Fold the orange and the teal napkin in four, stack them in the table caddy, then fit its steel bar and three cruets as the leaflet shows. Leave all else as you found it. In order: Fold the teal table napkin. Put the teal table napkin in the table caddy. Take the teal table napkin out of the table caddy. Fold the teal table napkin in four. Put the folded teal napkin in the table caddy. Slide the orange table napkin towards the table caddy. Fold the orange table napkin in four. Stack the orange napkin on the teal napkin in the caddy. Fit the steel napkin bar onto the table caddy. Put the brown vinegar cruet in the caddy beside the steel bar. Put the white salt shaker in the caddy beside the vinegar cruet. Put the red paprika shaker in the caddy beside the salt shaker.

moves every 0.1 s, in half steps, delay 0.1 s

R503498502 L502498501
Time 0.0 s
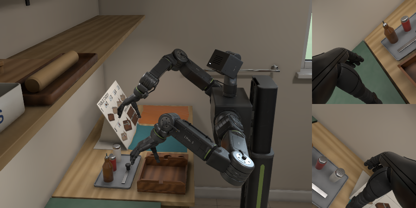C520 R462658638500600500400500509081t513490603i518589604m503590605r489590602l476588586e524605702 L485669551500600499600500491081t513510603i518411604m503410605r489410602l476412586e566654511

B495500505
B481500517
B466499530
R516492498 B457499538
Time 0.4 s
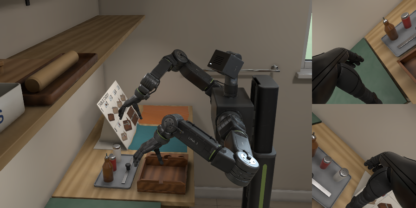C520 R469659632501600500400501504081t513490603i518589604m503590605r489590602l476588586e529604698 L495670545501600499600499496081t513510603i518411604m503410605r489410602l476412586e580655509

B459499538
B469499528
B485500513
hold
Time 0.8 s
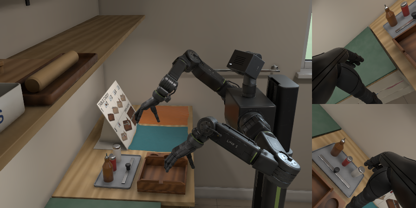C520 R486657620500600500400500496081t513490603i518589604m503590605r489590602l476588586e537605692 L519668536499600500600501504081t513510603i518411604m503410605r489410602l476412586e603654507

hold
hold
hold
hold
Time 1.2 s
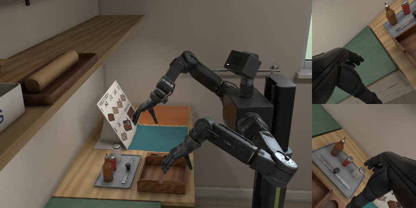C520 R484658620500600500400500496081t513490603i518589604m503590605r489590602l476588586e537605692 L517669536500600500600500504081t513510603i518411604m503410605r489410602l476412586e603654507

hold
hold
hold
hold
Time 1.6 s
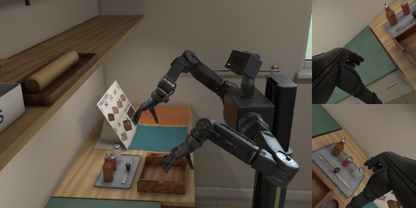C520 R484658620500600500400500496081t513490603i518589604m503590605r489590602l476588586e537605692 L517669536500600500600500504081t513510603i518411604m503410605r489410602l476412586e603654507

Re497492498 Le504492500
R503500502e494484498 L503500502e507486500
Re491478496 Le512478500
Re489474495 Le512474500
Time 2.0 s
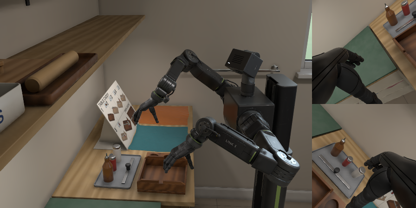C520 R484658620500600500400500496081t513490603i518589604m503590605r489590602l476588586e537602691 L517669536500600500600500504081t513510603i518411604m503410605r489410602l476412586e604653507

Re489470495 Le513468501
Re489468495 Le513466501
Re487468494 Le513464501
R503498502e487470494 L503498502e511464502
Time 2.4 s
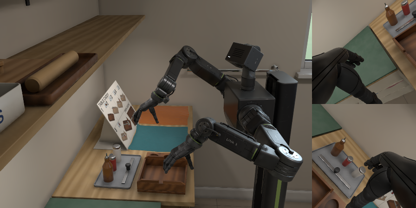C520 R484658620500600500400500496081t513490603i518589604m503590605r489590602l476588586e535597691 L517669536500600500600500504081t513510603i518411604m503410605r489410602l476412586e606647508

Re489474495 Le509466501
R503498502e492478495 Le507472500
Re493484496 L502496501e504478500
hold
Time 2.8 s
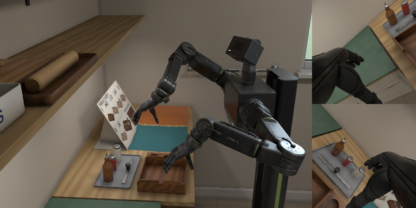C520 R484658620500600500400500496081t513490603i518589604m503590605r489590602l476588586e533593690 L517669536500600500600500504081t513510603i518411604m503410605r489410602l476412586e608642508

hold
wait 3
Lr500502500
Li501500500m501500500r500521501l501508504
Li502500500r501546487l503534504
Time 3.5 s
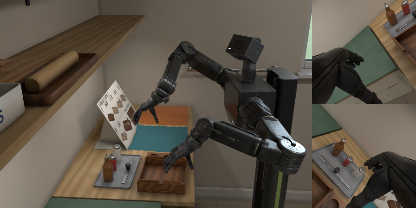C520 R484658620500600500400500496081t513490603i518589604m503590605r489590602l476588586e533592690 L517669536500600500600500504081t513510603i518411604m503410605r489412602l476412586e608641508

Lm502500500r502550465l506553486
Lr502534455l505544465
Lr501512467l502522464
Ll500502478
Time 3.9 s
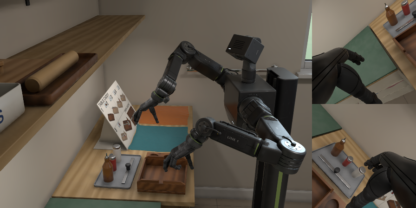C520 R484658620500600500400500496081t513490603i518589604m503590605r489590602l476588586e533592690 L517669536500600500600500504081t513510603i520411604m505410605r491466564l482467566e608641508

Lr500500496l500500493
hold
Rr500498500 Lr500500499l501500498
Ri501500500m501500500r500479500l501492504
Ri502500500r501454487l503466504
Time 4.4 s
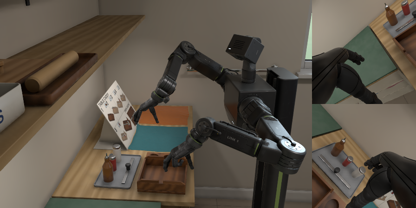C520 R484658620500600500400500496081t513490603i518589604m503590605r489584603l477586587e533592690 L517669536500600500600500504081t513511603i520411604m505410605r491467556l482467552e608641508

Rm502500500r502450465l506448486 Ll500500499
Rr502467454l505456465 Ll500500499
Rr501489469l503478463
Rr501498486l500497479
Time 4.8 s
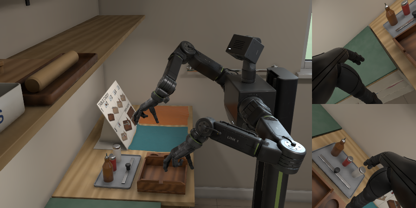C520 R484658620500600500400500496081t513490603i520589604m505590605r491534560l482532560e533592690 L517669536500600500600500504081t513511603i520411604m505410605r491467556l482467551e608641508

Rr500500496l500500493
Rr500500498
R504500500495502497500l501500498
R513508499488506490500r500500499e496504507
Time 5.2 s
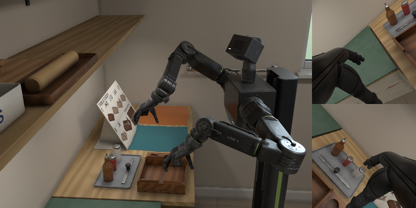C520 R484658620500600500400500496081t513489603i520589604m505590605r492534556l482532553e533592690 L517669536500600500600500504081t513511603i520411604m505410605r491467556l482467550e608641508

R525516495476514478500e494508513
R538522489461524465500l500500499e493512522
R551524480446536451500l500500499e491518532
R561518473434548436500l500500499e489524543
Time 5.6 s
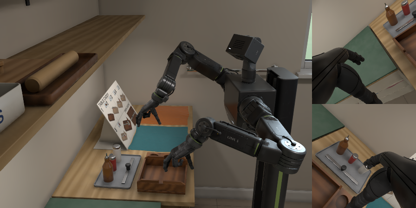C520 R489661618514598484401515504081t513489603i520589604m505590605r492534555l482533551e532594694 L517669536500600500600500504081t513511603i520411604m505410605r491467556l482467550e608641508

R564506468424560422500e488530552
R562490464414574408500e488536559
R550470463408590395500e490542567
R530448469405602381500e493548574
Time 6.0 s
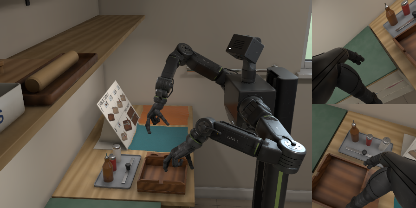C520 R501660609538559428431569521081t513489603i520589604m505590605r492534555l482533550e531599703 L517669536500600500600500504081t513511603i520411604m505410605r491467556l482467550e608641508

R500432481406614370500e497554579
R467426503408622359500e502558582
R434432531411628347500e507562585
R407448563412632338500e513562587
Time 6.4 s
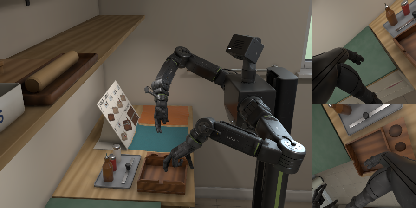C520 R496647607493493400512599493081t513489603i520589604m505590605r492534555l482533550e531607717 L517669536500600500600500504081t513511603i520411604m505410605r491467556l482467550e608641508

R389474597414636335500
R384506627418636332500
R394542653421636335500
R417576668426634338500e540554578
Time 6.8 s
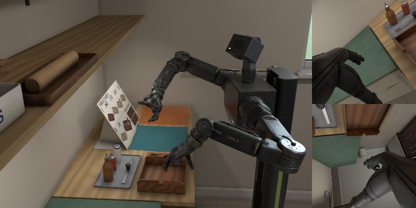C520 R475646626417502445552539424081t513489603i520589604m505590605r492534555l482533550e535616731 L517669536500600500600500504081t513511603i520411604m505410605r491467556l482467550e608641508

R451602671432628344500
R489620664439620351500
R525622649449612362500
R552614629458602373500e542532549
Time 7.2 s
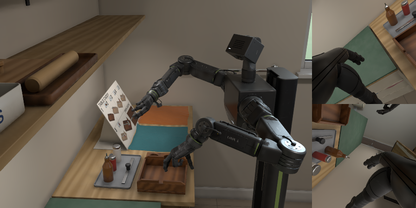C520 R469667656427568494490481402081t513489603i520589604m505590605r492534555l482533550e542624742 L517669536500600500600500504081t513511603i520411604m505410605r491467556l482467550e608641508

R572600606467588386500
R580582583473574402500
R577562564481560419500
R568544546486546436500
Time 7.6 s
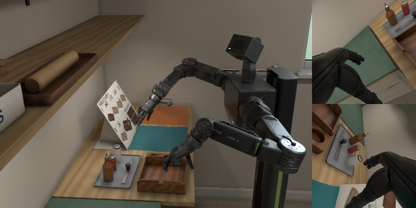C520 R483683672479598502437488423081t513489603i520589604m505590605r492534555l482533550e549628749 L517669536500600500600500504081t513511603i520411604m505410605r491467556l482467550e608641508

R550528530492532454500
R530514517496518473500
R515506507499508487500
hold
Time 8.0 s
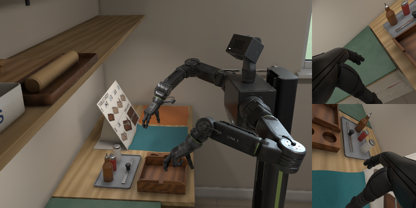C520 R490687675499600500426499433081t513489603i520589604m505590605r492534555l482533550e551629751 L517669536500600500600500504081t513511603i520411604m505410605r491467556l482467550e608641508

hold
R502498501
hold
hold
hold
R503498502
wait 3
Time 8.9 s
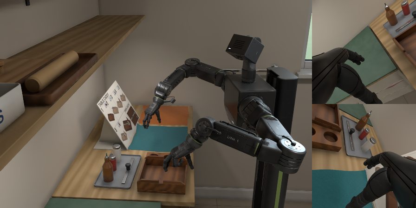C520 R490687676500600500425500433081t513489603i520589604m505590605r492534555l482533550e551629751 L517669536500600500600500504081t513511603i520411604m505410605r491467556l482467550e608641508

hold
L504502500
L504506500503498499500
L506512499507496500500e509516501
L507518497509496501500e509526504
L507526500512496500500e511536505
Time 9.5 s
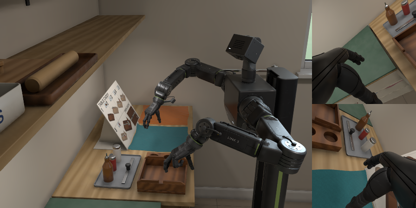C520 R490687676500600500425500433081t513489603i520589604m505590605r492534555l482533550e551629751 L517670536500600502600500505081t513511603i520411604m505410605r491467556l482467550e609644508

L506534506516496501500e509544508
L504540517521496501500e505552510
L498546529525498502500e500566514
L492550545528502501500e490576520
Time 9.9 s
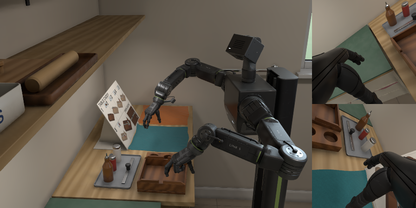C520 R490687676500600500425500433081t513489603i520589604m505590605r492534555l482533550e551629751 L518676538500599512600500507081t513511603i520411604m505410605r491467556l482467550e610652510

L483552567532506502500e478584524
L473548592534512503500e463588528
L465542620536520504500e445590533
L459530648536528507500e425588542
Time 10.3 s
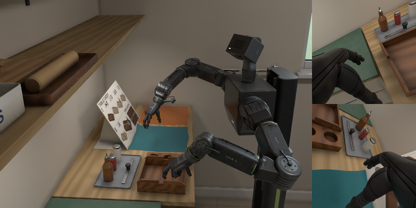C520 R490687676500600500425500433081t513489603i520589604m505590605r492534555l482533550e551628751 L514685550500596530600499503081t513511603i520411604m505410605r491467556l482467550e605666514

L457516673534536510500e408582550
L459498695530542512500e390572555
L467480712525550514500e373554560
L481466724519556515500e362534566
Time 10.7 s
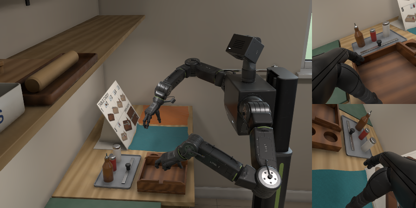C520 R490687676500600500425500433081t513489603i520589604m505590605r492534555l482533550e551629751 L507688580504589546598505482081t513511603i520411604m505410605r491467556l482467550e587679523

L499456726512560518500e356510568
L518452722504562519500e354488570
L537454708496562521500e358468572
L553462687488562523500e366446571
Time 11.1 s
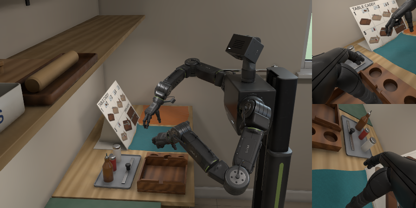C520 R490687676500600500425500433081t513489603i520589604m505590605r492534555l482533550e551628751 L507681618513587548585515450081t513511603i520411604m505410605r491467556l482467550e562678535

L565474661482560524500e377430568
L568488634476556525500e391420565
L567502606472550525500e408416562
L560514580469542523500e421410559
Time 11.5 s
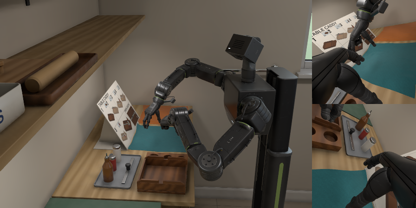C520 R490687676500600500425500433081t513489603i520589604m505590605r492534555l482533550e551629751 L518678647514595529558517420081t513511603i520411604m505410605r491467556l482467550e542666546

L551522557469536523500e437412550
L543526537470530521500e450416544
L531526522472524518500e462426537
L522522510476518515500e473442530
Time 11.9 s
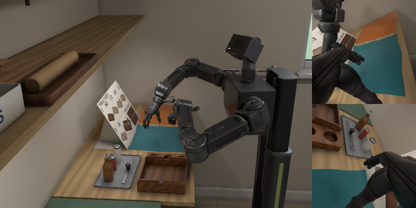C520 R490687676500600500425500433081t513489603i520589604m505590605r492534555l482533550e551628751 L524682654506599512541508409081t513511603i520411604m505410605r491467556l482467550e533652554

L514518504481514511500e481454526
L509512501487510508500e489470514
L506506499e495484508
Le498492503
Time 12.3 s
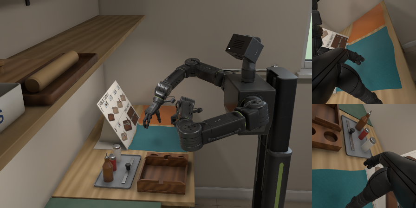C520 R490687676500600500425500433081t513489603i520589604m505590605r492534555l482533550e551628751 L526685655500600500533500406081t513511603i520411604m505410605r491467556l482467550e530645557

hold
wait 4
L504498498
hold
hold
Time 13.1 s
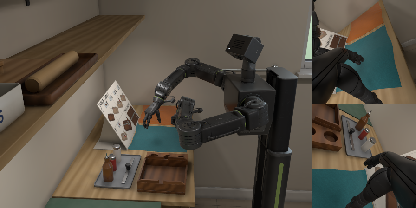C520 R490687676500600500425500433081t513489603i520589604m505590605r492534555l482533550e551628751 L527685655500600500533500406081t513511603i520411604m505410605r491467556l482467550e530645557

L502498497
hold
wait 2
R496502507500492500500t500504501i500493501m500496500 L504504512500504500500t500496501i500507501m500504500
R486508517500484500500t500509501i500492501m500491500 L507512530500510500500t500491501i500508501m500509500
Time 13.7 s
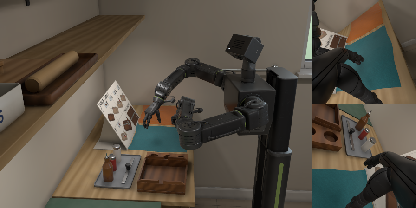C520 R490687676500600500426500433081t513490603i520587605m505589605r492534555l482533550e551629751 L527685655500600500533500406081t513510603i520413605m505411605r491467556l482467550e530645558

R475516531500474500500t500510501i500493501m500490500 L508520553500516500500t500490501i500507501m500510500
R466524542500466500500t500506500i500496500m500495500 L509526570500522500500t500494500i500504500m500505500
R460526548500460500500t500503500 L511532583500526500500t500497500
R457526551499458502500t500514501i500491501m500493500r500500499l500500498 L512534589502528501500t500486501i500508501m500507500r500499498l500500498
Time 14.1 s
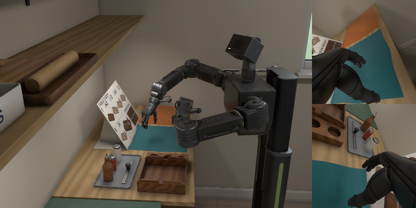C520 R485691683501600500439500421068t513500604i520579605m505580605r492534555l482533550e551631751 L528689666500600499521499402068t513500604i520421605m505420605r491467556l482467550e527648568

R457526551501458503500t499500500i500499500m500498500r500500501l500500499 L512536591502528501500t499500500i500501500m500502500r500499500l500500499
R457528551501458503500t500498500r500500501 L514536592502528501500t500502500
R458528549501456503500r500500501l500500501 L514536592502528501500r500500501l501500501
R458528549500456500500 L513536590502528501500
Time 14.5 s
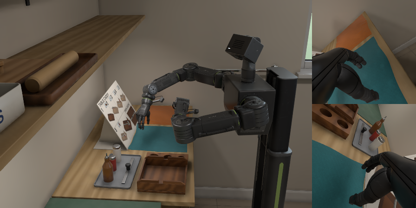C520 R476696693500600500464500407065t513501605i520578606m505578605r492534556l482533550e548636748 L530697684501600499503499400065t513499605i520422605m505422605r491466555l482467550e526651584

R460528548502460501500m500501500 L510538576502524501500m500499500e509516578
R463532543502464501500 L507540555502518501500e511520560
R474540529501474503500 L505544532e515534536
R486550517502484501500 L505548515502506501500e519550519
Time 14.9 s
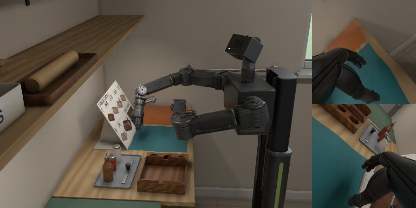C520 R470701699500600500482500402066t513500605i520578605m505579605r492534556l482533550e541642742 L531703693501600499493499400066t513500605i520422605m505421605r491466556l482467550e528655595

R496552507502492501500 L504546505e516548508
R499548502 L504538500
R501532498 L503524499
hold
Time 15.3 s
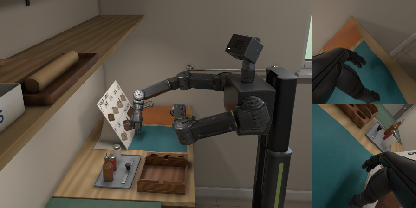C520 R469710700500600500486500401066t513500605i520578605m505579605r492534556l482533550e539646739 L531710693500600500492500400066t513500605i520422605m505421605r491466556l482467550e530662596

R504504498
hold
hold
hold
hold
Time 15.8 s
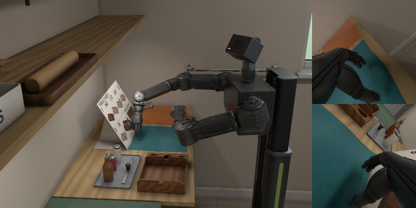C520 R469710700500600500485500401066t513500605i520578605m505579605r492534556l482533550e539646739 L531710693500600500492500400066t513500605i520422605m505421605r491466556l482467550e530662596

hold
R502496497
hold
hold
R502498497
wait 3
R504504498 L501504498
R504514498 L501514498502498501500
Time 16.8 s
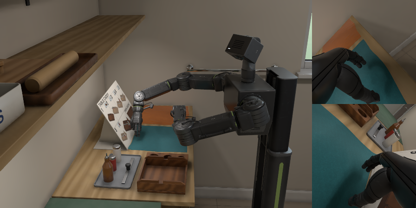C520 R469711700500600500485500401066t513500605i520578605m505579605r492534556l482533550e539646739 L531711694500600500492500400066t513500605i520422605m505421605r491466556l482467550e530662596

R504522498 L501522498
R501524498 L502524497
R501520498499500502500 L502520497
R501514498 L502514497
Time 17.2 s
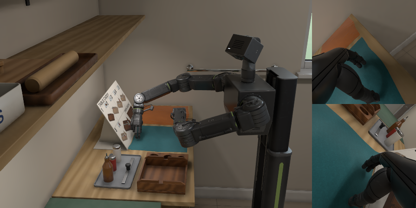C520 R469715700500600500485500401066t513500605i520578605m505579605r492534556l482533550e539649738 L531714693500600500493500400066t513500605i520422605m505421605r491466556l482467550e531664596

R502508497 L501510498
R502506497 L503508499
R504506498 L503506499
R504508498 L502506497
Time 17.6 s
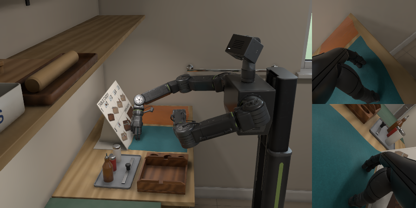C520 R469716700499600500485499401066t512500605i520578605m505578605r492534556l482533550e539649738 L531716693500600501493501400066t513500605i520422605m505422605r491466556l482467550e531665596

R503508499
L501506498
R503506499
hold
hold
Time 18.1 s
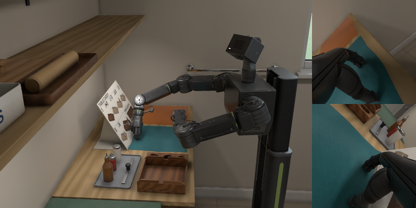C520 R469716700499600500485499401066t512500605i520577605m505578605r492534556l482533550e539650738 L531716694500600501493501400065t512500605i520423605m505422605r491466556l482467550e532665597

hold
Rt500505500i500496500m500495501 Lt500496500i500504500m500505501
L502504497
Ri500496500m500495500 Li500504500
Rt500505500i500496500m500495500 Lt500495500i500504500m500505500
Rt500505500i500496500m500495500 Li500504500m500505500
Ri500495500m500495500 L501506498t500495500i500504500m500505500
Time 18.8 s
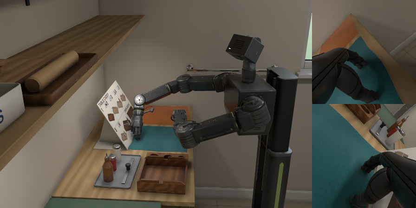C520 R469716700499600499485499401058t512503604i520573605m505574605r492534556l482533550e539650738 L531716693500600501493501400057t512497604i520428605m505426605r491466556l482467550e531665596

R502504501t501505500i500495500m500495500 Li500505500m500505500
Rt501506500i500495500m500495500 Lt501495500m500505500
R503506499i500495500m500495500 Lt501495500i500505500m500505500
R503506499t500506500i500495500m500495500 Lt501495500i500505500m500505500
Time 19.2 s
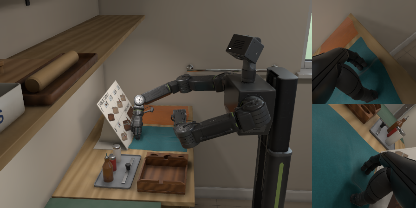C520 R469716700499600499485499401050t513506604i520570605m505569605r492534556l482533550e539650738 L531716694500600501493501400052t512495604i520431605m505430605r491466556l482467550e532665597

Ri500495500m500495500 Lt500494500i500505500m500505500
Rt500506500i500495500m500496500 L499504497i500505500m500505500
Ri500495500m500496500 Lt500494500i500505500m500504500
Rt500505500i500495500m500496500 L499506497i500505500m500504500
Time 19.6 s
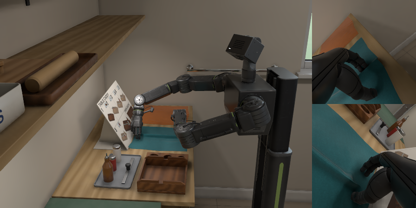C520 R469716700499600499485499401042t512510604i520566605m505563605r492534556l482533550e539650738 L531716694500600501493501400043t512491604i520435605m505436605r491466556l482467550e532665597

Rt500505500i500495500m500496500 Lt500495500i500505500m500504500
Rt500505500i500495500m500496500 Lt500495500i500505500m500504500
Rt500505500i500495500m500496500 Li500505500m500504500
Rt500505500i500495500m500496500 Lt500495500i500505500m500504500
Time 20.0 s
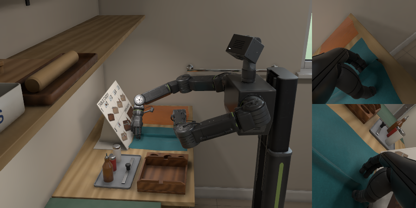C520 R469716700499600499485499401034t512514604i520562605m505558605r492534556l482533550e539650738 L531716694500600501493501400035t512487604i520439605m505440605r491466556l482467550e532665597

Rt500505500i500495500m500496500 Lt501495500i500505500m500504500
Rt500505500i500495500m500496500 L501504498t501495500i500505500m500504500
R503506499t500505500i500495500m500496500 Lt500495500i500505500m500505500
Rt500505500i500494500m500496500 L501506498t500495500i500505500m500505500
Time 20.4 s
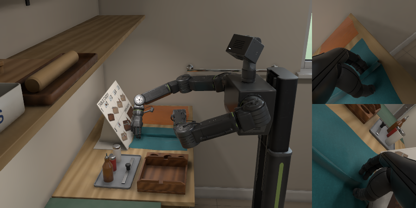C520 R469716700499600499485499401024t513518604i520557606m505553605r492534556l482533550e539650738 L531716694500600501493501400025t512483604i520445605m505445605r491466556l482467550e531665597

Rt500505500i500494500m500496500 Lt500495500i500505500m500505500
Rt500505500i500494500m500496500 Lt500495500i500505500m500505500
R502506501t500505500i500494500m500496500 Lt500494500i500505500m500505500
Rt500505500i500494500m500495500 Lt500494500i500505500m500505500
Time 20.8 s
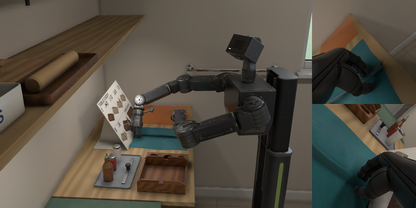C520 R469716700499600499485499401016t513522605i520551606m505549605r492534556l482533550e539650738 L531716694500600500493500400017t512480605i520450605m505450605r491466556l482467550e531665597

Rt500506500i500494500m500495500 Lt500493500i500505500m500505500
Rt500506500i500493500m500495500 L499504497t501493500i500506500m500505500
Rt499506500i500493499m500495500 L499506497t501492499i500506499m500506499
Rt499506500i499492498m500495500 Lt501497499i500507498m500506499
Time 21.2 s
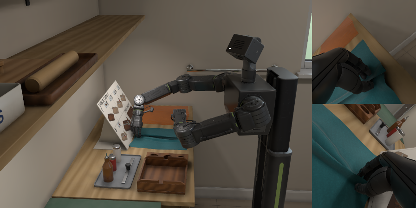C520 R469716700499600499485499401004t513528605i521546606m505543605r492534556l482533550e539650738 L531715694500600500493500400009t512476605i520455606m505454606r491466556l482467550e531665597

Rt499506500m500495500 Lt501491498i499503499m500504498
Rt500509497i498494498m500496498r500500499l500500499 L502506497t501485496i499504499m500506497r500500498l500500498
Rt501517494i497490496m499492496r500500497l501500498 Lt502479493i498506497m499507495
R503506499t502523491i495487495m498490494 L501504498t502480493i498507497r500500497
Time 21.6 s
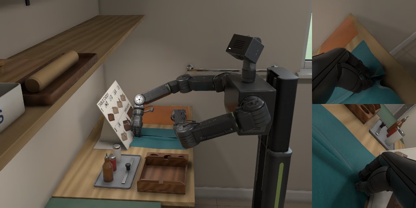C520 R469716700499600500485499401000t513529605i521542606m506541606r492534555l482533549e539650738 L531716693500600500493500400000t513471604i520460605m505457605r491466554l482467549e531665597

R503498499i495488495l501501498 L501498498m499508496l501500498
R503486499r500500498l501500498 L499486497r500500498
R500474500r500500498 L502472497r500500498l501500498
R498456499r500500498l500500498 L507458497i497508496r500500498l500500498
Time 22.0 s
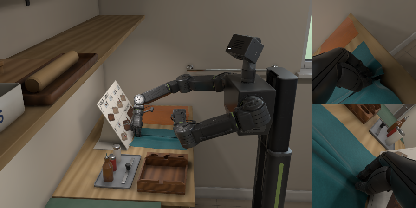C520 R469715700500600500485500401000t513528605i519542605m507540606r492534552l483533547e539649738 L530715693500600500493500400000t513470604i520460605m504459604r492466552l483467547e531664596

R498456499r500500498l500500498 L511458498t502482493r500500498
Rr500500498 L508470498r500500498l500500498
R500486500i498488495r500500498l500500498 Lr500500498
Rr500500498 L504496498m500507496r500499498l500499499
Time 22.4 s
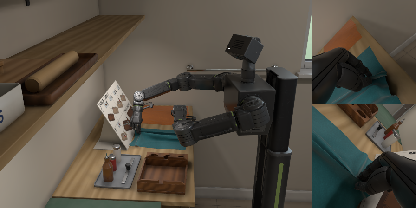C520 R469709700500600500485500401000t514528605i518542605m507539605r492534550l482533545e539647739 L531709693500600500493500400000t512469604i519459605m504459604r492466550l482467545e530662596

Rr500501498l500501499 Ll500499499
Rl500501499 L504500498
Lr500499499l500499499
R501492498r499501499l500501499 L504494498
R504476498 L506478499
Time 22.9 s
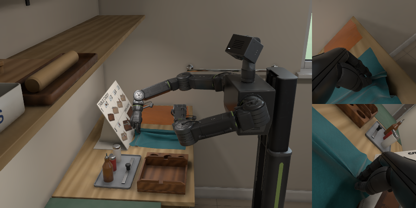C520 R469709700500600500485500401000t514528605i518542605m506539605r492534548l482534543e539646739 L531709693500600500493500400000t512469604i519459605m504459604r492465548l482466543e530662596

R504454498 L507456497r500499499
R507426497r500501499 L508430498
R507406497e502458511 L510408499
R508392498e505450510 L510396499e483436504
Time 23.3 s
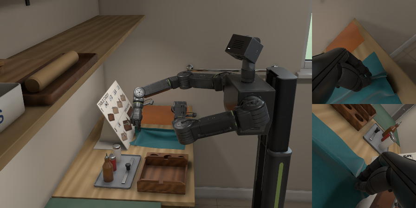C520 R469701700500600500485500401000t514528605i518542605m506539605r491535547l482535543e541642742 L531701693500600500493500400000t512469604i519459605m504459604r492464547l482465543e528657596

R508388498501498498500 L511390498e482416502
R508392498 L509394497e483404504
R508402498 L509404497e488402504
R507422497500500500500 L508424498e494424506
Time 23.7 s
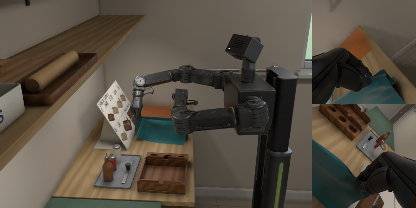C520 R470683700500600500486500401000t514528605i518542605m506539605r491536547l482535543e542634743 L533683693499600500493500400000t512469604i519459605m504459604r492464547l482465543e526642596

R504444498 L508446498e496446502
R504466498 L506470499e501468503
hold
R501494498 L502496497
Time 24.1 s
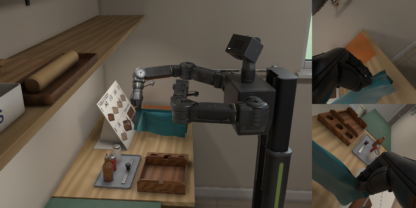C520 R471674700500600500486500401000t514528605i518542605m506539605r491536547l482535543e543631744 L533674693500600500493500400000t512469604i519459605m504459604r492464547l482465543e525634596

hold
hold
hold
hold
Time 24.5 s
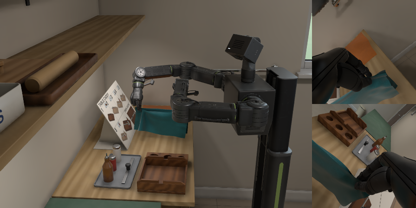C520 R471674700500600500486500401000t514528605i518542605m506539605r491536547l482535543e543631744 L533674693500600500493500400000t512469604i519459605m504459604r492464547l482465543e525634596

hold
R499514483 L499518483
R500532464 L497536465
R498556441 L495560442
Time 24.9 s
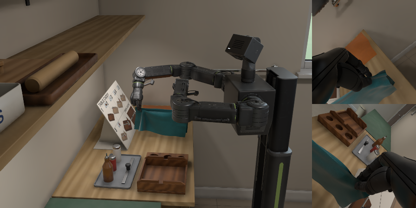C520 R471676698500600500486500401000t514528605i518542605m506539605r491536547l482535543e542632743 L533676691500600500493500400000t512469604i519459605m504459604r492464547l482465543e525635594

R496572426 L491572425
R496580419 L491582418
R494582417 L491582418
R496580419e468532458 L493582419498500499500
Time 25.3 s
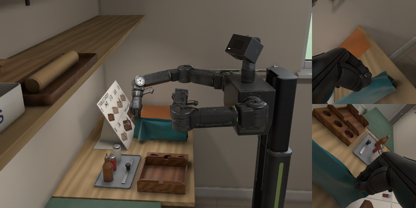C520 R470687687500600500486500401000t514528605i518542605m506539605r491536547l482535543e537638738 L531687680500600501493501400000t512469604i519459605m504459604r492464547l482465543e525643581

R496578421e468534453 L495580420
R496578421e468532450 L495578420
R495576423 L493576422e520534429
R495570427 L495572427e520530436
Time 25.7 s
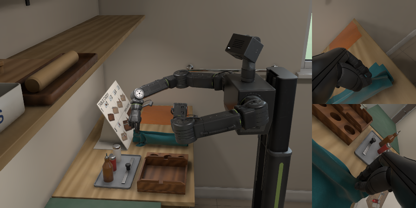C520 R469701673501600500486500401000t514528605i518542605m506539605r491536547l482535543e532643730 L530701667500600500493500400000t512469604i519459605m504459604r492464547l482465543e528650568

R495560435 L496562433
R498550444 L496552443
R499540454 L499540454t502483493
R500524471t500516494i500494497m499498497r500500501l500500501 L500524471t502489496i500503499m501501499r500501501l500500501
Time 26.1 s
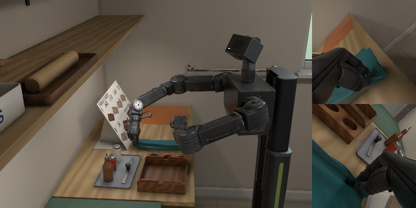C520 R468712662500600500486500401000t514528605i518542605m506539605r491536547l482535543e529648722 L529712656500600500493500400000t512469604i519459605m504459604r492464547l482465543e531654559

Rt499502498i503508501m499510500r500499503l500499503 Lt501501499i502491501m501490500r500501503l501501505
R500502496t499493499i501515500m500517500r500498507l501498506 L502504494t500510500i501485501m501483501r500503506l500501504
Rt498491499i501517500m500518500r500499505l500499504 Lt500513501i500483500m501483501r500501507l500501506
Rt499490500i500514499m499512500 Lm500490501
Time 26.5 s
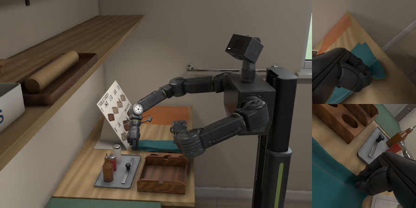C520 R467714660500600500486500401011t513527604i520549607m506551605r492534551l482533547e528649721 L529714653500600500493500400012t513473604i520449606m505447605r492466551l482466547e532655558

Rt500495500i500507499r500500502l500500501 Lt500504500l501501502
Ri500502500m499501501l501499502 Lt500501500i500499500
R503494499i500501500m500501501r500500502 L502494501t500501500i500499500m500499500
R503474499t500494500i500506500m500506500 L502474501t500507500i500493500m500493500
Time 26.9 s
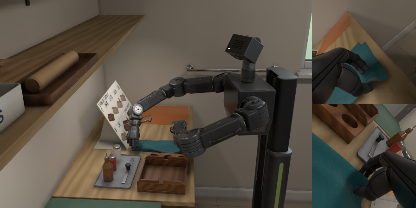C520 R467714660500600500486500401027t513519604i520559605m505559605r492534554l482533549e528649721 L529714653500600500493500400027t513480604i519441605m505441605r492466555l482467550e532655558

R504452500500502500500t500489500i500511500m500511500r500500501 L500452500500498500500t500512500i500488500m500489500
R513440506500510500500m500510500 L493442500500490500500m500490500
R524444511500518500500t500493500l500501501 L484446502500480500500
R535462520500530500500 L473464504500470500500
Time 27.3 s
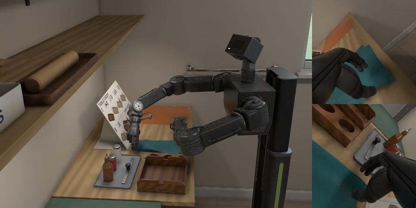C520 R468707660500600500483500401047t513510604i520569606m505569605r492534555l482532550e530644725 L528707653500600500496500400048t513491604i519430605m505430605r492466555l483467550e531650557

R541480524500538500500 L465480503500462500500
R547492526500544500500e536460559 L459492504500456500500
R550498525498546499500e534458551 L457498503500454500500e498504506
R552498526498546499500 L457498503499454502500
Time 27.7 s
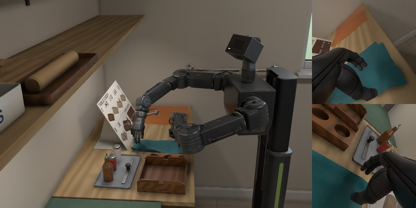C520 R475703665499600501461500408050t513508604i520570605m505570605r492534555l482533550e535637736 L521704654501600500518500402050t513492604i519429605m505429605r492466555l483467550e531651557

R551498528498546499500 L457498503501454503500
R552500526499546497500 L460500503501454503500
R552498526499546497500 L458500502500454500500
R550498525501546498500 L458500502500454500500
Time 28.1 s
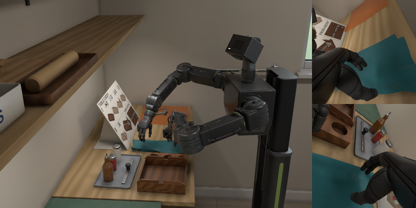C520 R483703670500600500438500422050t513508604i520570605m505570605r492534555l482533550e542632743 L514704655500600500544500410051t513492604i519429605m505429605r492466555l483467550e531652559

R550498525500546500500 L457498503500454500500
R550498525500546500500 L459498504499454502500
R550498525500546500500 L459498504499454502500
R549498527500546500500 L459498504499454502500
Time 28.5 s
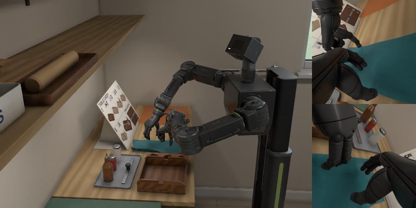C520 R491703674500600500419500441050t513508604i520570605m505570605r492534555l482533550e548634749 L506704655501600500566499425051t513492604i519429605m505429605r492466555l483467550e530654563

R547500526500544500500 L460500503499456502500
R539508521499538502500 L466510502499462502500
R530522517500528500500e510512507 L476522501499470502500e499514523
R518536509500516500500 L486536500e502516516
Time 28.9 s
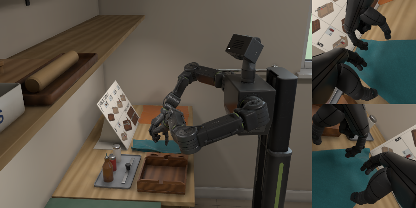C520 R499705679500600500407499464050t513508604i520570605m505570605r492534555l482533550e553637752 L499705656501600499584499446051t513492604i519429605m505429605r492466555l483467550e529656568

R509542504 L494542498e505520508
R506532499 L499534497502498501500e505516503
R504518498
hold
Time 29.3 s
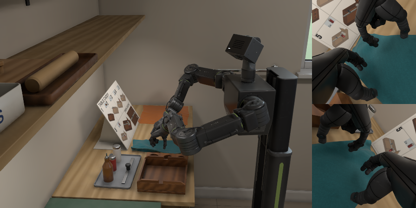C520 R500710680500600500405500467050t513508604i520570605m505570605r492534555l482533550e552639752 L498711656501600500586499449051t513492604i519429605m505429605r492466555l483467550e530659569

hold
hold
hold
R502502501 L502502504
R503510509 L504510512
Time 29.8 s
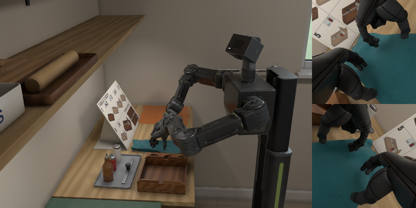C520 R500711680500600500406500467050t513508604i520570605m505570605r492534555l482533550e552639752 L498711656500600500586500449051t513492604i519429605m505429605r492466555l483467550e530659569

R504520512 L505518515
R503526509 L503526509
R502524504 L503526502
R503520499 L501520498
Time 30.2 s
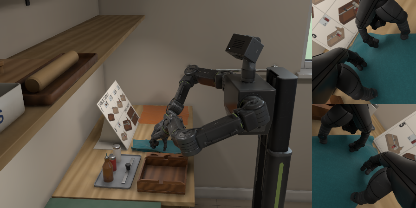C520 R500715682500600500406500467050t513508604i520570605m505570605r492534555l482533550e553641752 L498715658501600500586499449051t513492604i519429605m505429605r492466555l483467550e530661572

R502512497 L501512498
R503510499
Rt500506500i500495500m500495500 Lt500494500i500505500m500505500
R501508498501502498500 L501506498
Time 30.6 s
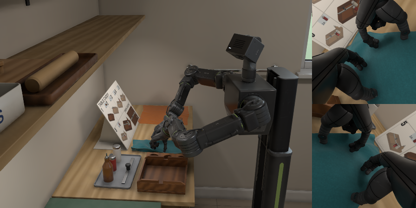C520 R501716682499600500406499467049t512508604i520570605m505570605r492534555l482533550e553641752 L498716658500600500586501448050t513492604i519430605m505430605r492466555l483467550e531662572

R501506498
Rt501505500i500495500m500495500 Lt500495500i500505500m500505500
Rt501505500i500495500m500495500 Lt500495500i500505500
Ri500495500m500495500 L502504497m500504500
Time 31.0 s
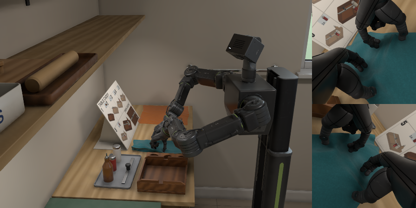C520 R500716681500600500405500468041t512512604i520566606m505565605r492534555l482533550e552641752 L498716659500600500586500448041t512488604i520433605m505435605r492466555l483467550e531662572

R504504500t501504500i500495500m500495500 Lt500496500i500505500m500505500
Rt501504500i500494500m500495500 Lt500496500i500505500
Rt500504500m500495500 Lt500496500m500504500
R502506501t500504500i499493500m500495500 Lt500496500i500505500m500504500
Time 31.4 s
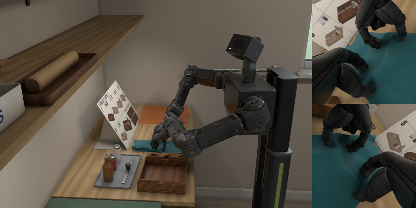C520 R501716681500600500405500468034t512515604i521564606m505560605r492534555l482533550e552641752 L498716659500600500586500448035t512484604i520435606m505439605r492466555l483467550e531662572

Rt500504500m500495500 Lt500496500i499506500m500504500
Rt500504500i499495499m500495500 Lt500496500m500504500
R502504501t500504500i499497499m500495500 Lt500496500i499507499m500504500
Rt500504500m500495500 L502506497t500496500i499502499m500504500
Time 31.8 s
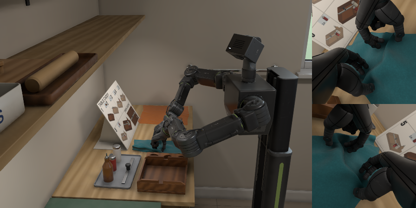C520 R500716681500600500405500468028t512518604i521562606m505555605r492534555l482533550e553641752 L498715659500600501586500448028t512481605i521436606m505444605r492466555l483467550e531662572

R503506499t500505500m500495500 Lt500495500m500504500
Rt500505500m500494500 Lm500504500
Rt500505500m500494500 Lt500495500m500505500
R502504501t501505500m500494500 Lt500495499i500499500m500505500
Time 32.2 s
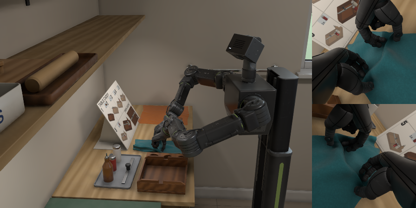C520 R501716681500600500405500468020t512522605i520560605m506549605r492534555l482533550e552641752 L499716658500600500586500448022t512478605i520438605m505448605r492466555l483467550e531662572

Rt501505500m500494500 Lt500495499m500505500
R502506501t501506500m500494500 Lt500495500m500505500
Rm499499499 L501504498m499500500
Rt500506499 Lt500496500
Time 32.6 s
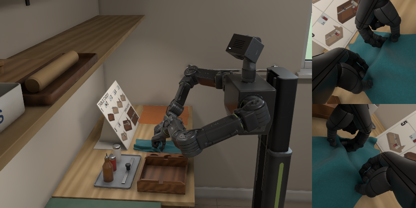C520 R500716681500600500405500468014t513526605i520560605m506545606r492534555l482533550e552641752 L498716658500600500586500448017t512474605i520437605m506452605r492466555l483467550e531662572

Rt500506499 Lt500495500m500499500
R500504500t500506500 Lt500495500
L499506497t501495500
Rt500505500m500501500 Lt501494499
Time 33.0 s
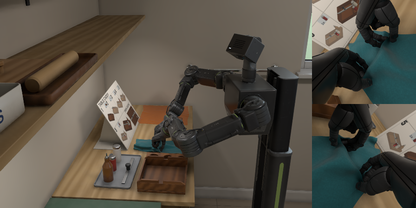C520 R501716682500600500405500468010t512531605i520561605m505546605r492534555l482533550e552641752 L499715658500600500586500448014t512470605i520437605m506451605r492466555l483467550e531662572

R500506500t500506499 Lt500493499
Rt500507499 Lt501493498i500502500m500503499
Rt500505500 Lt501487495i499506499m499506497r500500498l500500498
Rt501508498i499497500m500497499r500500499l500500499 L500504500t502483492i499509499m499509496
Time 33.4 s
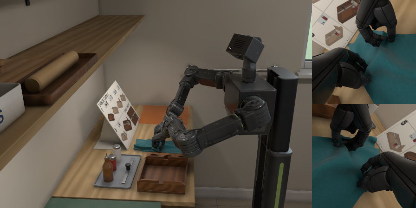C520 R501716682500600500405500468007t512534605i520560605m505548605r492534555l482533550e552641752 L498716658500600500586500448007t513464604i520438605m505452605r492466555l483467549e531662572

R501504498t502515494i499492499m500492497r500500497l500500498 Lr500500498
Rt502519491i499490498m500489496 L501504498t501488495r500500498l501500498
R501504498l501500498 L501506498t500489495r500500498
Rr500500498l501500498 Lr500500498l501500498
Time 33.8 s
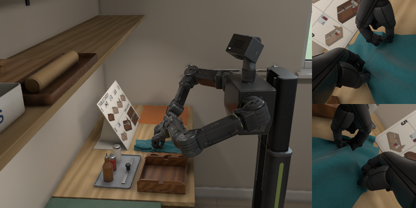C520 R500716682500600500405500468000t513538604i519553604m506547605r492534553l482533548e552641752 L498716659500600500586500448000t514460602i519443604m505452604r492466552l483467547e531662572

Rr500500498 Li500504499m500508497r500500498l500500498
Rr500500498l500500498 Lr499500498l500500498
R501498498r500500498l500500498 L502498497r499500498
R503486499r500500498 L502486497r500500498l500499499
R503472499r500500498l500501498 L502472497r500499498
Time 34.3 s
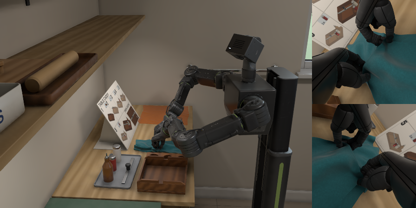C520 R500715682500600500405500468000t514538604i519553604m507547605r492534550l482533545e553641752 L498715658500600500586500449000t515460602i519443604m506452605r492466549l482467544e531662571

R503456499r500501498 L502456497m499509496l500499499
R503456499m498490495l500501498 L503456495
R503472499 Lt500488495r500499499l500499499
Rt500515493r500501499l500501499
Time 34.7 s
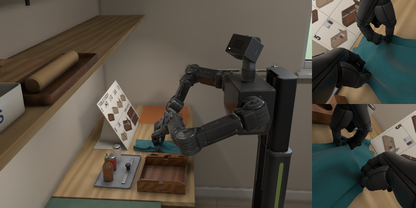C520 R501709682500600500405500468000t515540603i519553604m506546605r492535548l482534543e554639753 L498709658500600500586500448000t515460602i519443604m505452605r492465548l482466543e530659571

L501496498
Li500504499r499499499l500499500
Rr499501499
R504494498 L503496499
R502476497 L502476497
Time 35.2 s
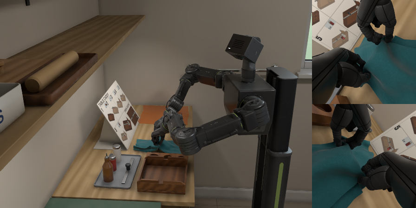C520 R501709682500600500405500468000t515541603i519553604m505546605r491536547l482535543e554638753 L498709658500600500586500449000t515460603i520443604m505452605r491464547l482465543e530659571

R502450494 L502450494
R501418491500498500500 L503418492e484440495
R501392487 L501392491e479400491
R503376485 L503376492499500502500e479362496
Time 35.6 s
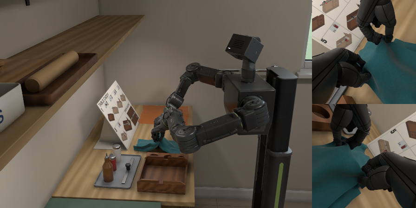C520 R500700681500600500405500468000t515541603i519553604m505546605r491536547l482535543e556634754 L498700657500600500586500449000t515460603i520443604m505452605r491464547l482465543e527650569

R502370482e501448498 L502370489e491362492
R498376477e492446490 L499374483e500382486
R495386468e480446480 L494384472e511394476
R488406452e464452467 L486404455e517418459
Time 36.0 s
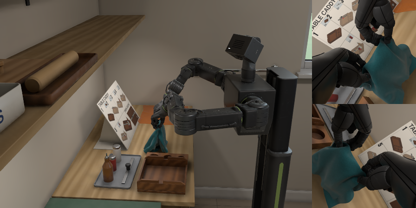C520 R500678678500600500406500467000t515541603i519553604m505546605r491536547l482535543e555625753 L498679655499600500586500449000t515460603i520443604m505452605r491464547l482465543e527629567

R480424435e449456453 L480422439e520442446
R471448417e433460435 L471446419e525472433
R463466402 L463466402e531492420
R459482390 L457482389e534502417
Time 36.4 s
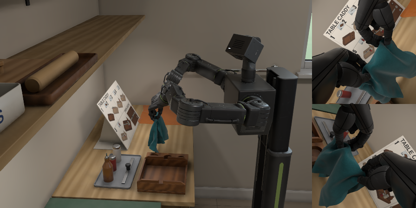C520 R495666665501600500406501467000t515541603i519553604m505546605r491536547l482535543e545618744 L493666643500600500586500449000t515460603i520443604m505452605r491464547l482465543e531622556

R456492381 L453492381
R455498375499502502500 L452498379500502500500
R453502374 L452500376
R452502376 L452500376
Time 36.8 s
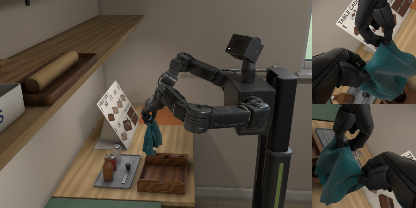C520 R488665647501600500405501468000t515541603i519553604m505546605r491536547l482535543e532615725 L486665625500600500585500448000t515460603i520443604m505452605r491464547l482465543e538624542

R452502376e450498375 L452500376
R453500377 L451500377
R452500379500502504500 L451498377
R453500381 L453498381
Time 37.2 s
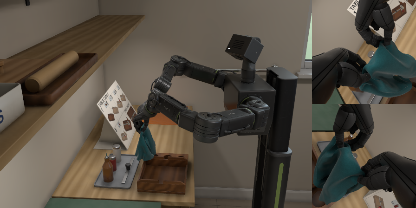C520 R479665623501600501405501468000t515541603i519553604m505546605r491536547l482535543e524615703 L476665601500600500585500448000t515460603i520443604m505452605r491464547l482465543e545627532

R456502388 L457500389499502502500
R464502408 L465500411
R474502433 L474500433
R485500464 L486498462
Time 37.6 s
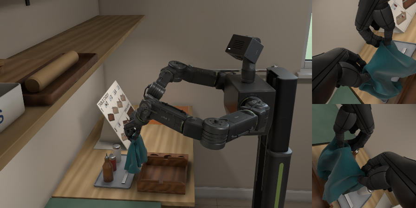C520 R472665606500600501405501469000t515541603i519553604m505545605r491536547l482535543e522618685 L469665584500600500585500447000t515460603i520443604m505452605r491464547l482465543e549630528

hold
hold
hold
hold
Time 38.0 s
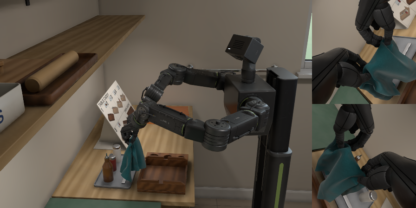C520 R471665604500600501405500469000t515541603i519553604m505545605r491536547l482535543e522618683 L468665582499600500585500447000t515460603i520443604m505452605r491464547l482465543e549630528

hold
hold
L502498504
R503500507 L503498507
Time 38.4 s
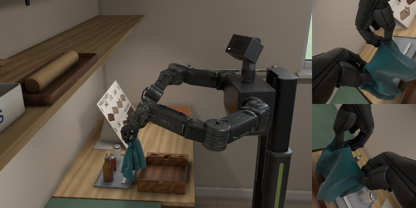C520 R471665604499600500405500469000t515541603i519553604m505545605r491536547l482535543e522618683 L468665582499600500585500447000t515460603i520443604m505452605r491464547l482465543e550630528

Re500496500
L503498507
L502498504
hold
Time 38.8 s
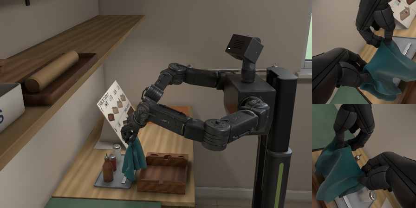C520 R471666605499600500405499469000t515541603i519553604m505545605r491536547l482535543e522618683 L468665582499600500585500447000t515460603i520443604m505452605r491464547l482465543e549630528

hold
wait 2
R505520503498502499500 L506520502
R509542501 L509542501501500498500
R519564500 L518564498
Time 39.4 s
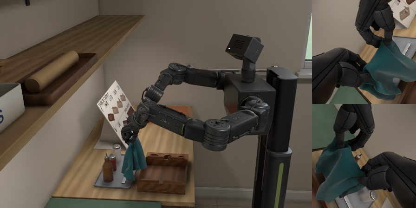C520 R472670605500600500405500470000t515541603i519553604m505545605r491536547l482535543e522619683 L469669582500600500585500447000t515460603i520443604m505452605r491464547l482465543e550631527

R533570497 L531572496
R561562494e497518505 L557564494e535520468
R586548492e498510503 L582550491
R603538488501500498500e500502500 L603540488
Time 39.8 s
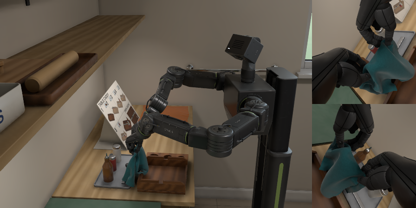C520 R480680604500600500405500470000t515541603i519553604m505545605r491536547l482535543e521623684 L476679581500600500585500447000t515460603i520443604m505452605r491464547l482465543e555635523

R609536487e500504493 L610538488
R607544489e500510486 L609544487
R605550489e499516483 L605550489
R596556491e500516474 L597558489
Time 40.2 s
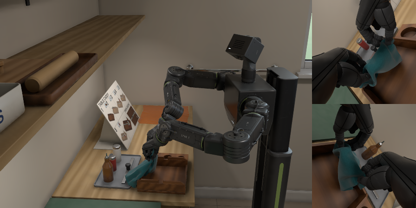C520 R500688601500600500405500470000t515541603i519553604m505545605r491536547l482535543e521624683 L497688579499600500585501447000t515460603i520443604m505452605r491464547l482465543e569637515

R586562492e501518469 L586562492
R575568491e501528465 L576568492
R564570494e500552471 L564572494
R551568495e498568482 L553568496
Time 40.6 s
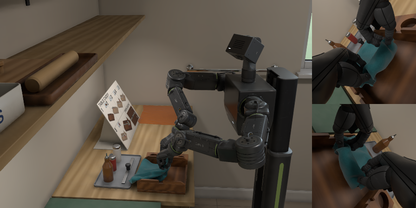C520 R512700599500600500405500470000t515541603i519553604m505545605r491536547l482535543e521628678 L509700577500600500585501447000t515460603i520443604m505452605r491464547l482465543e578639511

R540562497e500578493 L542562498
R533554497e502578497 L532554499
R527544499e504574500 L524544499
R517528499 L517528499
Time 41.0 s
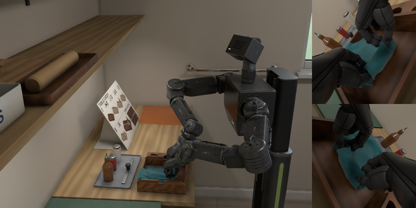C520 R517708599501600500405501470000t515541603i519553604m505545605r491536547l482535543e521641677 L514708577500600500585500447000t515460603i520443604m505452605r491464547l482465543e581642510

hold
hold
hold
hold
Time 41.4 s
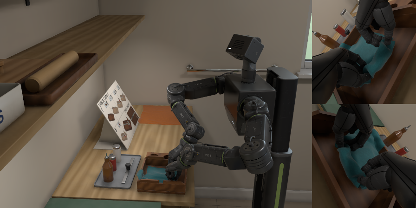C520 R518710599501600500405501470000t515541603i519553604m505545605r491536547l482535543e522644677 L515710576500600500585500447000t515460603i520443604m505452605r491464547l482465543e581642510

hold
Rt499512494
Rt499505497i500499499m500496497r500500501l500500501 Lt499495497i499503499m500505497r500500501l500500501
Rt498490501i500502501m500506500r500498505l500499502 Lt498509501i500500501m500496500r501502505l501502504
Rt497480502i501505501m500512500r500498507l501498506 Lt498519502i500498501m500490500
Rt496478502i501505501m500513500r500499506l501499504 Lt498520502m500489500r500502507l500501503
R503498502 Lt499514501m500492500l500500501
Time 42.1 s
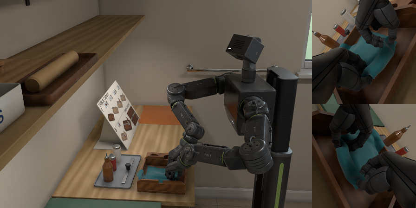C520 R518710599501600500405501470022t513523604i520558605m505557605r491534553l482534548e522644677 L515710576500600500585500447023t513477605i520442605m505443605r492467553l482466547e581642510

Rt499494500m500504500r500500502l500500501 Lt500505500m500497500l500500501
Rt500499500l500500501 Lt500501500l500500501
R502494501t500498500i500502500m500502500 Lt500502500i500498500m500498500
R501476503t500493500i500507500m500507500l500500501 L502492501t500507500i500492500m500493500l500500501
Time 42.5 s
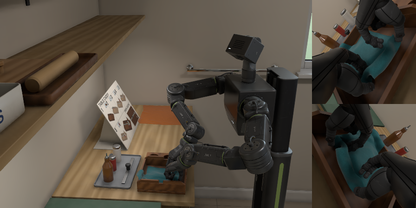C520 R518710599501600500405501470027t512520604i520559605m505559605r491534555l482534549e522644677 L515710576500600500585500447027t513480604i520441605m505441605r491467555l482466548e581642510

R501450503t500488500i500512500m500511500e497456498 L502484501t500512500i500488500m500489500l500500501
R501420506e496422502 L503476502t500510500l500500501e502496501
R502400511e500386504 L502470504e503492499
R505406532e504376519 L503464502m500498500
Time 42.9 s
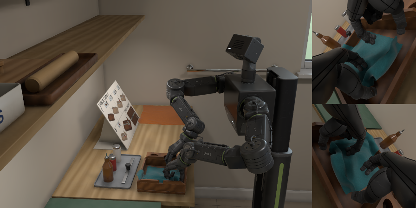C520 R518696600500600500405500469050t512508604i520571605m505570605r491534555l482534549e521633677 L515706576500600500585500447049t513492605i520430605m505430605r491467555l481466549e582641510

R505424558e511376538 L503456502l501500501
R505452591e517382561 L501452503500502500500
R504474615e520402580 L501448506
R506488630e520436598 L502450508l500501501
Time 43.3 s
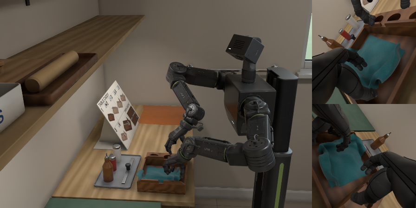C520 R518689612500600500405500469051t512508604i520571605m505570605r491534555l482534549e523613686 L515699576500600501584500446050t513492604i520430605m505430605r491467555l482466550e584639510

R506496635e519464617 L502454511500504500500t500502500i500497500m500497500
R505500636501502498500e523484627 L502460516500506500500t500508500i500492500m500492500
R502504637t500498500i499502500m500503500e531492632 L502462518500508500500
R498506635500504500500t500492500i499508500m500508500e539500635 L504468524500512500500
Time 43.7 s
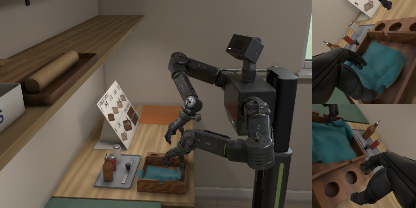C520 R518688634500600499405500470051t512507604i520571605m505571605r491534555l482534549e527608707 L515692578500600500583500444062t513498605i520423605m505423605r491467555l482467550e583638510

R496510635e552508636 L503474528500514500500m500498500
R494512634501504498500i500505500e564518637 L504480534500516500500
R490514634501504498500e579546647 L504484538500516500500
R488516633501506498500e595574652 L504486541500518500500
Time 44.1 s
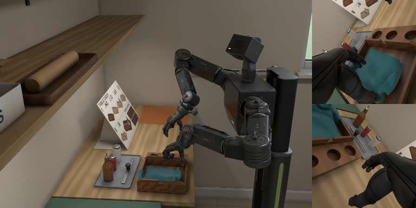C520 R516690659501600499404500472066t512500604i520578605m506578605r491534555l482534549e537611732 L515688584500600500577500436066t513500604i520422605m506422605r491467555l482467550e580637510

R487518634e613592645 L504488541500518500500
R487520634502506501500e629596631 L504490541500518500500
R485520633502506501500e637584608 L504490538500518500500
R485520633502506501500e639570583 L506490539500518500500
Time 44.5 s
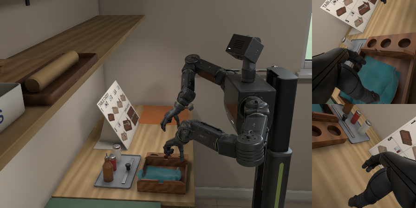C520 R514694682501600499403500475066t512500604i520578605m506578605r491534555l482534549e558627755 L516686591500600500570500428066t513500604i520422605m506422605r491467555l482467550e574637512

R485518633502506501500e634550561 L504490538500518500500
R483516632502506501500 L504490538500518500500
R483516632502506501500 L503488540500518500500
R485518631502506501500 L504488538500518500500
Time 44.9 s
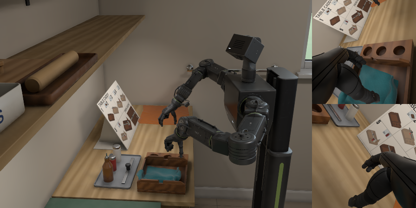C520 R511696702500600499402500478066t512500604i520578605m506578605r491534555l482534549e580635765 L516685597500600500562500422066t513500604i520422605m506422605r491467555l482467550e569637515

R485518631502506501500 L506488539500520500500
R485516631 L506490539500520500500
R485516631500506500500 L506490539502518501500
R485516631 L504490538502518501500
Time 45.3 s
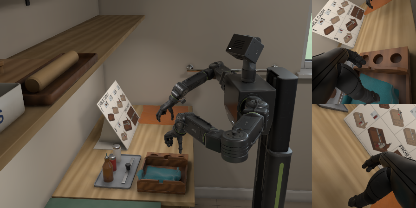C520 R507700727501600499402500481066t512500604i520578605m505578605r491534555l482534549e594638766 L517683605500600500552500415066t513500604i520422605m506422605r491467555l482467550e563636518

R486518629502506501500e532510499 L503490535502518501500
R485518626502506501500e522510500 L503490533500516500500
R485520614 L503492528500514500500
R492532586502504501500 L505492525500512500500
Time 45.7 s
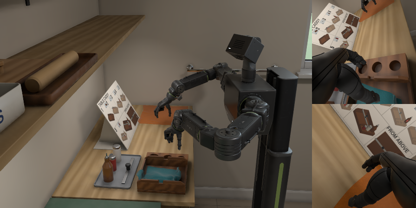C520 R505703746500600499401500484066t512500604i520578605m505578605r491534555l482534549e598640766 L517682610500600500545500411066t513500604i520422605m506422605r491467555l482467550e557636521

R494544553 L504494519500510500500
R499550523 L504496517500508500500
R500548507 L502496511
R503534499
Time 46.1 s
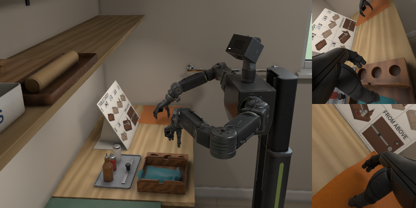C520 R504712753500600499401500485066t512500604i520578605m505578605r491534555l482534549e595640766 L517681613500600500540499408066t513500604i520422605m506422605r491467555l482467550e555636523

hold
hold
hold
R501498498
hold
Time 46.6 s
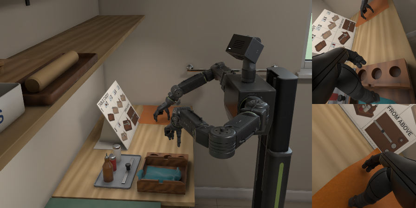C520 R504714753500600500401500485066t512500604i520578605m506578605r491534555l482534549e594639766 L517681613500600500540500408066t513500604i520422605m506422605r491467555l482467550e554636523

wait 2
R500498496 L502500497
L502500494
R500498496
hold
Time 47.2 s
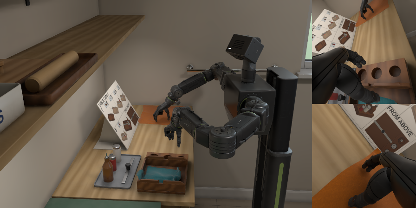C520 R504714752500600500401500485066t512500604i520578605m505578605r491534555l482534549e594639766 L517681613500600500540500408066t513500604i520422605m506422605r491467555l482467550e555636523

hold
L503500499
hold
R502490494t500505500i500495500m500495500l501499501 L500500496
R501470484i500494500 L496500483
R500444467t500505500i500494500m500495500 L492500471502498501500
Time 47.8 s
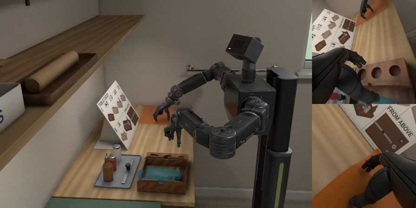C520 R504711751500600500401500485058t512504604i520574605m505574605r491534555l482533550e595639766 L516681612500600500540500408066t513500604i520422605m506422605r491467555l482467550e555636523

R498420448500498500500t500505500i500496500m500495500 L487498458502496501500
R496412428500494500500t500503500i500498500m500499500 L481498445500494500500
R495422409500488500500t501509500i500496500m500496500r500500499l500500499 L476498434500494500500
R491442392500480500500t500501500i500499500m500500501r500500501l500501500 L473500428500492500500e541494474
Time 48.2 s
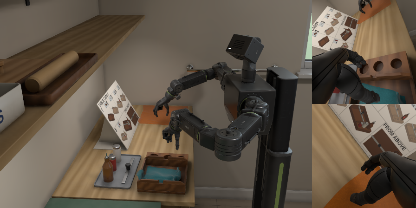C520 R503698739500600500402500481048t513510604i520570605m505570605r491534555l482533550e596639766 L513681603500600500543500410066t513500604i520422605m506422605r491467555l482467550e561636519

R489464376500474500500t500501500m500499500l500501500 L472500425500492500500
R490478368500468500500t500498500r500500501l500500501 L472498422499492502500
R491486363498466499500 L472500422499492502500
R491486363498464499500l500499500 L472500422500490500500
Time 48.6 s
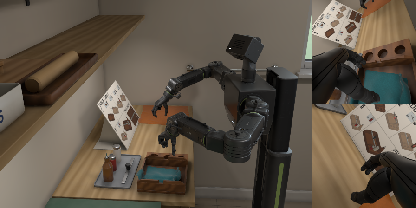C520 R501694719500600500406500466049t513509604i520570605m505570605r491534556l482533550e586636766 L508681591500600500546500411066t513500604i520422605m506422605r491467555l482467550e568636515

R490488360497464501500 L472498422500490500500
R490488360499466502500e399474468 L473498423500490500500
R492488361499466502500 L473498423499492502500
R491486363500466500500 L472500425499492502500
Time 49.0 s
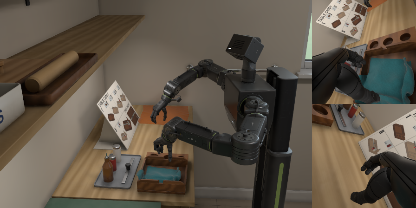C520 R499692696500600500415500447049t513509604i520570605m505570605r491534556l482532550e569632761 L503681578500600501551500414066t513500604i520422605m506422605r491467555l482467550e573636513

R491486363500464500500 L472500425499492502500
R491488363498464499500 L475500432500492500500
R491488363497464501500e396480425 L478498438500494500500
R489488362497466501500e400478419 L482498448500494500500
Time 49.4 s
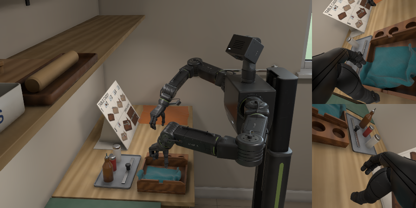C520 R497690672500600500428501431049t513509604i520570605m505570605r491534556l482532550e551628751 L499681566500600501555501417066t513500604i520422605m506422605r491467555l482467550e576637512

R491488363499466502500e406478410 L487498461
R491488363499466502500 L493500474
R488486364499466502500 L496498488499498502500
R488488364499466502500
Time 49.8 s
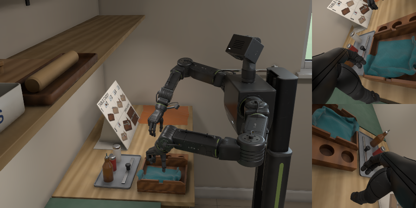C520 R495688649500600501443501418049t513509604i520570605m505570605r491534556l482532550e536625735 L497681560500600501557501417066t513500604i520422605m506422605r491467555l482467550e576637512

R487492365497468501500
R485498364497470501500e440508383
R483504365497472501500e448514378
R479510367499474502500e458520377
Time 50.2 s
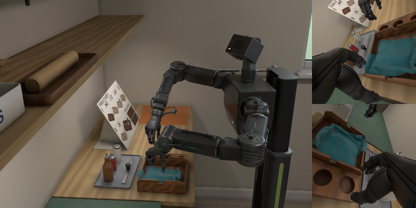C520 R493688625501600501460501409049t513509604i520570605m505570605r491534556l482532550e525626715 L496681560499600500557501418066t513500604i520422605m506422605r491467555l482467550e576636512

R478518376499478502500
R480526394498482503500 L503498502
R485536424496488502500
R492546454496492502500
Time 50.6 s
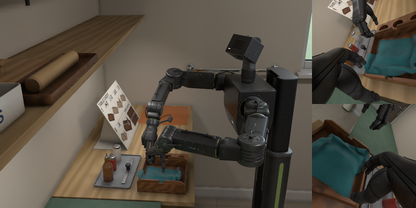C520 R489692606501600501471501404049t513509604i520570605m505570605r491534556l482532550e520632697 L496681560499600500557501418066t513500604i520422605m506422605r491467555l482467550e577637511

R495556478
R497562493499498502500
R500562500e501534487
R501552503e500526486
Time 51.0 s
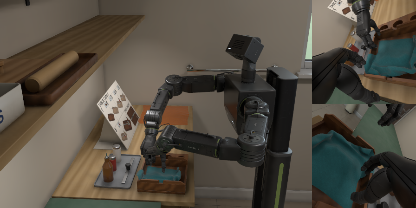C520 R489702603500600500473500404049t513509604i520570605m505570605r491534556l482532550e520639692 L496681560499600500557501418066t513500604i520422605m506422605r491467555l482467550e577636511

R501532503
hold
hold
hold
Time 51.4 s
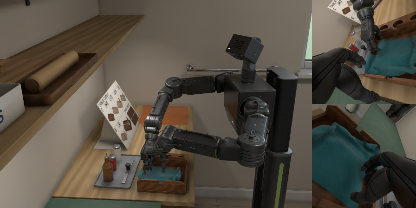C520 R489706603500600500473500404049t513509604i520570605m505570605r491534556l482532550e520640692 L496681560499600500557501418066t513500604i520422605m506422605r491467555l482467550e577637511

hold
hold
hold
R504498505 L501498506
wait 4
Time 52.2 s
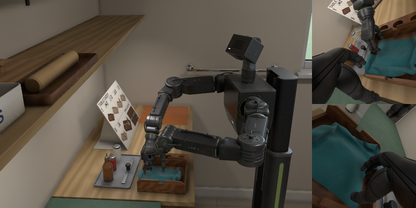C520 R489706603500600500473500404049t513509604i520570605m505570605r491534556l482532550e520640692 L496681561499600500557501418066t513500604i520422605m506422605r491467555l482467550e576637512

R502504501
R501516503
R501526503
R503530502
R503528502
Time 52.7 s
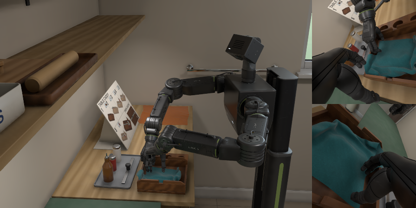C520 R489710603500600500473500404049t513509604i520570605m505570605r491534556l482532550e521643691 L496681561499600500557501418066t513500604i520422605m506422605r491467555l482467550e576637512

R502520501
R502514501
R503510502
Rt500505500i500495500m500496501
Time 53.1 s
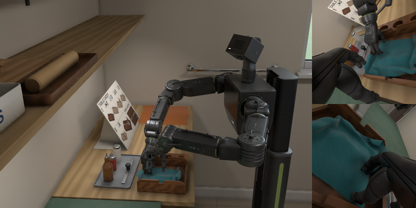C520 R489712603500600499473499404049t513508604i520570605m505570604r491534556l482532550e521644691 L497681561499600500557501418066t513500604i520422605m506422605r491467555l482467550e576637512

R502508504
R502506504m500495501
R502506504t500505500i500495500m500495500
Rm500495500
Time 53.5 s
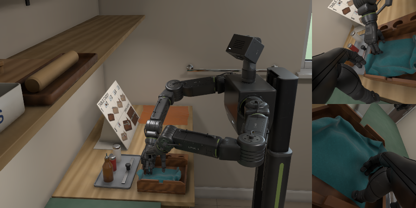C520 R489712603500600499473499404041t513513605i520566605m505566605r491534556l482532550e521644691 L496681560499600500557501418066t513500604i520422605m506422605r491467555l482467550e576637512

R502504504t500504500i500495500m500495500
Rt500504500
Rt500504500i500496500m500496500
Rt500504500i500496500m500496500
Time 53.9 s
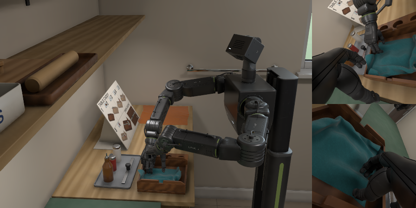C520 R488712603500600499473499404033t513517605i520563605m506561605r491534556l482532550e521644691 L496681561499600500557501418066t513500604i520422605m506422605r491467555l482467550e576637512

Rt500504500m500496501
Rt500505500i500496501m500496501
Rt500505500i500496501m500496501
R502506504t500505500i500496500m500495500
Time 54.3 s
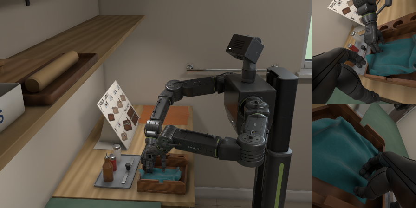C520 R488712603500600499473499404024t513522605i520559606m506557605r491534556l482532550e521644691 L496681561499600500557501418066t513500604i520422605m506422605r491467555l482467550e576637512

Rt500504500i500493500m500494500
R504506505t500504500i500493500m500494500
Rt500505500m500495500
Rt500505500i500493500m500494500
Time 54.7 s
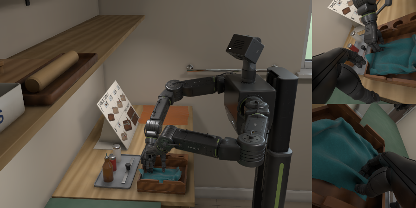C520 R489712603500600499473499404012t513527605i520552606m506551605r491534556l482532550e521644691 L496681561499600500557501418066t513500604i520422605m506422605r491467555l482467550e576637512

R502504504t500505500i500493500m500495500
Rt500505500i500493500m499494500
Rt500505500i500493499m499494500
Rt500506500i500492499m500494500
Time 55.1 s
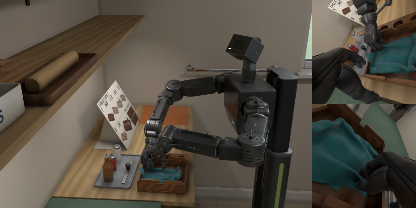C520 R488712603500600499473499404001t513531605i520545606m505544606r491534556l482532550e521644691 L496681561499600500557501418066t513500604i520422605m506422605r491467555l482467550e576637512

Rt500507499i500493498m500494499
Rt500506498i499495498m500497498
Rt501515496i498493498m499493497r500500499l500501499
Rt502522492i497492497m499490495r500500497l501500498
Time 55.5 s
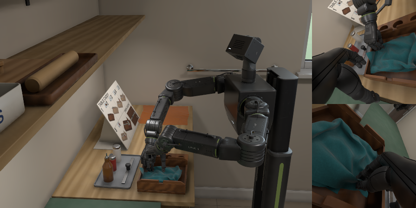C520 R488712603500600500473500404000t512530606i520541605m506543606r491534556l482533550e521644691 L496681561499600500557501418066t513500604i520422605m506422605r491467555l482467550e576637512

Rt503525491i497490496m498489495
R502500504t503524490l501500498
R505488503t503525490r500500498l501500498
R503474502t503526490m497488494r500500498
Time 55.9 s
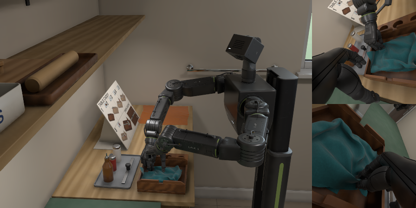C520 R488712603500600500473500404000t512531606i521539605m507543606r491534553l483533548e521644691 L496681561499600500557501418066t513500604i520422605m506422605r491467555l482467550e576637512

R503458502r500500498l500500498
R503456502r500500498l500500498
R503468502t504524491m500487493r500500498
Rr500500498l500501498
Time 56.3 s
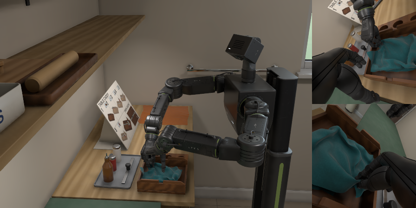C520 R489705603500600500473500404000t511533606i521539604m504543607r492533550l482533545e520640693 L496681561499600500557501418066t513500604i520422605m506422605r491467555l482467550e576637512

Rr500501498
hold
Rr500501499l500501499
Rr500501499
R502488504500502500500
R504468505500504500500r500501499l500501499
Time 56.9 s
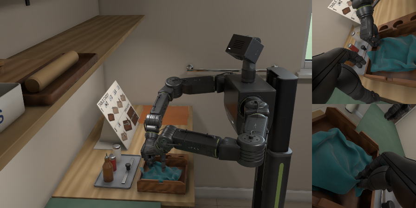C520 R489705603500600500472500404000t511533606i521539604m505543607r492535548l482535543e520640693 L496681561499600500557501418066t513500604i520422605m506422605r491467555l482467550e576637512

R507440507500506500500
R512416508500510500500r500501499e500442512
R513398509500512500500
R513392509500512500500 L503498502
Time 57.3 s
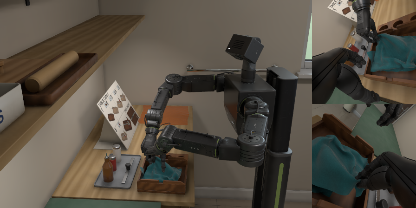C520 R490692604500600500468500405000t511533606i521539604m505543607r492536547l482535542e520631695 L496681561499600500557501418066t513500604i520422605m506422605r491467555l482467550e576636512

R511390512500512500500
R512390515500514500500e511436517
R511390519499516502500e515434521
R511390524497518501500e520430525
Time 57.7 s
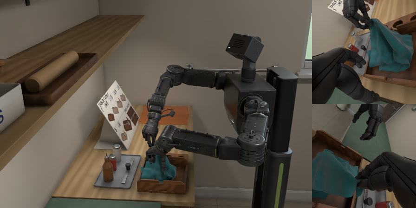C520 R491676606499600500461500408000t511533606i521539604m505543607r492536547l482535542e522620699 L496681561499600500557501418066t513500604i520422605m506422605r491467555l482467550e576636512

R509390530496520502500e522434529
R507390538496524502500
R507390545495528504500
R505390551495530504500
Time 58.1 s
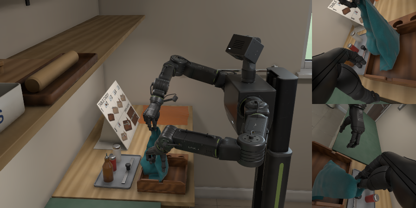C520 R492657611498600498450497414000t511533606i521539604m505543607r492536547l482535542e526609705 L496681561499600500557501418066t513500604i520422605m506422605r491467555l482467550e576637512

R504390557494532506500
R503392562494534506500e540444545
R501398565494534506500e543448544
R498406570494534506500e544454545
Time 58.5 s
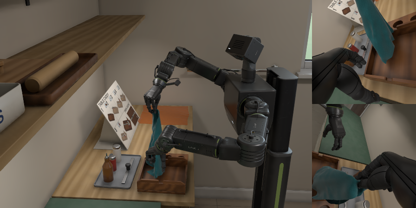C520 R492639620494600495434492425000t511533606i521539604m505543607r492536547l482535542e533599713 L496681561499600500557501418066t513500604i520422605m506422605r491467555l482467550e576636512

R495416573494534506500
R492426578495532504500
R491438580495532504500 L505498510t500495500i500506500m500505500
R488448581498530503500 L515496529
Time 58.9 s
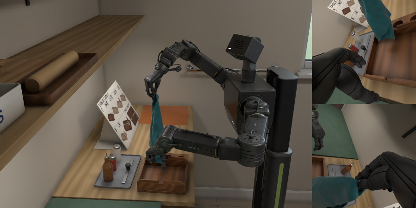C520 R491625632490599492421487440000t511533606i521539604m505543607r492536547l482535542e540594722 L496681561499600500557501418066t513500604i520422605m506422605r491467555l482467550e576637512

R484456583498530503500 L526494552t500495500m500505500
R482464586499530502500e533492538 L537490576498500499500t500496500i500502500
R482470591499530502500e533494538 L544490590t500499500i501500500e488490504
R480476594501530503500 L548488598t500499500i501500500
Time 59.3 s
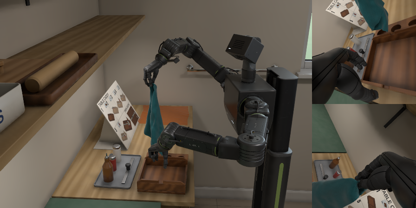C520 R488618646487599493412485455000t511533606i521539604m505543607r492536547l482535542e546593729 L501680570500600500557500418054t513494605i520428605m505427605r491467555l482467550e576636512

R479480596501530503500 L548490598i500499500
R477482597501530503500 L548490598
R479482596501530503500 L547490600501500498500i499500500
R477482595501528503500e532496528 L547488597
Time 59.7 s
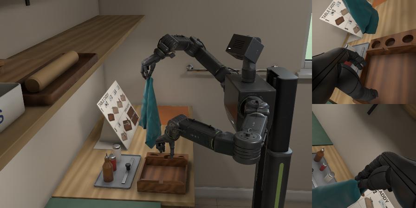C520 R483614662484599495406484471000t511533606i521539604m505543607r492536547l482535542e551594736 L508679586500600499557500418054t513494605i520427605m505427605r491467555l482467550e571635514

R480482587501526503500e534488522 L544490590
R484484573499522502500e528490516 L537492572
R490488553500518500500 L527494551
R495494530 L516496527
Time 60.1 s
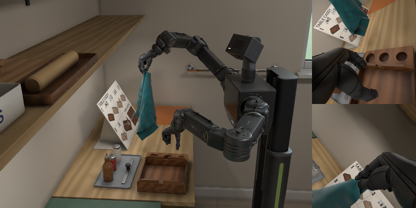C520 R480612677483598497403483485000t511533606i521539604m505543607r492536547l482535542e556593739 L515677601500600499557499418054t513494604i519427605m505427605r491467555l482467550e564634517

R500496512502504501500
L503500502
R503498499
hold
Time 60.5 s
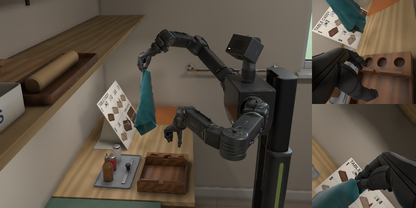C520 R479611679483598498402482488000t511533606i521539604m505543607r492536547l482535542e556593740 L516677603500600500557500418054t513494604i519427605m505427605r491467555l482467550e563634517

hold
hold
R503500499
L501500498
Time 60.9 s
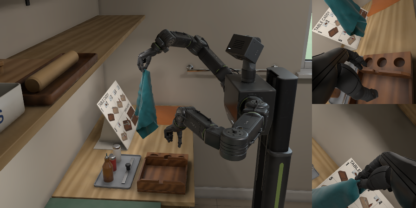C520 R479611679483598498402482488000t511533606i521539604m505543607r492536547l482535542e556593740 L516677603500600500557500418054t513494604i519427605m505427605r491467555l482467550e563634517

hold
hold
hold
hold
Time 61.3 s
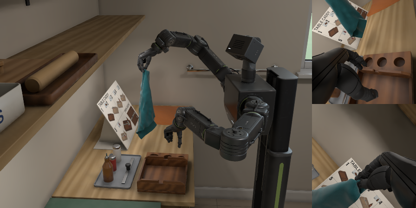C520 R479611679483598498402482488000t511533606i521539604m505543607r492536547l482535542e556593740 L516677603500600500557500418054t513494604i519427605m505427605r491467555l482467550e563634517

hold
hold
hold
hold
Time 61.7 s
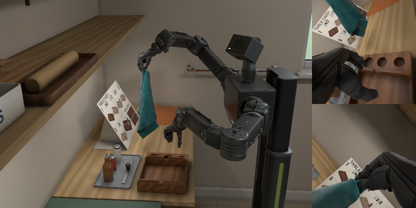C520 R479611679483598498402482488000t511533606i521539604m505543607r492536547l482535542e556593740 L516677603500600500557500418054t513494604i519427605m505427605r491467555l482467550e564634517

hold
hold
hold
hold
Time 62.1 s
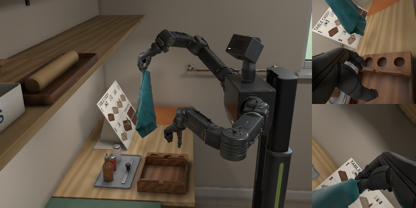C520 R479611679483598498402482488000t511533606i521539604m505543607r492536547l482535542e556593740 L516677603500600500557500418054t513494604i519427605m505427605r491467555l482467550e564634517

hold
hold
hold
hold
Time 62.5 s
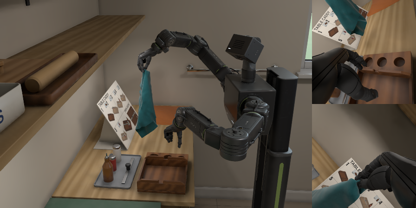C520 R479611679483598498402482488000t511533606i521539604m505543607r492536547l482535542e556593740 L516677603500600500557500418054t513494604i519427605m505427605r491467555l482467550e563634517

hold
hold
hold
hold
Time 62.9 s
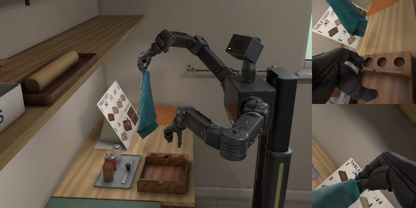C520 R479611679483598498402482488000t511533606i521539604m505543607r492536547l482535542e556593740 L516677603500600500557500418054t513494604i519427605m505427605r491467555l482467550e563634517

hold
hold
hold
hold
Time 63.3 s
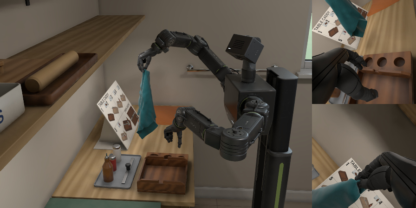C520 R479611679483598498402482488000t511533606i521539604m505543607r492536547l482535542e556593740 L516677603500600500557500418054t513494604i519427605m505427605r491467555l482467550e564634517

hold
hold
hold
hold
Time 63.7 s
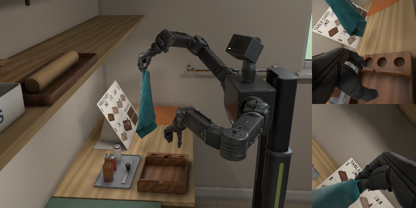C520 R479611679483598498402482488000t511533606i521539604m505543607r492536547l482535542e556593740 L516677603500600500557500418054t513494604i519427605m505427605r491467555l482467550e564634517

hold
hold
hold
hold
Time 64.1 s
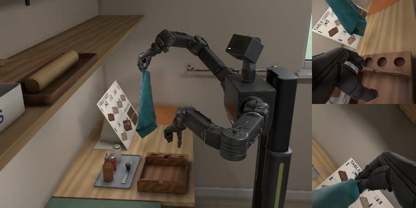C520 R479611679483598498402482488000t511533606i521539604m505543607r492536547l482535542e556593740 L516677603500600500557500418054t513494604i519427605m505427605r491467555l482467550e564634517

hold
hold
hold
hold
hold
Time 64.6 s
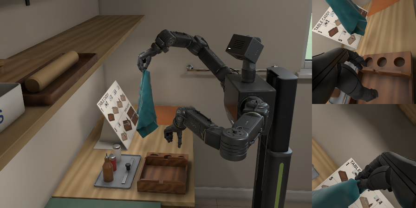C520 R479611679483598498402482488000t511533606i521539604m505543607r492536547l482535542e556593740 L516677603500600500557500418054t513494604i519427605m505427605r491467555l482467550e564634517

hold
hold
hold
hold
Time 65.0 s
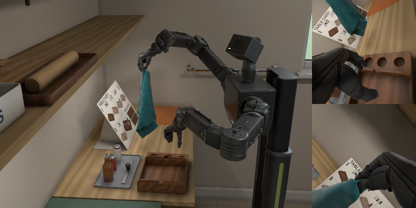C520 R479611679483598498402482488000t511533606i521539604m505543607r492536547l482535542e556593740 L516677603500600500557500418054t513494604i519427605m505427605r491467555l482467550e563634517

hold
hold
hold
hold
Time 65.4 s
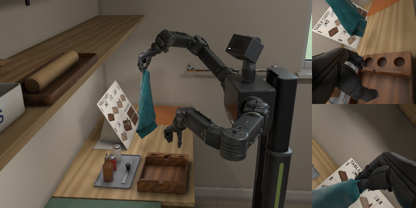C520 R479611679483598498402482488000t511533606i521539604m505543607r492536547l482535542e556593740 L516677603500600500557500418054t513494604i519427605m505427605r491467555l482467550e564634517

hold
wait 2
R510500492499508497500
R519500486499514497500e505476484
R527500480499520497500e512462477
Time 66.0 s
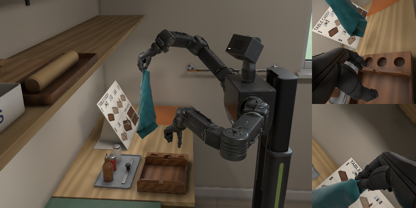C520 R480612678483599498402483490000t511533606i521539604m505543607r492536547l482535542e556592739 L516677603500600500557500418054t513494604i519427605m505427605r491467555l482467550e563634517

R532500476499522497500e518454471
R532500476499524494500e519452467
R531500477499524494500e521450461
R530500476499524494500e520450458
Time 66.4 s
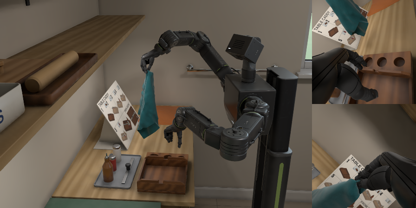C520 R485612674486599500401486505000t511533606i521539604m505543607r492536547l482535542e560584734 L516677603500600500557500418054t513494604i519427605m505427605r491467555l482467550e563634517

R531500477499524494500e516458460
R531500477499524494500
R531502477499524494500
R531502477499524494500e510468459
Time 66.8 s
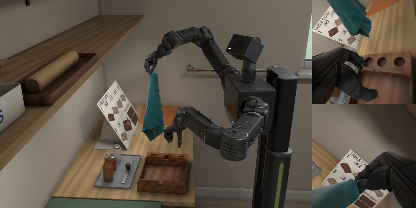C520 R489612670488599501402489517000t511533606i521539604m505543607r492536547l482535542e562578728 L516677603500600500557500418054t513494604i519427605m505427605r491467555l482467550e563634517

R530502476499524494500e516462453
R531500477499526494500e517464452
R531500477499524494500e518466450
R531500477499524494500e521466449
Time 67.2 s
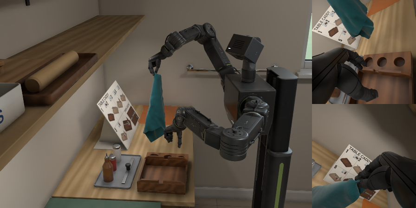C520 R495613666492600501406492533000t511533606i521539604m505544607r492536547l482535542e565572720 L516677603500600500557500418054t513494604i519427605m505427605r491467555l482467550e563634517

R531500477499524494500e518470450
R530502479499524494500e513476454
R528506482499524494500e508482458
R522518488500520496500e503488466
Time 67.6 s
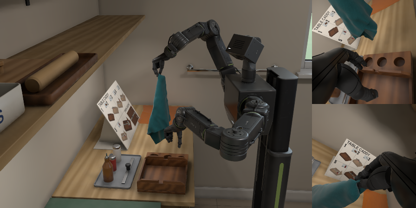C520 R500614662496600501411495546000t511533606i521539604m505544607r492536547l482535542e568567712 L516677602500600500557500418054t513494604i519427605m505427605r491467555l482467550e563634517

R515530495499518497500e496494476
R506546506499514497500e489500488
R496556517498512499500
R489564528498508499500
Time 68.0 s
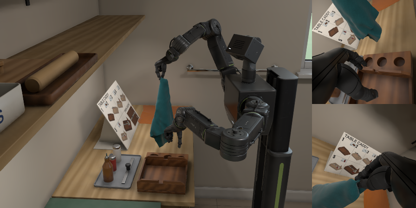C520 R501620662497600502416497554000t511533606i521539604m505544607r492536547l482535542e568567710 L516677602500600500557500418054t513494604i519427605m505427605r491467555l482467550e563634517

R481568540498506499500
R476568551499504497500
R472566558499504497500
R470566561498504499500
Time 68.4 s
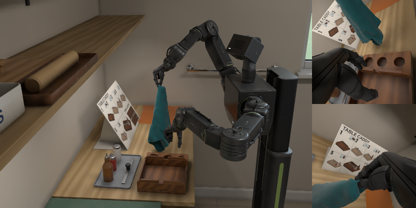C520 R498631668498600501418498557000t511533606i521539604m505544607r492536547l482535542e563570714 L516677602500600500557500418054t513494604i519427605m505427605r491467555l482467550e563634517

R469566563498504499500
R469566563498504499500
R470566564
R470566561500504500500e471540538
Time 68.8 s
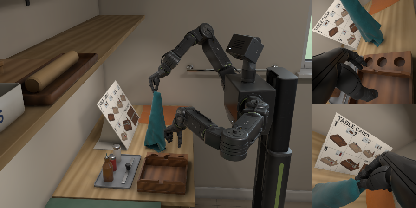C520 R492642678500600500419500558000t511533606i521539604m505544607r492536547l482535542e559575720 L516677603500600500557500418054t513494604i519427605m505427605r491467555l482467550e564634517

R470566561e467552548
R470566561500504500500e468554546
R469566563e471560548
R470568561e474564547
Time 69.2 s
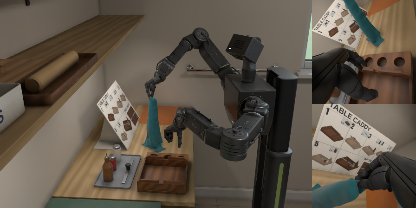C520 R485655690500600500420500560000t511533606i521539605m505544607r492536547l482535542e554584728 L516677603500600500557500418054t513494604i519427605m505427605r491467555l482467550e564634517

R470568561500500500500e475570550
R470568561e478570548
R470568561e482572546
R471568560e485578545
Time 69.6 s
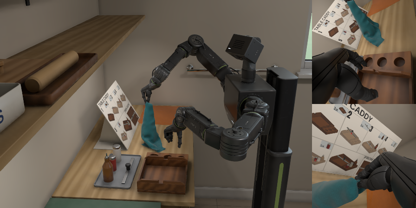C520 R480667701501600500420501560000t511533606i521539605m505544607r492536547l482535542e550596736 L516677603500600500557500418054t513494604i519427605m505427605r491467555l482467550e564634517

R471568560e488584545
R470566561e490584541
R471566560e493582536
R475558553
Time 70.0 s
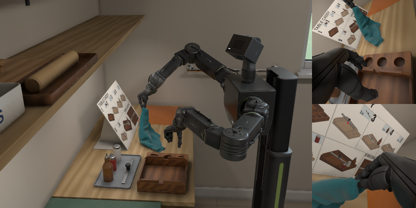C520 R474678711501600500420501560000t511533606i521539605m505544607r492536547l482535542e548610744 L516677603500600500557500418054t513494604i519427605m505427605r491467555l482467550e564634517

R480546542
R488526526e497530508
hold
R501502503
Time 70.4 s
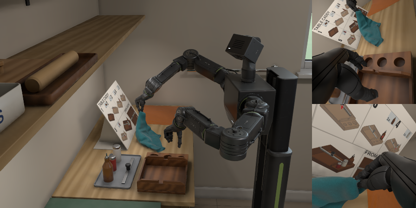C520 R471685716501600500420501560000t511533606i521539605m505544607r492536547l482535542e548616746 L516677603500600500557500418054t513494604i519427605m505427605r491467555l482467550e564634517

hold
hold
hold
L495506518
L488514540
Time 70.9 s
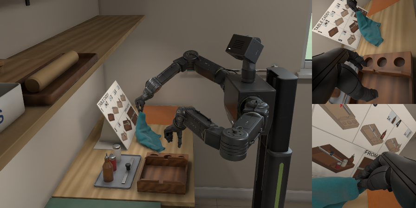C520 R471685716500600500420500560000t511533606i521539605m505544607r492536547l482535542e548616746 L516677603500600500557500418054t513494604i519427605m505427605r491467555l482467550e563635518

L479524570500502500500e429502547
L470530590500504500500
L466534604
L464536610501504503500
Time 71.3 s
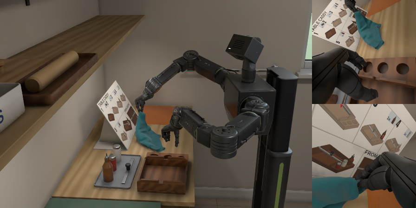C520 R471685716500600500420500560000t511533606i521539605m505544607r492536547l482535542e548616746 L512681614501600499556499417054t513494604i519427605m505427605r491467555l482467550e550636527

L465536613501506503500
L465538613
L465538613501504503500
L465538613501504503500e441524605
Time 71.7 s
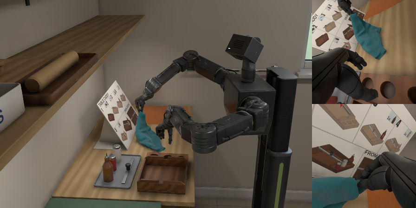C520 R471685716500600500420500560000t511533606i521539605m505544607r492536547l482535542e548616746 L505688633501600499554499416054t513494604i519427605m505427605r491467555l482467550e536640544

L465538613502504504500e450522606
L464538610503504502500
L467542598503504502500
L471544581
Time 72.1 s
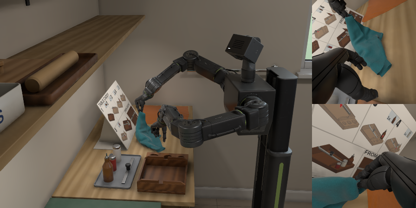C520 R471685717500600500420500560000t511533606i521539605m505544607r492536547l482535542e548616746 L499695652501600499551499414054t513494604i519427605m505427605r491467555l482467550e528644562

L477550561501502503500
L480554549
L486552536
L487544527
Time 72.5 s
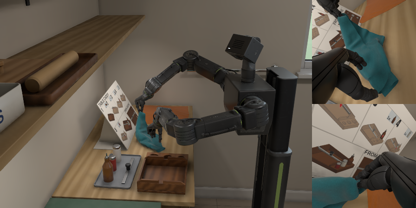C520 R471685717500600500420500560000t511533606i521539605m505544607r492536547l482535542e548616746 L494705664501600499550499414054t513494604i519427605m505427605r491467555l482467550e527650573

L493528515
hold
hold
L503500499
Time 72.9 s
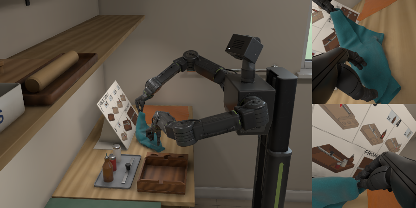C520 R471685717500600500420500560000t511533606i521539605m505544607r492536547l482535542e548616746 L493708666500600500550500414054t513494604i519427605m505427605r491467555l482467550e527652576

hold
hold
L501506503
L496516509
L495528511
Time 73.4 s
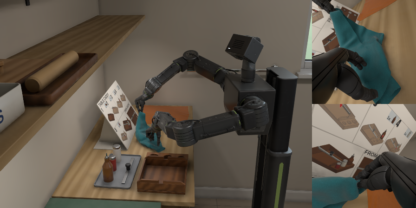C520 R471685717500600500420500560000t511533606i521539605m505544607r492536547l482535542e548616746 L493709667500600500550500414054t513494604i519427605m505427605r491467555l482467550e527653577

L496532509502500501500
L501530503
L503526499
L501520498
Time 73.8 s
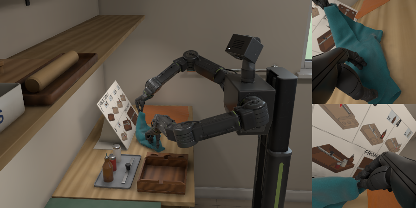C520 R471685717500600500420500560000t511533606i521539605m505544607r492536547l482535542e548616746 L492715669500600500550500413054t513494604i519427605m505427605r491467555l482467550e528656579

L501516498
Lt500495500i500505500m500505500
hold
L502508497i500505500
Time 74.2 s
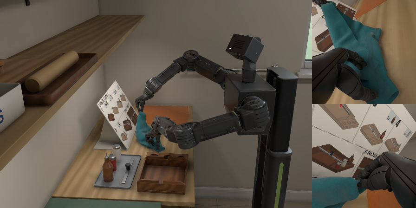C520 R472685716500600500420500560000t511533606i521539605m505544607r492536547l482535542e548616746 L492716669499600500550501413053t512494604i519429605m505429605r491467555l482467550e528657579

L502506497i500505500m500505501
Li500505500
L502504497t500494500i500505500m500504500
Li500505500m500505500
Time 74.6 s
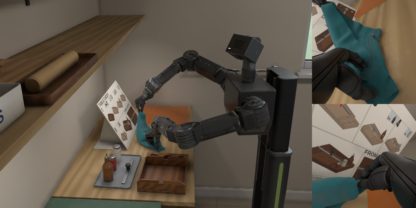C520 R471685717500600500420500560000t511533606i521539605m505544607r492536547l482535542e548616746 L492715669499600500550501413047t513492604i520434605m506433605r491467555l482467550e528656579

Lt500495500i500505500
Lt500495500i500505500m500504500
Lt500495500i500505500m500504500
Lt500495500i500505500m500504500
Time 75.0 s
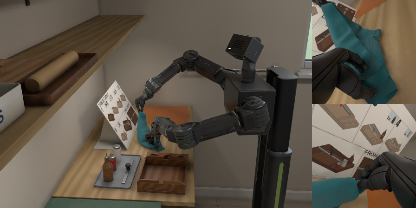C520 R471685716500600500420500560000t511533606i521539605m505544607r492536547l482535542e548616746 L492715669499600500550501414038t512489604i520439605m506438605r491467555l482467550e528656579

Lt500495500i500505500m500504501
Lt500495500i500505500m500504501
Lt500495500i500505500m500504500
Lt500495500i500505500m500505500
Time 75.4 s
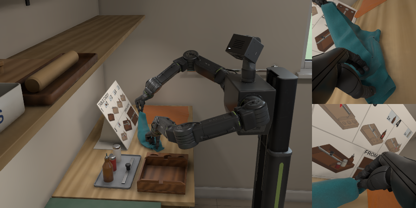C520 R471685717500600500420500560000t511533606i521539605m505544607r492536547l482535542e548616746 L492715669499600501550501413031t512486604i520444605m506442605r491467555l482467550e528656579

Lt500494500i500506500m500505500
Li500506500m500504500
Lt501494500i500506500m500505500
L502504497t501494499i500507499m500505500
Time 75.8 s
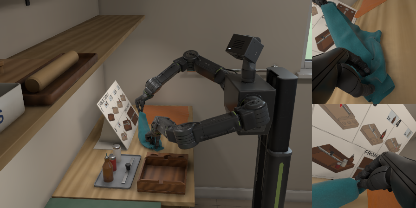C520 R471685716500600500420500560000t511533606i521539605m505544607r492536547l482535542e548616746 L492715669499600501550501414022t512483605i520449606m506447605r491467555l482467550e528656579

Lt501493499i500507499m500505500
Lt500494500i500507499m500505500
Lt500495500i500505500m500505500
Lt500494500i500505499m500505500
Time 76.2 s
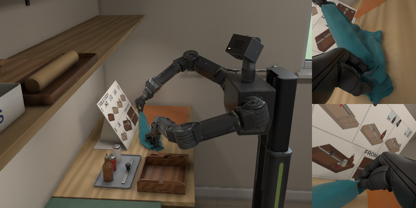C520 R471685716500600500420500560000t511533606i521539605m505544607r492536547l482535542e548616746 L492715669499600501550501413011t513478605i520457606m506453605r491467555l482467550e528656579

Lt500493500i500505499m500505500
L501506498t500493500m499505500
Lt500497499i499503499m499506500
L501506498t500491498m499503499
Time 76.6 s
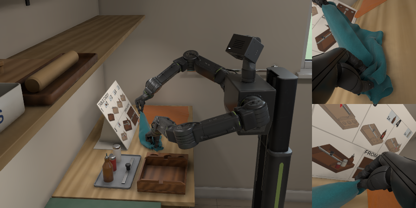C520 R471685716500600500420500560000t511533606i521539605m505544607r492536547l482535542e548616746 L492715669499600500550501413007t512477606i521459605m506457606r491467555l482467550e528656579

Lt501484496i497505498m499506497r500499499l500500498
L502504497t502477493i497508496m499508495r500500497l501500498
Lt502477492i496509496m499509495
L502498497r500500498l501499498
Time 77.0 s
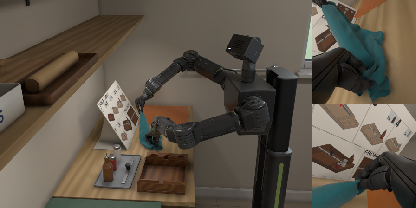C520 R471685716500600500420500560000t511533606i521539605m505544607r492536547l482535542e548616746 L492715669499600500550501413001t513473605i521460605m504459605r491466554l482467549e528656579

L504486498r500500498
L502472497i499511495m502507496r500500498l501500498
L501456498r500500498l500500498
L501458498r500500498
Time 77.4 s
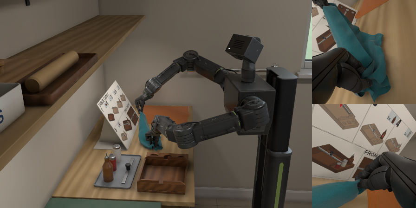C520 R471685717500600500420500560000t511533606i521539605m505544607r492536547l482535542e548616746 L492712669499600500550501414000t513473605i522460605m503460605r492467551l483467546e527655578

L504470498i495509496r500500498l500500498
Lr500499498
Lr500499498l500499498
L501498498
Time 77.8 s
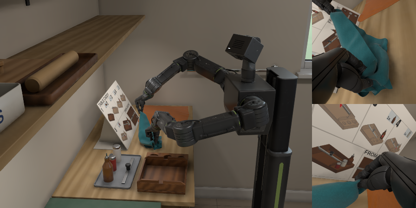C520 R471685717500600500420500560000t511533606i521539605m505544607r492536547l482535542e548616746 L492708668500600500550501414000t513473605i520459605m503460604r492466549l482467544e527653578

Lr500499499
Lr500499499l500499499
hold
R504490500500492500500 L499488497500502500500r500499499
R507482504500484500500e519512519 L496474495500504500500
R511470509500474500500e531516530 L490456493500506500500
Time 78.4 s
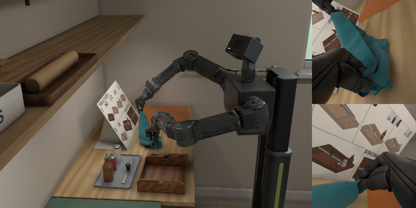C520 R471684717500600500418500557000t511533606i521539605m505544607r492536547l482535542e550616747 L491707668500600500549500413000t513473605i519459605m503461604r492464547l482465543e527652577

R513462513500468500500e538518534 L488444492500506500500
R515456514499464502500e544518535 L487434491501506498500
R513454513499462502500e543518533 L483426489501508498500
R515454514499460502500 L480422490500508500500
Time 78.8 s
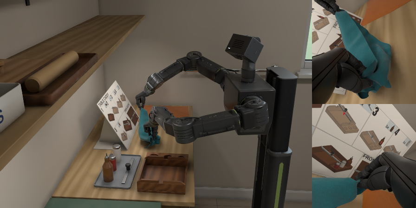C520 R473677719500600500408500540000t511533606i521539605m505544607r492536547l482535542e557620753 L489696667500600501546500411000t513473605i519459605m503461604r492464547l482465543e526647576

R515452514500460500500 L480422490500508500500
R515452514500460500500 L482422491500508500500
R515452514500460500500 L483422489500508500500
R515454514500460500500 L482422488500508500500
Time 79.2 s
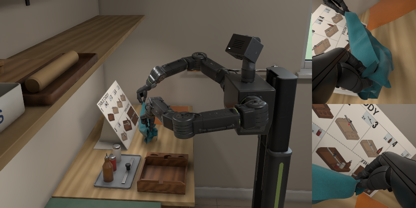C520 R475670722500600500402500520000t511533606i521539605m505544607r492536547l482535542e564621758 L486685666500600500542500409000t513473605i519459605m503461604r492464547l482465543e525641576

R515454514500460500500 L480422490500510500500
R515454514500460500500 L480422490500510500500e497462512
R515454514499460502500 L482422491500508500500
R515454514499460502500 L483422489500508500500
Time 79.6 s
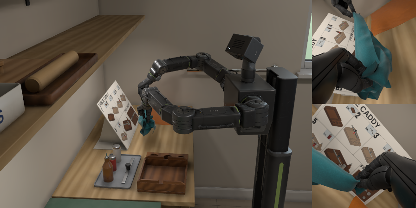C520 R478662725500600500400500493000t511533606i521539605m505544607r492536547l482535542e569622760 L481670664500600500537500407000t513473605i519459605m503461604r492464547l482465543e525634577

R515454514500460500500 L483422489500508500500
R513454513500460500500 L482422488500508500500
R512452515500460500500 L482424488500508500500
R514454516500462500500 L483432489500508500500
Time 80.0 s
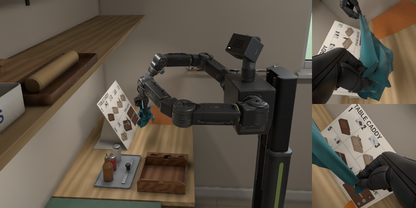C520 R479655727500600499404500473000t511533606i522540605m505544607r492536547l482535542e571622761 L478659663501600500533500406000t513472605i519459605m503460605r492464547l482465543e525629580

R514456516502464501500 L486440489t502480493
R513464513502470501500 L490454489499504502500e504468517
R511476509500476500500e498492496 L493468488i497512495e503472509
R510502507 L498498489499502502500e503482499
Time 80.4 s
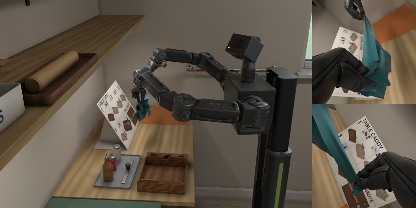C520 R481648729499600499412499453000t512534606i524543606m505544607r492536547l482535542e571622761 L476649662500600500529500404001t512470604i520457606m503456607r492464547l482465543e525624583

R511528505501494498500 L504526491e499502490
R515548503 L511550490m501512493e498518482
R518556502 L517558492
R529562500501498498500 L530564491498502499500
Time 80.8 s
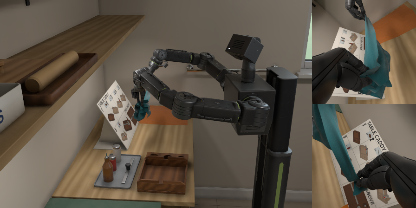C520 R482653729500600499413499450000t512534606i524543606m505544608r492536547l482535542e573623762 L477653662500600500528500404000t513469604i522457606m505457606r492464547l482465543e525625580

R540564497 L543568489498504499500t501482493
R555568495500496500500 L560574489500506500500m497511494
R568570494500494500500 L573576487500508500500
R578572493500492500500 L580578487500508500500
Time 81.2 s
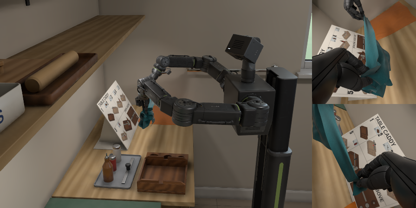C520 R489664729500600499414499449000t512534606i524543606m505544608r492536547l482535542e581630765 L484664661500600500526500403000t514469604i522457606m508457606r492464547l482465543e525631573

R581574493501492498500 L582578487498508499500i495514494
R581574493501494498500 L582578487498508499500m497512494
R581574493501494498500 L582580487498510499500
R580574495501494498500 L581580486498510499500i501515494
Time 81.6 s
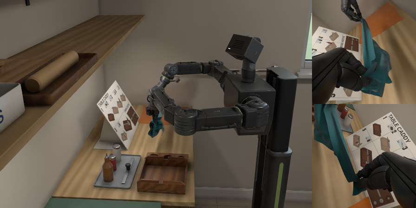C520 R502676728499600499416499445000t512534606i524543606m505544608r492536547l482535542e593638766 L497677660500600500522500402000t513469604i514455606m504459606r492464547l482465543e527638566

R581574493501492498500 L581580486498510499500
R583572494501492498500e575536494 L581580486498508499500
R584570492498492499500e574538488 L581582488500508500500
R584570492499492497500e578538486 L581582488501508498500i493514494
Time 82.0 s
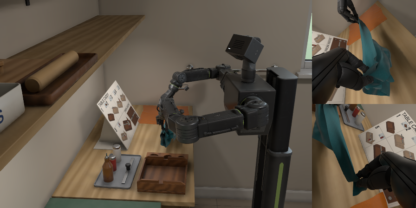C520 R515689727499600500419499442000t512534606i524543606m505544608r492536547l482535542e605644765 L510690659500600500516500401000t517468604i523456606m502462605r492464547l482465543e528644562

R584570492501492498500 L581582488501508498500m502506496
R584570492501492498500 L580582487498508499500
R581566493501492498500 L578578486498508499500
R570556495 L569568490498508499500
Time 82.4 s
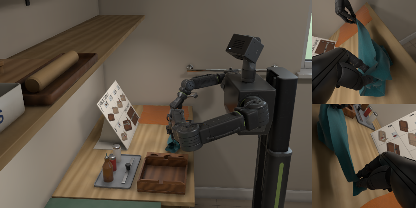C520 R529701725499600500422499438000t512534606i524543606m505544608r492536547l482535542e618649762 L523704657500600500512500401000t517467604i523454607m503463604r492464547l482465543e530653560

R555544495501494498500 L556554491
R535528497e526508489 L536534492500504500500
hold
R507504500500500500500 L509506494500502500500
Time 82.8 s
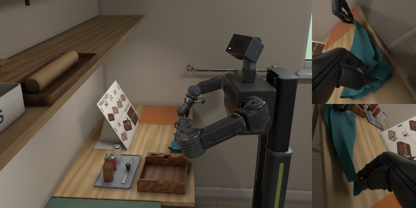C520 R537708725500600500423500436000t512534606i524543606m505544608r492536547l482535542e624650760 L531712657500600500509500400000t517467604i523454607m503463604r492464547l482465543e532657560

hold
hold
hold
L503506502
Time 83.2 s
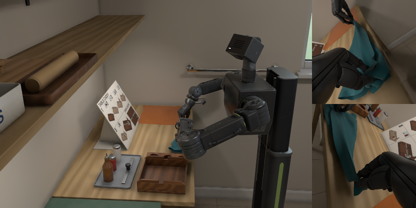C520 R538708724499600499423499436000t512534606i524543606m505544608r492536547l482535542e625650760 L531712657500600500509500400000t517467604i523454607m503463604r492464547l482465543e532657559

L505508508t498485494
L505508508t497492497i496509497m502499499r500500501l500500501
Lt496506500i499495499m502487501r500501503l501502504
Lt496516501i498485499m502476502r500502507l500501505
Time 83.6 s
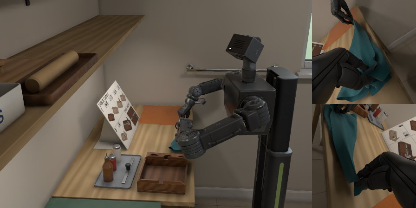C520 R538708725499600499423499436000t512534606i523542606m505544608r492536547l482535542e625650760 L532713658500600500508500400000t517467604i522453607m504459604r492465548l482465544e532658561

Lt496519501i498484499m502480501r500501504l501502506
Li498485498m501484500
Lt499506500i499494499m501494500r500500502
Lt500501500i499499500m500498500l500500501
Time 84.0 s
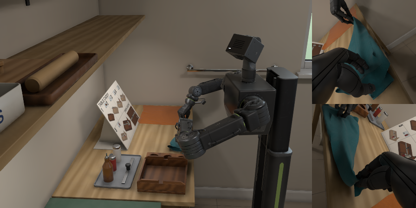C520 R538708725500600500423499436000t512534606i522541605m505544608r492536547l482535542e625650760 L532714658500600500508500400036t513485605i520436605m506437605r492466553l482467550e532658561

hold
R501498498 Lr500500502
L503494499t500502500i500499500m500498500
L503474499t500508500i500493500m500492500
R501496498 L501448498t500510500i500491500m500490500
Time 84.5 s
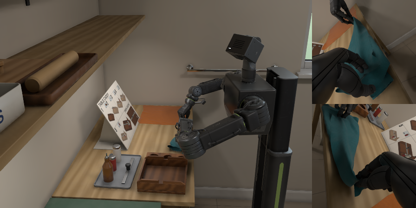C520 R538708725500600500423500436000t512534606i522541605m505544608r492536547l482535542e625650760 L532711658500600500508500400043t513488605i520433606m506433605r492466556l482467550e532658561

R494480491500504500500 L500420496502498501500
R483460482500508500500 L497406491504494500500t500504500
R472434470500512500500 L493418478508484503500m500499500
R463416462500516500500e454492516 L486440467514476504500
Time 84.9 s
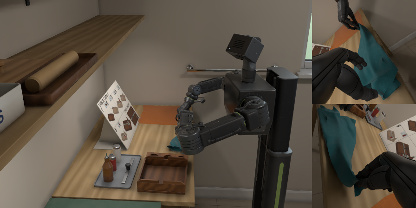C520 R534701722500600500420500440000t512534606i522541605m505544608r492536547l482535542e622649761 L531697656499600503514503401054t513494605i520428606m505427605r492466556l482467550e531651558

R457404456500520500500e440488519 L482462458517468506500
R456398455500520500500e432484520 L478474453522464507500
R454398453500520500500e424476522 L477482451522460507500
R454398453500520500500 L477484451523460508500
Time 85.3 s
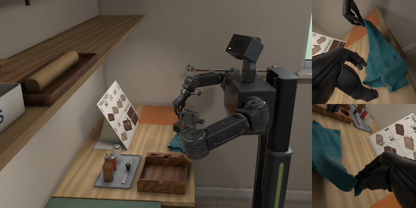C520 R526684714500600500414500449000t512534606i522541605m505544608r492536547l482535542e611647764 L527693649493599514534516407055t513494605i520428606m505427605r492466556l482467550e536653547

R454398453500520500500 L479486451521460509500
R454398453501520503500 L480486454521464509500
R452400452501520503500 L485488461517470506500
R451402451500518504500 L488490471513478506500
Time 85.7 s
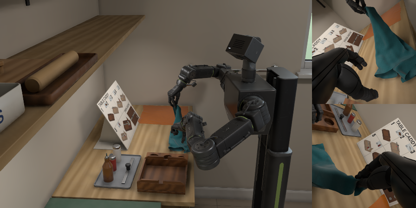C520 R519669708500600500409500459000t512534606i522541605m505544608r492536547l482535542e595638766 L523691643486596523550527418055t513494605i520428606m505427605r492466556l482467550e545658538

R449406453498518503500 L494494484507486504500
R449410453498516503500
R448412455498516506500
R449414453498516506500
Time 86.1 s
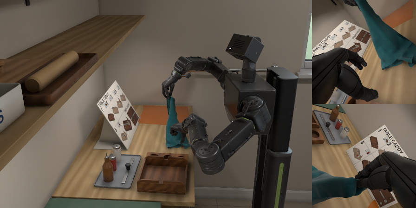C520 R509651699498600499405498469000t512534606i522541605m505544608r492536547l482535542e580627764 L522690641483595525554530422055t513494605i520428606m505427605r492466556l482467550e547660536

R449416453499514509500e431428467
R448416452499514509500e434428462
R447418454499514509500 L502498497e498494499
R447418454497514508500e444430454 Le498492496
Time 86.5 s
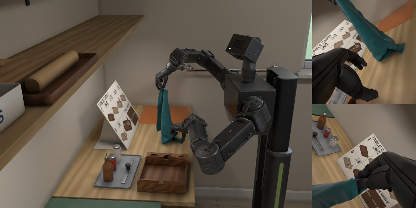C520 R500639692494600499403494476000t512534606i522541605m505544608r492536547l482535542e568615758 L522690641483595525554530422055t513494605i520428606m505427605r492466556l482467550e547660536

R445420452497512508500e454422449
R444420454498512511500e465416444
R447422456498512511500e470420443
R451428461499512509500e478426443
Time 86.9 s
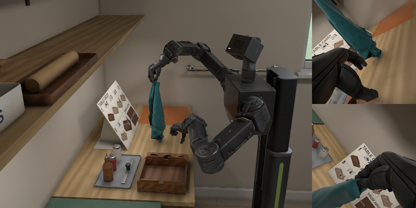C520 R489624683489599498402489485000t512534606i522541605m505544608r492536547l482535542e561601749 L522690641483595525554530422055t513494605i520428606m505427605r492466556l482467550e546659536

R456442469499508509500e481444452
R462454478
R465464484498502506500
R464470489498502506500
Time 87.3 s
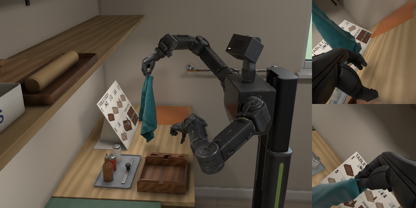C520 R482616679486599498402486487000t512534606i522541605m505544608r492536547l482535542e558594742 L522690641483595525554530422055t513494605i520428606m505427605r492466556l482467550e546659536

R466474490
R469476492501500506500
R480482494500500504500
hold
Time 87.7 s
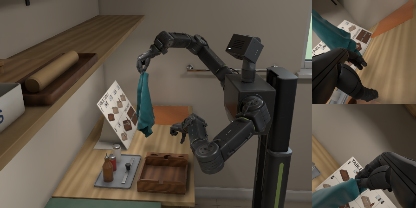C520 R477613678484599498402484488000t512534606i522541605m505544607r492536547l482535542e555592738 L522690641483595525554530422055t513494605i520428606m505427605r492466556l482467550e546659536

hold
hold
hold
hold
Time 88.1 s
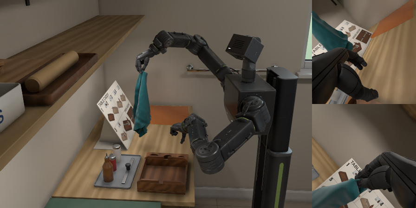C520 R477613678483599498402483488000t512534606i522541605m505544607r492536547l482535542e555592738 L522690641483595525554530422055t513494605i520428606m505427605r492466556l482467550e546659536

hold
hold
hold
hold
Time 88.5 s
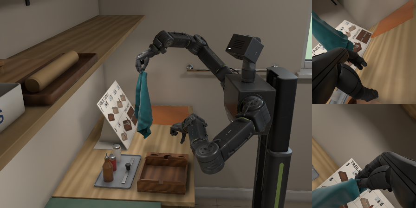C520 R477613678483599498402483488000t512534606i522541605m505544607r492536547l482535542e555592738 L522690641483595525554530422055t513494605i520428606m505427605r492466556l482467550e546659536

hold
hold
hold
hold
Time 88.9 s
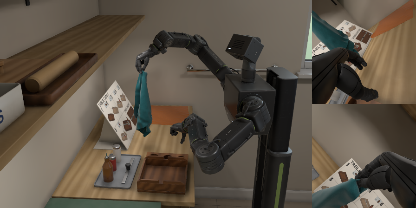C520 R477613678483599498402483488000t512534606i522541605m505544607r492536547l482535542e555592738 L522690641483595525554530422055t513494605i520428606m505427605r492466556l482467550e546659536

hold
hold
hold
hold
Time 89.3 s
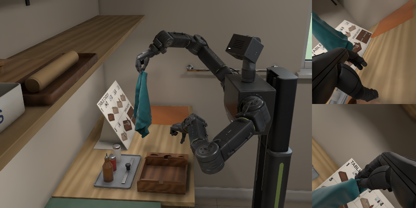C520 R477613678483599498402483488000t512534606i522541605m505544607r492536547l482535542e555592738 L522690641483595525554530422055t513494605i520428606m505427605r492466556l482467550e546659536

hold
hold
hold
hold
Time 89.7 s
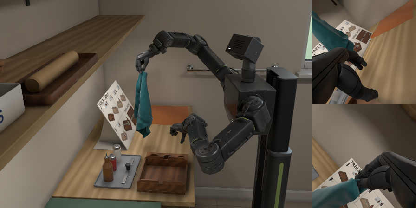C520 R477613678483599498402483488000t512534606i522541605m505544607r492536547l482535542e555592738 L522690641483595525554530422055t513494605i520428606m505427605r492466556l482467550e546659536

hold
hold
hold
hold
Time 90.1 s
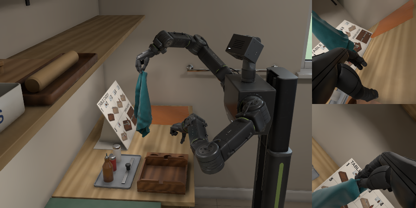C520 R477613678483599498402483488000t512534606i522541605m505544607r492536547l482535542e555592738 L522690641483595525554530422055t513494605i520428606m505427605r492466556l482467550e546659536

hold
hold
hold
hold
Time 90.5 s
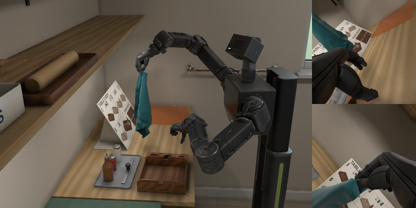C520 R477613678483599498402483488000t512534606i522541605m505544607r492536547l482535542e555592738 L522690641483595525554530422055t513494605i520428606m505427605r492466556l482467550e546659536

hold
hold
hold
hold
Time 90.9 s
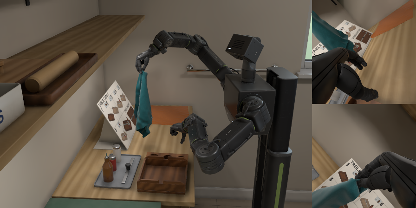C520 R477613678483599498402483488000t512534606i522541605m505544607r492536547l482535542e555592738 L522690641483595525554530422055t513494605i520428606m505427605r492466556l482467550e546659536

hold
R516504486501502498500
R531510475500502496500
R541514462502504494500e503484488
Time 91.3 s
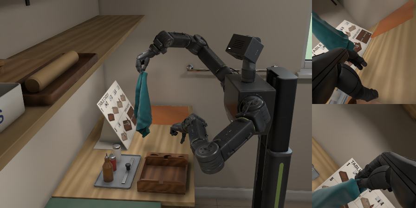C520 R479614676485599498402485489000t512534606i522541605m505544607r492536547l482535542e555592738 L522690641483595525554530422055t513494605i520428606m505427605r492466556l482467550e546659536

R546516458502504494500e508474481
R545520460503504492500e511468479
R541526467501504491500e509476482
R529534481500506493500e502488489
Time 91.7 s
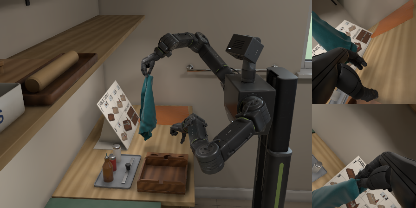C520 R486618670489599500401489491000t512534606i522541605m505544608r492536547l482535542e557587735 L522690641483595525554530422055t513494605i520428606m505427605r492466556l482467550e546659536

R520542494500506493500
R513546506500506493500
R510552518
R510556533500504496500
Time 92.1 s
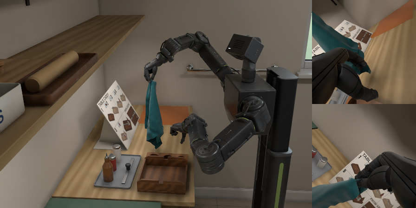C520 R488625670492600500401492494000t512534606i522541605m505544608r492536547l482535542e557588736 L522690641483595525554530422055t513494605i520428606m505427605r492466556l482467550e546659536

R511560545500504496500
R514564556500504496500
R515566562500502493500
R514566564
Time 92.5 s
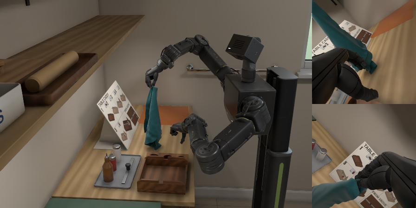C520 R490637680495600500400495496000t512534606i522541605m505544608r492536547l482535542e559595743 L522690641483595525554530422055t513494605i520428606m505427605r492466556l482467550e546659536

R514564564500502496500
R515564565500502496500
R515564565502504494500
R515564565
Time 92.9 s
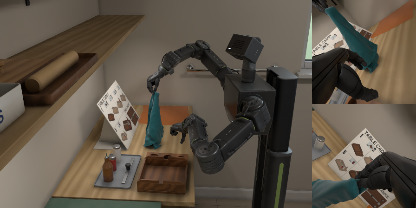C520 R492647690497600500400497497000t512534606i522541605m505544608r492536547l482535542e563604752 L522690641483595525554530422055t513494605i520428606m505427605r492466556l482467550e546659536

R515564565500502496500 L502500501
R515566565499502497500 L502500504497502498500
R515564562 L502502508492502495500
R515566562501502498500e535564530 L501502513487504491500
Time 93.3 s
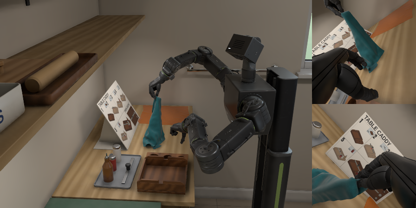C520 R494659701499600500400499498000t512534606i522541605m505544608r492536547l482535542e569615758 L522690641484596523554528421055t513494605i520428606m505427605r492466556l482467550e545658537

R515564565e539566528 L502504516485504490500
R515566565501504498500e541564524 L502502516485506490500
R515564565e545560522 L503502514485504490500
R516564563 L503502514485504490500
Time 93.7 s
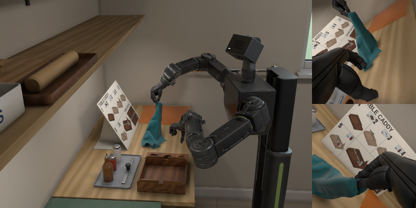C520 R497671714500600500400500500000t512534606i522541605m505544608r492536547l482535542e577626763 L522691644491599514553516417055t513494605i520428606m505427605r492466556l482467550e540656542

R516564563502502501500 L501502513485504490500
R515564565 L501504513485506490500
R515562562 L503502514485506490500
R513554554500502500500 L503502514487504491500
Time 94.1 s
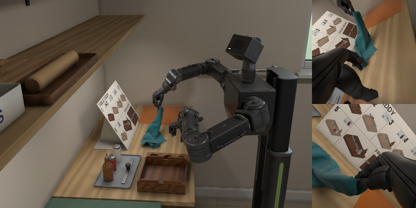C520 R498681724500600500400500501000t512534606i522541605m505544608r492536547l482535542e585634766 L522692646496600506551507415055t513494605i520428606m505427605r492466556l482467550e536653548

R511544543 L502502511488504492500
R508526524500502500500
hold
L503498499498500499500
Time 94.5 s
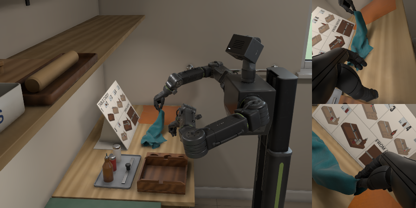C520 R500687729500600500400500501000t512534606i522541605m505544608r492536547l482535542e589637766 L522692647500600501550501413055t513494605i520428606m505427605r492466556l482467550e534651551

hold
hold
hold
hold
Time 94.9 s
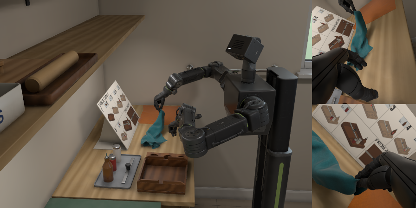C520 R500687729500600500400500502000t512534606i522541605m505544608r492536547l482535542e589637766 L523692648500600500550500414055t513494605i520428606m505427605r492466556l482467550e533651552

hold
R502496497 L500500496
hold
hold
R501496498
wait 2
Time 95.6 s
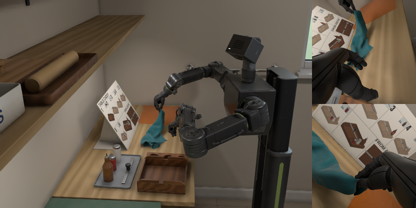C520 R500687729500600500400500502000t512534606i522541605m505544608r492536547l482535542e589637766 L522692647500600500550500414055t513494605i520428606m505427605r492466556l482467550e534651551

hold
L496500514502494504500
L485504533506486506500
L475510557508476510500
L467512574511470512500
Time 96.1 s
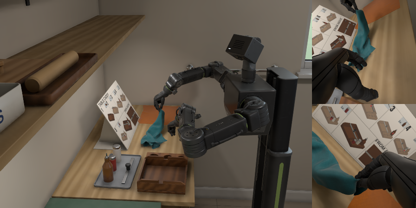C520 R500687729500600500400500502000t512534606i522541605m505544608r492536547l482535542e589637766 L520693652498600502556503417055t513494605i520428606m505427605r492466556l482467550e532653556

L462514588515464514500e483534589
L460514591515462517500
L461516594515462517500
L461516594515462517500
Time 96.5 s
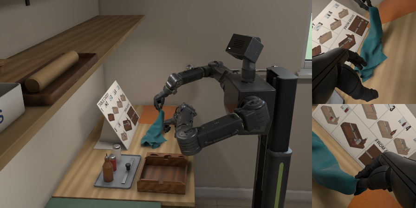C520 R500687729500600500400500502000t512534606i522541605m505544608r492536547l482535542e589637766 L513696668489599508571514431055t513494605i520428606m505427605r492466556l482467550e529659572

L458516594515460517500
L459516593515462517500e510532609
L465522580512468515500e513526597
L472528565511476512500e515522579
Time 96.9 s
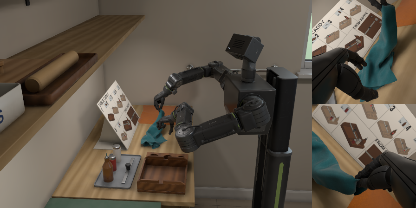C520 R500687729500600500400500502000t512534606i522541605m505544608r492536547l482535542e589637766 L505699683478597512583525449055t513494605i520428606m505427605r492466556l482467550e531665590

L481540547506484509500
R502498497 L485548533
L489550524502496504500
L491546518
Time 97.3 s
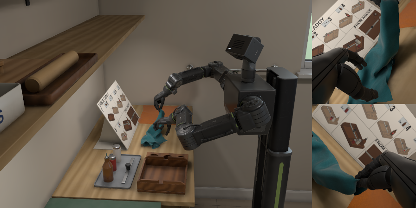C520 R500687729500600500400500502000t512534606i522541605m505544608r492536547l482535542e589637766 L501706691474596513585529456055t513494605i520428606m505427605r492466556l482467550e533669598

L495532511
hold
hold
hold
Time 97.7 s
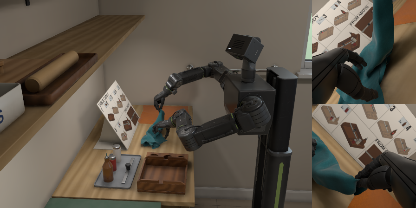C520 R500687729500600500400500502000t512534606i522541605m505544608r492536547l482535542e589637766 L500710692474596513585530456055t513494605i520428606m505427605r492466556l482467550e535670600

hold
L502500497
L502506497
L499514497
L499514497
L501512498
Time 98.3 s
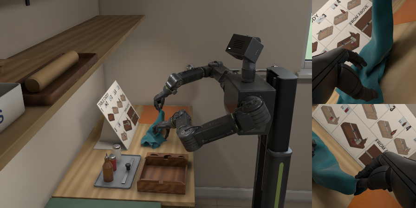C520 R500687729500600500400500502000t512534606i522541605m505544608r492536547l482535542e589637766 L500712692474596513585530456055t513494605i520428606m505427605r492466556l482467550e535671600

hold
L504504498
L518504495
L533504490
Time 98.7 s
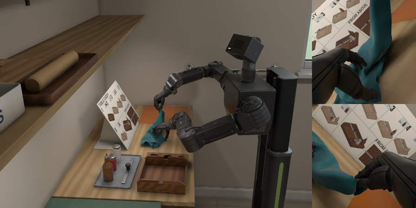C520 R500687729500600500400500502000t512534606i522541605m505544608r492536547l482535542e589637766 L500713692474596513585530456053t512493605i520428606m505427605r492466556l482467550e536672599

L546506487
L550508485
L553510484t501505500
L553512484t501508500
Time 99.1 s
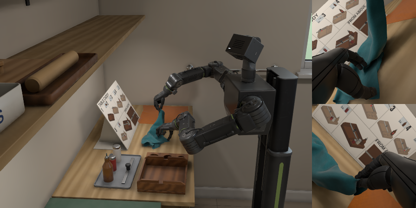C520 R500687729500600500400500502000t512534606i522541605m505544608r492536547l482535542e589637766 L507714690474596514585530456048t512488605i520428606m505427605r492466556l482467550e537675597

L548512486t501511500
L542514487t501513500
L530512491t501516500
Lt501519500
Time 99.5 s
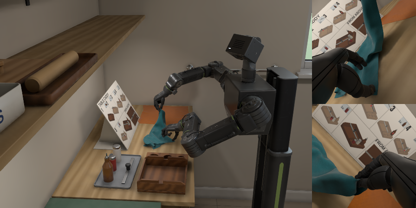C520 R500687729500600500400500502000t512534606i522541605m505544608r492536547l482535542e589637766 L515714688474595514585530456043t512483604i520428606m505427605r492466556l482467550e538677596

Lt501522499
Lt501524499
Lt501526499
Lt501526499
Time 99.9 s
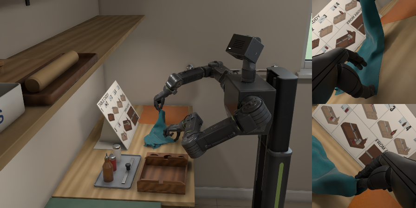C520 R500687729500600500400500502000t512534606i522541605m505544608r492536547l482535542e589637766 L516714688474596514585530456046t513486603i520428606m505427605r492466556l482467550e538677596

Lt501526498
Lt502527497
Lt502527496
Lt502526496
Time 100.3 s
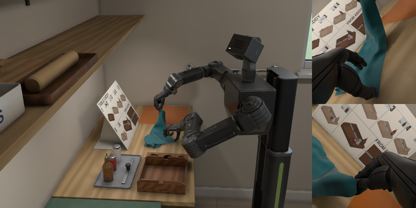C520 R500687729500600500400500502000t512534606i522541605m505544608r492536547l482535542e589637766 L516713688474596514585529456050t513490604i520428606m505427605r492466556l482467550e538677596

Lt502524496
Lt502520497
Lt502517497
Lt503515497
L504512498t503512498
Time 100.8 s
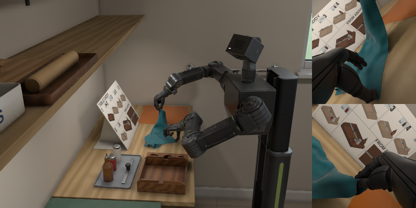C520 R500687729500600500400500502000t512534606i522541605m505544608r492536547l482535542e589637766 L516714688475596513585529456053t513492603i520428606m505427605r492466556l482467550e538677596

L504508498e508512498
L508506495e514520497
L513504492t502512499e516524494
L514496490
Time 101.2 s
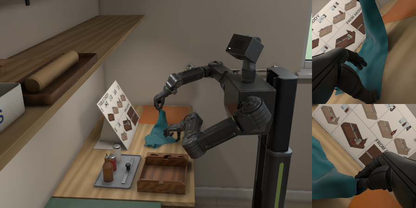C520 R500687729500600500400500502000t512534606i522541605m505544608r492536547l482535542e589637766 L517714688474596513585529456055t515495602i520428606m505427605r492466556l482467550e539679595

L507486493t499507501i500501500m500502500
L502486497498498496500t498497503i500504500m500504500e491484503
L498488499495498490500t497494503e480466509
L496494500490500482500t498494502e477460514
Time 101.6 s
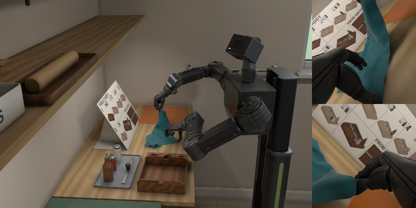C520 R500687729500600500400500502000t512534606i522541605m505544608r492536547l482535542e589637766 L517712687475596513586528456057t514499604i519430606m505430605r492466556l482467550e538678595

L494496498487500475500t499496500e479462515
L493498500487500472500t500497500e483466520
L494498501485500471500t500496500e483462520
L496498500487500475500t500498500i500501500m500502500e484462518
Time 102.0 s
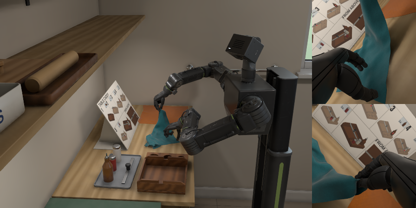C520 R500687729500600500400500502000t512534606i522541605m505544608r492536547l482535542e589637766 L516712687489599506589512455050t513493605i519431606m505431605r492466556l482467550e535671598

L497496501490500482500t500492499i500504499m500504499r500500498l500500499
L500498500495500490500t500499500i500501500m500501500r499500500l501500500e492478509
L501498498t500499500i500499500m500499500l501500500
Lt500502500r500500501l500500501
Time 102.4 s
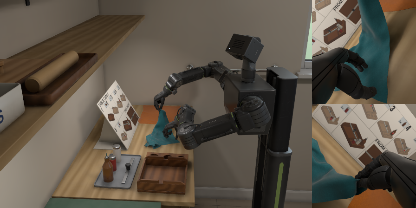C520 R500687729500600500400500502000t512534606i522541605m505544608r492536547l482535542e589637766 L516712687500600500589500455044t513489604i520433605m505433605r491466555l483467550e533667600

hold
Lm500499500
hold
L504504498
L508510498
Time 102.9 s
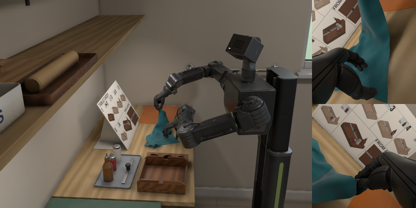C520 R500687729500600500400500502000t512534606i522541605m505544608r492536547l482535542e589637766 L516712687500600500589500455046t513490604i519432605m505431605r492466556l482467550e533667600

L511518498
L508520498
L506518499
L504514498
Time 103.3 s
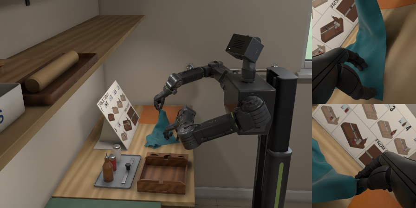C520 R500687729500600500400500502000t512534606i522541605m505544608r492536547l482535542e589637766 L517715687500600500589500455046t513490604i519432605m505431605r492466556l482467550e534669600

Lt500494500i500505500m500505500
hold
L501506498499500497500
Lt500496500i500505500m500505500
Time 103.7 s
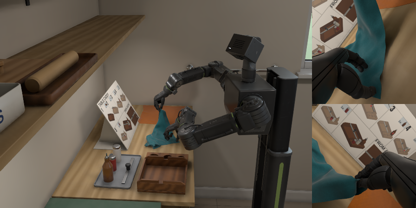C520 R500687729500600500400500502000t512534606i522541605m505544608r492536547l482535542e589637766 L517716687500600500589500455038t513486604i520435605m505436605r492466556l482467550e534669600

L501504498t500496500i500505500m500505500
Lt500496500i500505500
Lt500496500i500505500m500505500
Lt500496500i500505500m500505500
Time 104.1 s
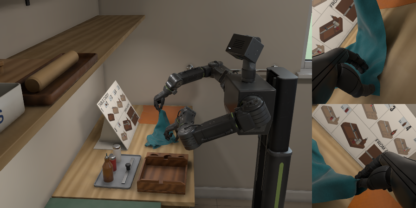C520 R500687729500600500400500502000t512534606i522541605m505544608r492536547l482535542e589637766 L517716687500600500589500455030t513482604i520439605m505440605r492466556l482467550e534669600

Lt500496500i500505500m500505500
Lt500496500i500505500m500505500
Lt500496500i500505500m500505500
L502502497t500496500i500505500m500505500
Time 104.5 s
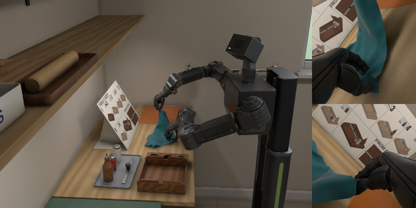C520 R500687729500600500400500502000t512534606i522541605m505544608r492536547l482535542e589637766 L517716687500600500589500455021t513478604i520443605m506446605r492466556l482467550e534669600

Lt500496500i500505500m500505500
L502504497t500496500i500505500m500505500
Lt500496500i500505500m500505500
Lt500496500i500505500m500505500
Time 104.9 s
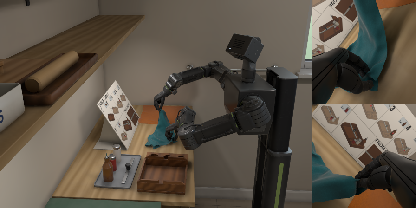C520 R500687729500600500400500502000t512534606i522541605m505544608r492536547l482535542e589637766 L517716687500600500589500455010t513474604i520450605m506453605r492466556l482467550e534669600

Lt500495500i500505500m500505500
Lt500495500i500505500m500505500
Lt500495500i500505500m500505500
Lt500495500i500505500m500505500
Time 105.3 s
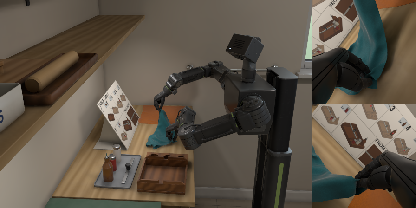C520 R500687729500600500400500502000t512534606i522541605m505544608r492536547l482535542e589637766 L517716687500600500589500455001t513470605i520456606m506458605r492466556l482467550e534669600

L501504498t500494500i500505499m500505500
L501504498t500496499m499502499
Lt501488496i499505498m499506497r500500499l500500499
Lt501481493i497508497m498509495r500500497l501500498
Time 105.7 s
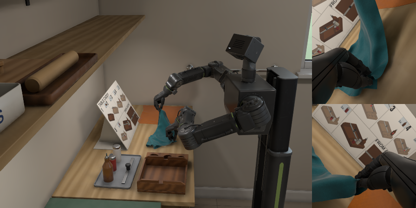C520 R500687729500600500400500502000t512534606i522541605m505544608r492536547l482535542e589637766 L517715687501600500589500455000t513470606i520459605m505459606r492466556l482467550e534669600

L502502497t502477491i497509496m498511494
Lt502477491l501500498
L503498499r500500498l501500498
L503486499r500500498
L503474499r500500498l500500498
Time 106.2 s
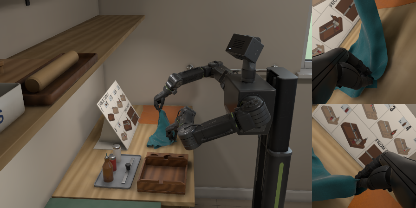C520 R500687729500600500400500502000t512534606i522541605m505544608r492536547l482535542e589637766 L517715687501600500589499455000t513470605i521459605m507460606r492466552l483467547e534669600

L501458498r500500498l500500498
L502458497r500500498l500500498
L501468498r500500498l500500498
Lr500500498
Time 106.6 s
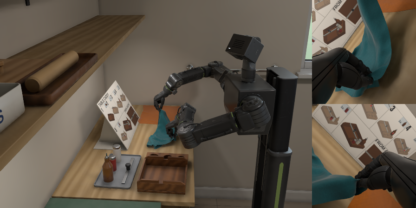C520 R500687729500600500400500502000t512534606i522541605m505544608r492536547l482535542e589637766 L517709687500600500589500455000t513470605i521459605m507460606r492466550l483467545e533666600

Lr500499498l500499499
Ll500499499
hold
R501496498 L502498497r499499499l500499499e492480502
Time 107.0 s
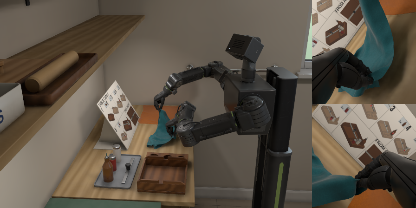C520 R500687729500600500400500502000t512534606i522541605m505544608r492536547l482535542e589637766 L517708687501600500589499455000t513470605i521459605m507460606r492465548l482466543e532665600

R498488499501500503500 L494482494501504503500e485470493
R494474498 L483462489502510504500e478452483
R489456498501498506500 L469434482502516504500r500499499l500499500e473436468
R483442496501498506500 L459414476504520505500e470416459
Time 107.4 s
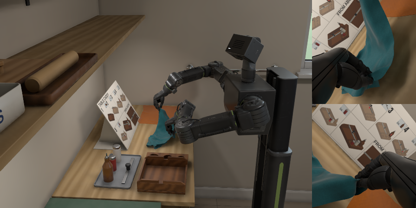C520 R498682729498600500400498501000t512534606i522541605m505544608r492536547l482535542e588636766 L514701685499600501586502449000t513470605i521459605m507460606r491464547l482465543e529658597

R479432496500498507500 L454402472504524505500r500499500e471400453
R476426496499496509500 L450398470506524506500e476388449
R475424498501496510500 L447396471506524506500e484400454
R471424498500496512500 L444398473507524507500e491422451
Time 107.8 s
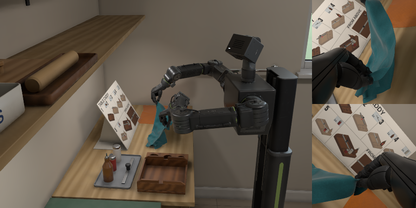C520 R494672729494600500400494499000t512534606i522541605m505544608r492536547l482535542e586634766 L506687681496600504579506439000t513470605i521459605m507460606r491464547l482465543e525641589

R468428498500498512500 L443402475507524507500
R465432499500498512500 L440406475507522507500
R462434499500498512500 L439410477507520507500
R461436501501498513500 L435416479509520508500
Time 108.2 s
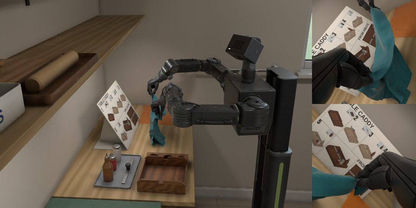C520 R488660729487599500401487498000t512534606i522541605m505544607r492536547l482535542e582630765 L495671677492599508570511430000t513470605i521459605m507460606r491464547l482465543e524632582

R458438502500498514500 L432418480511520509500
R457440501500498514500 L431420481511520509500
R457440501500498514500 L429420480511518509500
R458440499500498514500 L429422480511518509500e501480503
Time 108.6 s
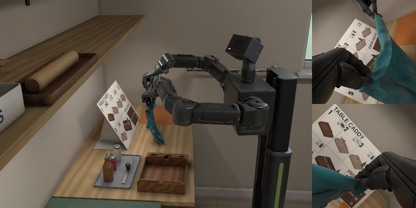C520 R480650730480598499402480497000t512534606i522541605m505544607r492536547l482535542e578626764 L483657675489598515561518423000t514470605i521459605m507460606r491464547l482465543e525629579

R462446499500498514500 L429422480512518508500
R465452499500498512500 L431424481512518508500
R469464499501498510500 L437434483509514508500
R473474501501500510500 L447448487509512508500
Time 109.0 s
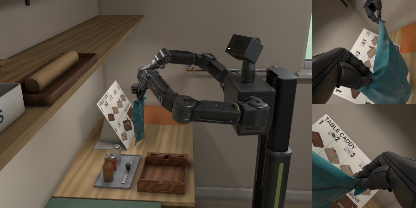C520 R473642730473596499404473495000t512534606i522541605m505544607r492536547l482535542e574622762 L471644672487597522552525418000t514470605i521459605m507460606r491464547l482465543e525626581

R476484501 L455464492507508507500
R480490501500500507500 L463478495508504505500
R486494500 L477490499
L489496498
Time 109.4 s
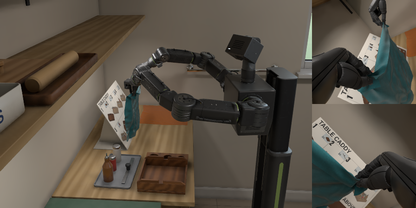C520 R468640730470595499405470495000t512534606i522541605m505544607r492536547l482535542e572621761 L463640672485595526548530417000t514470605i521459605m507460606r491464547l482465543e525626585

hold
hold
hold
hold
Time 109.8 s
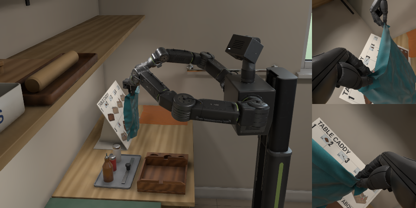C520 R468640730469595499405469495000t512534606i522541605m505544607r492536547l482535542e572621761 L463640672485595526548531418000t514470605i521459605m507460606r491464547l482465543e525627585

hold
L504498498
hold
hold
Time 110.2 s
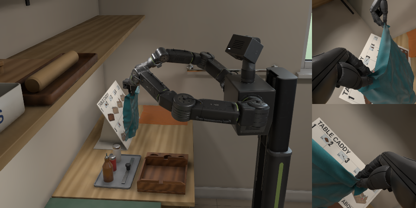C520 R468640730469595499405469495000t512534606i522541605m505544607r492536547l482535542e572621761 L463640672485595526548531418000t514470605i521459605m507460606r491464547l482465543e525627585

hold
R507516497 L507516497
R509536497499500497500 L510536495498500499500
R517552496499500494500 L516552494497498498500
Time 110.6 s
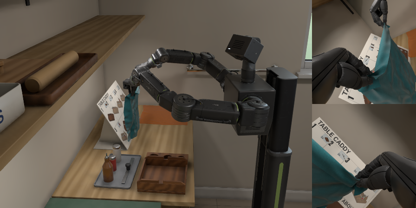C520 R469643730470595499405470495000t512534606i522541605m505544607r492536547l482535542e572622761 L464643671485595526548530417000t514470605i521459605m507460606r491464547l482465543e525628584

R522556495500500493500 L522558495495498497500
R539560494501500491500 L538562496492500497500e500516474
R555564493499498490500 L554566494489500495500e502516471
R568566491500498488500e541534514 L569566492490500493500e500516467
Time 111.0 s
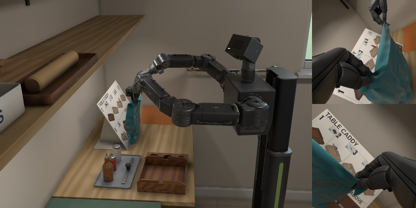C520 R474653730474597499404474495000t512534606i522541605m505544607r492536547l482535542e576626763 L469653671486597522549526417000t514470605i521459605m507460606r491464547l482465543e525631579

R575570491500500486500 L578568491488500492500
R578566491500500486500 L579566492488502492500
R579570489500500486500 L579570492488502492500
R579570492501500487500 L579570492488500492500
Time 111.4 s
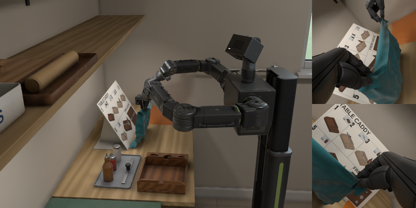C520 R487665728481598499402481495000t512534606i522541605m505544607r492536547l482535542e585633765 L482665670490598516550519415000t514470605i521459605m507460606r491464547l482465543e525635574

R579570492501500487500 L581570493488500492500
R579568492500498486500 L581568493488500492500
R580566490500496486500 L581568493488502492500e503522488
R580566490500496488500 L581566493490502493500e503520492
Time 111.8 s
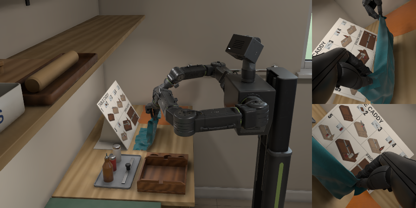C520 R500677727489599499401489494000t512534606i522541605m505544608r492536547l482535542e594639766 L495677669494599509550511414000t514470605i521459605m507460606r491464547l482465543e526639571

R582564491501496491500 L582568491492500495500e504526491
R583564489501494491500 L585566491493500496500e504532493
R583564489500492493500 L585564491495500497500e504532498
R583564489500492493500 L585564491495500497500
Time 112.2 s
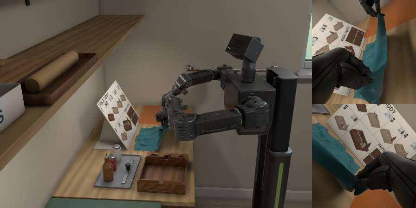C520 R514688726494600499401494491000t512534606i522541605m505544608r492536547l482535542e606644765 L509688667496600505551506414000t514470605i521459605m507460606r491464547l482465543e526644570

R582564491502492494500e576528482 L584564492495500497500
R582564491502494494500e575522480 L584564492495500497500
R582564491500494493500e573518476 L582564491495502497500
R572560492500494493500e562506481 L572562492495502497500
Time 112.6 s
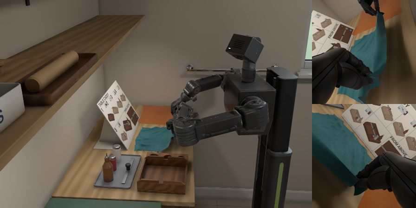C520 R530701725497600500401497487000t512534606i522541605m505544608r492536547l482535542e619648762 L525701666498600502551503414000t514470605i521459605m507460606r491464547l482465543e527650570

R559556493e538484489 L559558493496500495500
R537552495500496496500e508470503 L537552495
R515546495e483472511 L516546498
R498542499e466474516 L498542499
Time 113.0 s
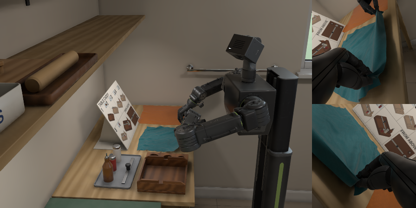C520 R536710724499600500401499485000t512534606i522541605m505544608r492536547l482535542e623645761 L530710666500600500551500414000t514470605i521459605m507460606r491464547l482465543e529657571

R491538499e460478517 L491538499
R494526498 L494526498
hold
hold
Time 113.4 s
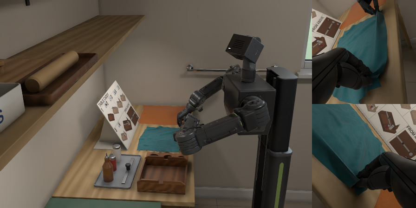C520 R534714724500600500401500484000t512534606i522541605m505544608r492536547l482535542e618643763 L529714666500600500551500414000t514470605i521459605m507460606r491464547l482465543e530660571

L501500498
L501500498499500502500
hold
L501498498
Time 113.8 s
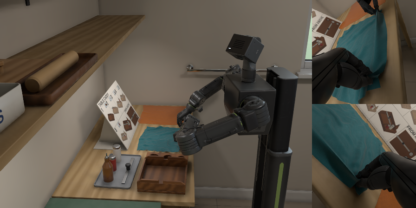C520 R534714724500600500401500484000t512534606i522541605m505544608r492536547l482535542e618643763 L529714666499600500551500414000t514470605i521459605m507460606r491464547l482465543e530660571

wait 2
R501502498 L501502498
R501506498e491494503 L501506498501500498500
R503508499t502516494i496495498m499491494r500499501l500500501e490488505 L502508497t501483494i497505498m498505496r500500501l500500501
R504506500t501509497i497498499m500495496r500498505l501498505e492486505 L503506495t500490497i498500499m499501498r500502505l500501503
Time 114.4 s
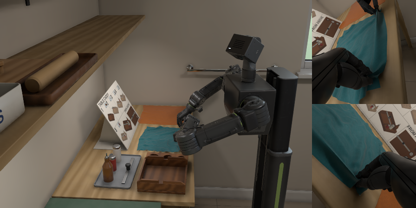C520 R534715724500600500401500484000t512534606i522541605m505544608r492536547l482535542e617642764 L529715666500600500551500414000t514470605i521459605m507460606r491464547l482465543e530660571

R504506500t501497499i499505500m500504498e493490503 L503504495t499501499i500492500m499491500l501503505
R506504502t501501499i499502500m501499498l501498505e494490501 L503502495t499497499i500497500m499495500r500502506l501502505
R507504500t502496499i499508500m500504499r500500502l500499503e494490501 L503500495t499504500i500492500m499490500
Rt502500499i500507500m500500499r500500502e496490502 L504500493t499503500i500497500m500496500r500500503
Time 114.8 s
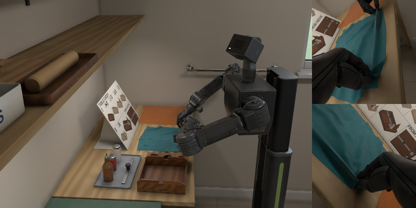C520 R535716725500600500401500484000t511533605i520543606m505546605r492534552l482533548e616640764 L530716665500600500551500414002t513468604i520453605m505453605r492466554l482467549e530660571

R507500497t502494499i499512497m500507499l500500502 L504500493t499510500i500492500m500492500l500500501
R506498499t501496499i500509498m500502500r500500502 L504500493t499506500i500498500m500499500l500500501
R507498500t501490499i500507500m500507500 Lt499511499i500493500m500494500
R507498500t500493501i501503502r500500502 L503498495t500507499i500496500m500498500
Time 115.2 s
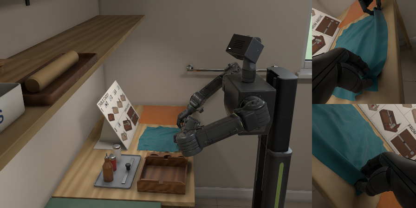C520 R536716724500600500401500484011t513529604i519554603m505550605r492534554l482533550e617639764 L530716664500600500551500414014t512474604i520448605m505448605r492466555l482467550e530661570

R507498500t499490501i500506501m500510500 L504498493t500512499i499490500m500492500
R506498499t499496501i500503501m500505501 L504498493t501503501i499493500m500496500
R506498499t500492500i500508500m500509500 L504500493t501504501i500492500m500492500
R506498499t500498500i500502500m500502500 Lt500501501i500497500m500495500
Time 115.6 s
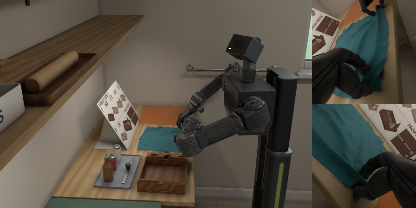C520 R536716725500600500401500484027t513520604i520559605m505559605r492534556l482533550e618639764 L530716664500600500551500414031t512484604i519439605m505441605r492466555l482467550e530661569

R507500500t500494500i500506500m500506500 L503500495t500505500i501494500m500492500
Rt500494500i500506500m500506500 L503498495t500505500i500496500m500493500
R506500499 Lt500505500m500494500
R504494498i500503500m500504500 Lt500502500i500499500m500496500
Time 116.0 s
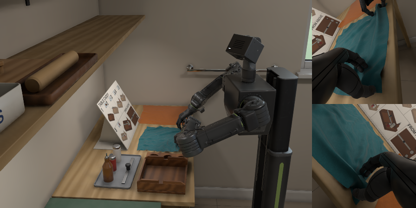C520 R537716725500600500401500484042t513513604i520567605m505566605r492534556l482533550e618639763 L531716663500600500551500414044t512489604i520433605m505432605r492466555l482467550e531661569

R504476498 Lm500499500
R499456497t500504500i500497500m500498500 Lm500501500
R486442500500496500500t500510500i500491500m500491500
R463440502500490500500t500512500i500488500m500488500 L504500498
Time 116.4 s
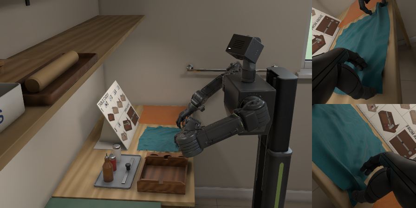C520 R537711725500600500401500484041t513513604i520566605m505567605r492534556l482533550e620637763 L531716663500600500551500414045t512489604i520433605m505431605r492466555l482467550e531661568

R432456506500482500500t500502500i500499500m500499500
R402478508502474501500t501509498i500496499m500497499r500500498l500500499 L501500498
R384494510502470501500t500502500i500496500m500496500r499500500l500500499
R376498511502470501500i500495500m500496500l501500500
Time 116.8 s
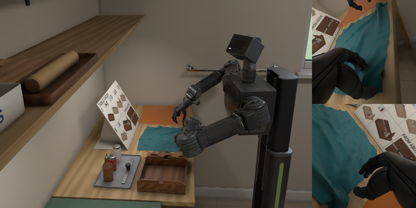C520 R522705726500600500404500471021t513524604i520557605m505558605r492534555l482533550e607635766 L531716663500600500551500414045t512489604i520433605m505432605r492466555l482467550e531661568

R375500512499470502500t499498501i500499500r500500501l500500501
R375500512499470502500t500506499i500497499m500498499r500500499l500500499
R377500513501470503500t500501500i500499500m500498500r501500500l500499500
R380500513501470503500t500504499i500498500m500498500l500500499
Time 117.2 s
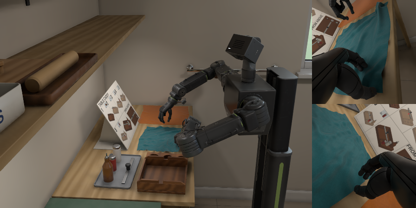C520 R501705729501600499411500454016t513526604i520554605m505555604r492534555l482533549e586637766 L531716663500600500551500414045t512489604i520433605m505432605r492466555l482467550e531661568

R398508510501474503500t501509498i499495499m500495499r500500498l500501499e397506479
R419516507501480503500t500498500i500501500m500500501r499500500l500501500
R452526505t500496501r500500501
R479534503m500503501
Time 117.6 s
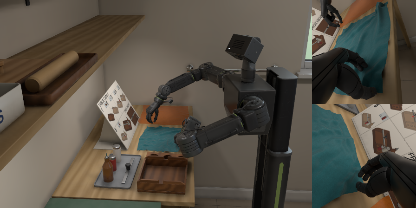C520 R486707730500600499417500444011t513529603i520552605m505553605r491534554l482533549e571639762 L531716663500600500551500414045t512489604i520433605m505432605r492466555l482467550e531661568

R496528502m500501500
R502514501502500501500
R503504499
hold
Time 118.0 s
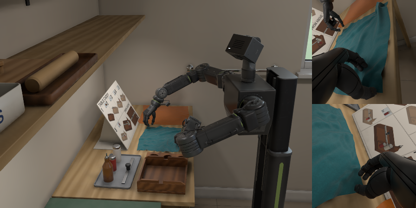C520 R485712730500600499418500443018t513524604i520555605m505555605r492534556l482533550e570640761 L531716663500600500551500414045t512489604i520433605m505432605r492466555l482467550e531661568

hold
hold
R503508499
R504516498 L503502499
R504520498
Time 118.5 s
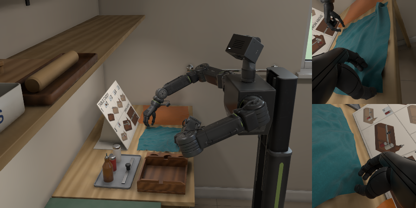C520 R485714730500600500418500443018t513524604i520555605m505555605r492534556l482533550e569640761 L531716663500600500551500414044t512489604i520433605m505432605r492466555l482467550e531661568

R501516498
R501512498
R498506499
R490502501 Lm500500501
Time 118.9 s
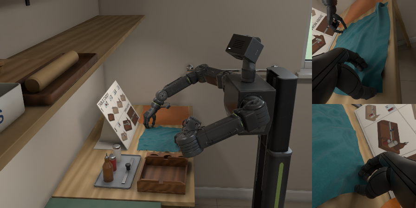C520 R485716730500600500418500443018t513524604i520555605m505554605r492534556l482533550e569641761 L531716663500600500551500414044t512489604i520433605m505432605r492466555l482467550e531661569

R481500504
R472500506
R468500508
R467500507503498499500t499500500m500501500
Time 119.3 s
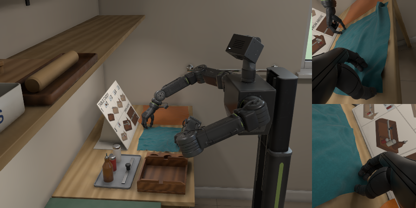C520 R481716731500600500418500443018t513524604i520555605m505554605r492534556l482533550e565642759 L531716663500600500551500414044t512489604i520433605m505432605r492466555l482467550e531661569

R467500507
R470500507502500501500
R472496506t499496500i500503500m500504500 L502498497t500502500i500497500m500497500
R485476505t500490500i500510500m500511500 L502484497t500508500i500492500m500490500
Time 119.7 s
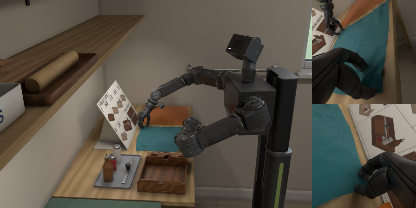C520 R475716733500600500418500442019t512524604i520555605m505555605r492534556l482533550e561643757 L531716663500600500551500414045t512489604i520432605m505432605r492466555l482467550e531661569

R496454500500498500500t500482500i500516500m500516500 L501466498t500511500i500489500m500486500
R507440485500492500500t500482500i500517500m500517500 L502448504500504500500i500492500m500490500
R509442472500482500500t500484500i500515500m500515500 L504442512500508500500m500497500
R506460454500472500500t500491500m500509500 L507456526500518500500
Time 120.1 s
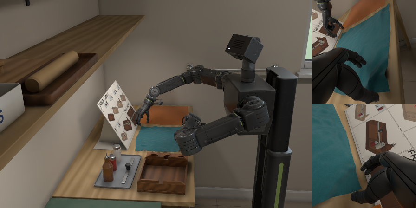C520 R475708731500600500421500439058t512504605i520574605m505574605r492534556l482533550e562641758 L531709664500600500549500413067t512500604i520422605m505420605r492466555l482467550e529657569

R502480442500462500500e475496486 L508474543500526500500
R501494436500458500500e467500481 L508490553500532500500m500501500
R500496433500456500500 L510496559502534501500
R501498432500456500500 L510500559502536501500
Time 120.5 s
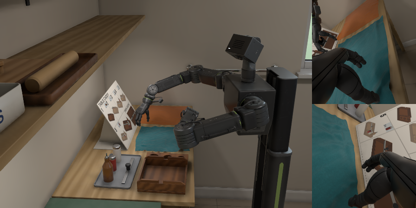C520 R475706720500600501439500420066t512500605i520578605m505578605r492534556l482533550e557641755 L532706673500600500532500405067t512500604i520422605m505421605r492466555l482467550e527653576

R501498432500454500500 L511500557502536501500
R501498432500454500500 L510500559502536501500e494480558
R499498432500456500500 L510500559502536501500e497484560
R499500432500456500500 L510500559502536501500e501496560
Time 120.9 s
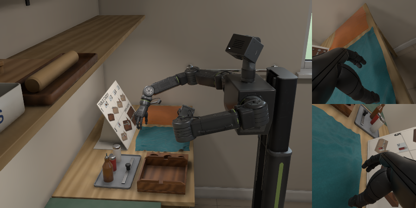C520 R474706709500600501463501407066t512500605i520578605m505578605r492534556l482533550e551642751 L533706684500600500510500401067t512501604i520422605m505421605r492466555l482467550e526650586

R500500433500456500500 L509500556502534501500e508522553
R502506442500462500500 L508508546500528500500e514540545
R501514451500468500500 L507516533500520500500e517552533
R501528469 L505528518500512500500e519556519
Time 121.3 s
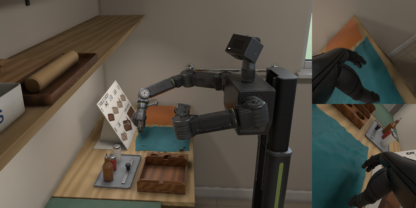C520 R474707700500600501482501402066t512500605i520578605m505578605r492534556l482533550e544644745 L534707691500600499495499400067t512501604i520422605m505421605r492466555l482467550e528655594

R502536482500490500500 L505532508e519556508
R502528494 L502524501e514540500
R502514497 L503512499
hold
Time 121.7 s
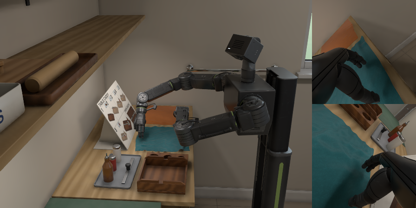C520 R474712698500600500487500401066t512500605i520578605m505579605r492534556l482533550e542647742 L534712692500600500493500400067t512501604i520422605m505421605r492466555l482467550e530662595

hold
hold
R504506498500498500500 L503506499
R508520495500496500500 L503518502503496499500
R509526494 L505524503503494499500
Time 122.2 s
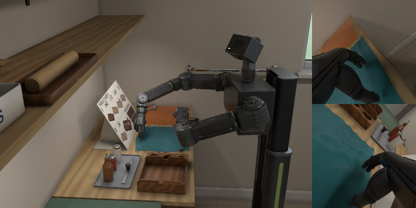C520 R474713698500600500487500401066t512500605i520578605m505579605r492534556l482533550e542648742 L534713692500600500493500400067t512501604i520422605m505421605r492466555l482467550e531663595

R506522494 L503516502
R503512495500498500500
R502508497
R503508499t500504500i500494500m500495500 L503502499t500494500i500505500m500505500
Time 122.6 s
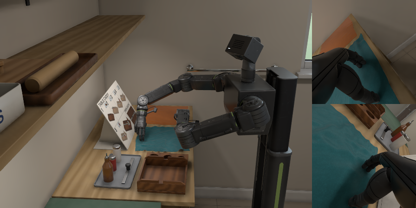C520 R475716698500600500489500401066t512500605i520578605m505578605r492534556l482533550e542649741 L535715693500600501496501400067t512501604i520422605m505421605r492466555l482467550e531665595

Rm500495501
R503506499t500505500i500494500m500494501 Li500505500m500505500
Rt500505500i500494500 L501500498t500495500i500505500m500505500
Rt500505500i500494500m500495500 L501502498t500495500i500505500m500505500
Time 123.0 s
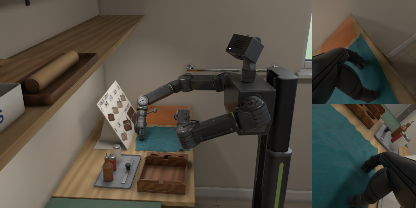C520 R475716697500600500489500401059t512502604i520572605m505575605r492534556l482533550e542649741 L535716693500600501496501400055t512494604i520428605m505427605r492466555l482467550e531665595

Rt500505500i500494500m500495500 L501504498t500495500i500505500m500505500
R503504499t500506500i500494500m500495500 L501506498t500495500i500505500m500505500
R503504499m500495500 L501508498t500495500i500505500m500505500
Rt501506500i500495500m500495500 Li500505500m500505500
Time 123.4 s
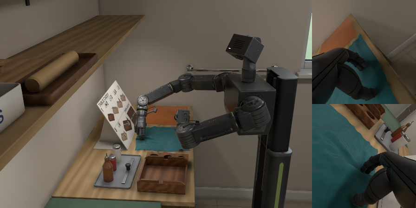C520 R475716697500600500489500401049t512506604i520567605m505569605r492534556l482533550e542649741 L535716693500600501496501400045t512491604i520434605m505432605r492466555l482467550e531665595

R502506501t500506500i500495500m500495500 L501506498i500505500m500505500
Rm500496500 Lt500495500i500505500m500505500
Rt500505500i500495500m500496500 L501504498i500505500m500505500
Rt500505500m500496500 Lt501495500i500505500m500505500
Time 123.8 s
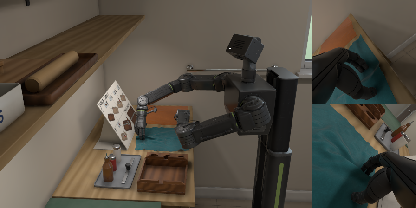C520 R475716697500600500489500401042t512510604i520565605m505564605r492534556l482533550e542649741 L535716693500600501496501400039t512489604i520438605m505437605r492466555l482467550e531665596

Rt500505500i500495500m500496500 Lt501495500i500505500m500505500
R503504499t500505500m500496500 Lt501495500i500505500m500505500
Rt500505500i500496500m500496500 L501506498t501495500i500505500m500505500
Rt500505500i500496500m500496500 Lt500495500i500506500m500505500
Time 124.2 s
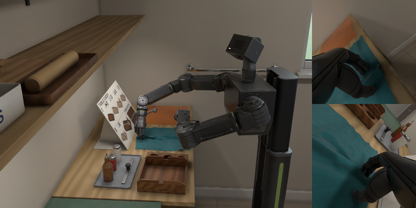C520 R475716697500600500489500401034t512514604i520561605m505559605r492534556l482533550e542649741 L535716693500600501496501400028t512485604i520444605m505444605r492466555l482467550e531665596

Rt501505500i500496500m500496500 Lt500495500i500506500m500505500
Rt501505500i500496500m500496500 Lt500495500i500506500m500505500
R502506501t501505500i500496500m500496500 L499504497t500495500i500506500m500505500
Rt500505500i500496500m500496500 Lt500495500i500506500m500505500
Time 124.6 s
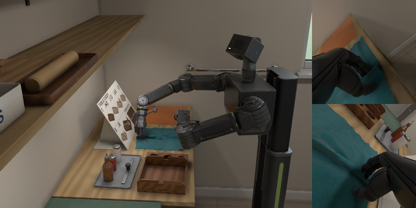C520 R475716697500600500489500401026t512517604i520557605m505554605r492534556l482533550e542649741 L535716693500600501496501400018t512481605i520450606m505450605r492466555l482467550e531665596

Rt500505500i500496500m500496500 Lt500494500i500506500m500505500
R503504499t500505500i500496500m500496500 Lt500494500i500506500m500505500
Rt500506500i500496500m500496500 L502506497t500494500i500506499m500505500
Rt500506500i500495500m500496500 Lt500494500i500506498m500505500
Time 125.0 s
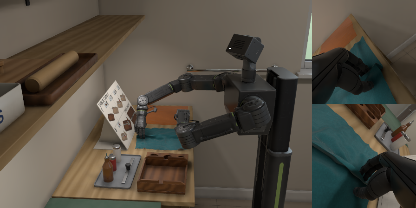C520 R475716698500600500489500401019t512520605i520553605m505550605r492534556l482533550e542649741 L535716693500600501496501400007t512475605i520456606m505455605r492466555l482467550e531665596

Rt500506500i500495500m500496500 Lt500494500m500505500
R503506499t500507500i500495500m500496500 Lt501493500m500505500
Rt501507499i499495500m500495500 Lt501492500
Rt501508499i499495500m500495500 L500506500t501492498i498501500m500503499
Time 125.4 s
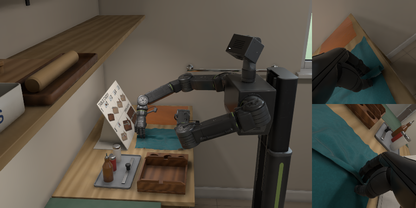C520 R475716698500600501489501401008t512525605i520546605m505545605r492534556l482533550e542649741 L535715693500600501496501400000t512472606i521459605m505460606r492466555l482467550e531665596

Rt501508499i500495500m500495500 Lt502484495i497506498m499507496r500500498l500500498
R501504498i500495499m500495500 L501506498t503477491i496510496m498510494
Rt500506500i500494499 L501504498t503477491r500500497l501500498
R503506499t500507498i499496498m500497498r500500499 Ll501499498
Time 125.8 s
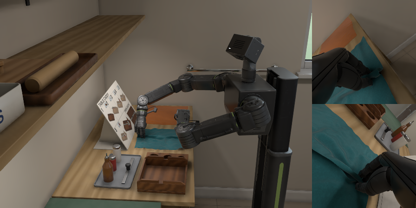C520 R475716697500600500489500401001t513528605i521543606m506541606r492534556l482533550e542649741 L535716693500600501496501400000t512471606i521461605m506461606r492466554l482467548e531665596

Rt501515495i497493497m499494496r500500498l500500499 L501506498r500500498
Rt502522492i496490496m498489495r500500497l501500498 Lr500500498l500500498
Rt502522492m498489495 Lr500500498l500500498
R502498501r500500498l501500498 L501498498r500500498
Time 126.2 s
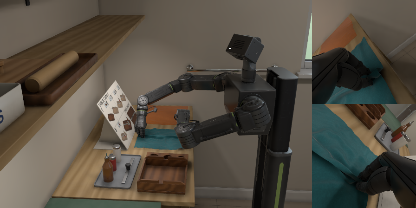C520 R475716697500600500489500401000t512529605i519540605m506540606r492534553l482533548e542649741 L535716693500600501496501400000t512472605i521461605m507461606r492466551l482466546e531665596

R502486501r500500498l500500498 L501486498r500500498l500500498
R500472500r500500498 L504472498r500499498
R498458499r500500498l500500498 L507456497500500500500l500499498
R498456499t503523491r500500498 L509456497r500499499
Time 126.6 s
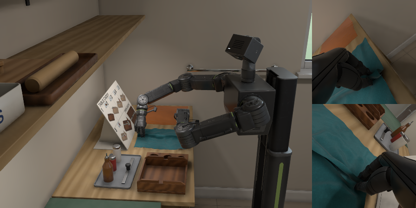C520 R475712698500600500489500401000t512529605i519539605m506540606r492534551l482533546e542648742 L535712693500600501496501400000t512472605i521461604m507461606r492466548l482466544e531663595

Rr499500498l500500498 Lr500499499
Rr499500498 L504488498
Rr500501498l500501498
Lr499499499
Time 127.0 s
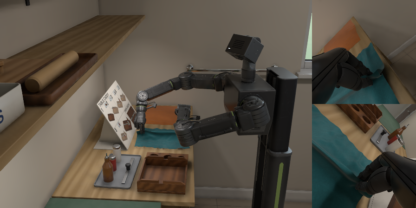C520 R474709698500600500489500401000t512529605i519539605m506540606r492534549l482533544e543646743 L536709693500600500496500400000t512472605i521461604m507461606r492465548l482465543e530662595

Rr500501499
Rr500501499l500501499
R501496498
R502482497r500501499 L503484499
R504464498r499501500 L504466498
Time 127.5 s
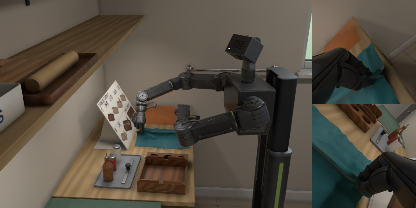C520 R474709698500600500489500401000t512529605i519539605m506540606r492535547l482535542e543646743 L535708693500600500496500400000t512472605i521461604m507461606r491464547l482465543e530662595

R504438498 L506438499
R507416497 L507416497
R507398497e503458509 L506400499
R507390497e506452509 L506392499e484432506
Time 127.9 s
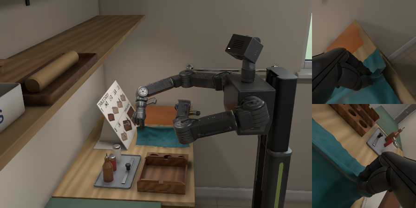C520 R475696698500600500489500401000t512529605i519539605m506540606r491536547l482535542e544641745 L536696693500600501496501400000t512472605i521461604m507461606r491464547l482465543e528655595

R507390497 L506394499e482406505
R508396495 L506400499e484392502
R507414497 L507416497e491408503
R507434497 L506436499e495430504
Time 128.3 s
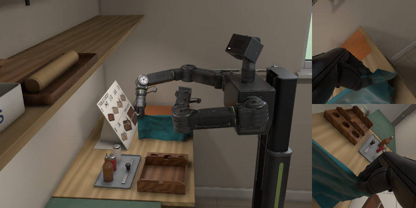C520 R475680697500600500489500401000t512529605i519539605m506540606r491536547l482535542e545634746 L536680693500600500496500400000t512472605i521461604m507461606r491464547l482465543e525639596

R504460498 L504460498e500458500
hold
hold
hold
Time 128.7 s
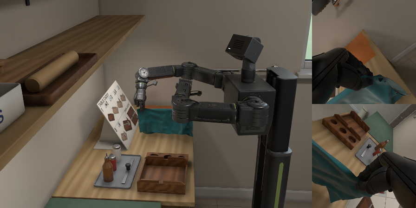C520 R476674697500600500489500401000t512529605i519539605m506540606r491536547l482535542e545632746 L537674693500600500496500400000t512472605i521461604m507461606r491464547l482465543e525634596

hold
hold
hold
hold
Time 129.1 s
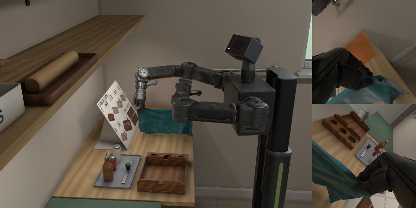C520 R476674697500600500489500401000t512529605i519539605m506540606r491536547l482535542e545632746 L537674693500600500496500400000t512472605i521461604m507461606r491464547l482465543e525634596

hold
hold
R504498498
hold
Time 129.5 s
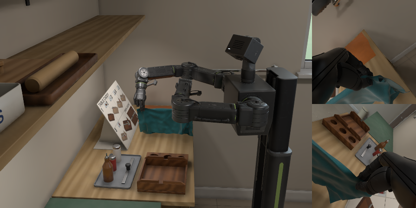C520 R476674697500600500489500401000t512529605i519539605m506540606r491536547l482535542e545632746 L536674693500600500496500400000t512472605i521461604m507461606r491464547l482465543e525634596

hold
R502516482 L502516482
R501534465 L500534464499500502500
R500558441 L495558442
R498570425 L493572426
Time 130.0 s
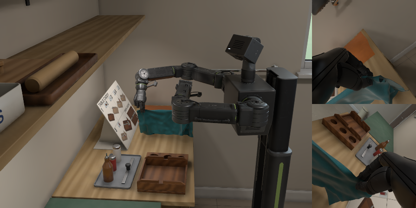C520 R476679693500600500489500401000t512529605i519539605m506540606r491536547l482535542e544634745 L536679688500600500496500400000t512472605i521461604m507461606r491464547l482465543e525636591

R498580418e467526467 L491580418
R498582418 L494582417
R497580420 L495580420
R497580420 L496580421
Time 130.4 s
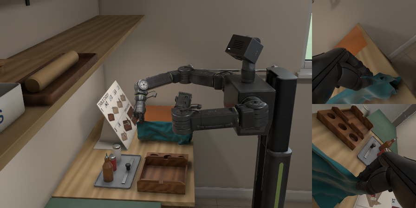C520 R475691681500600501489501401000t512529605i519539605m506540606r491536547l482535542e538639739 L535691676499600500496500400000t512472605i521461604m507461606r491464547l482465543e525644577

R497578420 L495578420e517536425
R499576421 L495576420
R498568425 L496570426
R499562432 L499562432
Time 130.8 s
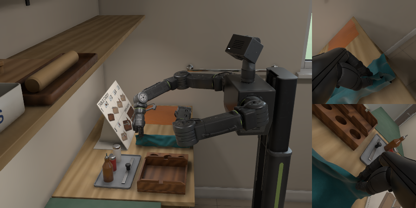C520 R474704668501600500489501401000t512529605i519539605m506540606r491536547l482535542e533645731 L533704663500600500496500400000t512472605i521461604m507461606r491464547l482465543e529651565

R498550444 L496552443
R498540456t503522492 L499540454
R500526471t502515494i499498498m499496496r500500501l500500501 L500526471t502484494i498502499m498503497r500500501l500500501
Rt501501498i501510502m500509499r500499505l501499503 Lt501498498i500490501m499491499r500500503l501501504
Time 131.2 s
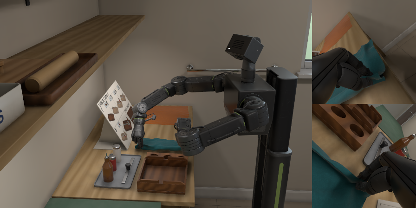C520 R474713658500600500489500401000t512529605i519539605m506541606r491536547l482535542e530649724 L533713654500600500496500400000t512472605i521461604m507461606r491464547l482465543e532654558

R503502495t501492499i501517501m499517499l501498506 Lt500507499i500483501m500484500r501502507l501503505
Rt500490500i501518501m499517500r500498506l500499504 Lt500511500i499481500m500483500r500501504l501502505
Ri500514499 Lm500487500
Ri500507499m500504500l500500501 L501498498t500505500i499494500m499494500r500500502l500500502
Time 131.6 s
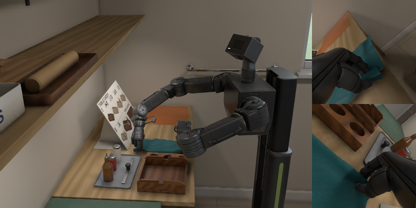C520 R474714657500600500489500401024t512521604i520557606m505558605r491534554l482534548e530650724 L533714653500600500496500400024t512479605i520442605m506443605r491465553l482468548e532654557

Rr500500502l500500501 Lt500501500
hold
Rl500500501 Lr500500501
R503494499t500498500i500502500m500502500 L503496499t500502500i500498500m500498500
R503474499t500493500i500507500m500508500 L503474499t500508500i500493500m500493500r500501501
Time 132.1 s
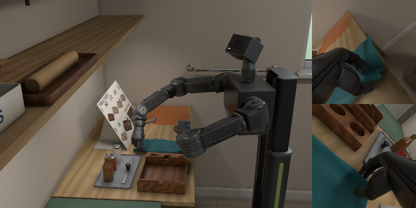C520 R474714657500600500489500401028t512519605i520559605m506559605r491534556l481534549e530650724 L533714653500600500496500400027t512480605i520441605m505441605r492465555l482468550e532654557

R504452500500502500500t500489500i500511500m500512500l501500501e499472509 L500452500500498500500t500512500i500489500m500489500
R510442507500510500500e506462523 L493442500500490500500
R520444513500520500500e513460535 L484446502500480500500
R532462521500530500500l500499500e523462546 L475464503500470500500
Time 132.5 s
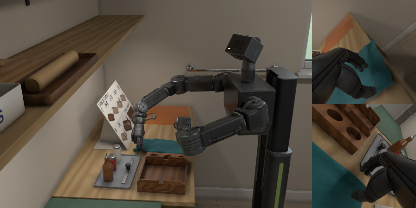C520 R475706658500600500484500401049t512509605i520570605m506571605r491534556l482533550e531644728 L531706653500600500501500400049t512491605i520430605m505430605r492466555l482468550e531650556

R540480526500538500500 L466480502500462500500
R546494528500544500500 L461492501500456500500
R548498529498546499500 L458498502500454500500
R549498527498546499500 L458498502502454501500
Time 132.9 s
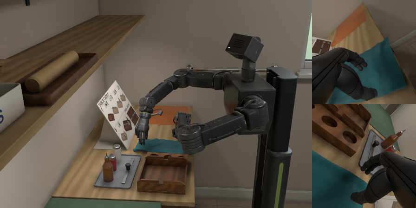C520 R481704662499600501464501407050t512508605i520570605m506571605r491534556l482533550e537638737 L526703653500600500521500402050t512492605i520430605m505430605r492466555l482468550e532650556

R548498529498546499500 L460500503501454503500
R549498527498544499500 L460498503501454503500
R549498527500544500500e537488536 L460498503499454502500e495510516
R549498527500546500500 L460498503500454500500e494508520
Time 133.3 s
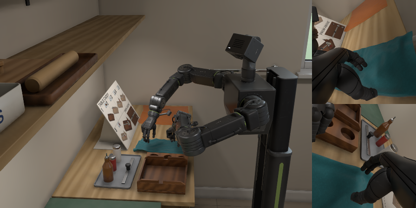C520 R490704668500600500438500422050t512508605i520570605m506571605r491534556l482533550e544635745 L518703654500600500549500413050t512492605i520430605m505430605r492466555l482468550e531653558

R548498529500546500500 L458498502500454500500
R548498529498546499500 L460498503499454502500
R546498528500546500500 L460498503499454502500
R546500528500546500500 L458498502499454502500
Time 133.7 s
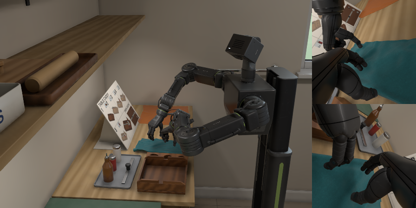C520 R498704673500600500419500441050t512508605i520570605m506571605r491534556l482533550e550637751 L510703654500600499571499430050t512492605i520430605m505430605r492466555l482468550e530655562

R545500527500546500500 L461500501501456503500
R538510522500538500500 L467510500501462503500
R530520517500530500500 L476522501501472503500e495502523
R518536509 L486536500500482500500e494494517
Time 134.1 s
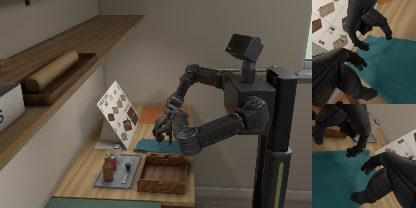C520 R504705678499600499408499462050t512508605i520570605m506571605r491534556l482533550e555640754 L504705655500600500585500448050t512492605i520430605m505430605r492466555l482468550e530657567

R509542504501508498500 L494542498500492500500e495496511
R504534500 L499532497
hold
R504504498
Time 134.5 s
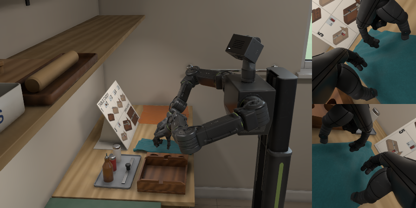C520 R505711678500600500406500465050t512508605i520570605m506571605r491534556l482533550e555643753 L503711655500600500587500451050t512492605i520430605m505430605r492466555l482468550e529657568

hold
hold
hold
R506502499500506500500 L503504502500506500500
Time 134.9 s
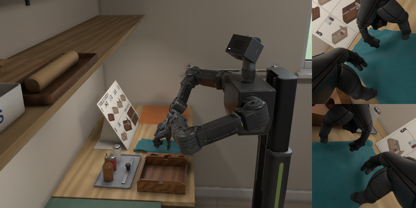C520 R505711678500600500406500465050t512508605i520570605m506571605r491534556l482533550e555643753 L503711655500600500587500451050t512492605i520430605m505430605r492466555l482468550e529657568

R515510503500516500500 L505512510500516500500
R519518503500520500500 L506522513500520500500
R515526503 L503526509500516500500
R507524500 L503526502
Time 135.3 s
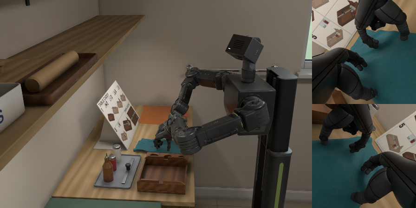C520 R507714679500600500404500473050t512508605i520570605m506571605r491534556l482533550e555645753 L504714657500600499582500443050t512492605i520430605m505430605r492466555l482468550e530658569

R504520498 L503520499
R501512498 L501514498502500501500
R501510498 L501510498
Rt501505500i500495500m500495500 Lt500494500i500505500m500505500
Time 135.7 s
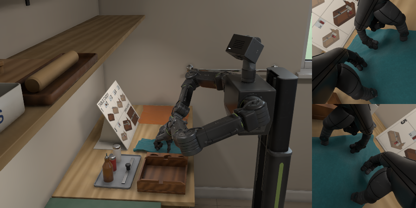C520 R507716679500600500403500474050t512508605i520570605m505571605r491534556l482533550e554646752 L504716657499600500582501442050t512492605i520430605m505430605r492466555l482468550e530659569

R503506499 L501506498
Ri500495500
Ri500495500m500495500 Li500505500m500505500
Rt501505500i500495500 Lt501495500i500505500
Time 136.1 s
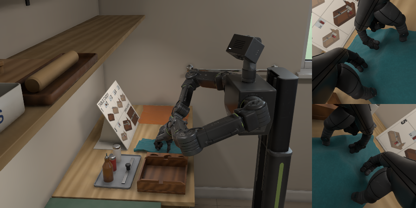C520 R507716679500600500403500474045t512509605i520566605m506566605r491534556l482533550e554646752 L504716657500600500582501442044t512490605i520433605m505435605r492466555l482468550e530659569

Ri500495500m500495500 Lm500505500
R502504501t501505500i500495500m500495500 L502504497t501495500i500505500m500504500
Rt501505500i500495500 Lt500495500i500505500m500504500
Rt501505500i500494500m500495500 Lt500495500i500505500m500504500
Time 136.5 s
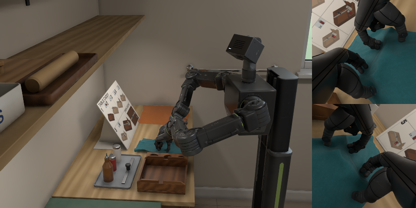C520 R507716679500600500403500474038t512512605i521564606m506561605r491534556l482533550e554646752 L504716657500600500582501442037t512487605i520436606m505440605r492466555l482468550e530659569

Rt500505500i499494500m500496500 Lt500495500i500506500m500504500
R503506499t500505500i499493500m500495500 Lt500495500i500506500m500504500
Rt500505500i499493499m500495500 Lt500495500i499507500m500504501
Rt500505500i499492499m500495500 Lt500495499i499508499m500504500
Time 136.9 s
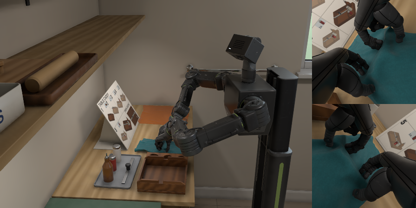C520 R507716679500600499403499474029t512516605i521560606m506556605r491534556l482533550e554646752 L504715657499600501582501442029t512482605i521439606m505444605r492466555l482468550e530659569

Rt501505500i499492499m500495500 L502506497t500494500i499508499m500505500
R502504501t501506500m500495500 Li499503499m500506500
Rt501506500i500495500m500495500 Lt500496500
Rt500507500i500495500m500495500 L499506497t500495500m500505500
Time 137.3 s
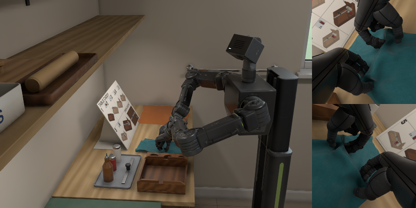C520 R508716679500600500403500474019t512519605i520553605m506550605r491534556l482533550e554646752 L504716657499600500582501442019t512478605i520443605m505450605r492466555l482468550e530659569

R500506500t500507500i500495500m500495500 Lt500495500m500505500
Rt500507500i500494500m500495500 Lt500494500m500505500
Rt500508500i500494500m500494500 Lt500494500m500505500
R502506501t501509499i500494500m499494499 Lt500493499m500506499
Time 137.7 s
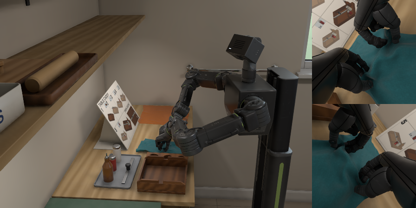C520 R508716679500600500403500474009t512524605i520547606m506545606r491534556l482533550e554646752 L504715657500600500582500442013t512474605i520443605m505455606r492466555l482468550e530659569

Rt501509499i500494499m499493499 L501504498t500493499m500506499
R502504501t501509499i500493498m499494499 Lt500493499m500506499
Rt501505499i499496499m500498499 L501504498m500505500
R502506501t501512496i498494498m499495497r500500499 Lm500500499
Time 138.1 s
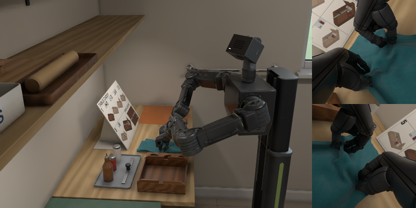C520 R507715679500600500403500474002t512528606i521542606m505542606r491534556l482533550e554646752 L504715657500600500582500442007t512470605i520443605m506459606r492466555l482468550e530659569

Rt502520493i496491497m499491495r500500497l501500498 L502506497t501491497i500503499m499504497
Rt502523491i496489495m499489494 Lt502484495i499507499m499508496r500500498l500499498
Lt502480492i499509498m499511495l501500498
R503496502r500500498l501500498 L499496497r500500497l501500498
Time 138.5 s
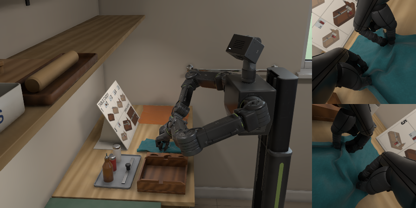C520 R507716678500600500403500474000t511530605i520541605m503541605r491533553l482533548e554646752 L504715657500600500582501442000t513466604i519450604m503458606r492466554l482467548e530659569

R502486504r500500498 L499486497l501500498
R502472504i497491496r500500498l500500498 L500472496r500500498
R503458502r500500498l500500498 L502456494t500488495r500500498l500500498
R503458502t503519492r500500498 L502458494t499490495r500500498l500500498
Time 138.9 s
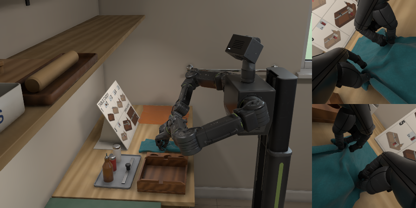C520 R507711679500600500403500474000t512532605i519542605m503541605r492533551l482533545e555645753 L504711657500600500582500442000t516459602i520446605m503464604r492467551l483467546e530658568

R502472501r500500498l500501498 L502470494r500500498
R502488501r500501498 Lr500500498l500499498
Li499507498r500499498
R503498499r500501499l500501499
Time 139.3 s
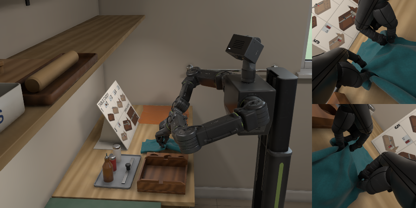C520 R507709679500600500403500474000t512532604i519542606m503541605r492534549l482534544e556643754 L504708657500600500582500442000t517458601i520445605m503465603r492466549l482466543e529656568

Rr500501499 Lr500499499l500499499
R503494499 L500496496
R502476497r500501499l500501499 L502476494r499499499
R500450496 L500450493l500499500
R501418491r500501499 L499416490e491450492
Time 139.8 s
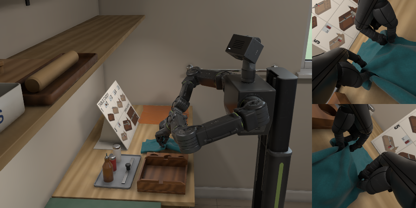C520 R507705679500600500403500474000t512532604i519542606m503541605r492535547l482535542e556642754 L504705657500600500582500442000t517458601i520445605m503465603r491465548l482465543e529654567

R500390488 L499390490r500499499e489430488
R501374487502500501500 L500374488e488400490
R501370484 L500368486e490382489
R498376477 L497374479
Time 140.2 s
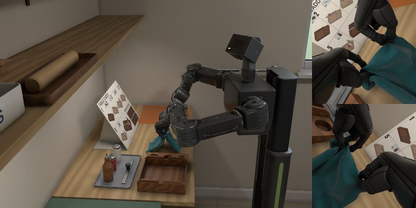C520 R507689677500600500403500474000t512532604i519542606m503541605r492536547l482535542e556634754 L503689655499600500582501442000t517458601i520446605m503465603r491464547l482465543e527640565

R490388467 L491384470e508404477
R482406450e456440462 L483404453e515428462
R473426435e446428448 L474422438
R463448417500498500500e436414425 L464448419501498498500
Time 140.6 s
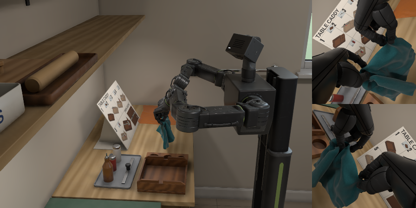C520 R505670671500600500403500474000t512532604i519542605m503541605r492536547l482535542e549624749 L501670650499600500582500443000t517458601i520446605m503466603r491464547l482465543e529626559

R455468404e432422410 L455468404
R448482393e426442397 L449484391500498500500
R442494386e424468389 L445492383
R441500381499498502500e427486384 L444498380498498499500
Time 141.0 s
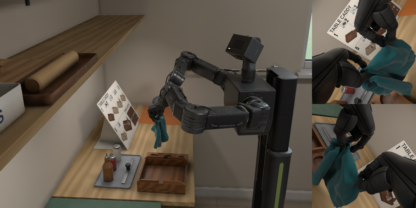C520 R497665655500600500404500473000t512532604i519542605m503541605r492536547l482535542e537613732 L493665634500600500582500443000t517458601i520446605m503466603r491464547l482465543e535626546

R440502380e435494379 L442500379498496499500
R441502378499496502500 L442500379e542522439
R442500379 L442500379499496502500
R442502379 L442500379
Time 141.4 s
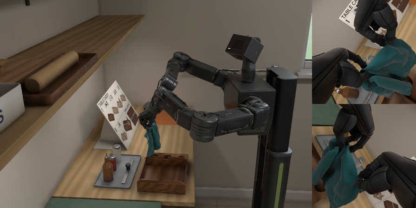C520 R486665635501600501404501472000t512532604i519542605m503541605r492536547l482535542e527612712 L483665613501600500583499445000t517458601i520446605m503466603r491464547l482465543e543629535

R441502381 L444500380
R441502385498498503500 L444498385499498502500
R445502393 L448500393
R455502411e494520399 L458500411
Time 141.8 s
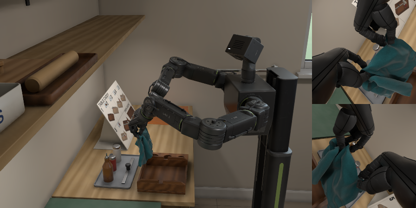C520 R475665612501600501404501471000t512532604i519542605m503541605r492536547l482535542e523615691 L472665590500600500584500446000t517458601i520446605m503466603r491464547l482465543e548631529

R469502434499498502500 L470498435499498502500
R482502465 L483498463
hold
R498500499
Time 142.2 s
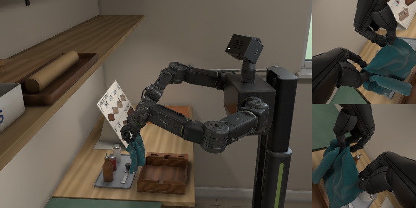C520 R471665603501600501405501470000t512532604i519542605m503541605r492536547l482535542e523617681 L468665581500600500584500446000t517458601i520446605m503466603r491464547l482465543e549632528

hold
R502500501499500502500
hold
hold
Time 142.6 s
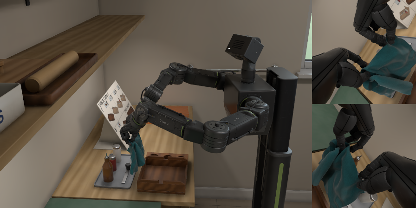C520 R470665603500600500405500470000t512532604i519542605m503541605r492536547l482535542e523617681 L467665581500600500584500446000t517458601i520446605m503466603r491464547l482465543e549632528

R502498504
hold
R502498504
R501498506 L501496506
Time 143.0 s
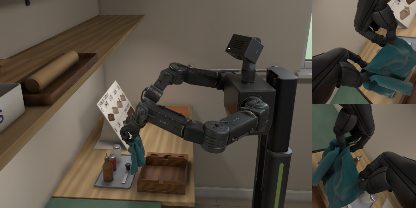C520 R470665603500600500405500470000t512532604i519542605m503541605r492536547l482535542e523617681 L468665581500600499584500446000t517458601i520446605m503466603r491464547l482465543e549632528

R502498508 L502496508
hold
hold
hold
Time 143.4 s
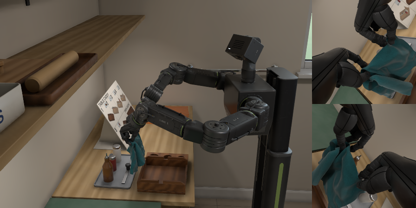C520 R470665604500600500405500470000t512532604i519542605m503541605r492536547l482535542e523617682 L467665582500600499584500446000t517458601i520446605m503466603r491464547l482465543e548632529

hold
hold
hold
R504520498 L505520496501500498500
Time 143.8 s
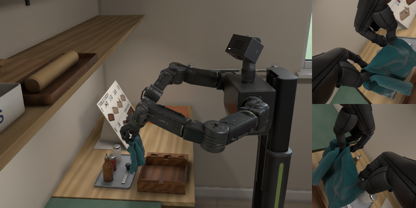C520 R470665604500600500405500470000t512532604i519542605m503541605r492536547l482535542e523617681 L467665582500600499584500446000t517458601i520446605m503466603r491464547l482465543e548632529

R508542491 L508542491
R519564486 L519566486
R533570483 L530572484e528522475
R559564483e497520493 L559564483
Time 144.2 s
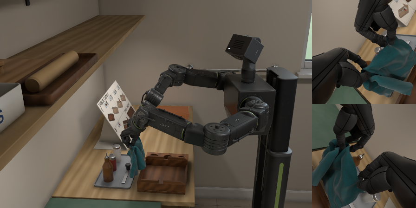C520 R472673602500600500405500470000t512532604i519542605m503541605r492536547l482535542e522621680 L469673580500600500584500446000t517458601i520446605m503466603r491464547l482465543e551636526

R585550483e499506497 L582550484
R601540487e500500500 L601540487
R609538490e499504497 L609538490
R609544494e500506493 L610542492
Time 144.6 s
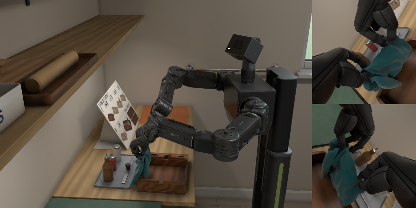C520 R485682599499600500405499470000t512532604i519542605m503541605r492536547l482535542e522622680 L482682577500600500584500446000t517458601i520446605m503466602r491464547l482465543e563637518

R606550497 L608550496
R598556499 L600556500
R589562503 L590562504
R575568506e496556488 L578568505
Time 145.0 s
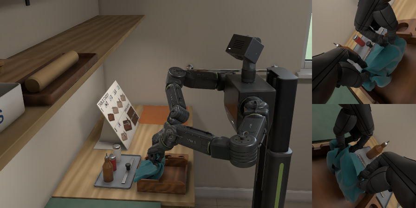C520 R503691598499600500405499470000t512532604i519542605m503541605r492536547l482535542e522625678 L500691577500600500584500446000t517458601i520446605m503466602r491464547l482465543e575639512

R564572508e495570492 L567572507
R552568508e498578496 L552568508e518506495
R544562505e501576498 L543562507e517518496
R534554503e503564495 L534554506
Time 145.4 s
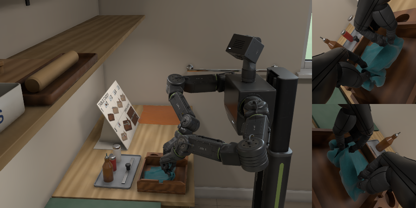C520 R513703599499600500405500470000t512532604i519542605m503541605r492536547l482535542e521637677 L510703577500600500584500446000t517458601i520446605m503466602r491464547l482465543e579641511

R527546503e503556502 L528544504
R519530503e503540502 L518528502
Re503524499
hold
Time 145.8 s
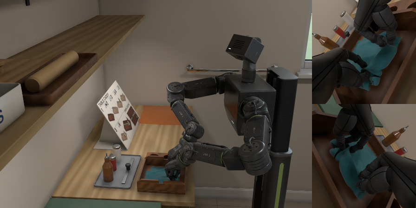C520 R517710599500600500405500470000t512532604i519542605m503541605r492536547l482535542e522644677 L515710578500600500584500446000t517458601i520446605m503466602r491464547l482465543e581644511

hold
L502500501
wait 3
R500500500
hold
hold
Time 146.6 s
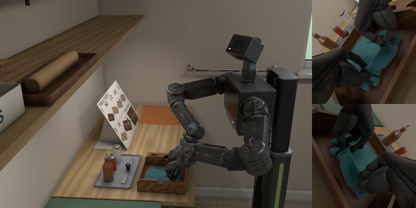C520 R517710599500600500405500470000t512532604i519542605m503541605r492536547l482535542e522645677 L515710578500600500584500446000t517458601i520446605m503466602r491464547l482465543e581644511

hold
Lt498493497
Rt502512495i500496498m502497497r500500501l500500501 Lt497500499i499504499m501497500r500500501l500500501
Rt501498499i502509501m502507499r500499505l501499503 Lt496512502i500499500m501486502r500501503l500501502
Rt501489500i501515500m502516500l501498505 Lt496521504i500496501m501478503r500502507l501502506
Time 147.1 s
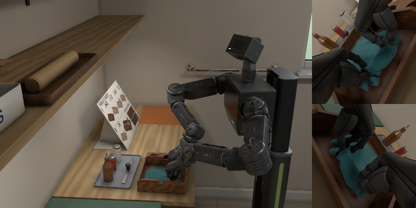C520 R517710599500600500405500470000t512533604i520544606m504543605r492535548l482535543e522645677 L515710578500600500584500446000t517459601i519446605m504462602r492465548l482465544e581644511

Rt500486500i500515500m501517500r500499507 Lt495523504i501495501m502479503r500501504l500501504
Rt500489501i500511499m501512501 Lt497517502m501484501l500501502
Ri500505499m500505500r500499503l500500501 Lt499507500i500499500m501494500r500500502l500500501
Ri500501500l500500501 Lt500502500m500499500r500501503
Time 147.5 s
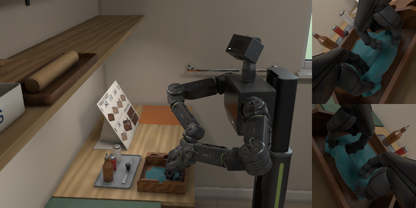C520 R517710599500600500405500470027t512520604i520559605m505559605r492534555l482533547e522645677 L515710578500600500584500446028t513481605i520441606m505440605r492466553l482467548e581644511

R501496503t500499500i500501500m500501500l500500501 Li500499500m500500501l500500501
R502476504t500493500i500507500m500507500l500500501 L503492502t500506500i500493500m500494500l500500501
R502450504t500489500i500512500m500511500l500500501e497456498 L503484502t500511500i500488500m500489500
R501420506t500490500l500500501e494418501 L502476501e503494499
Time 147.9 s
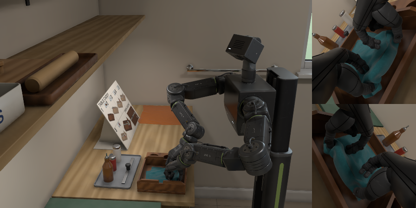C520 R517705599500600500405500470043t513512605i520567605m505567605r492533555l482533549e521642677 L515709578500600500584500446042t513488605i520433606m505433605r492467555l482467549e581644511

R502400511l500500501e498384503 L502470501m500494500l501500501e505490496
R504404531e504374519 L502464501e504488498
R505422558e511374538 L502458504
R506450590e516380563 L502452504
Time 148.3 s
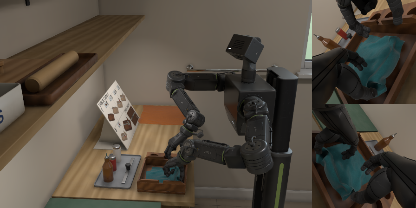C520 R518692603499600500405499470050t512508605i520571605m505570605r492533555l482533549e522623680 L515704578500600500584500446050t513492605i520430606m506430605r492467555l482467550e582642510

R507474614e520402580 L501450506500502500500
R509488630e519434600 L502450508
R507496636e519464617 L502454511500504500500t500503500i500497500m500497500
R506500637501502498500e523482627 L503458514500506500500t500508500i500492500m500492500
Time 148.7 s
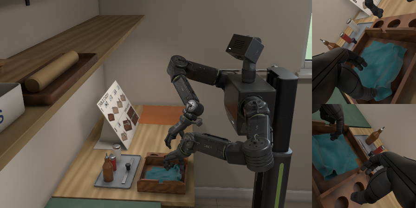C520 R518688626499600499405499470050t512508605i520571605m505570605r492533555l482533549e525609696 L515695579500600500583500445053t513493605i520428606m506428605r492467556l482467550e583639510

R503502635t500498500i500502500m500502500e531492632 L502464518500508500500
R500504636501502498500t500492500i500507500m500508500e542500634 L502468523500510500500
R498508635501504498500t500492500i500508500e552506636 L504474527500512500500
R494512634e565518640 L504480531500514500500
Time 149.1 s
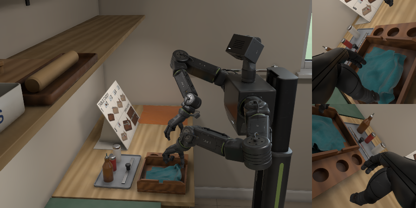C520 R518689646500600499404499471062t512503605i520577605m505576605r492533555l482533549e531609719 L515690582500600500581500441065t513500605i520422606m506422605r492467556l482467550e581638510

R491514635501504498500i500502500e580546649 L505484537500518500500
R490516634501504498500e598574654 L504486538500518500500
R487518634501506498500e616592649 L506488539500518500500
R487520634500506500500e631594628 L506488539500518500500
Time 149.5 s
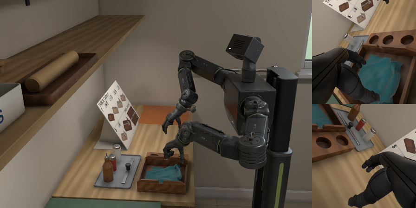C520 R516691668500600499404500473066t512500605i520579605m505578605r492533555l482533549e546619745 L515688588500600500574500433066t513500605i520422606m506422605r492467556l482467550e577638512

R485518633502506501500e640588607 L506488539500518500500
R485518633502506501500 L504490538500518500500
R487518634502506501500 L504490538500518500500
R486518632502506501500 L504490538500518500500
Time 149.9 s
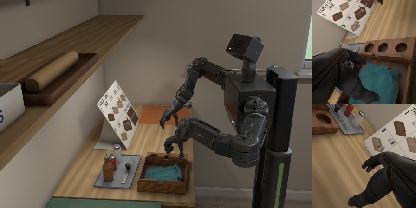C520 R513695694500600499403500477066t512500605i520579605m505578605r492533555l482533549e571632762 L516686595501600500565500424066t513500605i520422606m506422605r492467556l482467550e571638514

R486518632502506501500 L504490538500518500500
R486516632502506501500 L504490538500518500500
R486516632500506500500 L503490535500520500500
R486516632500506500500 L505490537502520501500
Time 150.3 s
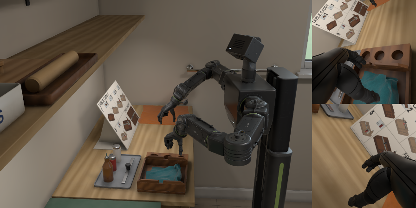C520 R510698714500600499402500480066t512500605i520579605m505578605r492533555l482533549e589637766 L516684601501600500558499418066t513500605i520422606m506422605r492467556l482467550e565638517

R485516631500506500500 L505488537502518501500
R485516631502506501500 L505488537502518501500
R486516629502506501500 L503490535500516500500
R486518624502506501500 L504492531500516500500
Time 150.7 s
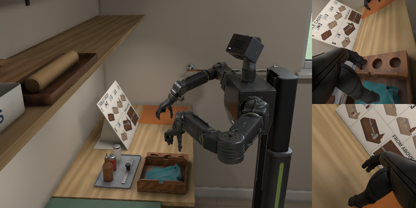C520 R507701736500600499401500483066t512500605i520579605m505578605r492533555l482533549e598639766 L517683607500600500549500413066t513500605i520422606m506422605r492467556l482467550e560639520

R487522616 L503492528500514500500
R491532587502504501500 L504492524500512500500
R496544554 L504494519500510500500
R499550523 L503496514500508500500
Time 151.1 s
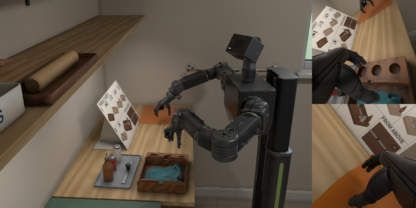C520 R505707752500600499401500485066t512500605i520579605m505578605r492533555l482533549e598639766 L517681612501600500542499409066t513500605i520422606m506422605r492467556l482467550e556638523

R502548508 L503496509
R503534499
L503498502502502501500
hold
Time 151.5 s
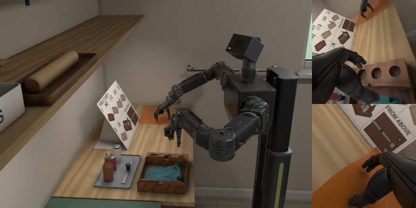C520 R505713753500600499401500485066t512500605i520579605m505578605r492533555l482533549e595638766 L517681614500600500540500408066t513500605i520422606m506422605r492467556l482467550e555638523

R501498498
hold
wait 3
R500496496 L502500494
hold
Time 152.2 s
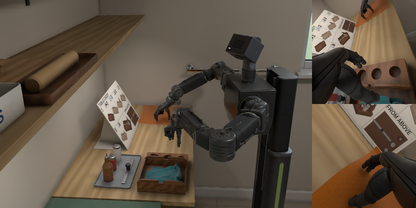C520 R505713753500600500401500485066t512500605i520579605m505578605r492533555l482533549e595638766 L517681613500600500539500408066t513500605i520422606m506422605r492467556l482467550e555639523

hold
R502498497
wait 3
R501504498
R502510497503502499500
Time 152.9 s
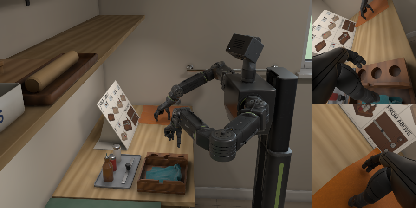C520 R505713753500600499401500485066t512500605i520579605m505578605r492533555l482533549e595638766 L517681613500600500539500408066t513500605i520422606m506422605r492467556l482467550e555639523

R502514497
R502512497
R502508497
R502504497
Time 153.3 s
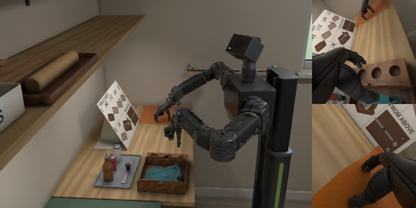C520 R505716753500600501401501486066t512500605i520579605m505578605r492533555l482533549e594638766 L517681613500600500539500408066t513500605i520422606m506422605r492467556l482467550e555639523

R500500481
R499500461
R497500431
R496500407m501501501
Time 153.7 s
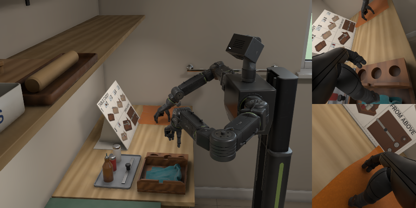C520 R505716749500600501401500486066t512500605i520579605m505578605r492533555l482533549e592638766 L517681613500600500539500408066t513500605i520422606m506422605r492467556l482467550e555639523

R494502391
R494502384
R493502381
R495502380
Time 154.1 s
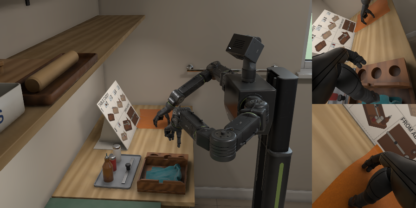C520 R503716729500600501401500487066t512500605i520579605m505579605r492533555l482533549e584638765 L517681613500600500539500408066t513500605i520422606m506422605r492467556l482467550e555639523

R495502380
R495504380
R493504381498498499500
R493502381
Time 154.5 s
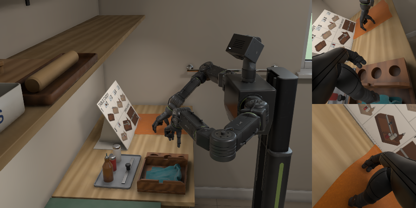C520 R502716711500600501401500487066t512500605i520579605m505579605r492533555l482533549e571639762 L517681613500600500539500408066t513500605i520422606m506422605r492467556l482467550e555639523

R495502380
R495502380
R495502380
R495502380m501500500
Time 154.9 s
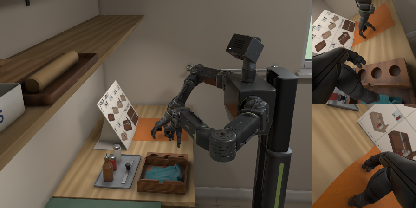C520 R501716692500600501401500486066t512500605i520579605m505579605r492533555l482533549e556642754 L517681613500600500539500408066t513500605i520422606m506422605r492467556l482467550e555639523

R494502384
R495502390
R497502405
R498502425
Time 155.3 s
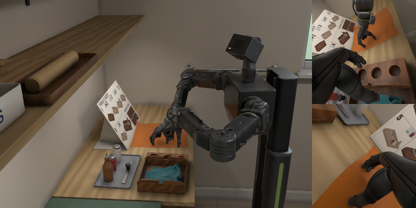C520 R499716670500600500401500486066t512500605i520579605m506579605r492533555l482533549e543646743 L517681613500600500539500408066t513500605i520422606m506422605r492467556l482467550e555639523

R499502454
hold
Rm500500501
hold
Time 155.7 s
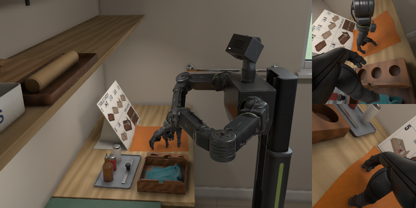C520 R499716665500600500401500486066t512500605i520579605m506579605r492533555l482533549e539647738 L517681613500600500539500408066t513500605i520422606m506422605r492467556l482467550e555639523

R503502499
hold
R503494499 L501500506
R503472499 L504504519500502500500
R501450503500496500500 L508510539500506500500
R493436510500488500500e510460518 L514516559500508500500
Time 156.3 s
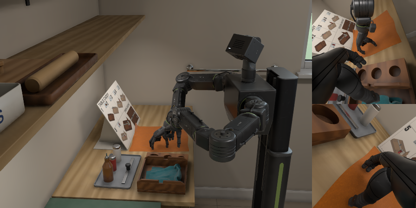C520 R499714664500600500401500486066t512500605i520579605m506579606r492533555l482533549e539646739 L517682614500600500539500408066t513500605i520422606m506422605r492467556l482467550e553639525

R485442519500480500500m500500499e517458525 L517520577499512502500e442510556
R477464528501468498500e524462530 L518522590499512502500e436510566
R470484535501460498500 L517522595500514500500e436512573
R468496539500456500500 L518524597500514500500e438514581
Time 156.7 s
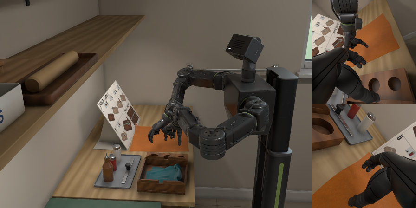C520 R496705668500600501404501473066t512500605i520579605m506579605r492533555l482533549e543639744 L519685627500600500533500405066t513500605i520422606m506422605r492467556l482467550e543641535

R467498540497454501500 L520524598500514500500
R467498540497454501500 L520524598502514501500
R465498539500456500500 L521526597502514501500
R466498538500456500500 L521526597502514501500
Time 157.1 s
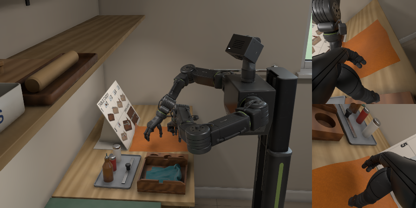C520 R489705675501600500416501445066t512500605i520579605m506579605r492533555l482533549e547636748 L522690646501600499524499403066t513500605i520422606m506422605r492467556l482467550e533644550

R466498538500456500500 L518526597502514501500
R465498539499454502500 L518524597502514501500
R465500539499454502500 L518524597502514501500
R463498538499454502500e488506492 L521524597502514501500
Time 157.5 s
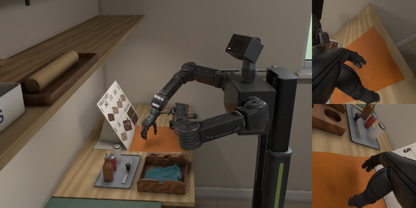C520 R483705682501600500434501425066t512500605i520579605m506579605r492533555l482533549e547634748 L525695663500600499515499401066t513500605i520422606m506422605r492467556l482467550e528648566

R464498537499454502500 L521526597502514501500
R466498535500454500500 L519526596502514501500e493516596
R467498536500454500500 L517524595502514501500e497510596
R468498534500454500500 L517524595502514501500e506526597
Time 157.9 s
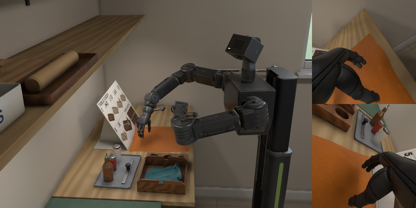C520 R477706689501600500456501410066t512500605i520579605m506579605r492533555l482533549e545638746 L528699680501600499507499400066t513500605i520422606m506422605r492467556l482467550e526651583

R467498536499454502500 L517526587502512501500e516544589
R467500536499454502500 L515530572502510501500
R469504533499456502500 L511536550502508501500
R476514525500464500500 L507544526
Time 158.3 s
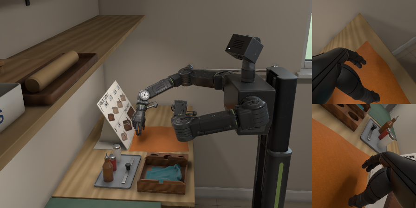C520 R471706695501600500478500402066t512500605i520579605m506579605r492533555l482533549e540642741 L530703693500600499501499400066t513500605i520422606m506422605r492467556l482467550e529657596

R485526516502474501500 L502546511e517542514
R493538510 L502544501e517546506
R498538503 L503534499e515540503
R502528501 L503520499
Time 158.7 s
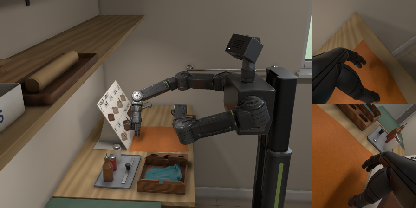C520 R468711698501600500493500400066t512500605i520579605m506579605r492533555l482533549e536646736 L530712695500600499499499400066t513500605i520422606m506422605r492467556l482467550e531664598

hold
hold
hold
R502498497500500500500
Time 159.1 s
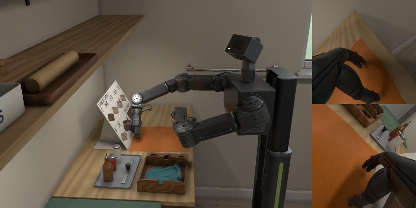C520 R468713698500600500493500400066t512500605i520579605m506579605r492533555l482533549e536647735 L530713695500600500499500400066t513500605i520422606m506422605r492467556l482467550e532665598

hold
R504500498 L502502497
R505508496 L503510499500498500500
R505514496500498500500 L503516499
R503516495 L502514501502498501500
R502512497 L503510499
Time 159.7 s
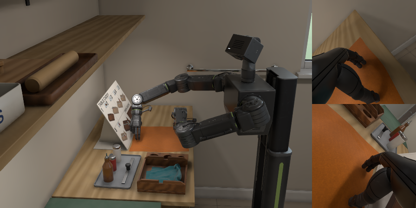C520 R469715698501600500493500400066t512500605i520579605m506579605r492533555l482533549e536648734 L530715695500600500500500400066t513500605i520422606m506422605r492467556l482467550e532666598

R504508498 L501506498
R503506499t500504500i500495500m500495500 L502506497t500496500i500504500m500504500
Rt500505500m500494501 L501504498t500495500m500505500
Ri500495500 L501504498i500504500
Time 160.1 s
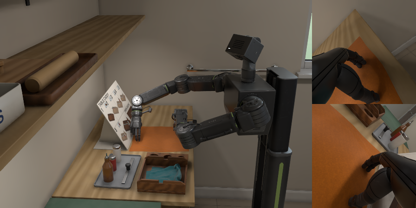C520 R469716697500600500494500400062t512501604i520575605m506576605r492533555l482533549e536649734 L531716695500600501500501400062t513498604i520425606m505423605r492467556l482467550e532666598

Rt500505500i500495500m500495501 Lt500495500i500504500m500505500
Rt500505500i500495500m500495500 L501506498t500495500i500504500m500505500
Rt500505500i500495500 Lt500495500i500504500m500505500
Rt500506500i500495500m500495500 Lt500495500i500505500m500505500
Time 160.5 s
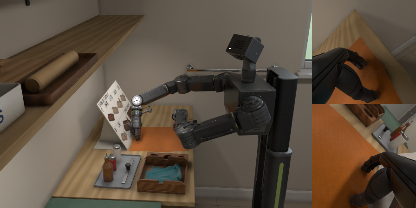C520 R469716697500600499494499400055t512504604i520570605m506573605r492533555l482533549e536649734 L531716695500600501500501400056t512496604i520428605m505427605r492467556l482467550e532666598

Ri500495500m500495500 Lt500495500m500505500
R503504499t500506500i500495500m500495500 L501504498t500495500i500505500m500505500
Ri500495500m500495500 Lt500494500i500505500m500505500
Rt501505500i500495500m500496500 Li500505500m500505500
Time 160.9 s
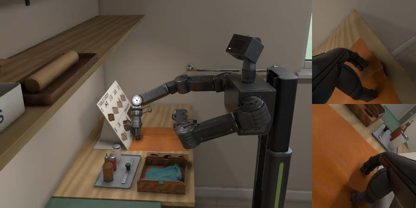C520 R469716697500600500494500400047t512508604i520567605m506568605r492533555l482533549e536649734 L531716696500600501500501400049t512493604i520431605m505432605r492467556l482467550e532666598

R503506499t501505500i500495500m500496500 Lt501495500i500505500m500504500
Rt500505500i500495500m500496500 Lt501495500i500505500m500504500
Rt500505500i500495500m500496500 L499506497t501495500i500505500m500504500
R503504499t500505500i500495500m500496500 Lt500495500i500505500m500504500
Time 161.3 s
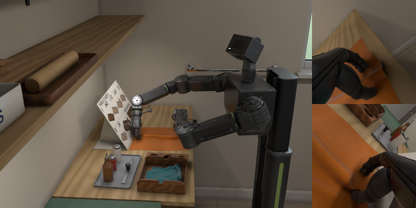C520 R469716697500600500494500400039t512511604i520563605m506563605r492533555l482533549e536649734 L531716696500600501500501400040t512489604i520435605m505438605r492467556l482467550e532666598

Rt500505500i500495500m500496500 Lt500495500i500505500m500504500
R503506499t500505500i500495500m500496500 L501504498t500495500i500505500m500504500
Rt500505500i500495500m500496500 Lt500495500i500506500m500504500
Ri499495500m500496500 Lt500495500i500506500m500504500
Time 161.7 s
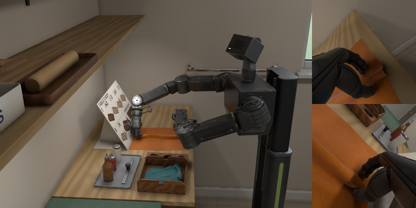C520 R469716697500600500494500400030t512515604i520557605m506558605r492533555l482533549e536649734 L531716696500600501500501400031t512485604i520440606m505443605r492467556l482467550e532666598

Rt500505500i499495500m500496500 L501506498t500495500i500506500m500504500
R503504499t501505500i500495500m500496500 Lt500495500i500506500m500504500
Rt501505500i500495500m500496500 Lt500495500i500506500m500504500
Rt500505500i500495500m500496501 Lt500495500i500506500m500504500
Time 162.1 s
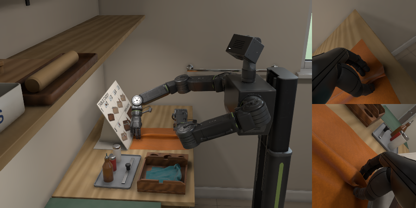C520 R469716697500600500494500400022t512519604i520553605m506554605r492533555l482533549e536649734 L531716696500600501500501400022t512481604i520446606m505447605r492467556l482467550e532666598

R503506499t500505500i500495500m500496501 L499504497t500495500i500506500m500504500
Rt500505500i500494500m500495500 Lt500494500i499506500m500504501
Rt500506500i500494500m500495500 Lt500494500i499507500m500504501
Rt500506500i500494500m500495500 Lt500494500i500507499m500505500
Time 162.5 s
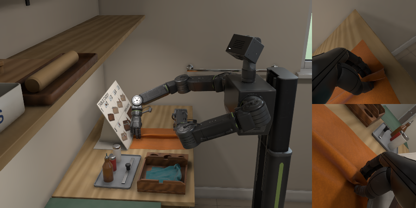C520 R469716697500600500494500400012t512523605i520547606m506548605r492533555l482533549e536649734 L531716696500600501500501400011t512476605i520453606m505452606r492467556l482467550e532666598

Rt500506500i500494499m500495500 L502506497t500494500i500508499m500506500
R501504498t500506500i500494498m500494500 Lt500494500i500506498m500506500
Rt500507500m500494500 L501506498t500494500m500506500
R501506498t500508499m500495500 Lt501496499m500502499
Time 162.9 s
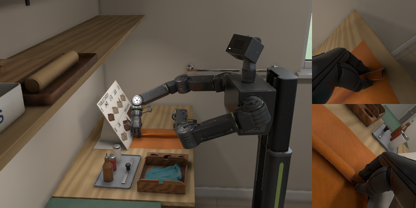C520 R469716698500600500494500400001t512527605i521540605m506542606r492533555l482533549e536649734 L531716695500600500500500400000t512472605i520461605m505458606r492467556l482467550e532666598

Rt501509497i498498499m499497498 L499506497t502487496i498505498m499506497r500499499l500500499
R503506499t501517494i497494498m498493496r500500498l500500499 Lt502480493i497507497m499509495r500500497l500500498
Rt502523491i496490496m498490494l501500498 Lt503477491i496508496m498511494
R502500497r500500497 L501500498l500500498
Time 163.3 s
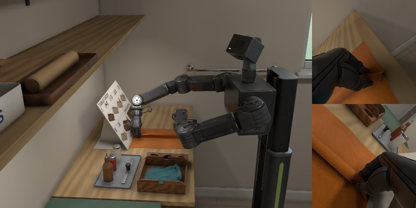C520 R469716698500600500494500400000t512528605i520541605m505540605r492533554l482533549e536649734 L531716695500600500500500400000t512471605i520461604m506460605r492466554l482467548e532666598

R501488498l501500498 L501488498i497510496m498509495r500500498l501500498
R501474498r500500498l500500498 L501474498r500500498
R498458499r500500498l500500498 L506458499r500500498l500500498
R499454497r500500498l500500498 L508456498r500500498l500500498
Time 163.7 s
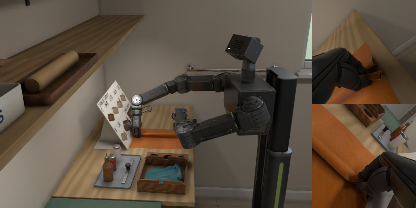C520 R468714698501600500494500400000t512528605i521538604m505540606r492533552l482533546e536647735 L530713696500600500500500400000t511470605i519462604m503461605r492467551l483467546e532665598

R499466497r500500498 L508468498i497507497r500500498
Rr500500498l500500498 Lr500500498l500499498
Rr500501498 Lr500499498
Rt503523491l500501499
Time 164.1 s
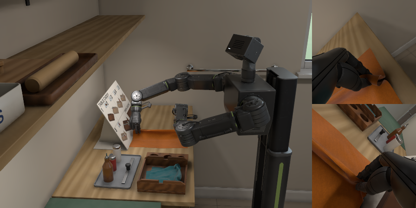C520 R468709697501600500494500400000t512528605i521538604m505540605r492533549l482533544e536646735 L531709696500600500500500400000t511470605i520463604m503461605r492467549l482466544e531663598

Rl500501499 Ll500499499
Rr499501499 Lr500499499
R503494499l500501499 L504496498
R503480499 L504482498
R503460499r500501499 L502460497r499499499
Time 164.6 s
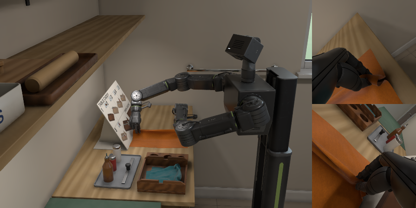C520 R468707698501600500493500400000t512529605i521538604m505539605r491535548l482535543e536645736 L531707696500600500500500400000t511470605i520463604m503461605r492465547l482465543e531663598

R504432498 L502434497
R504412498501500503500r500501499e506458513 L504414498r500499500e485452505
R504396498e506450513 L503396499r500499500e479422503
R506388499e505450510 L503390499e477398506
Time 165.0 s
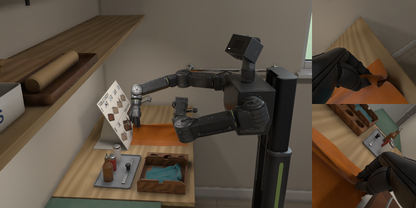C520 R468693698499600500493500400000t512529605i521538604m505539605r492536547l482535543e538639739 L531692696500600500500500400000t511470605i520463604m503461605r492464547l482465543e528655598

R504390498e504454505 L503392499e481394504
R504398498 L503402499498500499500e488402507
R504418498 L503420499e494420501
R504438498 L504442498e496442502
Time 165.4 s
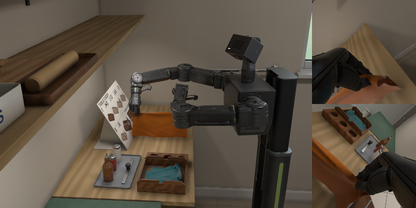C520 R468677698499600500493500400000t513529605i521538604m505539605r492536547l482535543e539631740 L531677696500600500500500400000t511470605i520463604m503461605r491464547l482465543e526638598

R504464498 L502466497
hold
L501494498
hold
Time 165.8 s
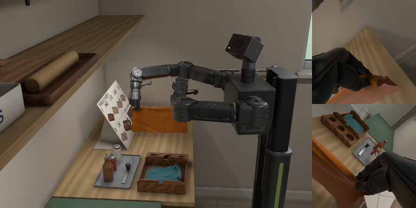C520 R469674698500600500493500400000t513529605i521538604m505539605r492536547l482535543e539630740 L531674696500600499500499400000t511470605i520463604m503461605r491464547l482465543e526634598

hold
hold
hold
hold
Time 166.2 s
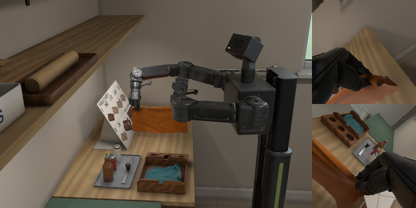C520 R469674698500600500493500400000t513529605i521538604m505539605r492536547l482535543e539629740 L531674696500600499500499400000t511470605i520463604m503461605r491464547l482465543e526634598

hold
R504500498
hold
R504498498
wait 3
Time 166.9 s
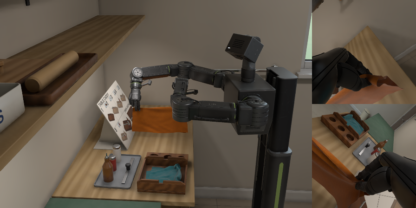C520 R469674698500600500493500400000t513529605i521538604m505539605r492536547l482535543e539630740 L531674696500600499500499400000t511470605i520463604m503461605r491464547l482465543e526634598

hold
R502516482 L502516482
R502534463 L500534464
R503556440 L498558441
R501570425 L496572426
R503580418 L496580419
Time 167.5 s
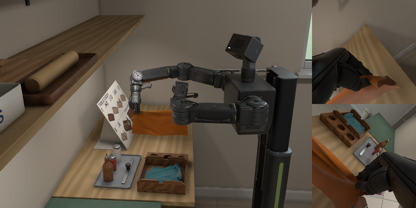C520 R469680691500600500493500400000t513529605i521538604m505539605r492536547l482535543e537633738 L531680690500600500500500400000t511470605i520463604m503461605r491464547l482465543e525639590

R501582417 L497582417
R502580420 L497580420e506540421
R502578420e473534457 L499580421e510538426
R502578420e473534454 L499578421e515536426
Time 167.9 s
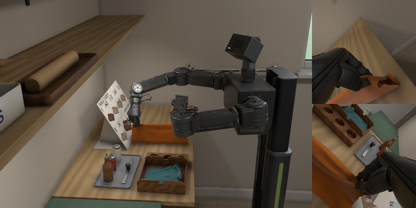C520 R468696676500600500494500400000t513529605i521538604m505539605r492536547l482535543e533639732 L530696674500600500500500400000t511470605i520463604m503461605r491464547l482465543e526646577

R501574422e473534449 L501576422e518536428
R500568426e478536450 L500570426
R500562433e481534452 L500564433
R501550443 L498552444
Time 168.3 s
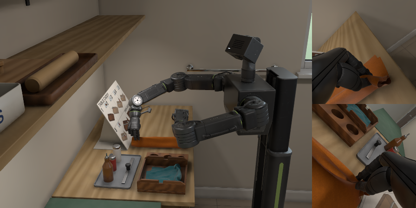C520 R468708664500600500494500400000t513529605i521538604m505539605r492536547l482535543e529645723 L529709662500600500500500400000t511470605i520463604m503461605r491464547l482465543e529652565

R502540453t502522492i496493497 L501542455t504479492
R501524469t501515495i497498499m500498498r500500501l500500501 L502524471t503486495i499500499m502502497r500500501l500500501
Rt500502498i499510501m501510500r500499503l501498505 L503512485t502499499i501488502m502491500r500501503l500501503
Rt500492499i500518502m500519501r500498507l500499505 Lt502509500i501481502m501482500r500503506l501503505
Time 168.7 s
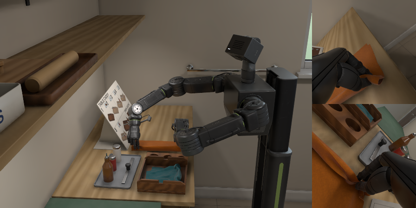C520 R468714658500600500494500400000t513529605i521539605m505540605r492536547l482535543e527648719 L529714656500600500500500400000t511470605i520462604m504460605r492464548l482465543e531655560

Rt500489500i499519500m500518500r500499505l501498506 Lt502512500i500481500m501482500r500502507l501502505
Rl500499503 Li500486499
Rt500495500i499506499m500504500r500500502l500499502 Lt500505500i499494499m501495500l500500502
Ri500501500l500500501 Li500498500
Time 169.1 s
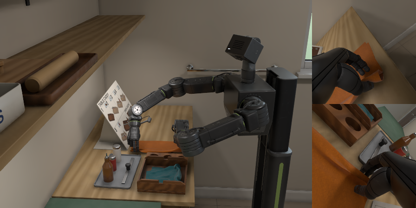C520 R468714657500600500493500400026t512520605i520559605m505559605r492534553l482533549e527648719 L529714656500600500500500400026t513480604i520442605m505441605r492466555l482467549e531655560

R503494499t500499500i500501500m500501500r500500502 L503494499t500502500i500498500m500499500l500500501
R503474499t500493500i500506500m500506500 L503474499t500507500i500493500m500493500
R504452500500502500500t500488500i500511500m500511500r500500501 L500452500500498500500t500511500i500489500m500489500
R513440506500510500500m500510500 L493442500500490500500t500510500
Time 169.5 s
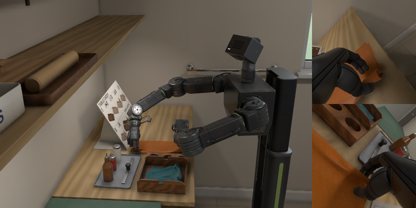C520 R468711658499600500493500400038t513514604i520565605m505565605r492534555l482533550e527646720 L529711656500600500501500400039t513486604i520435605m506435605r492466555l482467550e531653560

R522444514500520500500 L484446499500482500500
R532462521500532500500e523456553 L474464500502470501500
R539480528500538500500 L464480500500462500500
R545492529500544500500 L460492500500456500500
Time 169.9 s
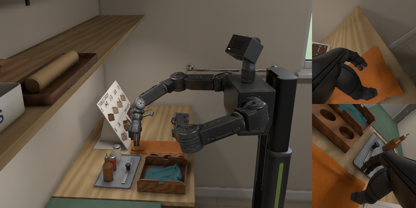C520 R471704660499600501481500402050t513508604i520570605m505571605r492534555l482533550e531639728 L526704656500600500512500401050t513492604i520430605m506430605r492466555l482467550e530650559

R547498530498544499500 L457498501500454500500
R548498529498546499500 L457498501501454503500
R549498532498546499500 L457498501501454503500
R550498530498546499500 L458498499501454503500
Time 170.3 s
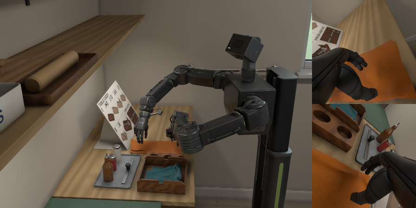C520 R480704666499600501452500412050t513508604i520570605m505571605r492534555l482533550e537632738 L517703656500600500541500409050t513492604i520430605m506430605r492466555l482467550e531652560

R550498530498544499500 L460498500500454500500
R548498529499544497500 L460500500500454500500e495508518
R548498529501546498500 L458500499500454500500
R548498529501546498500 L457498501501454503500
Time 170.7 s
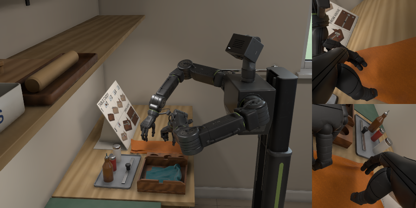C520 R487703671500600500434500425050t513508604i520570605m505571605r492534555l482533550e543629744 L511704656501600500562500421050t513492604i520430605m506430605r492466555l482467550e530654563

R545498529500546500500 L457498501501454503500
R545498529500546500500 L458498499499454502500
R545500529500546500500 L460500500499456502500
R538508522500538500500 L467510500500462500500
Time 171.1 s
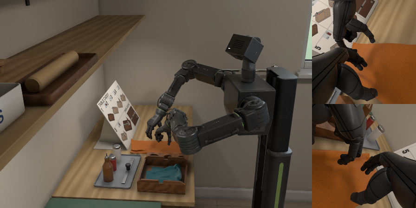C520 R494703676500600500416500446050t513508604i520570605m505571605r492534555l482533550e550632751 L503703656500600500581500441050t513492604i520430605m506430605r492466555l482467550e529656567

R530520517500530500500 L474522500502472501500
R518536509500518500500 L485536497500482500500
R509544504 L494542498499492502500
R504534500 L501532498
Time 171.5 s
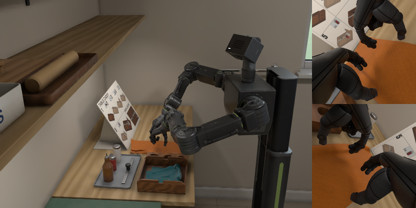C520 R499708680500600500408500461050t513508604i520570605m505571605r492534555l482533550e552636752 L498709656500600500589500455050t513492604i520430605m506430605r492466555l482467550e530659570

hold
hold
hold
hold
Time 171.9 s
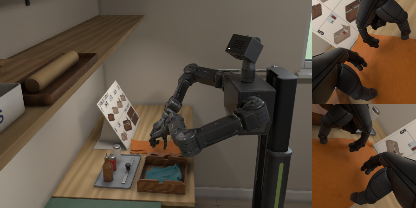C520 R499711680500600500408500461050t513508604i520570605m505571605r492534555l482533550e552638752 L498711656500600500589500455050t513492604i520430605m506430605r492466555l482467550e530660570

L501500498
R502502497 L501504498
R502512494500502500500 L498512499500502500500
R502520494 L498520499501504498500
R500526496 L498524499
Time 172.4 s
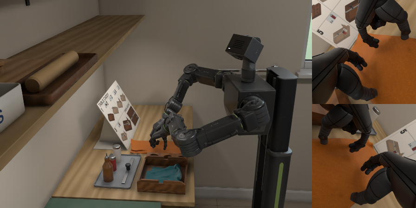C520 R499713679500600500408500462050t513508604i520570605m505571605r492534555l482533550e551639751 L498713657500600500589500454050t513492604i520430605m506430605r492466555l482467550e530661571

R501524498 L501524498
R501518498 L501518498
R501512498 L504512498
R503508499 L504510498
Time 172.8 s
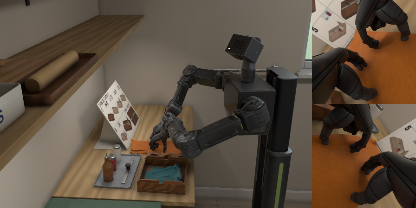C520 R499716679500600500408500462050t513507604i520570605m505570605r492534555l482533550e550640750 L498716657500600500588500453050t513492604i520430605m506430604r492466555l482467550e531663571

R503508499t500506500i500495500m500495500 L502508497t500494500i500506501m500504501
L501506498500500500500
R501506498
Rt501505500i500495500m500495500 Lt500495500i500505500m500505500
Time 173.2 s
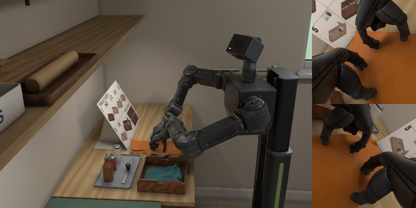C520 R499716679500600500408500462046t512509604i520568605m505568605r492534555l482533550e550641750 L498716657500600501588501453044t513488604i520432606m506432605r492466555l482467550e531663571

Rt501505500i500495500 Li500506499m500505500
R502504501t501501500i500495500m500495500 L502506497t500496500m500505500
Ri500495500m500495500 Lt500496500i500506500m499505500
Ri500495500m500495500 Lt500496500i500505500m499505500
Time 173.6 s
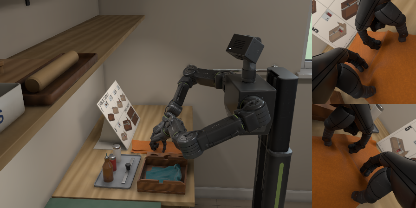C520 R499716679500600500408500462041t512511604i521565606m505562605r492534555l482533550e550641750 L498716657500600501588501453037t512486604i520438605m506435605r492466555l482467550e531663571

R503506499i499494500m500496500 L501504498t500496500i500504500
Ri499494500m500496500 Lt500495500i500505500m500505500
Ri499493499m500496500 Li499505500m500505500
Ri499498499m500495500 L502506497t500495500i499506500m500505500
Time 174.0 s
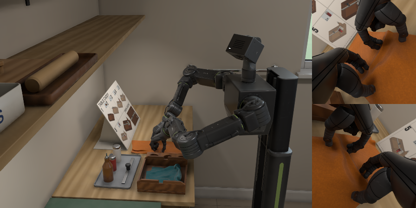C520 R499716679499600499408499462038t512510604i521564606m505558605r492534555l482533550e550641750 L498716657500600501588500453031t512484605i521440606m505440605r492466555l482467550e531663571

R502504501m500495500 Lt500495500i499507500m500505500
R502504501m500495500 Lt500495500m500505500
L502506497t500495500i499502499m500505500
Ri500501500m500495500 Lt500495500m500505500
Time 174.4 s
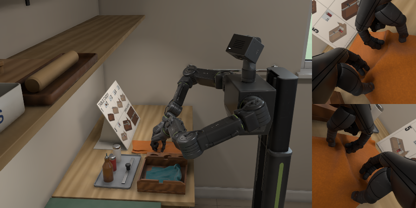C520 R499716679500600500408500462035t513510604i520562605m506554605r492534555l482533550e550641750 L498715657500600501588501453022t512478605i521442606m505446605r492466555l482467550e531663571

R504506500t500506500i500499500m499498499 Lt500495500m500505500
Rt501513499i500495500m499495498r500500498l500500498 L502504497t500494500m500505500
Rt501520497i499492499m499493497 Lt500494500m500505500
R500504500t502520496i499491498m500493497r500500497l501500498 Lt500494500m500505500
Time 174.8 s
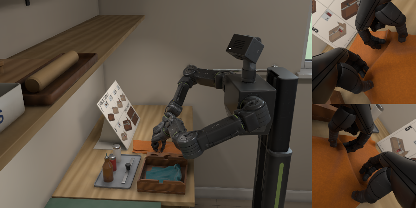C520 R499716679500600500408500462022t513519604i520559605m505549604r492534554l482533549e550641750 L498715657500600501588500453014t512473605i520443605m506452606r492466555l482467550e531663571

Rt501515496i499491498m500493498l501501498 Lt500493499m500506499
R502504501t501508498i499492499m500495499r500500498 Lt500493499m500506499
R502504501t500505499i500493499m500495499r500500498l500500498 L502506497t500493499m500506499
Rt500505499i500493499m500495499r500500498l500500498 Lt500494499m499501499
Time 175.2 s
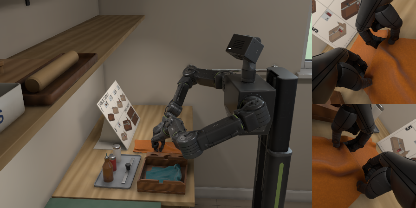C520 R499716679500600500408500462004t514532601i519553604m505544602r492534552l483534547e550641750 L498715657500600501588500453007t512469605i520443605m506455606r492466555l482467550e531663571

Rt500506499i499493499m499494499r500500498 Lt500494499
R502506501t500507498i499494499r500500498l500500498
Rt500508498i499495499m499492498r500500498 Lt500496500m500501500
R502506501r500501498l500501498 L499504497t501493497i500503499m500504498
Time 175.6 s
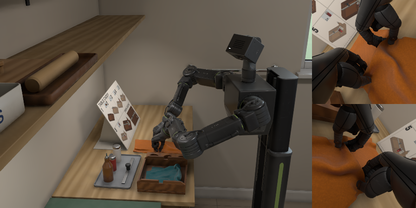C520 R499716679500600500408500462000t514532602i519547603m504543603r492534549l482533545e550641750 L498715657500600501588500453005t512466605i520443605m505453605r492466555l482467550e531663571

Rt500509497i500496499m500492497 Lt502486494i499507498m499508496r500500498l500500498
Rt500510497i500495499m500492497 Lt502481492i499509498m499511495l501500498
R503498502r500501499l500501499 L501498498t501483493r500500497
R504488500t500511497m499491497 L502486497l501499498
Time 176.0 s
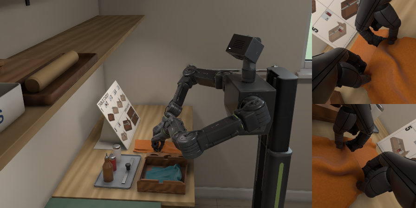C520 R499716679500600500408500462000t515531602i519546604m506542604r492535548l482534543e550641750 L498716657500600501588500453000t513463604i519447604m505454605r492466553l482467548e531663571

R504474500t500512496i499494498m498490496 L502472497r500500498
R503458502t500513495r499501500 L502456497t501483492r500500498l500500498
R503456502t500514495i499494498m498490495 L503458495r500500498l500500498
Rm498490495 L503472495r500500498
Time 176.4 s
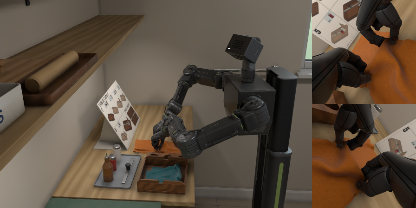C520 R499711679500600500408500462000t515531603i520545604m505541605r491536547l482535542e552638752 L498710656500600501588500453000t514463604i519448604m506453606r492466551l482467546e530661570

Lr500500498l500500498
Lr500499498
Ri498493498m500491495 L501498498l500499499
R501498498 Lr500499499l500499499
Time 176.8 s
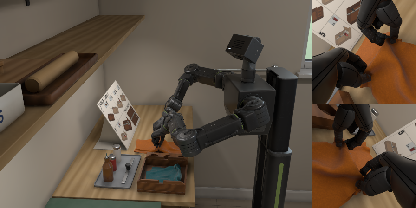C520 R499709679500600500408500462000t515532603i520546605m505540605r491536547l482535542e552638752 L498709656500600500588500453000t514463604i519448604m506453606r492466548l482466544e530660569

Rt499514495m499490495 Lr500499499
Ri499492497 Ll500499499
Rt499515494
Lr500499499
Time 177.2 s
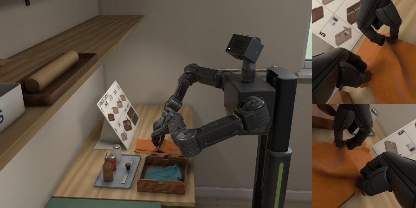C520 R499709679500600500408500462000t516531604i520545605m506539606r491536547l482535542e552638752 L498709656500600500588500453000t514463604i519448604m506453606r492465548l482465543e530660570

Rt499516494
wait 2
R502484497i498492497 L502482497
R503460495 L502460497e491468496
R503428492 L502428494e480424494
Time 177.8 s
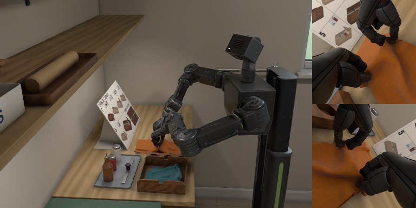C520 R499708679500600500408500462000t516531604i520545605m506539606r491536547l482535542e552637752 L498707656500600500588500453000t514463604i519448604m506453606r492464547l482465543e530659569

R500400488 L501400491e476384494
R501382487500502500500 L501380491e480368490
R501374487e504464498 L502372489e490360493
R500376481e499446494 L501374484e502376489
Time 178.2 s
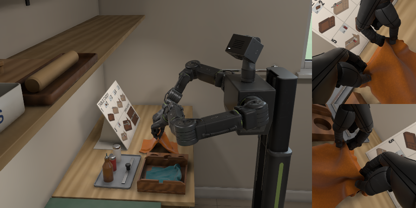C520 R499689677500600500407500463000t516531604i520545605m506539606r491536547l482535542e554630753 L498688655500600501588501453000t514463604i519448604m506453606r492464547l482465543e526638568

R497382475 L496382476e508396484
R490396460502500501500 L490396465500502500500e517410470
R484414447 L483414449e522430459
R475436429502502501500 L474436430e526456441
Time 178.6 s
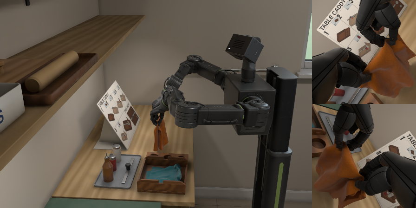C520 R497671672500600500407500463000t516531604i520545605m506539606r491536547l482535542e551620749 L496670650500600500588501453000t514463604i519448604m506453606r492464547l482465543e529622563

R468456413500504500500 L466458413500502500500e528482430
R461474398 L458476399500504500500e533500419
R459488387500504500500 L454488387e536518416
R456496381 L453496381500504500500e538526420
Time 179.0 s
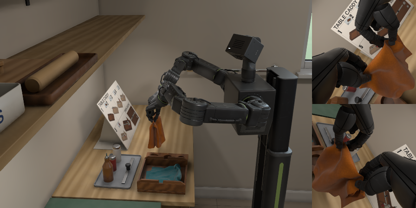C520 R492665659500600500407500464000t516531604i520545605m506539606r491536547l482535542e539614736 L490665636500600500587501451000t514463604i519448604m506453606r492464547l482465543e534620550

R453500377499504502500 L451500380500504500500
R453500377499504502500 L450502379500504500500
R452502379499504502500 L450500379500504500500
R454502380499504502500e456506376 L451500380497504501500
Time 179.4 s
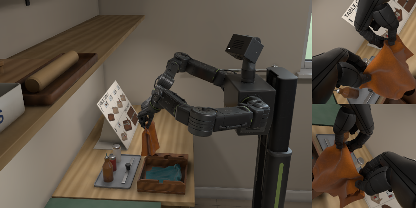C520 R483665635501600501406501467000t516531604i520545605m506539606r491536547l482535542e528613715 L480665613500600501586500449000t514463604i519448604m506453606r492464547l482465543e541624537

R452502379498504503500e466506373 L451500380497504501500
R455502382498504503500 L452500383
R456500388498504503500 L453500389500504500500
R463500407 L461500406
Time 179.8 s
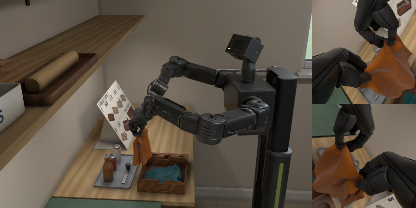C520 R476665617501600501405501469000t516531604i520545605m506539606r491536547l482535542e523614694 L473665595500600500585500447000t514463604i519448604m506453606r492464547l482465543e547627530

R470502428499504502500 L470500428
R482500458 L483498456
L493498481499500502500
hold
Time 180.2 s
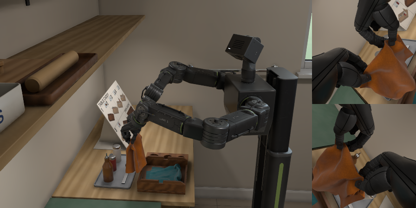C520 R471665605501600501404501471000t516531604i520545605m506539606r491536547l482535542e523617682 L468665583500600500584500446000t514463604i519448604m506453606r492464547l482465543e549629529

R501500503
hold
hold
hold
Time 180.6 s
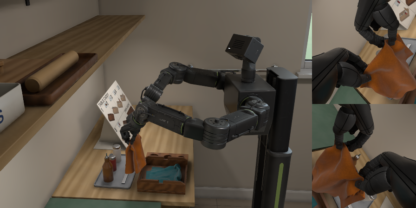C520 R470665605500600500404500471000t516531604i520545605m506539606r491536547l482535542e523617682 L468665583500600500584500446000t514463604i519448604m506453606r492464547l482465543e549629528

hold
R501498506 L504496505
L503496507
R501498506
hold
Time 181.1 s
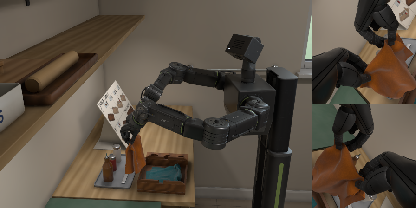C520 R470665605500600500404500471000t516531604i520545605m506539606r491536547l482535542e522617682 L468665583500600500584500446000t514463604i519448604m506453606r492464547l482465543e549629529

hold
hold
hold
R506518499 L506520499
R510540495 L509542494500502500500e507512493
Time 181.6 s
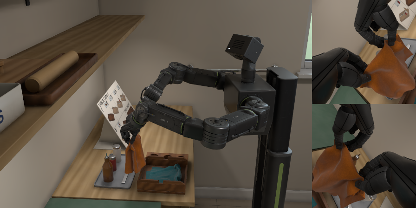C520 R470666605500600500404500471000t516531604i520545605m506539606r491536547l482535542e522617682 L468666583500600500584500446000t514463604i519448604m506453606r492464547l482465543e549629529

R524562489499498502500e495524492 L519562489
R538568486 L533566486
R565560485 L562558485
R588546486 L588548486
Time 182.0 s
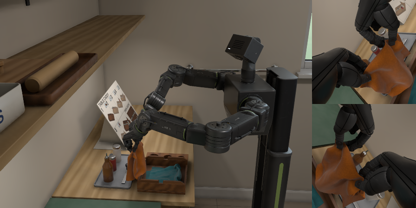C520 R477678602499600500405500470000t516531604i520545605m506539606r491536547l482535542e522621682 L474678580500600500584500446000t514463604i519448604m506453606r492464547l482465543e553632524

R604538486 L604538486
R609540490e500502493 L609538487
R607546489e500508486 L606544488
R603552488e501510477 L603552488
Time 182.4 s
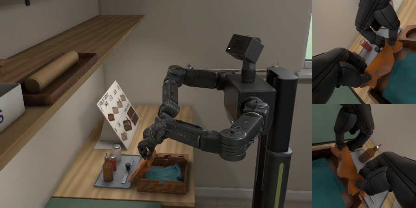C520 R493684600499600500405499470000t516531604i520545605m506539606r491536547l482535542e522621682 L490684578499600500584501446000t514463604i519448604m506453606r492464547l482465543e566635516

R596556488 L597558489
R589562491e497544475 L590560489
R578566493e496570481 L580564490
R566568493 L569568492
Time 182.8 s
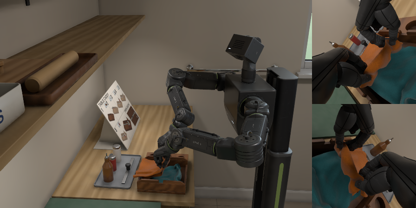C520 R509695598499600500405499470000t516531604i520545605m506539606r491536547l482535542e521627678 L505694576499600500584501446000t514463604i519448604m506453606r492464547l482465543e578638511

R553564496e501598491 L555566495498500499500e530512491
R543558497e503596495 L544560498
R533552500 L533552500
R526546500 L526544500
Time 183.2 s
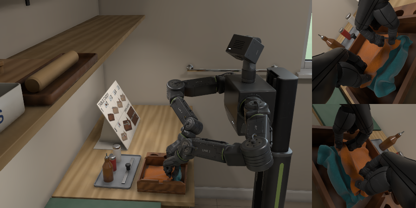C520 R516705597500600500405500470000t516531604i520545605m506539606r491536547l482535542e522642677 L513705575500600500584500446000t514463604i519448604m506453606r492464547l482465543e582640510

R518530502 L516528501
R509514501
L504504500
hold
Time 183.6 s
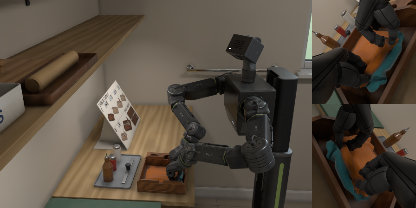C520 R518709597500600500405500470000t516531604i520545605m506539606r491536547l482535542e522645676 L515709575500600500584500446000t514463604i519448604m506453606r492464547l482465543e583641510

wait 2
Rt499515494i498493497m498491494l500500501 Lt500485493
Rt498508497i499499499m499499497r500500501l500500502 Lt500494496i500501499m499504497r500501501l500500501
Rt497496500i500508500m500512499r500498506l501497504 Lt499508500i500496500m499494499r500502506l501502505
Rt497489501i500513500m501514499r500498507l501499504 Lt498516501i501493501m499488500r500501505l501503506
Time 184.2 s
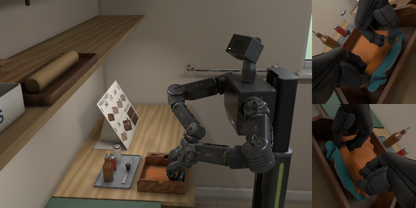C520 R518709597500600500405500470003t514531603i520548605m506545605r491535550l482534545e522645676 L515709575500600500584500446005t514466603i519446604m505451604r492466550l482466545e583641510

Rt497486501i500513500m500518500l500499503 Lt498518501i501493501m500487500r500501504l501502506
Rt499490501i500508501m500511501r500500504l500500502 Lt499512501i501496501m500492501
Rt500496500r500500502 Lt500505500r500500502
Rl500500501 Lt500501500r500500502l500500501
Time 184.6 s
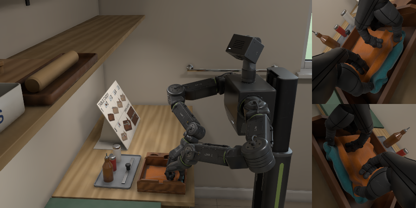C520 R518709597500600500405500470027t513520604i520559606m506559605r491534555l482533548e522645676 L515709575500600500584500446027t512480605i520441605m505441605r492466553l483467550e583641510

R503492502l500500501 L501492503m500501500
R503472502l500500501e498474496 L501474503r500500502
R502446504e496448495 L501452503
R501416506l501500501e493420500 L497428505
R501402513t500496501i500503500m500504500e497404512 L490420512500496500500t500503500i500497500m500496500
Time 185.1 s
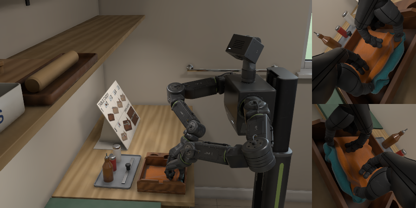C520 R518702597499600500405499470027t513520604i520559606m506559605r491534556l482533549e521638676 L515702575500600500584500446027t512480604i520441605m505442605r492466555l482467550e584639509

R498406532500498500500t500491500i500509499m500509499e500390529 L467432526500492500500t500506500i500494500m500494500
R494426558500496500500t500486500i500514500m500514500e505388551 L443456540500486500500
R487450589500494500500t500487500i500513500m500513500e513386573 L420478553500482500500
R484472613501492498500t500491500e516410596 L408494562500478500500
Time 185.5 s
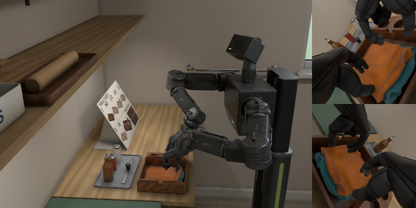C520 R517689603499600499405499468048t513510605i520570606m506570605r491534556l482533550e522620683 L509694579500600500587500450037t512485604i520436605m505436605r492466556l482467550e575638512

R482484627501492498500e518440616 L403502566500478500500
R483488629501492498500e521468630 L403506568499476502500
R485490631501490498500e530484638 L402506567499476502500
R483492632501490498500e539504647 L402506567499476502500
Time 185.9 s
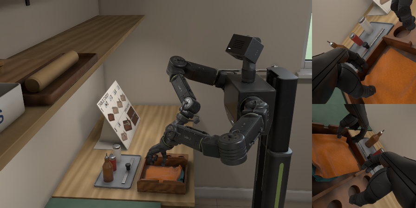C520 R513686626499600499407499463060t513503605i520575606m506575605r491534556l482533550e525611705 L490694591501600500593499464039t512486604i520435605m505436605r492466556l482467550e556639522

R483494632503490499500 L401506565501476503500
R483492632503492499500 L401506565501476503500
R483492632500492500500 L401506565501476503500
R485494631501492498500e588512629 L407508563501476503500
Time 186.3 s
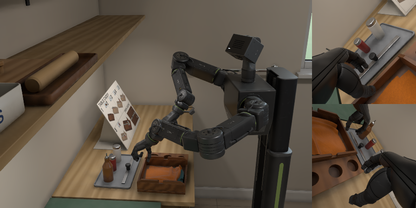C520 R510685649500600500409499458060t513503605i520575606m506575605r491534556l482533550e535613730 L472696602501600500597499477039t512486604i520435605m505436605r492466556l482467550e541641537

R483492625500492500500e596512617 L422516554499480502500
R487492613500492500500e592528598 L443526540498486503500
R490494589500494500500e578534579 L468536520
R493496562e554530552 L486538507501496503500
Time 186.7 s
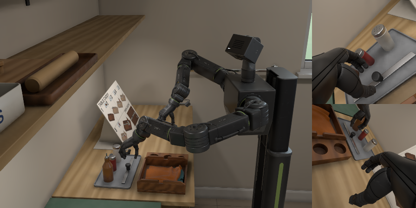C520 R507683669500600499411499454060t513503605i520575606m506575605r491534556l482533550e551617749 L461699609501600500599499486039t512486604i520435605m505436605r492466556l482467550e534644549

R497498534503498499500
L501512498
L502504497
hold
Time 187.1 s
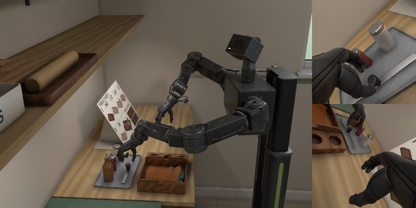C520 R507683673500600500412500453060t513503605i520575606m506575605r491534556l482533550e555619752 L460702610501600500599499487039t512486604i520435605m505436605r492466556l482467550e533646550

hold
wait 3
R502498497 L502498497
hold
hold
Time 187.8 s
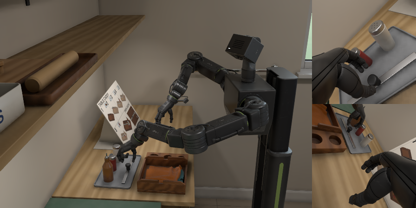C520 R507683673500600500412500453060t513503605i520575606m506575605r491534556l482533550e555619752 L461703609501600500599500487039t512486604i520435605m505436605r492466556l482467550e533646550

hold
L501520498
L500540496499500502500
L500552496
L499548497e502520508
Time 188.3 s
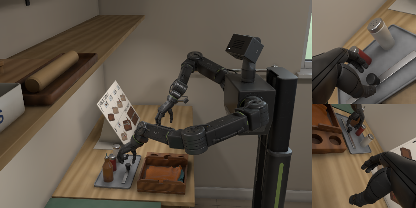C520 R507683673500600500412500453060t513503605i520575606m506575605r491534556l482533550e554619752 L460707609500600500599500487039t512486604i520435605m505436605r492466556l482467550e534649550

L501534498
L501516498
hold
Lt500496500i500503500m500503500
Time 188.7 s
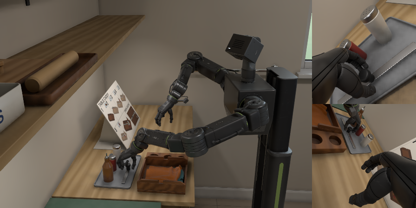C520 R507683673500600500412500453060t513503605i520575606m506575605r491534556l482533550e554619752 L460712609500600500599500487039t512486604i520435605m505436605r492466556l482467550e534650551

Lt500494500i500506500m500505500
Lm500505500
Lt500495500i500506500m500506500
Lt500496500i500506500m500506500
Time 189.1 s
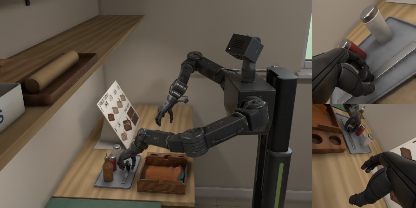C520 R507683673500600500412500453060t513503605i520575606m506575605r491534556l482533550e554619752 L460712608500600500599500487027t512480604i520441606m505441605r492466556l482467550e534650551

Lt500496500i500506500m500506500
Lt500496500i499506500m500506500
Lt500496500i499506500m500506500
Lt500496500i500506500m500506500
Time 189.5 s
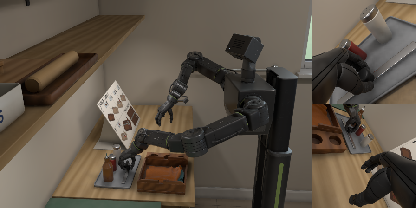C520 R507683673500600500412500453060t513503605i520575606m506575605r491534556l482533550e554619752 L460712608500600500599500487015t512476605i520448606m505449606r492466556l482467550e534650551

Lt501500500i500501500m500506500
Lm500506499
Lt500496499i499504499m500502499
Lt500489497i499507498m500502498r500500499l500500499
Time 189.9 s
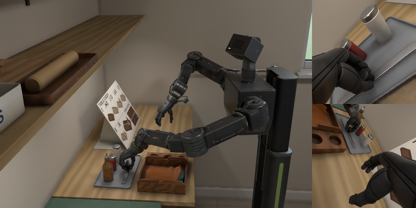C520 R507683673500600500412500453060t513503605i520575606m506575605r491534556l482533550e554619752 L460712608500600500599500487013t513477605i520449606m505453606r492466556l482467550e534650551

Lt501486496i499509497m500503497r500500497l500500498
Lm500504498l501500498
Ll501500498
Lr500500498l501500498
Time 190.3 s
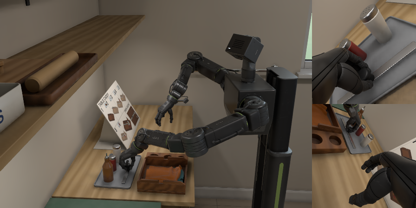C520 R507683673500600500412500453060t513503605i520575606m506575605r491534556l482533550e554619752 L460712608500600500599500487011t512475604i521450606m505453605r492466552l483467547e534650551

Lm499505498r500500498l500500498
hold
Lt501488497r499500498l500500498
Lt501487496i498509497r499500498
L502486501r500500498l500500498
L502462501502502501500m500503498r500499498l500499498
L512436496
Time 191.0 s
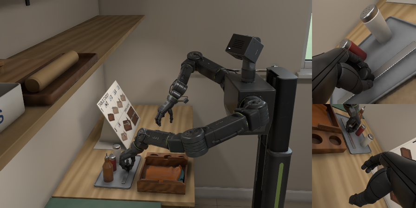C520 R506683673500600500412500453060t513503605i520575606m506575605r491534556l482533550e554619752 L460711609500600500599500487010t512474604i521450606m505454605r492466549l482467544e534649551

L533418486t502486496i497510497m500504498
L561416473t502485496i497511496r500499499l500499499
L587424461e541460426
L605436451499500497500e554462416
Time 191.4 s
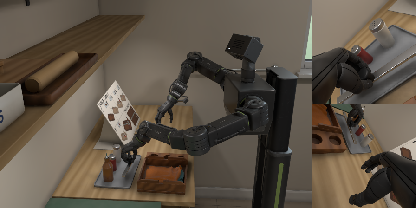C520 R507683673500600500412500453060t513503605i520575606m506575605r491534556l482533550e555619752 L466699606499600500599501486009t512474604i520449606m505454605r492465548l482466543e538643542

L615442448i498512496r500499499l500499500e564468415
L619446446e568468420
L619446446
L611454450
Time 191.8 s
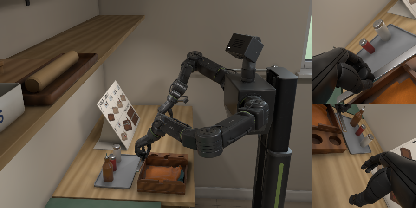C520 R507683673500600500412500453060t513503605i520575606m506575605r491534556l482533550e555619752 L485689598499600500599501486009t512473604i521450606m505454605r492464547l482465543e550638527

L598466456
L577494466
L549524479
L526546489
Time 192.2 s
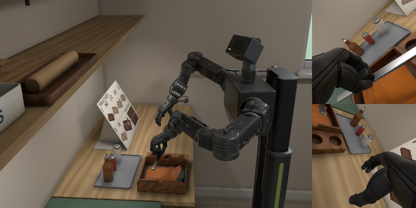C520 R507683673500600500412500453060t513503605i520575606m506575605r491534556l482533550e555619752 L501686590499600500599501486009t512473604i521450606m505454605r492464547l482465543e560637519

L510556495
L506546499
L503526499
hold
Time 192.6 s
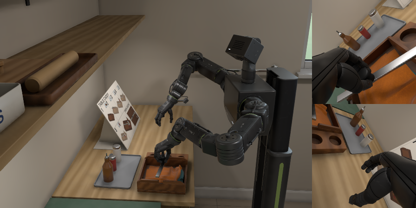C520 R506683673500600500412500453060t513503605i520575606m506575605r491534556l482533550e555619752 L502694590500600500599500486009t512473604i521450606m505454605r492464547l482465543e561641519

hold
hold
Lt504485495i497512495
hold
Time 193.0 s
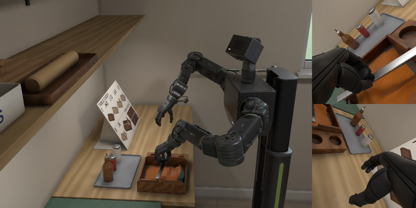C520 R507683673500600500412500453060t513503605i520575606m506575605r491534556l482533550e555619752 L502695589500600500599500486009t512474604i521450606m505454605r492464547l482465543e561641519

L502498501
L502496504
hold
hold
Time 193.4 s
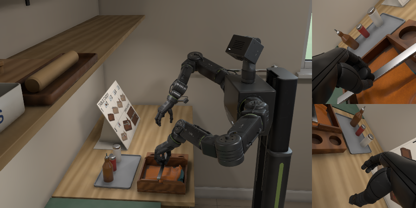C520 R507683673500600500412500453060t513503605i520575606m506575605r491534556l482533550e555619752 L502694590500600500599500486009t513473604i520449606m505454605r492464547l482465543e560641519

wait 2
L503500499501498503500
L505504496503492507500
L506508494503488509500
L506510494503488507500
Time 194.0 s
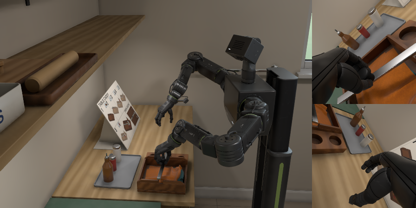C520 R507683673500600500412500453060t513503605i520575606m506575605r491534556l482533550e555619752 L502695589497600501599503490009t513473604i520449606m505454605r492464547l482465543e561642519

L504510498
L503510499
L502510501499500502500
L502510501t502486495i497513495m500503499e496496502
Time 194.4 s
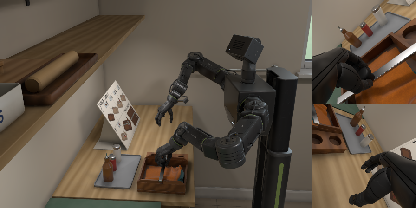C520 R507683673500600500412500453060t513503605i520575606m506575605r491534556l482533550e555619752 L503697589496600502600504493009t513473604i520449606m505454605r492464547l482465543e561643519

L503508499e498500503
L503508499e499502502
L503510499e499506502
L502508501e497502501
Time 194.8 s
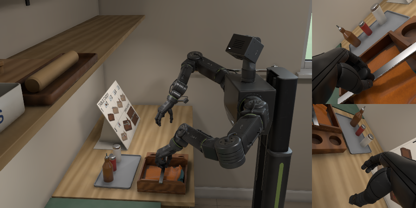C520 R507683673500600500412500453060t513503605i520575606m506575605r491534556l482533550e554619752 L503699589495600501600505493010t512474604i519449606m505454605r492464547l482465543e561643519

L502508501
hold
L503502499
hold
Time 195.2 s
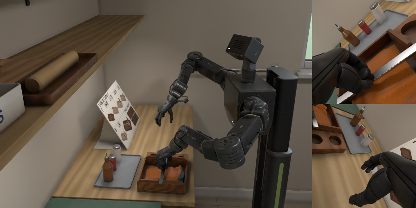C520 R507683673500600500412500453060t513503605i520575606m506575605r491534556l482533550e554619752 L503700589495600501600505492009t512474604i519449606m505454605r492464547l482465543e561644519

hold
L502498501
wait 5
L503500499t501492498i499507498m500502499
Lt500499500i500501500m500501500
Lt500501500i500499500m500499500
Lt500502500i500499500m500498500
Lt500502500i499498500m500497500
Lt500503500i499498500m500497500
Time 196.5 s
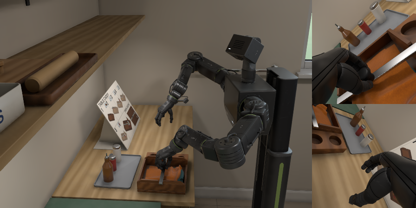C520 R507683673500600500412500453060t513503605i520575606m506575605r491534556l482533550e554619752 L503700589495600501600505492014t512476604i519447606m505452605r492464547l482465543e561644519

Lt500507500i500492499m500487500r500500501l500500501
Lt501508500i501491499m500486500r500502505l500500503
Lt501505500m500489500r500501504l500501503
Ll501502505
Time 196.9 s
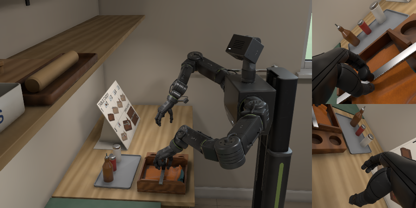C520 R507683673500600500412500453060t513503605i520575606m506575605r491534556l482533550e554619752 L503700589495600501600505492032t513483604i520439605m505439605r492465550l481465545e561644519

Li500499500r500502503
Lr500502503l500500502
L502488501l500500501
L502468501r500500502l500500501
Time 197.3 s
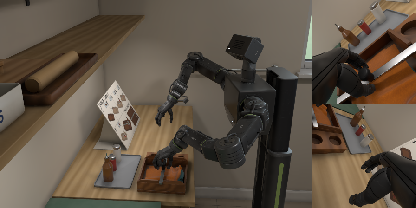C520 R507683673500600500412500453060t513503605i520575606m506575605r491534556l482533550e554619752 L503700589495600501600505492034t513484604i520437605m505438605r492467554l482466549e561644519

L494444501t500501500i500499500m500499500r500499502
L478428500r500499501
L452426500501500498500r500499501
L420438503t500501500
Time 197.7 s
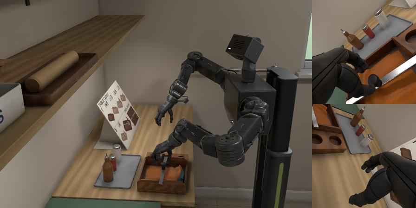C520 R507683673500600500412500453060t513503605i520575606m506575605r491534556l482533550e554619752 L499690589496600501600505493035t513484604i520437605m505437605r492466555l482467549e560640520

L395450504499498497500e446472536
L382460505
L379462503498498499500
L377462502500498500500
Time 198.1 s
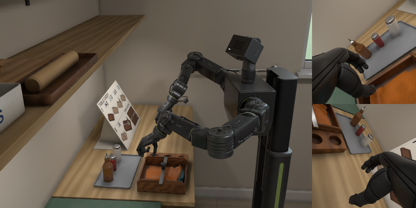C520 R506683673500600500412500453060t513503605i520575606m506575605r491534556l482533550e555619752 L478682590498600501600502493036t513485604i520437605m505437605r492466556l482467549e550636527

L376462503500498500500
L377464502500498500500
L376464503e435482582
L377464502498498499500
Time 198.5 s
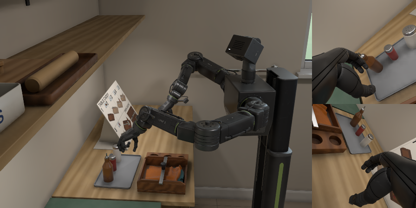C520 R507683673500600500412500453060t513503605i520575606m506575605r491534556l482533550e555619752 L456676590500600501600500494036t513485604i520437605m505437605r492466556l482467549e540634538

L386470503
L402482504
L428500501
L460522500
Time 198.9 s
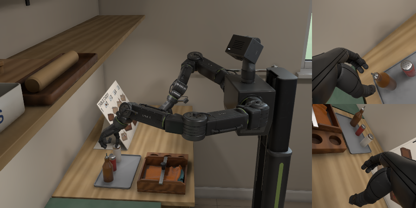C520 R507683673500600500412500453060t513503605i520575606m506575605r491534556l482533550e555619752 L441673590501600501600499495036t513485604i520437605m505437605r492466556l482467549e531632553

L484530499
L497524498
L501512498499498502500
hold
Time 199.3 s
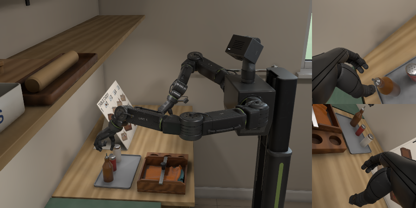C520 R507683673500600500412500453060t513503605i520575606m506575605r491534556l482533550e555619752 L439677590500600500600500495036t513485604i520437605m505437605r492466556l482467549e530634555

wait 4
L504498498
hold
hold
hold
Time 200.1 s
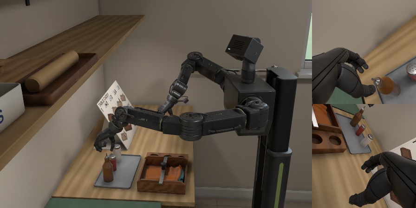C520 R507683673500600500412500453060t513503605i520575606m506575605r491534556l482533550e555619752 L439677590500600500600500496036t513485604i520437605m505437605r492466556l482467549e530634555

L503514499
L503532499
L503548499
L503554499
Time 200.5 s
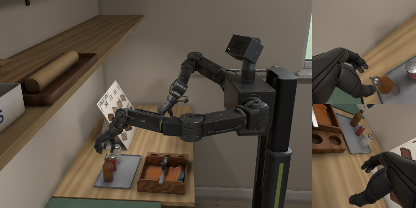C520 R507683673500600500412500453060t513503605i520575606m506575605r491534556l482533550e555619752 L439683590500600500600500496036t513485604i520437605m505437605r492466556l482467549e530637555

L501550498
L501542498
L503526499
hold
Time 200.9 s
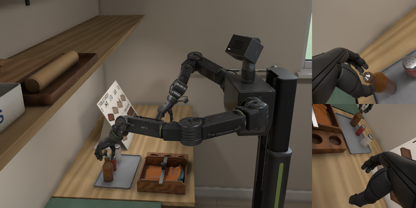C520 R507683673500600500412500453060t513503605i520575606m506575605r491534556l482533550e555619752 L439690590500600500600500495036t513485604i520437605m505437605r492466556l482467549e530641556

hold
Lt500497500i500503500m500503500
Lt500495500i500505500m500505500
Li500505500
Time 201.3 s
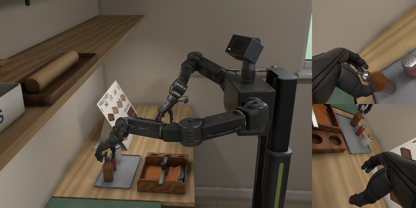C520 R507683673500600500412500453060t513503605i520575606m506575605r491534556l482533550e555619752 L439690590500600500600500496031t513483604i520439605m505439605r492466556l482467549e530641556

Lt500496500i500505500m500505500
Lt500496500i500505500m500505500
Lt500496500i500505500m500505500
Lt500496500i500505500m500505500
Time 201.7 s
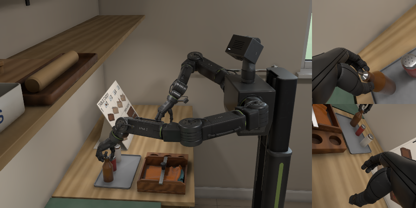C520 R507683673500600500412500453060t513503605i520575606m506575605r491534556l482533550e555619752 L439690590500600500600500496019t513478604i520446605m505446605r492466556l482467549e530641556

Lt500496500i500505500m500505500
Lt500501500i500501500m500505500
Lt500499500i500502500m500501500
Lt500492498i499504499m500502499r500500499
Lt501486496i499506498m500503498r500500497l500500498
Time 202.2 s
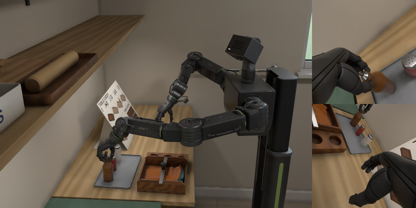C520 R507683673500600500412500453060t513503605i520575606m506575605r491534556l482533550e555619752 L439690590500600500600500496017t513477605i520447606m505449605r492466555l482467549e530641556

Lt501487497i499506498m500504498
Li499507498m500505498l501500498
Lr500500498l501499498
Lr500500498
Lr500500498l500500498
Lr500500498l500500498
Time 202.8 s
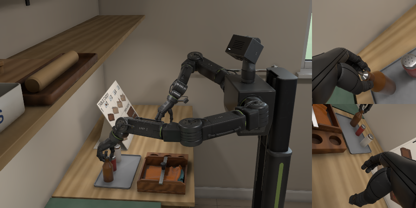C520 R507683673500600500412500453060t513503605i520575606m506575605r491534556l482533550e555619752 L439690590500600500600500496015t512476605i520447606m505449605r492466550l482466545e530641556

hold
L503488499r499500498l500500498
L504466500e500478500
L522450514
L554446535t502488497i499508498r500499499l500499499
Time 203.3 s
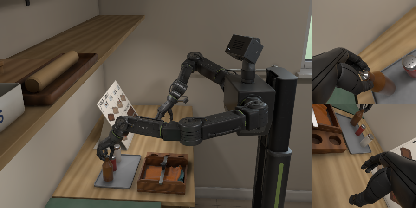C520 R506683673500600500412500453060t513503605i520575606m506575605r491534556l482533550e555619752 L439686591500600500600500496014t512475604i520447606m505451605r491466549l482466544e530638555

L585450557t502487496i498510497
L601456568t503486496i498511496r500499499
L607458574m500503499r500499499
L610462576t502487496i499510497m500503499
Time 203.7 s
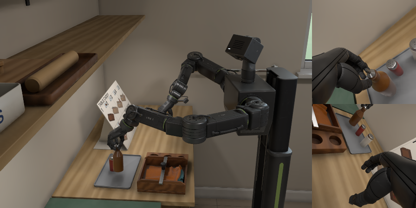C520 R507683673500600500412500453060t513503605i520575606m506575605r491534556l482533550e555619752 L456677603499600500600501496000t514464601i519455603m505455603r492465547l482465543e534634548

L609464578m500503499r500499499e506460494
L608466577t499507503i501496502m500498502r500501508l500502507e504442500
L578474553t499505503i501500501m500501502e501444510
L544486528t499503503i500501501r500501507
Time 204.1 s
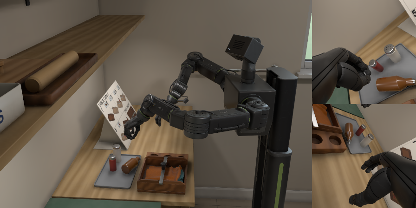C520 R507683673500600500412500453060t513503605i520575606m506575605r491534556l482533550e555619752 L471672614499600500600501496000t513467603i520453605m505455604r492466553l482467548e535626547

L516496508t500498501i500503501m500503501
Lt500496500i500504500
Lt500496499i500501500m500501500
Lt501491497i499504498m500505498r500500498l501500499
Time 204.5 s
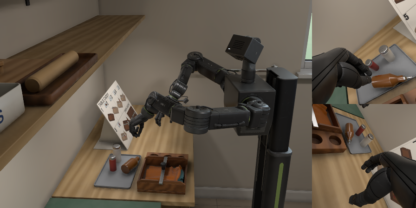C520 R506683673500600500412500453060t513503605i520575606m506575605r491534556l482533550e555619752 L473672615500600500600500496000t513465604i520456605m505457605r492466555l482467550e535624548

L503500502499502502500t501491496m500504497
L503504507493506503500t500501499i500496500m500496499r500500499
L502510516485510505500t500516501i502484501m500484501r500500501l500500501e490482527
L503518525477516506500t500524501i501479501m500480501e486472541
L504522534471520508500i500483500m500481501
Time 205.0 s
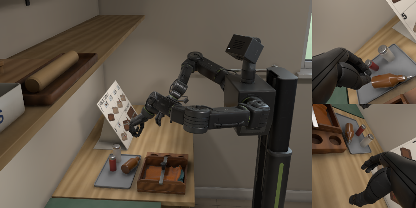C520 R507683673500600500412500453060t513503605i520575606m506575605r491534556l482533550e555619752 L473674617498600493600502490019t513476605i521444606m505445606r492466555l482467550e533622551

L505526537467524510500i499490500m500488500r500500501
L505526537466526509500e481482559
L505528537465526510500e483476563
L505526537465526510500e484480566
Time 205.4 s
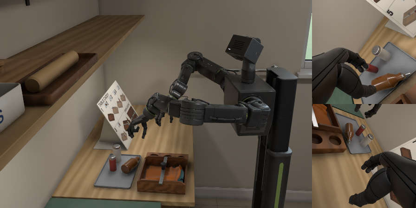C520 R507683673500600500412500453060t513503605i520575606m506575605r491534556l482533550e555619752 L473678622491597477597503477041t513487604i520434606m505434606r492466556l482467550e530618560

L507528538465526510500e484492566
L505528537467526510500e485500564
L505530537467524510500
L505534532470522509500
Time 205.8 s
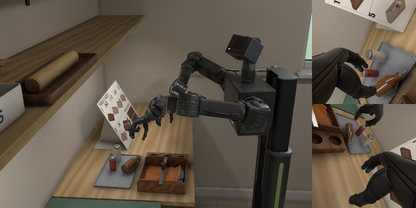C520 R507683673500600500412500453060t513503605i520575606m506575605r491534556l482533550e555619752 L473683628481589460593502462042t513488604i520434606m505433606r492466556l482467550e528617571

L505540525477518506500
L505550515485512505500
L503560507492506502500
L502564501496504502500
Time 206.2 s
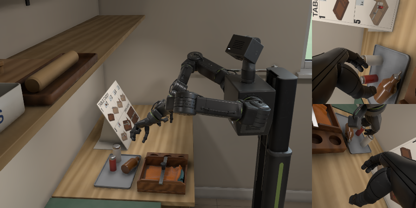C520 R507683673500600500412500453060t513503605i520575606m506575605r491534556l482533550e555619752 L473691632474582450588500453042t513488604i520434606m505433606r492466556l482467550e526621577

L503562499
L503552499
L503532499
hold
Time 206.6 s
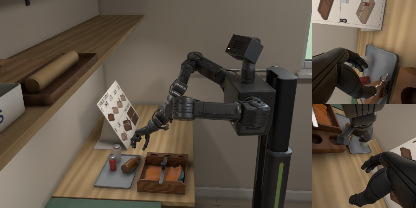C520 R507683673500600500412500453060t513503605i520575606m506575605r491534556l482533550e555619752 L473700632473582449588500452042t513488604i520434606m505433606r492466556l482467550e525628579

L502502497
hold
hold
hold
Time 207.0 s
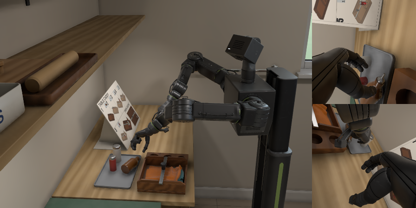C520 R507683673500600500412500453060t513503605i520575606m506575605r491534556l482533550e555619752 L473701632473582450588500452042t513488604i520434606m505433606r492466556l482467550e525628579

hold
L497514491
L492528483
L489540476
L490540475
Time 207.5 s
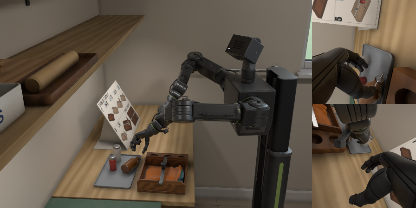C520 R507683673500600500412500453060t513503605i520575606m506575605r491534556l482533550e555619752 L472705630473582450588500452042t513488604i520434606m505433606r492466556l482467550e525631578

L489538476
L493532478e500532486
L494520484e501530487
Le501518491
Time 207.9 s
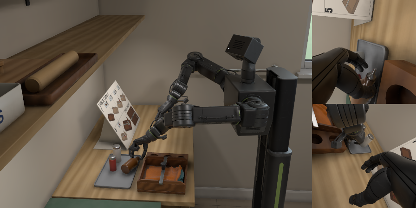C520 R507683673500600500412500453060t513503605i520575606m506575605r491534556l482533550e555620752 L470711627473582450588500452042t513488604i520434606m505433606r492466556l482467550e525636576

L500502496
Lt500497500i500504499m500503499
Lt500494500i500506499m500506499
Li500506500m500505500
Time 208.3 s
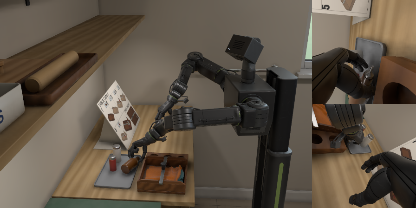C520 R507683673500600500412500453060t513503605i520575606m506575605r491534556l482533550e555619752 L470711626473582450588500452039t513486604i520436605m505435605r492466556l482467550e525636575

Lt500496500i500505500m500504500
Lt500496500i500504500m500504500
Lt500496500i500505500m500505500
Lt499496500i500505500
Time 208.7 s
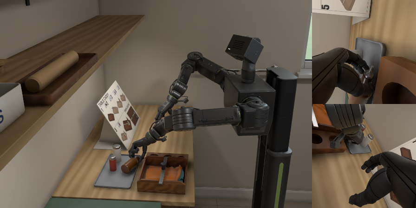C520 R507683673500600500412500453060t513503605i520575606m506575605r491534556l482533550e555619752 L470711626473582450588500452027t513481604i520442605m505441605r492466556l482467550e525636575

Lt499496500i500505500m500504500
Lt500496500i500505500m500505500
Lt500496500i500505500m500505500
Lt500497499i499502499m500501499
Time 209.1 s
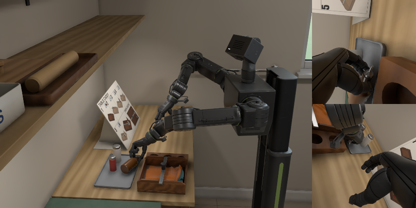C520 R507683673500600500412500453060t513503605i520575606m506575605r491534556l482533550e555619752 L470711626473582450588500452019t512478605i520448606m505446606r492466556l482467550e525636575

Lt501491497i499503498m500502498r500500498l500500499
Lt502485496i499505498m500504498l500500498
Lt502485496i499507498m500506498r500500497l501500498
Lt501486496i499508498m500507498l501500498
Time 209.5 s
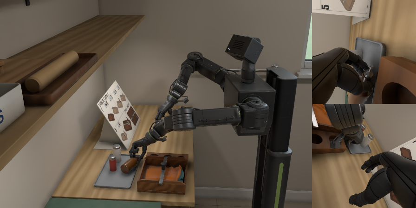C520 R507683673500600500412500453060t513503605i520575606m506575605r491534556l482533550e555619752 L470711626473582450588500452017t513476604i520447605m505445605r492466554l482467549e525636575

Lm499508497r500500498l501500498
Lr500500498
Lr500500498l500500498
hold
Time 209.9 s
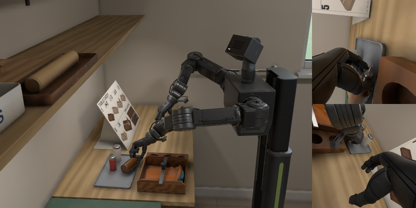C520 R507683673500600500412500453060t513503605i520575606m506575605r491534556l482533550e555619752 L470711626472582450588500452017t512475604i520448605m505445605r492466551l483467546e525636575

Lr500500498l500500498
hold
L499490497507498497500
L494478494518496490500r500499498l500499499
L490466489529494485500
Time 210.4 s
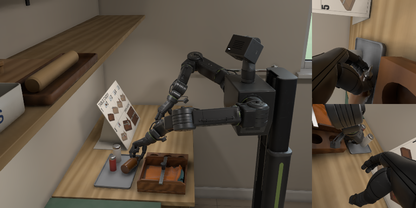C520 R507683673500600500412500453060t513503605i520575606m506575605r491534556l482533550e555619752 L469711626474583451588500453017t512475604i520448605m505445605r492466549l482467544e525636574

L488458485534492481500
L485458483535492482500
L484458480537490483500
L484460480537490483500r499499499l500499499
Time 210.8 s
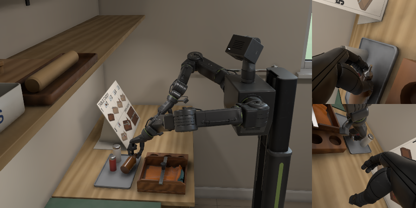C520 R507683673500600500412500453060t513503605i520575606m506575605r491534556l482533550e555619752 L467704625486594469590500457016t512475604i520448605m505445605r492465548l482466544e527633565

L484462477539490485500e514494452
L483466475539492485500e514496457
L484468473539492485500
L484470470539492485500
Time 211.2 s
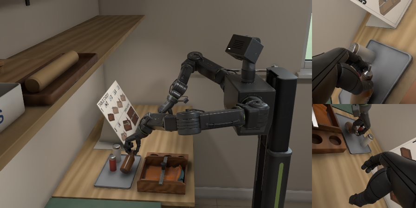C520 R507683673500600500412500453060t513503605i520575606m506575605r491534556l482533550e555619752 L465699622495599488592500461016t513475604i520448605m505446605r491465547l482465543e529633557

L485470469539490485500
L484472466538490486500
L484476466539490487500
L485478464539490487500
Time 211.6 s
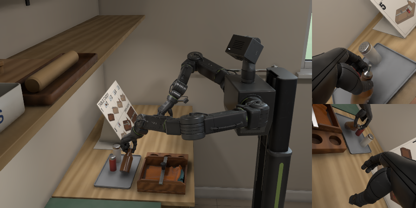C520 R507683673500600500412500453060t513503605i520575606m506575605r491534556l482533550e555619752 L462694617505599513594500467016t513475604i520448605m505446605r491465547l482465543e533635550

L486482462539490487500
L487484461538492489500
L488486459538492489500
L488488459540490490500
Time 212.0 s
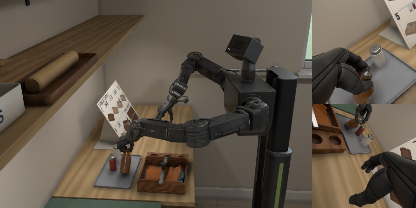C520 R507683673500600500412500453060t513503605i520575606m506575605r491534556l482533550e555619752 L459691611511593536596500472016t512475604i520448605m505446605r491465547l482465543e536640543

L488492459540490490500
L491494459540490490500e517540480
L491496456540490490500e518540483
L492498457540490493500e520542484
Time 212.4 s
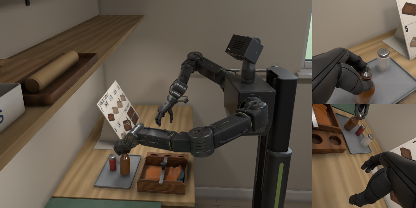C520 R507683673500600500412500453060t513503605i520575606m506575605r491534556l482533550e555619752 L457690605514581557597500477016t512475604i520448605m505446605r491465547l482465543e540646539

L494502458540490493500
L497504457540492493500
L497506457540492493500
L498506463532492495500
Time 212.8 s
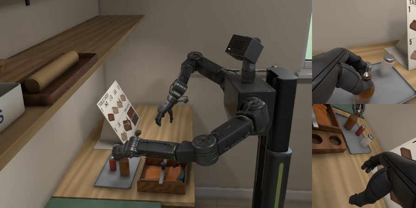C520 R507683673500600500412500453060t513503605i520575606m506575605r491534556l482533550e555619752 L456690598514565575598500482016t512475604i520448605m505446605r491465547l482465543e543654537

L500504478521494497500
hold
hold
hold
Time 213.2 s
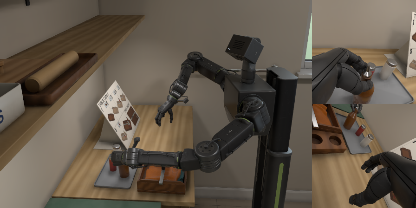C520 R507683673500600500412500453060t513503605i520575606m506575605r491534556l482533550e555619752 L456690596512557581599500485016t512475604i520448605m505446605r491465547l482465543e545658537

hold
hold
L506498506493500503500
L510498511488500507500
L511498517483500508500
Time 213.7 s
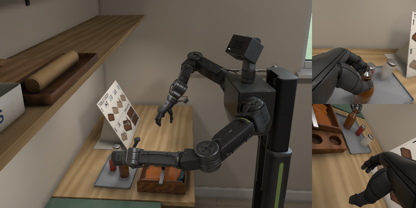C520 R507683673500600500412500453060t513503605i520575606m506575605r491534556l482533550e555619752 L456690597511561579599502485016t512475604i520448605m505446605r491465547l482465543e545657536

L512498518485500509500t501490497i499506498m500505498r500499500
L508498513488500507500t500497499i499502499m500502499r500499500
Lt500501500i500499500m500499500r500501500
Lt500501500i500498500m500498500r500501500
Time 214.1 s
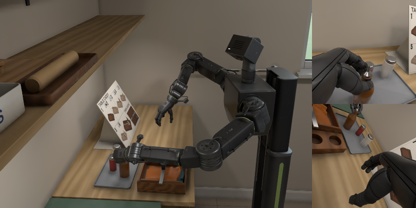C520 R507683673500600500412500453060t513503605i520575606m506575605r491534556l482533550e555619752 L457691599509566575599504485018t512477604i520447605m505445605r491465547l482465543e545655535

Lt500501500i500498500m500498500
Lt500502500i500498500m500497500
Lt500506500i500493500m500495500r500500501l500500501
Lt500507500i500491500m500493500r500502502
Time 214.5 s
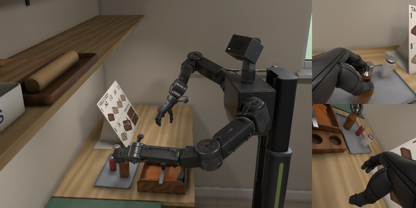C520 R507683673500600500412500453060t513503605i520575606m506575605r491534556l482533550e555619752 L457691599509566575599504485027t512480604i520442605m505441605r491465548l482465543e545655535

Lr500501505l500502504
Ll500501503
Lr500500503l501501505
Lr500500502
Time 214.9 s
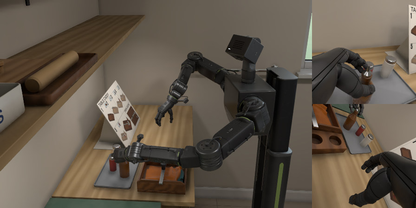C520 R507683673500600500412500453060t513503605i520575606m506575605r491534556l482533550e555619752 L457691599509566575599504485035t512484604i520437605m505436605r491466552l482467548e545655535

L504496498r500500502l501501502
L501484484m500500501l500500501
L499468468r500500502l500500501
L497452457l500500501
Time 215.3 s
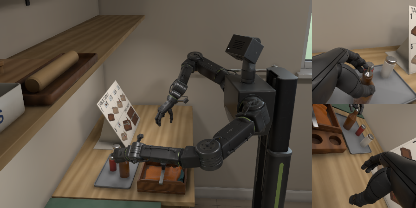C520 R507683673500600500412500453060t513503605i520575606m506575605r491534556l482533550e555619752 L457688597509566575599504485036t512485604i520437605m505436605r492466554l482467549e546654534

L498442456
L499432468494500501500
L500428488490500501500e495452492
L502446504477498502500e491442496
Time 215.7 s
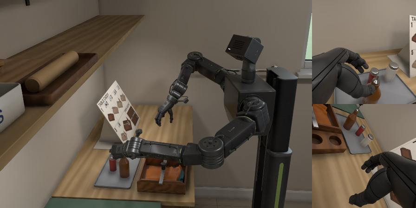C520 R507683672500600500412500453060t513503605i520575606m506575605r491534556l482533550e555619752 L456678591508568573599504485036t512485604i520437605m505436606r492466555l482467550e547648532

L503470514466496502500
L505490518460494503500
L504498519458494502500
L504500519456494502500
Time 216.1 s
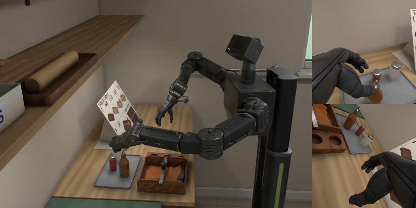C520 R507683673500600500412500453060t513503605i520575606m506575605r491534556l482533550e555619752 L456675593506583555599502487036t512485604i520437605m505436606r492466555l482467550e545639532

L504500519456494502500
L506500520456494502500
L506500520456494502500
L506502520456494502500
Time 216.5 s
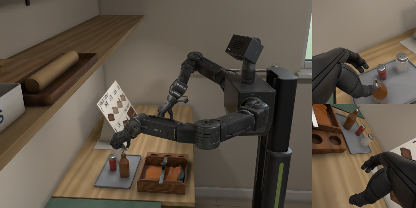C520 R507683673500600500412500453060t513503605i520575606m506575605r491534556l482533550e555619752 L457676596503595532600500491036t512485604i520437605m505436606r492466555l482467550e542631536

L504502519456494502500e473460542
L504502519457496503500e473460545
L502502518460496503500e475464546
L503500514467496503500e481478537
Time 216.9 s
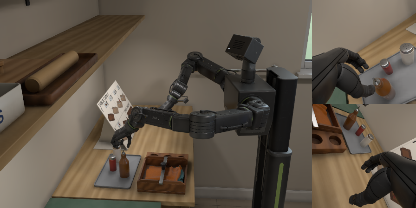C520 R507683673500600500412500453060t513503605i520575606m506575605r491534556l482533550e555619752 L457677598501599511600500493036t512485604i520437605m505436606r492466555l482467550e538625542

L503500509475496503500
hold
hold
L502498501497500501500
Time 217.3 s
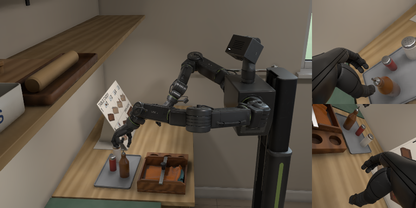C520 R507683673500600500412500453060t513503605i520575606m506575605r491534556l482533550e555619752 L457677599500600500600500495036t512485604i520437605m505436606r492466555l482467550e536623546

hold
hold
hold
hold
L503516499
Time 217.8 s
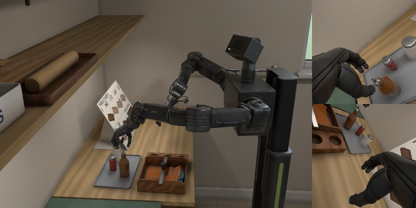C520 R507683673500600500412500453060t513503605i520575606m506575605r491534556l482533550e555619752 L457677599500600499600500495036t512485604i520437605m505436606r492466555l482467550e536623546

L503532499
L503550499
L501554498
L500552500
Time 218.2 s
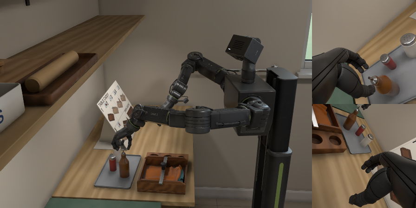C520 R507683673500600500412500453060t513503605i520575606m506575605r491534556l482533550e555619752 L457683599500600499600500495036t512485604i520437605m505436606r492466555l482467550e535626546

L501542498
L503526499
L503512499
hold
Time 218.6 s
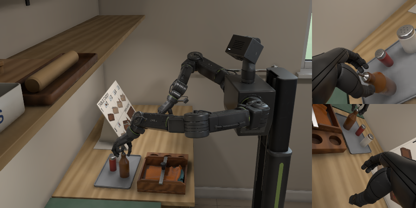C520 R507683673500600500412500453060t513503605i520575606m506575605r491534556l482533550e555619752 L457690599500600500600500495036t512485604i520437605m505436606r492466555l482467550e534629547

Lt501498501i500503500m500504500
Lt501495501i500505500m500506500
Lt500495500i500505500
Lt500494500i500506500m500506500
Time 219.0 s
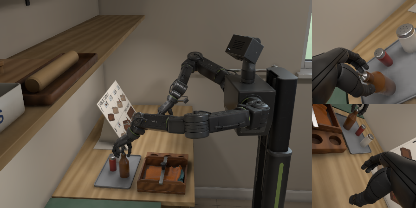C520 R507683673500600500412500453060t513503605i520575606m506575605r491534556l482533550e555619752 L457690599500600500600500495028t513481605i520441605m505441606r492466555l482467550e534629547

Lt500494500i500506500m500506500
Li500506500m500506500
Lt500495500i500506500m500506500
Lt500499500i499506500m500506500
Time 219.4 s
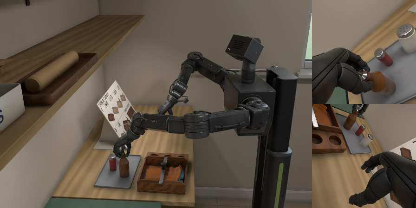C520 R507683673500600500412500453060t513503605i520575606m506575605r491534556l482533550e555619752 L457690599500600500600500495018t513477605i520446606m505447606r492466555l482467550e534629547

Lt500494498i499502499m500502498
Lt501487496i499504498m500504497r500500499l500500499
Lt502479493i499506497m500506496r500500497l501500498
Lt502480493i499509497m500509496
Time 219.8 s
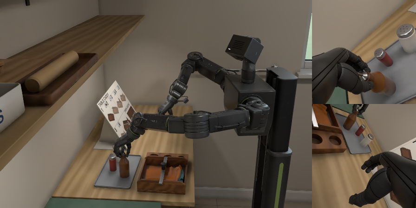C520 R507683673500600500412500453060t513503605i520575606m506575605r491534556l482533550e555619752 L457690599500600500600500495016t513476605i520448605m505448605r492466555l482467550e534629547

Ll501500498
Lr500500498l501500498
Lt501482494r500500498
Lr500500498l500500498
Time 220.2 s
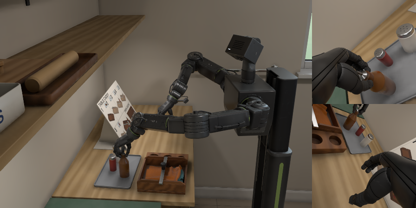C520 R507683673500600500412500453060t513503605i520575606m506575605r491534556l482533550e555619752 L457690599500600500600500495014t513475604i521448605m505448605r492467551l483467547e534629547

hold
Lt502482494r500500498l500500498
hold
L503486499
L503466499e501478503
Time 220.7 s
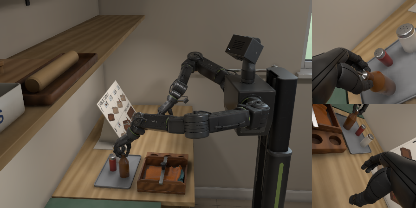C520 R507683673500600500412500453060t513503605i520575606m506575605r491534556l482533550e555619752 L457690599500600500600500495014t513475604i521448605m505448605r492467549l482467545e534629547

L507444504i497509497r500499499l500499499
L518430512
L536430528
L554442545
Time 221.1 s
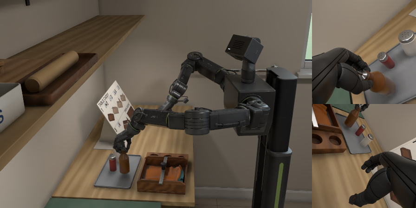C520 R507683673500600500412500453060t513503605i520575606m506575605r491534556l482533550e555619752 L459680601500600500600500495015t513475604i520447605m505448605r492466548l482466544e536623546

L570458557i499510497r500499499l500499499
L577466564
L581468567501500498500e499468516
L581468567
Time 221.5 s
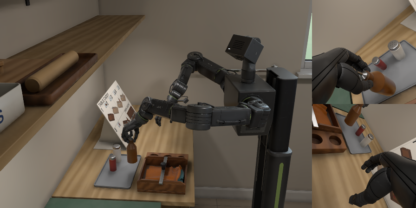C520 R507683673500600500412500453060t513503605i520575606m506575605r491534556l482533550e555619752 L471673611499600500600501495015t513475604i521448605m505448605r492465547l482465543e536619547

L581468567r499499500
L582468568e497458531
L577476562e498452537
L568490553e497456538
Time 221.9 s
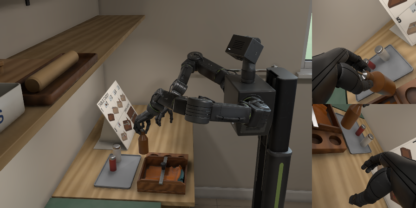C520 R507683673500600500412500453060t513503605i520575606m506575605r491534556l482533550e555619752 L482669621500600500600500495014t513475604i521448605m505448605r491464547l482465543e536612551

L550514540e496468536
L531538525e492486531
L517552511e489506521
L509554504e488518511
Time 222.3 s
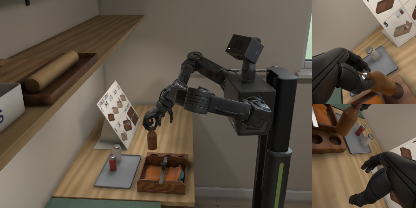C520 R507683673500600500412500453060t513503605i520575606m506575605r491534556l482533550e555619752 L490672628500600500600500495015t513475604i521448605m505448605r491464547l482465543e535608556

L506542499
L503524499
hold
hold
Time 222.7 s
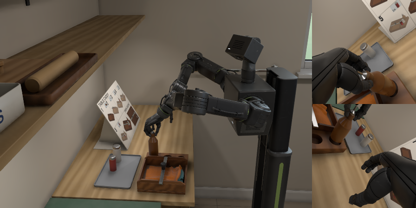C520 R507683673500600500412500453060t513503605i520575606m506575605r491534556l482533550e555619752 L491679628500600500600500495014t513475604i521448605m505448605r491464547l482465543e534611557

hold
hold
L504502498499500502500
L506506499500500504500
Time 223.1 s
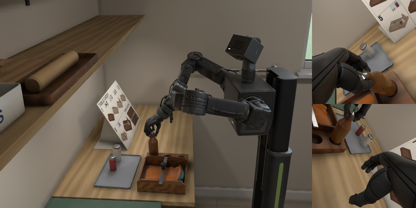C520 R507683673500600500412500453060t513503605i520575606m506575605r491534556l482533550e555619752 L491679628500600500600500495014t513475604i521448605m505448605r491464547l482465543e534611557

L506510499
L506512499500500504500
L504512498499500502500
L504512498
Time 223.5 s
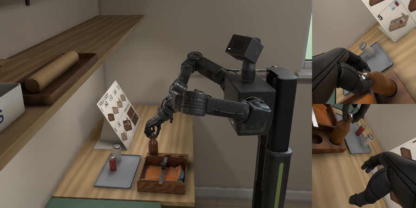C520 R507683673500600500412500453060t513503605i520575606m506575605r491534556l482533550e555619752 L491681628498600500600502495014t513475604i521448605m505448605r491464547l482465543e533612557

L503512499
L503512499
L503512499
L501512498
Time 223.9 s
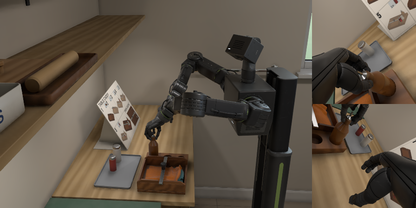C520 R507683673500600500412500453060t513503605i520575606m506575605r491534556l482533550e555619752 L491684628498600499600502495014t513475604i521448605m505448605r491464547l482465543e533613558

L501512498
L502512497
L504512498
L504514498
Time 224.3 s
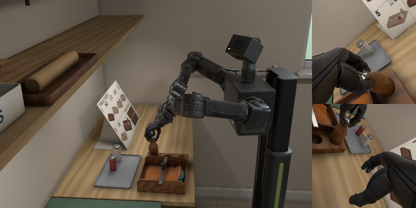C520 R507683673500600500412500453060t513503605i520575606m506575605r491534556l482533550e555619752 L491686628498600499600502495014t513475604i521448605m505448605r491464547l482465543e532615558

L503512499
hold
hold
hold
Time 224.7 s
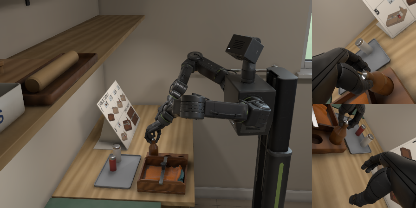C520 R507683673500600500412500453060t513503605i520575606m506575605r491534556l482533550e555619752 L491687628498600499600502495014t513475604i521448605m505448605r491464547l482465543e532616558

L501498498
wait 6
Lt503483494i498510496
hold
Lt501491497i499505498m500505498
Lt499500500i500500501m500499500
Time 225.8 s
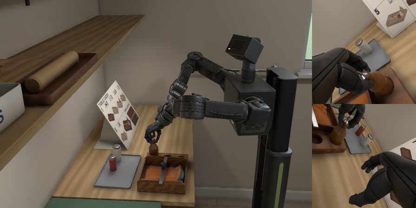C520 R507683673500600500412500453060t513503605i520575606m506575605r491534556l482533550e555619752 L491687628498600499600502495015t513475604i521448605m505448605r491464547l482465543e532616558

Lt499501500i500499500
Lt500501500i500498500m500498500
Lt500501500i500498500m500498500
Lt500502500i500497500m500497500
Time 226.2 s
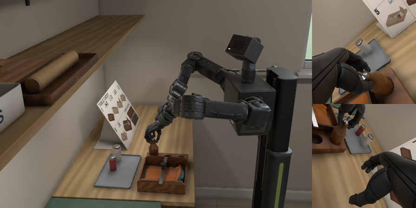C520 R507683673500600500412500453060t513503605i520575606m506575605r491534556l482533550e555619752 L491687628498600499600502495019t513477605i521446606m505446605r491464547l482465543e532616558

Lt500506500i500493500m500493500r500500501l500501503
Lt500505500i499494500r500502505
Lt500503500l500501505
Lm500499500r500501503
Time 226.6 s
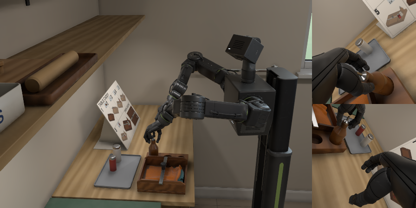C520 R507683673500600500412500453060t513503605i520575606m506575605r491534556l482533550e555619752 L491687628498600499600502495030t512482605i520440606m505440605r491466550l481466545e532616558

L503488499r500500502
L503466499r500500502l501500501
L501440498l501500501
L497414498r500500502
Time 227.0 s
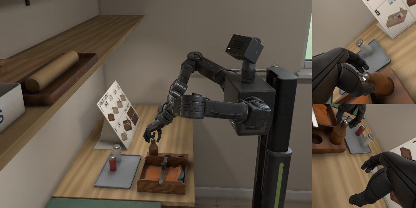C520 R507683673500600500412500453060t513503605i520575606m506575605r491534556l482533550e555619752 L491684628498600499600502495031t512482605i520439606m505439605r491466553l482466548e533614557

L481414500t500505500i500495500m500495500l500500501e516458498
L457436503t500510500i500490500m500489500e507470512
L429472506t500511500i500489500m500489500r500500501
L403506511501500498500l500501501
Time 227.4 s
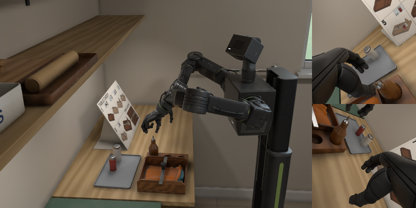C520 R507683673500600500412500453060t513503605i520575606m506575605r491534556l482533550e555619752 L487672628498600499600502495044t512488605i520432606m505432606r491466555l482466549e534608558

L386528510
L379538510
L378542509l501500500e468556565
L378542512502500501500e470560576
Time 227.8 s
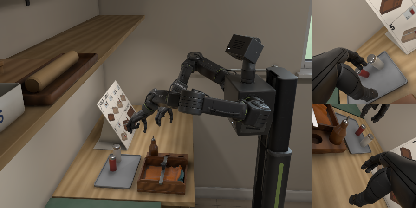C520 R506683673500600500412500453060t513503605i520575606m506575605r491534556l482533550e555619752 L467676630500600499600500495054t512494605i520427606m505428605r491466555l482467550e529616567

L386544510e474564581
L402546508e481566578
L427550505
L460550503
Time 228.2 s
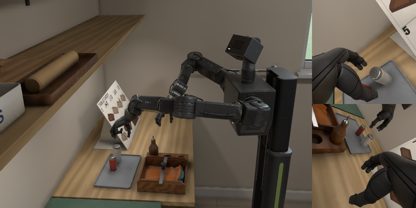C520 R507683673500600500412500453060t513503605i520575606m506575605r491534556l482533550e555619752 L448684632501600500600499495054t512494605i520427606m505428605r491466556l482467550e525627580

L484542499
L498526499
hold
hold
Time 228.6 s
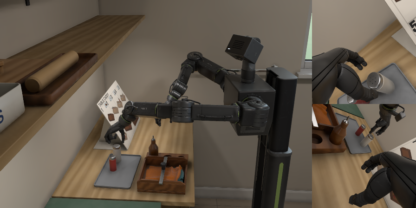C520 R507683673500600500412500453060t513503605i520575606m506575605r491534556l482533550e555619752 L445690633500600500600500495054t512494605i520427606m505428605r491466555l482467550e525631582

hold
hold
L502522497
L502542497
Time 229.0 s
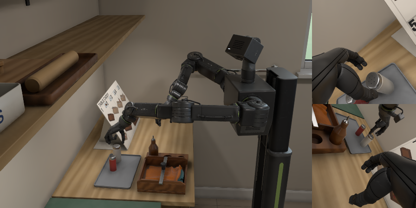C520 R507683673500600500412500453060t513503605i520575606m506575605r491534556l482533550e555619752 L445692633500600500600500495054t512494605i520427606m505428605r491466555l482467550e525631582

L502556497
L502554497
L502536497
hold
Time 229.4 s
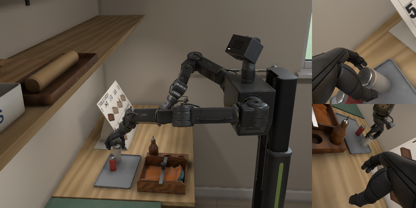C520 R507683673500600500412500453060t513503605i520575606m506575605r491534556l482533550e555619752 L444700632500600500600500495054t512494605i520427606m505428605r491466555l482467550e524637584

hold
Lt500497500i500501500m500503500
Lt500495500i500503500m500505500
L501500498m500505500
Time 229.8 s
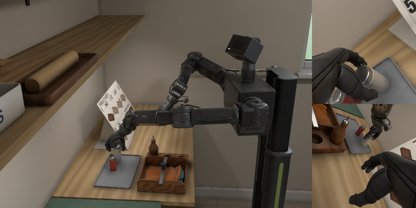C520 R507683673500600500412500453060t513503605i520575606m506575605r491534556l482533550e555619752 L444701632500600500600500495050t512492605i520428606m505430606r491466555l482467550e524637584

Lt500496500i500504500m500505500
Lt500496500i500504500m500505500
L504498498t500496500i500504500m500505500
Lt500496500i500505500m500506500
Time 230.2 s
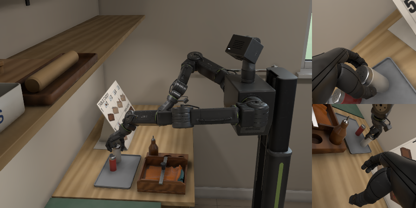C520 R507683673500600500412500453060t513503605i520575606m506575605r491534556l482533550e555619752 L444701633500600500600500495041t512488605i520433606m505436606r491466555l482467550e524637584

Lt500501500i500505500m500506500
Li500506500m500501500
Li500506500
Li500506500
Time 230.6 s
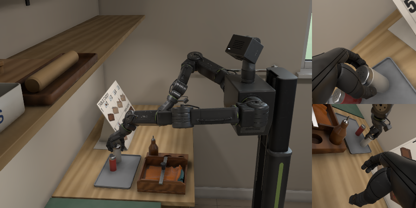C520 R507683673500600500412500453060t513503605i520575606m506575605r491534556l482533550e555619752 L444701632500600500600500495038t512489605i520439606m505439606r491466555l482467550e524637584

Lt500495500i500503499m500503499
Lt501488499i499504499m500506499r500500498l500500498
Lt501484498i499505498m500508498
Li499506499r500500497l501500498
Lt501485498i499508499m500507498l501500498
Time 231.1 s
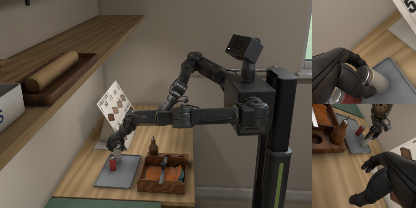C520 R507683673500600500412500453060t513503605i520575606m506575605r491534556l482533550e555619752 L444701632500600500600500495035t512488605i520440606m506441605r492466553l483467547e524637584

Lr500500498
Li499508498r500500498l500500498
hold
Lr500500498l500500498
hold
L504486498r500500498l500499498
L504462498
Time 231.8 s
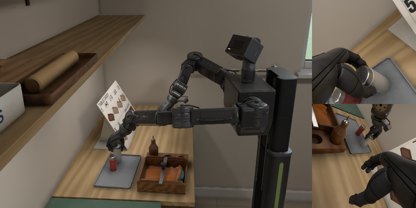C520 R507683673500600500412500453060t513503605i520575606m506575605r491534556l482533550e555619752 L444701632500600500600500495035t512488605i520440605m506441605r492467550l482467545e524637584

L503430499e502462494
L503400499r500499499l500499499e500446496
L504382498t501484497m499508497e504438493
L509376497500502500500t502482497i499508498r500499499e505434492
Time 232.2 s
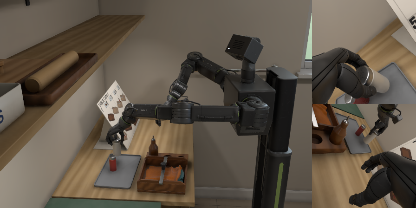C520 R507683673500600500412500453060t513503605i520575606m506575605r491534556l482533550e555619752 L444684633499600500600501495035t512488605i520440605m505441605r492466548l482465543e525629582

L518382495500506500500t502480496i499509498m500509497r500499499
L529396495500512500500i499510498
L545416493501518498500m500509497r500499499
L562436493501526498500t501480496
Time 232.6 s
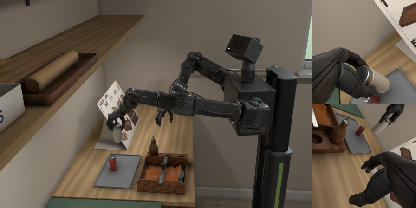C520 R507683673500600500412500453060t513503605i520575606m506575605r491534556l482533550e555619752 L449667632499600500599501488034t513487605i520440606m505441605r492465547l482465543e527618576

L578454491501532498500
L591470488500538500500
L599478488500542500500e527480418
L604484486500544500500e531484420
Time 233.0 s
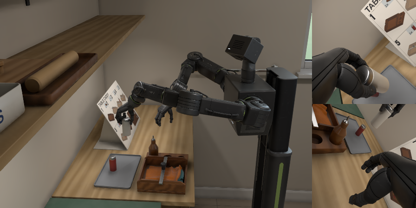C520 R507683673500600500412500453060t513503605i520575606m506575605r491534556l482533550e555619752 L462662631499600500595501470034t512487605i520440606m505441605r492465547l482465543e531613563

L606486488499544497500e532490425
L606488488499544497500e531498430
L606488488499546497500e532500435
L606488488499546497500e533500438
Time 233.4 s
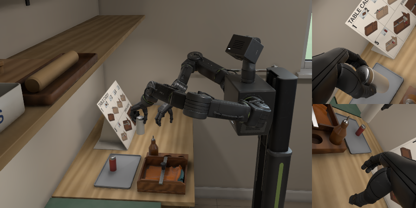C520 R507683673500600500412500453060t513503605i520575606m506575605r491534556l482533550e555619752 L479660629499600500584501446034t512487605i520440606m505441605r492465547l482465543e537612550

L605488489499546497500e533504442
L603488488501544498500e532506447
L596496491501542498500e529512452
L585510491501536498500e523516460
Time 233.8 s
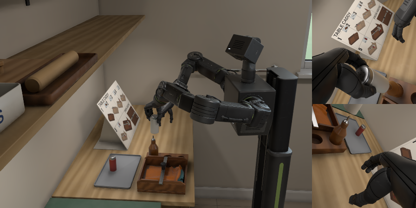C520 R507683673500600500412500453060t513503605i520575606m506575605r491534556l482533550e555619752 L496658627499600500568501427034t512487605i520440606m505441605r492465547l482465543e542612541

L569526492499530497500e515518474
L552536493499522497500
L538548496499516497500
L527556499501510498500
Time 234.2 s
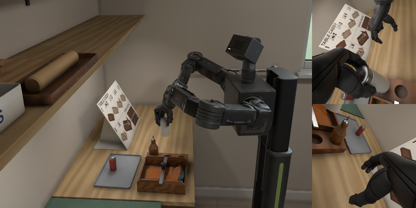C520 R507683673500600500412500453060t513503605i520575606m506575605r491534556l482533550e555619752 L507665626499600500556500417034t512487605i520440606m505441605r492465547l482465543e545615536

L517566499501506498500
L511574498
L506578499
L504582498
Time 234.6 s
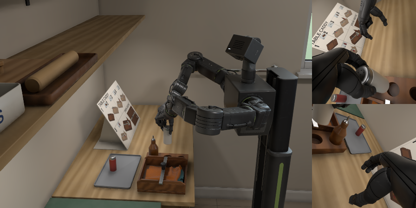C520 R507683673500600500412500453060t513503605i520575606m506575605r491534556l482533550e555619752 L508676626500600500554500416034t512487605i520440606m505441605r492465547l482465543e543622535

L503578499e487536508
L503570499
L503550499
L503528499
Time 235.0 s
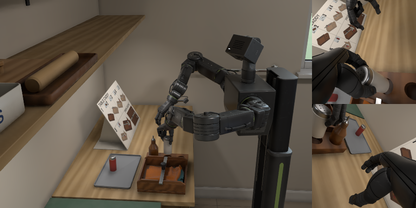C520 R507683673500600500412500453060t513503605i520575606m506575605r491534556l482533550e555619752 L508689626500600500554500416034t512487605i520440606m505441605r492465547l482465543e542627536

hold
hold
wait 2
L503502499502500501500
L503508499503500502500
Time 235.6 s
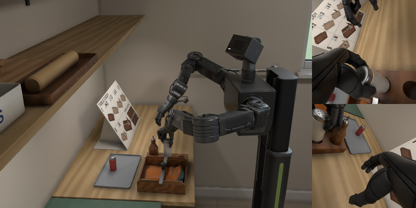C520 R507683673500600500412500453060t513503605i520575606m506575605r491534556l482533550e555619752 L508690626500600501554500416034t512487605i520440606m505441605r492465547l482465543e542628536

L503512499
L503512499
L500512500502500501500
L500512500
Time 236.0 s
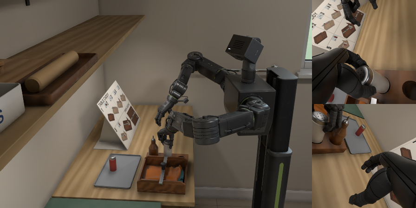C520 R507683673500600500412500453060t513503605i520575606m506575605r491534556l482533550e555619752 L508692626499600502554502416034t512487605i520440606m505441605r492465547l482465543e542630536

L503514499
L503514499
L503514499
L503512499
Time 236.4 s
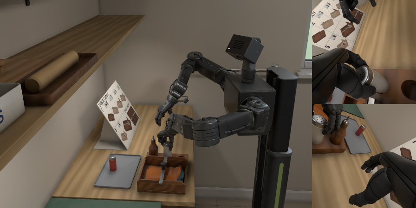C520 R507683673500600500412500453060t513503605i520575606m506575605r491534556l482533550e555619752 L508695626499600502554502416034t512487605i520440606m505441605r492465547l482465543e542632536

L503512499
L503512499
L503512499
L503512499
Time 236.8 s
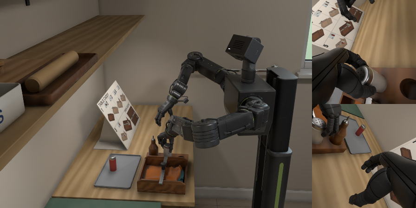C520 R507683673500600500412500453060t513503605i520575606m506575605r491534556l482533550e555619752 L508697626499600502554502416034t512487605i520440606m505441605r492465547l482465543e541634536

hold
hold
hold
L500500500t501489499i499506499m500505499
Lt500499500i500501500m500501500
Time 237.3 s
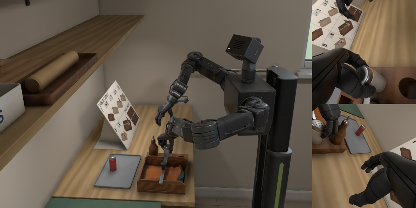C520 R507683673500600500412500453060t513503605i520575606m506575605r491534556l482533550e555619752 L508698626499600502554502416035t512488605i520440606m505441605r492465547l482465543e541634536

Lt500501500i500499500m500499500
L503500499t500501500i500498500m500498500
Lt500502500i500498500m500498500
Lt500502500i500497500m500497500
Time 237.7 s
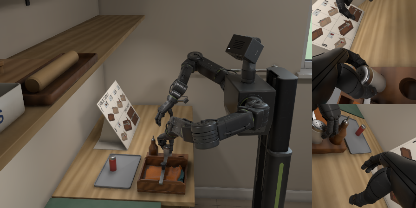C520 R507683673500600500412500453060t513503605i520575606m506575605r491534556l482533550e555619752 L508698626499600502554502416039t512490605i520438606m505438606r492465547l482465543e541634536

Lt500506500i500492500m500492500r500501502l500501502
Lt500503500r500501505l500501503
Lt500500499r500501505l500501502
Lt500498500l501501504
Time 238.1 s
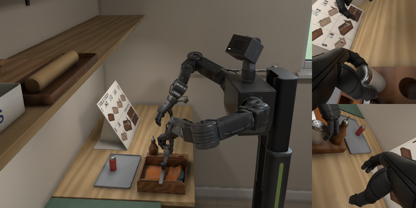C520 R507683673500600500412500453060t513503605i520575606m506575605r491534556l482533550e555619752 L508698626499600502554502416050t513492604i520430606m505431606r492466552l482466546e541634536

L503488499t500498500
L503466499r500500502l501500503
L503436499e506458494
L501408498r500500502l500500502e508440498
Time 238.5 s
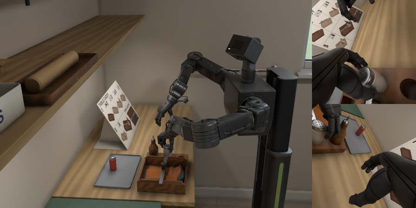C520 R507683673500600500412500453060t513503605i520575606m506575605r491534556l482533550e555619752 L508694626499600502554503416049t513491605i520430606m505430606r492466554l482467549e542632536

L495392497
L483394496500496500500r500500501
L464412493500490500500
L438444486500484500500
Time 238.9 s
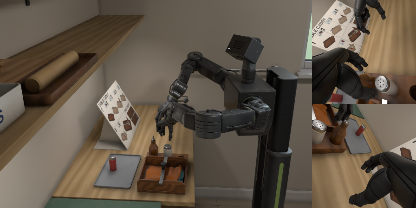C520 R507683673500600500412500453060t513503605i520575606m506575605r491534556l482533550e555619752 L505677625499600502556503417049t513491605i520430606m505430606r492466555l482467550e544622535

L412472481498476499500
L392498475498472499500
L381512473498468499500e473506535
L375520472500466500500e469510540
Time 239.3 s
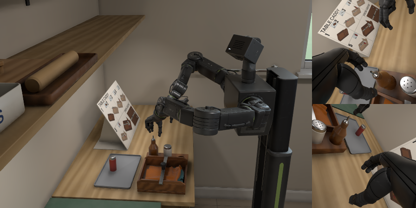C520 R507683673500600500412500453060t513503605i520575606m506575605r491534556l482533550e555619752 L486675621500600501569501428049t513491605i520430606m505430606r492466555l482467550e541622539

L373520472499466502500e464514548
L373522472499466502500e464518553
L374522471499466502500
L374522471498466503500
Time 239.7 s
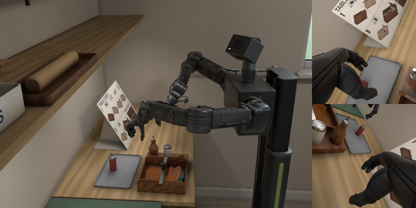C520 R507683673500600500412500453060t513503605i520575606m506575605r491534556l482533550e555619752 L467678617501600501581500441049t513491605i520430606m505430606r492466555l482467550e535624547

L375524472498466503500
L384526473498468503500
L404536479499472502500
L436548485498482503500
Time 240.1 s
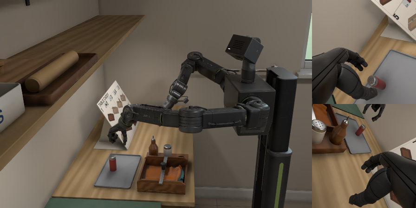C520 R507683673500600500412500453060t513503605i520575606m506575605r491534556l482533550e555619752 L446682613501600501590499457049t513491605i520430606m505430606r492466555l482467550e529630560

L466558490498488503500e484534542
L486560496e494528524
L498550496
hold
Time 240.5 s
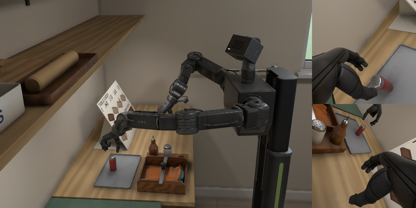C520 R507683673500600500412500453060t513503605i520575606m506575605r491534556l482533550e555619752 L442692612500600500592500461049t513491605i520430606m505430606r492466555l482467550e527635565

hold
hold
hold
L501520498
L501540498
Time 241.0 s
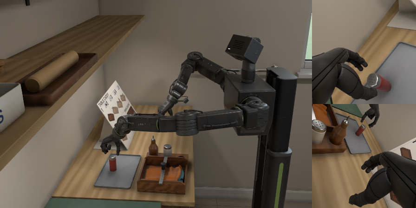C520 R507683673500600500412500453060t513503605i520575606m506575605r491534556l482533550e555619752 L442694612500600500592500461049t513491605i520430606m505430606r492466555l482467550e527636565

L502552497
L504550498
L504534498
hold
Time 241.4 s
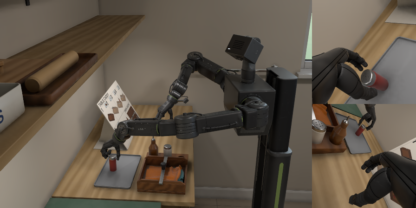C520 R507683673500600500412500453060t513503605i520575606m506575605r491534556l482533550e555619752 L442702611500600500592500461049t513491605i520430606m505430606r492466555l482467550e527641566

hold
Lt500498500i500502500m500503500
Lt500495500i500504500m500506500
hold
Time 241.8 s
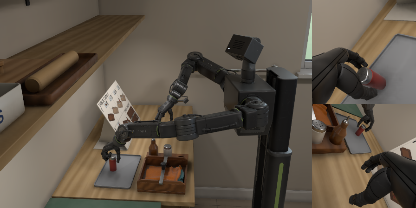C520 R507683673500600500412500453060t513503605i520575606m506575605r491534556l482533550e555619752 L442703611500600500592500461045t513490605i520432606m505433606r492466555l482467550e527641566

Lt500496500i500505500m500506500
Lt500496500i500506500m500506500
Lt500496500i500506500m500506500
Lt500496500i500507500m500506500
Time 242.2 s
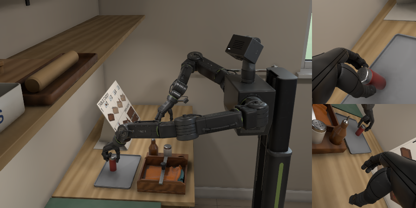C520 R507683673500600500412500453060t513503605i520575606m506575605r491534556l482533550e555619752 L442703611500600500592500461034t513485605i520437606m505440606r492466555l482467550e527641566

Lt500495500i500507500m500506500
Lt500500499i500508499m500501499
Lt500494499i499504499m500503499l500500499
Lt501486497i499505498m500505497r500500498l500500498
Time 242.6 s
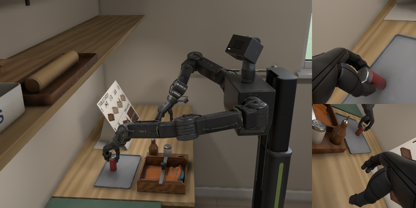C520 R507683673500600500412500453060t513503605i520575606m506575605r491534556l482533550e555619752 L442703611500600500592500461030t512485605i521443606m505443605r492466555l482467550e527641566

Lt502481496i499506498m500507497
Lt502485497i499506498m500506498r500500498l501500498
Lr500500498l501500498
Li499507498r500500498
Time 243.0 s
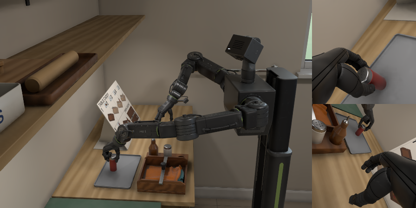C520 R507683673500600500412500453060t513503605i520575606m506575605r491534556l482533550e555619752 L442703611500600500592500461028t513483604i520442605m505443605r492466553l483467548e527641566

Lt501486497r500500498l500500498
Lm500507497r500500498l500500498
Lt501485497r500500498
Li498508498r500500498l500500498
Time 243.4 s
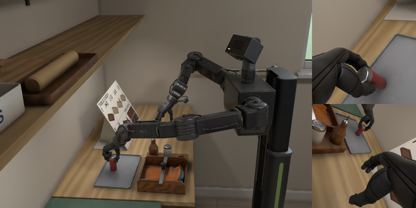C520 R507683673500600500412500453060t513503605i520575606m506575605r491534556l482533550e555619752 L442703611500600500592500461028t513483604i521442605m505444605r492466550l482467545e527641566

L503486499t501484497r500500498
L503464499l500499498
L507436500500502500500t501483496r499499499
L514412500500504500500m499508498
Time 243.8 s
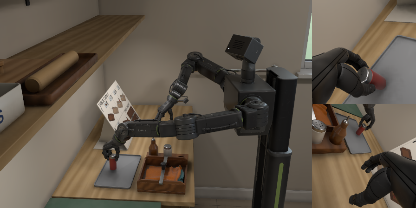C520 R507683673500600500412500453060t513503605i520575606m506575605r491534556l482533550e555619752 L442697612500600500592500461028t513483604i520442605m505444605r492466548l482466543e527639565

L535406501500510500500t501482496i499509498l500499499e510444463
L561414506500518500500t501481495m500508497r500499499e518442447
L589428510501526498500e527446432
L608440513501532498500r500499499
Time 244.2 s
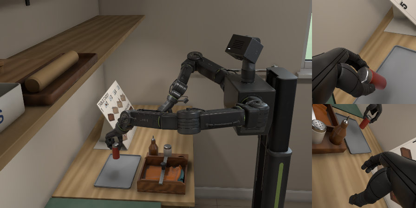C520 R507683673500600500412500453060t513503605i520575606m506575605r491534556l482533550e555619752 L450684613499600500588501453027t513482604i520442606m505444605r492465547l482465543e530629557

L617446514501534498500
L622450514501536498500
L622452514499536497500
L623452516499536497500e539474447
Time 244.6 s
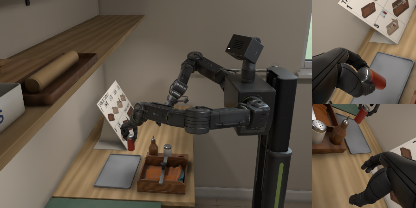C520 R507683673500600500412500453060t513503605i520575606m506575605r491534556l482533550e555619752 L469675615499600500577501437027t513482604i520442606m505443605r492464547l482465542e537624544

L622452517499538497500e537476455
L622452517501538498500e536478459
L622452517502538497500e534482462
L622452517500536496500
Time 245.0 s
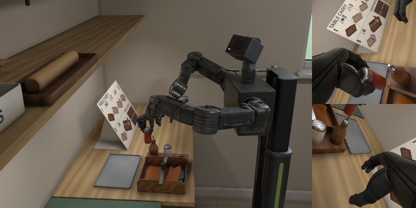C520 R507683673500600500412500453060t513503605i520575606m506575605r491534556l482533550e555619752 L490668618499600500562501422027t513482604i520442606m505443605r492464547l482465542e544619536

L621452516499536497500
L619456515499536497500
L613466513501534498500
L603482514499532497500e518494483
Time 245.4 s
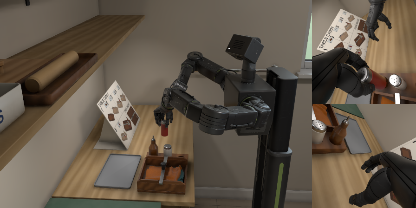C520 R507683673500600500412500453060t513503605i520575606m506575605r491534556l482533550e555619752 L511660621499600500543501410027t513482604i520442606m505443605r492464547l482465542e549617531

L586500511499526497500e512498489
L566514509499520497500e506502494
L546528506501514498500
L534540506501510498500
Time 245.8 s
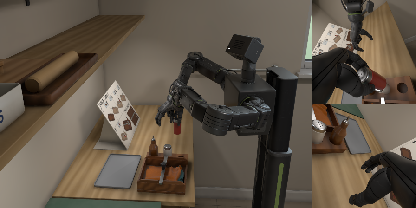C520 R507683673500600500412500453060t513503605i520575606m506575605r491534556l482533550e555619752 L521662623499600500533500406027t513482604i520442606m505443605r492464547l482465542e550617530

L525550502501508498500
L518560502
L512570500
L507576500
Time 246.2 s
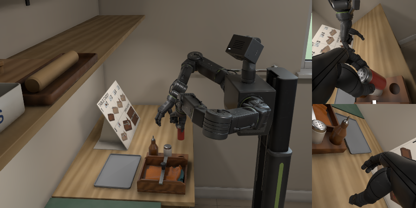C520 R507683673500600500412500453060t513503605i520575606m506575605r491534556l482533550e555619752 L524673623500600500530500405027t513482604i520442606m505443605r492464547l482465542e550622529

L504580500e488534507
L503582499
L503576499
L503566499
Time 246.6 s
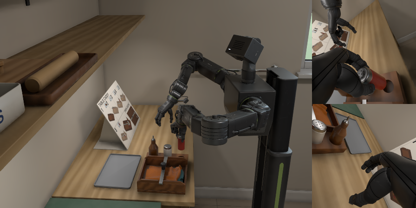C520 R507683673500600500412500453060t513503605i520575606m506575605r491534556l482533550e555620752 L525687623500600500530500404027t513482604i520442606m505443605r492464547l482465542e548628529

L503548499
L503526499
hold
hold
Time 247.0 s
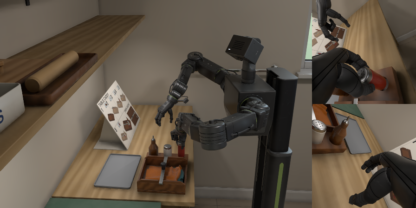C520 R507683673500600500412500453060t513503605i520575606m506575605r491534556l482533550e555619752 L525692623500600500530500404027t513482604i520442606m505443605r492464547l482465542e547632530

hold
L503500499
L502504501499500502500
L501508503
L501510503
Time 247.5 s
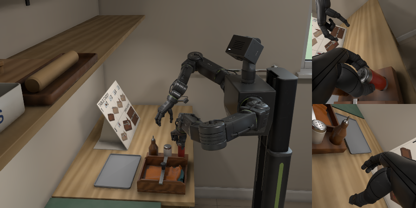C520 R507683673500600500412500453060t513503605i520575606m506575605r491534556l482533550e555619752 L525692623500600500530500404027t513482604i520442606m505443605r492464547l482465542e547632530

L501512503501500503500
L502512501t502482496m499509497
L502512501
L503514499
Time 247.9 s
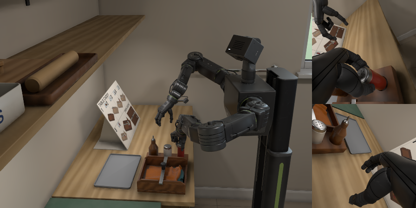C520 R507683673500600500412500453060t513503605i520575606m506575605r491534556l482533550e555619752 L524695624499600500530501404027t513482604i520442606m505444605r492464547l482465542e546634530

L503514499
L503514499
L503512499
L503512499
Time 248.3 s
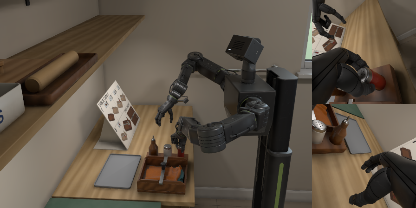C520 R507683673500600500412500453060t513503605i520575606m506575605r491534556l482533550e555619752 L525697624499600500530501404027t513482605i520442606m505444605r492464547l482465542e546635531

L503514499
L503514499
L503514499
L500512500
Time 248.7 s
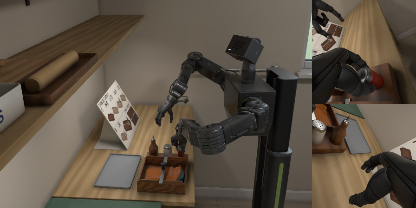C520 R507683673500600500412500453060t513503605i520575606m506575605r491534556l482533550e555619752 L525700624499600500530501404027t513482605i520442606m505444605r492464547l482465542e546637531

L502508501
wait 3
Lt500490498i499505499m500505498
Lt500499500i500501500m500501500
Lt500501500i500499500m500499500
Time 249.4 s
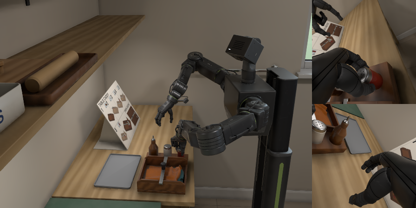C520 R507683673500600500412500453060t513503605i520575606m506575605r491534556l482533550e555619752 L525701624499600500530501404030t513484605i520441606m504443605r492464547l482465542e546637531

Lt500501500i500498500m500498500
Lt500501500i500498500m500498500
Lt500502500i500497500m500497500
Lt500506500i500493500m500492500r500501502l500501502
Lt500504500i500494500r500502505
Lt500501500m501495500r500500504l500501505
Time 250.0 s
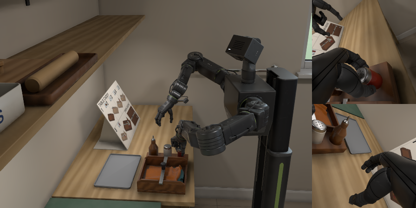C520 R507683673500600500412500453060t513503605i520575606m506575605r491534556l482533550e555619752 L525701624499600500530501404041t513489605i520435606m505435605r492465549l482466544e546638531

Li500499500r500500503l500501503
L501490498r500500502
L501468498l500500501e500476500
L501440498r500500502l501500501e505460496
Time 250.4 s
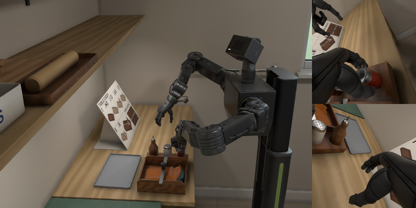C520 R507683673500600500412500453060t513503605i520575606m506575605r491534556l482533550e555619752 L524699624499600500530501404042t513488605i520433606m505434605r492466552l482467547e546636531

L502414494e510446495
L501404479t500505500i500496500m500495500r500500502l500500501
L499408454t500510500i500490500m500489500l500500501
L497422424t500514500i500487500m500486500l500500501
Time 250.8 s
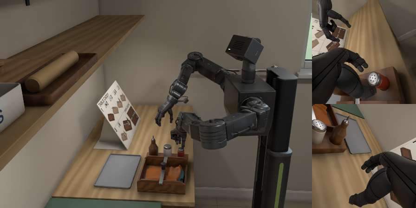C520 R507683673500600500412500453060t513503605i520575606m506575605r491534556l482533550e555620752 L524686622498600500530501404046t513490605i520431606m505431605r492466554l482467548e550628527

L493438400r500501501l500500501
L493446386l500500501
L493450381
L493452381e596506450
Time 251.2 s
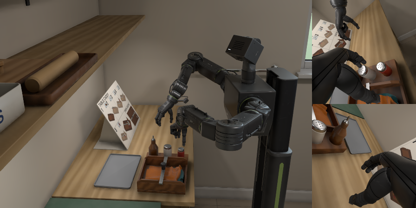C520 R507683673500600500412500453060t513503605i520575606m506575605r491534556l482533550e555620752 L523675603498600501530501405070t513502605i520420606m506419605r492467555l482467549e566628516

L494456384e586506463
L495462397
L494468417
L496478443
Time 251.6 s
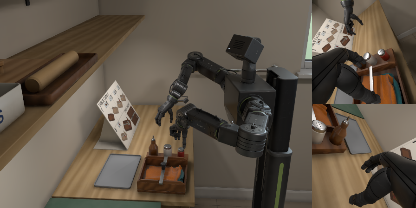C520 R507683673500600500412500453060t513503605i520575606m506575605r491534556l482533550e554619752 L522668587498600501530501404070t513502605i520420606m505419605r492467555l482467550e580629511

L499488468
hold
hold
hold
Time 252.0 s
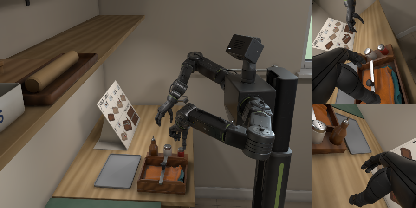C520 R507683672500600500412500453060t513503605i520575606m506575605r491534556l482533550e554619752 L521666581499600500530500404070t513502605i520420606m505419605r492467555l482467550e582629510

hold
hold
hold
L501500503
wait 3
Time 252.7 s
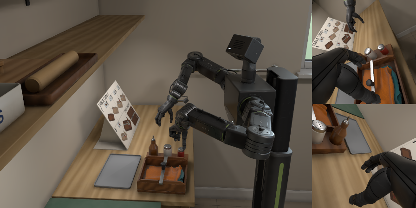C520 R507683673500600500412500453060t513503605i520575606m506575605r491534556l482533550e554619752 L521667582499600500530500405070t513502605i520420606m505419605r492467555l482467550e582629510

hold
hold
hold
hold
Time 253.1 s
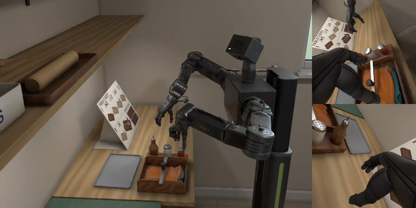C520 R507683673500600500412500453060t513503605i520575606m506575605r491534556l482533550e554619752 L521667582499600500530500404070t513502605i520420606m505419605r492467555l482467550e582629510

hold
hold
hold
hold
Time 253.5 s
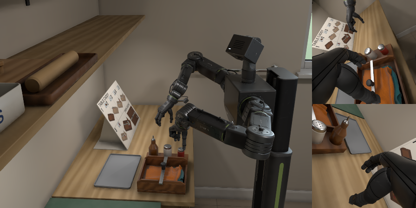C520 R507683673500600500412500453060t513503605i520575606m506575605r491534556l482533550e554619752 L521667582499600500530500404070t513502605i520420606m505419605r492467555l482467550e582629510

done
